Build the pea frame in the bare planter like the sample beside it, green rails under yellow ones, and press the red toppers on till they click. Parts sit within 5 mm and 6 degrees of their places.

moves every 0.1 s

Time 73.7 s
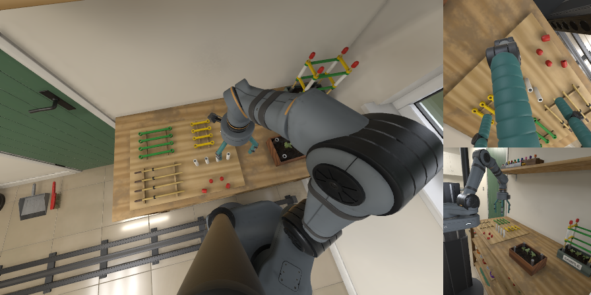C569 R507644303500600500521500402128e536542260 E577569

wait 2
R501500500
B500500501
R502500500 B500500502
R502500500500501500500 B500500503
R503500500 B500500504
R503500501500501500500 B500500504
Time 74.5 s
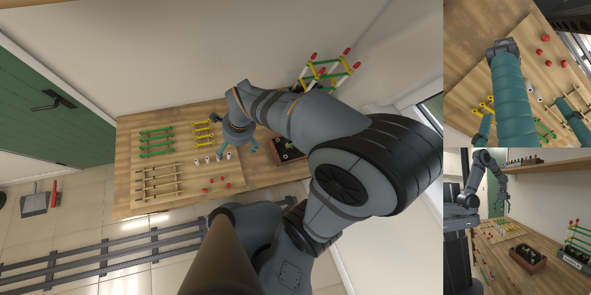C569 R508644303500600500521500402128e537542260 E577569

R503500501 B500500504
R504500500500501500500 B500500505
R505500500 B500500506
R505500501500502500500 B500500506
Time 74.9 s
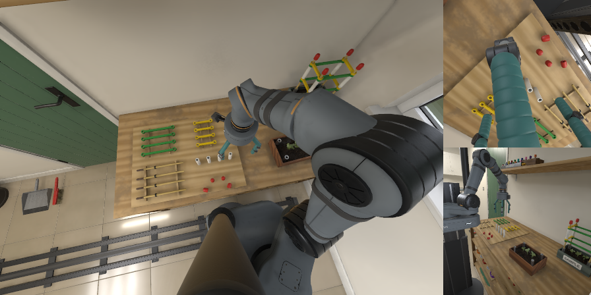C569 R510644303500600500519500402128e538542260 E577569

R505500501 B500500507
R505500500500501500500 B500500507
R506500500500502500500 B500500508
R507500501 B500500509
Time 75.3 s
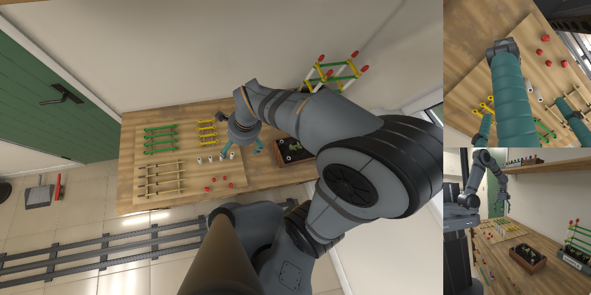C569 R512644304500600500516500401128e539542259 E577569

R507500501500502500500 B500500509
R507500500500502500500 B500500510
R508500500500502500500 B500500510
R508500500500502500500 B500500511
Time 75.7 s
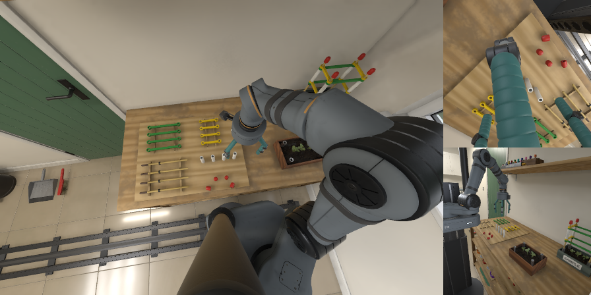C569 R516644304500600500513500401128e541541259 E577569

R508500500500502500500 B500500512
R509500500500503500500 B500500512
R510500500500503500500 B500500512
R510500500500503500500 B500500513
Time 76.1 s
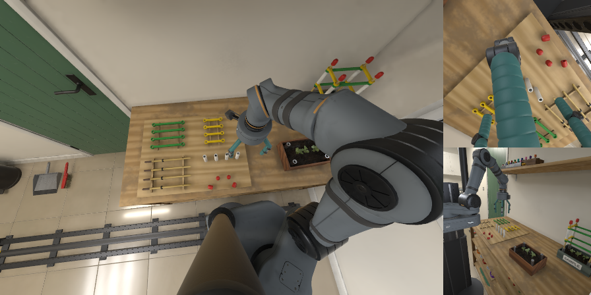C569 R520644304499600500509500400128e543541258 E577569

R510500500500503500500 B500500514
R511500500500503499500 B500500515
R512500500500503499500 B500500515
R512500499500503500500 B500500515
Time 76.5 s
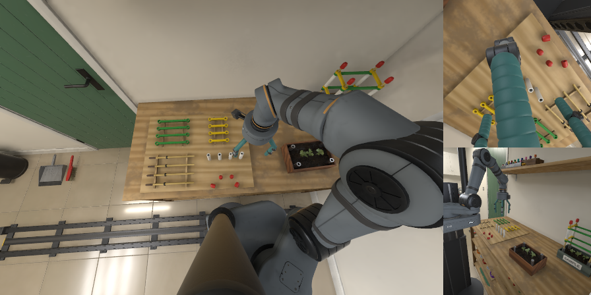C569 R525644304500600500504500400128e546541257 E577569

R512500499500503500500 B500500515
R512500499500503500500 B500500516
R512500499500503500500 B500500517
R512500499500503500500 B500500517
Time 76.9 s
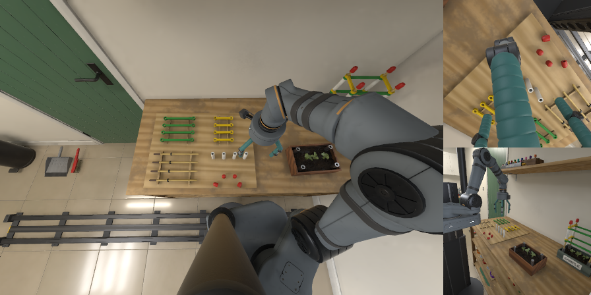C569 R530644303500600500500500400128e548540256 E577569

R513500499500504500500 B500500518
R514500498500504500500 B500500518
R514500498500504500500 B500500518
R514500498500504500500 B500500519
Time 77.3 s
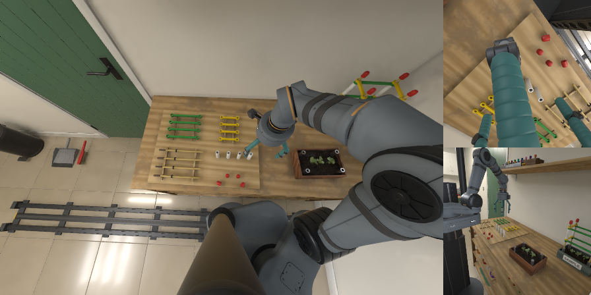C569 R535644303500600500494500400128e551540254 E577569

R514500498500504500500 B500500520
R514500497500504500500 B500500520
R515500497500504500500 B500500520
R516500496500504500500 B500500520
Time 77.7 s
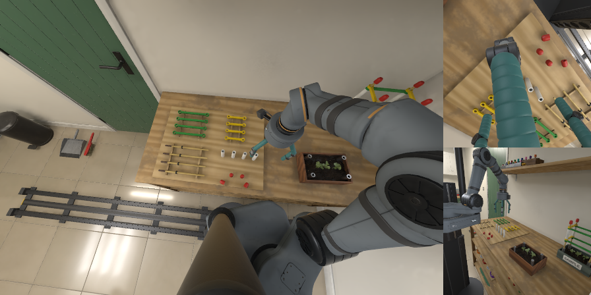C569 R543644301499600500487500401128e555540252 E577569

R516500496500504499500 B500500521
R515500496500504499500 B500500521
R515500496499504500500 B500500521
R516500496500504500500 B500500522
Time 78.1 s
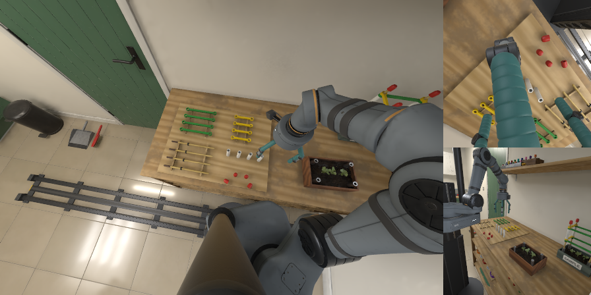C569 R550644299500600500481500402128e558539250 E577569

R517500495500505500500 B500500523
R516500494500505500500 B500500522
R516500495500504500500 B500500522
R516500494500504500500 B500500523
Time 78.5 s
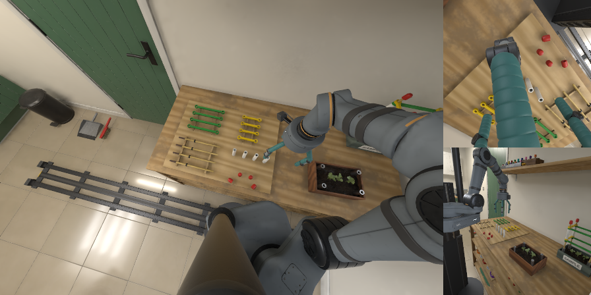C569 R557644297499600500474500403128e562539247 E577569

R516500493500505500500 B500500524
R516500493500505500500 B500500523
R516500493500505500500 B500500523
R516500493500505499500 B500500524
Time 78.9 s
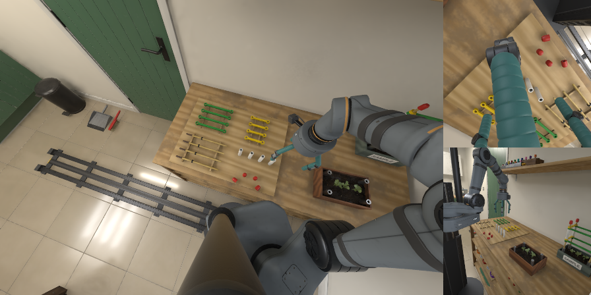C569 R564644294499600500467500406128e565538244 E577569

R516500492499505499500 B500500524
R516500492499505500500 B500500524
R516500492500505500500 B500500524
R517500491500505500500 B500500525
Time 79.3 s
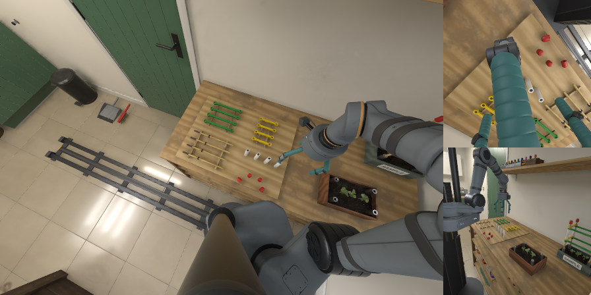C569 R571644290500600500460500409128e567538241 E577569

R517500490500505500500 B500500525
R516500490500505500500 B500500525
R515500490500505500500 B500500525
R515500490500505500500 B500500525
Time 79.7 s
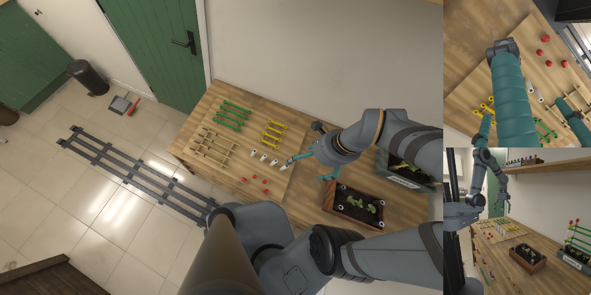C569 R578644286499600500453500412128e570538237 E577569

R516500490500505500500 B500500525
R516500489500505499500 B500500525
R515500489500505499500 B500500525
R514500488500505500500 B500500525
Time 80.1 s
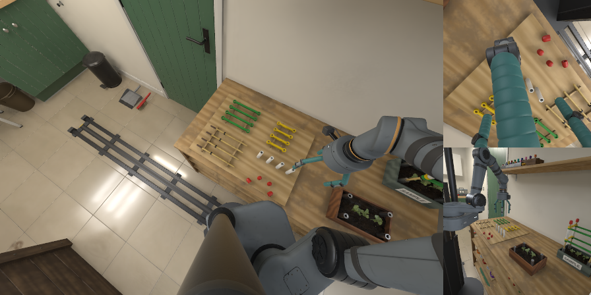C569 R584644282500600500447500415128e572537234 E577569

R514500488500505500500 B500500525
R515500488500505500500 B500500525
R514500488499505500500 B500500525
R513500487499505500500 B500500525
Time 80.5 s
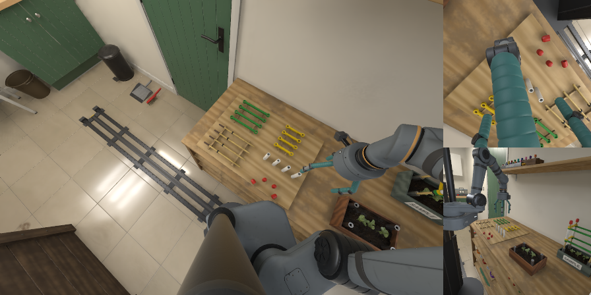C569 R591644275499600500440500420128e575537230 E577569

R513500487500505500500 B500500524
R514500486500505500500 B500500524
R513500487500505500500 B500500525
R513500487500505500500 B500500525
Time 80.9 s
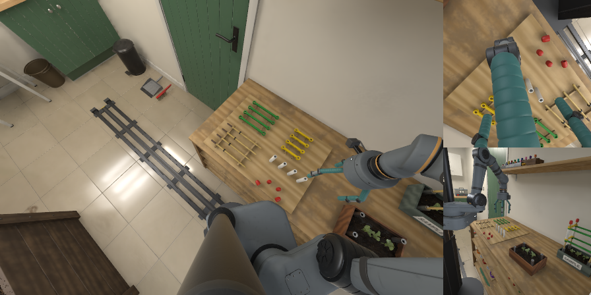C569 R597644270499600500434500425128e576537226 E577569

R512500487500505499500 B500500524
R512500486500505499500 B500500524
R512500486500505500500 B500500524
R511500486500505500500 B500500524
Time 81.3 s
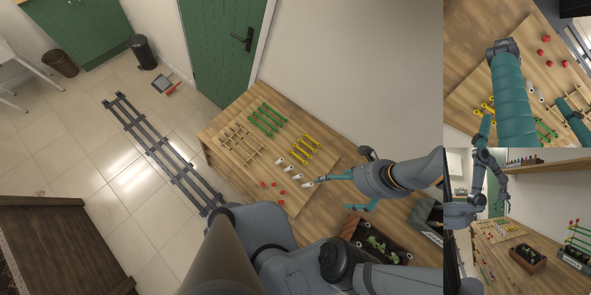C569 R602644264500600501429500430128e577537222 E577569

R511500486499504500500 B500500524
R511500486499504500500 B500500524
R510500486500505500500 B500500523
R510500485500505500500 B500500523
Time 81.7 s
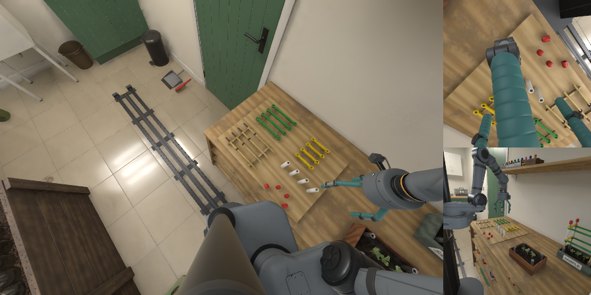C569 R607644257499600500423500436128e578537218 E577569

R509500485500505500500 B500500523
R509500486500505500500 B500500523
R509500486500504500500 B500500522
R508500486500504499500 B500500522
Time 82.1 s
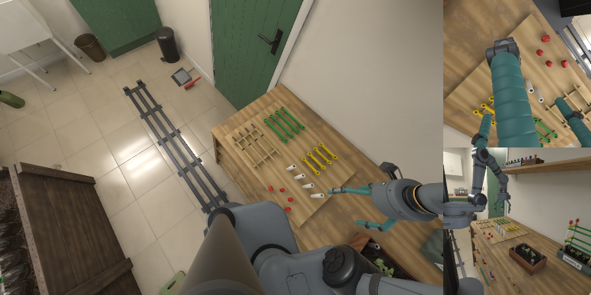C569 R611644250499600500419500442128e579537214 E577569

R508500485500504499500 B500500522
R508500486499504500500 B500500521
R507500486499505500500 B500500521
R507500486500505500500 B500500521
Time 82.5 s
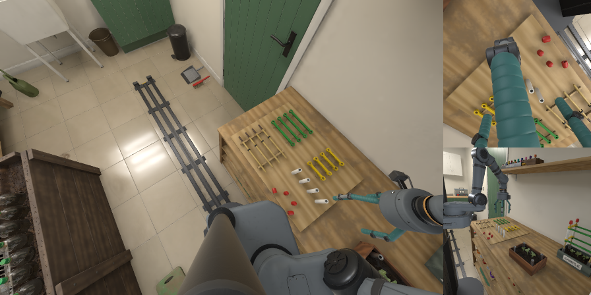C569 R614644244500600500415500447128e579536211 E577569

R507500486500504500500 B500500520
R506500486500503500500 B500500520
R506500487500504500500 B500500520
R506500487500504500500 B500500519
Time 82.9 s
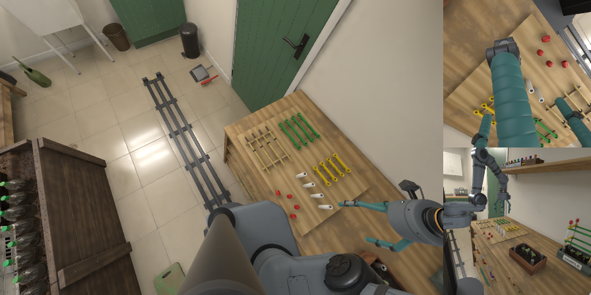C569 R617644239500600500412500452128e579536209 E577569

R505500487500504500500 B500500518
R505500487500504500500 B500500518
R505500488500503500500 B500500518
R504500488499503500500 B500500518
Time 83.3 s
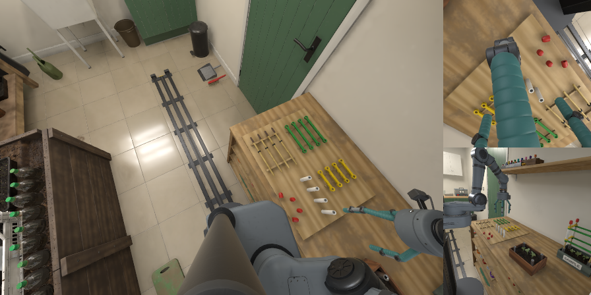C569 R620644233499600501410500457128e580536206 E577569

R504500488499504500500 B500500517
R504500488500504500500 B500500516
R504500488500503500500 B500500516
R503500488500503500500 B500500516
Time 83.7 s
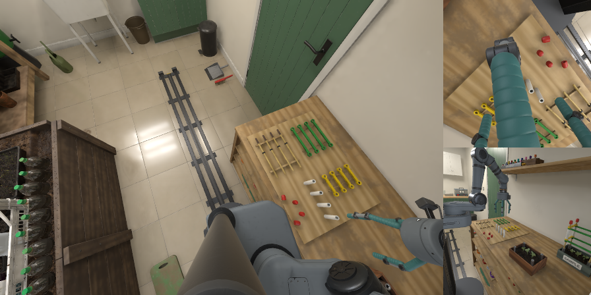C569 R621644228499600500408499462128e580536204 E577569

R503500489500503499500 B500500515
R503500490500503499500 B500500515
R503500490500503500500 B500500514
R502500490500503501500 B500500514
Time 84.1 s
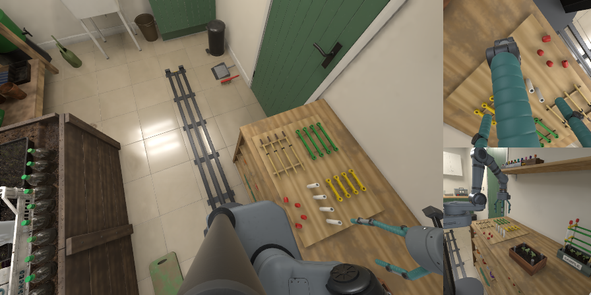C569 R623644223500600501406500467128e579536201 E577569

R502500490500502500500 B500500513
R502500491499502500500 B500500512
R502500492499503500500 B500500512
R502500492 B500500512
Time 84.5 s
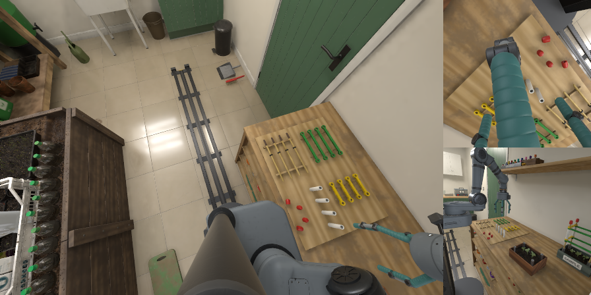C569 R623644219500600500404500470128e579536200 E577569

R502500491500502500500 B500500511
R501500492500502500500 B500500510
R501500493500502500500 B500500509
R501500494500502500500e501500493 B500500509
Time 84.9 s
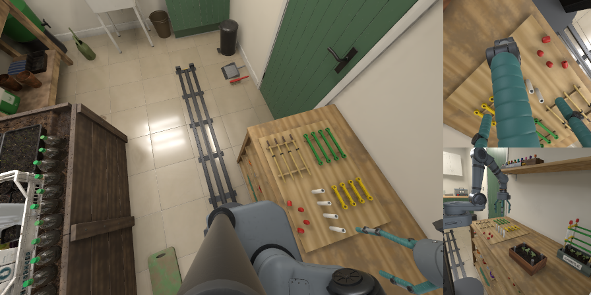C569 R624644215500600500404500473128e579536198 E577569

R501500494500502500500 B500500509
R501500494 B500500508
R501500495500501500500 B500500507
R501500496500502500500 B500500507
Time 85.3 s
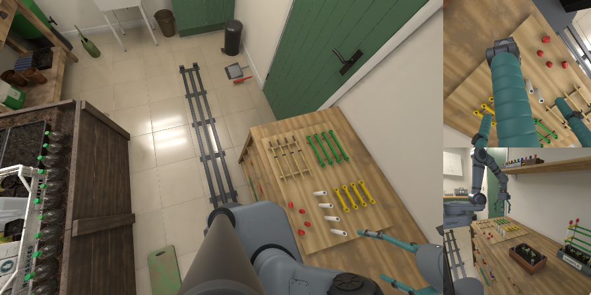C569 R624644213500600500403500475128e579536196 E577569

R501500495 B500500506
R501500495500501500500 B500500505
R501500496 B500500505
R500500497500501500500 B500500504
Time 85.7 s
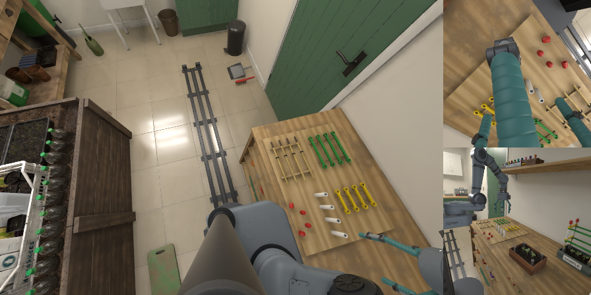C569 R625644211500600500403500477128e579536195 E577569

R500500498 B500500504
R500500498 B500500503
B500500502
R500500499500501500500 B500500502
R500500499
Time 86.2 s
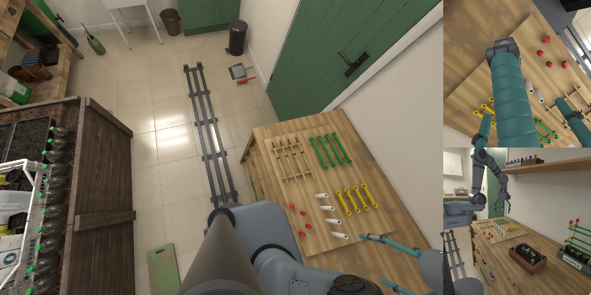C569 R625644210500600500402500478128e579536195 E577569

R500500499
hold
hold
hold
E496499
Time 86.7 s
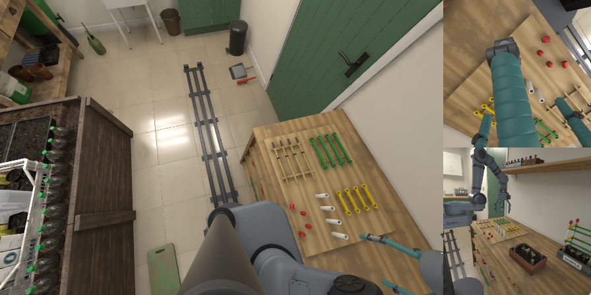C569 R625644210500600500402500478128e579536195 E577569

E480497
E454494
E423490
E394486
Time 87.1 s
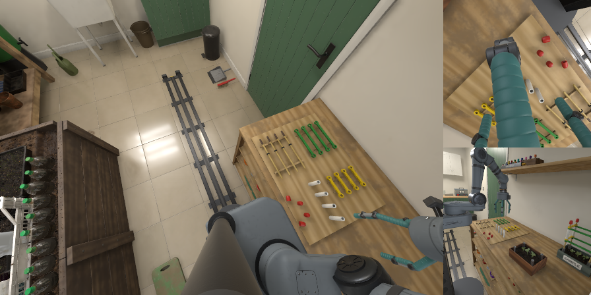C568 R627645238499600500409500458128e586537214 E564567

E370482
E353480
E344479
E344479
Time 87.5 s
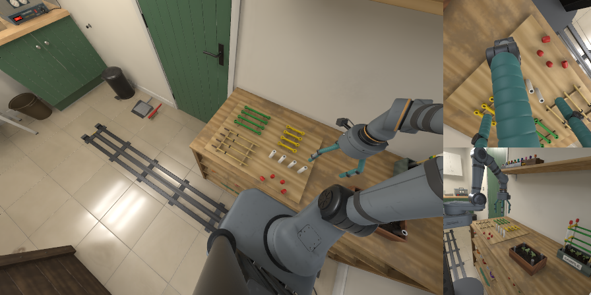C563 R599646315499600500453500412128e581538270 E528562

E352480
E369482
E394485
E424490
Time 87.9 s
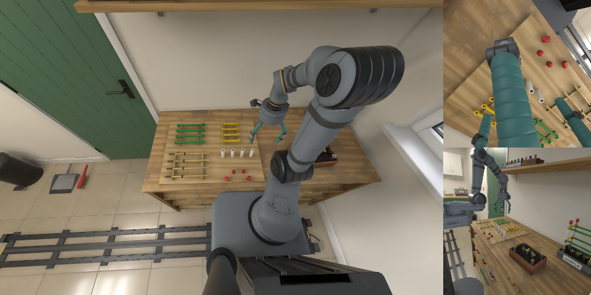C558 R540647356500600500506500400128e548539309 E496558

E457494
hold
hold
hold
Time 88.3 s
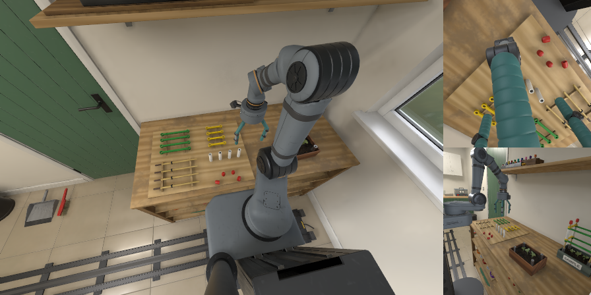C557 R527648360500600500517500401128e540540314 E490557

hold
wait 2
R498500500500497500460
R495501500500494500460
R491501499500489500460
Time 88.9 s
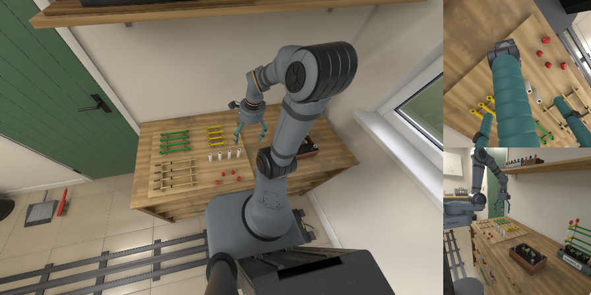C557 R526648360500600500523500403121e539540314 E490557

R488501499500485500460
R486502499500483500460
R486503500500482500460
R486503500500482500460
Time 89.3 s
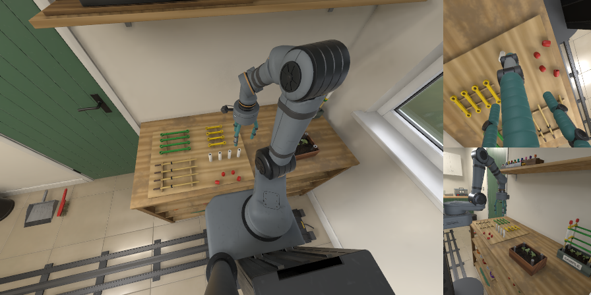C557 R520649360500600500545500411090e537540316 E490557

R486503499500482500460
R485503499500482501460
R485504499500482501462
R486504499500482500500
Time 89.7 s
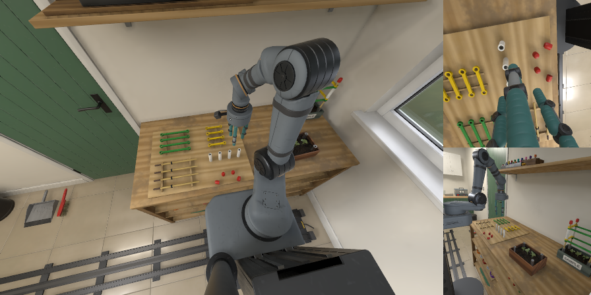C557 R513650359500600500571500429050e534540318 E490557

R486504499500482500500
R486505499500482500500
R485505499500482500500
R485505499500482500500
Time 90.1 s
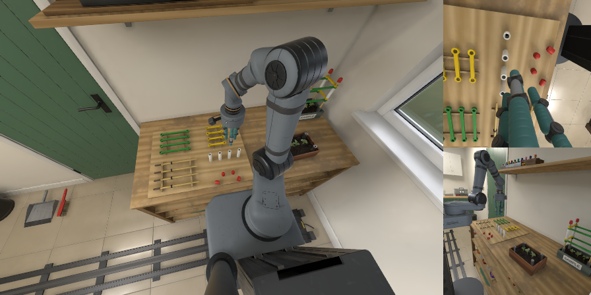C557 R507653359501600500588499452034e531541320 E490557

R486505500500481501500
R486505500500482501500
R486506499500482500500
R485506499500482500500
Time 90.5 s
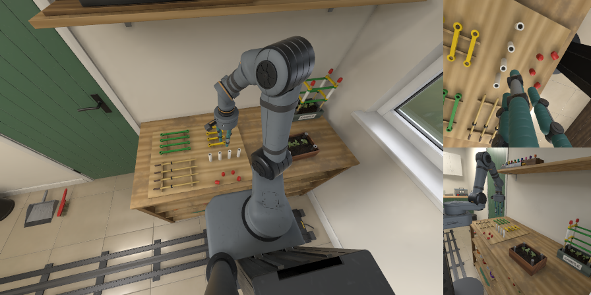C557 R500655359501600500598499479034e526542323 E490557

R485506499500482500500
R486506499500482500500
R486506499500482501500
R485506499500482501500
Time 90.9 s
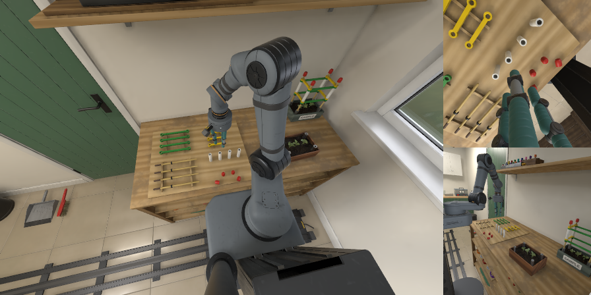C557 R494658358500600500600500507034e522543325 E490557

R486507499500482500500
R486507499500481500500
R485507499500481500500
R485507499500482500500
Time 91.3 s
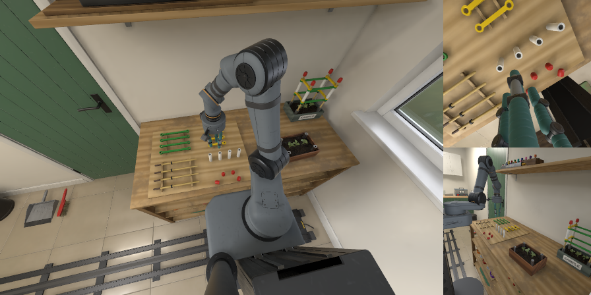C557 R487661358501600500594499535034e516545328 E490557

R486507499500482500500
R486507500500482501500
R485507500500482501500
R486508499500482500500
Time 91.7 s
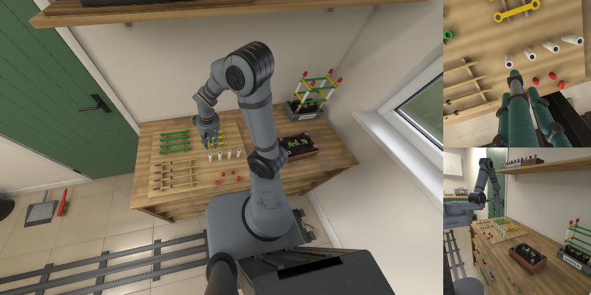C557 R481664357501600500580500560034e511547330 E490557

R486508499500482500500
R485508499500482500500
R485508499500482500500
R486508499500482500500
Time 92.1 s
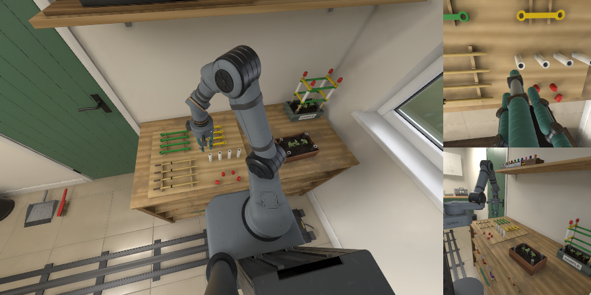C557 R475668357501600500560499580034e505550332 E490557

R486508499500482501500
R485508499500482501500
R485509499500482500500
R485509499500482500500
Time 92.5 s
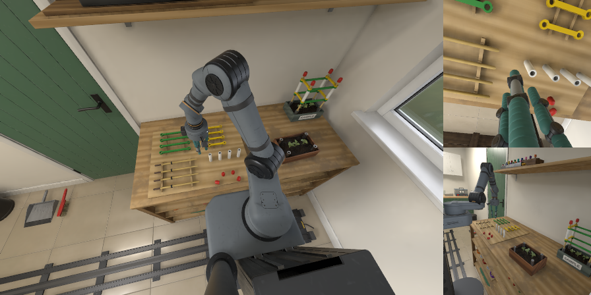C557 R468672357501600500536500593034e499553334 E490557

R486509499500482500500
R486509499500482500500
R486508499500481501500
R486509499500482501500
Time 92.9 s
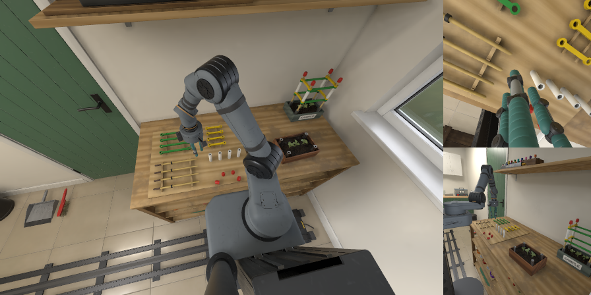C557 R463675356501600500511500599034e493556335 E490557

R486509500500482500500
R485509500500482500500
R485510499500482500500
R486510499500482501500
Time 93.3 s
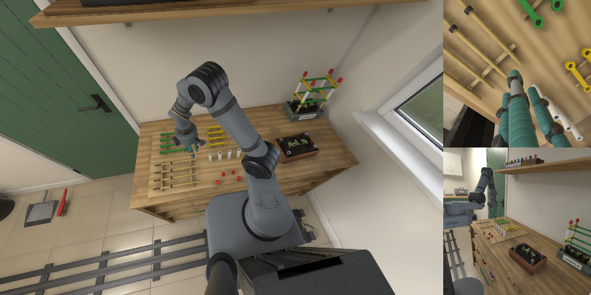C557 R455680356501600500479501598034e487560336 E490557

R486509499500482501500
R485509499500482500500
R485510499501482500500
R486511499501482500500
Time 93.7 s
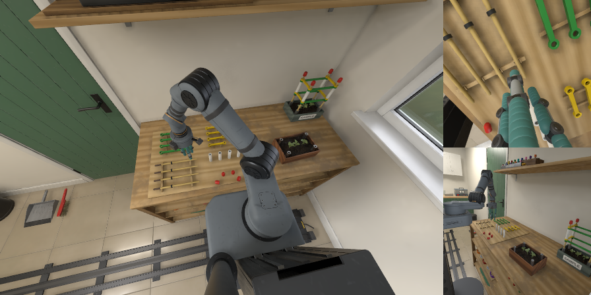C557 R449685356501600500453500588034e481564337 E490557

R486510499500481501500
R486510500500482501500
R486510500500482500500
R485510499500482500500
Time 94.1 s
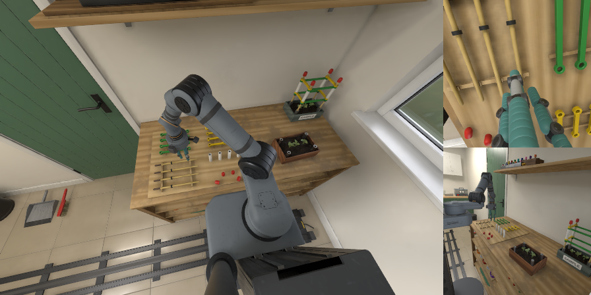C557 R442689355500600500430500571034e476569337 E490557

R485510499500482500500
R486511499500482501500
R486511499500482501500
R486510500500483500500
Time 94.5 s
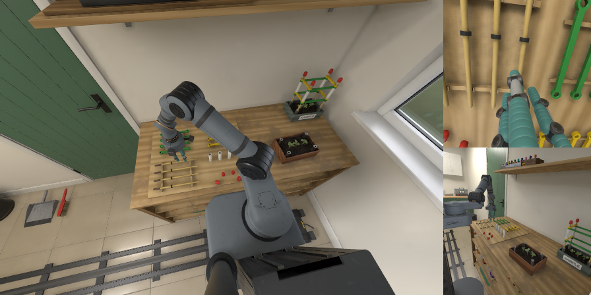C557 R436694355500600500413500549034e470574337 E490557

R487509500501484500500
R491507499501488501500
R494504499500492501500
R497502500
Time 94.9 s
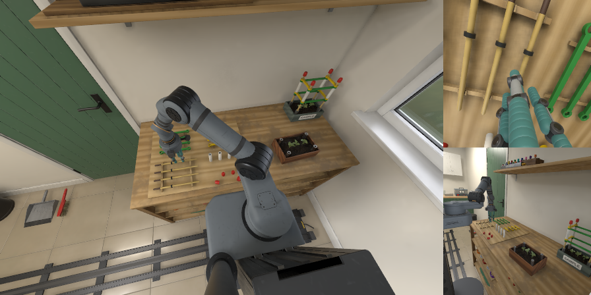C557 R432697355500600500406500534034e467578337 E490557

hold
hold
hold
R501505500
R501512500
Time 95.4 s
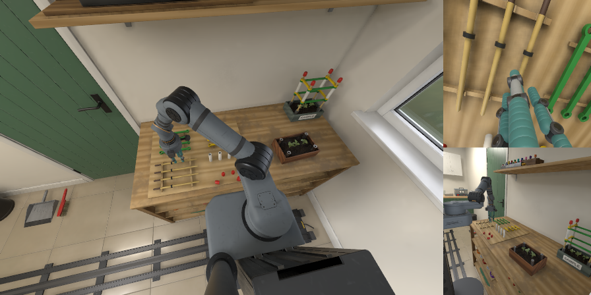C557 R432698355500600500406500534034e466579338 E490557

R501519500
R501522500
R500518500
R500511500
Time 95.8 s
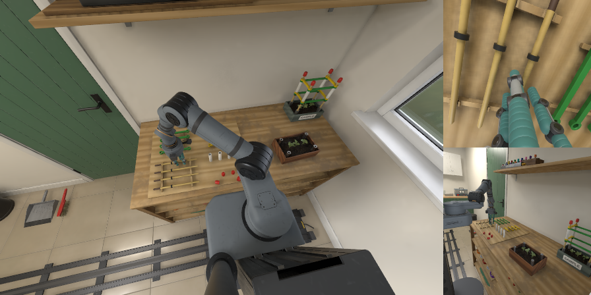C557 R433706355500600500406500534034e464585339 E490557

R500505500
hold
hold
R500500500500500500474
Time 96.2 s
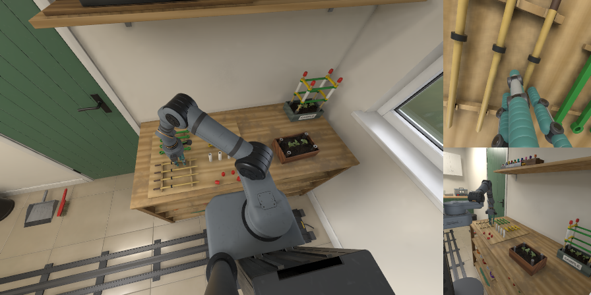C557 R433707355500600500406500534034e464586339 E490557

hold
hold
hold
hold
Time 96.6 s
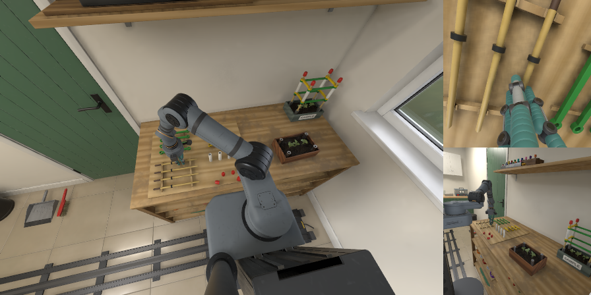C557 R433707355500600500406500534017e464586339 E490557

hold
hold
hold
hold
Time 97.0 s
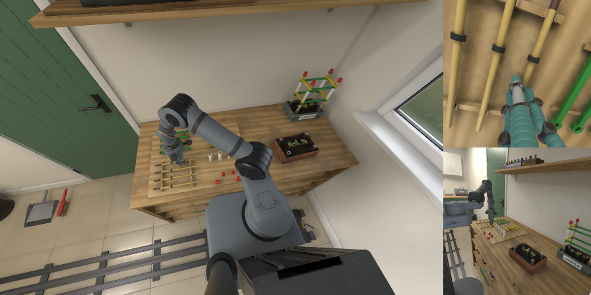C557 R433707355500600500406500534016e464586339 E490557

hold
hold
hold
hold
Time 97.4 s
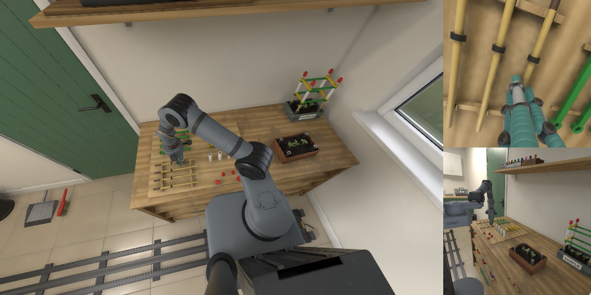C557 R433707355500600500406500534016e464586339 E490557

hold
hold
hold
hold
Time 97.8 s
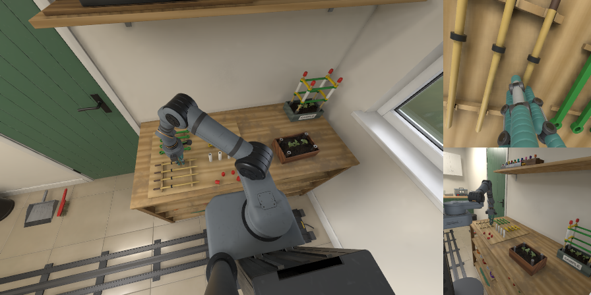C557 R433707355500600500406500534016e464586339 E490557

R500494500
R501486500500500499500
R506478500500501498500
R513472501500501497500
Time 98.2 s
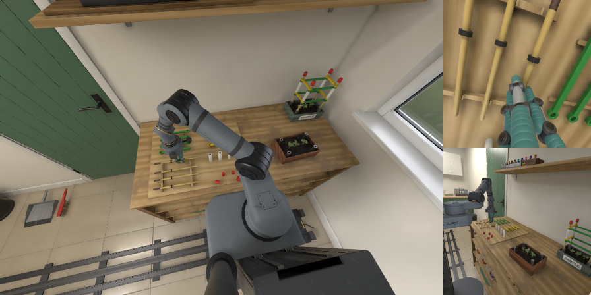C557 R434700355501600500406501535016e466581338 E490557

R526471503499501494500
R537474504499502491500
R544477505499503489500
R547478504499503488500
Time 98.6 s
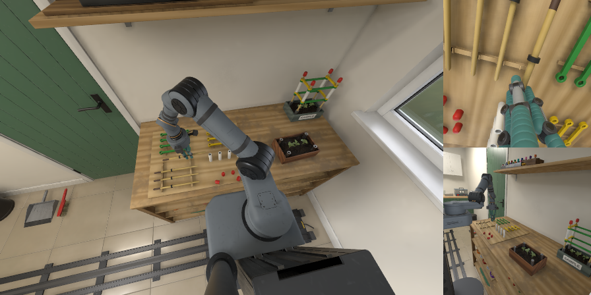C557 R451689356514599499408513538016e473572338 E490557

R549478504499503488500
R550479505499503488500
R550480505499503488500
R550480505499503488500
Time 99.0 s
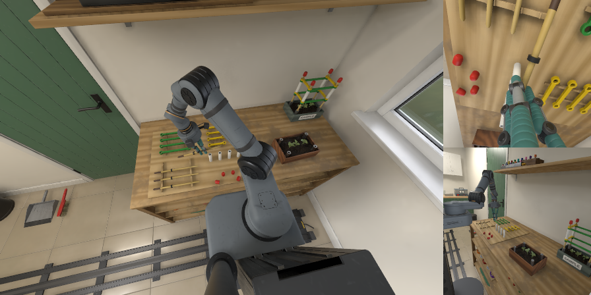C557 R473679358530595496413529541016e481565339 E490557

R550479505499503488500
R550479505499503488500
R550480504499503487500
R550480505499503487500
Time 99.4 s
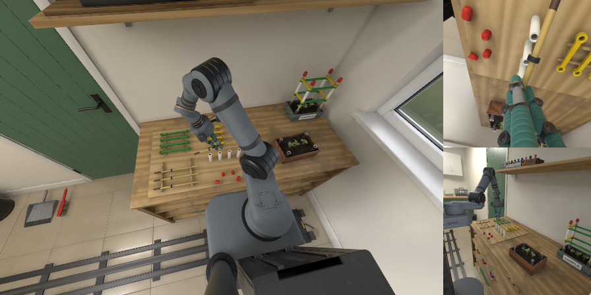C557 R495670360546589493422544544016e489560340 E490557

R550481505499503488500
R551483504499503488500
R552486505499503488500
R552488505499503487500e518503509
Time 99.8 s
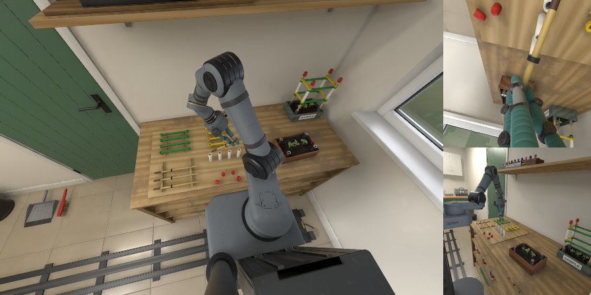C557 R514664362558581490431555546016e497558343 E490557

R553489505499503487500
R553489505499502488500
R552490504499503488500
R552490504500503488500
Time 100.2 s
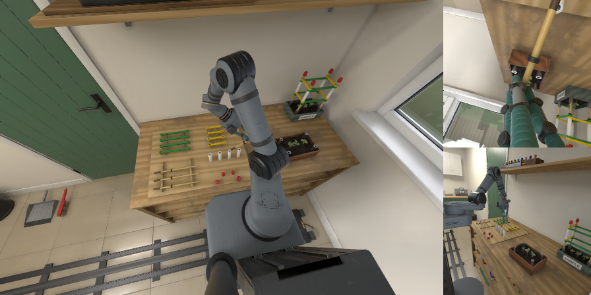C557 R540658364572568485446568549016e506559348 E490557

R552491505500502488500
R553492505499502488500
R553492505499503488500
R552492505499503488500
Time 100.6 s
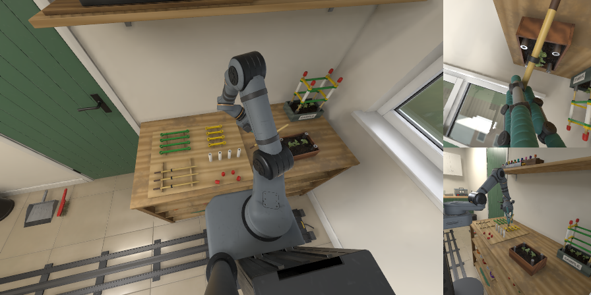C557 R564654366582554481461577550016e515562354 E490557

R552493505499502488500
R552494505500502488500
R552493505500503488500
R552493505499502489500
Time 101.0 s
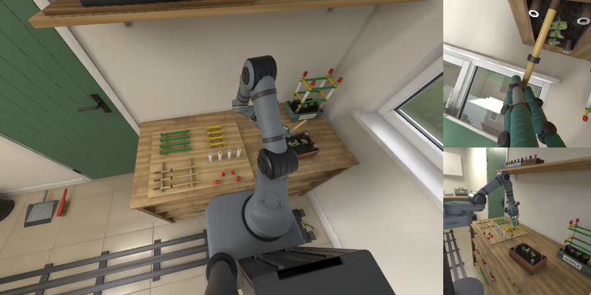C557 R587651368589539476477583550016e526567361 E490557

R552494505499502489500
R552494505499502488500
R553495505499502488500
R553496505499502488500
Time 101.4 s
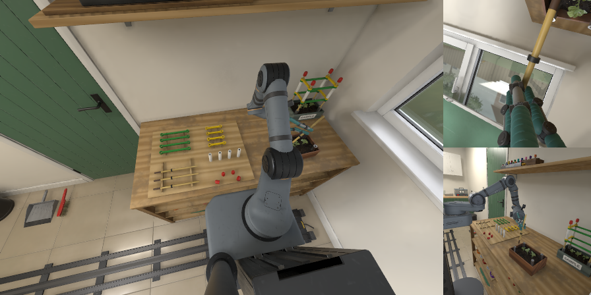C557 R610648369593523471494587549016e541575368 E490557

R553497505499502488500
R552499505500502488500
R549501504500502489500
R546501504499501490500
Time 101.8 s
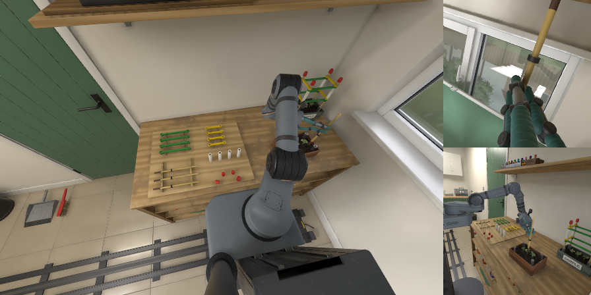C557 R632647371594507467511587548016e557587371 E490557

R535501503499501492500
R521501502499500495500
R509500501
hold
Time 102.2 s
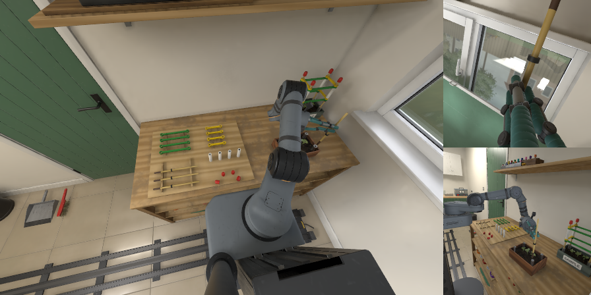C557 R640647372594500467516587547016e566594372 E490557

R500501500
hold
hold
hold
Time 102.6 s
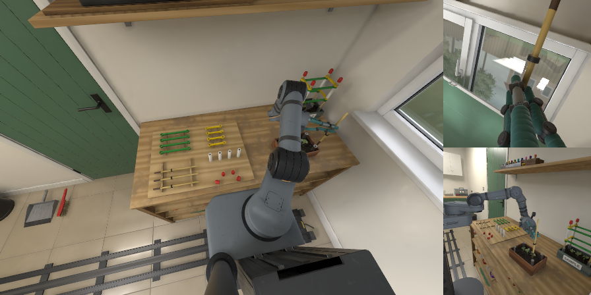C557 R640648372594500467516587547016e566594372 E490557

R501505501
R502511501
R502516501
R501520501
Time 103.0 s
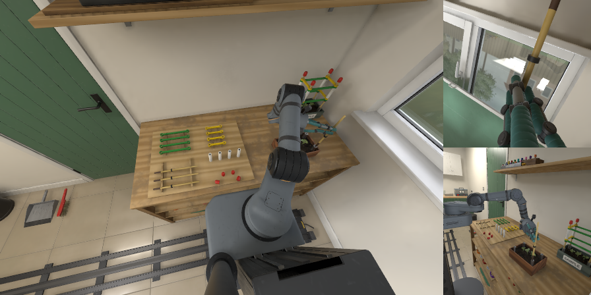C557 R641653372594500466517587547016e566599373 E490557

R500523500501500500500
R500523500
R500518500
R500512500500500501518
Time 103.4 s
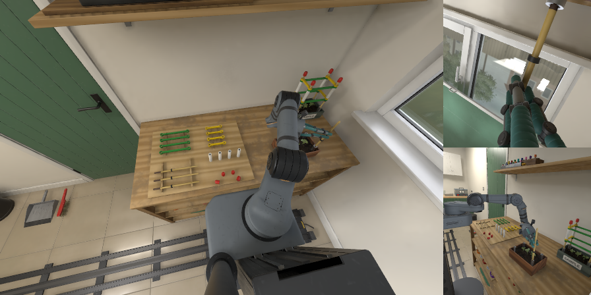C557 R641662372594500466517586547016e566608374 E490557

R500506500
hold
hold
hold
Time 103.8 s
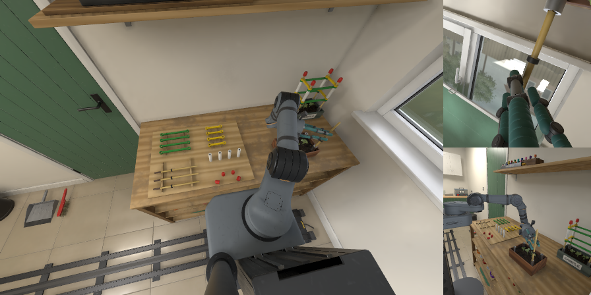C557 R641663372594501466517587547034e566609374 E490557

hold
hold
hold
hold
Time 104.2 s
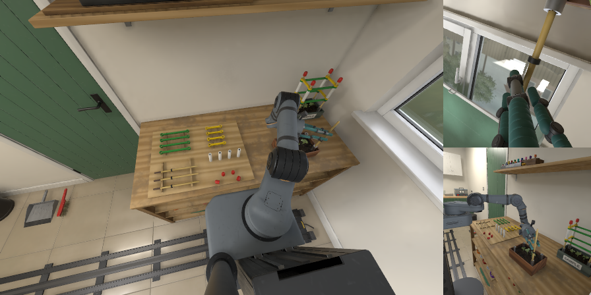C557 R641663372594501466516587547034e566609374 E490557

hold
hold
hold
hold
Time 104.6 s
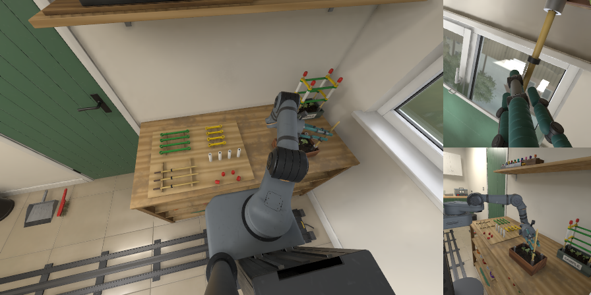C557 R641663372594501466516587547034e566609374 E490557

hold
hold
hold
hold
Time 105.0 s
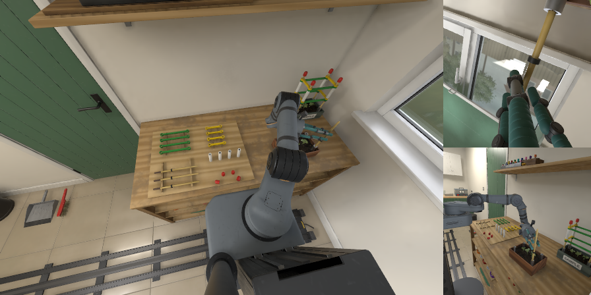C557 R641663372594501466516587547034e566609374 E490557

hold
hold
hold
R492499503
R483498506
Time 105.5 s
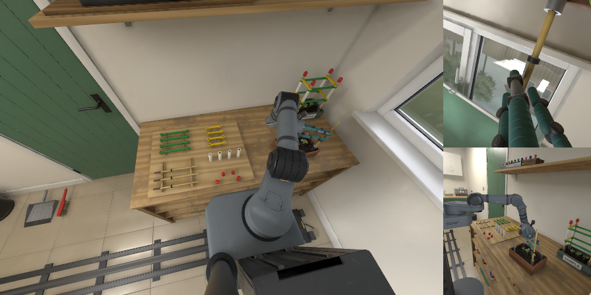C557 R640663373594501466517587547034e565608374 E490557

R469496509
R458496509500499502500
R452500505500498505500
R450504498501498508500
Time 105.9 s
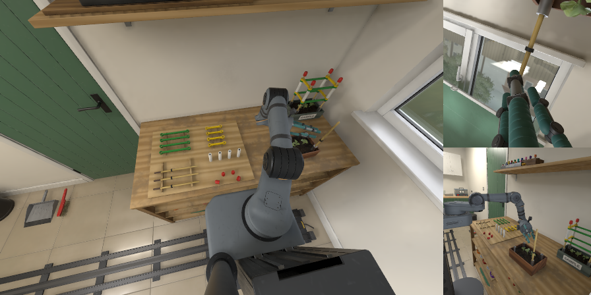C557 R623662376595504468512587548034e552604377 E490557

R449506494501498511500e462477496
R448507491501498513500
R448509489501498513500
R447509490501498513500
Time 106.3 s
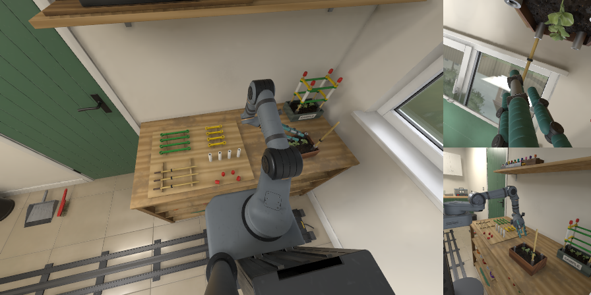C557 R599665373594521473495587549034e534594375 E490557

R447509490500498513500
R447509490500498514500
R447509490501498514500
R447509490501498514500
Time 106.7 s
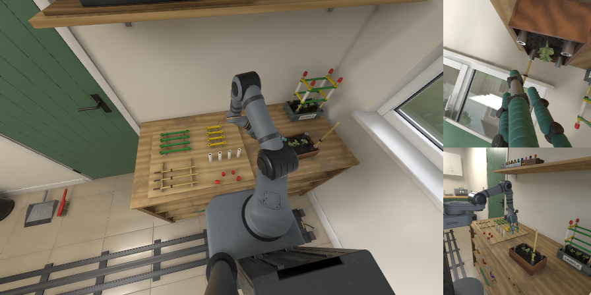C557 R576669368589539478476583550034e517584369 E490557

R447509490501497513500
R446509490501497513500
R446509490500498514500
R446509491500498514500
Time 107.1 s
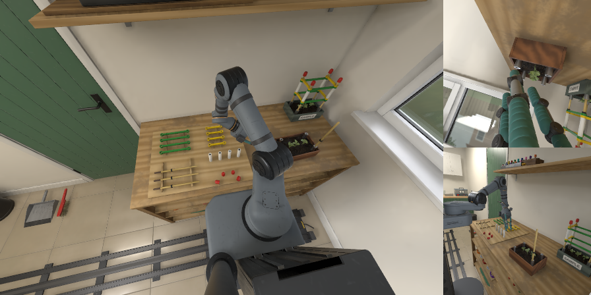C557 R552672364581556483458576549034e504575360 E490557

R446509491501498514500
R446509490501497514500
R446508490500497513500
R446508491500497513500
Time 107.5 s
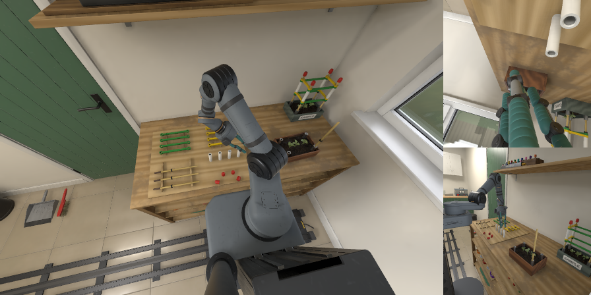C557 R529676360569571488441566548034e494570352 E490557

R445509491501497514500e487491481
R446509491501497514500e490494482
R446508491500498514500
R446508491500497514500
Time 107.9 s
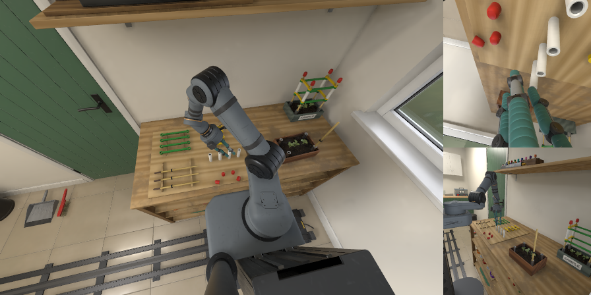C557 R505680355555583492428552546034e487567344 E490557

R444508491501497514500
R444508491501497514500
R445509491500497514500
R446510491500497514500
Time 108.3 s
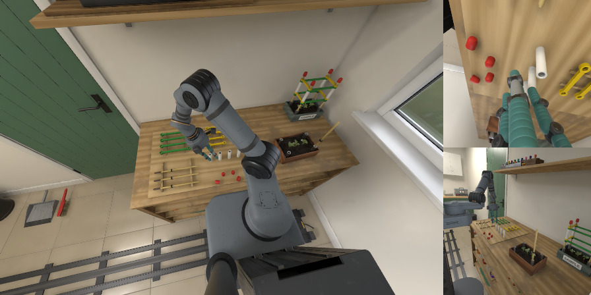C557 R484683352540592495418538543034e481566338 E490557

R446513491501497513500
R446515491501497513500
R447516491501496514500
R448517492501496514500
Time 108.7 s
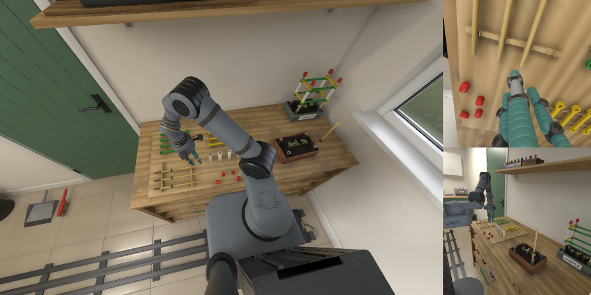C557 R457690347520598498410519538034e474569333 E490557

R449517492501497514500
R453516493501498513500
R465512495500498509500
R477507497500498506500
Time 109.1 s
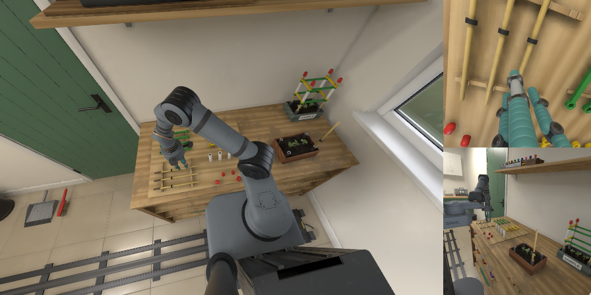C557 R438696343504600500406504535034e467575331 E490557

R488503499
R497501500500500502500
hold
hold
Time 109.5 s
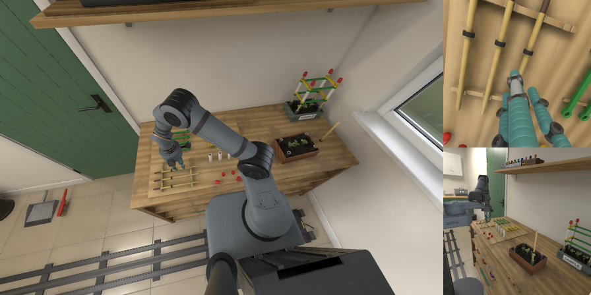C557 R435697343500600500406500534034e467575331 E490557

R500506500
R500513500
R500519500
R500522500
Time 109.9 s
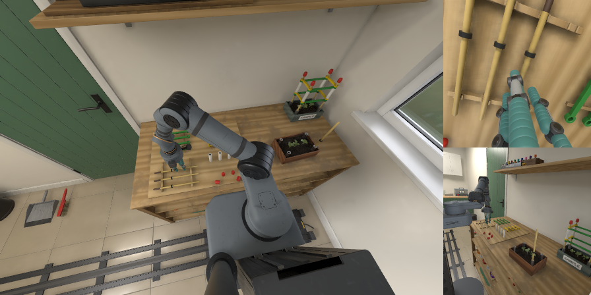C557 R435702343501600500406501534034e465579331 E490557

R499517500
R499511500
R500505500
hold
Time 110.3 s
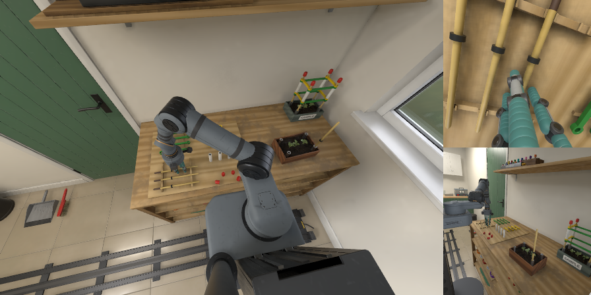C557 R435708343500600500406500534034e463583332 E490557

hold
R500500500500501500474
R500500500
hold
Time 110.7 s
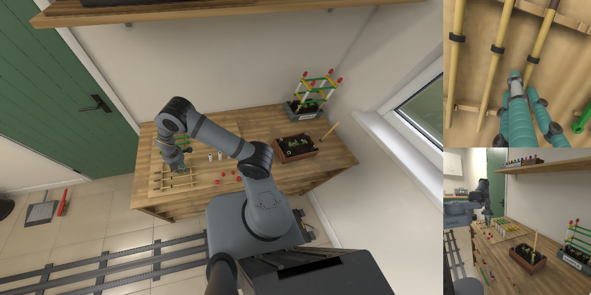C557 R435708343500600500406500535029e463583332 E490557

hold
hold
hold
hold
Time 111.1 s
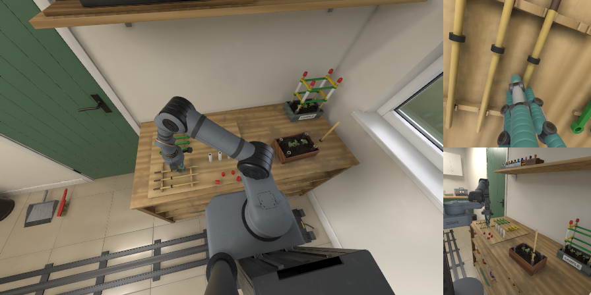C557 R435708343500600500406500535016e463583332 E490557

hold
hold
hold
R500494500
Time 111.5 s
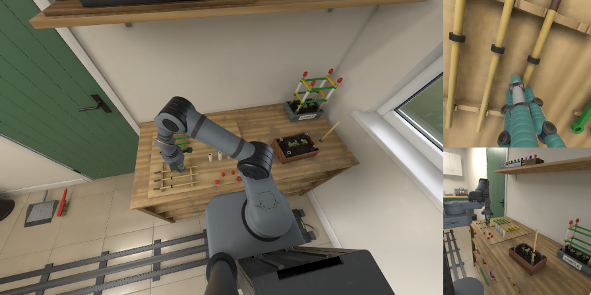C557 R435708343500600500406500535016e463583332 E490557

R501486500
R506478501500500499500
R513474504500500497500
R525474507500500494500
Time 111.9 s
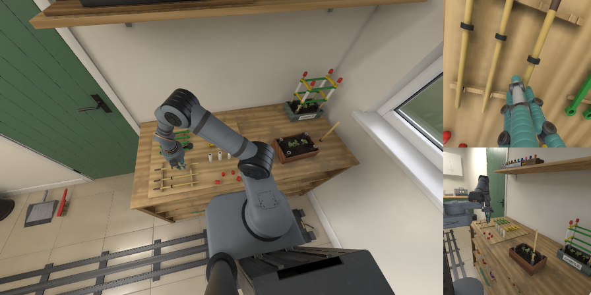C557 R438699344502600500406502535016e467576332 E490557

R536476510501501491500
R543478512501502490500
R546478513501502489500
R547479513500501488500
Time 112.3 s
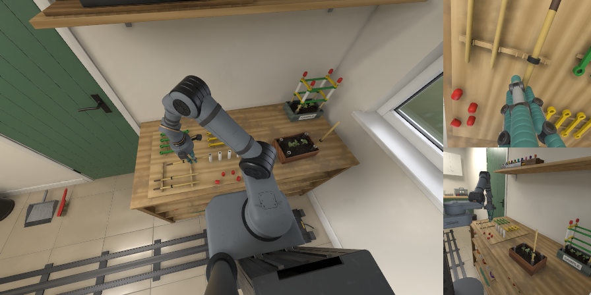C557 R458687349517599501408516537016e475568333 E490557

R547479513500501487500
R547479513501502487500
R547478513501502488500
R548478513501501488500
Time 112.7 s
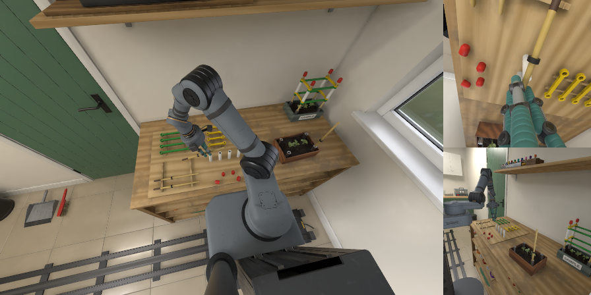C557 R479678355534594501413531539016e483562335 E490557

R548478513501501488500
R547479513501501488500e517496505
R547479513501502488500
R548481514501502488500
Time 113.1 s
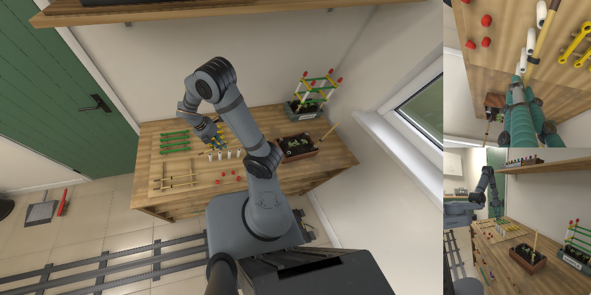C557 R500668360549587501420544541016e492558337 E490557

R549483514500501488500
R549485514500501487500
R549487514501501487500
R550489514501501488500
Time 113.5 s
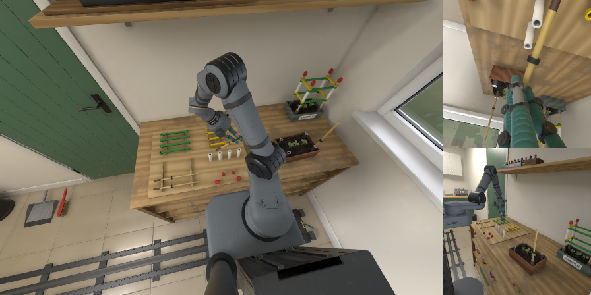C557 R522662366564577500430558543016e499557341 E490557

R551489514501501488500
R551490514501501488500
R551491514501501488500
R551491514501502488500
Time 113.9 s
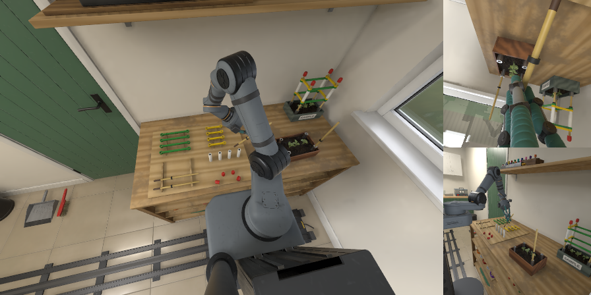C557 R544657372576565499442568545016e506559347 E490557

R550492515501501488500
R550493515501501488500
R551493514501501488500
R551493514501501488500
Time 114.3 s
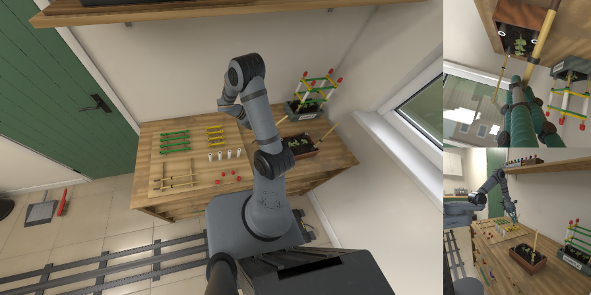C557 R567654378586551497456577546016e515563355 E490557

R551494515501501488500
R551494515501500488500
R550494515501500488500
R550493514501501488500
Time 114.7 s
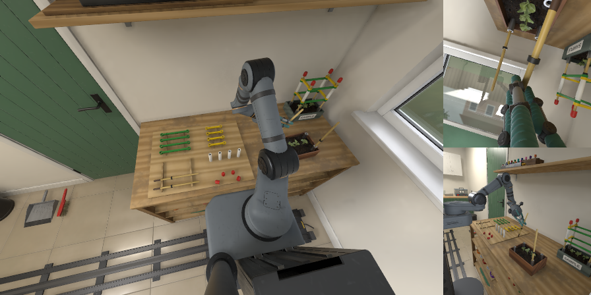C557 R589651384593536495471583548016e525570363 E490557

R551494514501501488500
R551495515501500488500
R550495515501500488500
R550497514501501488500
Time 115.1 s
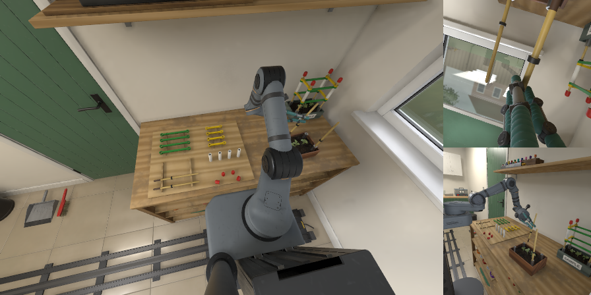C557 R608648389598521494485586549016e539579370 E490557

R551499514501501488500
R548500514500500489500
R544501512500500490500
R533501509501499492500
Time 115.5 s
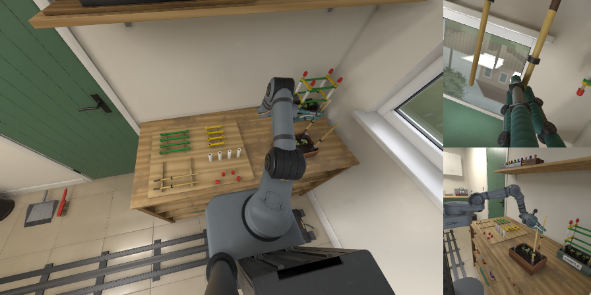C557 R631648395600503491502587550016e554592374 E490557

R521501506500499495500
R509501504
hold
hold
hold
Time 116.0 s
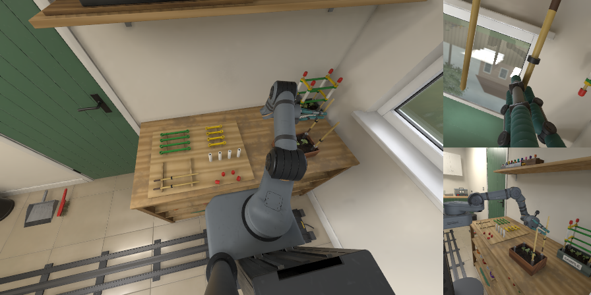C557 R635648397600500492504587550016e558596374 E490557

R500505500501500500500
R500511500
R500516501
R500519501
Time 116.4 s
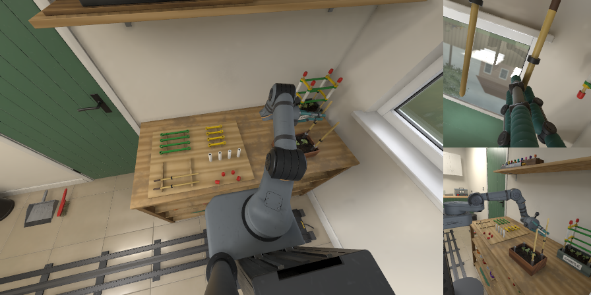C557 R635652397600500492504586550016e558600375 E490557

R500522500
R500523500
R500519500
R500512500500500500518
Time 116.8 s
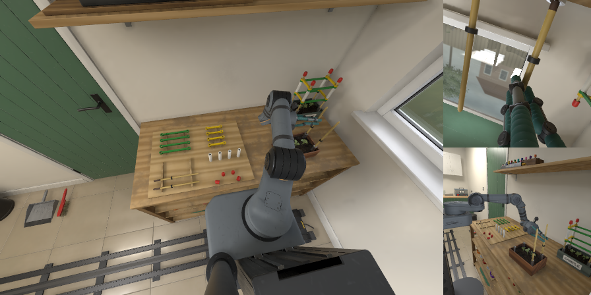C557 R635661397600500492504586550016e558609376 E490557

R500505500
hold
R500500500
hold
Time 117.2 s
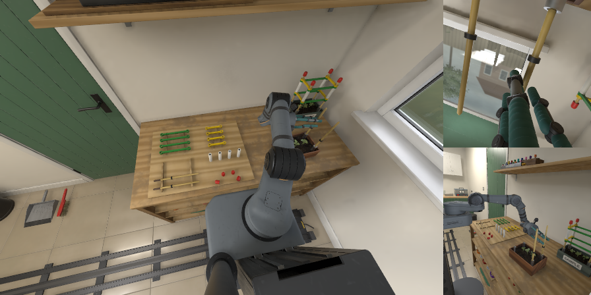C557 R635663397600500492504586550034e558610376 E490557

hold
hold
hold
hold
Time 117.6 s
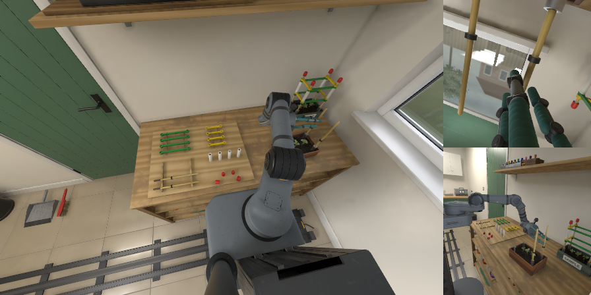C557 R635663397600500492504586550034e558610376 E490557

hold
hold
hold
hold
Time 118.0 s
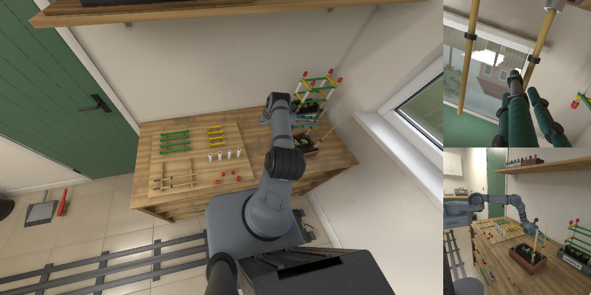C557 R635663397600500492504586550034e558610376 E490557

hold
hold
hold
hold
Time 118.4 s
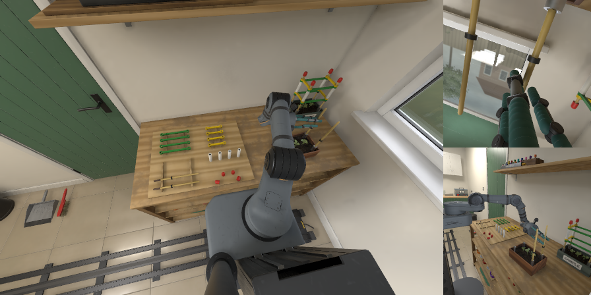C557 R635663397600500492504586550034e558610376 E490557

R492499501
R482498501
R468497502500499501500
R457496500500499502500
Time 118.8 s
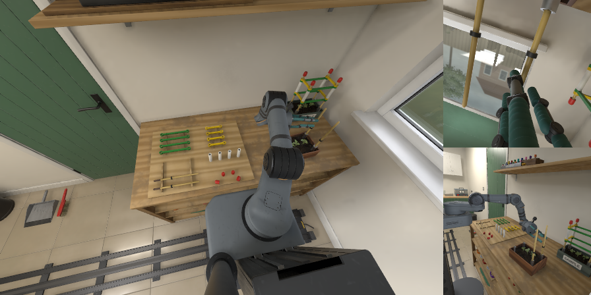C557 R627662397600501493503586550034e552608377 E490557

R451499494500500505500e465485498
R450504488499500508500e463478496
R452507483499499511500e463474494
R450509482499499512500
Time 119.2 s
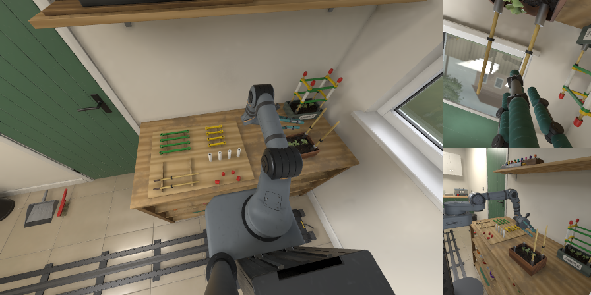C557 R605663393599512495492587549034e535599376 E490557

R450509481499500513500
R450509481499500514500
R450510481499499514500
R449510480499499513500
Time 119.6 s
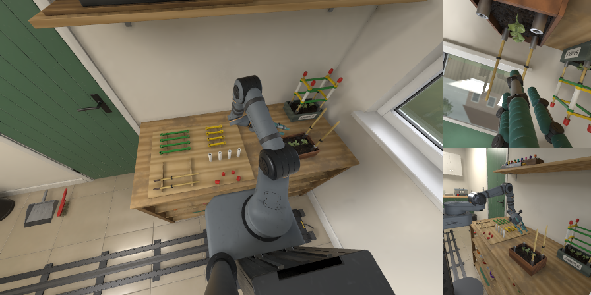C557 R583667384595531497474584548034e519588370 E490557

R449509481499500513500
R449510481499500514500
R449510481499500514500
R449509481499499513500
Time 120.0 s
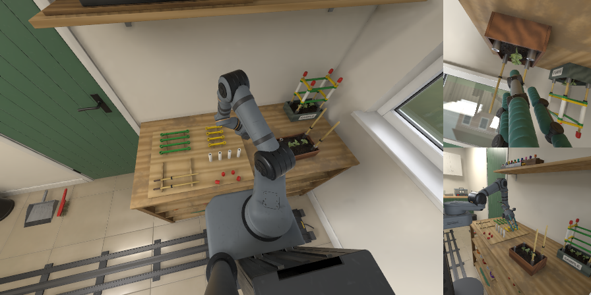C557 R561671376588548499458578547034e505579362 E490557

R449509481499499513500
R448510481499499514500
R448510481499499514500
R448510481498499514500
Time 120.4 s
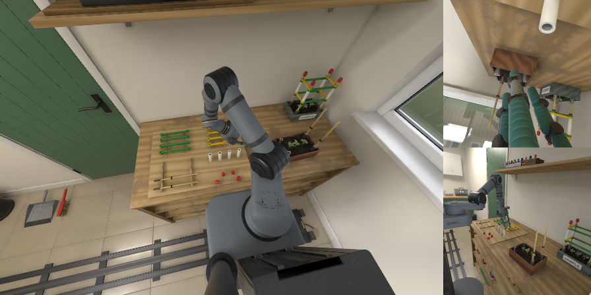C557 R538675367577564501442569545034e495572353 E490557

R448509481498499514500e488489479
R448509482499500514500
R449509482499499514500
R448509482498499514500
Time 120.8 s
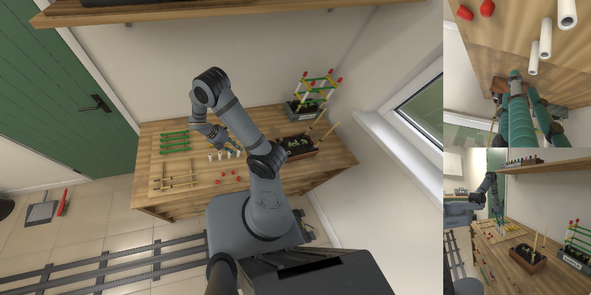C557 R515679359563578501429556542034e488568343 E490557

R447509481498499513500
R446509481499499513500
R447509481499499514500
R447509482499498514500
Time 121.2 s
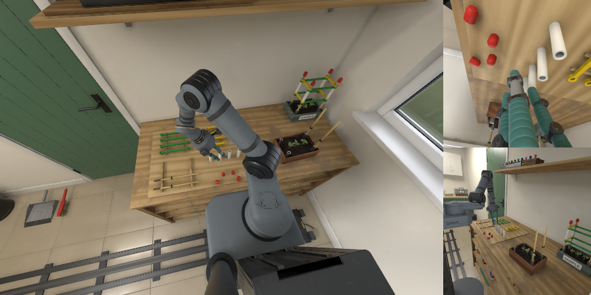C557 R492683351547588501419543540034e482565336 E490557

R448510482499498514500
R447512482498499514500
R448513482498499514500
R448514482499498514500
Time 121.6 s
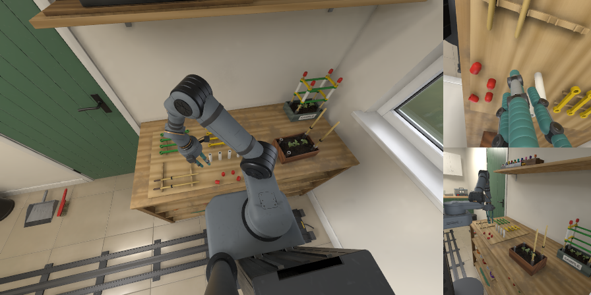C557 R470688342529596501411527538034e476566330 E490557

R448515482499498514500
R448516482499499514500
R450515483499499514500
R454513484499498512500e490512491
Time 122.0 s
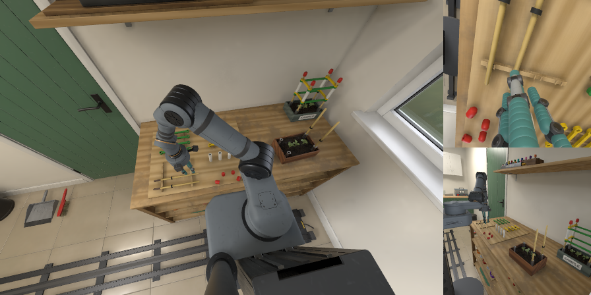C557 R451693335513599501407512536034e469570325 E490557

R465510488499498510500
R477506493499499507500
R488503498500500504500
hold
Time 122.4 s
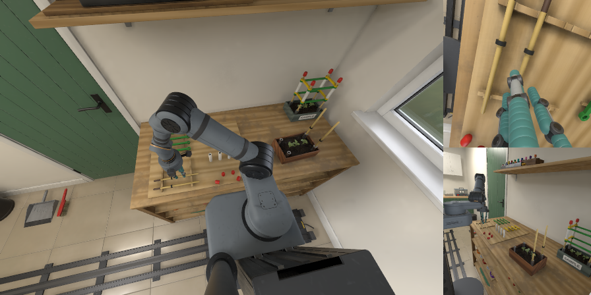C557 R437697330501600500406501534034e466573323 E490557

hold
hold
R500506500
R500512500
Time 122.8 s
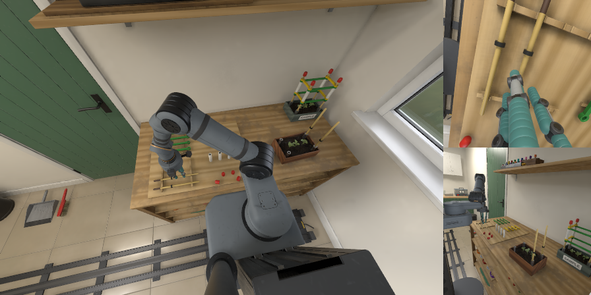C557 R437698331500600500406500534034e466574323 E490557

R500519500
R499522500
R499517500
R500510500
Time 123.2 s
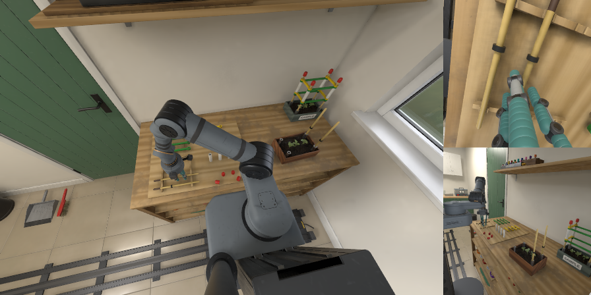C557 R437706330501600500406501534034e463580324 E490557

R500505500
hold
hold
R500500500500500500475
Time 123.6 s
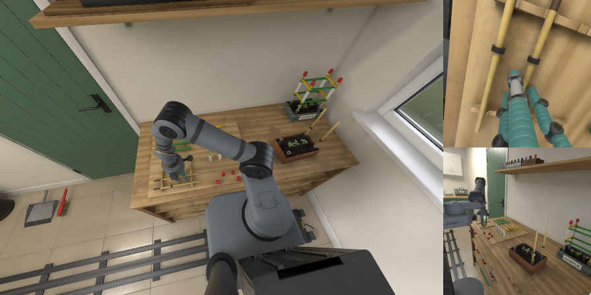C557 R437708330500600500406500534034e462581324 E490557

hold
hold
hold
hold
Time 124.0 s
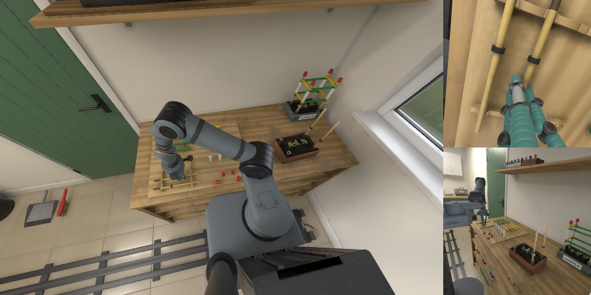C557 R437708330500600500406500534017e462581324 E490557

hold
hold
hold
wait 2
R500493500
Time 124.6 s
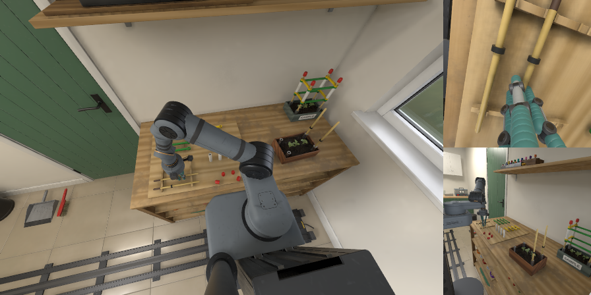C557 R437708330500600500406500534016e462581324 E490557

R501486500
R507479501499501499500
R514476503499501496500
R526477506499502492500
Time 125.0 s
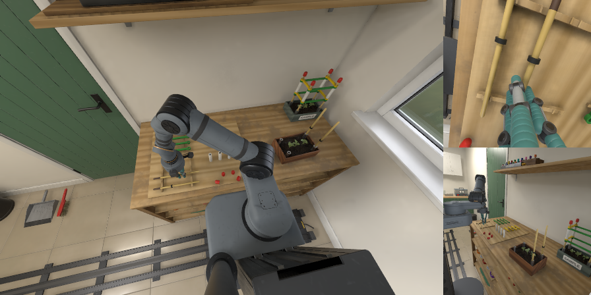C557 R440699331502600500406502535016e466574324 E490557

R538482508499503489500
R546484509499504487500
R550485510499504485500
R552485511499503484500
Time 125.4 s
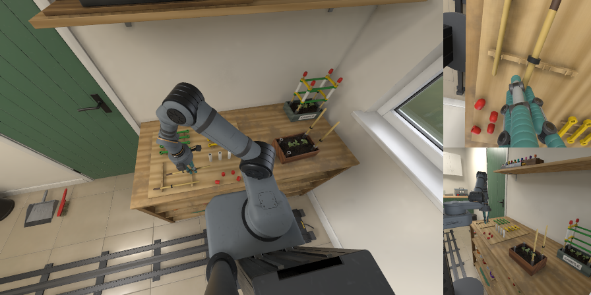C557 R459692335520598497410520539016e472568327 E490557

R551485511500503485500
R551485510500504485500
R552485510499504484500
R551485510499503484500
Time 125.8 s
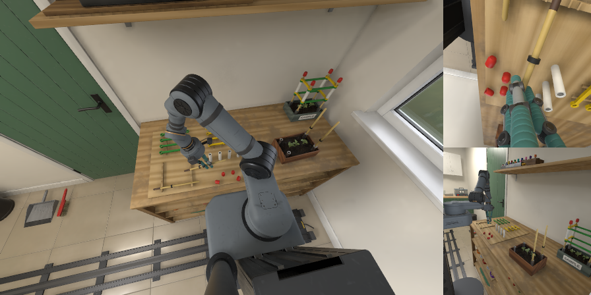C557 R481685339541591494419539543016e477566332 E490557

R551485511499504485500
R551485510499504485500
R551485510499503484500
R551484510499503484500
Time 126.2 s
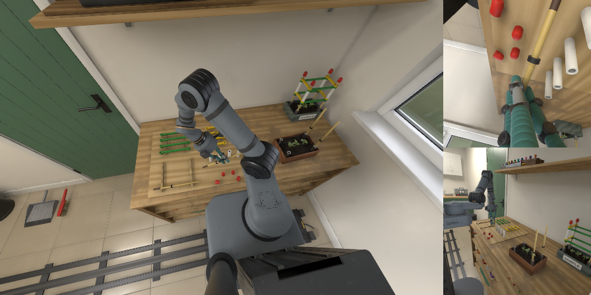C557 R504678343559580489432557547016e481566338 E490557

R551484510499503485500
R551485510500503485500
R552485511500503484500
R551485511499504484500
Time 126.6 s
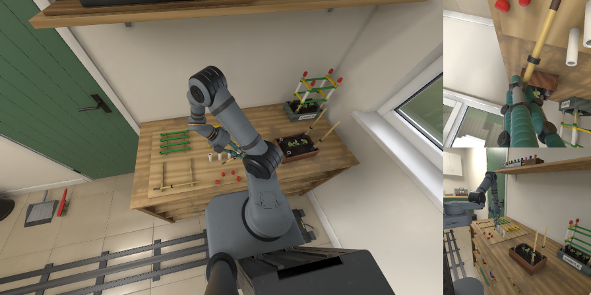C557 R527671348575565484449571549016e487568346 E490557

R550485510499504485500
R550484510499503485500
R551484510499503485500
R550485511499503485500
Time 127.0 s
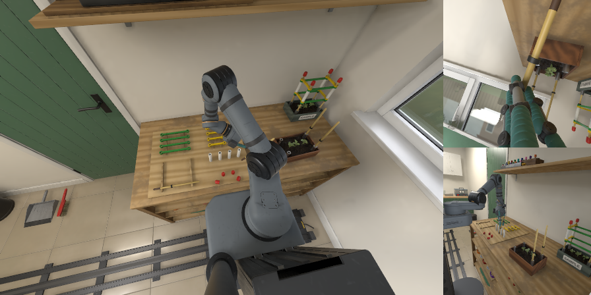C557 R549664352586546478469581550016e496573356 E490557

R550485511499503485500
R550484511499502485500
R550484510499502485500
R550485510499503485500
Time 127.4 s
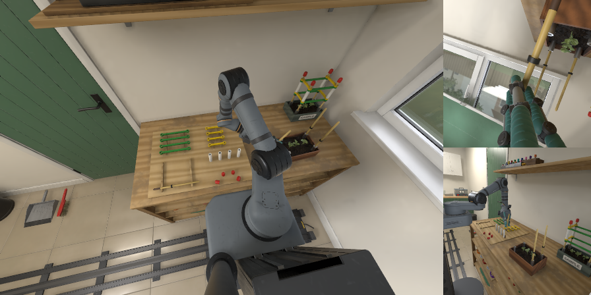C557 R571656356592526472490587549016e509579366 E490557

R549485510499503484500
R547485510499502485500
R543486509499502487500
R533490507500501490500
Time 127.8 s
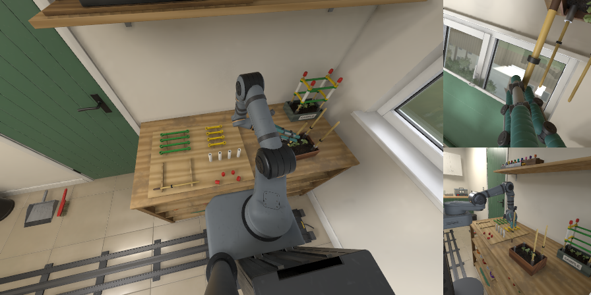C557 R591650360594506467511587547016e525588373 E490557

R521494504500500493500
R509497502
hold
hold
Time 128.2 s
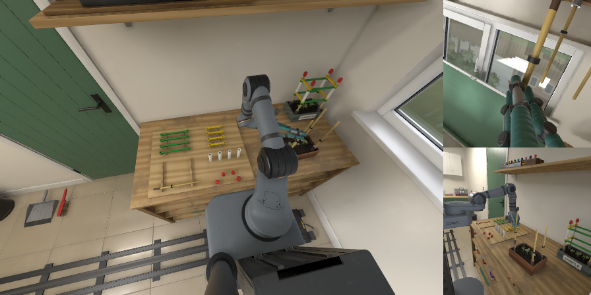C557 R597648361594500467517587547016e530590374 E490557

R501506500
R502511500
R502516500
R501519500500500500500
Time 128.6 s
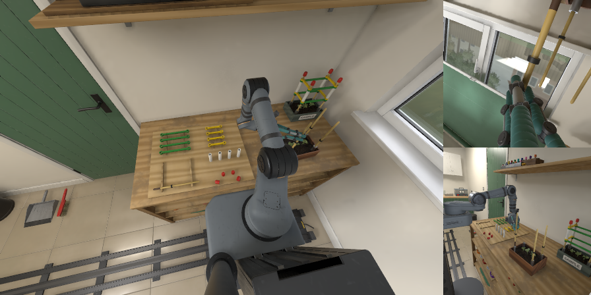C557 R598652361594500467517587547016e530594376 E490557

R500522500
R500523500
R500518500
R500512500500500501518
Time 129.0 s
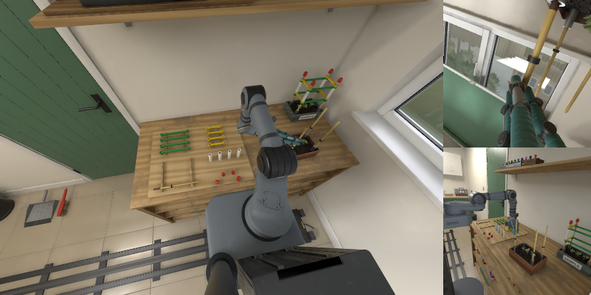C557 R598661361594499467517586547016e530604377 E490557

hold
R500501500
hold
hold
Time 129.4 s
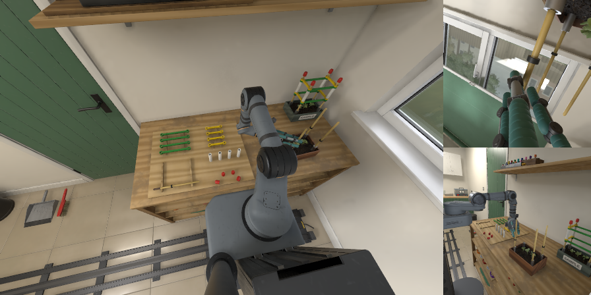C557 R598663361594500467517587547034e530605378 E490557

hold
hold
hold
hold
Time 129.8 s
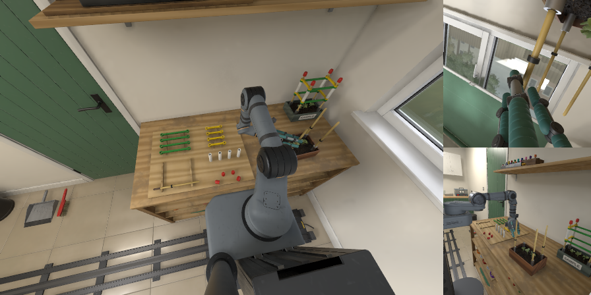C557 R598663361594500467517587547034e530604378 E490557

hold
hold
hold
hold
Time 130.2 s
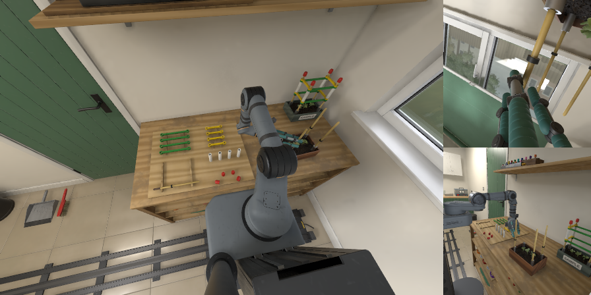C557 R598663361594500467517587547034e530604378 E490557

hold
hold
hold
hold
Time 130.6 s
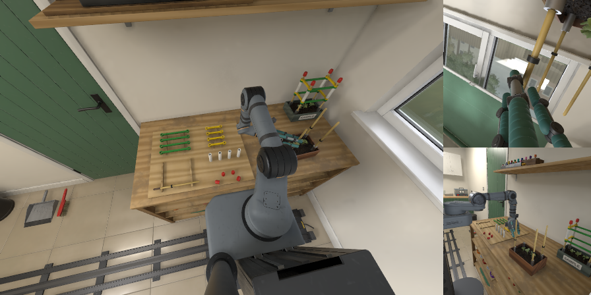C557 R598663361594500467517587547034e530604378 E490557

hold
hold
hold
R493499503
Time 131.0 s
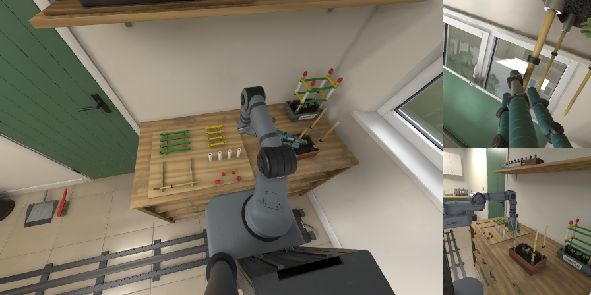C557 R598663361594500467517587547034e530604378 E490557

R484498506
R471497508
R461497508500499502500
R456501503501498506500e465487488
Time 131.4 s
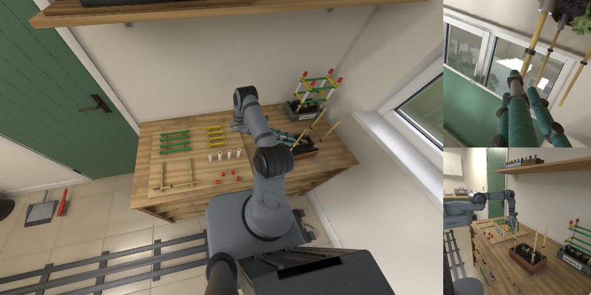C557 R588662364594501467516587547034e520603377 E490557

R454506495501498510500
R454509488501497513500
R452512485501496515500
R451513483501497516500
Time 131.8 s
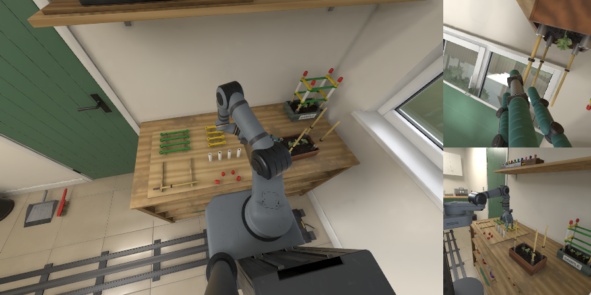C557 R565665361594519473497587549034e503593369 E490557

R451513483501497516500
R452514483501497516500
R451514482501497516500
R451514483501497517500
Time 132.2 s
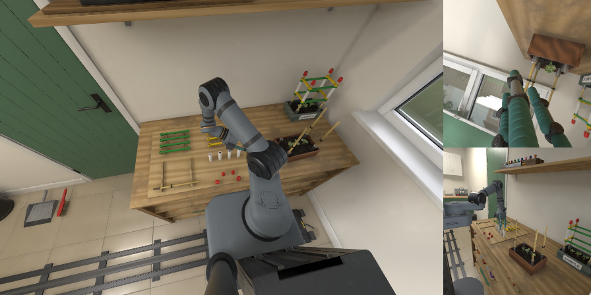C557 R543671353589541479473583550034e489583357 E490557

R451513483500497517500
R451513483500497517500
R451513483501497516500
R450513483501497516500
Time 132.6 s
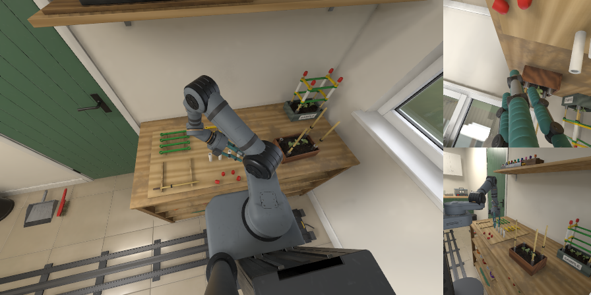C557 R522676346577562485451573549034e480575345 E490557

R450513483501497517500e493486476
R450513483500497517500e496488478
R451513483500497517500e497489479
R450514484501497517500
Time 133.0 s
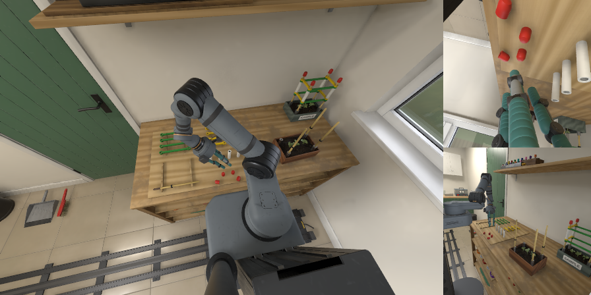C557 R499682338561579490433558546034e476571335 E490557

R449513483501496517500
R449512483501496517500
R450512483500497516500
R450513484500497517500
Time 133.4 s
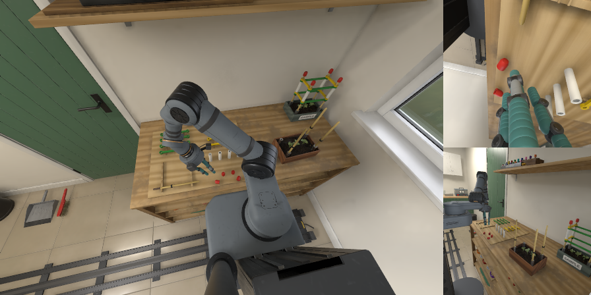C557 R477688331541591495418539543034e473568326 E490557

R449513484501496517500
R449512483501496517500
R450511483501496517500
R452511484501496516500
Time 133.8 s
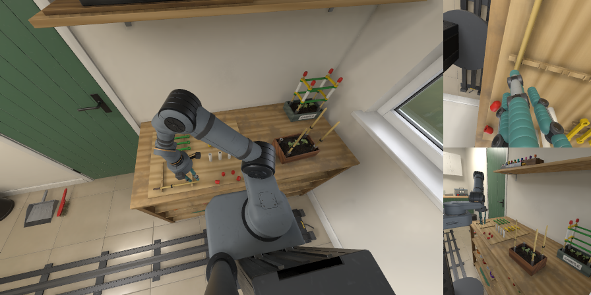C557 R455693323518598499409517537034e470569319 E490557

R455510486500497515500
R466508489500498511500
R479505494500498507500
R490502497500499504500
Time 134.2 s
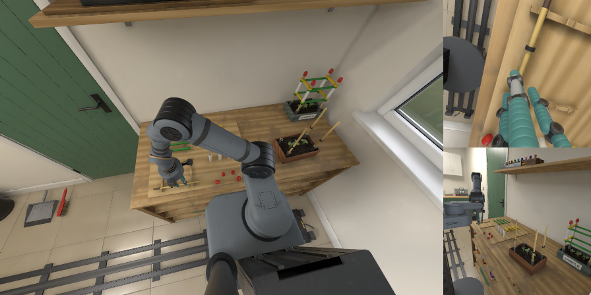C557 R440697318502600500406502534034e467571315 E490557

R497501500500500502500
R500500500
hold
R501501500
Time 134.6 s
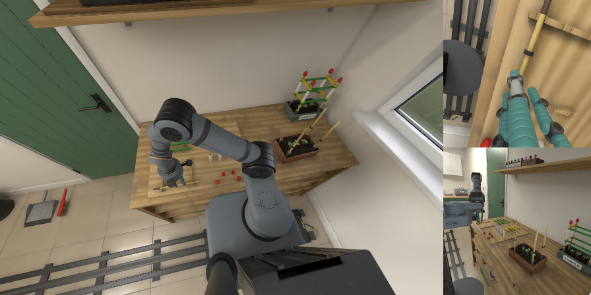C557 R439697318500600500406500534034e467571315 E490557

R501506501
R501512501
R501519501500501500500e495517502
R500522500
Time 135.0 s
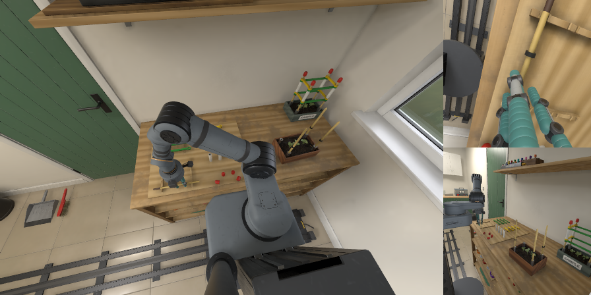C557 R440702318501600500406501534034e466576316 E490557

R500518500
R500511500
R500505500
hold
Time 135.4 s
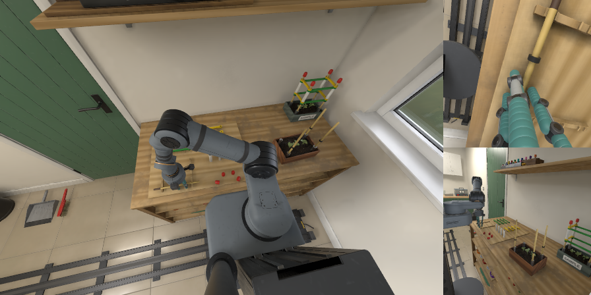C557 R440708318501600500406500534034e464581316 E490557

hold
R500499500500500500474
hold
R500500500
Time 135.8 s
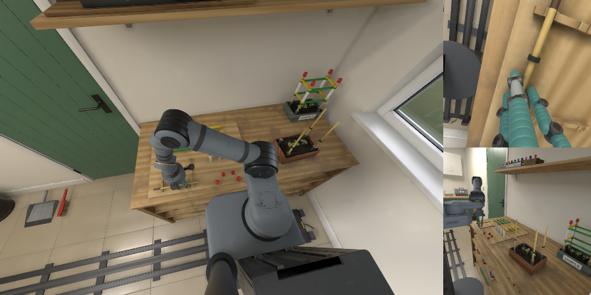C557 R440708318500600500406500534030e464581316 E490557

hold
hold
hold
hold
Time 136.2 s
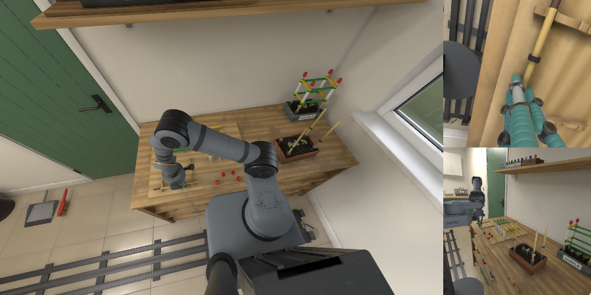C557 R440708318500600500406500534016e464581316 E490557

hold
hold
hold
R500494500
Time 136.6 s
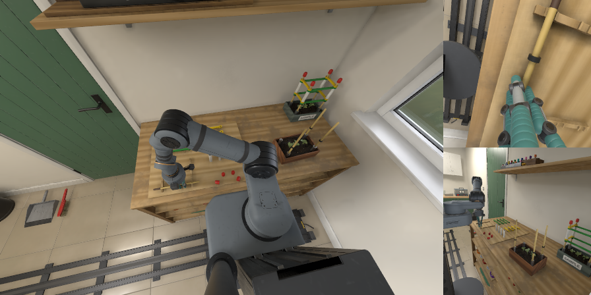C557 R440708318500600500406500534016e464581316 E490557

R501486501
R507478503500500498500
R514473506500501496500
R525473512500501492500
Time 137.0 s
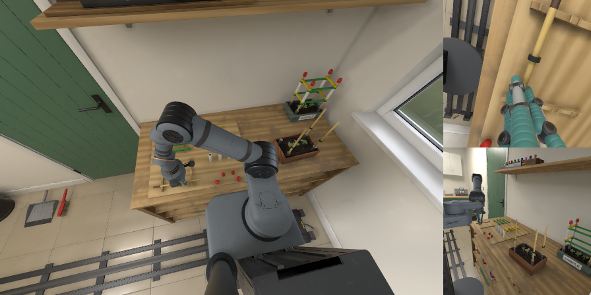C557 R443699320503600500406502535016e468573316 E490557

R536476517500501488500
R543479519501502486500
R546480520502502486500
R548479521501502485500
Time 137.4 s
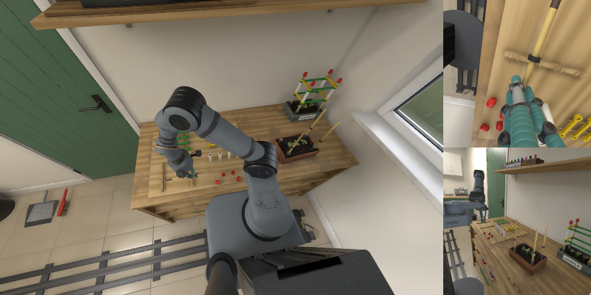C557 R460689327520598500409519537016e474566321 E490557

R548479521501502484500
R547479521501501485500
R547479521501501485500
R547478521502502484500
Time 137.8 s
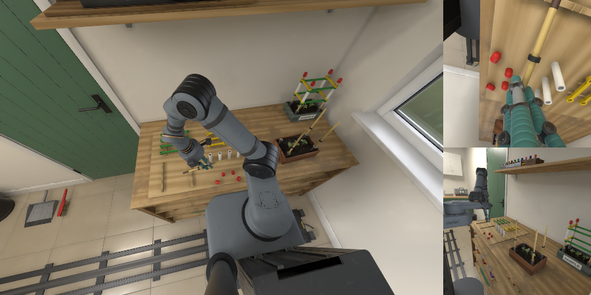C557 R481680337541591500416537539016e480562326 E490557

R547478521502502484500
R547478522501501485500
R547478522501501485500e511502513
R547478521501501484500e510504513
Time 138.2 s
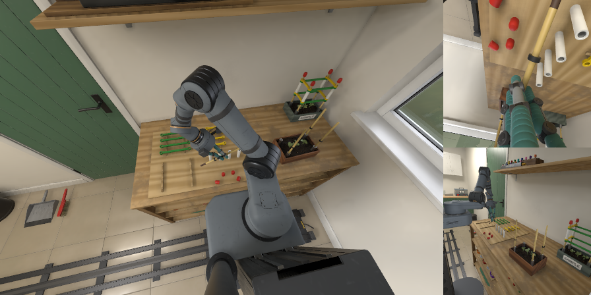C557 R499671345557582500426552542016e486560332 E490557

R547478521501501484500
R547478521502502485500
R547478521502502485500
R547480521501501484500
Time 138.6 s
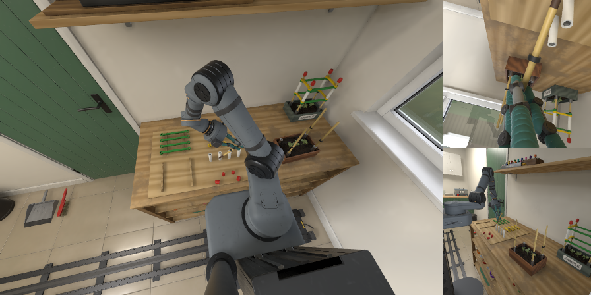C557 R522659355575566498442568545016e491560338 E490557

R547483522501501484500
R548486522501501484500
R548489522501501485500
R549492523501501485500
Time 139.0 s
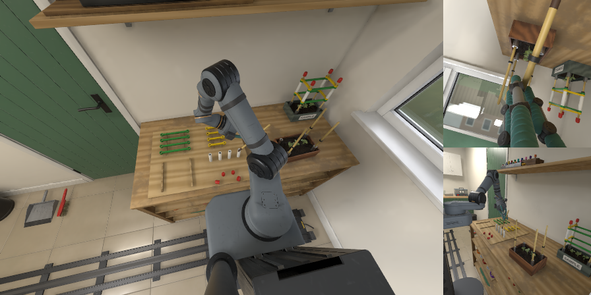C557 R543653364588547497460579547016e496565348 E490557

R549495523501501485500
R550496523501501485500
R550496523501500485500
R550496523501500485500
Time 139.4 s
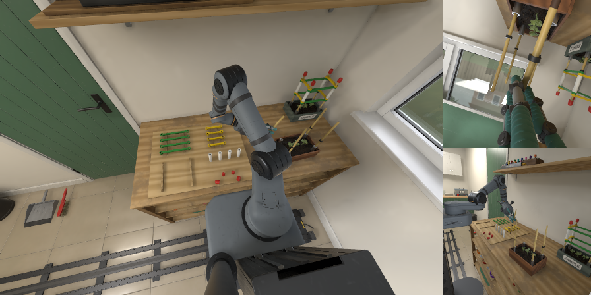C557 R565650374596527494479585548016e505575361 E490557

R549496523501501485500
R547496522501501486500
R543497520501500487500
R533498515501500490500
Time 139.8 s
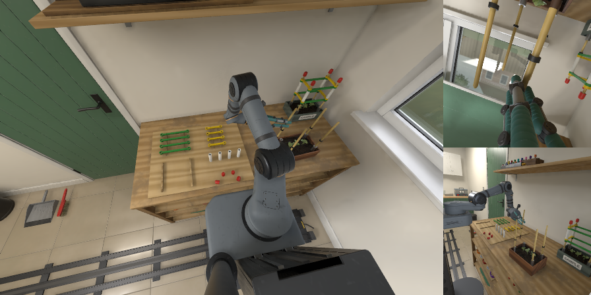C557 R586649383599506492498587549016e518588372 E490557

R521499510501499493500
R509499505500499496500
R502500501
hold
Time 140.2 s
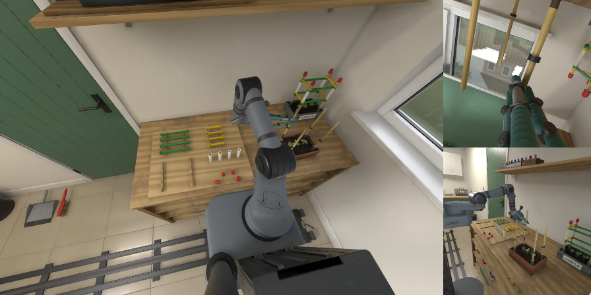C557 R591648386600500492504587550016e523592374 E490557

hold
R501505500
R501511500
R501516500
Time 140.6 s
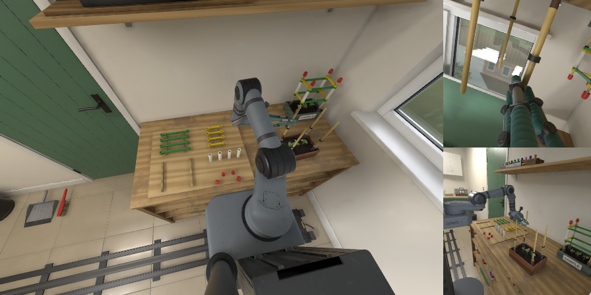C557 R592650385600500492504587550016e523594375 E490557

R500519501
R500522500
R500523500
R500518500
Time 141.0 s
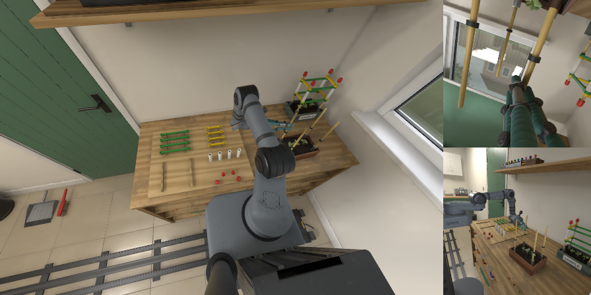C557 R592660385600499492505587550016e522603377 E490557

R499511500500500500518
R499505500
R500502500
hold
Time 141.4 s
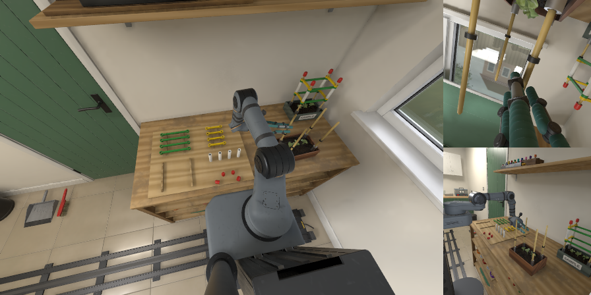C557 R591663386600499492505587550032e522607377 E490557

hold
hold
hold
hold
R493499501
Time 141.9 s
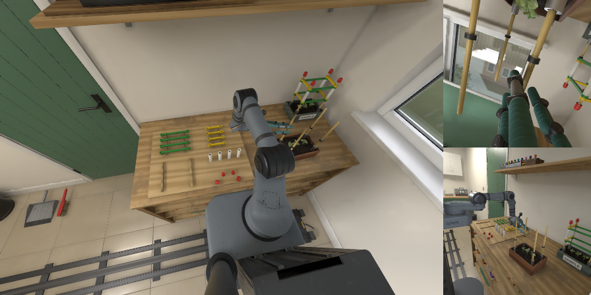C557 R591663385600499492505587550034e522607377 E490557

R483497501
R470496501501500500500
R460497499502502501500
R456501494505505503500
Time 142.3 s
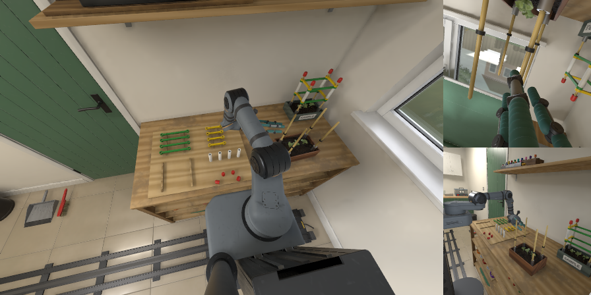C557 R577662385599501490505585552034e512606376 E490557

R457504488508507505500
R459508484510509507500e478495490
R459510482511511508500
R459510483511512508500
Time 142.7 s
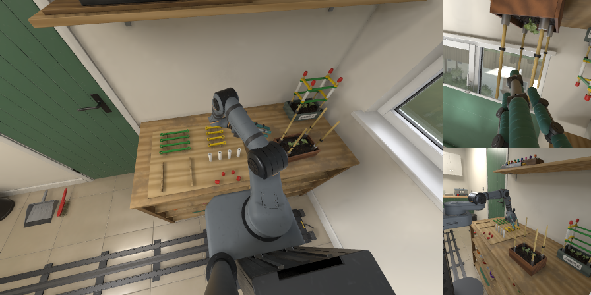C557 R558665378596514477504577564034e501603372 E490557

R458511484512512508500
R458511485512512508500
R458511486512512508500
R458511488512512508500
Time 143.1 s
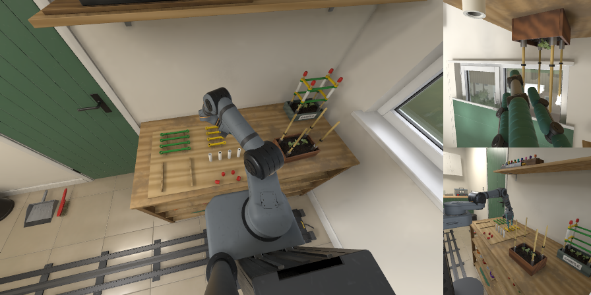C557 R539670372589530465508565576034e494601369 E490557

R457511490512511508500
R456511491512511509500
R456511493512512509500
R456511494512512508500e493499494
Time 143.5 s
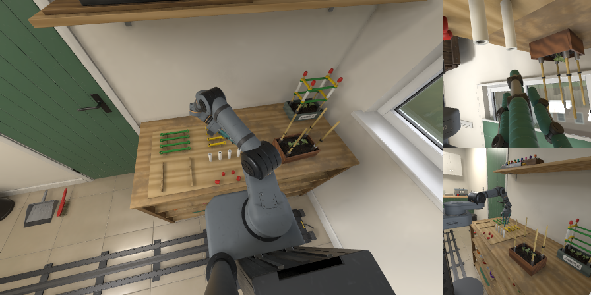C557 R519674369577547458515551585034e488599366 E490557

R455511496512512508500e494501494
R456511497512512508500
R455511498512512508500
R454511500512511509500
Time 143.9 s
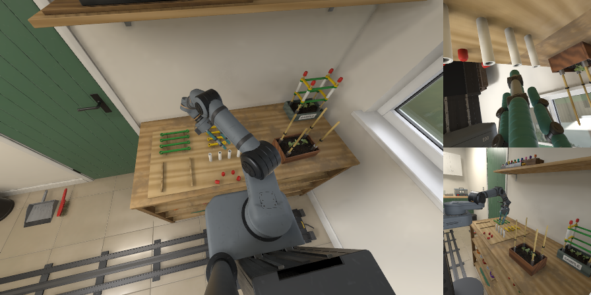C557 R499679367563563455525538589034e484599363 E490557

R455512502512511509500
R456512504512512508500
R455512505513512508500
R455512506513511509500e497506494
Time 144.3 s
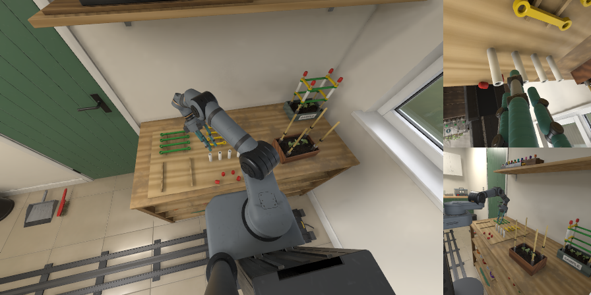C557 R478684369547578459537524590034e480600361 E490557

R455512508512511509500e496509495
R456512510512512509500
R455512511513512508500
R454512512513511508500
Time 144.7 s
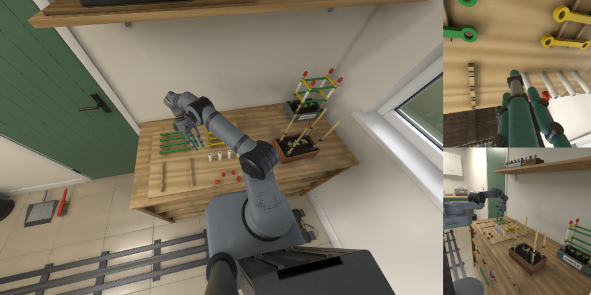C557 R461689372533588466549515586034e477604358 E490557

R455512513513511509500
R456511515512512509500
R456511516512512509500
R455512517513511509500e492516493
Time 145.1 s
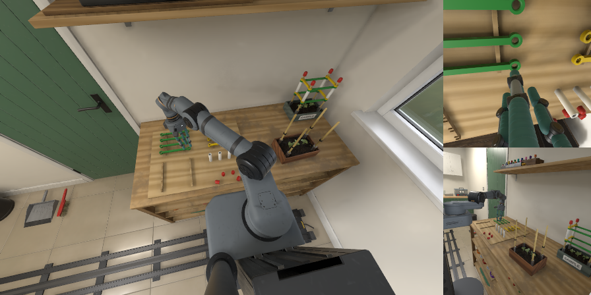C557 R439694379515597481563506577034e471609356 E490557

R455511518513511509500
R458510518513511508500
R462509518512510507500
R472507514509508506500
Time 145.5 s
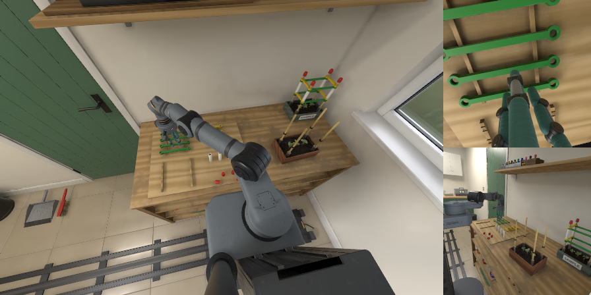C557 R421698385503600496574500567034e465616352 E490557

R482505511506505505500
R492503507
R498501503
R500500502501500500500
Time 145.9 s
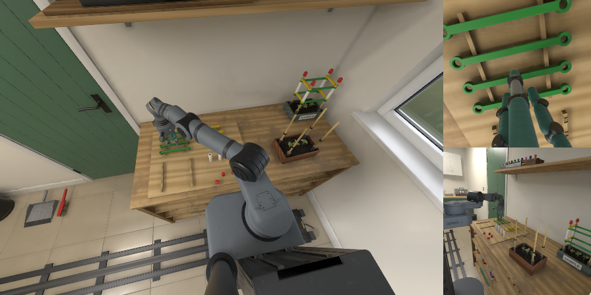C557 R417699387500600499576500565034e463618351 E490557

hold
R501501501
R500505501
R500510500
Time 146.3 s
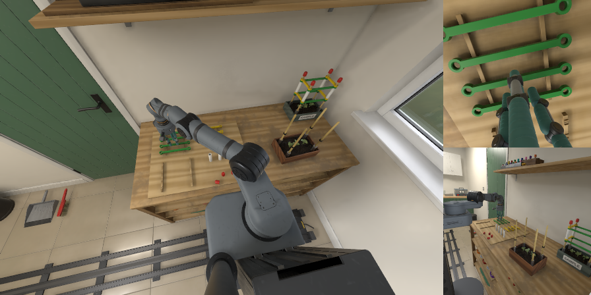C557 R417701388500600500576500565034e463618351 E490557

R500515500
R500518501500501500500
R499515501
R500510500e499502500
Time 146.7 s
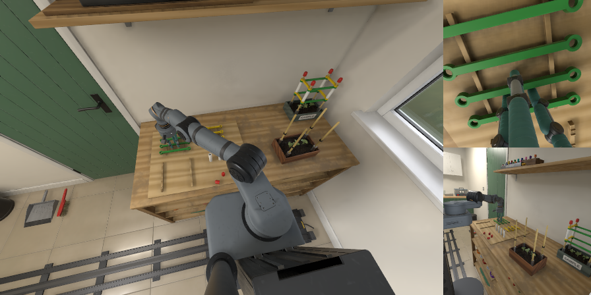C557 R418707388500600500577500564034e462623351 E490557

hold
hold
hold
R499500500500500500476
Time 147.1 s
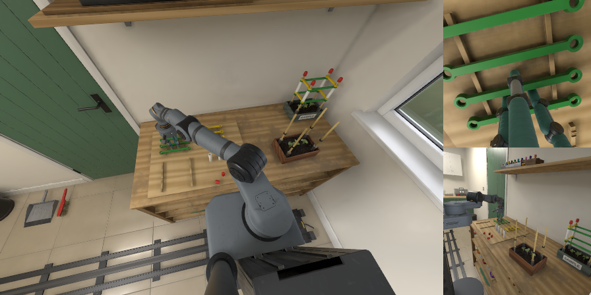C557 R418707388500600500577500564034e462622351 E490557

hold
R500500500
hold
hold
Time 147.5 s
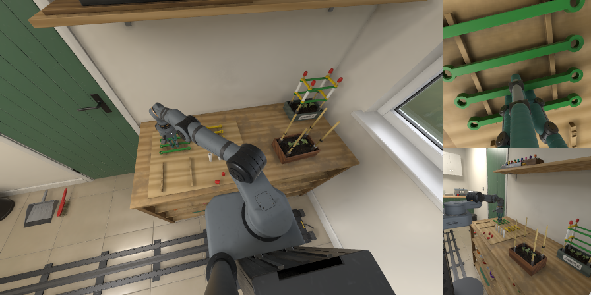C557 R418707388500600500577500564020e462622351 E490557

hold
hold
hold
hold
hold
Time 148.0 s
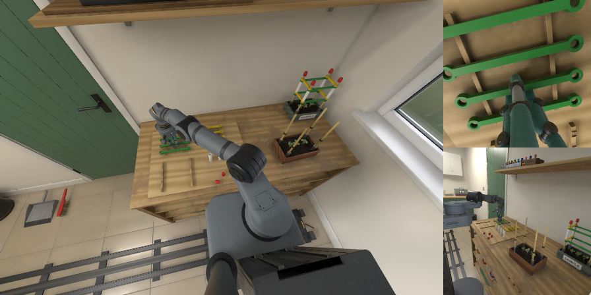C557 R418708388500600500577500564019e462622351 E490557

R500494500
R502486500
R509478500
R517473500
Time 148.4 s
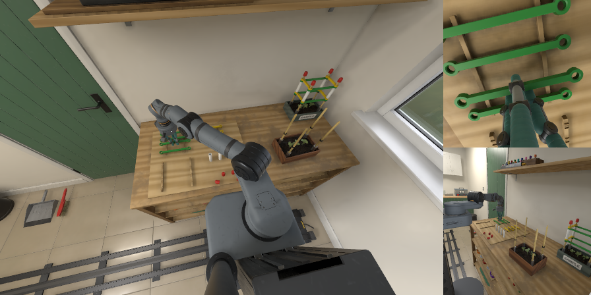C557 R420700388500600501577499564019e465617352 E490557

R530474501499499500500
R542477500
R548479500e546481501
R550479500
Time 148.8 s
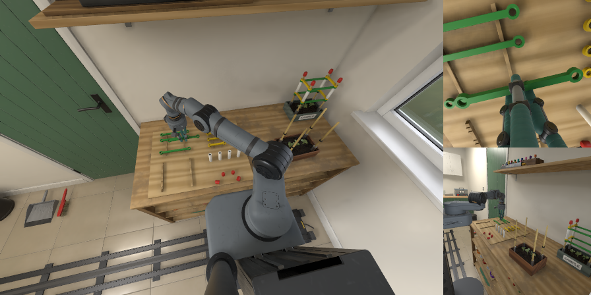C557 R438691388500600501576500565019e482609352 E490557

R550479500
R550480500499499499500
R550480501
R551479501
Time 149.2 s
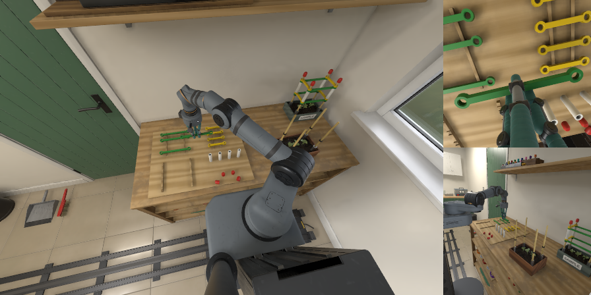C557 R460682389500600501575500566019e501599349 E490557

R551479501
R551479501
R551480501499499499500e537481490
R551480501e536483490
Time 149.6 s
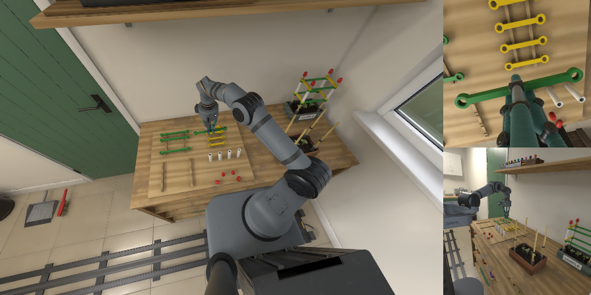C557 R483672389500600501575500566019e518588344 E490557

R551479501
R550479502
R550479502499499499500
R551479501
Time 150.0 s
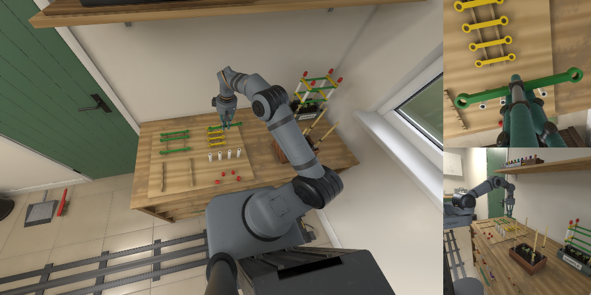C557 R505662389500600501574500567019e533579340 E490557

R551480501
R550480501e529487491
R550479501
R549479501499499500500
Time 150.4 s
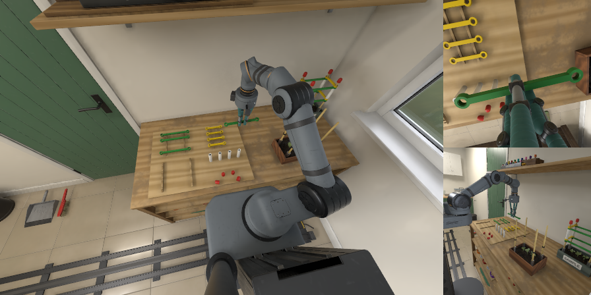C557 R527654389500600500574500567019e547572335 E490557

R550480501
R550480501
R550479501500500499500
R550479501e524492496
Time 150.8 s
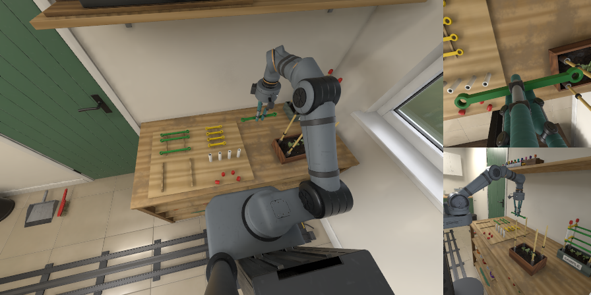C557 R549644390500600500573500568019e559566332 E490557

R550480501e524495497
R549480501500499500500e524495498
R549479501
R550480501
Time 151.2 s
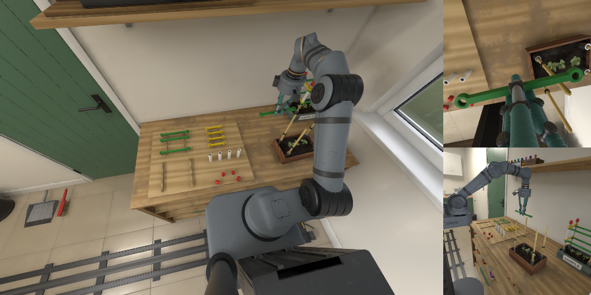C557 R571635390499600500573500569019e570563331 E490557

R551483501
R551488501499499499500
R552491502
R552494502e523509510
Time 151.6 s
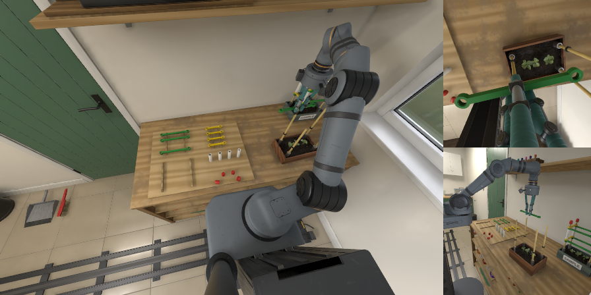C557 R594629390499600500572501569019e580562333 E490557

R551496501
R548496500
R536497500
R523498501
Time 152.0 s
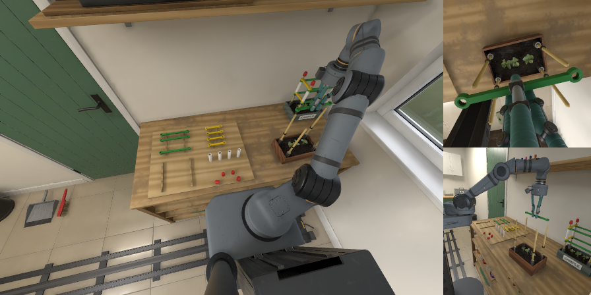C557 R612628390499600500572501569019e589566337 E490557

R510499501
R503499500
hold
hold
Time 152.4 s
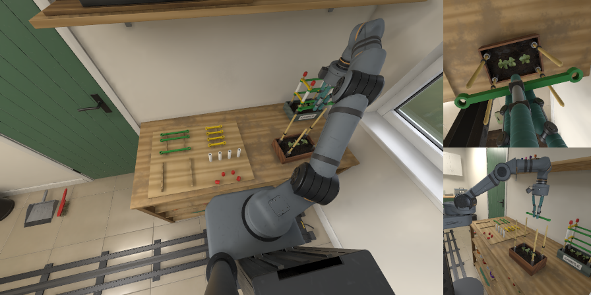C557 R614627391500600500572500569019e591567339 E490557

R499506501500499500500
R498512502
R498516501
R498520501
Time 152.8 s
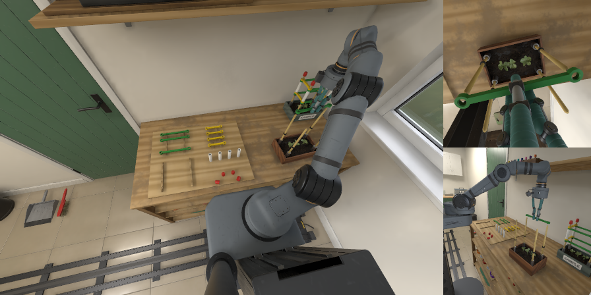C557 R614633391500600499571500570019e591568338 E490557

R499524501e503510495
R500527501e504513495
R501535500501499500500
R501543499
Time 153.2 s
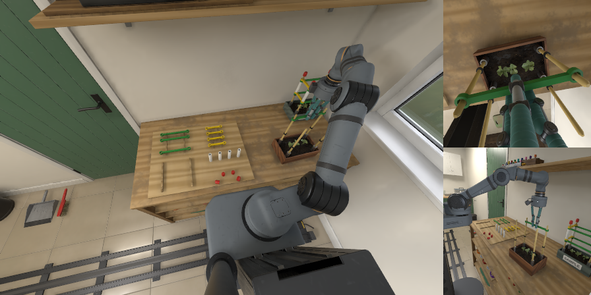C557 R614648391500600500571500570019e592573337 E490557

R500547499
R500548500
R500545501e504524502
R500539500e503523500
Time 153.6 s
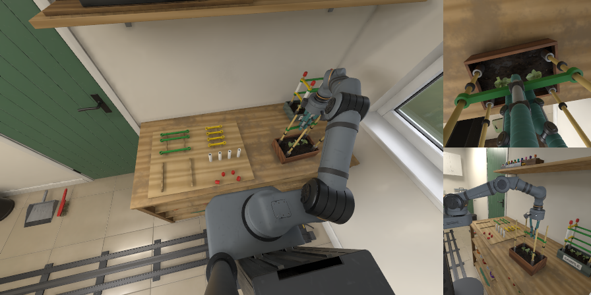C557 R614668391500600499571500570019e594582337 E490557

R500527499
R500514499500500500515
R500505500
hold
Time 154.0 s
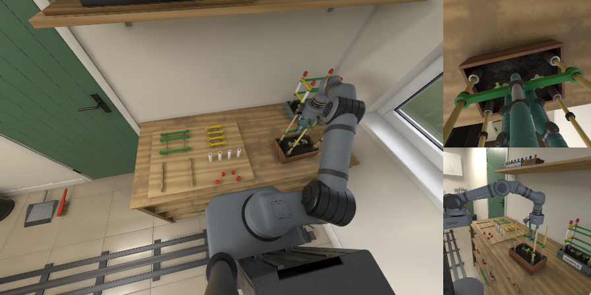C557 R614674391500600500571500570026e594587337 E490557

R500500500
hold
hold
hold
hold
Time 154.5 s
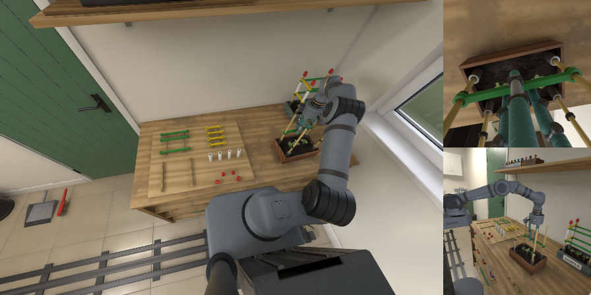C557 R614674391500600500571500570034e594587337 E490557

R500492500
R500483500
R500470500
R500458500
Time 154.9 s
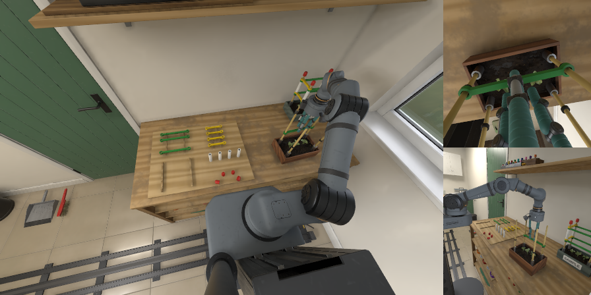C557 R614666391500600500571500570034e594582336 E490557

R500451500
R499449500
R499450500e496483502
R497453500
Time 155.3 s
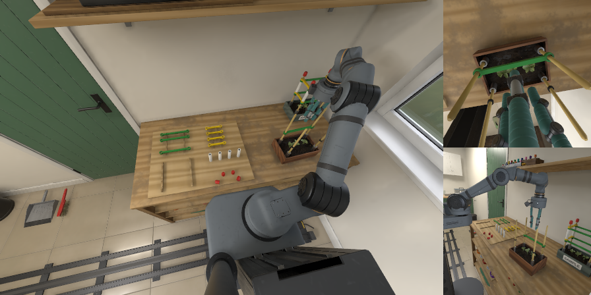C557 R613647391500600500571500571034e592572336 E490557

R489463500
R477474502500501500500
R464484503
R455491502
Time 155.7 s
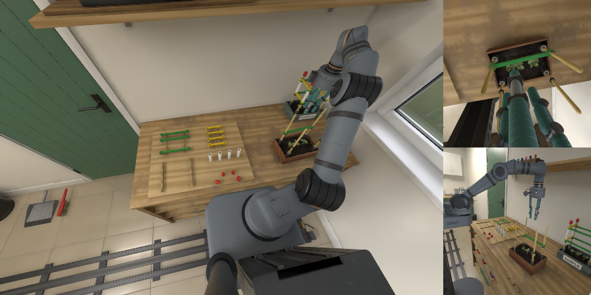C557 R604631392500600501571499570034e586565335 E490557

R450497503
R449501503500501501500e477496496
R450507504e478500498
R452513503e479503499
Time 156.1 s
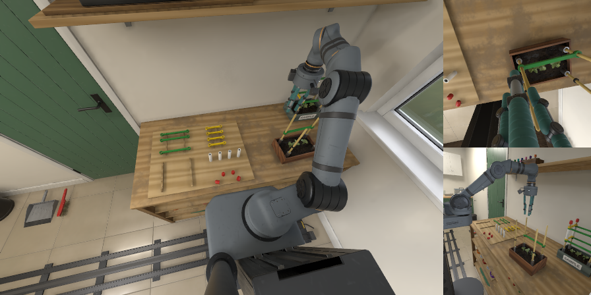C557 R582631393500600501572499569034e575563334 E490557

R452518503e479506500
R452521503501501500500
R453522503
R453522503
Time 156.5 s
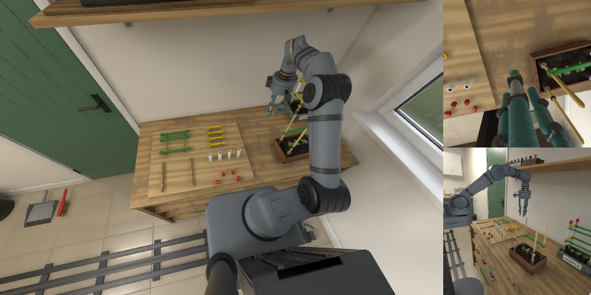C557 R560640395501600501573499568034e565566335 E490557

R453522504501500501500
R452522504e477514505
R452521503
R453521503501501501500
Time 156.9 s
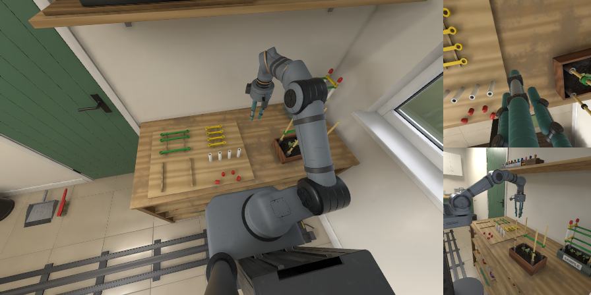C557 R539650396500600502573499568034e554571338 E490557

R453522504
R453522503
R452522503
R452522503501500501500
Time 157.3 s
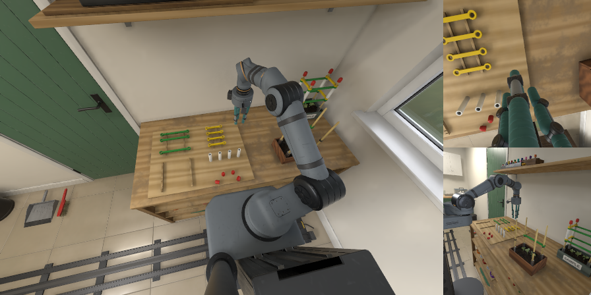C557 R518660398500600502574499568034e542577343 E490557

R453522503501501501500
R453521503
R453522504
R453522504
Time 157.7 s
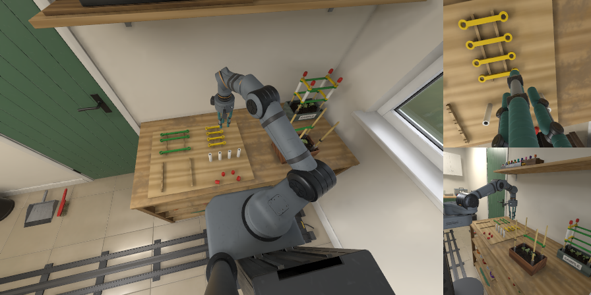C557 R497670399500600502574499567034e528585348 E490557

R453522503501501501500
R452522503502501501500e468528508
R453521504
R453522503
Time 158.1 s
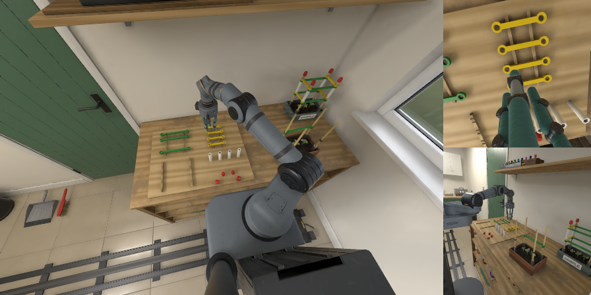C557 R476680400500600503575498566034e513596353 E490557

R453522504
R452522503501501500500
R452521503
R453521503502501501500e462526505
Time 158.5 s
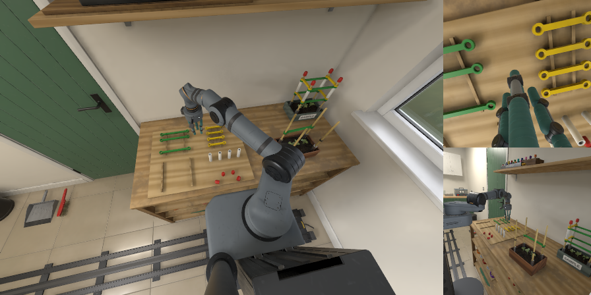C557 R455689402500600503576498565034e495605358 E490557

R455521504
R459519504
R469515503
R480509502
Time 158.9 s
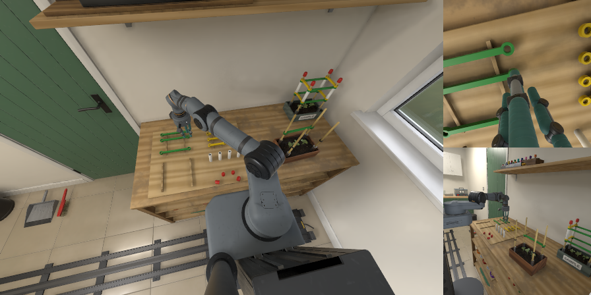C557 R438699403500600504576498565034e480615359 E490557

R492503502
hold
hold
hold
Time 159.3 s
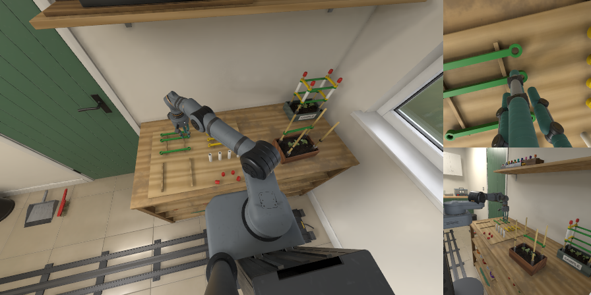C557 R435699403499600505576497565034e477616359 E490557

B500501500
B500510500
B500525500
B499538500
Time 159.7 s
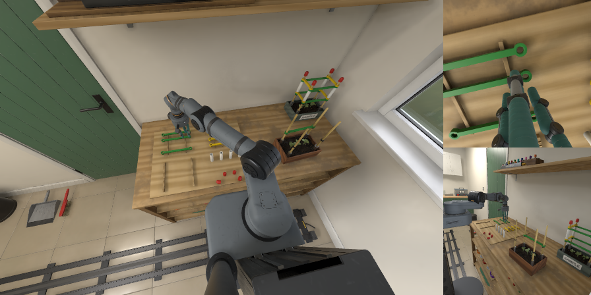C557 R434699403498600505576498565034e476616359 E490557

B499542501
B500536501
B500521500
hold
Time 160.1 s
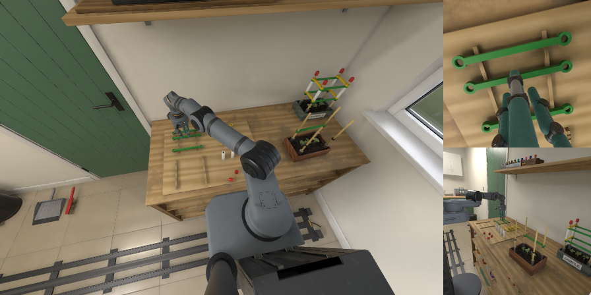C557 R436699403500600505576497565034e478616359 E490557

hold
hold
hold
hold
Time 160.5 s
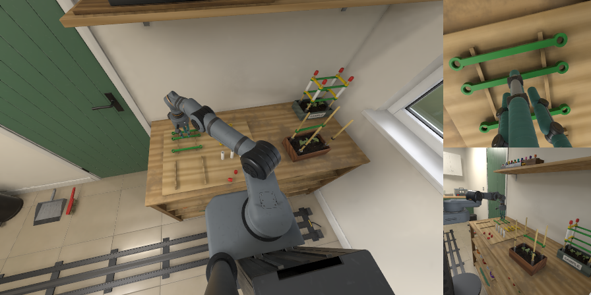C557 R435699403499600505576498565034e478616359 E490557

hold
hold
R500505500
R499510500
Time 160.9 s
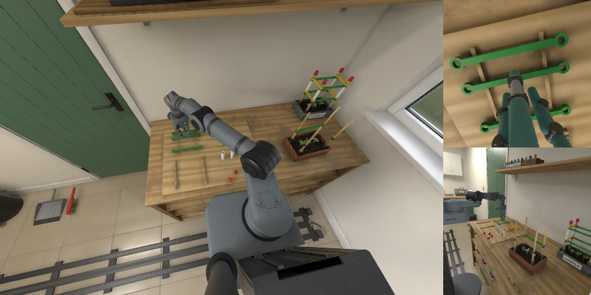C557 R435700403499600505576498565034e477616359 E490557

R498516501
R499518501
R499515501
R499509501
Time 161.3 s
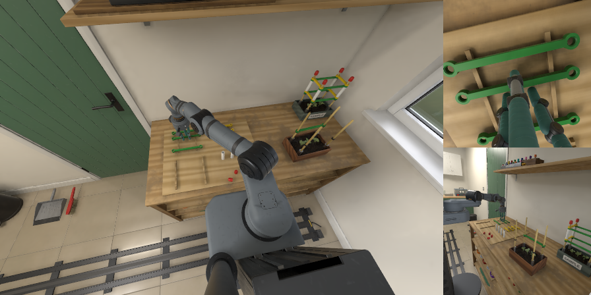C557 R435707403499600505576498565034e476621359 E490557

hold
R500501500
R500500500500501500476
hold
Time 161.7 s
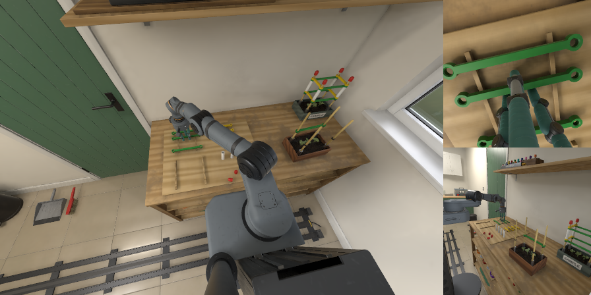C557 R435708404499600505576498565034e476621359 E490557

R500500500
hold
hold
hold
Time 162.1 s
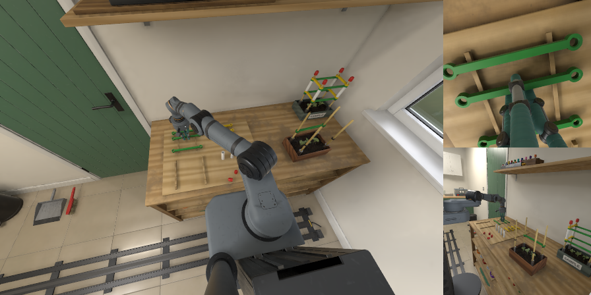C557 R435708404499600505577498564020e476621359 E490557

hold
hold
hold
hold
R500494500
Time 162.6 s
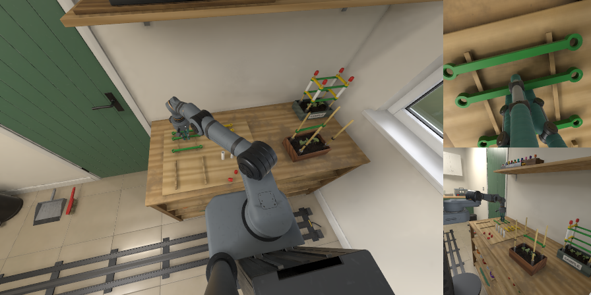C557 R435708404499600505577498564019e476621359 E490557

R502486500
R509478499
R517472498
R530473495499499500500e532480498
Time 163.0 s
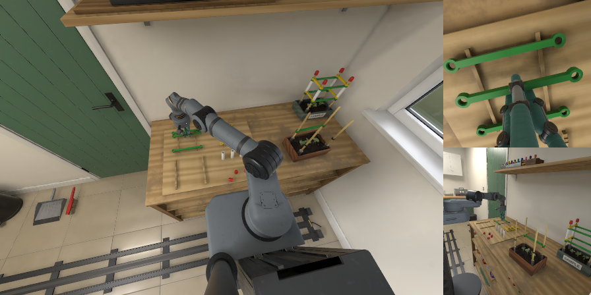C557 R438699403499600506577497564019e481614359 E490557

R541476493
R547477492
R548478492
R549478492
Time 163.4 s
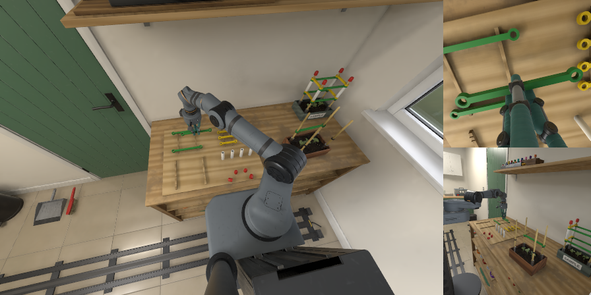C557 R455690400499600506576497565019e500605355 E490557

R549478492498499499500
R549478492
R549478492e537479487
R550478492e537480485
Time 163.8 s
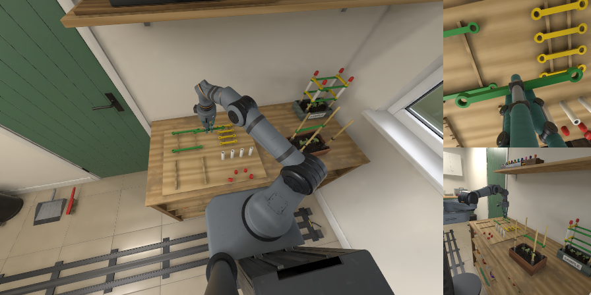C557 R479679396499600505575498566019e517595348 E490557

R550478492e534478487
R549478492498499499500e533478486
R549478492
R550478493
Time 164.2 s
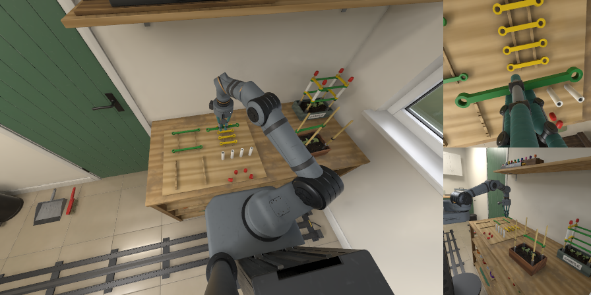C557 R501670393499600504575498566019e533585341 E490557

R550478492
R550478493
R549478493499499500500
R549478492e528484488
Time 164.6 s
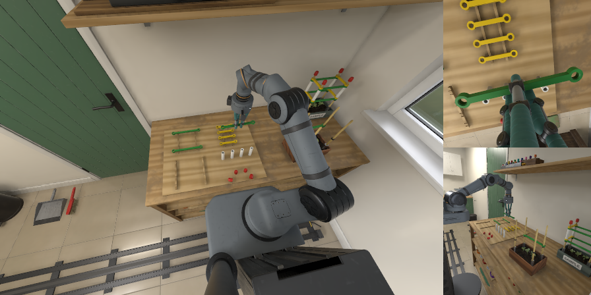C557 R520661390499600504575498567019e546575333 E490557

R549478492498500499500
R549478492
R549478493
R549478493499499499500
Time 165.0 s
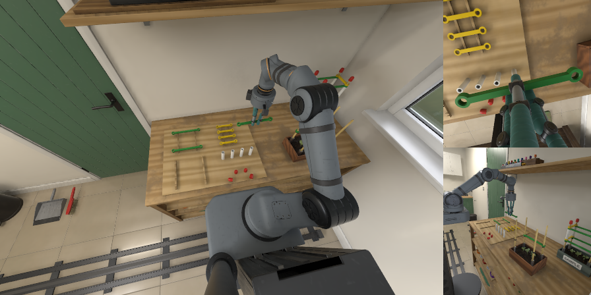C557 R544649385499600503574499567019e558567327 E490557

R549478492
R549478492e524489488
R549478492e523491491
R548479493e522494493
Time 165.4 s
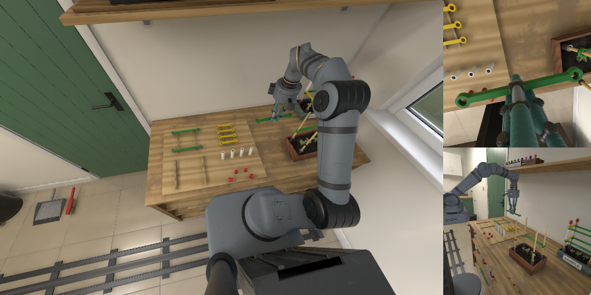C557 R566639382499600502573499568019e569561321 E490557

R548480493499500500500
R549484492499499500500
R550487492
R552491492
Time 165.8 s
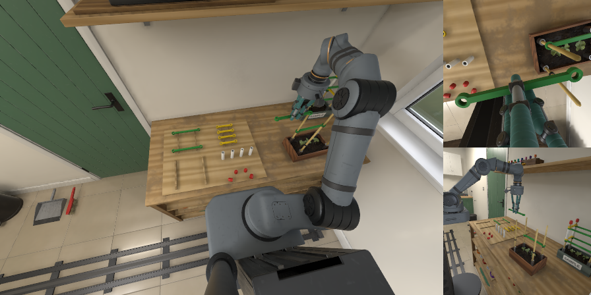C557 R588632378499600501573500569019e579559319 E490557

R553495492499500499500
R553497492
R553497492e525508502
R552497491500499499500
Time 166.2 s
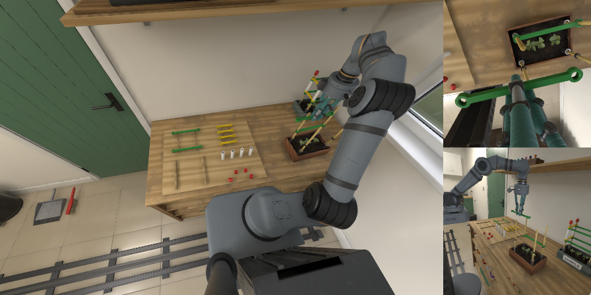C557 R611630374499600501573500569019e590561319 E490557

R553497491
R551497492
R546497493499500499500
R535497495
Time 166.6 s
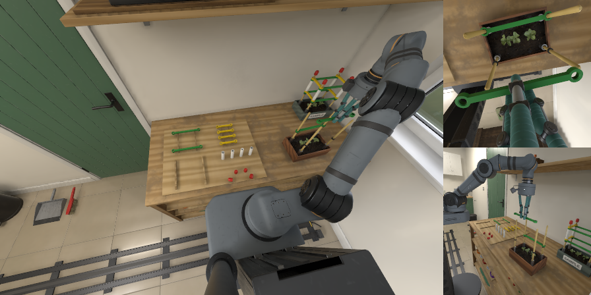C557 R633628371499600500572501569019e601565322 E490557

R522499497
R511499498
hold
hold
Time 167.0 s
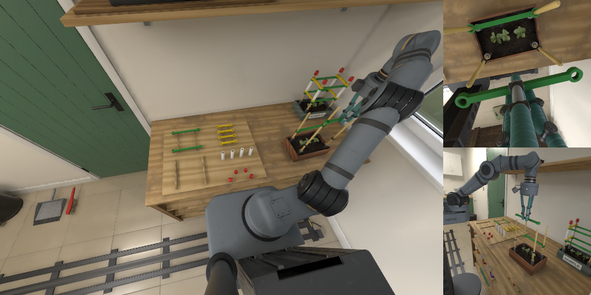C557 R640628370500600500572500569019e605566324 E490557

hold
R499506501
R498511501
R498516502499500499500e500508498
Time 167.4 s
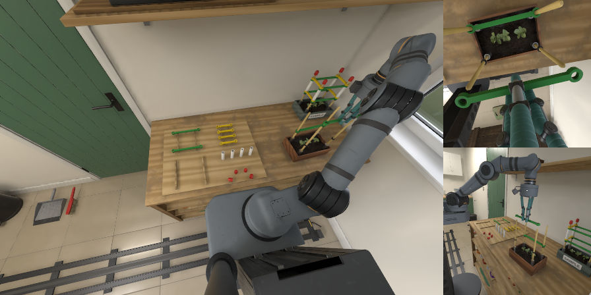C557 R639630370500600500572500569019e604567324 E490557

R498520501
R499524501
R500527500
R500536500
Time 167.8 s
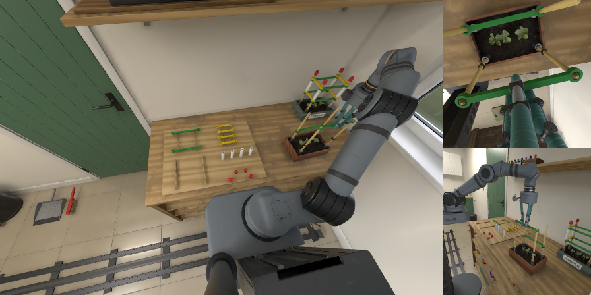C557 R639641370501600498572500569019e605571323 E490557

R500543500
R500546500
R500547500e503513500
R500545500e503509503
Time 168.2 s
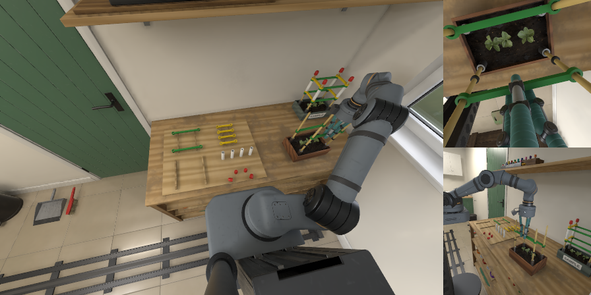C557 R638661370501600498572501569019e606578323 E490557

R500540500e503509504
R500527500e502507503
R500514500501500500515e502503502
R500505500e501500501
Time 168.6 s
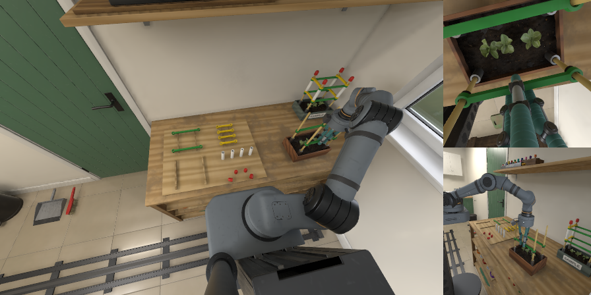C557 R638673370501600499572500569019e607581324 E490557

hold
R500500500
hold
hold
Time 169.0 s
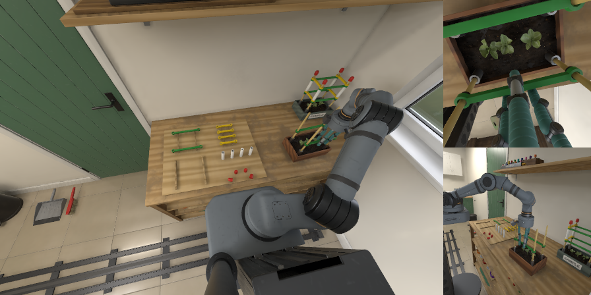C557 R639674370501600499572500569034e608581324 E490557

hold
hold
hold
R500492500
R500482500
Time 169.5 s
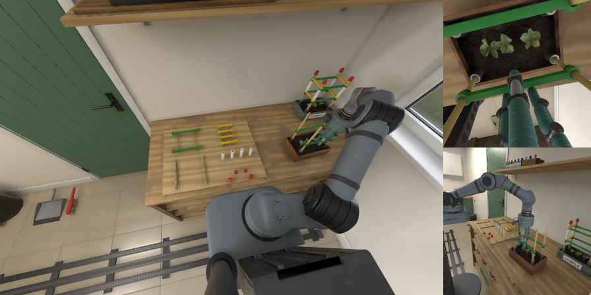C557 R639672370501600499572500569034e607580324 E490557

R500468500
R500457500
R500450500
R499448500
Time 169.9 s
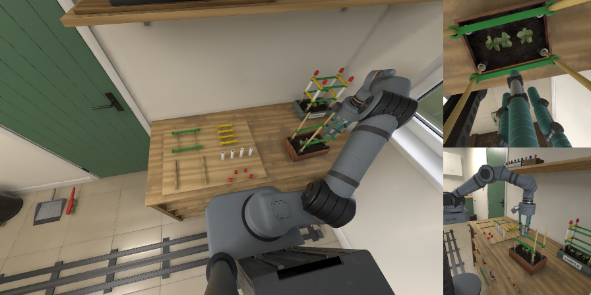C557 R638652370501600500572500569034e605571322 E490557

R499449500
R496453500
R487464502
R476475504e486490501
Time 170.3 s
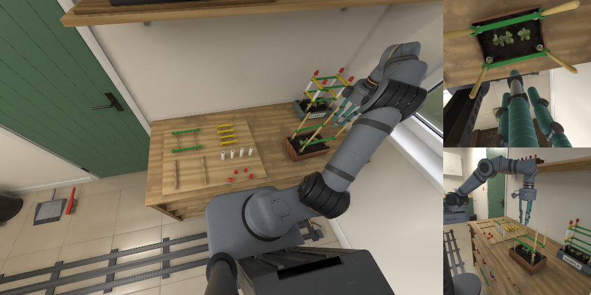C557 R634634371501600500572500569034e601563322 E490557

R462486506e481490498
R452493507499501500500
R449500508
R450507508
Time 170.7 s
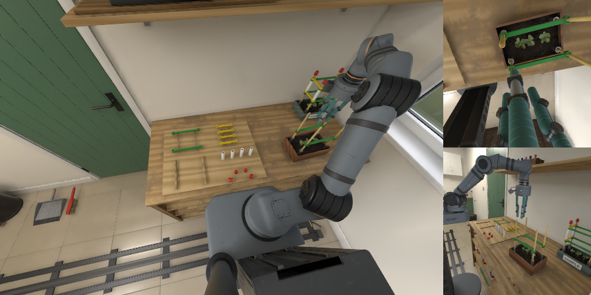C557 R614632374501600499572500569034e591558321 E490557

R453515508500501501500
R455522507
R455526507
R455528507
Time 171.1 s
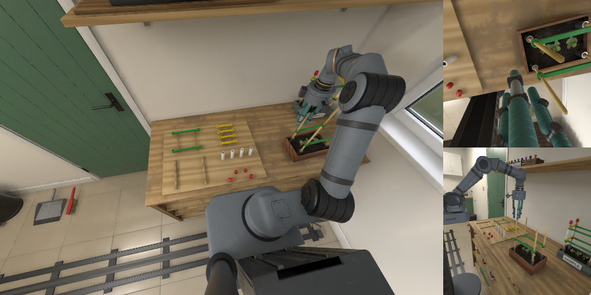C557 R593642378501600499573500568034e582557321 E490557

R455529507e482509505
R456529507501501501500
R457528507
R456529507
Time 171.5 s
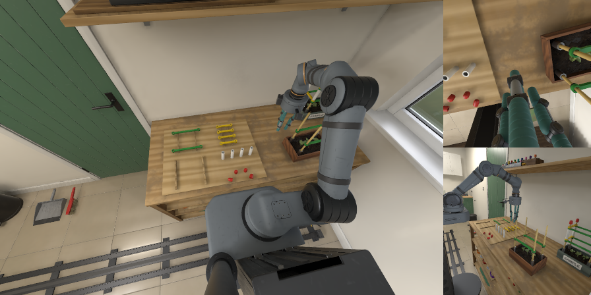C557 R574655381501600499574500567034e573561325 E490557

R455529508500501501500
R455529507
R456528507
R456528507
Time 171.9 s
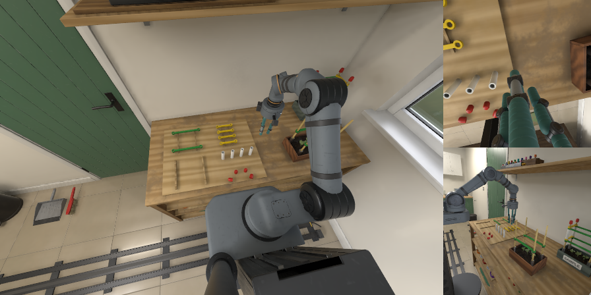C557 R554668384500600499575500567034e563567332 E490557

R456529507501501500500
R456529507
R455529507
R455529507501500501500
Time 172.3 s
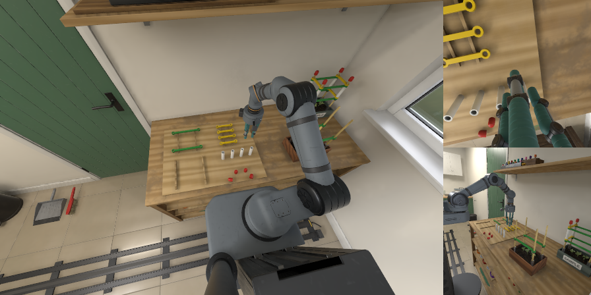C557 R537679387501600499575500566034e551575339 E490557

R456529507
R457528507501501501500
R458527507
R461525507
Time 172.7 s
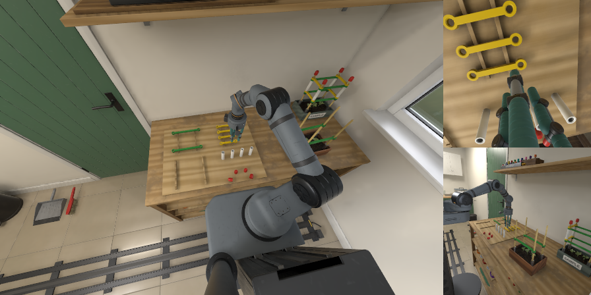C557 R515693390500600499576500565034e539585346 E490557

R471519505
R482512503
R492505501
hold
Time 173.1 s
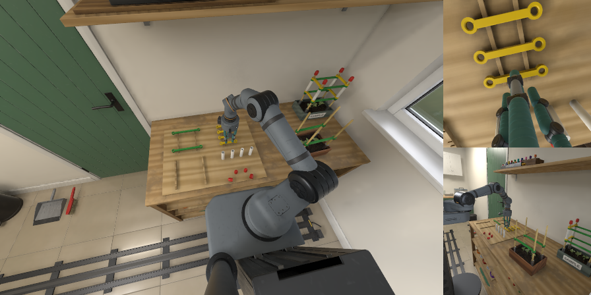C557 R508698391500600500576500565034e532590349 E490557

hold
Re503510495
hold
R500502500
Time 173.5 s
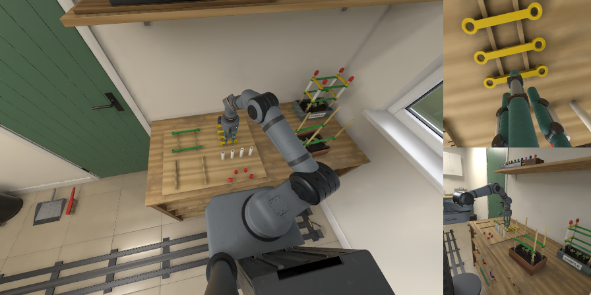C557 R508698391500600500576500565034e533591349 E490557

R500507500500501500500
R500513500
R500518500
R500517501
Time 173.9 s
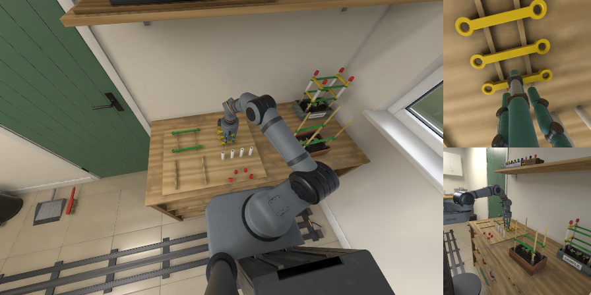C557 R508704391500600500577500564034e532595350 E490557

R500511501
R500506501
hold
hold
hold
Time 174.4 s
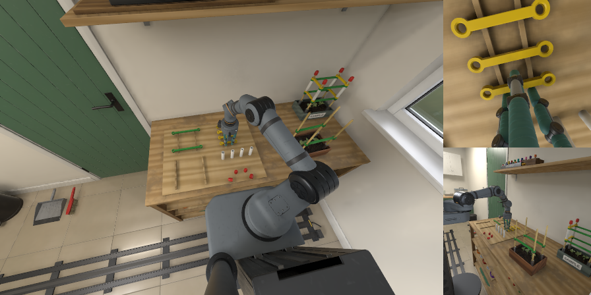C557 R508707392500600500577500564034e532597351 E490557

R500500499500500500476
Re501506497
R500500500
hold
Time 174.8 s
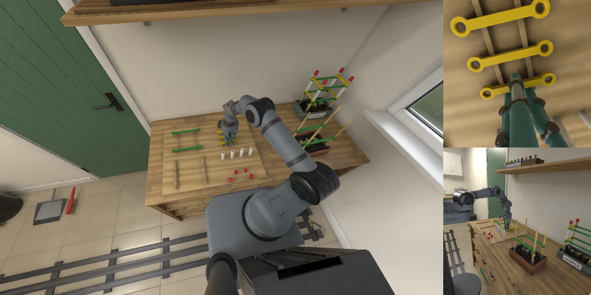C557 R508707391500600500577500564021e532598350 E490557

hold
hold
hold
R500500500
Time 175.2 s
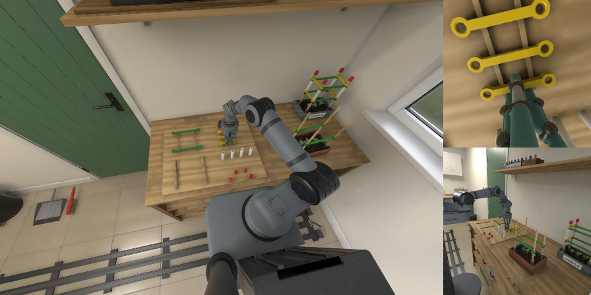C557 R508707391500600500577500564019e532598350 E490557

hold
hold
R500494500
R501487500e502493496
R506479499500502500500e507488494
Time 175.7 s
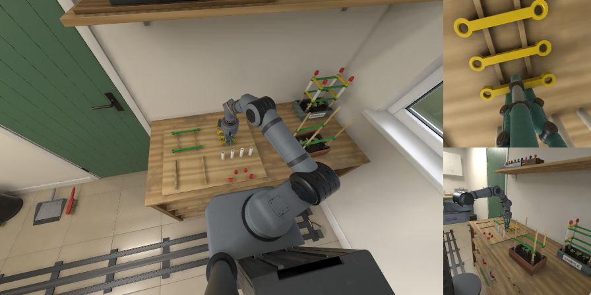C557 R508704391500600500577500564019e532596349 E490557

R513473498500506500500
R524470497500510500500
R533471495499513500500
R539471495499515500500
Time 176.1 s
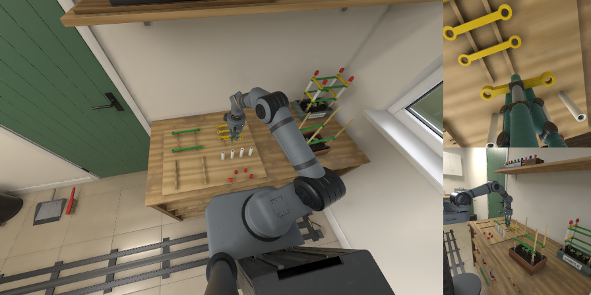C557 R518691390499600501585500553019e540586344 E490557

R541472494499517500500
R541472494499517499500
R541472495499517499500
R541472495499517499500e524484487
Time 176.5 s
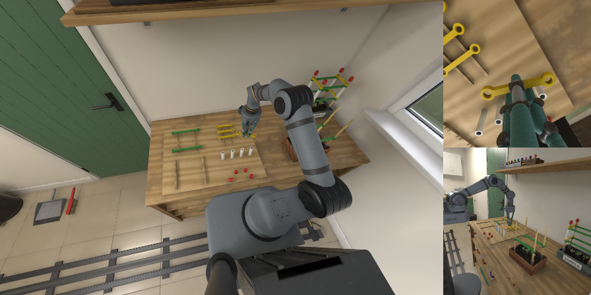C557 R536678388500600500596500529019e552576338 E490557

R541473495499517500500e526485485
R541472495500517500500e524484486
R541472494500517500500e524484486
R541472495499516499500e521485488
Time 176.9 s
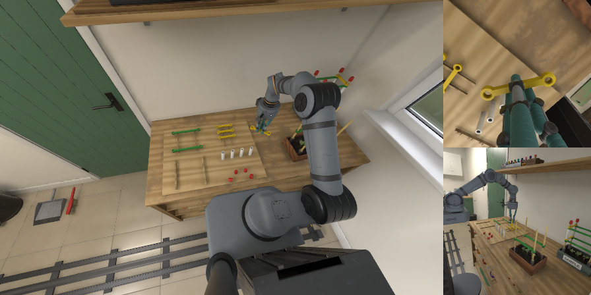C557 R554666385499600501600501503019e563569331 E490557

R542473494499517499500e521489489
R542472495500517500500
R542472495500517500500
R541472495499517499500
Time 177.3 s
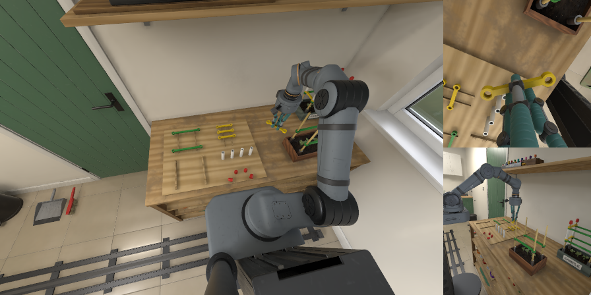C557 R573653383499600501597501477019e573564326 E490557

R540473495499517499500
R541473495500516499500
R541472495500516500500
R541472494500517500500
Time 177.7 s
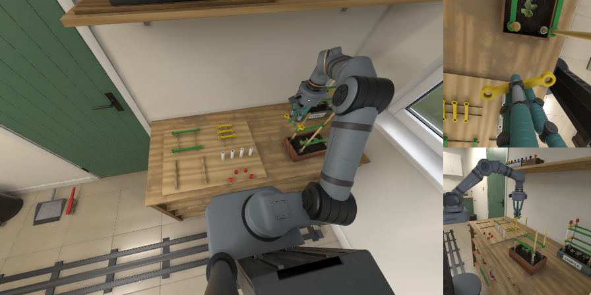C557 R591641380499600500588501453019e581560323 E490557

R541473495499517499500
R539474495499516499500
R535477496500514499500
R526483497500511500500
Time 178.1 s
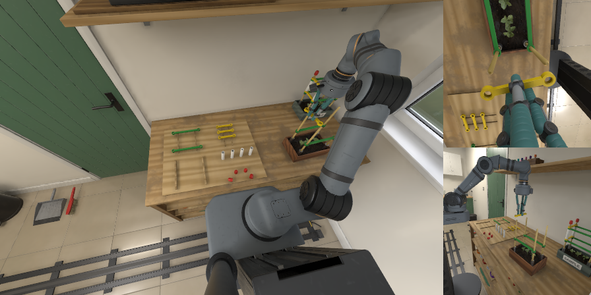C557 R607630378500600500576500435019e588558322 E490557

R516489498500507500500
R507495500
R502499500
hold
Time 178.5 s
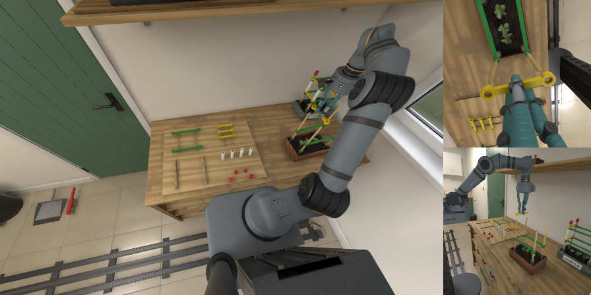C557 R613626377499600500570500428019e590558323 E490557

hold
R500505501
R499511502499500499500e501507502
R499516502
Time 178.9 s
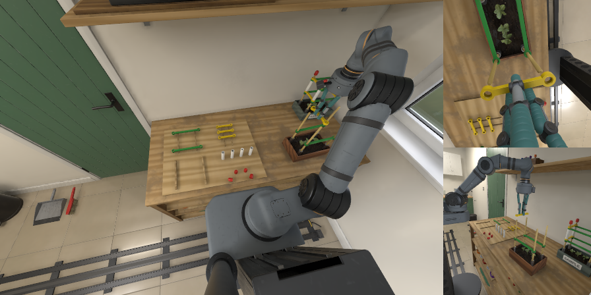C557 R613629378500600499570499428019e590560324 E490557

R500519501
R500522500
R500525500
R500533500500500500500
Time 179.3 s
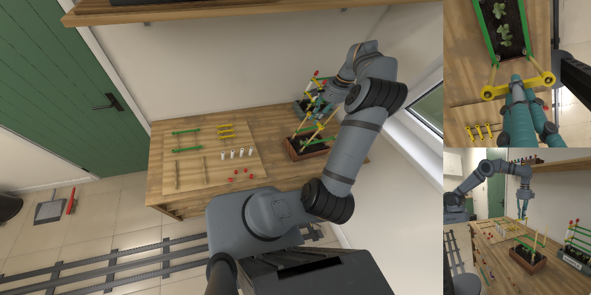C557 R613639378501600499570499428019e591563324 E490557

R499541501
R500545501
R500545500
R500543499
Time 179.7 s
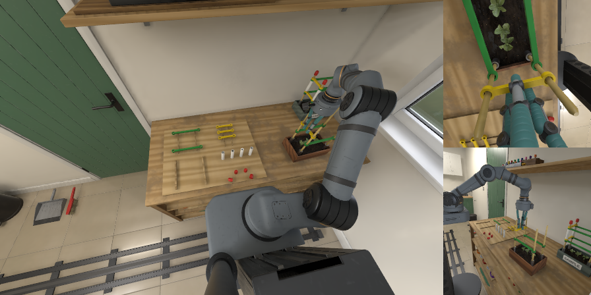C557 R612658378500600498570498428019e592570326 E490557

R500538500
R500526500
R500513500500501500515
R500504500
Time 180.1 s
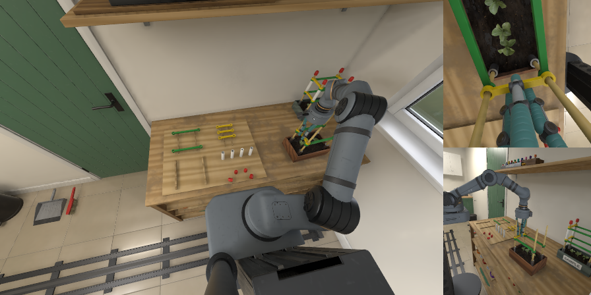C557 R612670378500600498569499428021e593575327 E490557

R500501500
hold
hold
hold
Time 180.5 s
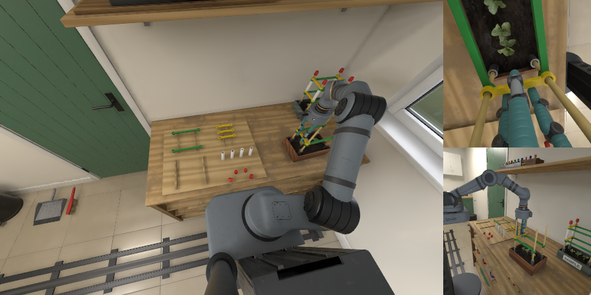C557 R612670378500600498569499428034e593575327 E490557

R500493500
R499484500500499500500
R497471501500498500500
R495461501500496500500
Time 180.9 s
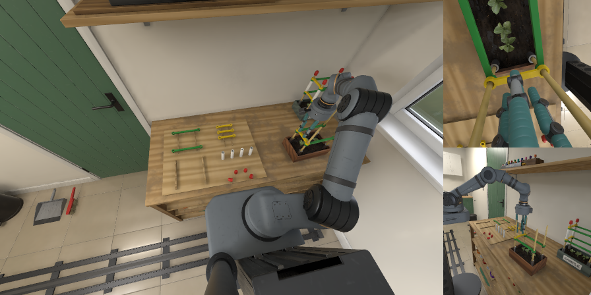C557 R612661378501600499571499429034e592571326 E490557

R491456502500493500500
R486454503500491500500
R484454504499490500500
R482458504499488500500
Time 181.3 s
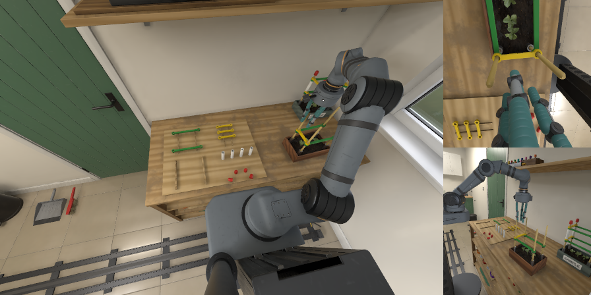C557 R606641380501600499580499440034e588562324 E490557

R478471506499487500500
R474486507499487500500
R468505508499486501500
R463519509500485501500e485505504
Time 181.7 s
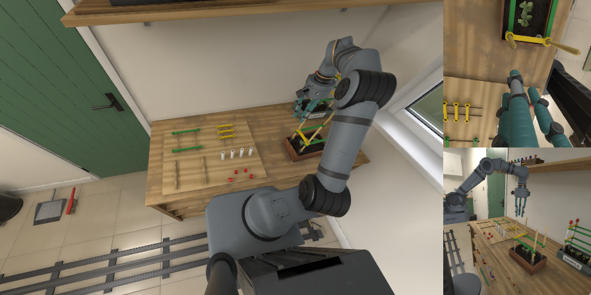C557 R593637383500600499591499459034e581558326 E490557

R460526510500485500500e483509506
R460527509500485500500
R459528510500485501500
R459529510500485501500
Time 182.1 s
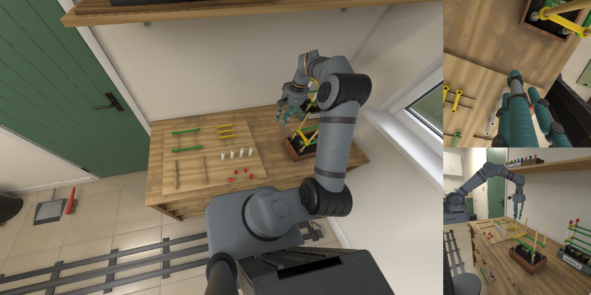C557 R575650387501600499598499481034e574562330 E490557

R459528510501485500500
R459528509501485500500
R459528509500485501500
R460528510500485501500
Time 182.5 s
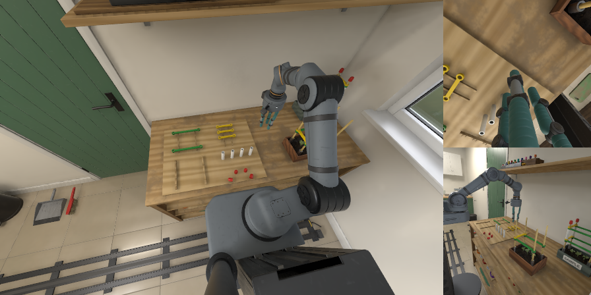C557 R557662392501600499600499504034e564567337 E490557

R459528511501485501500e478518514
R459528510501485500500e477522512
R459528509501485500500e476521513
R459528510501485501500
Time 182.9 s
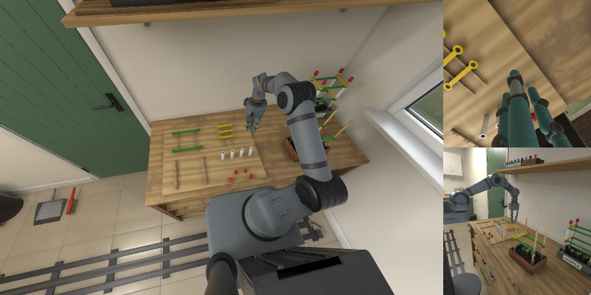C557 R541674395501600499597499524034e554577344 E490557

R459529511500485501500
R460529510500485501500
R460528510501485501500
R460527509501485501500
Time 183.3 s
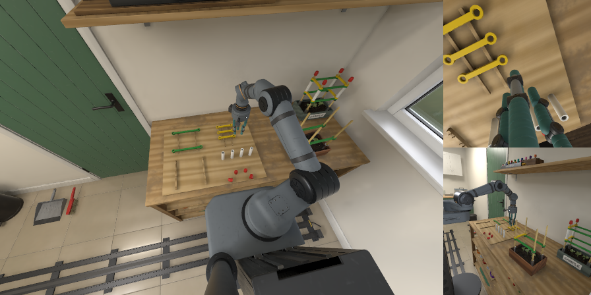C557 R523687400500600499589500546034e542586351 E490557

R462526509501486500500
R465525509501487500500
R474518507501490501500
R484511504501494501500
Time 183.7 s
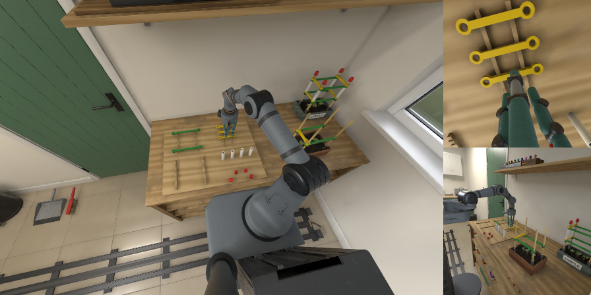C557 R507698403500600499577500563034e531595357 E490557

R493504502
hold
hold
hold
R500505500
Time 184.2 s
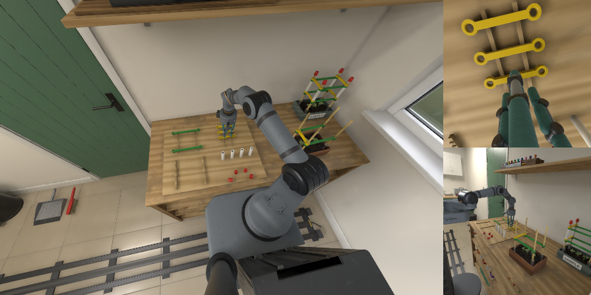C557 R506699404500600500577500564034e530596358 E490557

R500511500
R500516500
R500518500
R500514500e500514501
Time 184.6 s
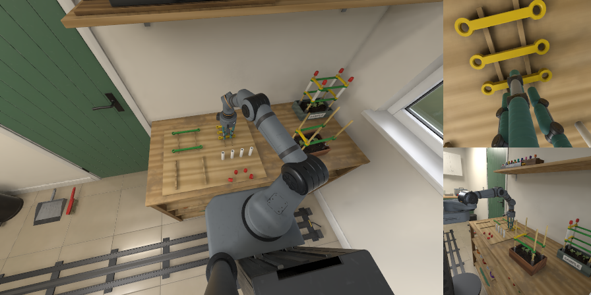C557 R506705404500600500577500564034e529601359 E490557

R500508501
R500504500
hold
hold
R500500500500500500476
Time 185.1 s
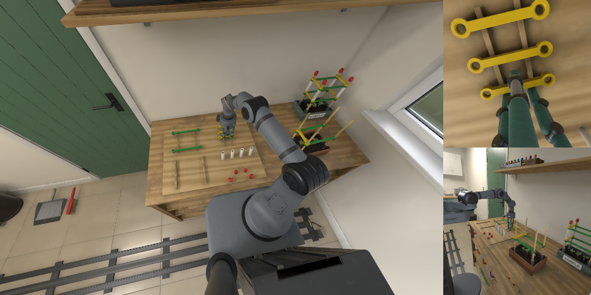C557 R506707404500600500577500564034e529603359 E490557

hold
hold
hold
hold
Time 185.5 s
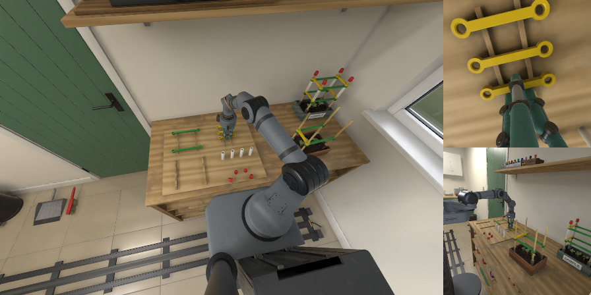C557 R506707404500600500577500564021e529603359 E490557

hold
hold
hold
hold
hold
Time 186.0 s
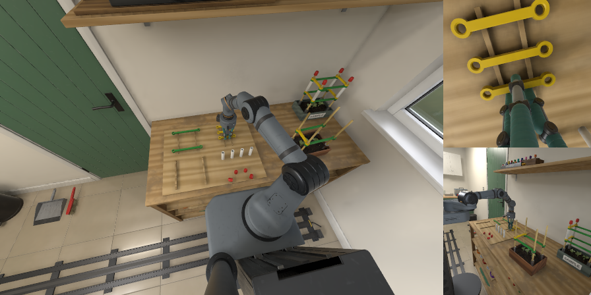C557 R506707404500600500577500564019e529603359 E490557

R500494500
R502486499
R507477498500502500500
R514470497500506500500
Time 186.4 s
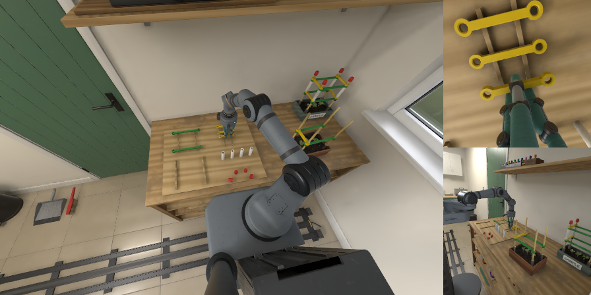C557 R507701404500600500578500563019e531598357 E490557

R526468495499510500500
R535470493499513500500
R541470492499516500500
R542470491499517500500
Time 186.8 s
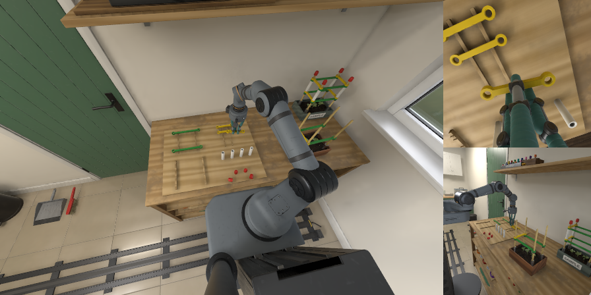C557 R521687401499600500588500547019e541587352 E490557

R542470492499517499500
R542471492499516499500e527480483
R543471492499516499500e527483483
R543470491499517500500
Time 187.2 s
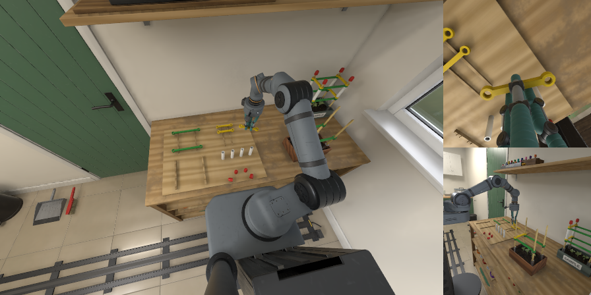C557 R538675397500600500597500526019e554576344 E490557

R542470492500517500500
R542471492500517499500
R543470491499517499500
R543470491499517500500
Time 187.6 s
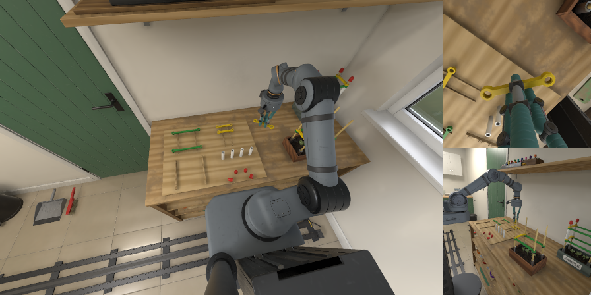C557 R559660393500600500600500497019e565568337 E490557

R543471492499516500500
R542471492499516500500
R541470492500517499500
R542470492500517499500
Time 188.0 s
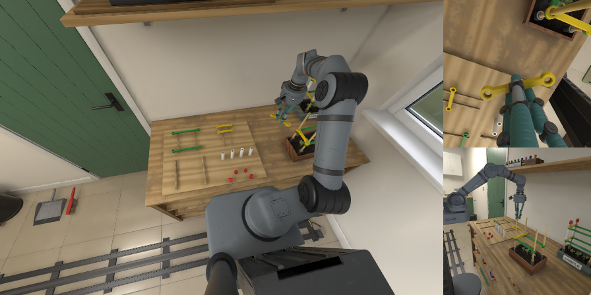C557 R578647389500600500596501471019e574562331 E490557

R542470492500516500500e519494492
R542471492499516500500e519498496
R544474491499517499500
R544477492500517499500
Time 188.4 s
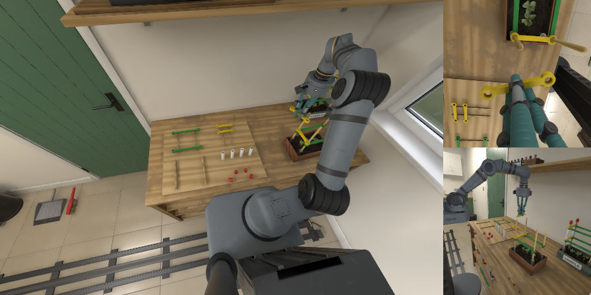C557 R597634385499600500585500448019e583560328 E490557

R544481492500516499500
R541485492499514500500
R532491494499511500500
R521495496500507499500
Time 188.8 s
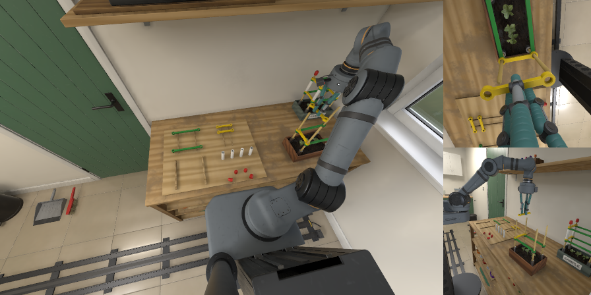C557 R614627382499600500572501431019e590561329 E490557

R510497498500503499500
R502499499500501499500
hold
hold
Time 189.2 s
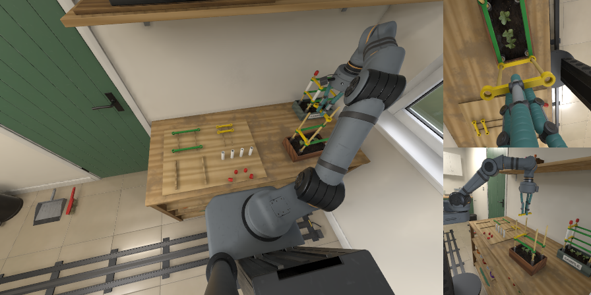C557 R617626381500600500570500428019e591561329 E490557

B500499500
B500491500
B500477500
B500463500
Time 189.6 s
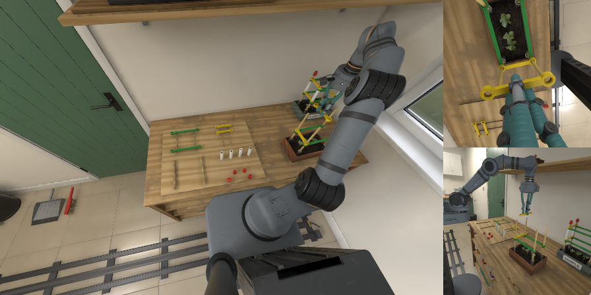C557 R617626382501600500570499429019e593560329 E490557

B501452500
B501446500
B501445500
B501450500
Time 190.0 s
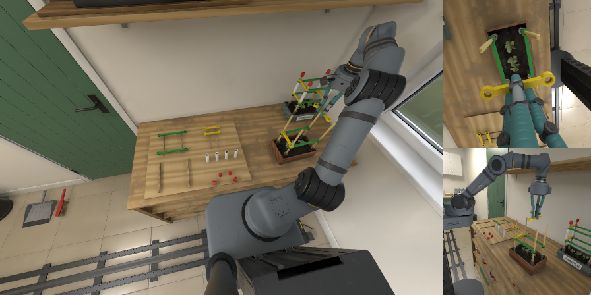C557 R617626381500600500570500428019e591561329 E490557

B500460499
B500474499
B500489500
hold
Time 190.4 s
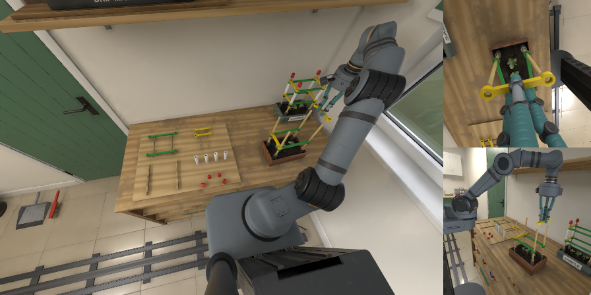C557 R616627381499600500570500428019e590561329 E490557

hold
hold
hold
hold
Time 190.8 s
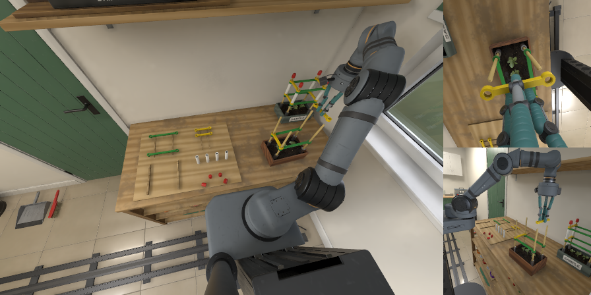C557 R617626381500600500570500429019e591561329 E490557

hold
hold
R500505501
R501511501
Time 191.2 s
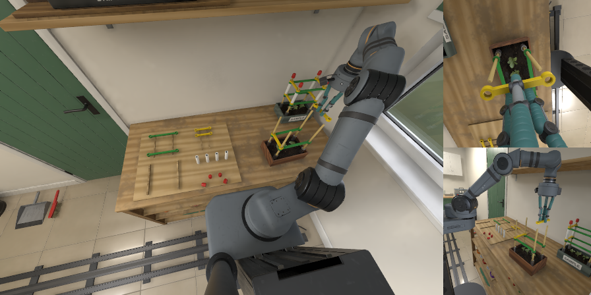C557 R617627382500600500570500429019e591561329 E490557

R501516501499501500500
R501519501
R500522501
R500526500
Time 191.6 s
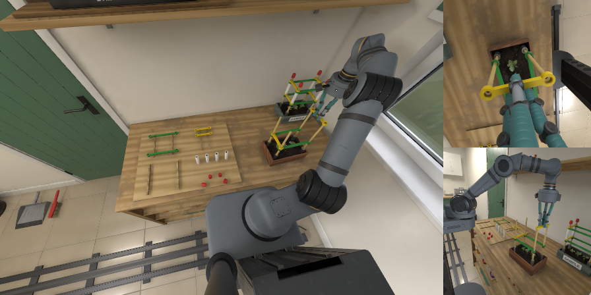C557 R617634382500600499569499428019e592563329 E490557

R500533500
R500540500
R500545501
R500545501e505520501
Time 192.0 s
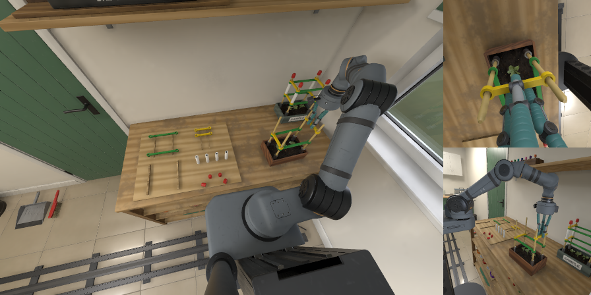C557 R617653382500600498569499428019e594568330 E490557

R499542500
R500537500
R500525500
R500514500500500500515
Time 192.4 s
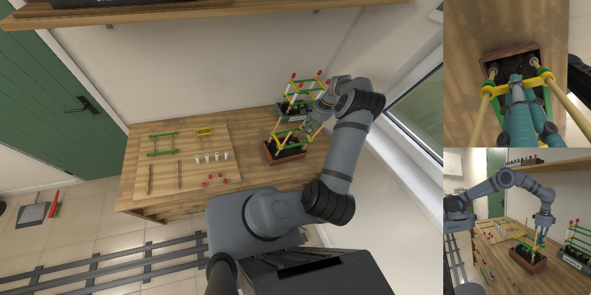C557 R617669382500600499569499428019e595576331 E490557

hold
hold
hold
R500500500
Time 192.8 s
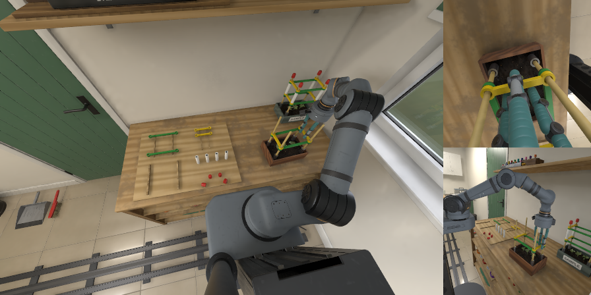C557 R617670382500600499569499428034e596576332 E490557

hold
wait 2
R500492500500500500505
R499483500
R494473499501499500500
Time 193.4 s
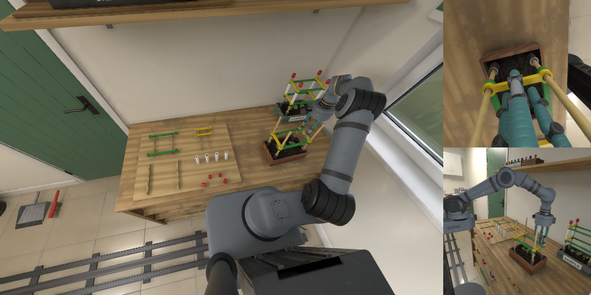C557 R617666382500600499569499428034e595574331 E490557

R486466497
R476464495500499500500
R467465495499498500500
R462466494499498500500
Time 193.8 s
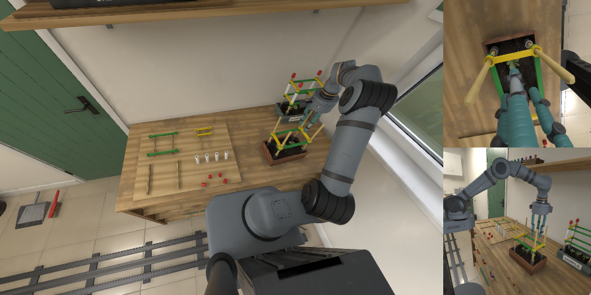C557 R607651381500600500571500429039e588564326 E490557

R460467494499498500500e478482486
R459467493499498500500
R460467493499498501500
R458473494499498501500
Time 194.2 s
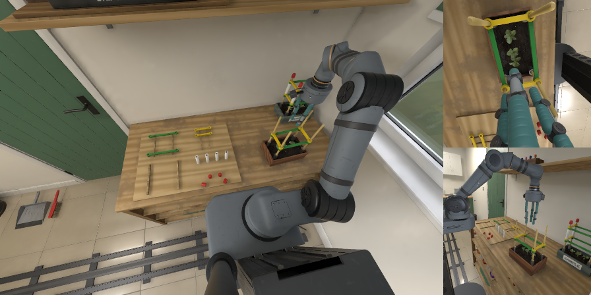C557 R589636378501600500573499432039e579556320 E490557

R456480494499498501500
R454489493500498500500
R452499492500498500500
R453511492499498501500
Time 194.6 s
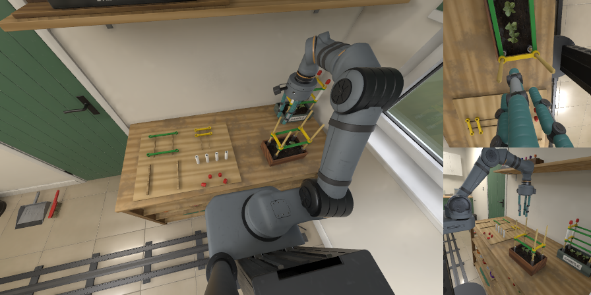C557 R569631375501600500575499434039e570551316 E490557

R457520493499498501500
R460528494500498501500
R461533494500498501500
R460534494500498501500e482514504
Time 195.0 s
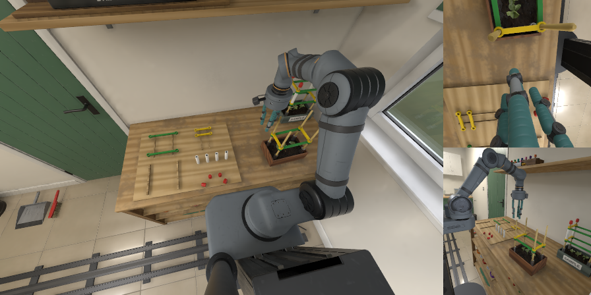C557 R550642372501600499577499436039e562552317 E490557

R460535494501497501500
R461535493
R461534494500498501500
R460535495500498501500
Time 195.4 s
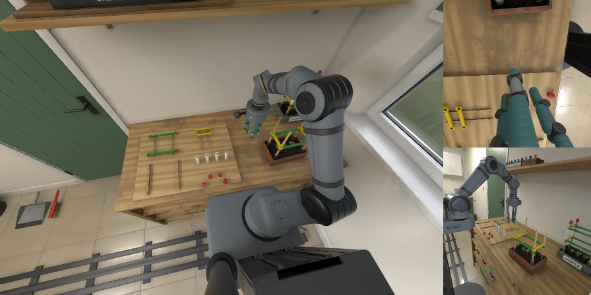C557 R533658369500600499579499439039e552559320 E490557

R460535495501498500500
R461534493501497501500
R461534493
R463533494500498501500e475524507
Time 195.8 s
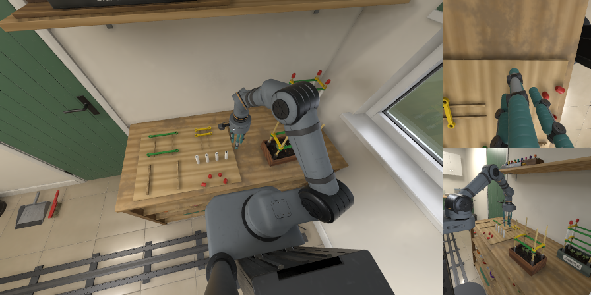C557 R515674366500600500581500441039e541567325 E490557

R466530495
R474522496501498501500
R483514498
R493507499
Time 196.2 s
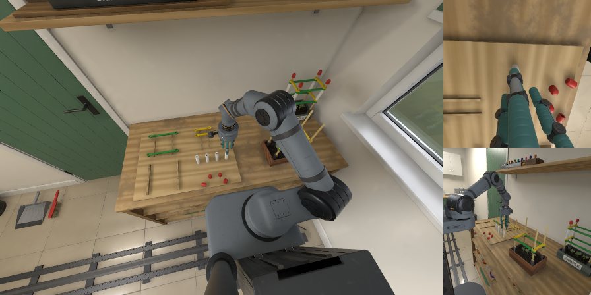C557 R504684364500600500582500443039e532575327 E490557

hold
hold
R500499500500500500500
hold
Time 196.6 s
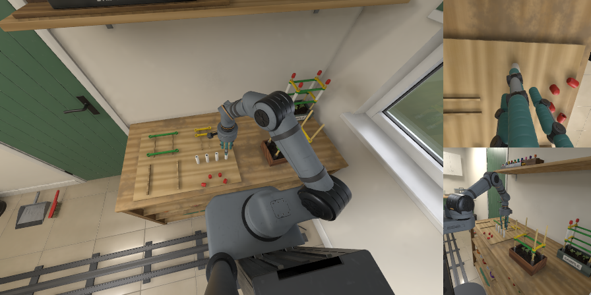C557 R503684364500600500582500443039e532575327 E490557

R500501500
R500506500
R500514499
R500526499
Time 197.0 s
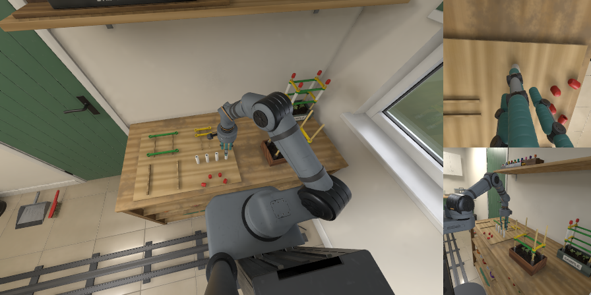C557 R503688364500600500582500443039e531577328 E490557

R500535499
R500538500
R500535500
R500525500
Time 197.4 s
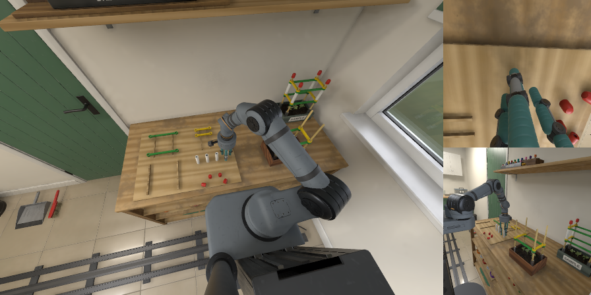C557 R503703364500600500582500443039e528587332 E490557

R500513500
R500505500
hold
hold
R500500500500500500470
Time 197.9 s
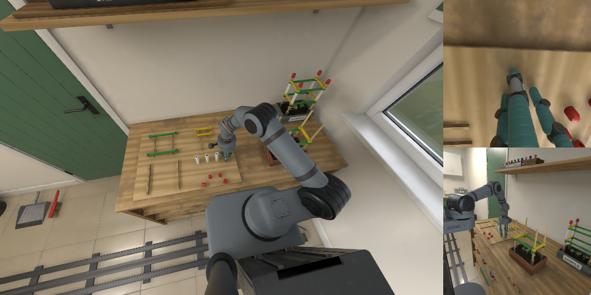C557 R503707364500600500582500443039e528590332 E490557

hold
hold
hold
hold
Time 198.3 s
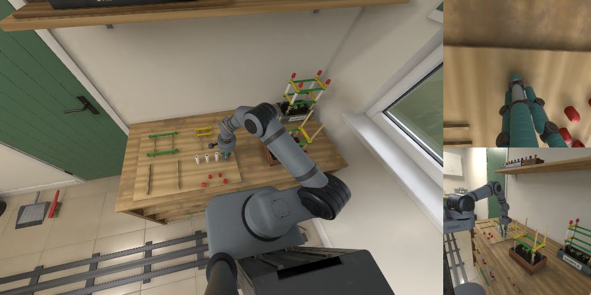C557 R503707364500600500582500443018e528590333 E490557

hold
hold
hold
hold
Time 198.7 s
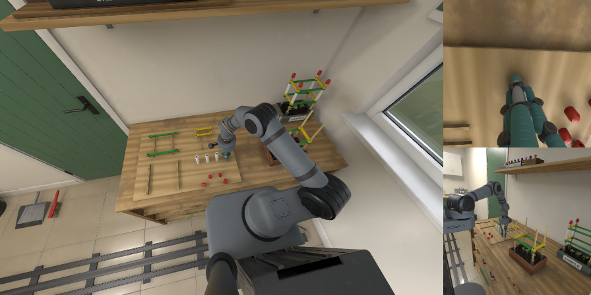C557 R503707364500600500582500443017e528590332 E490557

hold
R500493500
R500485500
R502474500e507483492
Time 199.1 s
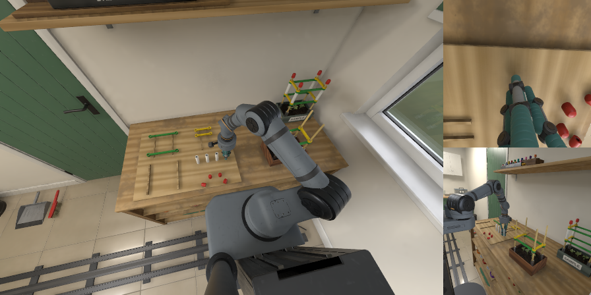C557 R503703364500600500582500443017e528587332 E490557

R506465501
R514461504
R522461506
R529462508
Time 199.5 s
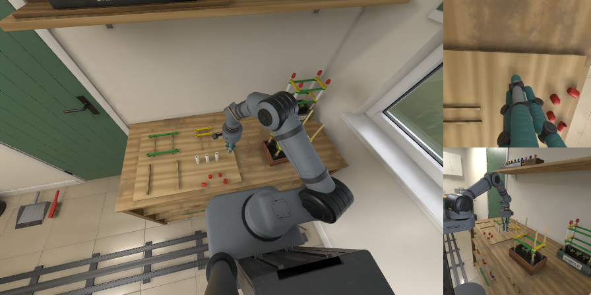C557 R510685366499600501583501444017e535575328 E490557

R534463510
R537463510
R537462510
R536462510
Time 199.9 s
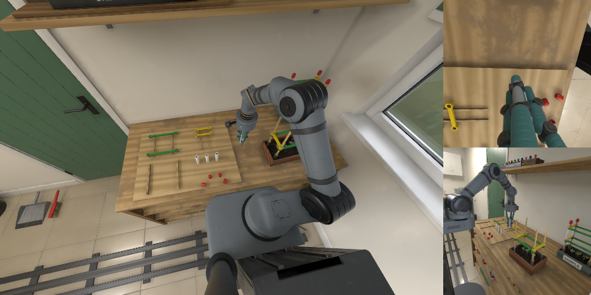C557 R526668370499600501582501443017e547564324 E490557

R536462510
R536462511e521487495
R536463511e520490495
R536463510
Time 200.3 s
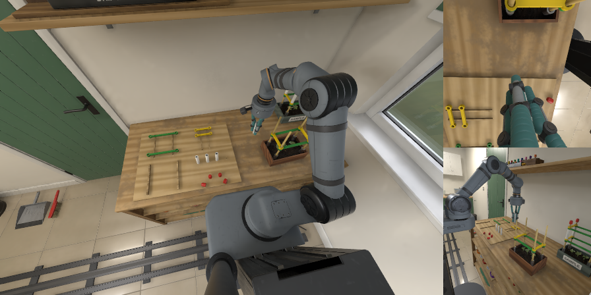C557 R542651374499600500583501444017e557558321 E490557

R535462511
R535463511
R536464511
R538468511
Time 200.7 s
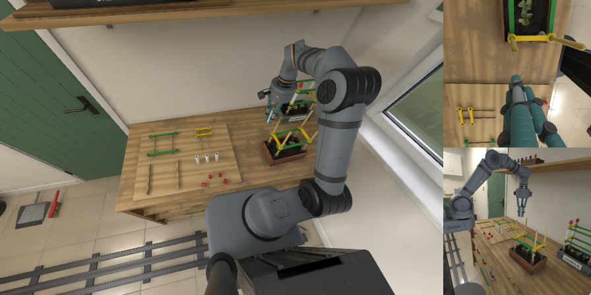C557 R558635379499600501583501444017e565553320 E490557

R541474512
R544483513
R548490515
R551495515
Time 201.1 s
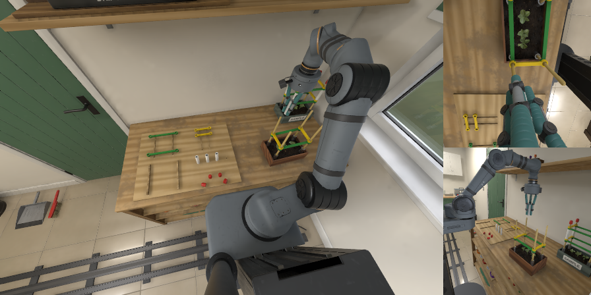C557 R579628384499600500583501444017e572553325 E490557

R551496515e522514521
R551496515
R551497514
R549497514
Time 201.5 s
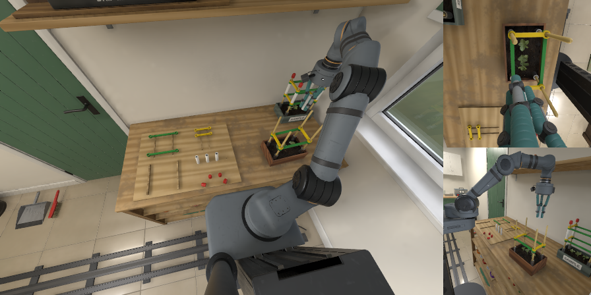C557 R599626390499600500583501444017e582560334 E490557

R545497513
R534498510
R521498506
R510498503
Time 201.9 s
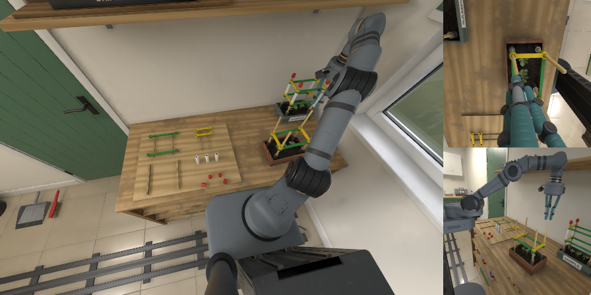C557 R614625394499600500583501444017e589567343 E490557

hold
hold
hold
R501505500
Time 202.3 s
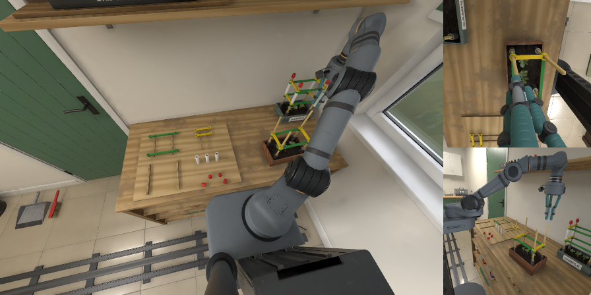C557 R615625394500600500583500444017e589567344 E490557

R501510500
R501515500
R501519501500501500500
R501521500e505507496
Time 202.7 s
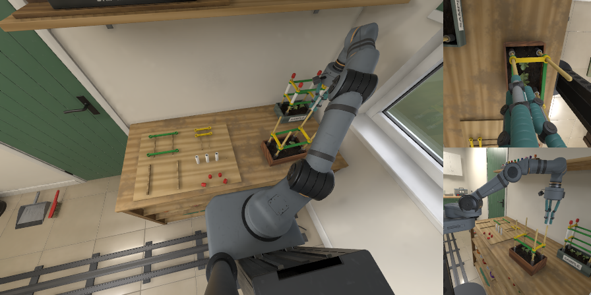C557 R615632395500600500582500443017e590568342 E490557

R500524500e505508494
R500531500e505509494
R500538500e505512495
R500542501e505514496
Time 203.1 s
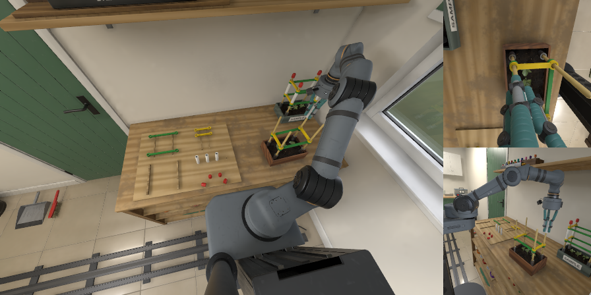C557 R615647394500600499582500443017e592572341 E490557

R500543500e505516497
R500540500
R500535500
R500523500
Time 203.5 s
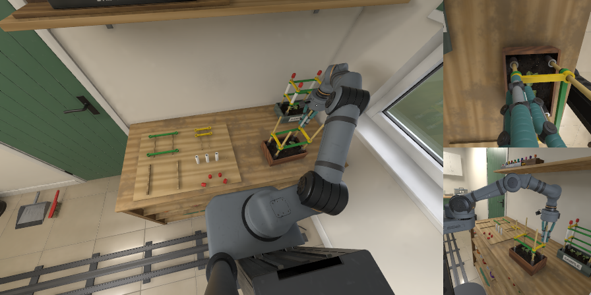C557 R615664394500600500582500443017e594580340 E490557

R500512500500499500523
R500504500
hold
R500500500
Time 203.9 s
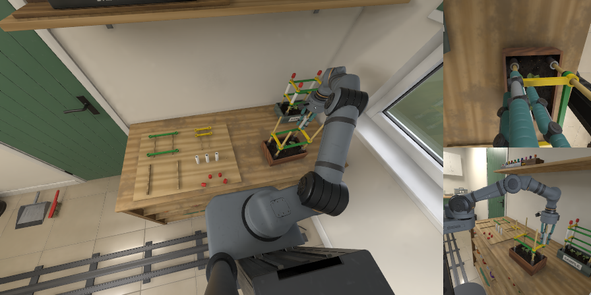C557 R615666394500600500583500444034e594581341 E490557

hold
hold
hold
hold
R500493500
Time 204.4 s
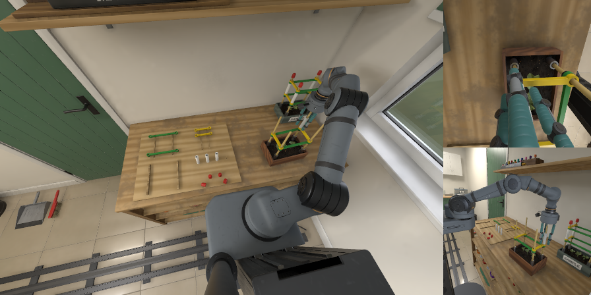C557 R615666394500600500583500443040e594581341 E490557

R500483500
R500470500
R500459500
R500452500
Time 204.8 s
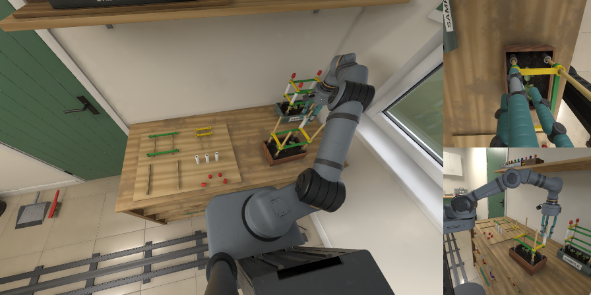C557 R615651394500600500583500444040e593575340 E490557

R499450500
R497453499
R493460498500499499500e493489503
R484473496500495499500e490489496
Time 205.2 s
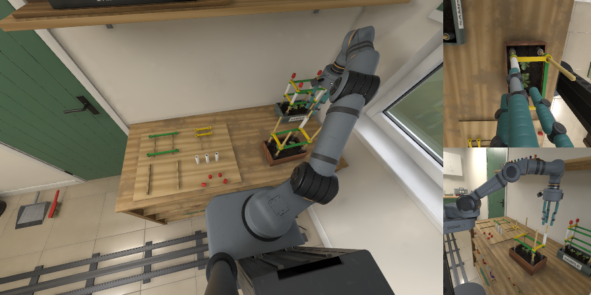C557 R613631394501600501584500445040e590568340 E490557

R473485492499491500500
R461494489499487500500
R453499488499485500500
R451501487499484501500
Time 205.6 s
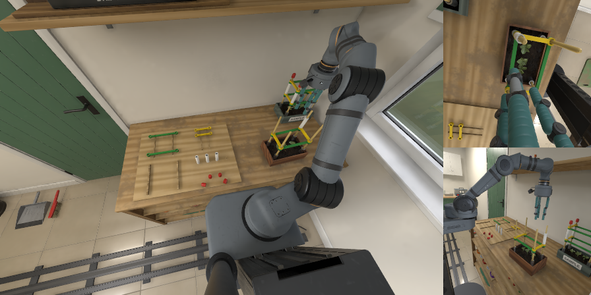C557 R595629389501600500593499463040e582560333 E490557

R451501487500484501500
R450501487500484501500
R450501486499484500500
R451504487499484500500
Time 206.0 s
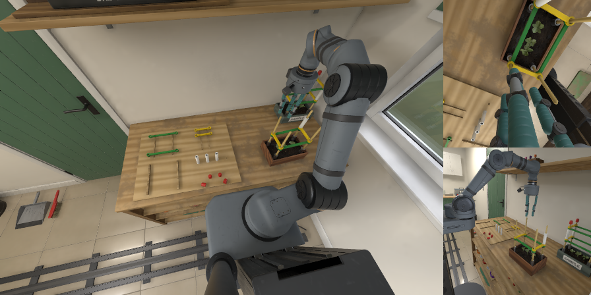C557 R573630383501600500599499488040e572554325 E490557

R453508488499484501500e483498489
R456515488499485501500
R459522488500485501500
R459527489500485501500
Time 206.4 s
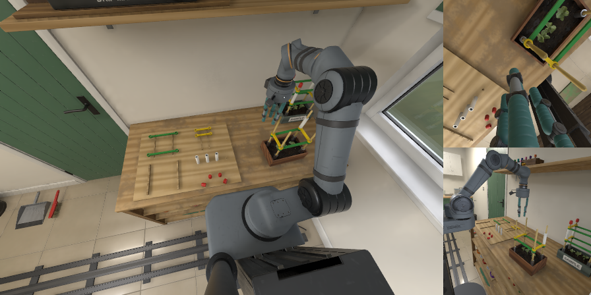C557 R553638378501600500599499511040e564554321 E490557

R458528490500484501500
R459529490500484501500
R460529489500485501500
R460529489500485501500
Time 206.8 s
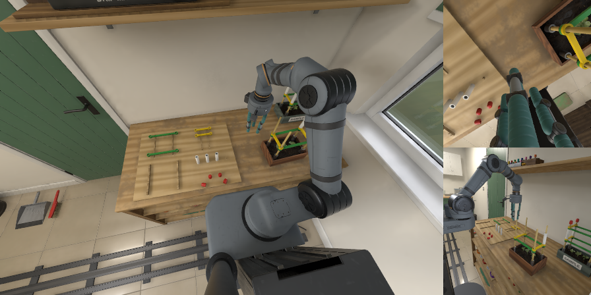C557 R535651373501600500594499535040e555556322 E490557

R459529489500485501500
R459529489500485500500e476515504
R459529489500484500500
R459529489500484501500
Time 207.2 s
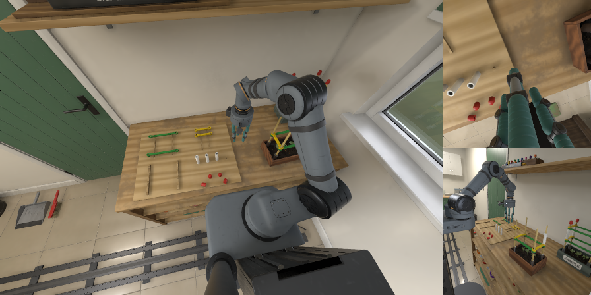C557 R517664369501600500583499556040e544561324 E490557

R459529489500485501500
R460529490500485501500
R459529489500485501500
R461527490500485501500
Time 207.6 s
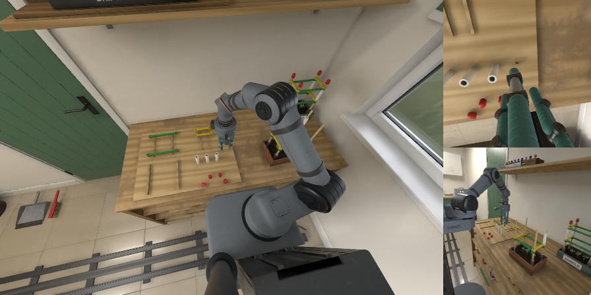C557 R499677364501600500567500574040e532568327 E490557

R465525491500486501500
R474518493500490501500
R483511495501494500500
R492505498
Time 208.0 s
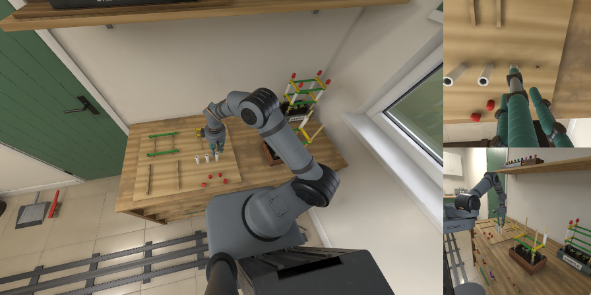C557 R488685361501600500557499582040e522574329 E490557

R498501500500500501500
hold
R501500500
R501501500
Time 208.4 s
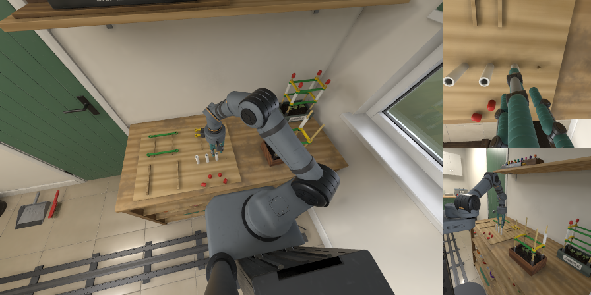C557 R488685361500600500557500582040e522574329 E490557

R501506500
R501514500e499512500
R502526499
R501535499
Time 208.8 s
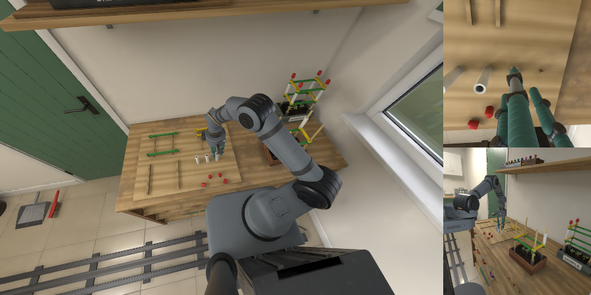C557 R489693361500600500557500582040e521579330 E490557

R500538500
R500536501
R501525500
R500513500
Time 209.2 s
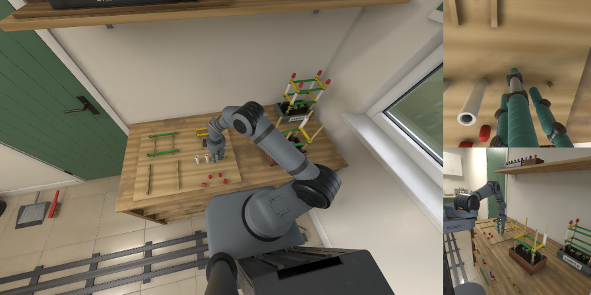C557 R489706361500600500557500582040e518589333 E490557

R500505500
hold
hold
R500499500500499500469
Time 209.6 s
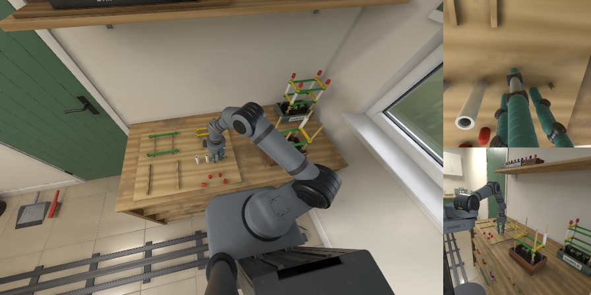C557 R489707361500600500557500582040e518590333 E490557

hold
R500500500
hold
hold
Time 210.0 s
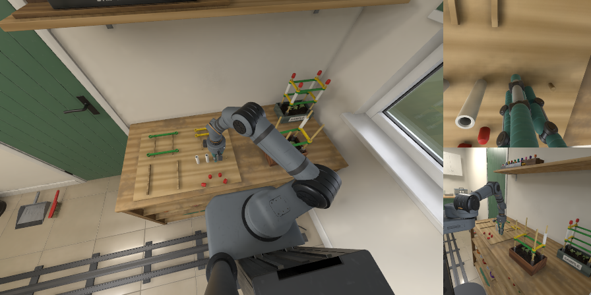C557 R489707361500600500556500583019e518590333 E490557

hold
hold
hold
hold
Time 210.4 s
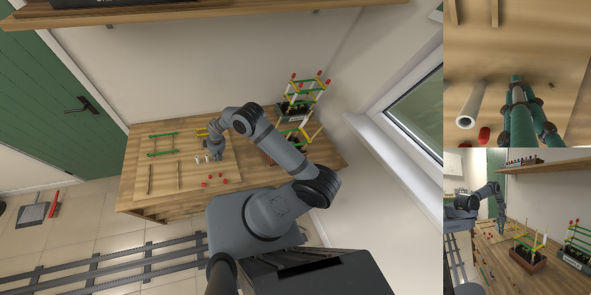C557 R489707361500600500556500583017e518590333 E490557

hold
R500493500
R501485500
R502474500
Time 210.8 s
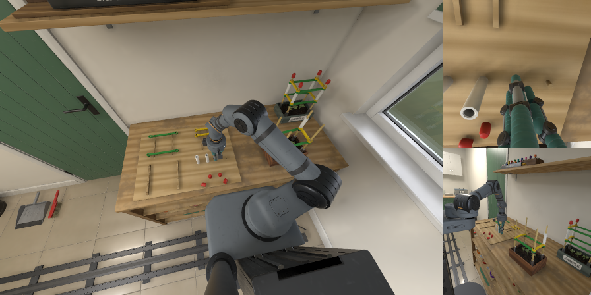C557 R489703361500600500556500583017e519587333 E490557

R506466501
R515463505500499500500
R526463507499498500500e524475495
R534464509499497499500e527476495
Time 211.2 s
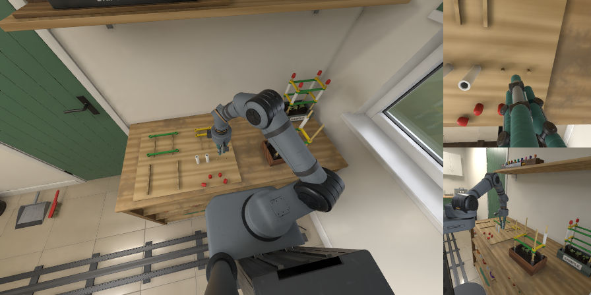C557 R498686363499600500555500584017e526576330 E490557

R538465510500496499500e529476493
R540466511500496499500
R541466511499496499500
R540466511499497499500
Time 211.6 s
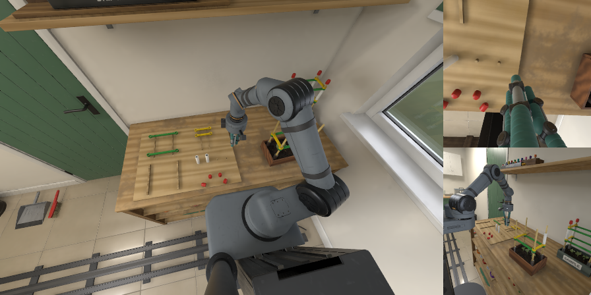C557 R513672368500600500550500587017e540565327 E490557

R540466511499497499500
R540466511500496499500
R540466511500496499500
R540466511500496499500
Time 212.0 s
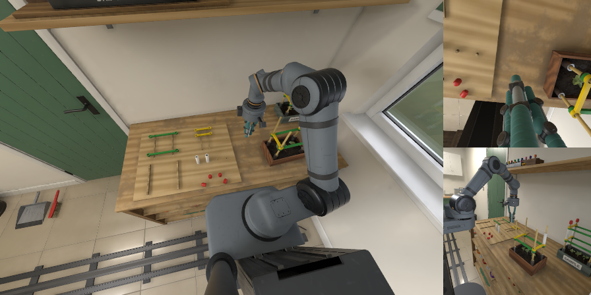C557 R533655373500600500544500590017e552557323 E490557

R540466512500496499500
R539466512499497499500
R539466512499497499500
R540467512500496500500
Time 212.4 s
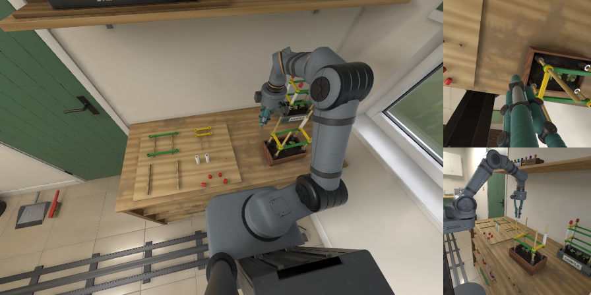C557 R551640377500600500539500592017e561552321 E490557

R541467512500496500500e517498502
R540469511500497499500e515501504
R538474511500497499500
R529482509500497499500
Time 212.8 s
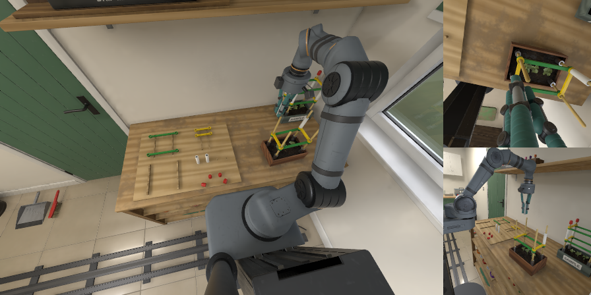C557 R568627382499600500534500594017e568551323 E490557

R518489506
R508495504
hold
hold
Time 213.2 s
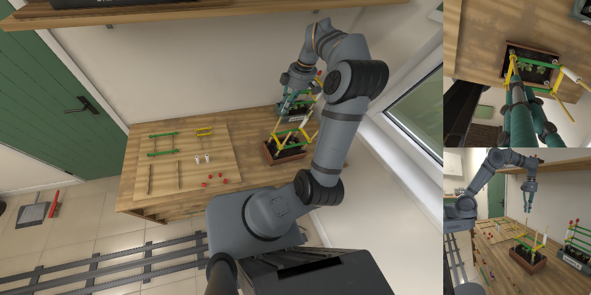C557 R571625383500600500534500594017e570551324 E490557

hold
R500500500
R500501500
R500505500
R501509499
R502514499
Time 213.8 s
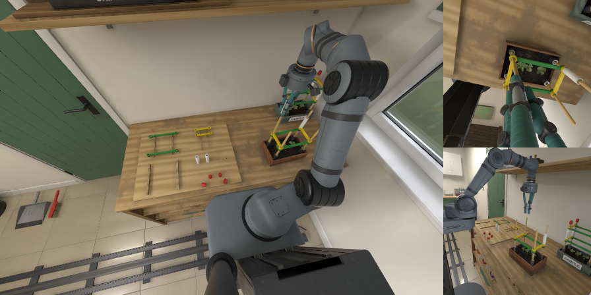C557 R571627383500600500534500594017e570552324 E490557

R502519499
R501522500
R500523500
R499530500
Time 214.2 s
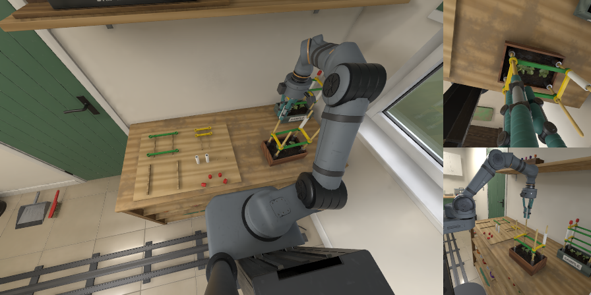C557 R572637383500600500534500594017e570554325 E490557

R500538500
R500543500
R500543500e502516506
R500540500e502518506
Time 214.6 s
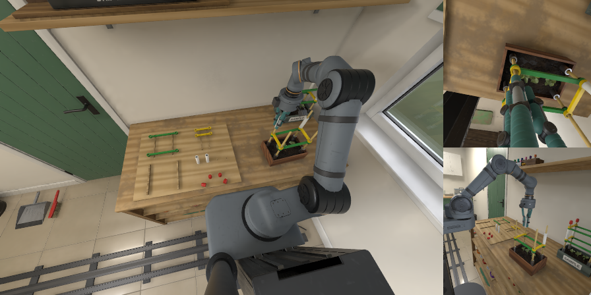C557 R572655383500600499534500594017e571559328 E490557

R500535499
R500523499
R500512500500499500522
R500504500
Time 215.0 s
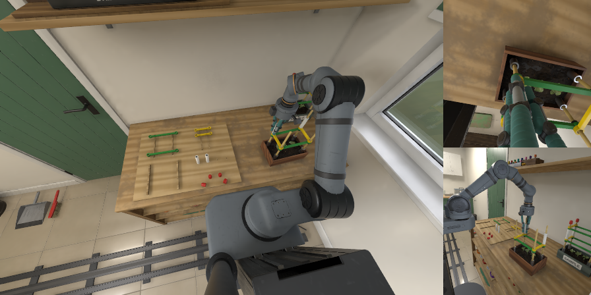C557 R572666382500600500533500594017e571564330 E490557

R500501500
hold
hold
hold
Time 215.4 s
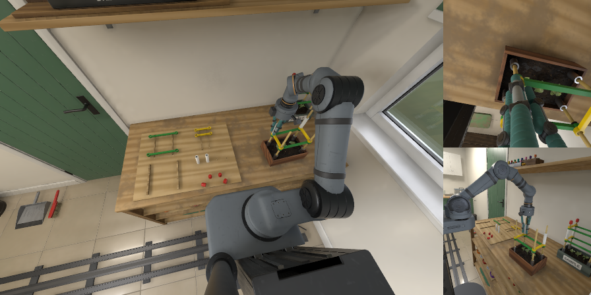C557 R572666383500600500533500594021e571564331 E490557

hold
hold
hold
hold
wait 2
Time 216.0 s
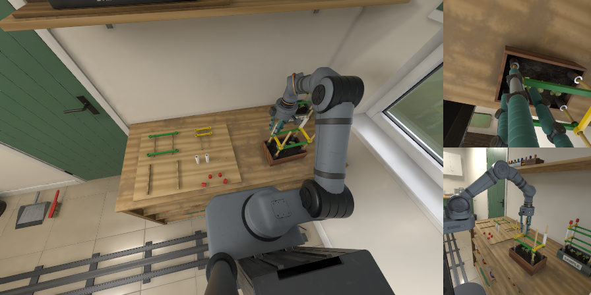C557 R572666383500600500533500594039e571564331 E490557

R500492500
R500483500
R500470500
R500458500
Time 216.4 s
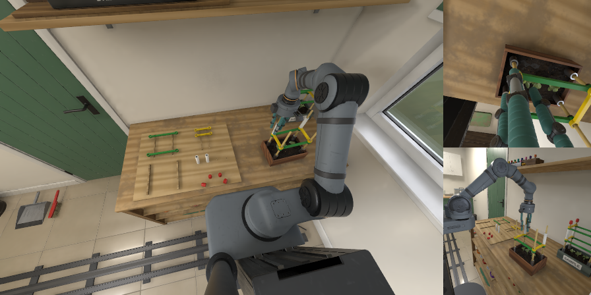C557 R572658382500600500533500594039e571561328 E490557

R500451500
R499450500
R497454500
R494461499
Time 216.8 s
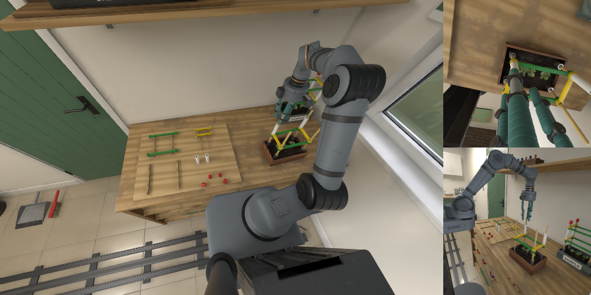C557 R571639383500600500533500594039e570553324 E490557

R484475496
R472490493
R461504490e486500492
R456514489500500500500
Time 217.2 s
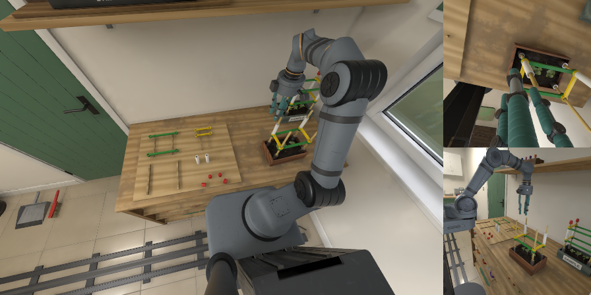C557 R560631380500600500533500594039e565551321 E490557

R455521488
R456525489
R456527490
R457527489
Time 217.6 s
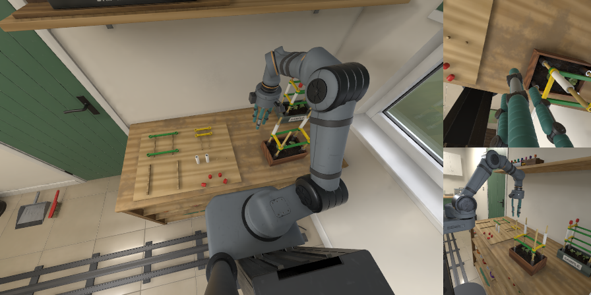C557 R540642375501600500533500594039e557552321 E490557

R457528488
R457528489
R457527490
R456527489
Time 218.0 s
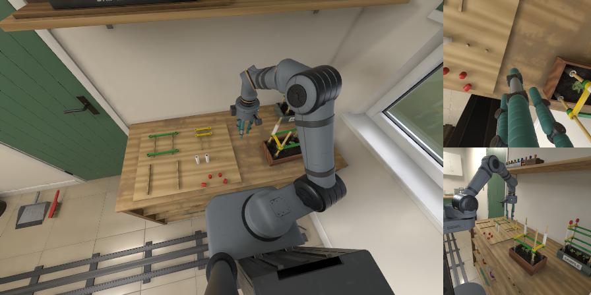C557 R521655370501600500533500594039e546556323 E490557

R457527489e475516503
R457527489
R457527489
R456528489
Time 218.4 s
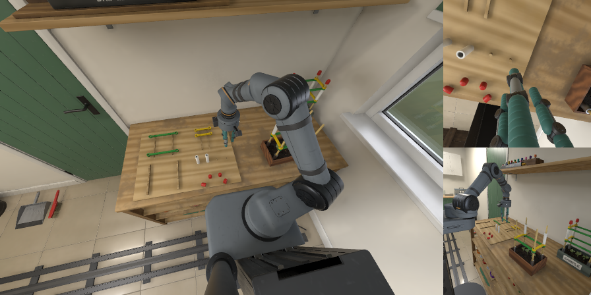C557 R502667365501600500533500594039e534563326 E490557

R457528490
R458527489
R459526489
R462524491
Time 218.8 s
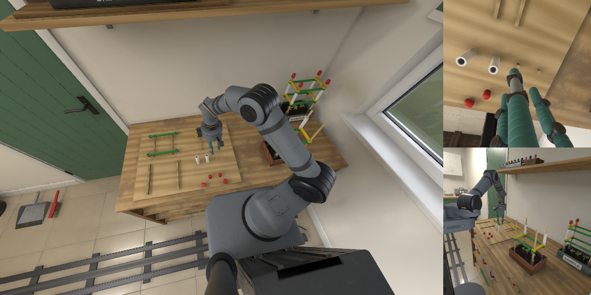C557 R483679360501600500533500594039e519572329 E490557

R472517494
R482511496e490513498
R492505498e497506498
Re501500499
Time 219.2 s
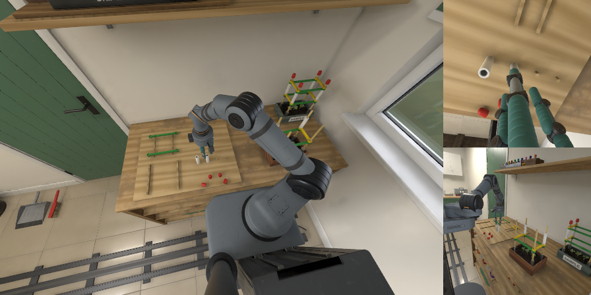C557 R474685358501600500533500594039e513577330 E490557

R500500500500500501500
hold
hold
R500506500
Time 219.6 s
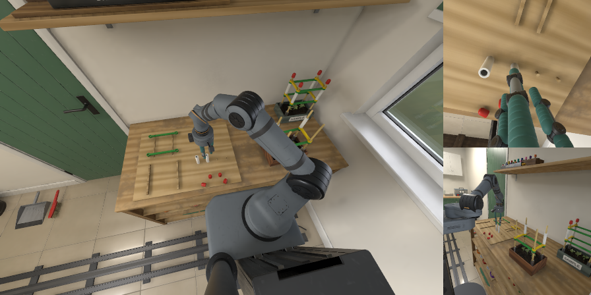C557 R474684358500600500533500594039e513577329 E490557

R500514501
R501526501
R500535501
R500538500
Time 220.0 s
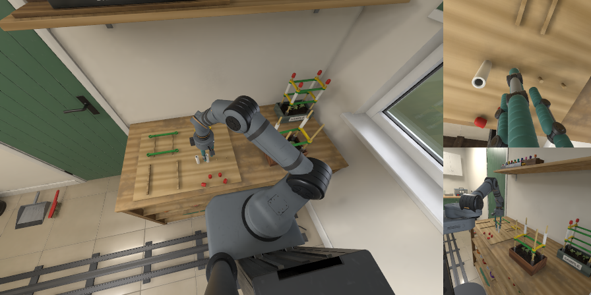C557 R474695358500600500533500594039e511584332 E490557

R500535500
R501525500
R500514501
hold
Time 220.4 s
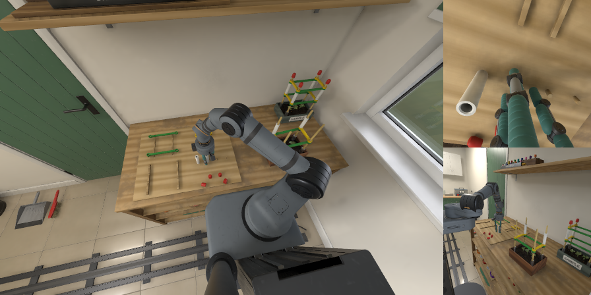C557 R474707358500600500533500594039e508591334 E490557

R500501500
R500500499500500500470
hold
hold
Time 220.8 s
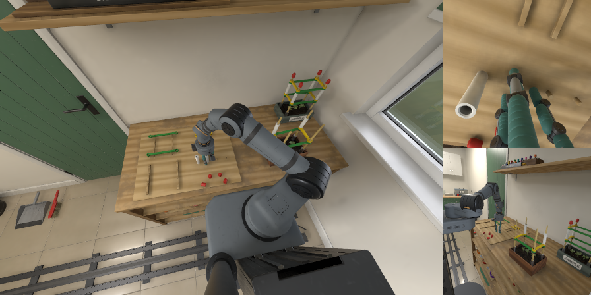C557 R474707358500600500533500594039e508592334 E490557

hold
hold
hold
hold
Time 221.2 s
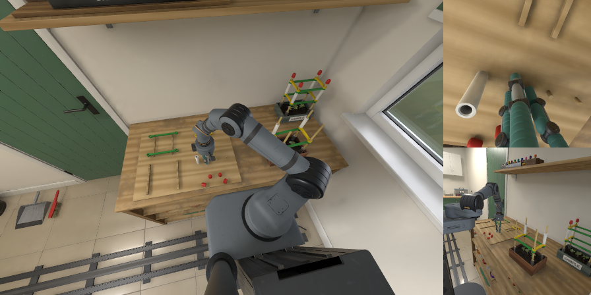C557 R474707358500600500533500594019e508592334 E490557

hold
hold
hold
hold
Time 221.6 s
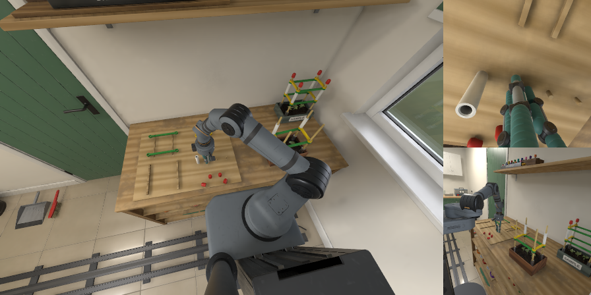C557 R474707358500600500533500594017e508592334 E490557

hold
R500494500e503499497
R501485500
R503475501
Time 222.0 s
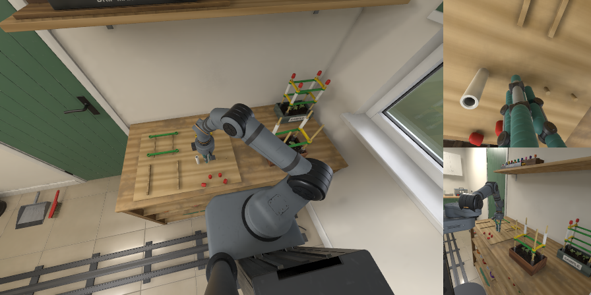C557 R475703358500600500533500594017e509591333 E490557

R506468502
R516466504500501500500
R526467506500502500500
R536470508499502500500
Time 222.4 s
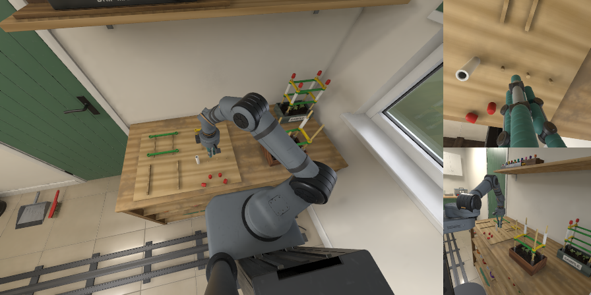C557 R483688360499600501535500594017e517579330 E490557

R542472509499502499500
R544473510499502499500
R545472509500503499500e533480492
R545472508500503499500
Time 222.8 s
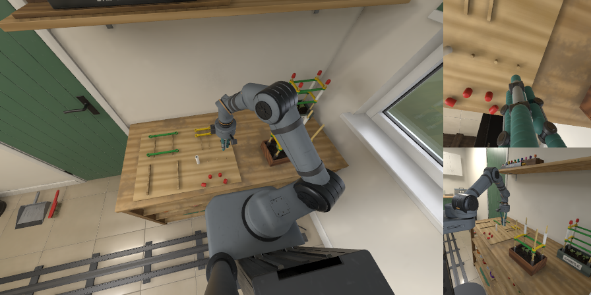C557 R503675364499600501539500592017e532568327 E490557

R545472507500502499500
R545473508499502499500
R545473508499503499500
R545472507
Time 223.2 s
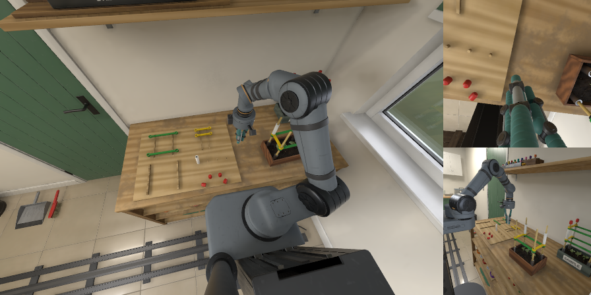C557 R523663367499600500542500591017e545559323 E490557

R545472505500502499500
R545473505500503499500
R545473505499503499500
R545473505499502499500
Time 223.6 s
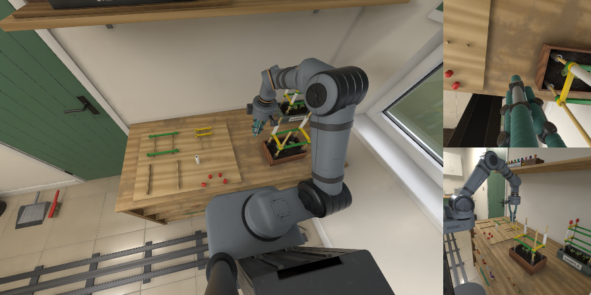C557 R543650370499600500545500589017e557553319 E490557

R545473504500502499500e522495490
R545472503500503499500
R545472503500503500500
R545474503500502500500
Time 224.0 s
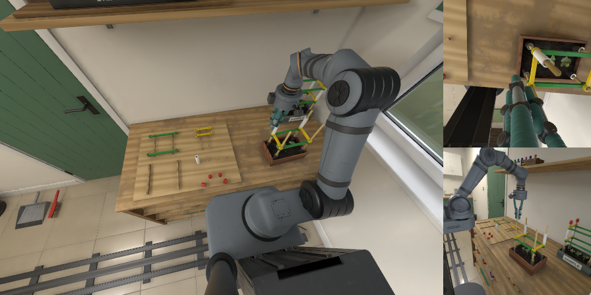C557 R563638371499600500548500588017e567550314 E490557

R546476503500502499500
R547480501499503499500
R549484501499503499500
R551490501500502499500
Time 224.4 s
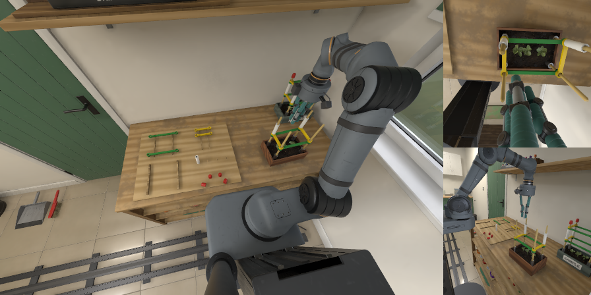C557 R585629371499600500551500586017e575549313 E490557

R552493500500502499500
R553494499500503499500
R552494498500503499500e523510505
R550494498500502499500
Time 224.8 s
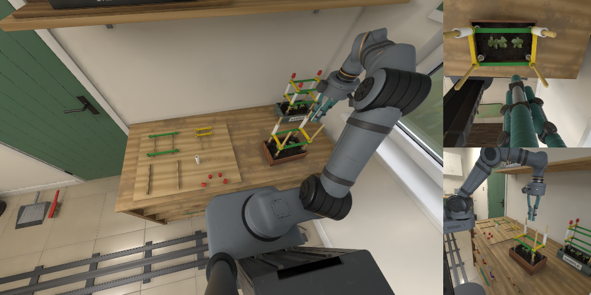C557 R608627371499600500555501584017e585552316 E490557

R546495497500502499500
R535496498500502499500
R522497499
R510499500
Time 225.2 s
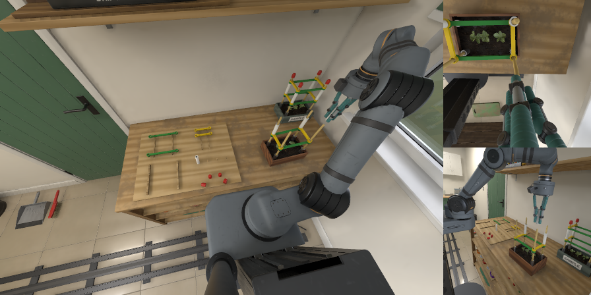C557 R621625370500600500556500583017e592556318 E490557

hold
hold
hold
R500504500
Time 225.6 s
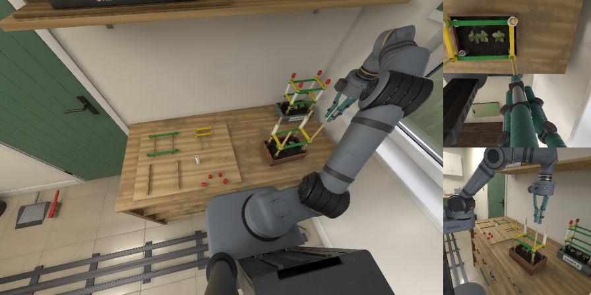C557 R621625370500600500556500583017e593556319 E490557

R500510500501501501500
R500515500
R500519500
R499521500
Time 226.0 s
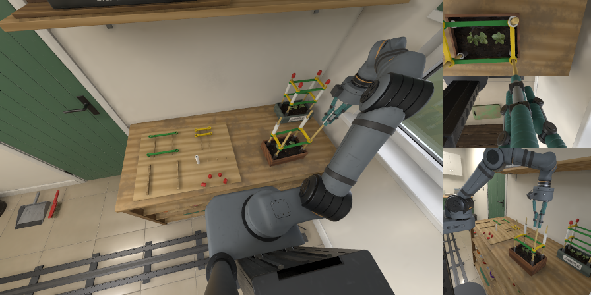C557 R621633370499600500557500582017e593557318 E490557

R500523500
R500530500
R500539500e505512501
R501543500e506515502
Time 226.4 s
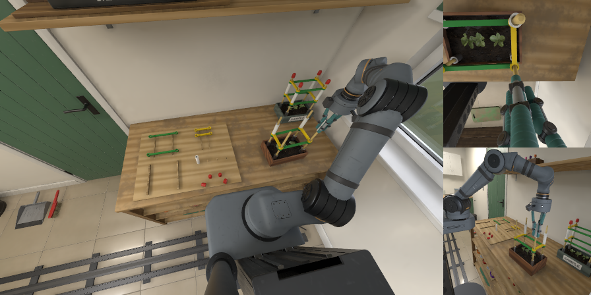C557 R621648370500600500557500582017e595560318 E490557

R500543500e506516504
R499540500e505514505
R500535500e504509507
R500523500
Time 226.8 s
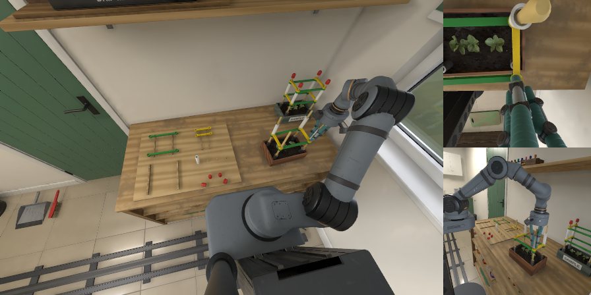C557 R621665370499600500557500582017e597566321 E490557

R500512501500499500523
R500504500
hold
hold
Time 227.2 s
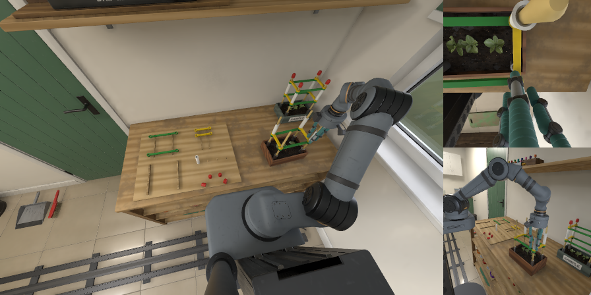C557 R621666370499600500556500583035e598568322 E490557

hold
hold
hold
hold
R500492500
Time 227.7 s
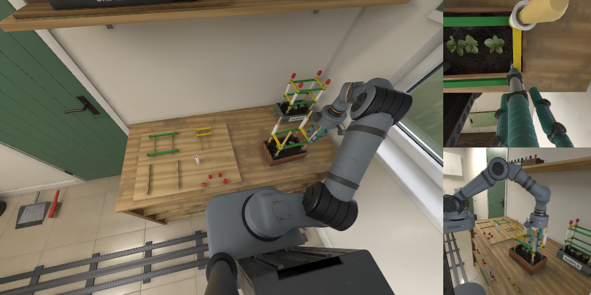C557 R621666370499600500556500583040e597568322 E490557

R500483500
R500469500
R500458500
R500451500
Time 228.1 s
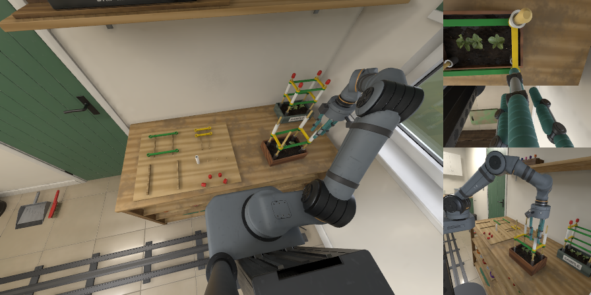C557 R621651370499600501556500583040e596562320 E490557

R500450500
R498453500
R493460500
R481473501499499500500
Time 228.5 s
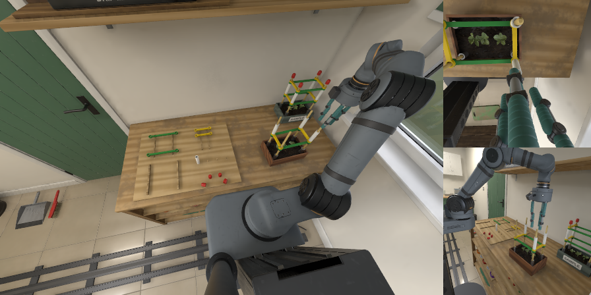C557 R619632370499600501556500583040e592555317 E490557

R469486502499497500500
R458495502500496500500e480491493
R450499502500496500500e478492491
R448501500499496500500e477493493
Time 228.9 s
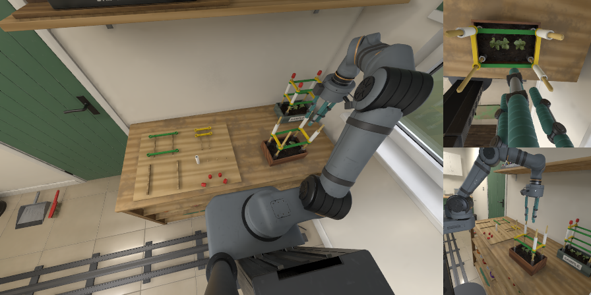C557 R600629371500600501551499586040e583551315 E490557

R447501500500495500500
R447502501500495501500
R448503500499495501500
R450507499499496501500
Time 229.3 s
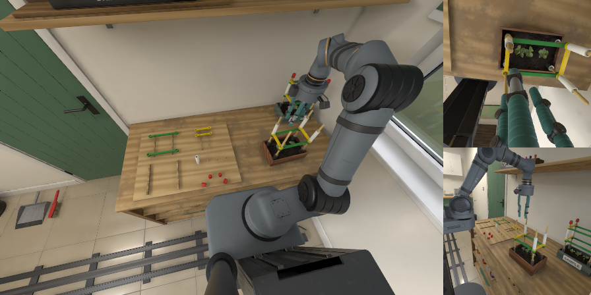C557 R576630371500600500545500589040e573548313 E490557

R450512499500496501500
R451517498500495501500
R452520498500495500500
R453522497500496500500
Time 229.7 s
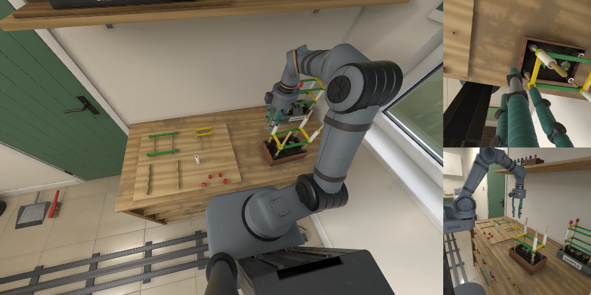C557 R555638370501600500539500592040e565547314 E490557

R453522497500495501500e482507507
R452522496500495501500
R453522496501496501500
R452522496500496501500
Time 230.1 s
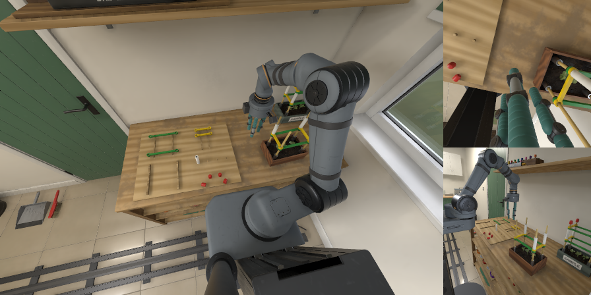C557 R534649368500600500533500595040e555550318 E490557

R453522496500495501500
R453522495500495501500
R453522493500496501500
R453522493501495501500e472515507
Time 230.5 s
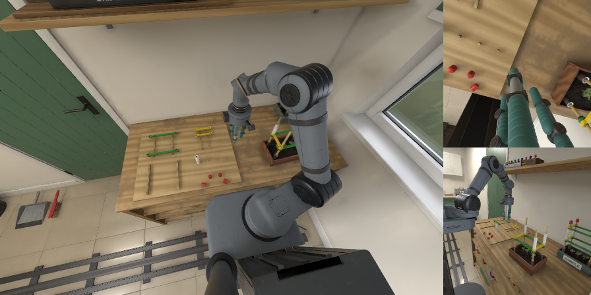C557 R513659366500600500526500597040e543554323 E490557

R453522494501495501500
R454521493500496501500
R453522492500496501500
R453522492500495501500
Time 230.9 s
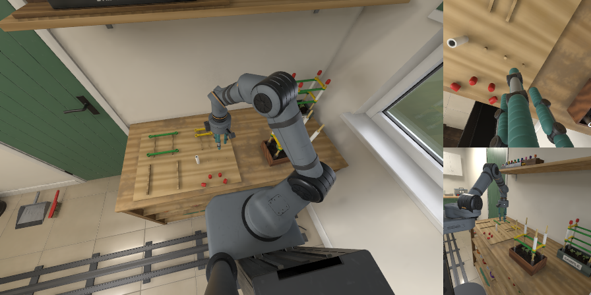C557 R492669362500600500519500598040e529562327 E490557

R453522491501495501500
R454522491501496501500
R454522491500496500500
R456521492500495500500e467524503
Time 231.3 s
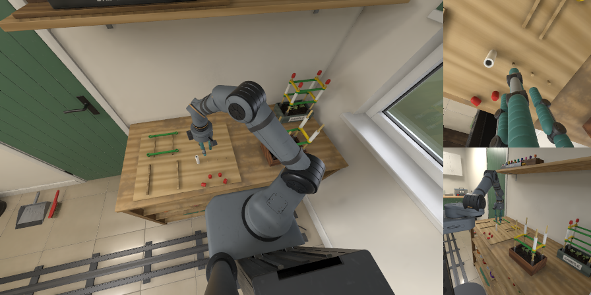C557 R471679358501600500512500599040e513570331 E490557

R460519492500496501500
R471514493501497502500
R481509495501498501500
R491504498
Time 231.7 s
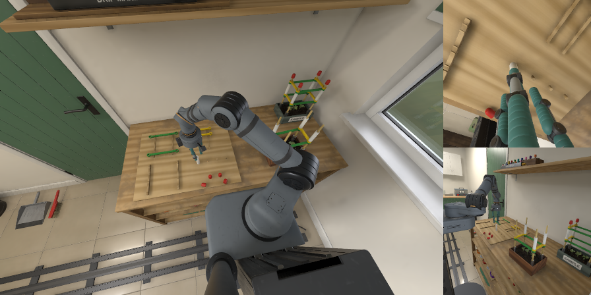C557 R459685356501600500508500600040e502578331 E490557

hold
R501499501500500501500
hold
R500501500
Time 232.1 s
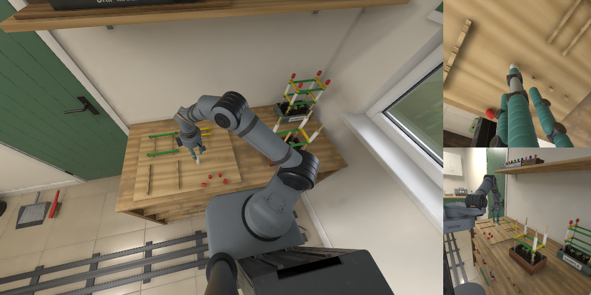C557 R459685356500600500508500600040e502578331 E490557

R500507500
R500514500
R501525500
R500535500
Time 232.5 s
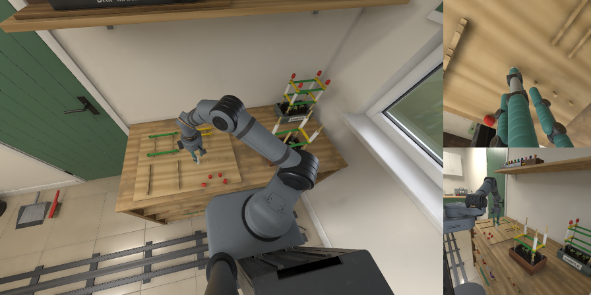C557 R460693356500600500508500600040e501582332 E490557

R500539500
R500536501
R500525501
R500514500
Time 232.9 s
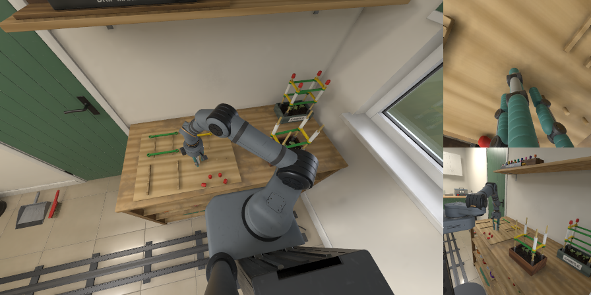C557 R460707356500600500508500600040e497592334 E490557

R500506500
hold
hold
R500499500500500500469
hold
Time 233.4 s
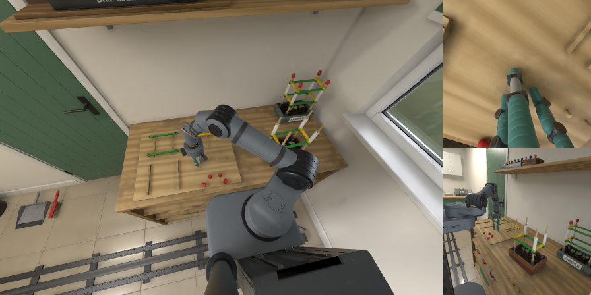C557 R460708356500600500508500600039e497593334 E490557

hold
hold
hold
hold
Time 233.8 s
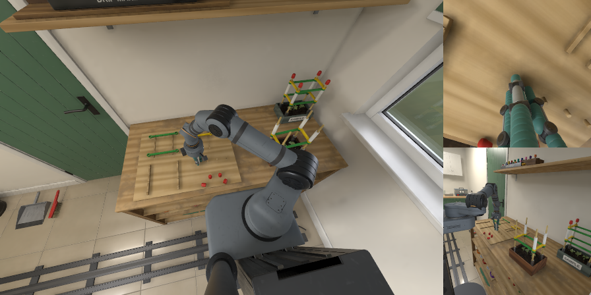C557 R460708356500600500508500600018e497593334 E490557

hold
hold
hold
hold
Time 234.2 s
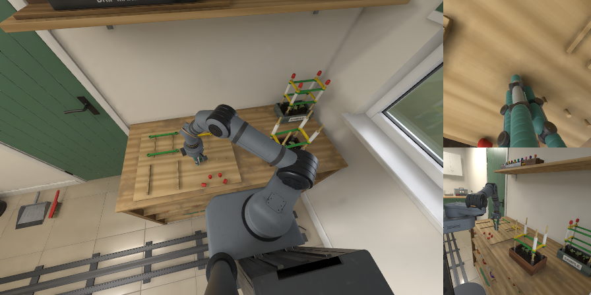C557 R460708356500600500508500600017e497593334 E490557

R500494500
R500486500
R502476500e508484496
R506469501e511481496
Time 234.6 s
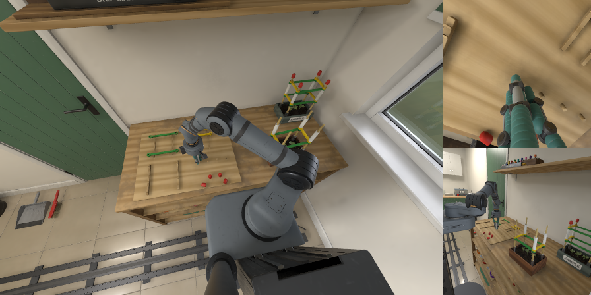C557 R460701356499600501508499600017e499588333 E490557

R515466505
R524468510
R533472513
R540474514
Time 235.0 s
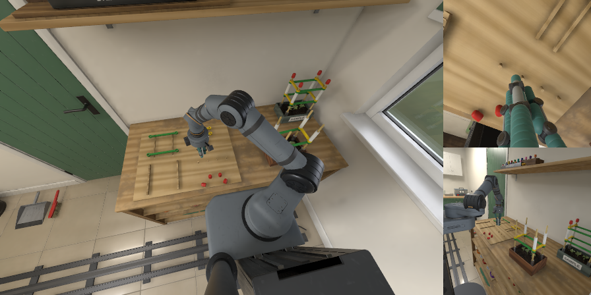C557 R470687360499600500508500600017e509577332 E490557

R543474514
R544474512
R544475511
R544475510
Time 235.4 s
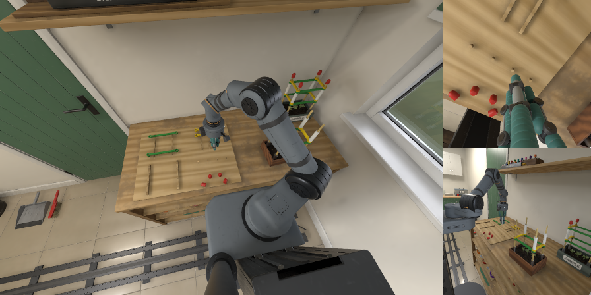C557 R489675365499600501508499600017e524567331 E490557

R544474508e533484491
R544474506e532484490
R545474504e531482490
R545474504e530484489
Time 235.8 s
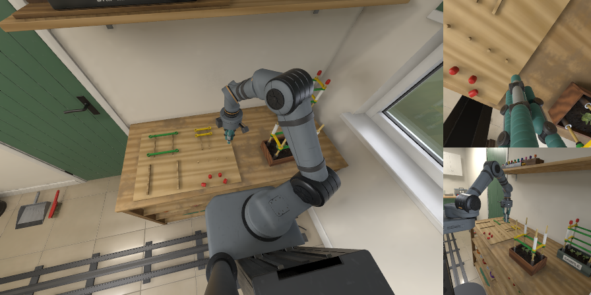C557 R509663368499600501508499600017e539558327 E490557

R545475502
R545474500
R545474498
R545475498
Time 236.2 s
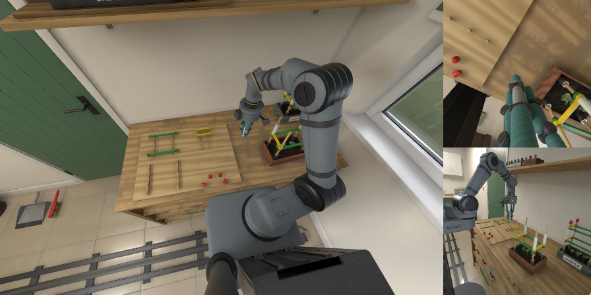C557 R529652368499600501508499600017e552552320 E490557

R545476497
R545475495
R546475493
R545476492
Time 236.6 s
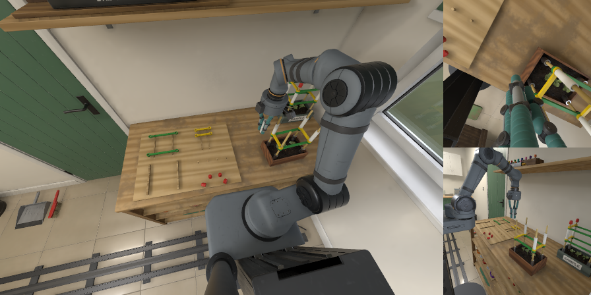C557 R549641366499600501508499600017e562547311 E490557

R545476491
R544476490
R543477489
R538479490
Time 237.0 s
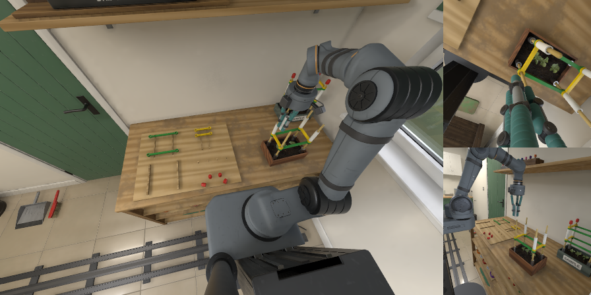C557 R566631362499600501508499600017e570544303 E490557

R529485492
R518491495
R508496498
hold
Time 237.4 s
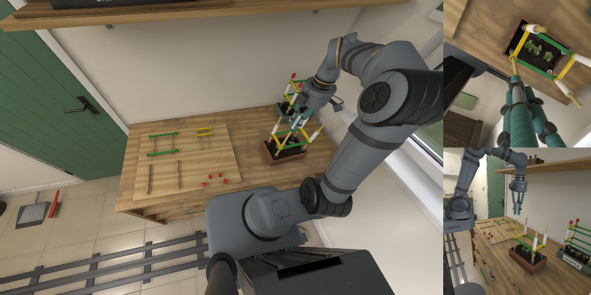C557 R578625358499600501508500600017e573543300 E490557

hold
hold
R500500500
R500502500
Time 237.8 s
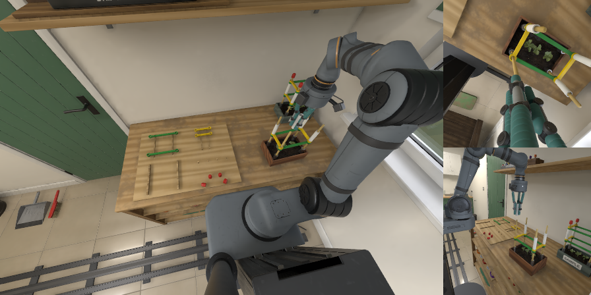C557 R578625359500600500508500600017e572543300 E490557

R501507501
R501513502
R501517502
R501520501500500500500
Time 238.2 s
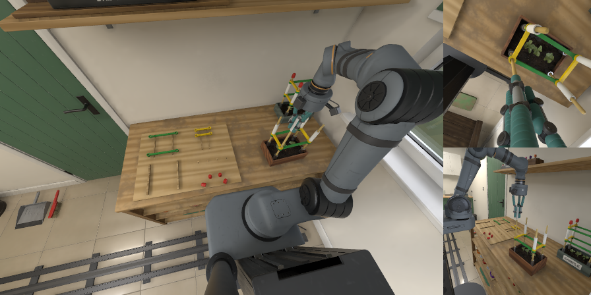C557 R578631359500600500508500600017e573544302 E490557

R500521500
R500526500e503508506
R499535500
R500541499
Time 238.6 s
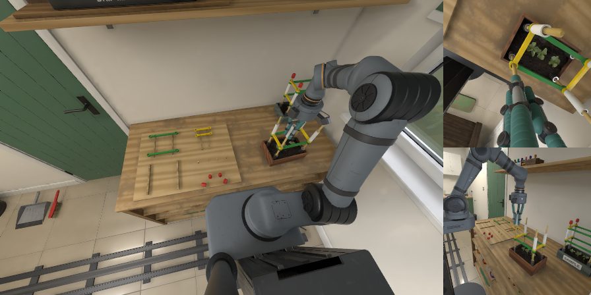C557 R578645359500600500508500600017e574547305 E490557

R500544500
R500542500
R500538499
R500529499
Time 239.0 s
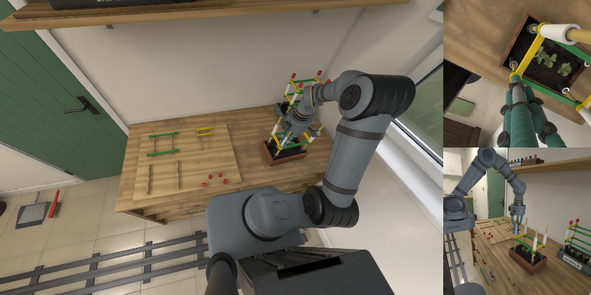C557 R578663359500600500508500600017e575552312 E490557

R500518500500500500500
R500508500500500500522
hold
hold
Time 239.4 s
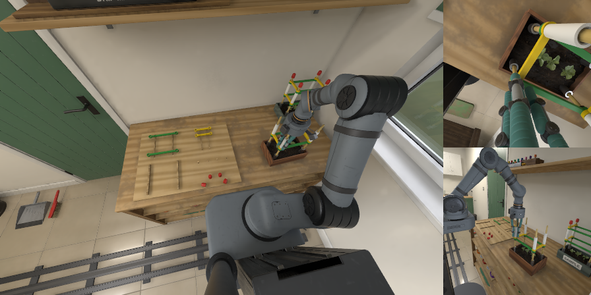C557 R578667359500600500508500600027e575554314 E490557

hold
hold
hold
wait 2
R500492500
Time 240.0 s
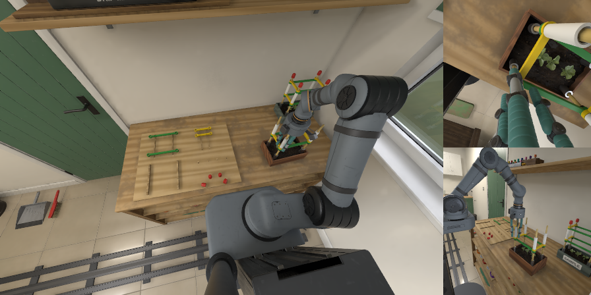C557 R578666359500600500508500600039e575554314 E490557

R500483500
R500470500
R500459500
R500452500
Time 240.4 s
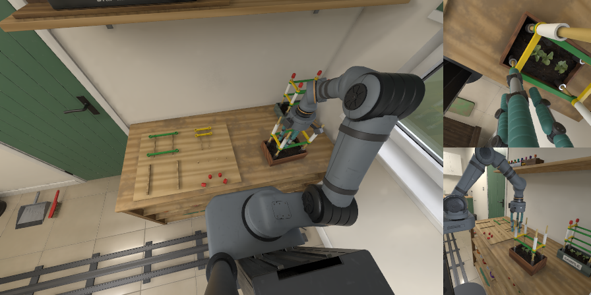C557 R578654359499600500508500600039e574549308 E490557

R500451500
R497458502
R492469505499501500500
R483487511499504500500
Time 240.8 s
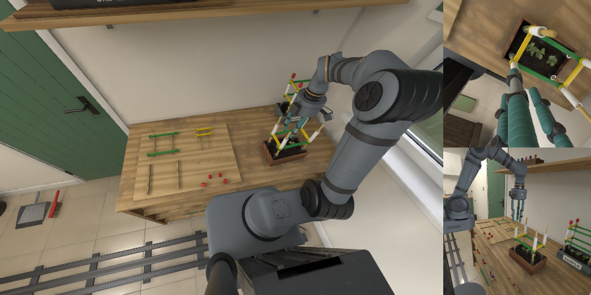C557 R576635360499600500509500600039e573545303 E490557

R474504516500506500500
R466517520500507500500
R462523523500508500500
R460525524501508501500
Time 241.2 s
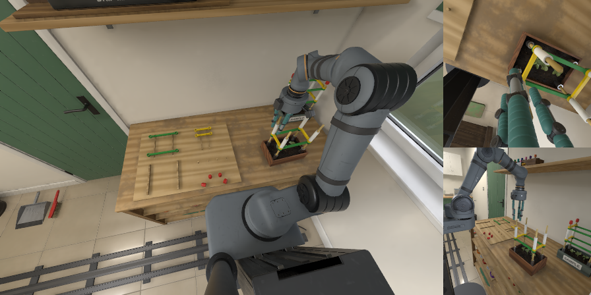C557 R563641368500600500519500598039e567547313 E490557

R460525524501508501500
R460524524501508501500
R460525524502508501494
R460525524502508500500
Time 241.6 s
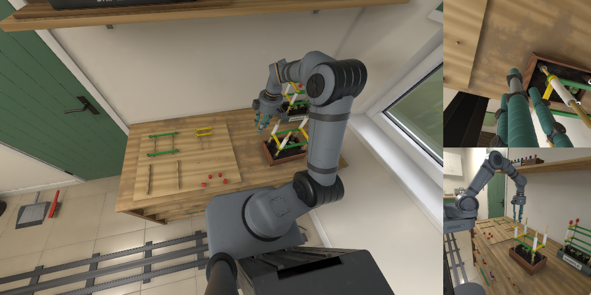C557 R545652379499600501532500595038e558553326 E490557

R461525524501508500500
R461525525501508501500e477522526
R461525525502509501500
R461524523502509501500
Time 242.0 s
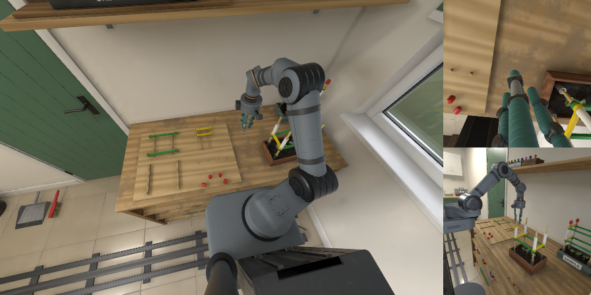C557 R528663389499600501544499590033e547562339 E490557

R460525524502508501500
R461525525501508501500
R461525524501508501500
R461525524502508501500
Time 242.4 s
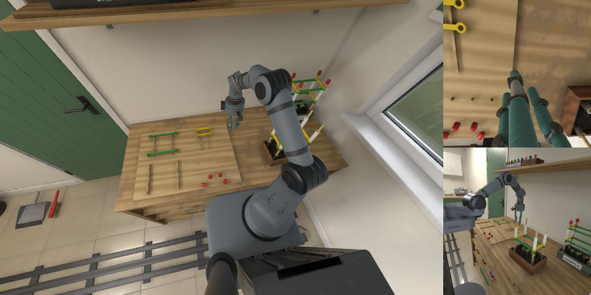C557 R513673398499600501554499584033e534573351 E490557

R461525525502509500500
R461525525502509500500
R461525525502508501500
R461525525502508501500
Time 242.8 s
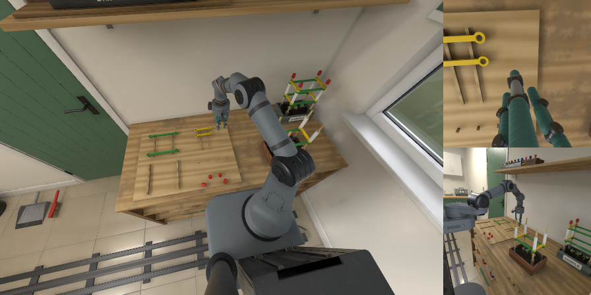C557 R493686410499600503565498576033e520587362 E490557

R461524525502508501500
R462524524502508501500
R467522522502507500500
R476516516502505500500
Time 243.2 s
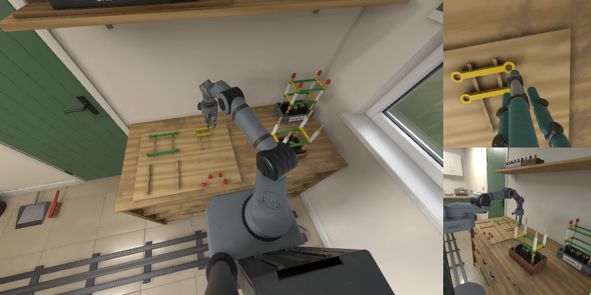C557 R477697420500600503574498567033e505602369 E490557

R484509511502504501500
R493504507
R499501503
hold
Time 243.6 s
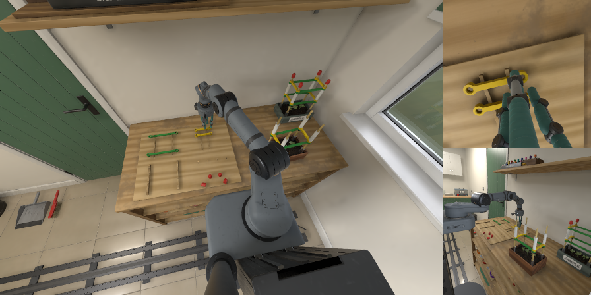C557 R472699423499600505577498564033e501607371 E490557

hold
B500501500
B500506500
B500516500
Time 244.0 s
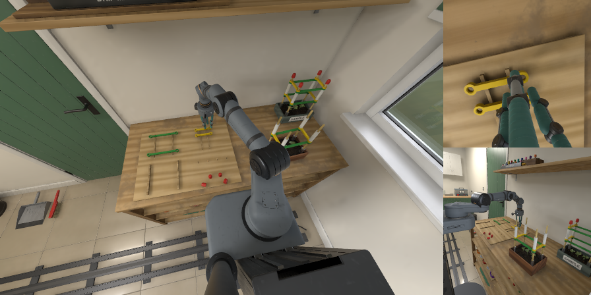C557 R472699423499600505576498564033e500606371 E490557

B500528500
B499539500
B499547500
B500554500
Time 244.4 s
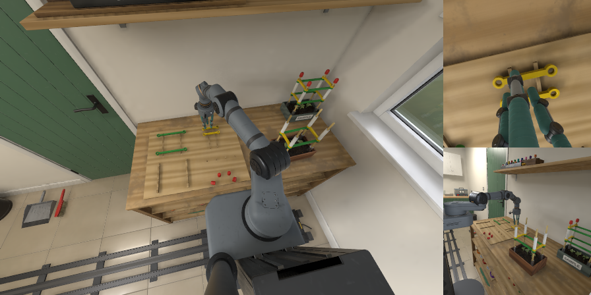C557 R472699423499600505576498565033e498606370 E490557

B499560500
B498563500
B499564501
B500563501
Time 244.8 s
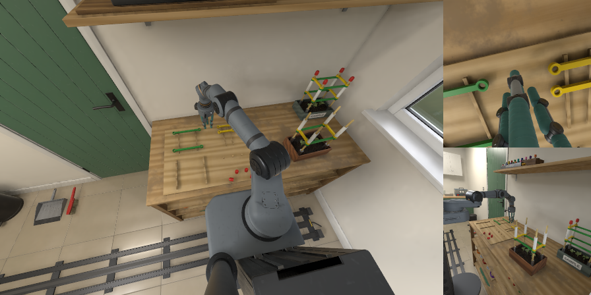C557 R472699423499600505576498565033e501606371 E490557

B499560500
B498556500
B499549500
B500540500
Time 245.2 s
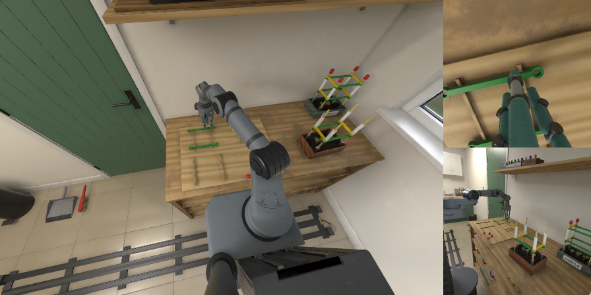C557 R472699423499600505576497564033e501606371 E490557

B500531500
B500520500
B500509500
hold
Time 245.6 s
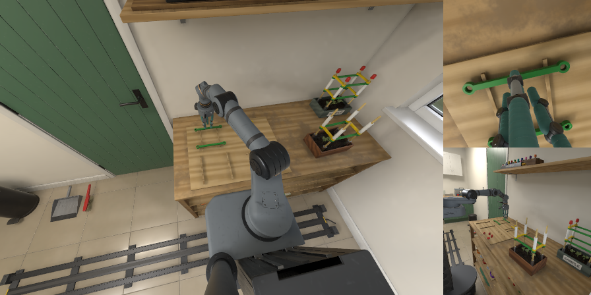C557 R473699423499600505576497564033e502606371 E490557

hold
hold
hold
hold
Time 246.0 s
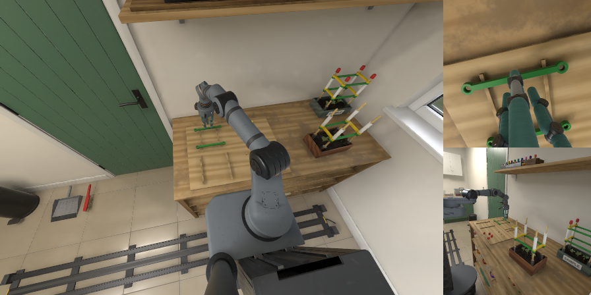C557 R472699423499600505576498564033e501606371 E490557

hold
hold
R499505500
R498511500
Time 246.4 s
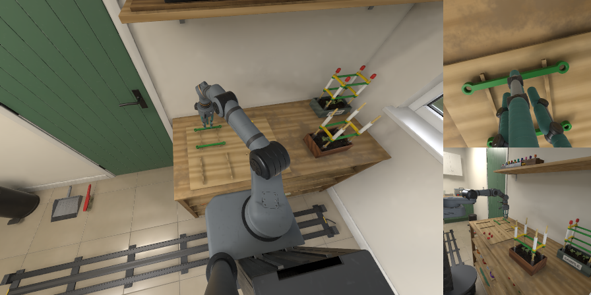C557 R472699423499600505576498564033e501607371 E490557

R498516501
R498519501
R499516501
R499510501
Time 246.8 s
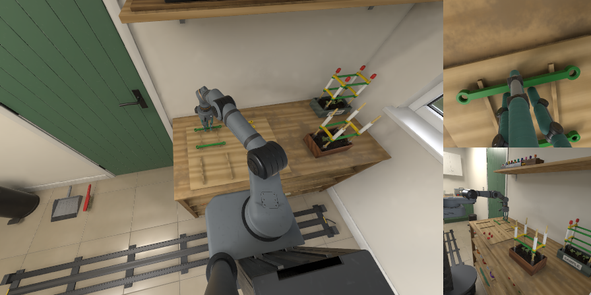C557 R471707423499600505576498565033e499613371 E490557

hold
R500501500
R500500500500500500477
hold
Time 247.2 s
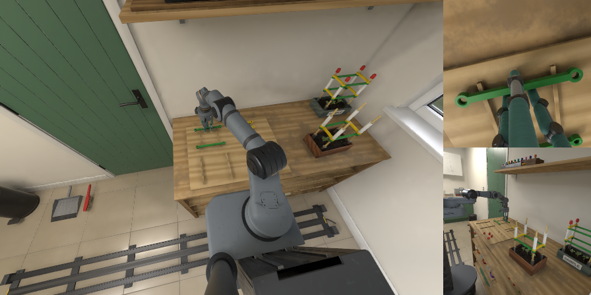C557 R471708424499600505576498564031e499614372 E490557

hold
hold
hold
hold
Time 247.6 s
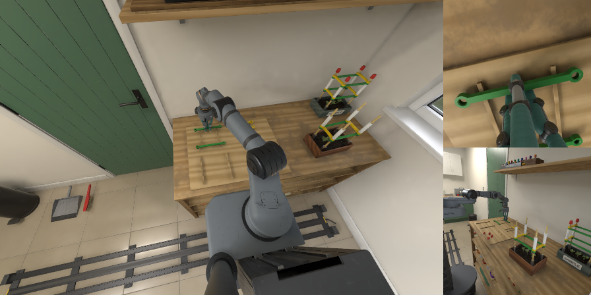C557 R471708424499600505576498565019e499614372 E490557

hold
hold
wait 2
R500494500
R501486499
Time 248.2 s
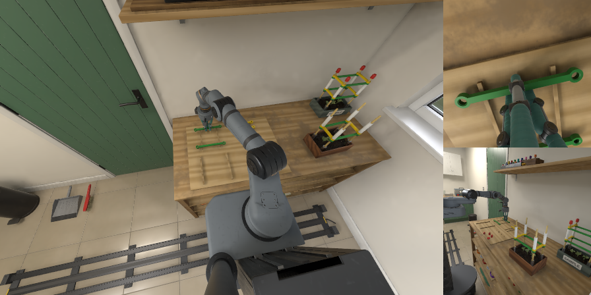C557 R471707423499600505576498565019e499613371 E490557

R508478498
R516473496
R527472493499500500500
R537474491
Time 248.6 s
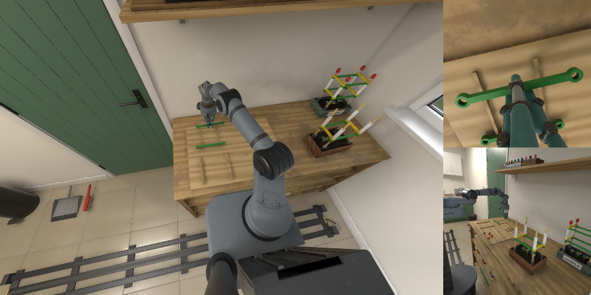C557 R478696422499600506576497565019e506601370 E490557

R543476489498500500500
R546476488498499500500e537473491
R546476489e536476490
R546476488
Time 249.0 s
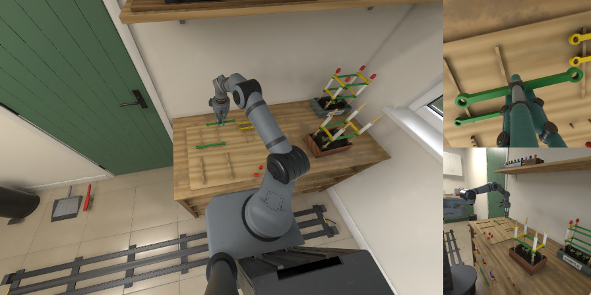C557 R497686417499600505576498565019e522588365 E490557

R546477488498499499500
R546476489
R546476489
R546476489
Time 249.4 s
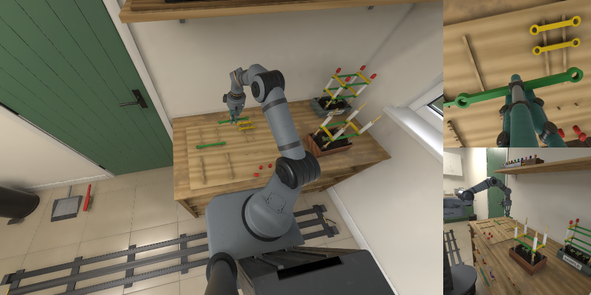C557 R518675412499600504575498566019e537576358 E490557

R545477489499499499500
R545477489498499499500
R546476489
R546476489499499500500
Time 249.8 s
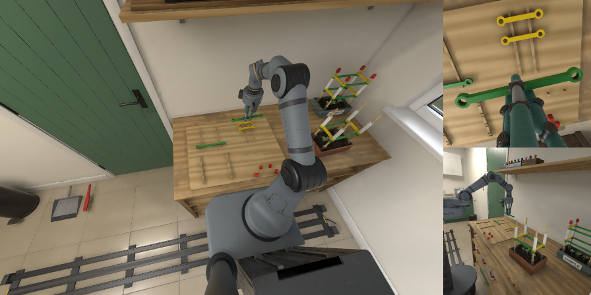C557 R538664407499600503574499567019e550567351 E490557

R546476489
R546476489499499499500
R546477489
R545477489e525494486
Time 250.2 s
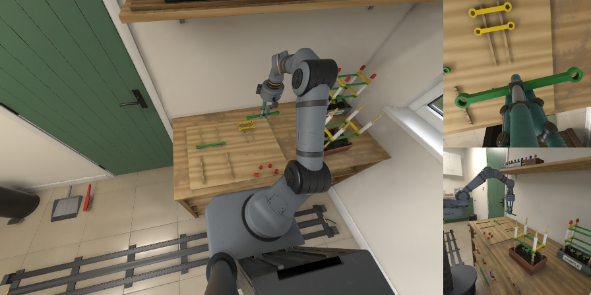C557 R558653402500600503573499568019e561561344 E490557

R545476489499499500500e524494488
R546476488499499500500e522493489
R545477489
R545477489499500499500
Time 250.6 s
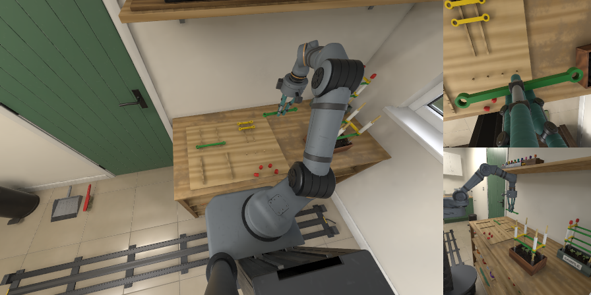C557 R579643397499600502573499569019e572558338 E490557

R545477489498499499500
R546477489
R543478490
R539480491
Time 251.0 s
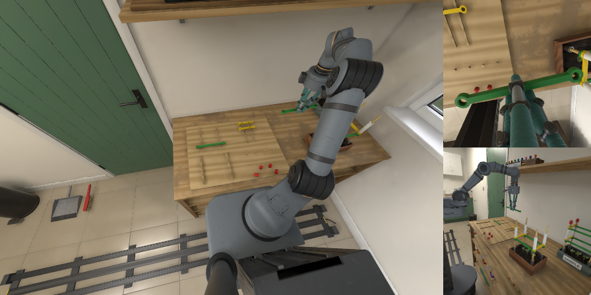C557 R599632392500600500572500570019e580557335 E490557

R529485493
R519491496
R509496499499499499500
R502499500
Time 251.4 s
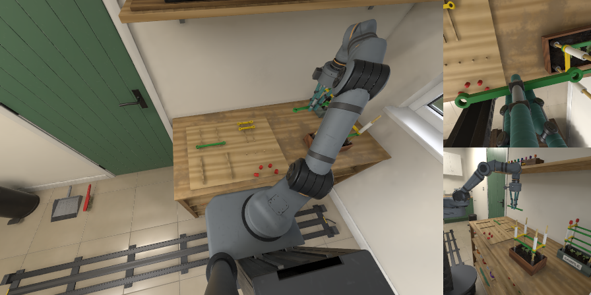C557 R608627390500600500571500570019e584558336 E490557

hold
hold
B500497500
B500488500
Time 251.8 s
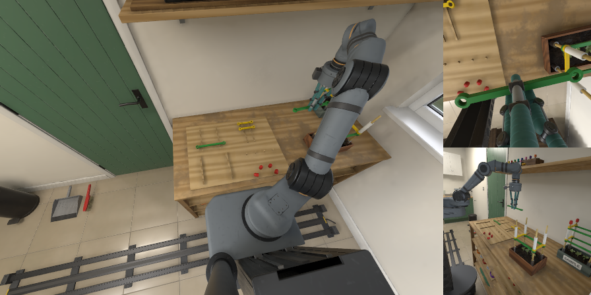C557 R608627390500600500571500570019e584558336 E490557

R501500500 B500475500
B500463499
B501453499
B501445499
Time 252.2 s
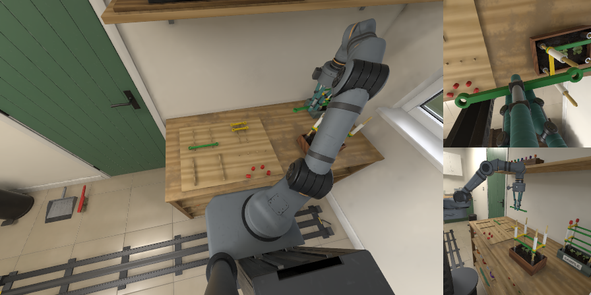C557 R608627390500600500571500570019e584558336 E490557

B501440500
B501438500
B501439499
B501442499
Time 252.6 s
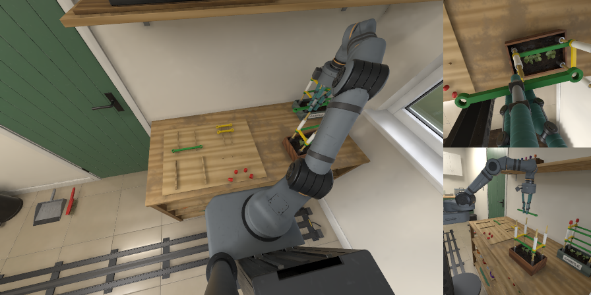C557 R608627389500600500571500570019e587558337 E490557

B501448499
B501456499
B500467500
B501479500
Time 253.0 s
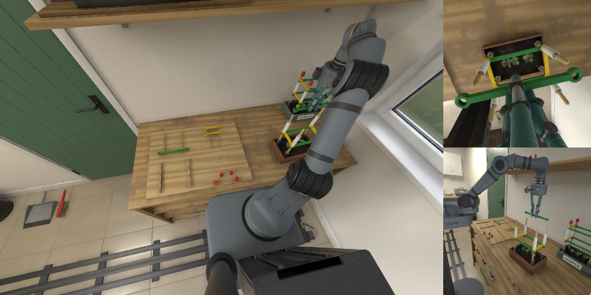C557 R608628389500600499571501570019e583558336 E490557

B501491500
hold
hold
hold
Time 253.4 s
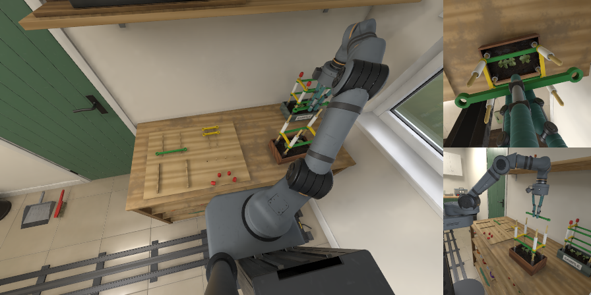C557 R608627390500600500571500570019e584558336 E490557

hold
hold
hold
hold
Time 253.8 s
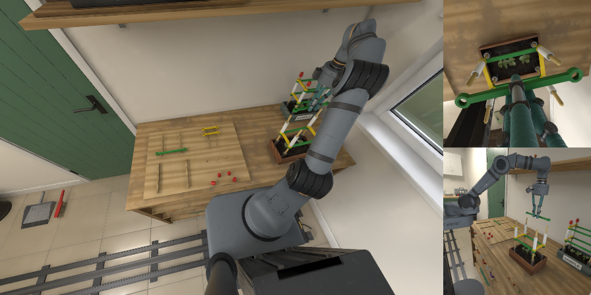C557 R608627389500600500571500570019e584558336 E490557

R499505501
R498511502
R498516502
R497518502500499501500
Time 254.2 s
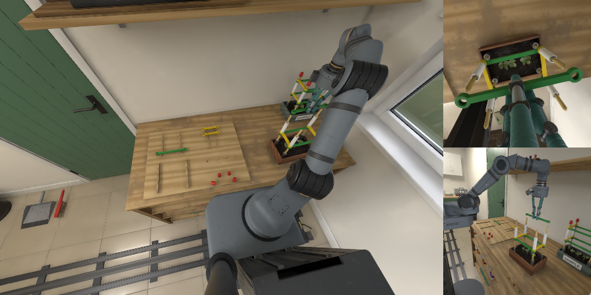C557 R607632390500600499571500570019e584559336 E490557

R498521501
R499523500500500500500
R500527500
R500529500
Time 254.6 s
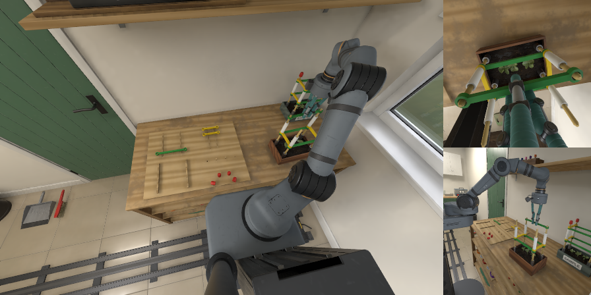C557 R607642390500600499571501570019e585561337 E490557

R500522500
R500512500500500500515
R500505499
hold
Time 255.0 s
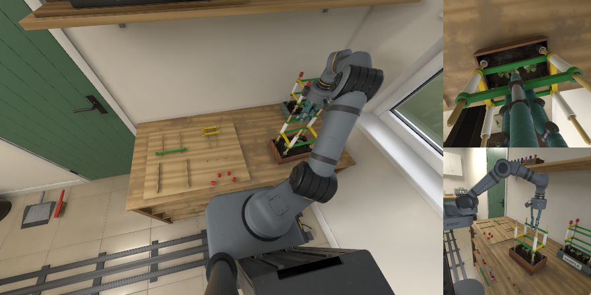C557 R607649390500600499571501570025e586562338 E490557

hold
hold
hold
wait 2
R500492500
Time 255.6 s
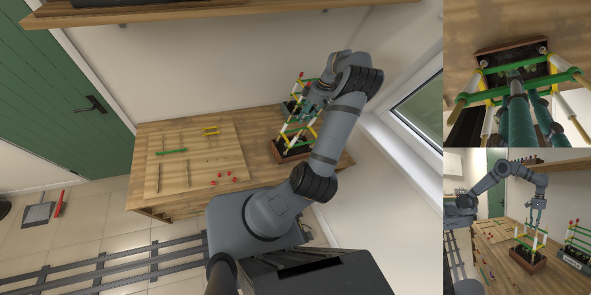C557 R607649390500600499571501570034e586562337 E490557

R500483500
R499472500
R495465500
R486469499
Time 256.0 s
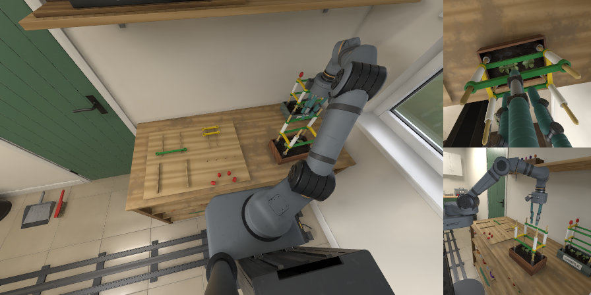C557 R606638390500600499571501570034e584559336 E490557

R474478498
R461486497
R452492496500501500500
R449497495e478490489
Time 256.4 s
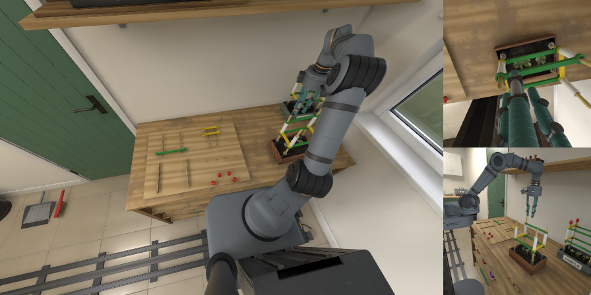C557 R590630389500600500571500570034e575553332 E490557

R449501495
R450506495
R450511496
R451517497
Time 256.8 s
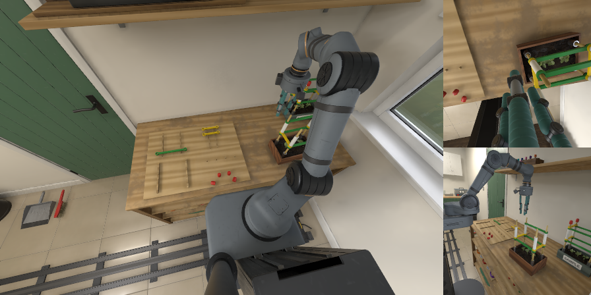C557 R568633387500600499572500570034e565550329 E490557

R452520496500501501500
R452521496
R452520496
R451520496
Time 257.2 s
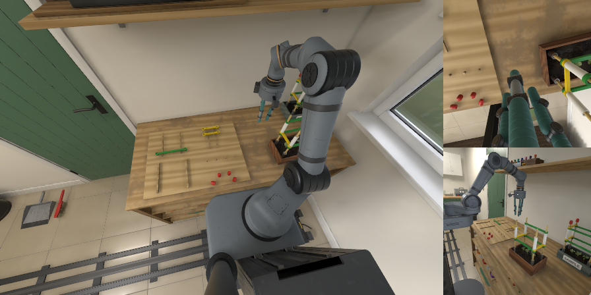C557 R546642385500600499572500569034e556550331 E490557

R451520496500501500500
R452521496e477508507
R452521496
R453520495
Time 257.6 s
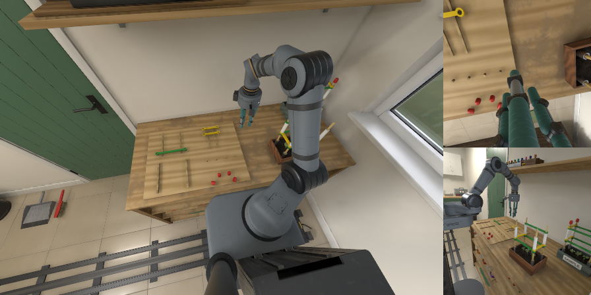C557 R525651383501600499573500568034e545553335 E490557

R452520496
R452520496501501501500
R452520496
R452520496
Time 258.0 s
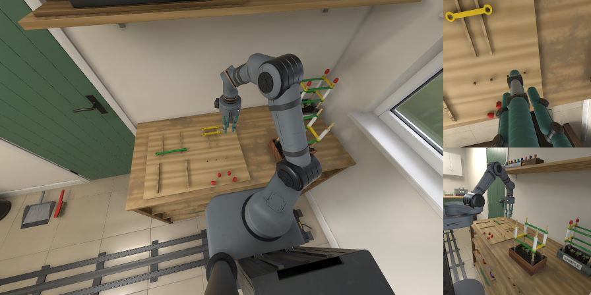C557 R503660382501600500574500567034e531557339 E490557

R451521496
R452521496
R452520496500501501500e468521507
R452520496e467521506
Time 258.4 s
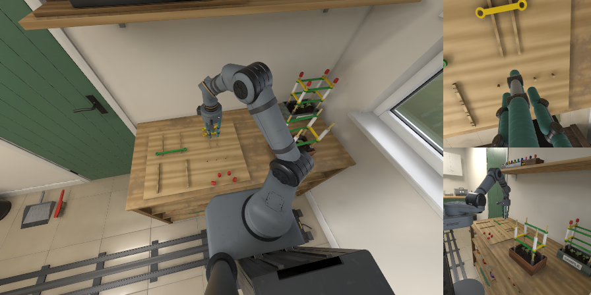C557 R482670380501600499574500567034e516566343 E490557

R453521495e466521505
R452521496
R452520496
R452520496501501501500
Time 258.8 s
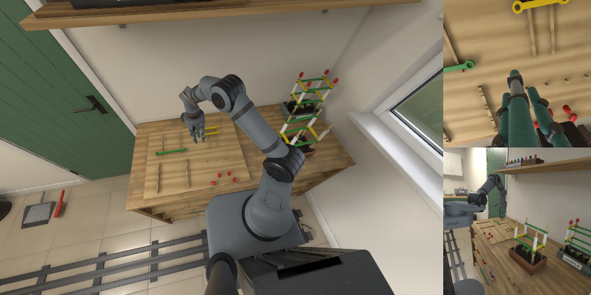C557 R461680378501600499575500567034e499576346 E490557

R451520497
R452520497
R452521496
R452521497501501501500
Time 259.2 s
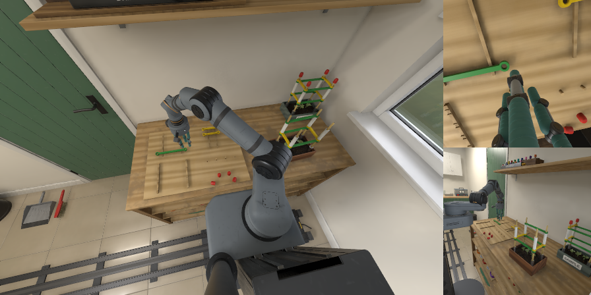C557 R439689376500600499575500566034e481587347 E490557

R453520497
R455519497
R458518497
R468513499
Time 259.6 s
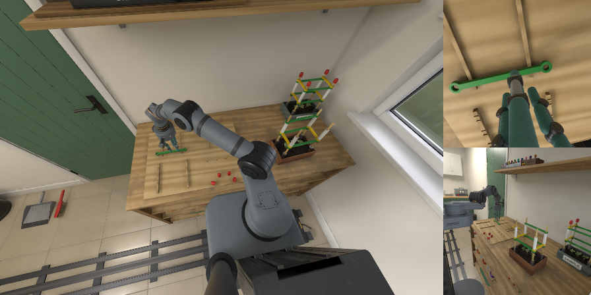C557 R419698374500600499576500565034e465600346 E490557

R480508500
R491503501
hold
hold
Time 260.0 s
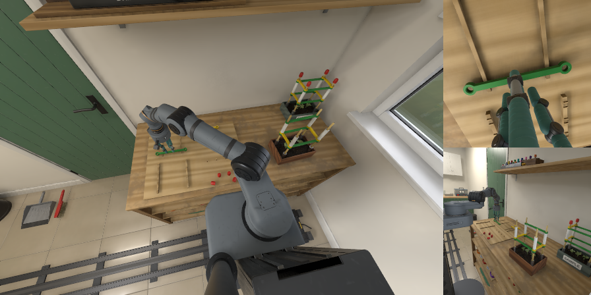C557 R413700374500600500576500565034e460604345 E490557

hold
R501505500
R501510500500501500500
R501516499
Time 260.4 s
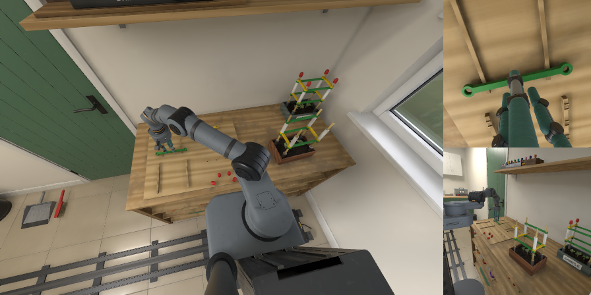C557 R414702374500600500576500565034e460605345 E490557

R501519499
R500515500
R500509501
R500504500
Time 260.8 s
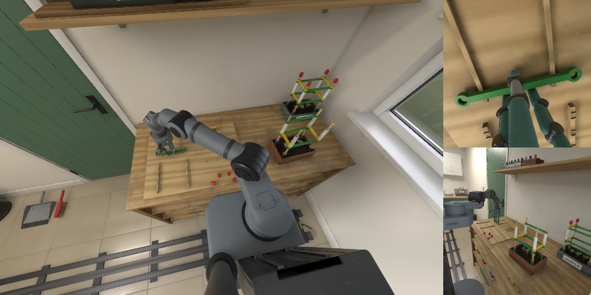C557 R414708374500600500576500565034e459610345 E490557

hold
hold
R500500500500500500476
hold
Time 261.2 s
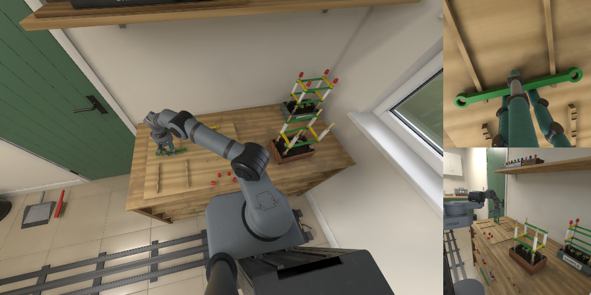C557 R414709374500600500576500565032e459610345 E490557

hold
hold
hold
hold
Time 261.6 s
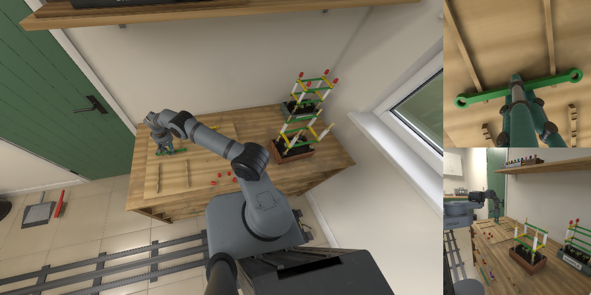C557 R414709374500600500576500565019e459610345 E490557

hold
hold
hold
hold
R500494500
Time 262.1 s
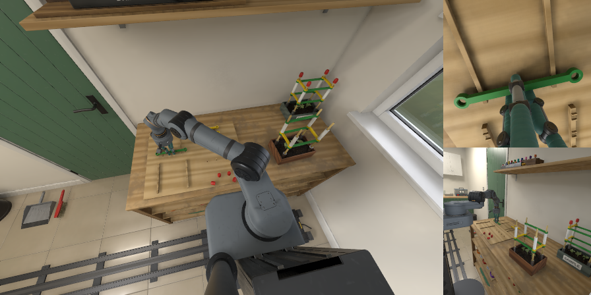C557 R414708374500600500576500565019e459610345 E490557

R501486500
R507479500e508485501
R515475500e516478501
R528475499e525473502
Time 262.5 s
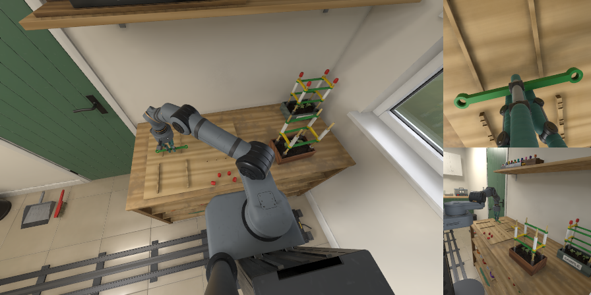C557 R419699374499600501576500565019e464602345 E490557

R539477498
R545479498499499499500
R547480498
R548481498
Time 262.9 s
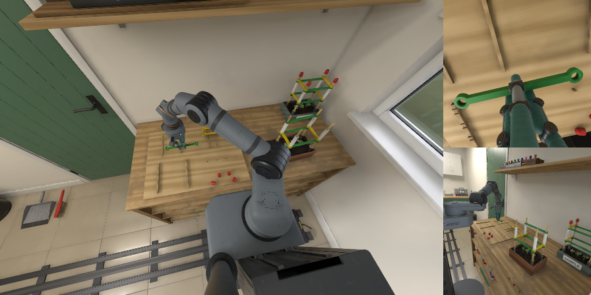C557 R438689373499600501576500565019e480588345 E490557

R549481498
R550481498
R549481498499499499500
R548481498
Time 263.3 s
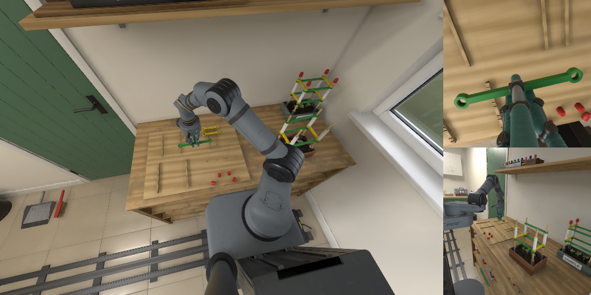C557 R460681372499600501575500566019e497575342 E490557

R548480498
R549480498
R549481498499499499500
R549481499
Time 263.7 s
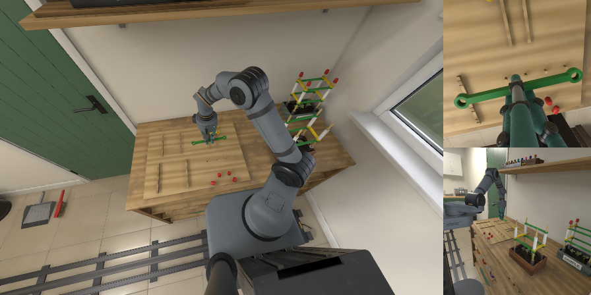C557 R479673371500600501575500567019e514564338 E490557

R548481499
R548481499e537485488
R548481498
R549480498500499500500
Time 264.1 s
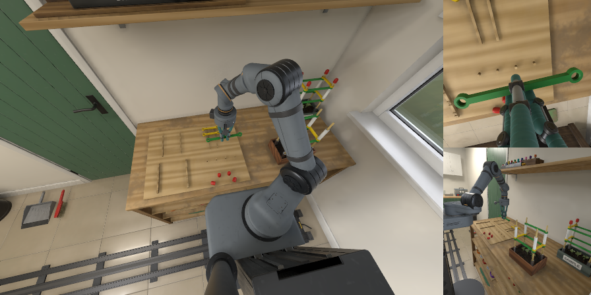C557 R503663370499600501574500567019e531557332 E490557

R548481499
R548481499
R548481498
R549481498499499499500
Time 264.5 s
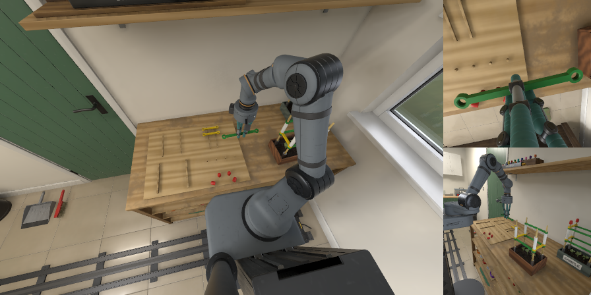C557 R524655369499600501574500568019e546550325 E490557

R549481498
R548481499
R548480499
R548480498
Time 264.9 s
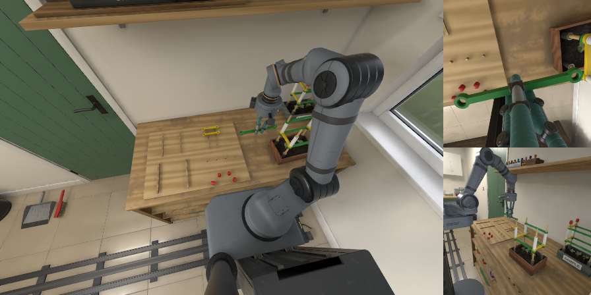C557 R543647368499600500573500568019e558546318 E490557

R548481498500499499500
R548481498
R548481498
R548481499
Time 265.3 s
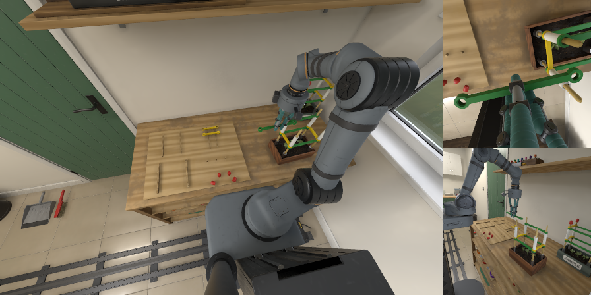C557 R567637367499600501572500569019e567544311 E490557

R548481499
R549484498499499499500
R549487498e519506499
R550490499
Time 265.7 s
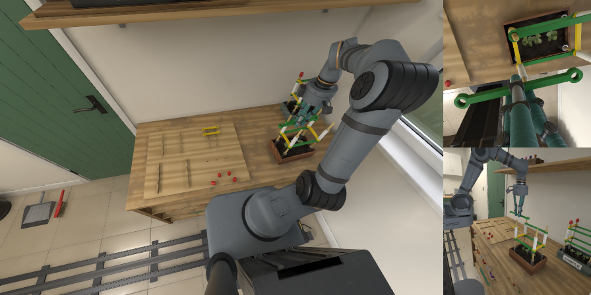C557 R589630366499600500572501570019e575545310 E490557

R550493498
R549495498
R544497499500499499500
R534498499
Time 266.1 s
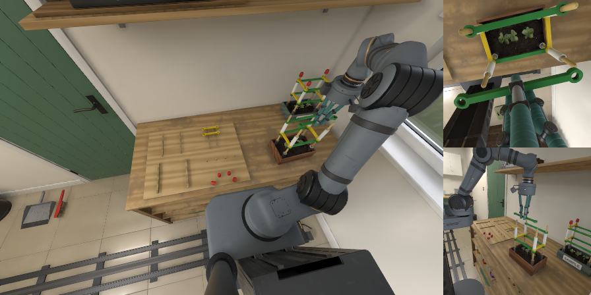C557 R609628365499600500571501570019e584548312 E490557

R522498499
R510499500
hold
hold
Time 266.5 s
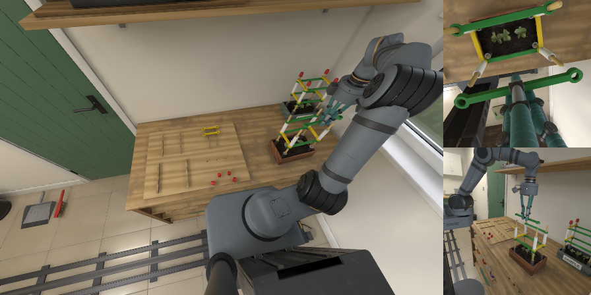C557 R613628365500600500571500570019e587549313 E490557

hold
R500505501
R500510501500501500500
R499515501
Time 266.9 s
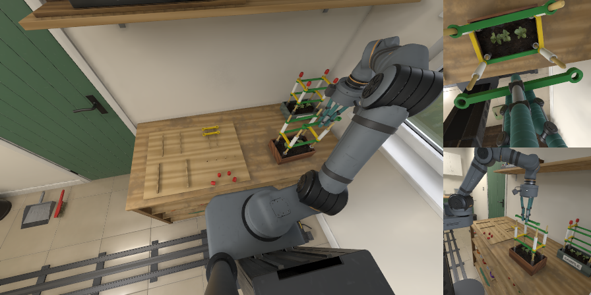C557 R613631366500600500572500570019e587550314 E490557

R499519502
R500521501501500500500
R500523500
R500527500
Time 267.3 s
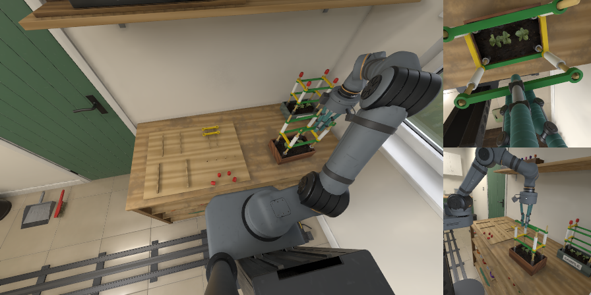C557 R613641366500600500572500570019e588551315 E490557

R500529500
R500522500
R500512500500500500515
R500505500
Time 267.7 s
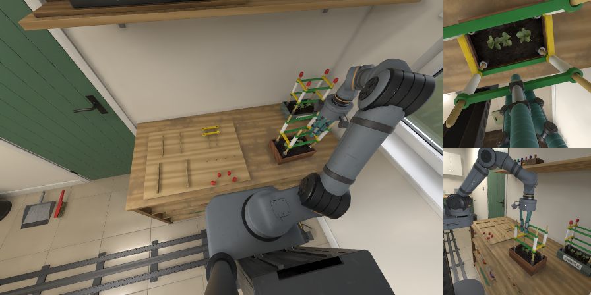C557 R613649366500600500572500570021e589553317 E490557

hold
R500500500
hold
hold
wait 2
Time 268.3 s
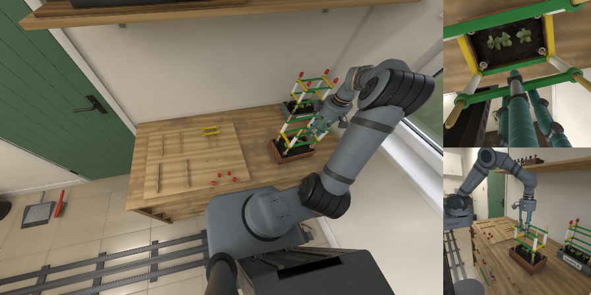C557 R613649366500600500572500570034e589554317 E490557

R500492500
R500483500
R498472500
R496465501
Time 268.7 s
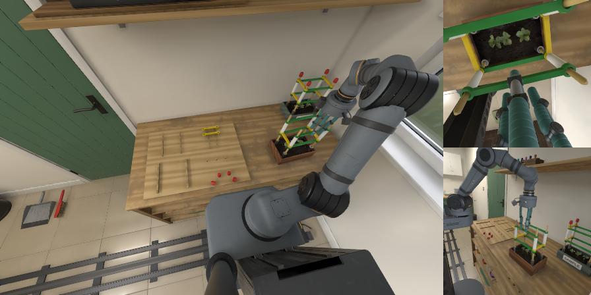C557 R613642366500600500572500570034e588551315 E490557

R486469504
R475477509
R463485513e484497503
R454492515500501500500
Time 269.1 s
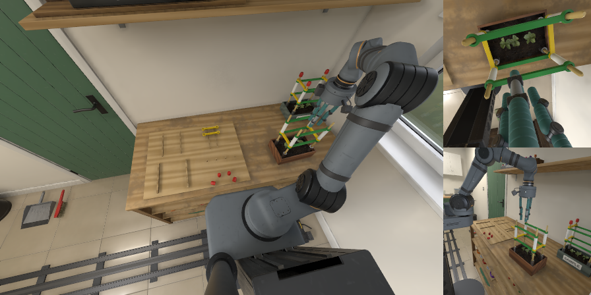C557 R603631370500600500572500570034e582549315 E490557

R450497516
R451501517
R452507516
R454513515500501501500
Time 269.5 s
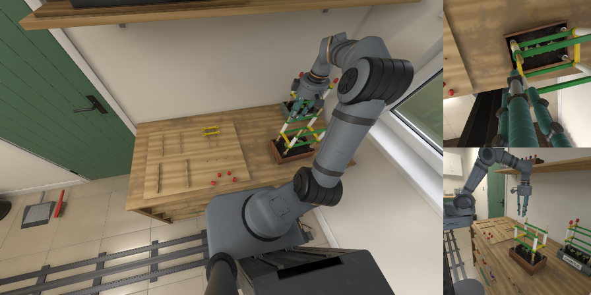C557 R581632377500600500572499569034e572548319 E490557

R456520514
R458525514
R458528515
R457528515
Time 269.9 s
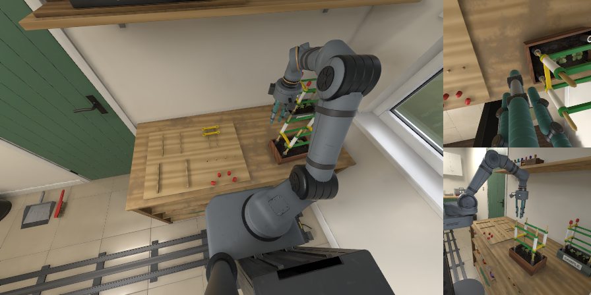C557 R562642383500600500573500568034e564550327 E490557

R457528514500501500500
R458528514
R458527514e479518519
R458527514501500501500e478518519
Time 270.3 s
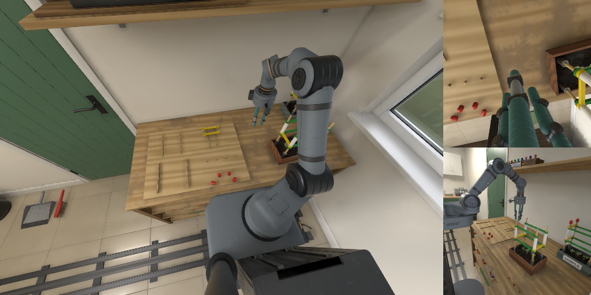C557 R543655390501600499574500567034e554557337 E490557

R459528513501501501500e476518520
R458528515
R457528515
R457528514
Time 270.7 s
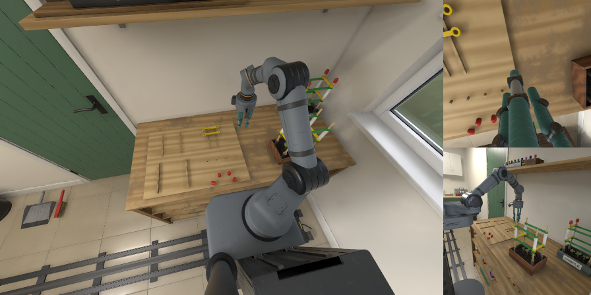C557 R526666395500600499574500567034e542566348 E490557

R458527514
R458527514501501500500
R458528515
R458528515
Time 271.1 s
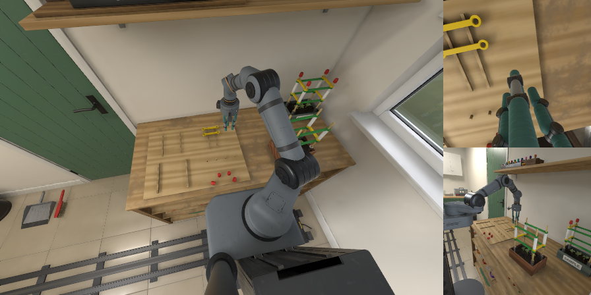C557 R505680402501600499575500566034e528577357 E490557

R458528515501500501500
R459527515
R460526514501501501500
R463524513
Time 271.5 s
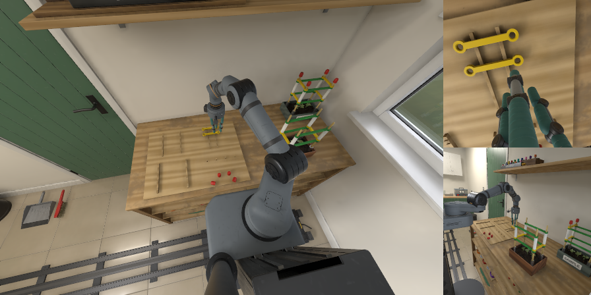C557 R486692408500600499576501565034e513590364 E490557

R473518510
R483511507502500500500
R493505504
hold
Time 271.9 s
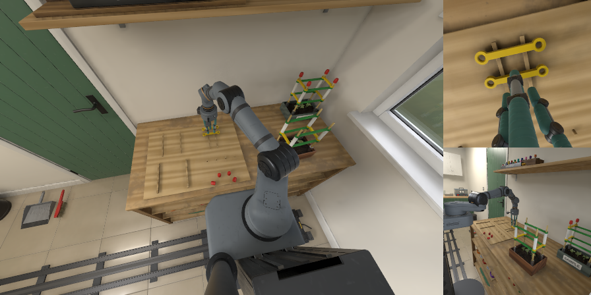C557 R478698411501600500576500565034e506597367 E490557

hold
hold
R500504500
R500510500
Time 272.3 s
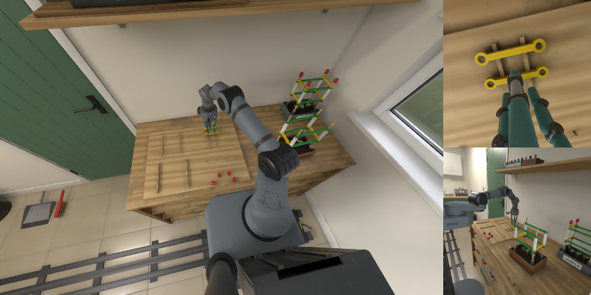C557 R478699411500600500576500565034e506598367 E490557

R501515500
R501518500500501500500
R500514500
R499509499
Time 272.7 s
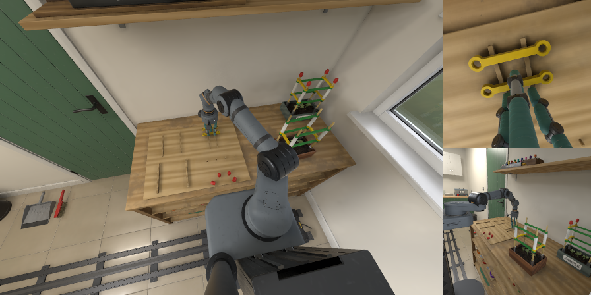C557 R478706411500600500577500564034e505602368 E490557

R500504500
hold
R500500500
R500500500500500500476
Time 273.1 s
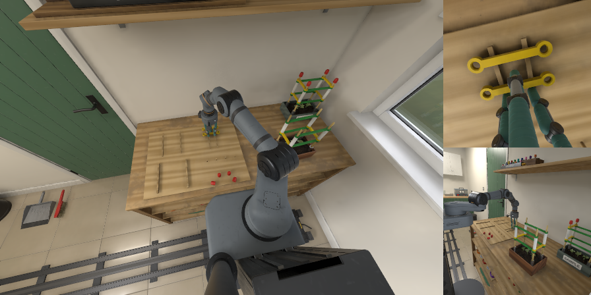C557 R478707411500600500577500564034e505603368 E490557

hold
hold
hold
hold
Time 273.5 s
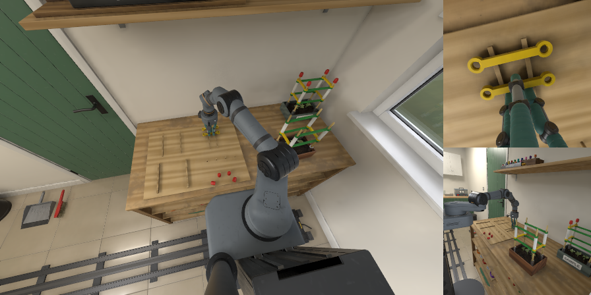C557 R478707411500600500577500564020e505603368 E490557

hold
hold
hold
hold
hold
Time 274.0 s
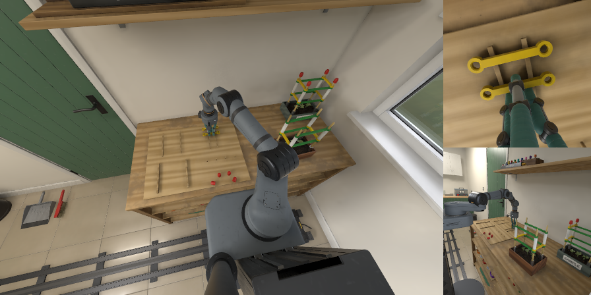C557 R478707411500600500577500564019e505603368 E490557

R500494500e503500498
R501486499e505494496
R507477497500502500500e508481495
R515471495499506500500
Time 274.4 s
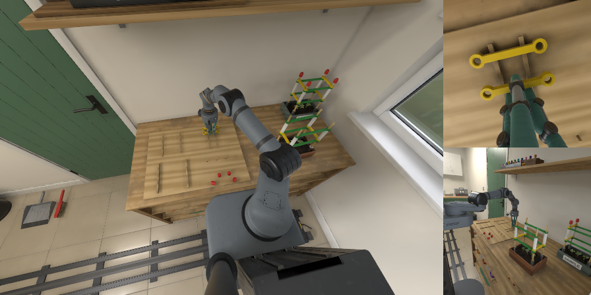C557 R479703411500600501577499564019e507599366 E490557

R526469491499510500500
R535471488499514500500
R541472486499516500500
R543472485499516500500
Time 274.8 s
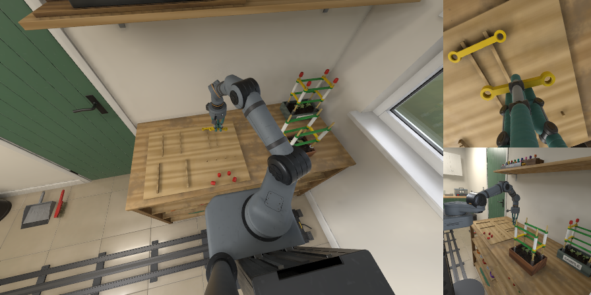C557 R493688406500600501588500547019e519585361 E490557

R543472485499517500500
R543472485499517500500
R543473485499517500500
R543473485499517500500
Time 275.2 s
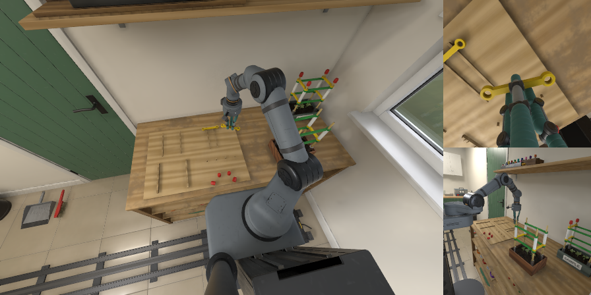C557 R512675399499600501597500523019e534571352 E490557

R543472485499517499500
R543472485499517499500
R542472485499517500500
R543473485499517500500e529484478
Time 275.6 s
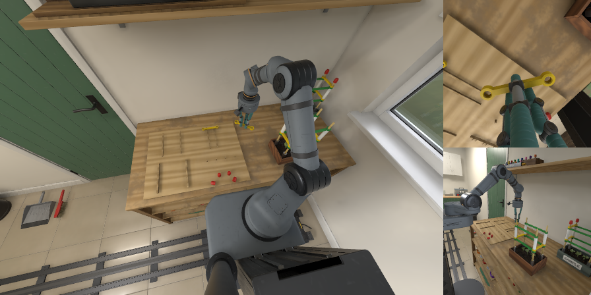C557 R531663393499600501600501497019e548561342 E490557

R543473485499517500500
R543472485499517500500
R543472486499517499500
R543473486499517499500
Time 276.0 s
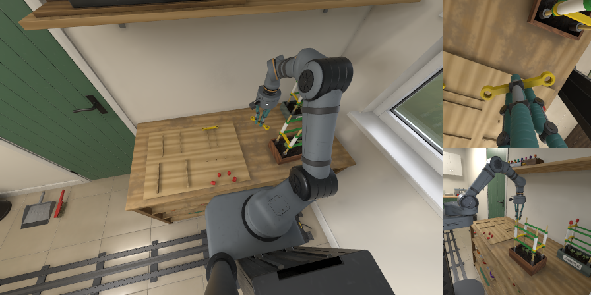C557 R550650386499600501596501471019e559554331 E490557

R542473486499516500500
R543472485499517500500
R543472485499517499500
R542473486499516499500
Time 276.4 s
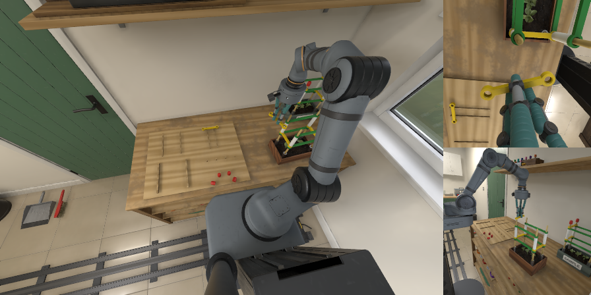C557 R569638379499600500585501448019e568549322 E490557

R540474487500516499500
R538476487500515500500
R529482490499511500500
R518489494499507499500
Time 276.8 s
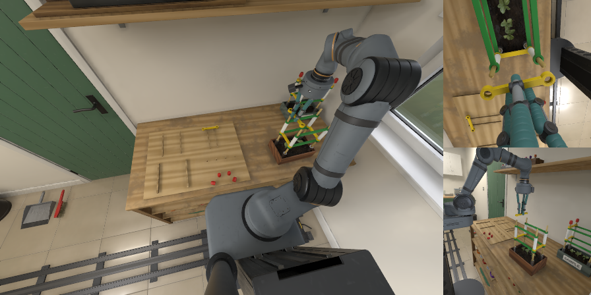C557 R585627374499600501572501431019e574546316 E490557

R507496499
R501499500
R500500500500500500500
hold
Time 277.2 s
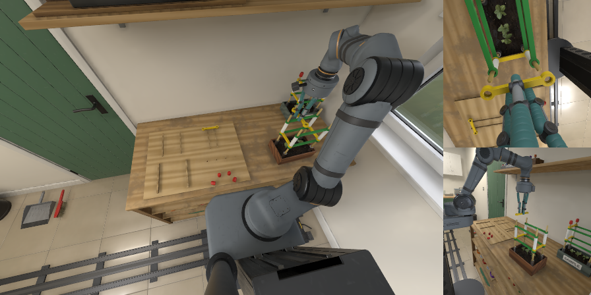C557 R587626373500600500570500429019e574546315 E490557

R500501501
R499505501
R499511501499500500500
R500516501
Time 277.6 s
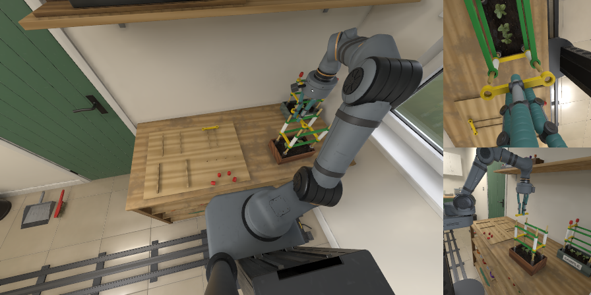C557 R587628373500600499570500429019e575547317 E490557

R500519501
R500520501500500500500e504506503
R500520500
R500521500
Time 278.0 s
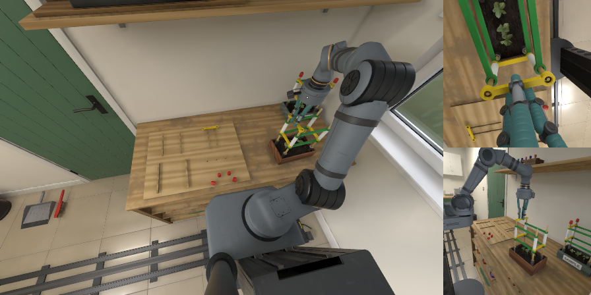C557 R587637374500600498570499429019e576549319 E490557

R500521500
R500516500
R500510500500500500515
hold
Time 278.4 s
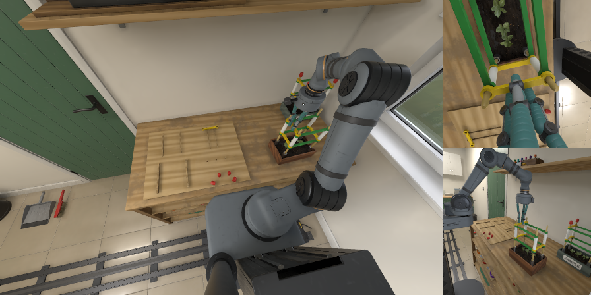C557 R587645373500600499570499429019e576551320 E490557

R500501500
hold
hold
hold
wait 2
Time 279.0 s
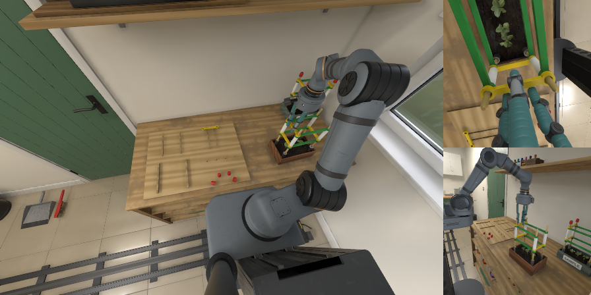C557 R587645374500600499570499429034e577551320 E490557

R500492500
R499484500
R496476502500499500500
R491472504500497500500
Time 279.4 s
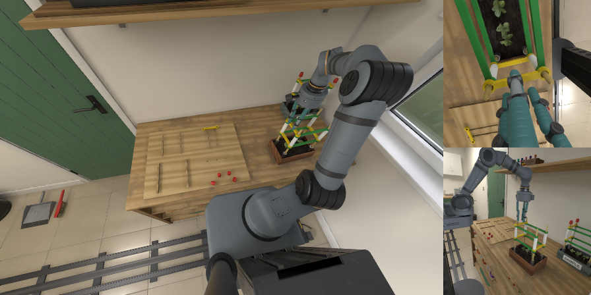C557 R586638374500600499570499429034e575549319 E490557

R481478509500493500500
R470488514500489499500
R461500517500487499500
R457510519500485500500
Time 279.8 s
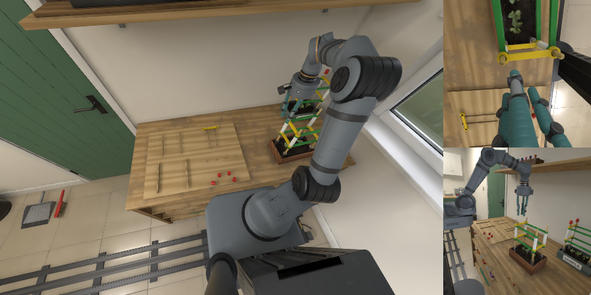C557 R574633379501600499580499440034e569548322 E490557

R458519518501484500500
R459525518501484500500
R460527518501484500500
R459527519501484500500e481515520
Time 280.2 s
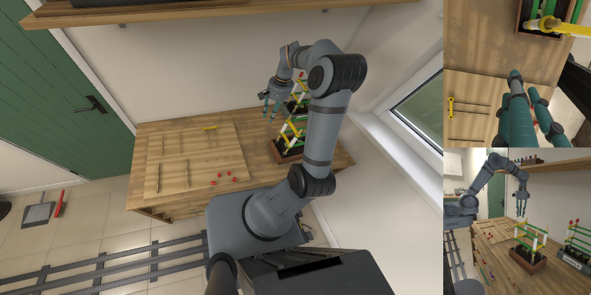C557 R556643388501600500592499462034e561552331 E490557

R459527518501484500500
R460528517501484501500
R460528518501484501500
R460527519502484500500
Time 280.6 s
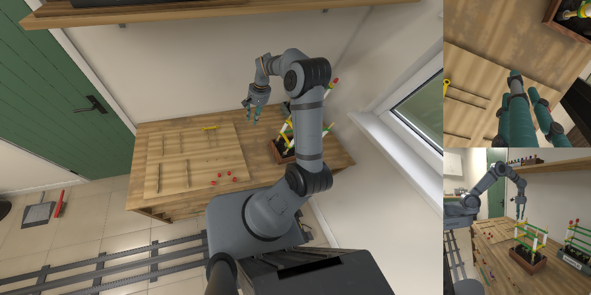C557 R538655395501600501599499486034e550560342 E490557

R460527518502484500500
R460527518501484501500
R460528519501485501500
R459528519502484500500
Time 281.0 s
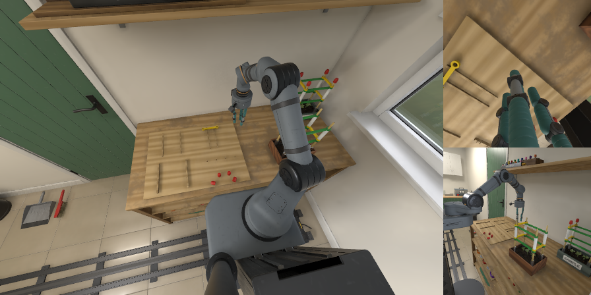C557 R520667404501600502599499510034e538569352 E490557

R459527518502484500500
R460527518502484500500
R461527518501484500500
R460528519501484500500
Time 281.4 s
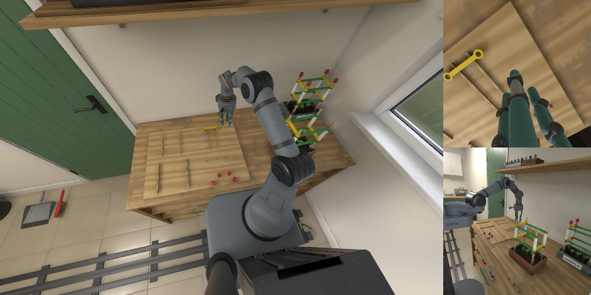C557 R504678410501600503595498532034e525581361 E490557

R460528519502485501500e472533515
R460527518502484501500e471536515
R462525518502485500500
R465524517502486500500
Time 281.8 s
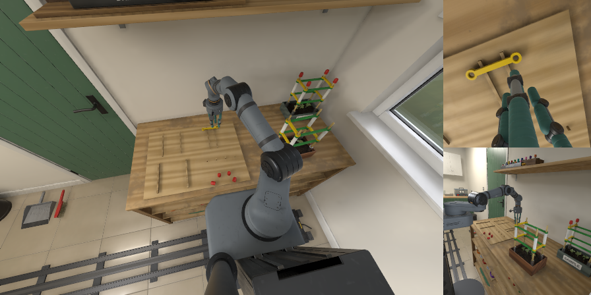C557 R484692419500600504583498556034e510596369 E490557

R474518513501490500500
R484511508501494500500
R493504505502497501500
R499501502
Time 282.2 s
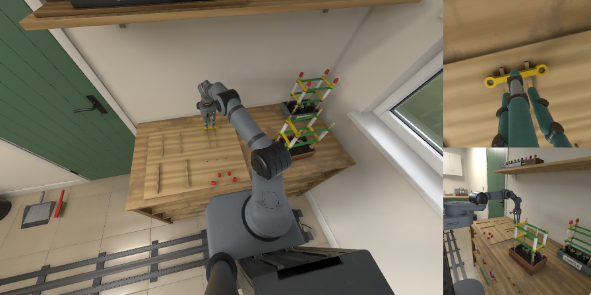C557 R476698423499600505576498565034e503604371 E490557

hold
R500500500500500500500
hold
hold
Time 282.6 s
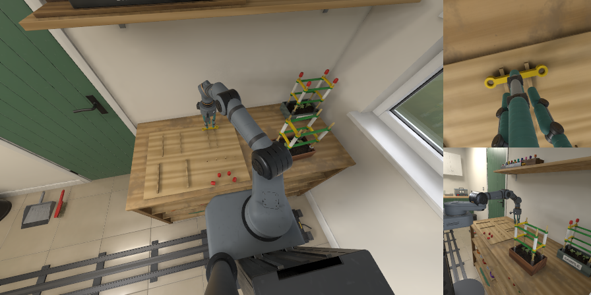C557 R476698423499600505576497565034e503604371 E490557

R500504501
R500510501
R499516501
R499519500
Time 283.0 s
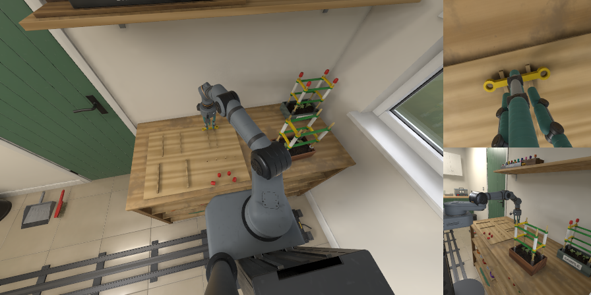C557 R476702423499600505576497565034e503607371 E490557

R499515500
R500509501
R500504501
hold
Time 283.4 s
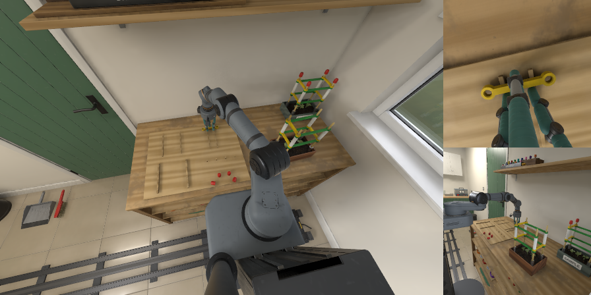C557 R475707424499600505576497565034e502611372 E490557

hold
R500500500500500500476
hold
hold
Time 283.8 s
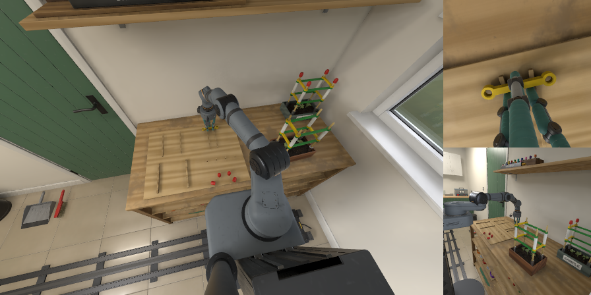C557 R475707423499600505576498565025e502611372 E490557

hold
hold
hold
hold
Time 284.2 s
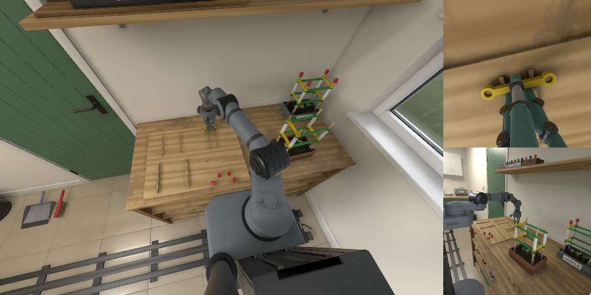C557 R475707423499600505576497565019e502611372 E490557

hold
hold
hold
R500494500
R501487499500501500500
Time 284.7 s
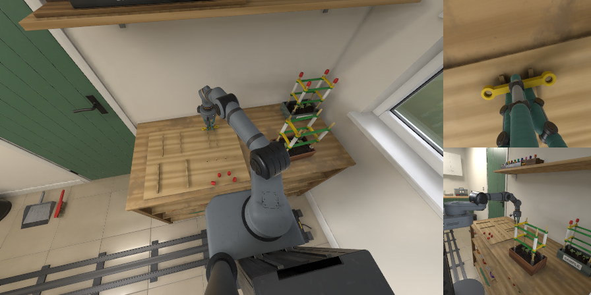C557 R475705423499600505576497565019e502610372 E490557

R507478497500503500500
R514471494500505500500
R525469490499509500500
R533471487498512500500
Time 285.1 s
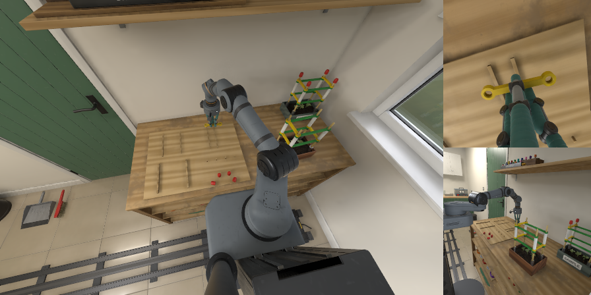C557 R483693420500600506583497556019e509598369 E490557

R539472485498514501500e534469488
R541472483499515501500e535472486
R542472483499516500500e533472484
R541472483498516500500e530471486
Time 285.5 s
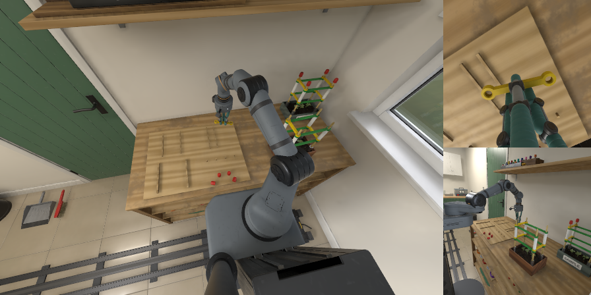C557 R501680413499600505593499536019e523584362 E490557

R541473483498515500500e530471484
R541473484498516500500
R542472484498516500500
R542472483498515500500
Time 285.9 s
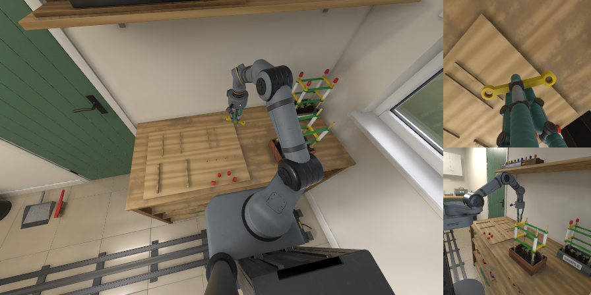C557 R519667406500600504599500513019e537571354 E490557

R541473483499516500500
R541473484499516500500
R541472484498515500500
R542472484498515499500
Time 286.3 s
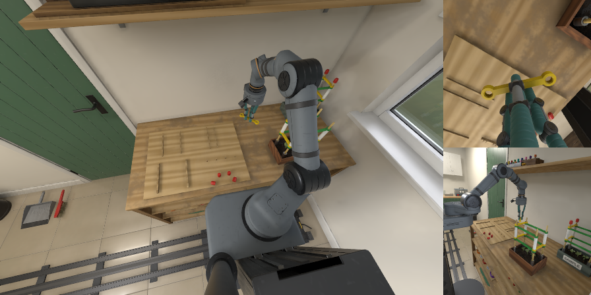C557 R538655398500600503599500489019e549561344 E490557

R542472484499516499500
R541473484499516500500
R541473484499516500500
R541473484499516500500
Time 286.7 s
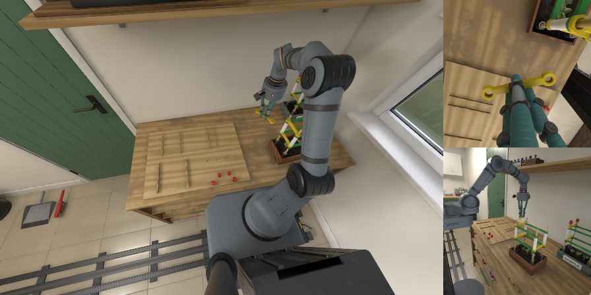C557 R556643391500600503594501465019e560554334 E490557

R541473484498515500500
R541473484498515500500
R542475484499515500500
R543479484499515500500e520497485
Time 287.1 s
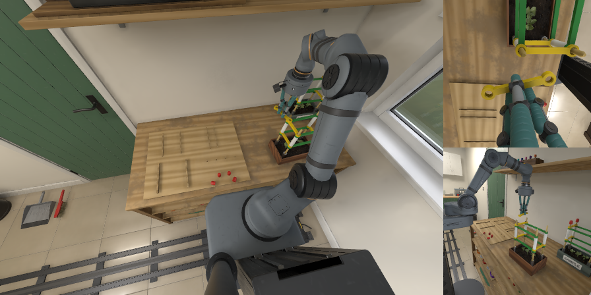C557 R574631384500600501583501444019e568549325 E490557

R543483484499515500500e520499487
R540488484499514500500e517499489
R530492488499511500500
R519495493499507499500
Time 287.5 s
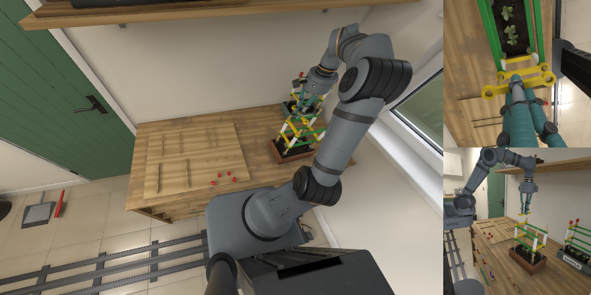C557 R589626378499600500571501430019e576549321 E490557

R508498497
hold
R500500500
hold
hold
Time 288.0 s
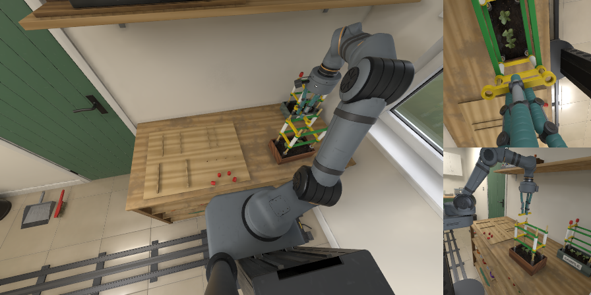C557 R591626377500600500570499429019e576549320 E490557

B500492500
B500478500
B501462500
B501451500
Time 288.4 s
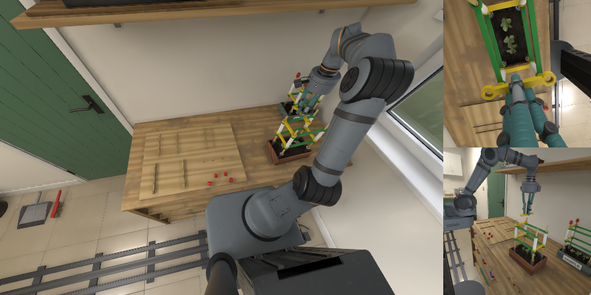C557 R591625377501600500570499429019e577549320 E490557

B501445500
B501444501
B501449501
B501459500
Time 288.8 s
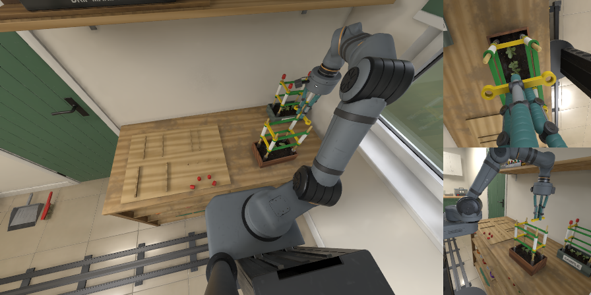C557 R591626377500600500570500429019e576549320 E490557

B500472500
B500488500
hold
R496499500
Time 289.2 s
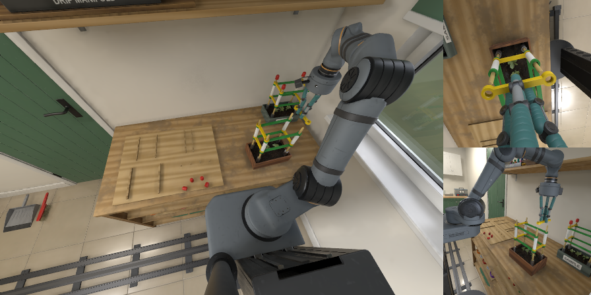C557 R590626377500600500570500429019e575549320 E490557

hold
hold
hold
hold
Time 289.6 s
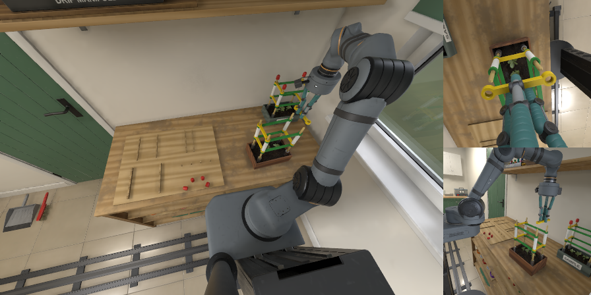C557 R591626377500600500570500429019e576549320 E490557

hold
R500505500
R501511501500501500500
R501517501
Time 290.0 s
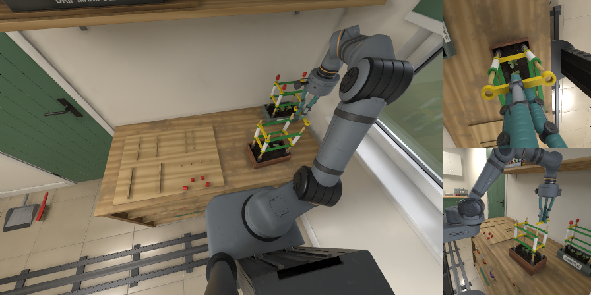C557 R591628377500600500570499428019e577549321 E490557

R500520501499501500500
R500520501
R500520500
R500521499
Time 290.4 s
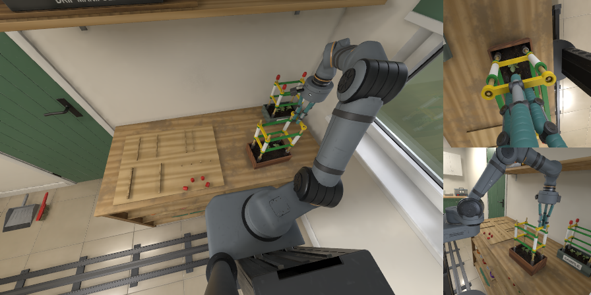C557 R591637378500600498569498428019e577551323 E490557

R500522500
R500517500
R500510500500500500515
R500504500
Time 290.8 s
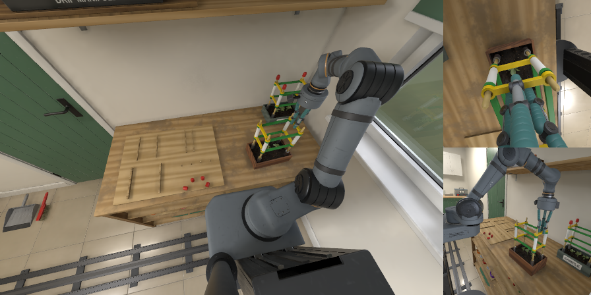C557 R591645377500600498569499428019e578553324 E490557

hold
hold
hold
hold
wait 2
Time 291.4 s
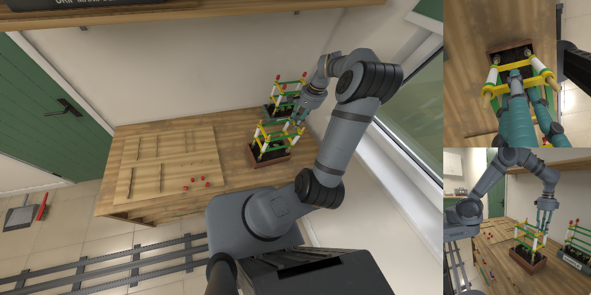C557 R591645378500600498569499428034e578553324 E490557

R500492500500500500505
R499483500
R496476501
R491473502
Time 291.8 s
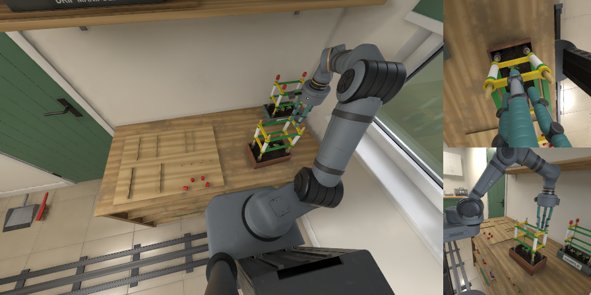C557 R590638378500600499569499428034e577551323 E490557

R478479505500499500500
R466487508
R455493508500498500500
R449496508
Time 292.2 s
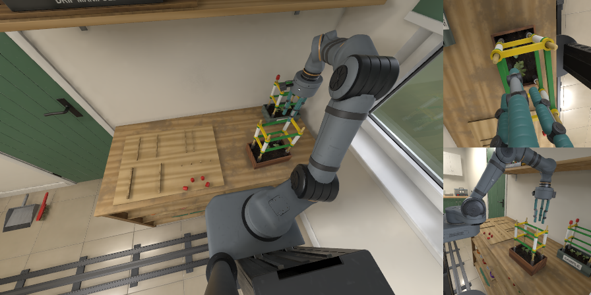C557 R576632381500600499570499429039e570548323 E490557

R448497505500498500500
R447497502500497500500e479500502
R447498498
R449499495500498501500
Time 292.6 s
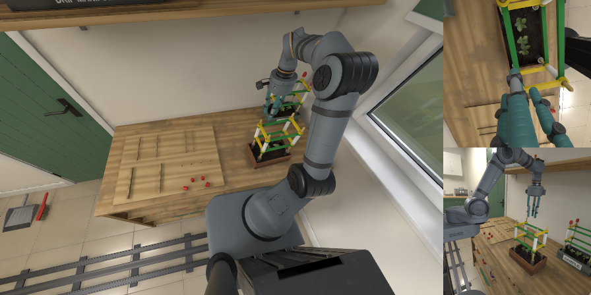C557 R553630382501600499573499431039e560548324 E490557

R449501493500498501500
R451506491500498501500
R456514489500498501500
R460522487500498501500
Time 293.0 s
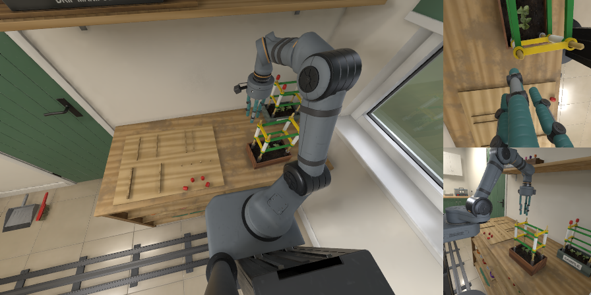C557 R532633378501600499575499434039e551547324 E490557

R462529486500498500500
R463533485500498500500
R464534484500498501500
R465534481500498501500
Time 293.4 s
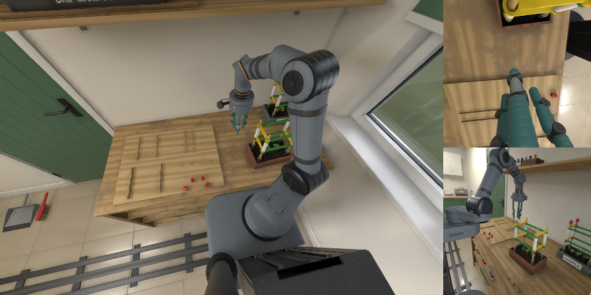C557 R515647371501600499577498436039e542549326 E490557

R466534479500498501500e480512502
R466534478501498501500
R467533477501498501500
R467533476500498501500
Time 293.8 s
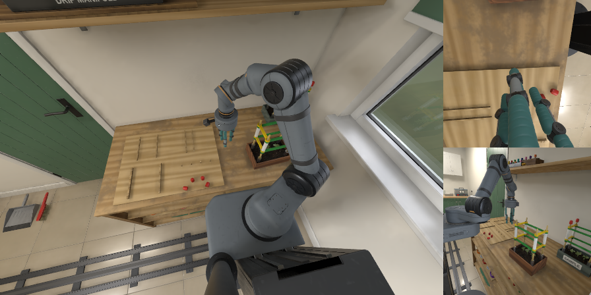C557 R500663362501600500578499438039e532555327 E490557

R467533475500498501500
R468532473500498501500
R470531472500498501500
R470531471500498501500
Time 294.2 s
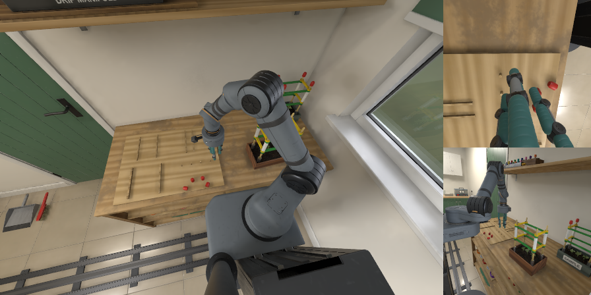C557 R486678350501600500580499440039e518561326 E490557

R471531470500498501500
R471530469500498501500
R473529469
R475526471500498501500
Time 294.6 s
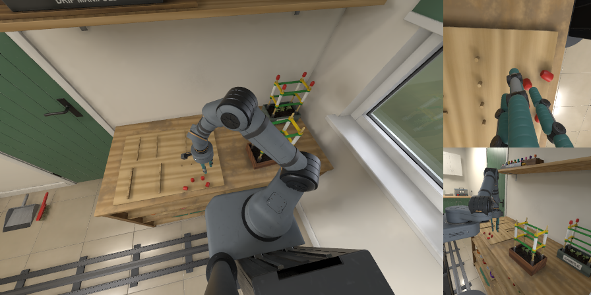C557 R475690338501600500582499442039e505570322 E490557

R482519478
R489512486
R495506494
hold
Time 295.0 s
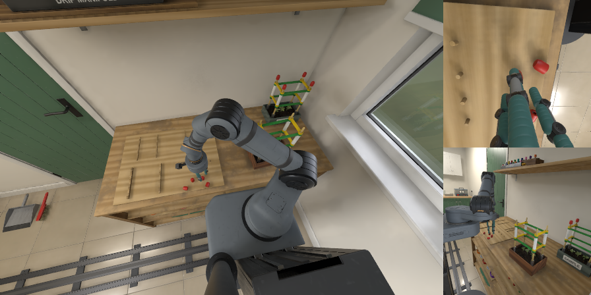C557 R468697329501600500582499443039e499575319 E490557

hold
hold
R501506500
R501513499
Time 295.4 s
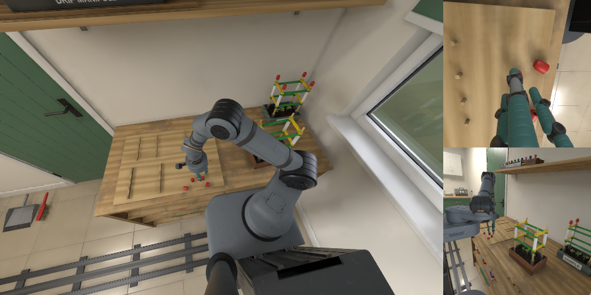C557 R468698329500600500582500443039e498576319 E490557

R501519499e496517500
R501523500
R501519500
R500512500
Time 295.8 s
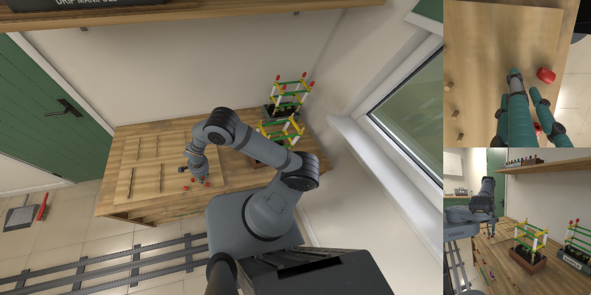C557 R468708329501600500582499443039e496583320 E490557

hold
hold
hold
R500500500500500500473
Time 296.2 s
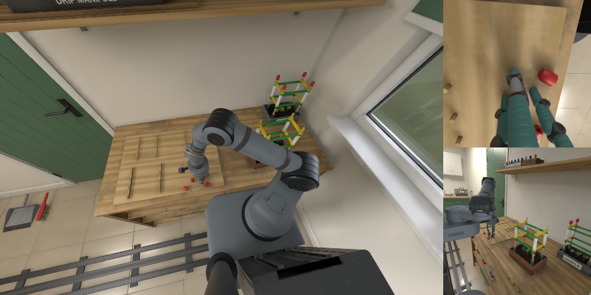C557 R468709329500600500582500443039e496584320 E490557

hold
hold
hold
hold
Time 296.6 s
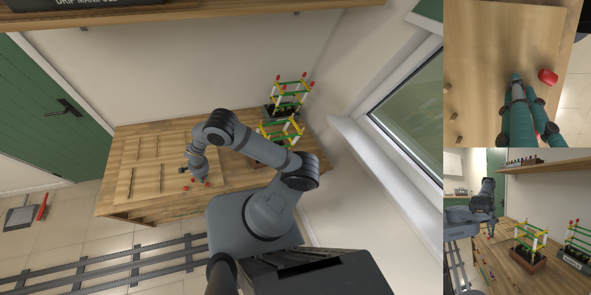C557 R468709329500600500582500443021e496584320 E490557

hold
hold
hold
hold
hold
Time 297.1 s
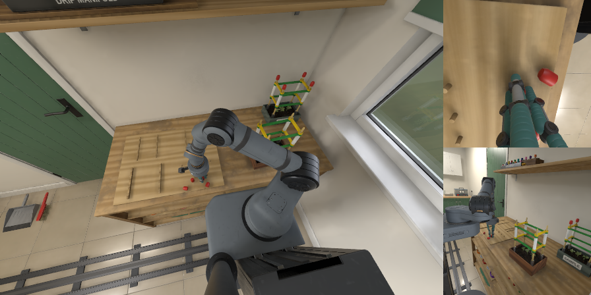C557 R468709329500600500582500443020e496584320 E490557

R500494500
R501487501
R506480506
R511474513
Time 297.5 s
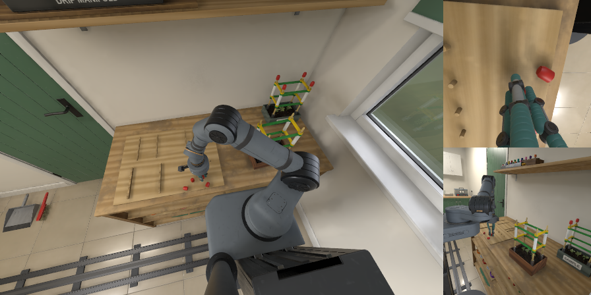C557 R469703330500600500583500444020e498579320 E490557

R518471522
R523471528
R526471530
R528471531
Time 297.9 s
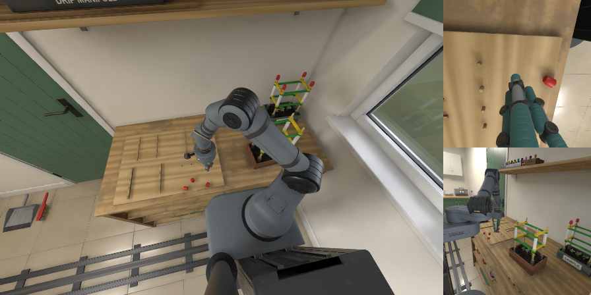C557 R478690341500600500582500443020e510569324 E490557

R529471531
R530471530
R530471529
R530471528
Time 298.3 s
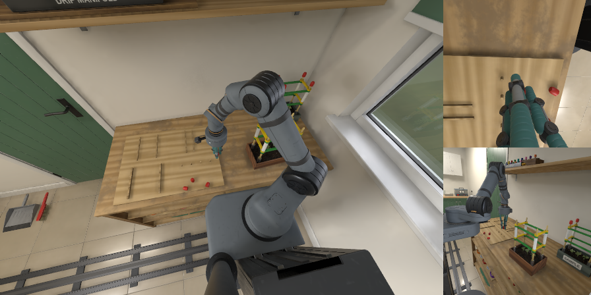C557 R492677355500600500583500444020e523561328 E490557

R530470527
R531470526
R532469525
R533469524
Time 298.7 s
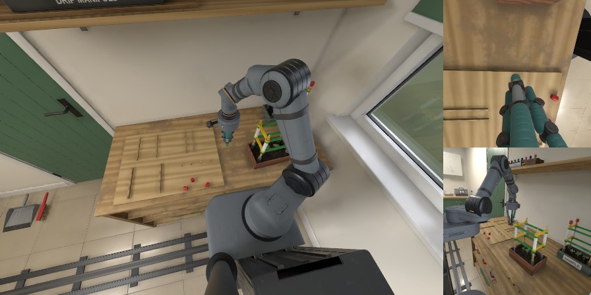C557 R505663366499600500583500443020e535554329 E490557

R533469522
R533469522e522494497
R534468521
R534468519
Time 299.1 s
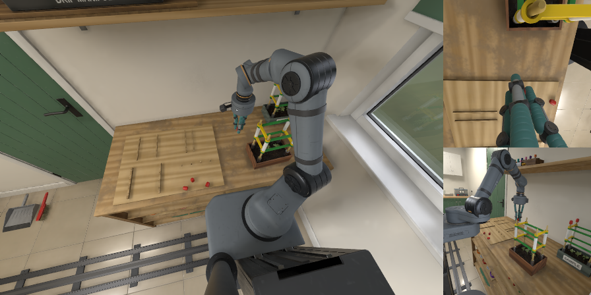C557 R521649376499600500583500444020e545550328 E490557

R535468518
R536469517
R537471515
R538475514
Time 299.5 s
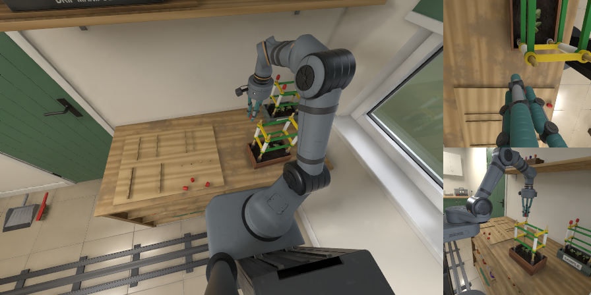C557 R537635383499600500583501444020e553548327 E490557

R541483514
R545490513
R548494511
R550495509
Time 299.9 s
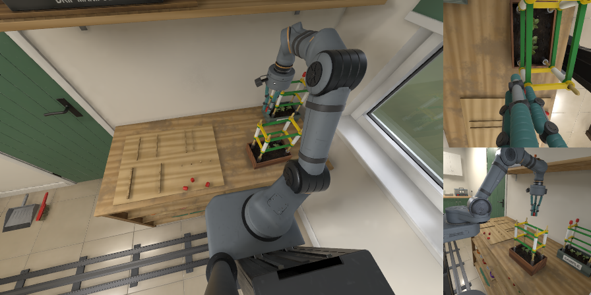C557 R556629388499600500583500444020e560549330 E490557

R550495506
R550496503
R548496501
R544497500e521508503
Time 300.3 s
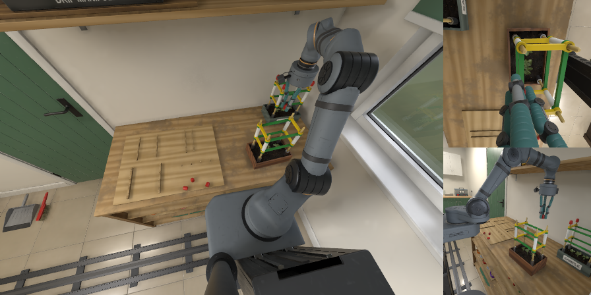C557 R578627390499600500583501444020e570551332 E490557

R533498499e517507502
R521498499
R509499499
hold
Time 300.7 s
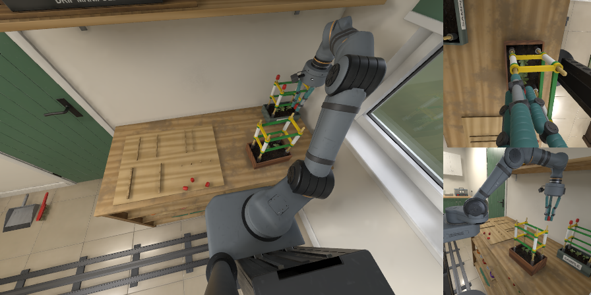C557 R589626389500600500583500444020e575553332 E490557

hold
hold
R500504501
R500509501
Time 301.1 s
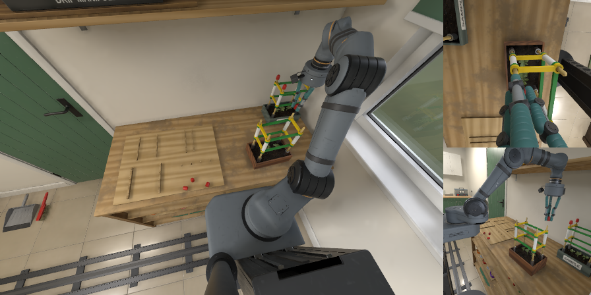C557 R589627390500600500583500444020e575553332 E490557

R500514500
R501516500
R501515500
R500513500
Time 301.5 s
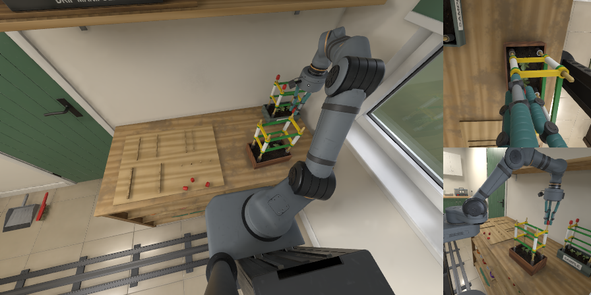C557 R589632390500600500583500444020e576554332 E490557

R500511500
R500508500
R500506500
R500504500
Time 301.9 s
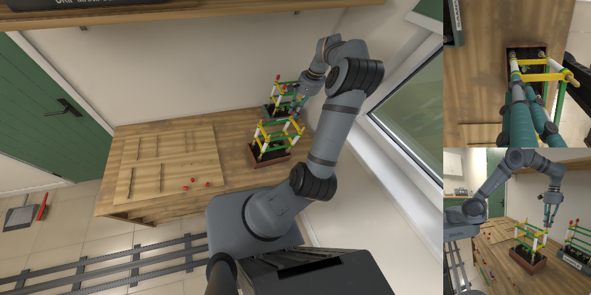C557 R589637390500600500583500444020e576555332 E490557

hold
hold
R500500501
hold
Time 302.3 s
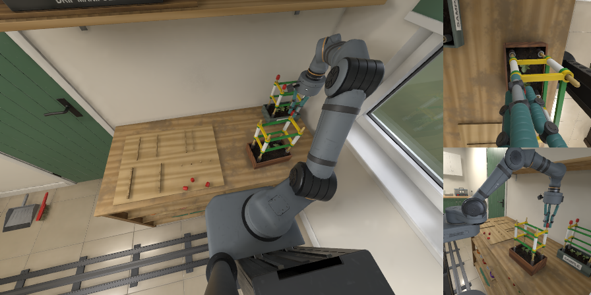C557 R589637390500600500583500444020e576555333 E490557

hold
hold
R500500500500500500519
hold
hold
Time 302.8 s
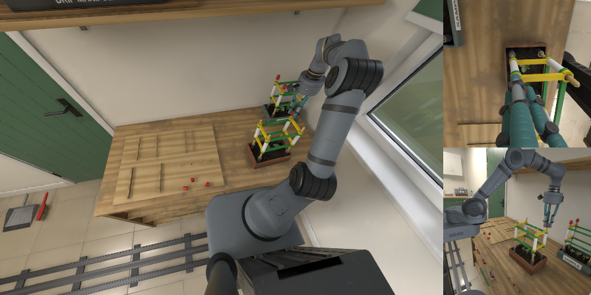C557 R589637390500600500583500444025e576555333 E490557

hold
hold
hold
hold
hold
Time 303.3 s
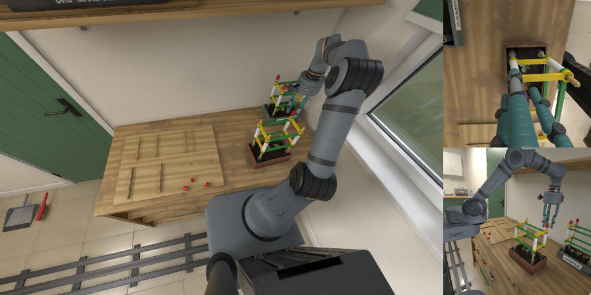C557 R589637390500600500583500444040e576555333 E490557

R500494500
R499487500
R496481498
R490477495498501500500
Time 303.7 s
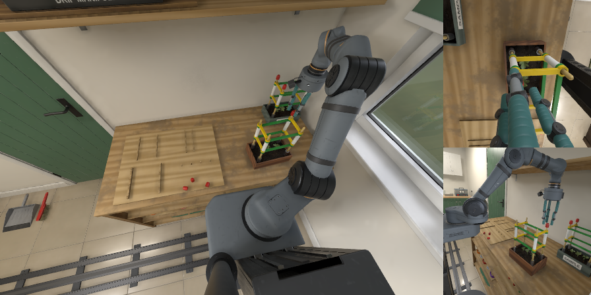C557 R588630389500600500582500443040e575554332 E490557

R479482489496501500500
R468492483494502501500
R461498478493502502500
R457501476492503502500
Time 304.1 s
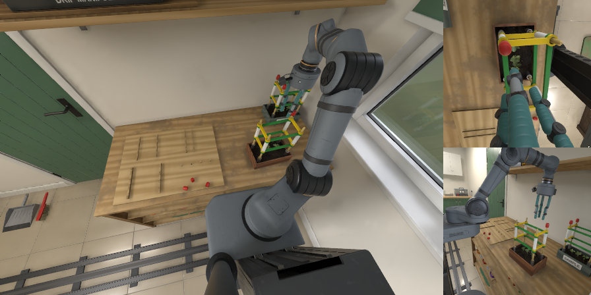C557 R573627381498600491581496441040e569550329 E490557

R454504475491503502500
R454506475491503502500
R455507476492502502500
R457509476492502502500
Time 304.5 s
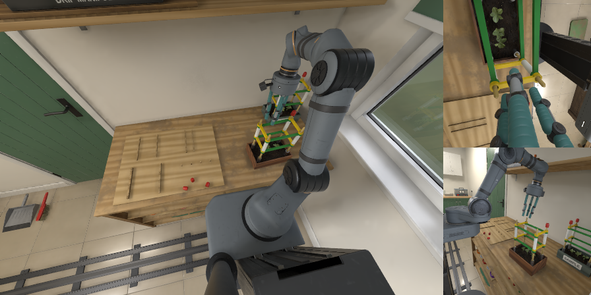C557 R553630370495598479579491439040e561548327 E490557

R458515477492503502500
R461522478492503502500e489506506
R463527480492503503500
R466530481492503503500
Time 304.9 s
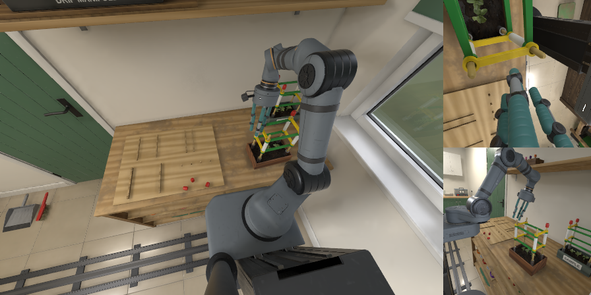C557 R538638362492595469576486437040e555549330 E490557

R465532482492502503500
R465534482493502502500
R467534482493503502500
R468534482493503502500
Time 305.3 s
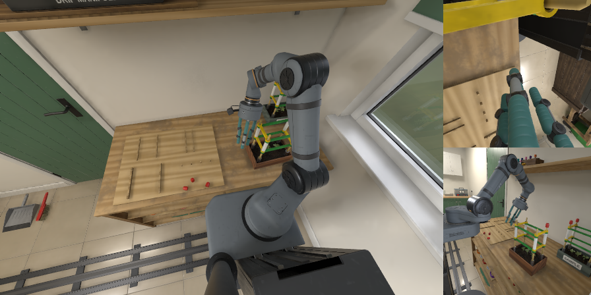C557 R521655352488589457574479436040e547555337 E490557

R467535482494503503500
R467535482494503503500
R467534482493503502500
R467534483493503502500
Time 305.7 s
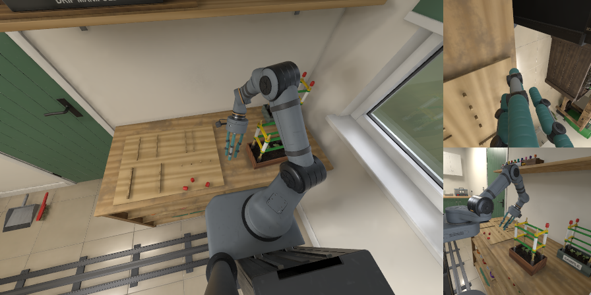C557 R506671344484583447572473436040e537564346 E490557

R467534483494503502500
R467534483494503503500e477531513
R467534483494503503500e478535510
R467534483494503503500e476535510
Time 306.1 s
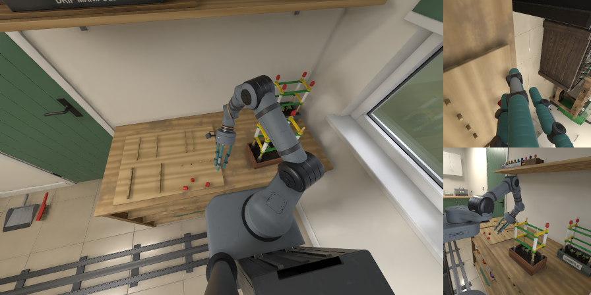C557 R491686336480577439570468436040e526579353 E490557

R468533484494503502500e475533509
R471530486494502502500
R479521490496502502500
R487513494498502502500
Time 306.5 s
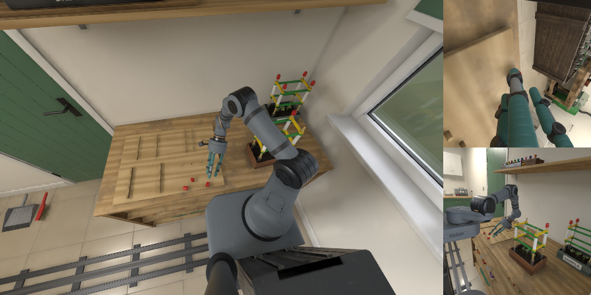C557 R480696330477571433569464437040e516592356 E490557

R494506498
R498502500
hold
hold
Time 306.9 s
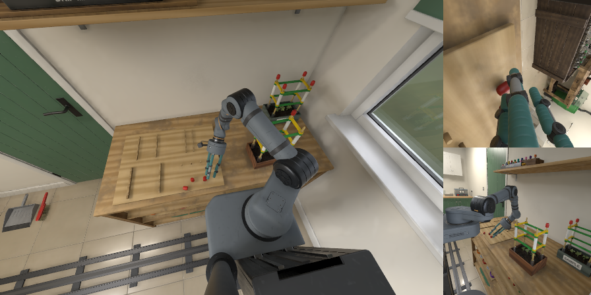C557 R479698330476571433569465437040e514594357 E490557

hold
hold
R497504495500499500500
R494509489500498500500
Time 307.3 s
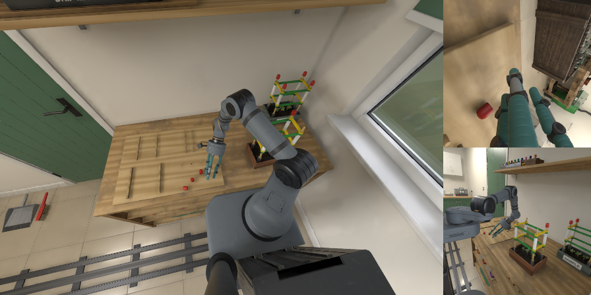C557 R479698329476571433569465437039e513594356 E490557

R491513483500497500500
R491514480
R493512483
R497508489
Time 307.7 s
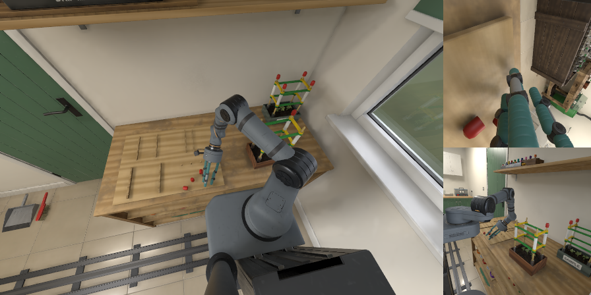C557 R475704321478571433571464439039e508598354 E490557

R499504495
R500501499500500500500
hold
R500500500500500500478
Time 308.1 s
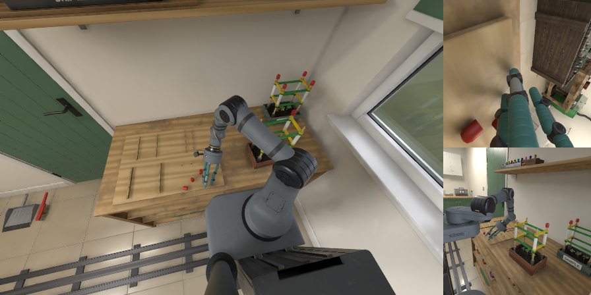C557 R475705320478571433571464439039e507598353 E490557

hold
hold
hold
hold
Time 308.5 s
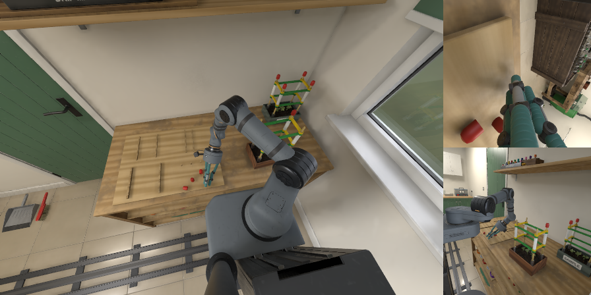C557 R475705320478571433571465439017e507598353 E490557

hold
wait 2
R499497501500499500520
R498493504500498500500
R495489511500495500500
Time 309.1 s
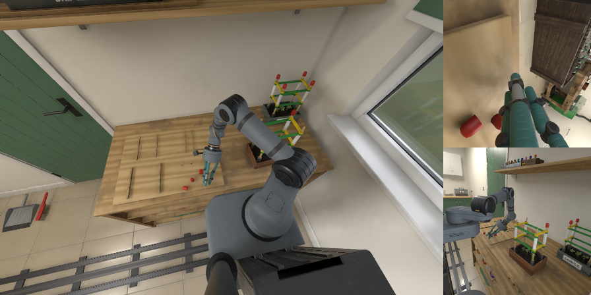C557 R474703322479571432573465441027e507597353 E490557

R493486518500491500500
R490486526500488500500
R487489532500486500500
R486493535500485499500
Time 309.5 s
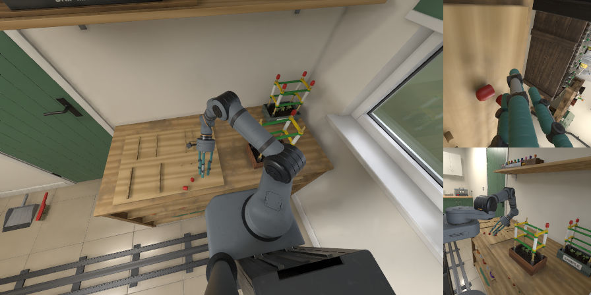C557 R470697334492571430582465456037e501597358 E490557

R486497535500484499500
R487500533500485500500
R488502529500487500500
R492502522501491500500
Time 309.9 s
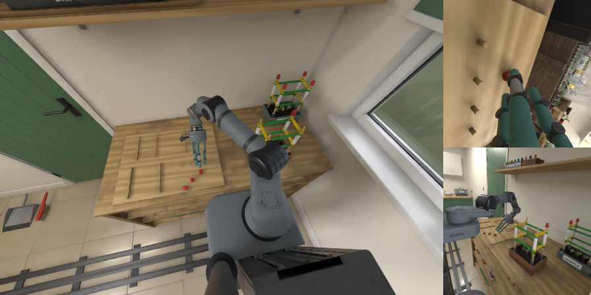C557 R465696346506570429589464472037e490607364 E490557

R495502514501494500500
R498501506
R499501501500499500500
hold
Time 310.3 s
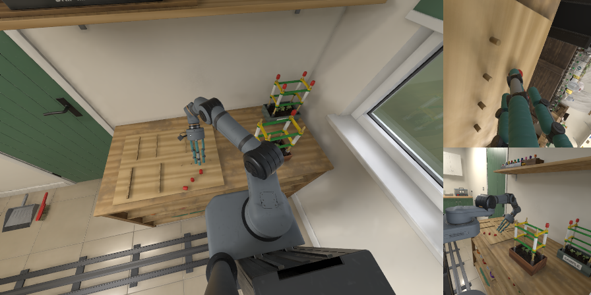C557 R463697350510571430591464477037e486610365 E490557

hold
R500502496
R501505492
R502510486
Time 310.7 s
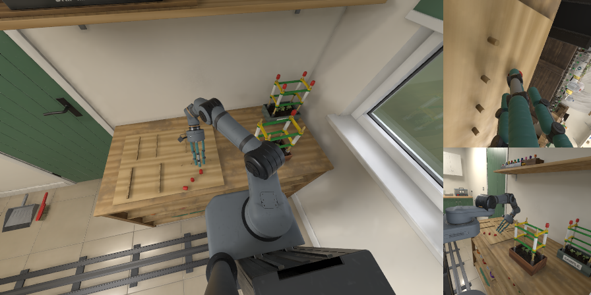C557 R464699348510571430591465477037e486610364 E490557

R502513482e503503493
R502513481
R502511484
R501508488
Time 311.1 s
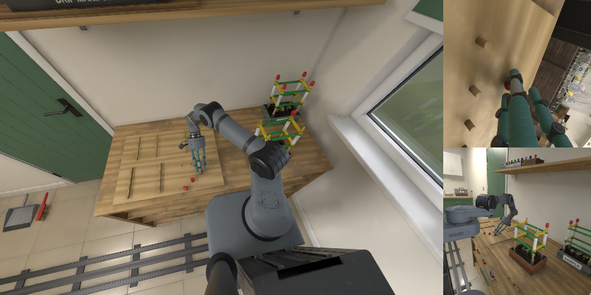C557 R464705340510571430591464477037e487612361 E490557

R501505493
R501502497
hold
R500500500
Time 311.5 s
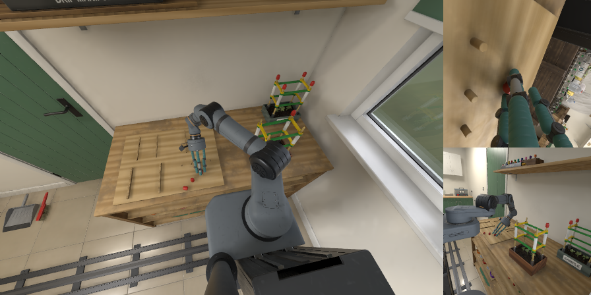C557 R465705339510571430591464477037e487612360 E490557

R500500500500499500480
hold
hold
hold
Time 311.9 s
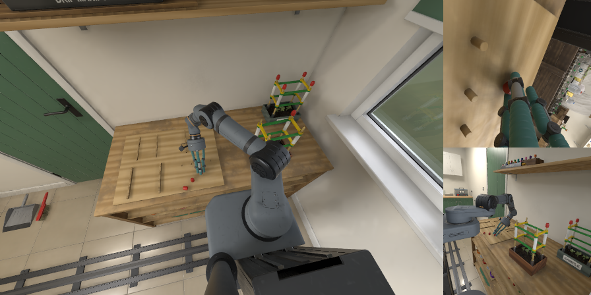C557 R465705339511571430591464478027e486612360 E490557

hold
hold
hold
hold
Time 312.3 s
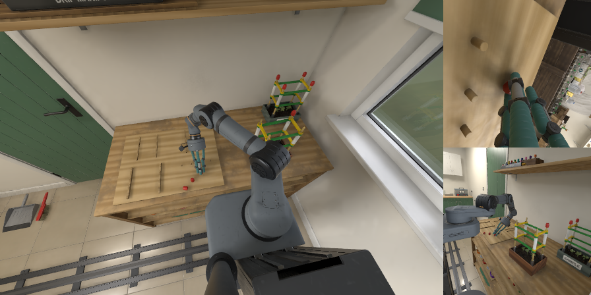C557 R465705339511571430591464478026e486612360 E490557

R500494500
R501487501500501500500
R506479502501503498500
R512473502503505495500
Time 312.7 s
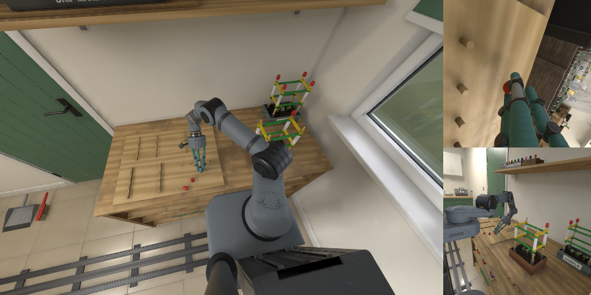C557 R467699339510572431589463474026e488606360 E490557

R519472504505508492500
R524473505505510490500
R527474507505511489500
R527474507506511489500
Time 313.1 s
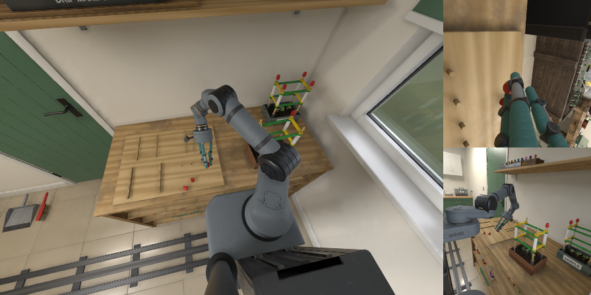C557 R477687342510577436577454457026e497591358 E490557

R528475507507511489500
R528475506506512488500e524475491
R528475507506512488500
R528475508506511489500
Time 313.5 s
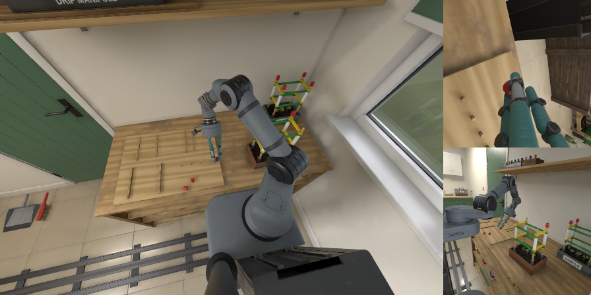C557 R488677344512581442562449440026e508579353 E490557

R528475506506511489500
R528475506506512488500
R528475506506512488500
R528475507506511488500
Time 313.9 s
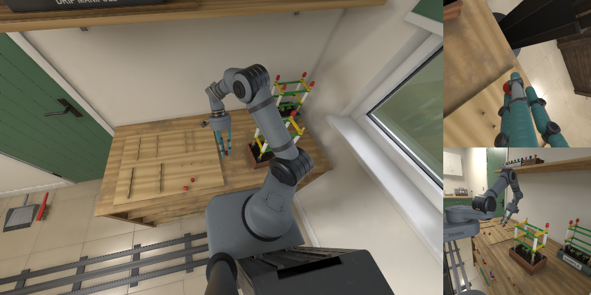C557 R502665348516584449537447424026e518568349 E490557

R528475507507511488500
R528475507507512488500
R528474506506512488500
R528474507506512488500
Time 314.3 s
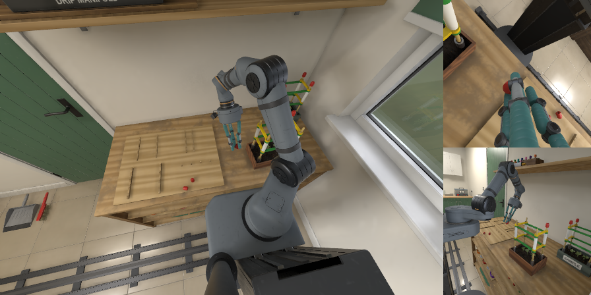C557 R515653351522586455513451414026e526559343 E490557

R528475507506511488500
R528475507506511489500
R528474507507512489500
R528474506507512488500
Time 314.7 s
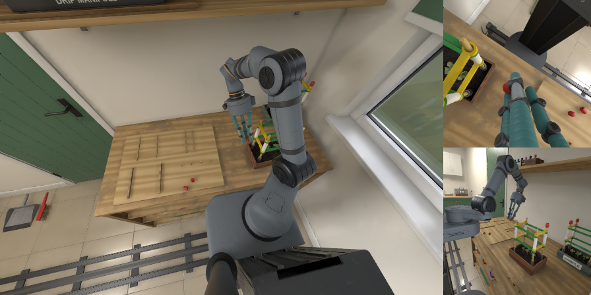C557 R527642353528587459489461409026e533553338 E490557

R528475506506512488500
R528476507506512488500
R529479508506511488500
R531482507506511488500
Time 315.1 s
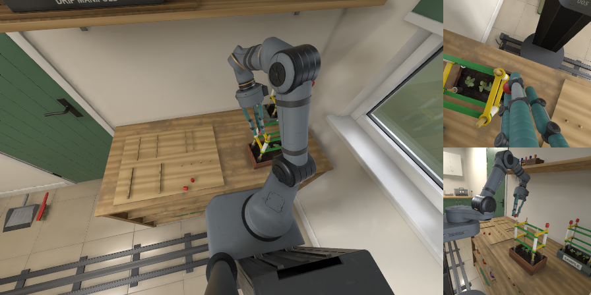C557 R541632356536585462466474410026e538549334 E490557

R533488507506512488500
R534493508506512488500e511503500
R535496508507511488500
R535497508507511489500
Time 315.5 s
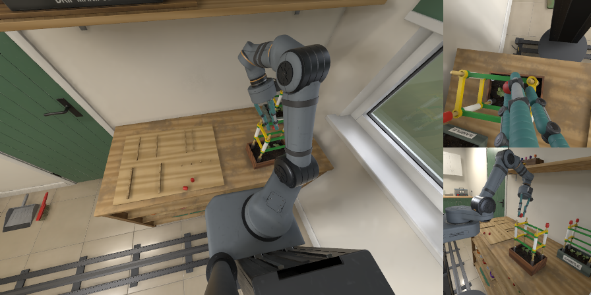C557 R556628360544582463447491416026e543549334 E490557

R534498508507512489500
R534499508507512488500
R535499508507511488500
R535499508507511489500
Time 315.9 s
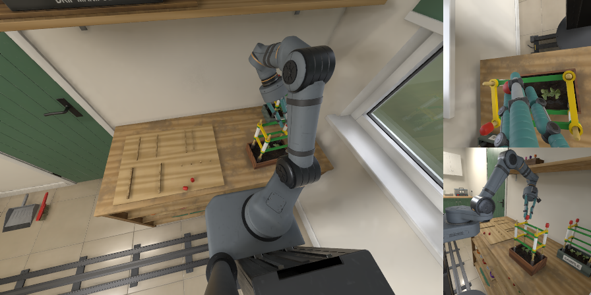C557 R571627363551578463432510427026e547550336 E490557

R535499508507512489500
R535499508507512489500
R533499507507511489500
R530499506506509490500
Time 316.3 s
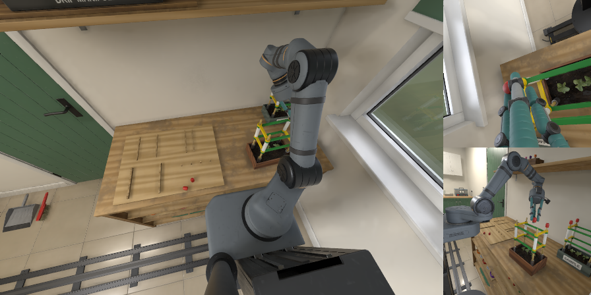C557 R586627366556573461423528443026e552553340 E490557

R523498505505507492500
R514499503503504495500
R506500501501502498500
hold
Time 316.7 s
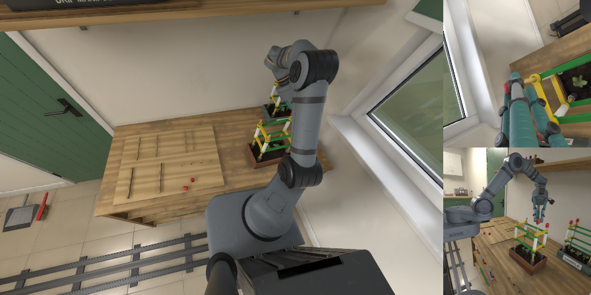C557 R592627367558571460422535449026e554554342 E490557

hold
hold
hold
R501504500
R502509500
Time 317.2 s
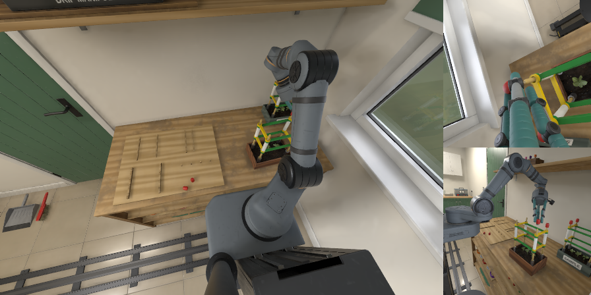C557 R592628367558571460422535448026e555555342 E490557

R502515500
R502518500
R501516500
R500513500
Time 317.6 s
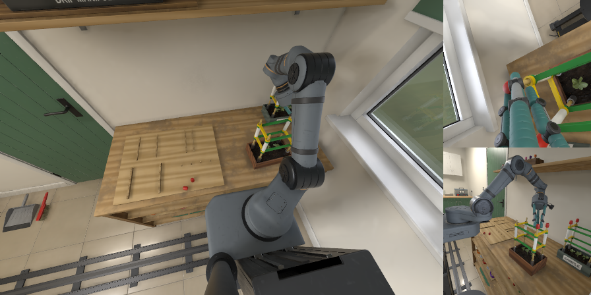C557 R593635367558571460422535448026e555557344 E490557

R500510500
R500509500
R500507500
R500504500
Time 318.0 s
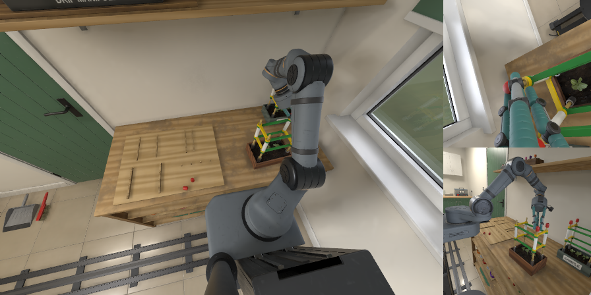C557 R593638367558571460422535448026e555559345 E490557

hold
hold
R501503500501500501500
hold
R500503500
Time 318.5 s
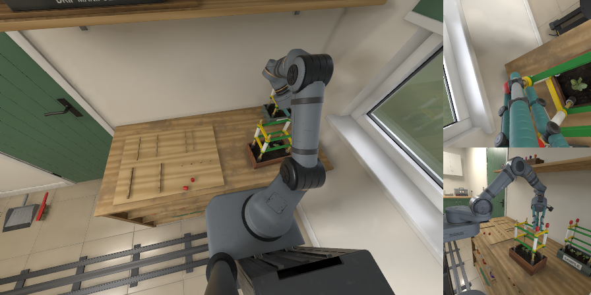C557 R593638367558571460422535448026e555558345 E490557

hold
R500501501500500500500
hold
hold
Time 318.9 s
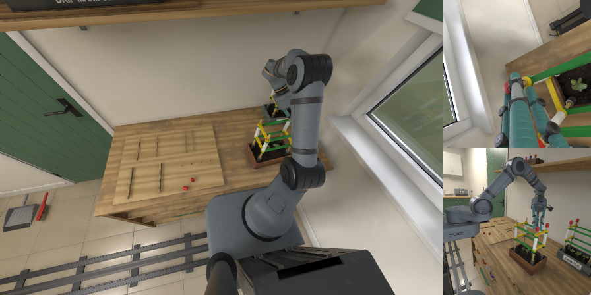C557 R593638367559570460422535448026e555559345 E490557

hold
R500500500500500500500
hold
hold
hold
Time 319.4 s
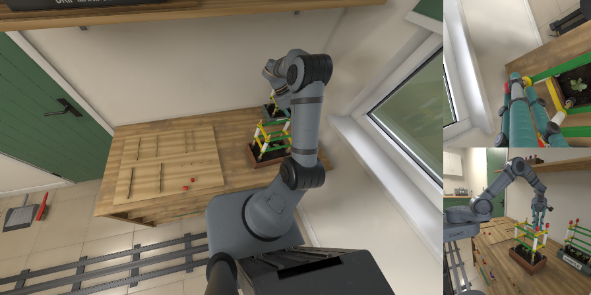C557 R593638367558570459422535448026e555559345 E490557

R500500500500500500512
hold
hold
hold
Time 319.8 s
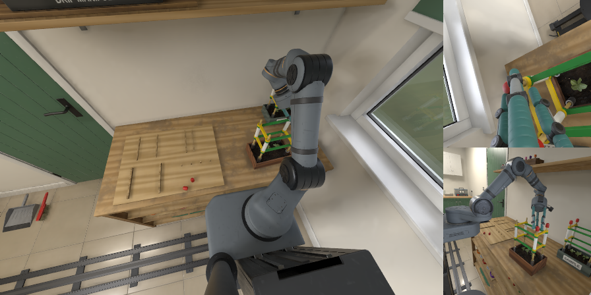C557 R593638367558570459422535448038e555559345 E490557

hold
hold
R497496503501500500500
R492490505501500501500
R482483506500499501500
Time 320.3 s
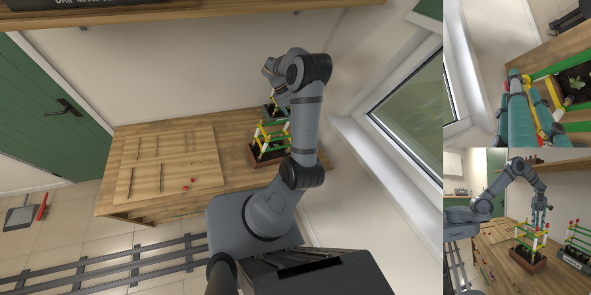C557 R591636368558571460422535448038e554558345 E490557

R474478505499498500500
R465481498497495501500
R458488489495492502500
R454493483494491502500
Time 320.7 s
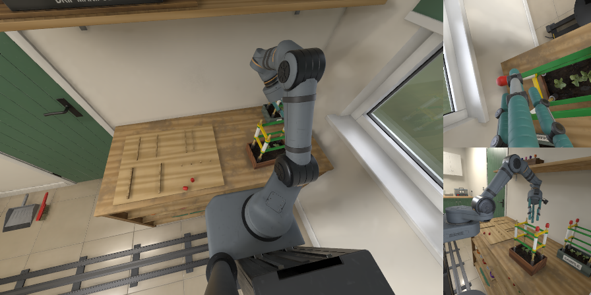C557 R576628367559571462425531441038e546554342 E490557

R452495482494491502500
R451496482493491502500
R451499481493490502500
R453506482493490502500
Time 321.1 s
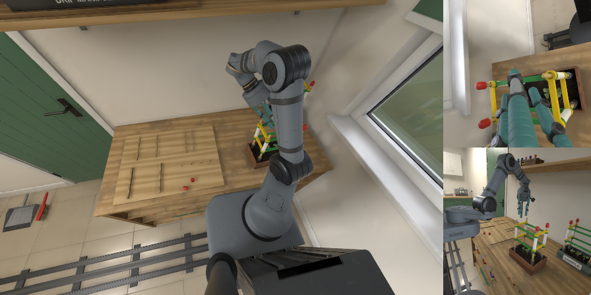C557 R555627359563569465435523428038e533551338 E490557

R455514482494491503500
R457521484494492503500
R458526485494492503500
R457528484493491503500e469516502
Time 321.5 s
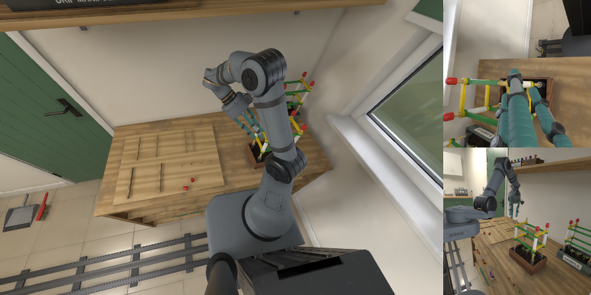C557 R535635352566568468445514417038e520554338 E490557

R457527484494490503500
R458528484494491503500
R458528484494491504500
R457528485494491504500
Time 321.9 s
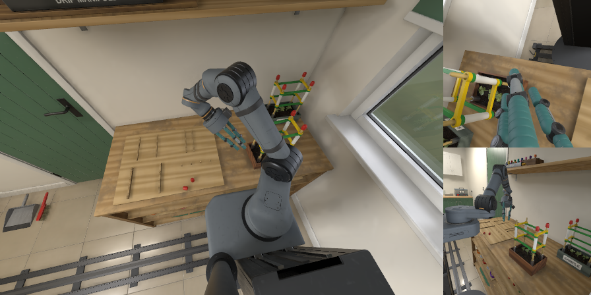C557 R516647345568567471458503409038e504562338 E490557

R457527484495491504500
R457528484495491504500
R457528484494491504500
R458528485494491503500
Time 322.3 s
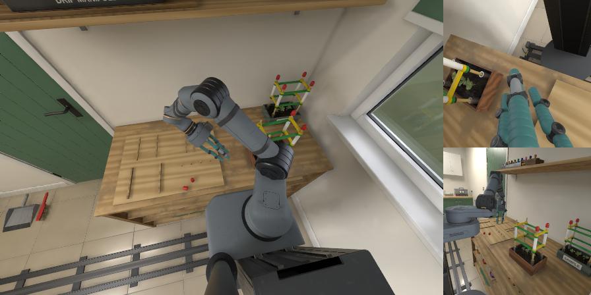C557 R497660337570567475472494404038e486572335 E490557

R458528486494490503500
R457527485494491504500
R457527485494491504500
R457528485495491504500
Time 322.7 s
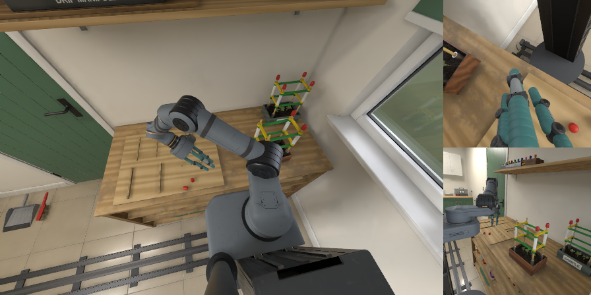C557 R479672330571567479487483402038e468584331 E490557

R457528485495490504500
R457528485494490504500
R457528485494491504500e468534486
R457528485494491504500
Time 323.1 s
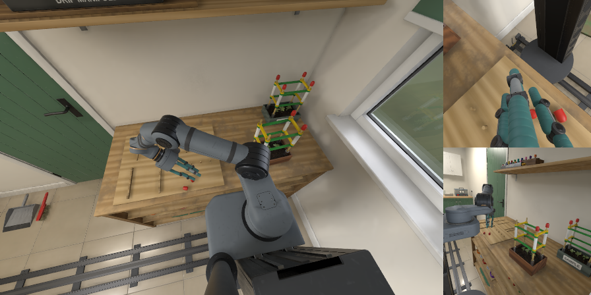C557 R460684323571568483502474403038e453598325 E490557

R457528486494490504500
R458527486495491503500
R461524487496492503500
R471518491497493503500
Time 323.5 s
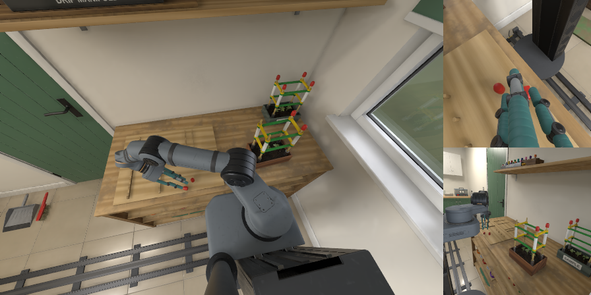C557 R444695317571569486514467407038e438613316 E490557

R482512495498496503500
R491506499499498502500
hold
hold
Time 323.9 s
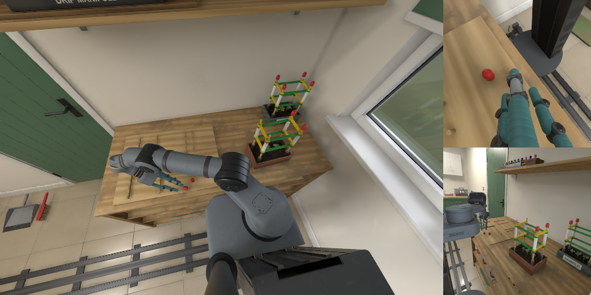C557 R437699315570570489520465409038e435617313 E490557

hold
R504503501
R510507500
R515512500
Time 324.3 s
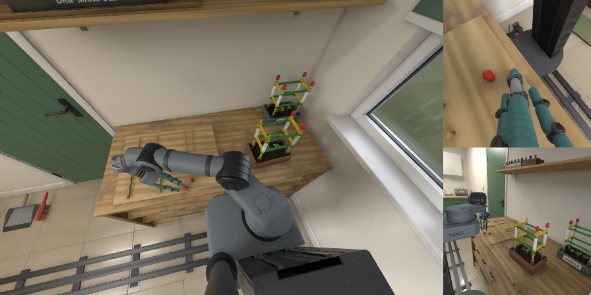C557 R439701315570571489521465409038e436617314 E490557

R516514499
R513512498
R508508499
hold
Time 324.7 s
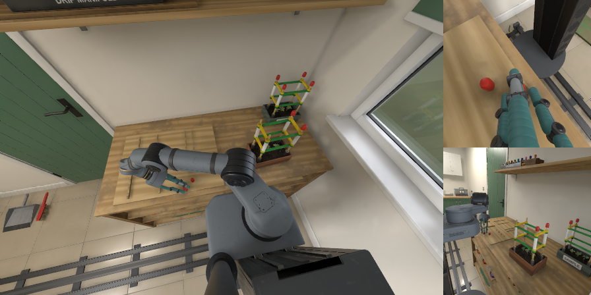C557 R444706314570571489521465409038e439618315 E490557

hold
R500500500500501500480
hold
hold
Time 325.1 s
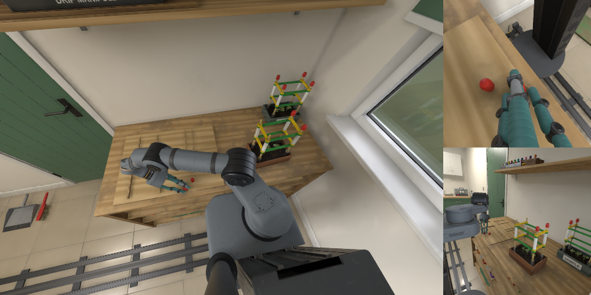C557 R445706314570571488520465408033e440618315 E490557

hold
hold
hold
hold
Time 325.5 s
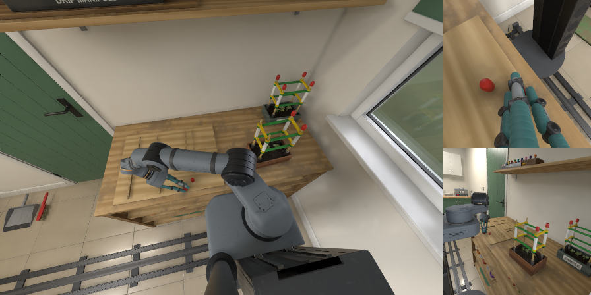C557 R445706314570571488520465408026e440618315 E490557

hold
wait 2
R501494500
R502487501500499501500
R506479505499499504500
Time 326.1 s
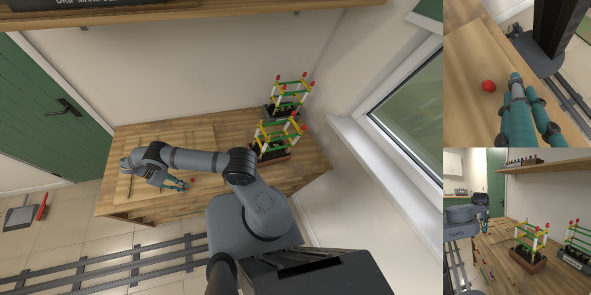C557 R445703315569571489521465409026e441615315 E490557

R514474511499498506500
R523472518498497510500
R530473523497496513500e552454518
R535473525497496514500
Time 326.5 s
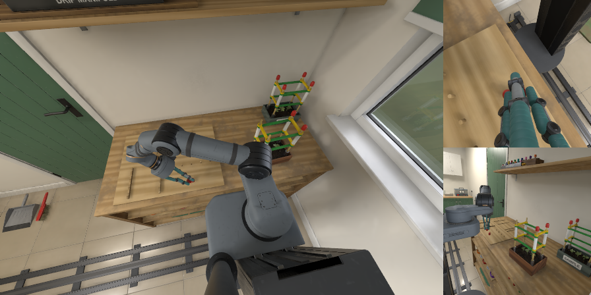C557 R452693320560579490529467410026e458596321 E490557

R536473525497495515500
R535473525497495515500
R535473525497496515500
R535474525497495515500
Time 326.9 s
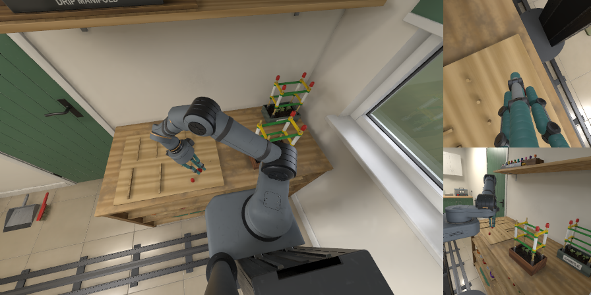C557 R470681333537592490544473414026e487576326 E490557

R535473526498495515500
R535473525498495515500
R536473525497495515500
R536473525497495515500
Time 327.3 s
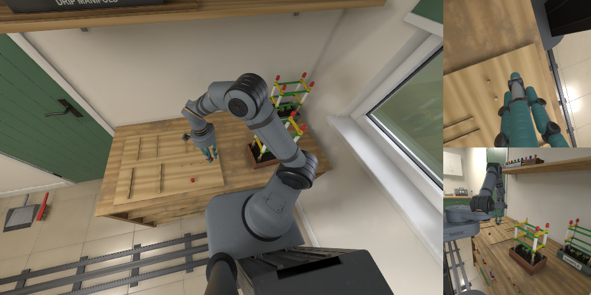C557 R485669344514598489557483419026e515561326 E490557

R535473525497496515500e557481498
R535473524497495515500e553485497
R535473523497495515500e548489497
R535472523497495515500
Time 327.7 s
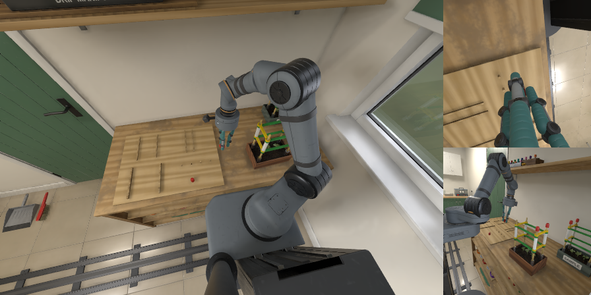C557 R499657353493599486564494423026e539552325 E490557

R536472524498495516500
R536473523498494516500
R536473523497494516500
R535473523497495515500
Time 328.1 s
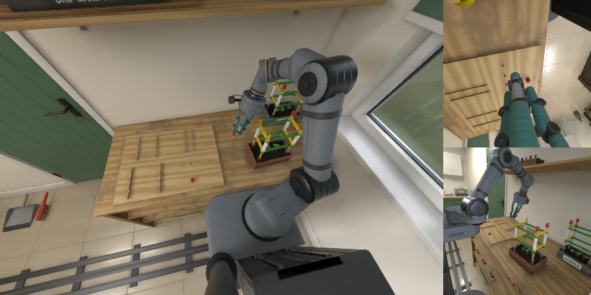C557 R515644363470594482570508429026e556551326 E490557

R535473523497495515500
R535475522498494516500
R536478522498494516500
R536486521497495515500
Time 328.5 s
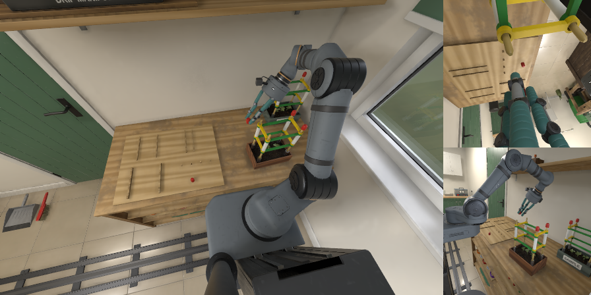C557 R533631375448582475571526434026e569556336 E490557

R533495520497495514500
R525501516498496510500
R516503511498498506500
R506503504499499503500
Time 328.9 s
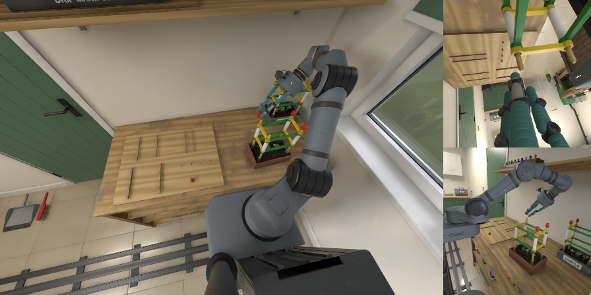C557 R545629381436571470569535437026e578567347 E490557

hold
hold
R500500500
hold
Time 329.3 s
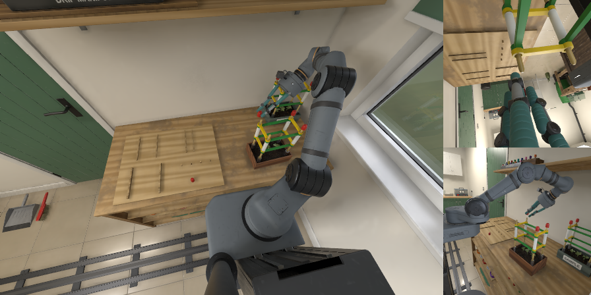C557 R545630382436571470569536437026e578568348 E490557

R501501500
R503504498
R505507496500499499500
R507508495
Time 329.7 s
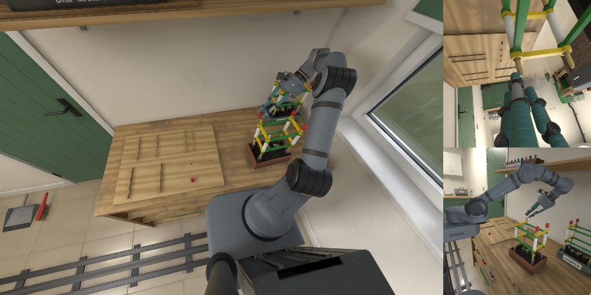C557 R547631381436571470570536437026e579568347 E490557

R507509495499500499500
R504509497
R502509499
R500509500
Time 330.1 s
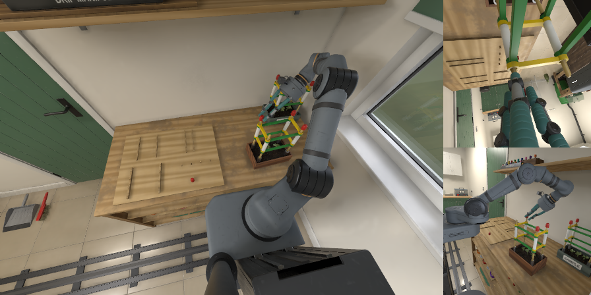C557 R549635380437571469570534437026e580569347 E490557

R500509500
R500507500e502505499
R501505500
R501505500
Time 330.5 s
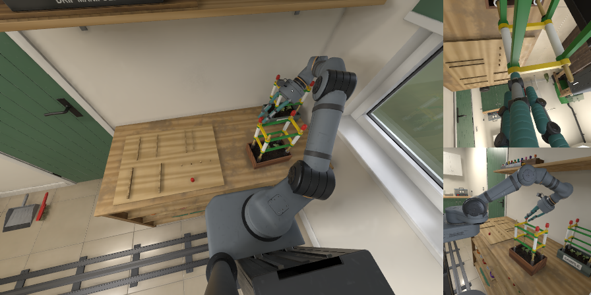C557 R548637380436571469569535437026e581571348 E490557

hold
hold
hold
R500500501500500500500
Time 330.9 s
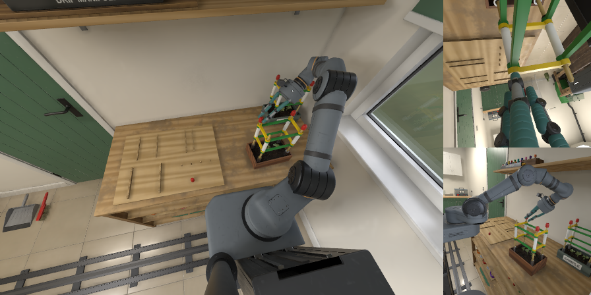C557 R549637380436570469569535437026e581571348 E490557

hold
hold
hold
hold
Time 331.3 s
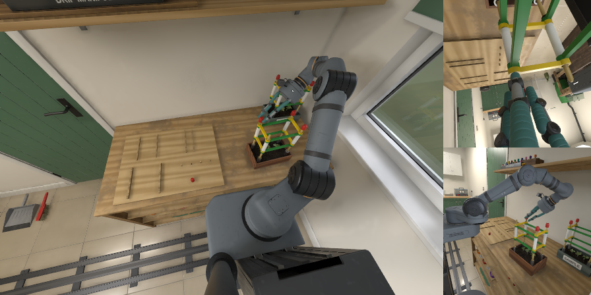C557 R548637380436570469569535437026e581571348 E490557

R500501500500500500512
hold
hold
hold
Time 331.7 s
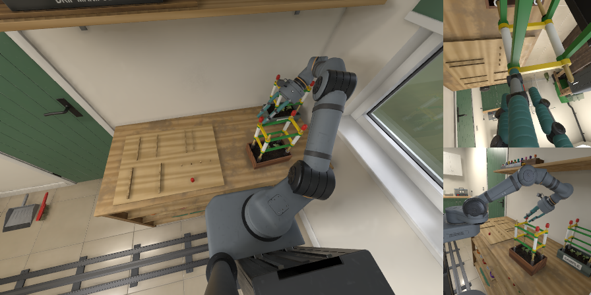C557 R548638380436570469569535437038e581571347 E490557

hold
hold
R505496502501500499500
R509491504501500498500
R510483507
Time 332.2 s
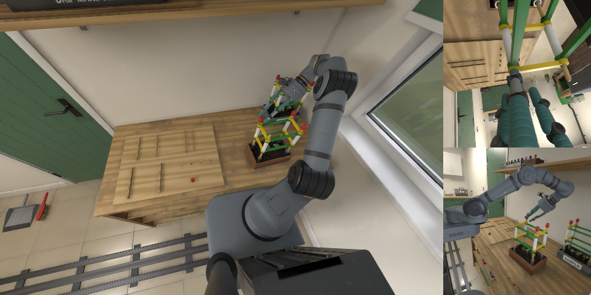C557 R550636380437571470570534437038e581570348 E490557

R506476508500501498500
R492476507500503497500
R476479504500504495500
R463486501500506493500
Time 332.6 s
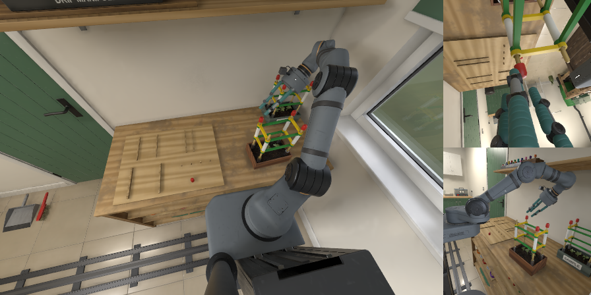C557 R547626383439575472569531434038e577566347 E490557

R457496499501507492500
R457509497501507493500
R459519495501508493500e479489483
R461527494501508492500
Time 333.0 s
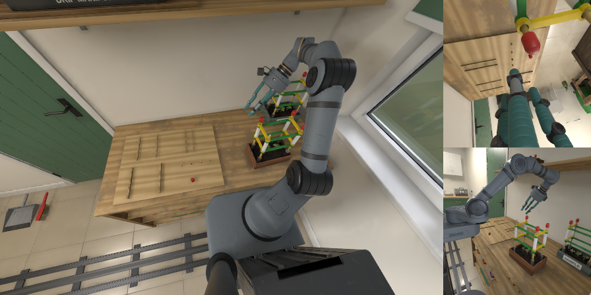C557 R529629382446582479564524427038e566558340 E490557

R461531491501508492500
R461533489501508493500
R462533487501508492500
R464532485501508492500
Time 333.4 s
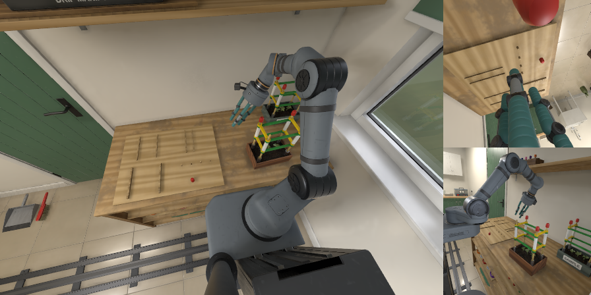C557 R513641378453587484559517421038e556556335 E490557

R464531483501507492500
R464531482501507492500
R464531480501507492500
R466531478501508493500e473505492
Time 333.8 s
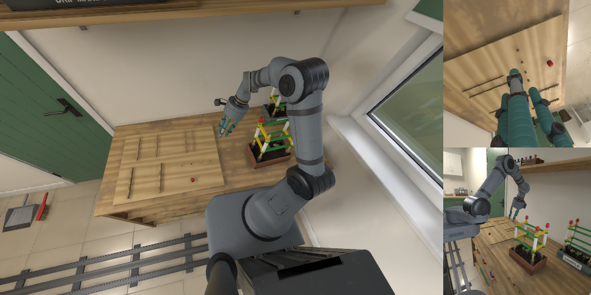C557 R495657369464593490550510414038e544556332 E490557

R467530476501508493500e471508493
R468529474501507492500e467507493
R467530473501507492500
R468530473501508493500
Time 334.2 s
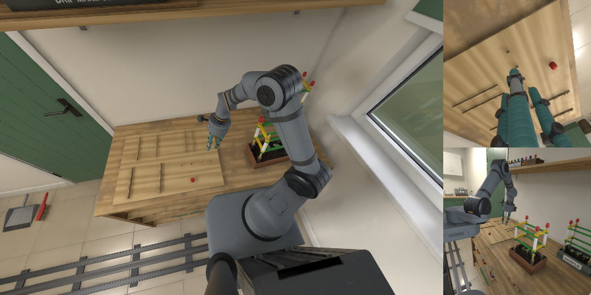C557 R480670358475597495541506409038e529559330 E490557

R470529471501508493500
R470527469501507492500
R470527468501507492500
R471527468501508493500
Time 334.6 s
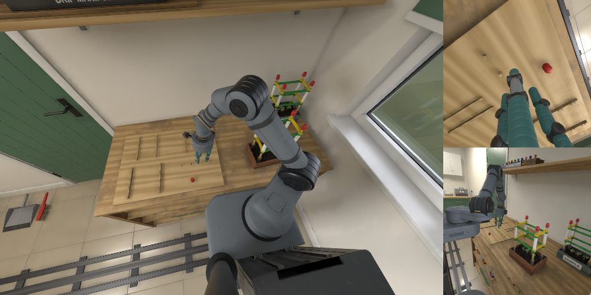C557 R467683345487599498532503405038e510565327 E490557

R473526467501508493500
R475525467500507493500e464523484
R477523469500507494500e468523484
R483517477501505496500e476515487
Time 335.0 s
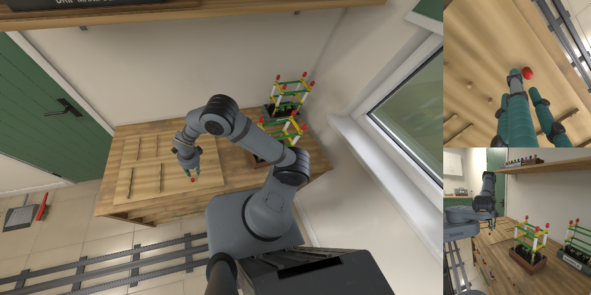C557 R457693332496600499523500403038e493575321 E490557

R489510485501503497500
R496504493
hold
R501500500
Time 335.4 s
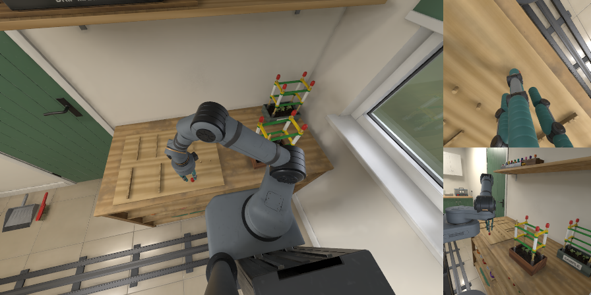C557 R453697327500600501519501402038e489577318 E490557

hold
R500501501
R501506500
R501513500
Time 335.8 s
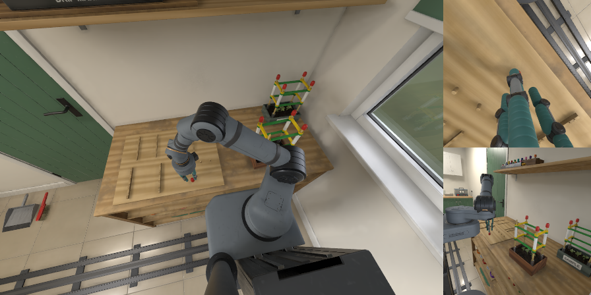C557 R453698327500600500519500402038e488577318 E490557

R501520499
R501523499
R501519500
R500512500499500501500
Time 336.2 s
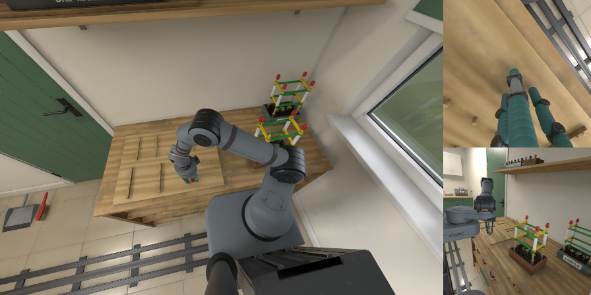C557 R453706326500600500519500402038e485584319 E490557

hold
R500501500
hold
R501500500500500500474
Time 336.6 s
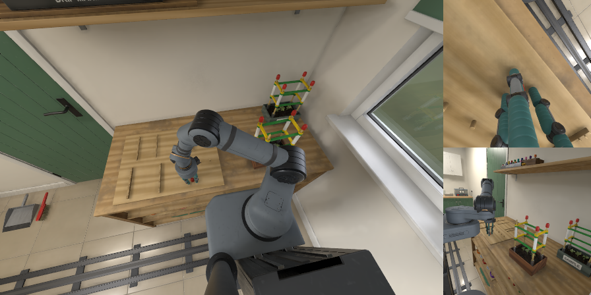C557 R453708326500600500519500402038e485585319 E490557

hold
R500500500
hold
hold
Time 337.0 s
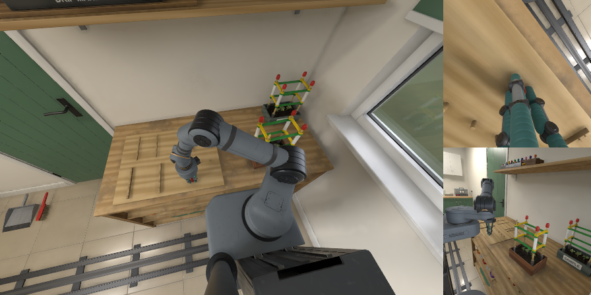C557 R453708326500600500519500402021e485585319 E490557

hold
hold
hold
hold
hold
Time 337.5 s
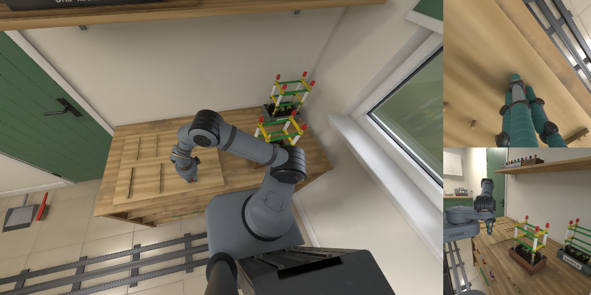C557 R453708326500600500519500402020e485585319 E490557

R500494500
R501487501
R506479506
R512474512
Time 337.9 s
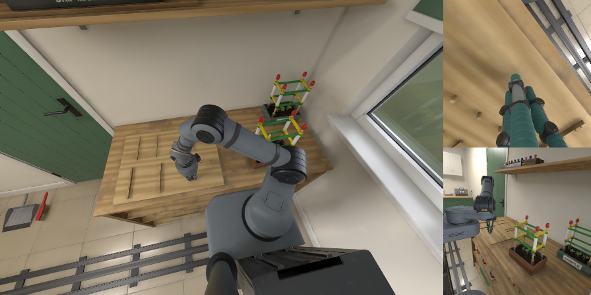C557 R455701328499600500519500402020e488580320 E490557

R521472519
R527472525
R531472527
R533472527
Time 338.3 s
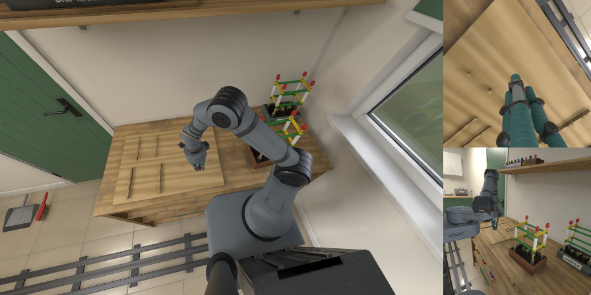C557 R465690337499600499519500402020e500569324 E490557

R534472526
R534471524
R535471522
R537471520
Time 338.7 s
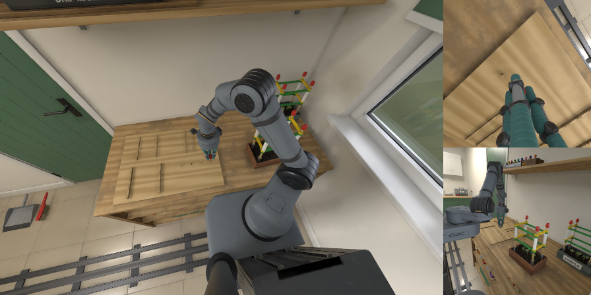C557 R481677348499600500519500402020e515560326 E490557

R538471518
R538470516
R538470514
R539470512
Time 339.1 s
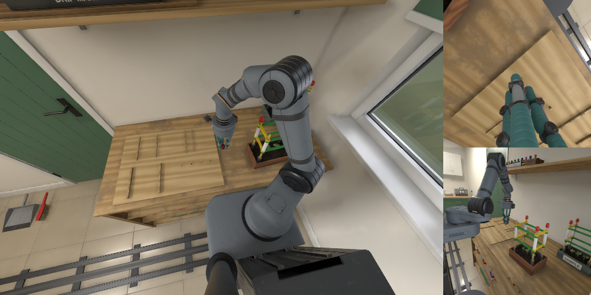C557 R500662356499600500519500402020e531551324 E490557

R540470510
R540470508
R540470505
R540470503
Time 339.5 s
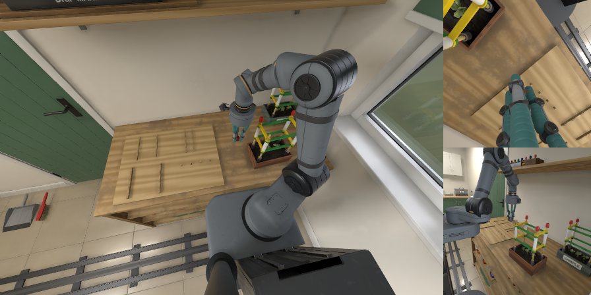C557 R518648359499600500519500402020e546545317 E490557

R541470500500501498500
R541470498
R541471497
R541472495
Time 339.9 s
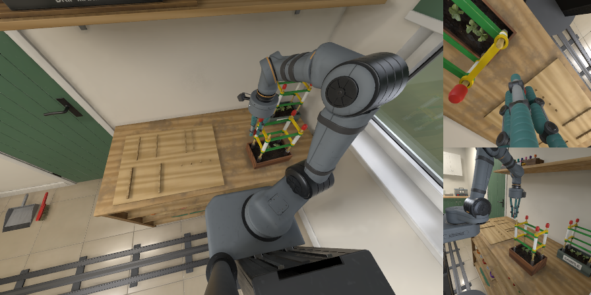C557 R536635357499600500518500402020e557541307 E490557

R540474493
R537478492
R527485494
R517491496
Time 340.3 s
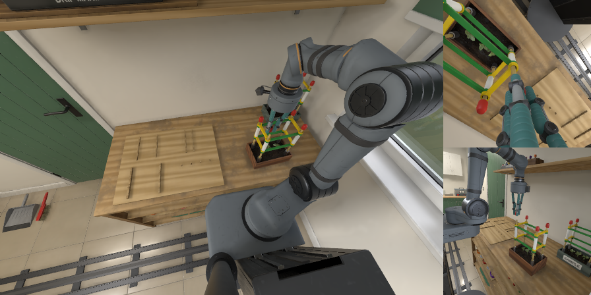C557 R550626354499600500518500402020e563540298 E490557

R508496499
R502499500
hold
hold
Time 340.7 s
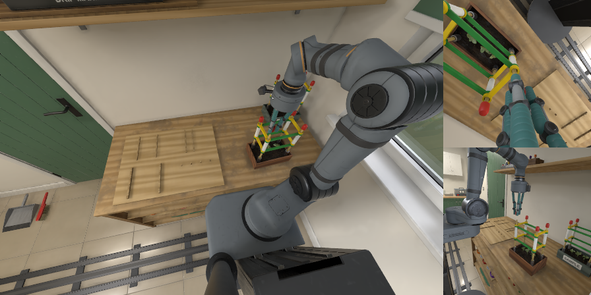C557 R552625354500600500518500402020e564540297 E490557

R500505501
R500510501
R501514500
R501517500
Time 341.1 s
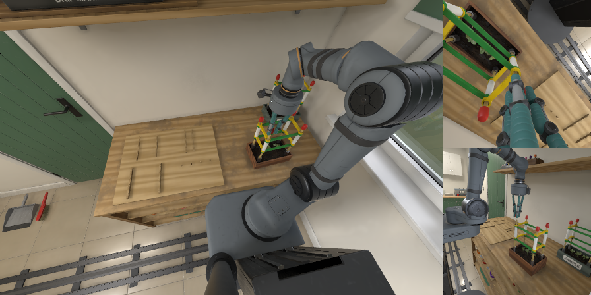C557 R552630354500600500518500402020e564540298 E490557

R501516500
R500513500
R500511500
R500509500
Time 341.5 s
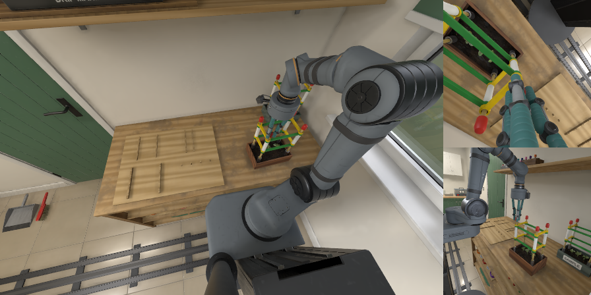C557 R552636354500600500518500402020e563540300 E490557

R499506500
R499505500
hold
hold
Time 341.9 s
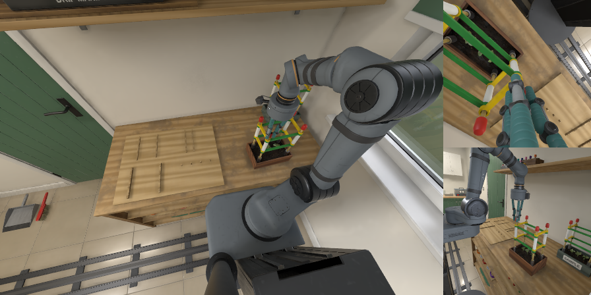C557 R552637354500600500518500402020e563540301 E490557

R500501501
hold
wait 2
R500500500500500500500
hold
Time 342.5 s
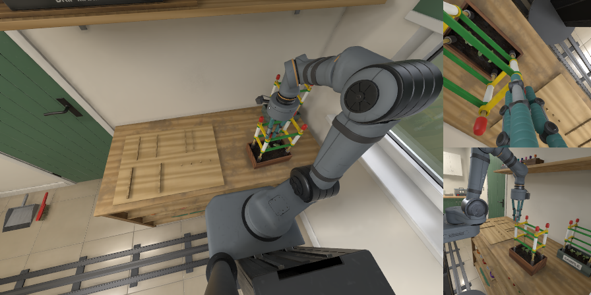C557 R552637354500600500518500402020e563541301 E490557

hold
hold
R500500501500500500519
hold
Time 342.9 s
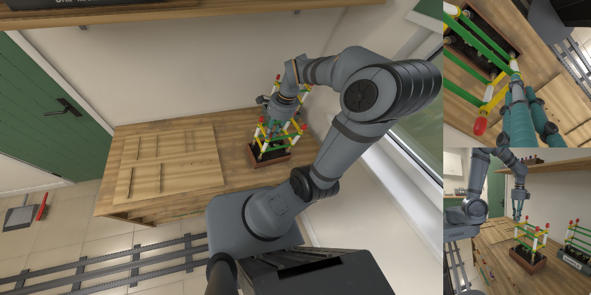C557 R552637354500600499518499402023e563541301 E490557

hold
hold
R500500499
hold
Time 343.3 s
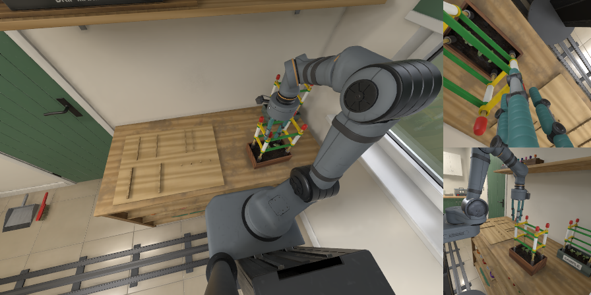C557 R552637354500600499518499402039e563541301 E490557

hold
hold
R500496500
R500491500
R500486500
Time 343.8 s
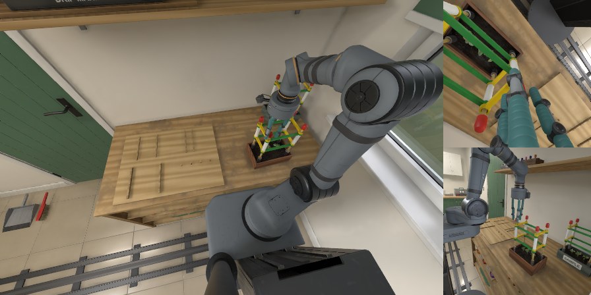C557 R552635354500600499518499402039e563540300 E490557

R500484500
R499488499
R496493496
R488495489
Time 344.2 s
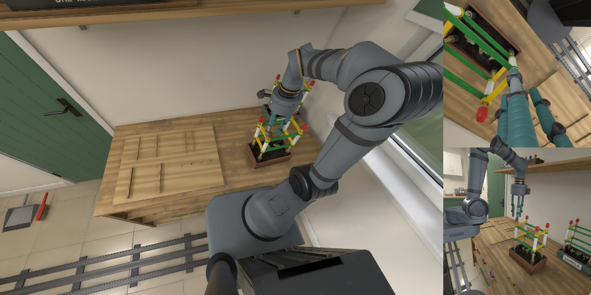C557 R551629353500600499518499402039e563540298 E490557

R480495481
R474495474
R473495471
R479497476
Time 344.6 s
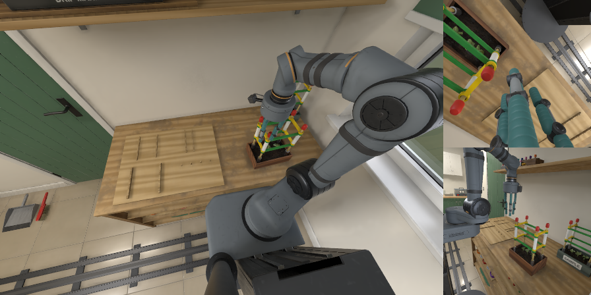C557 R541627343501600500518500402039e564539291 E490557

R487499484
R494500492
R498500498
hold
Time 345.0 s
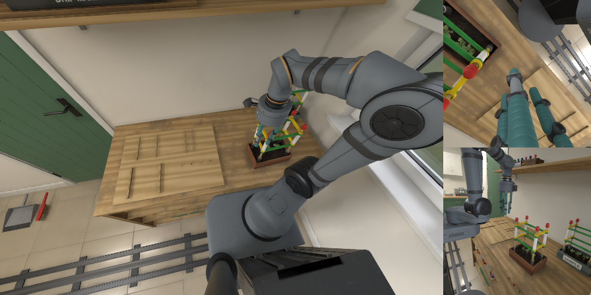C557 R537627339501600499518499402039e565539289 E490557

hold
hold
hold
R500500500501500500500
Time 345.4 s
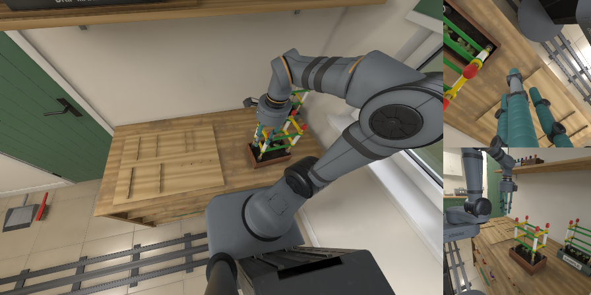C557 R537627339500600499518499402039e565539289 E490557

hold
hold
hold
hold
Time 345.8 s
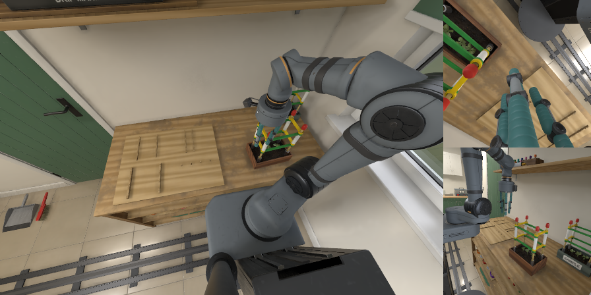C557 R537627339500600500518500402039e565539288 E490557

hold
hold
hold
hold
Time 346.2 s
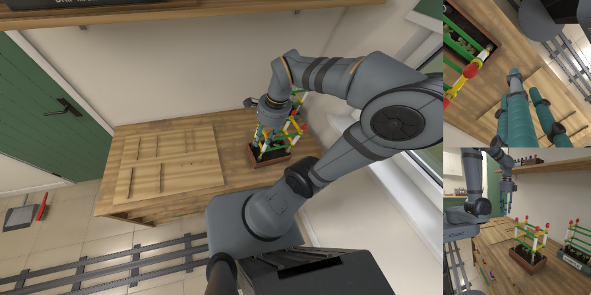C557 R537627339500600500518500402039e565539289 E490557

done
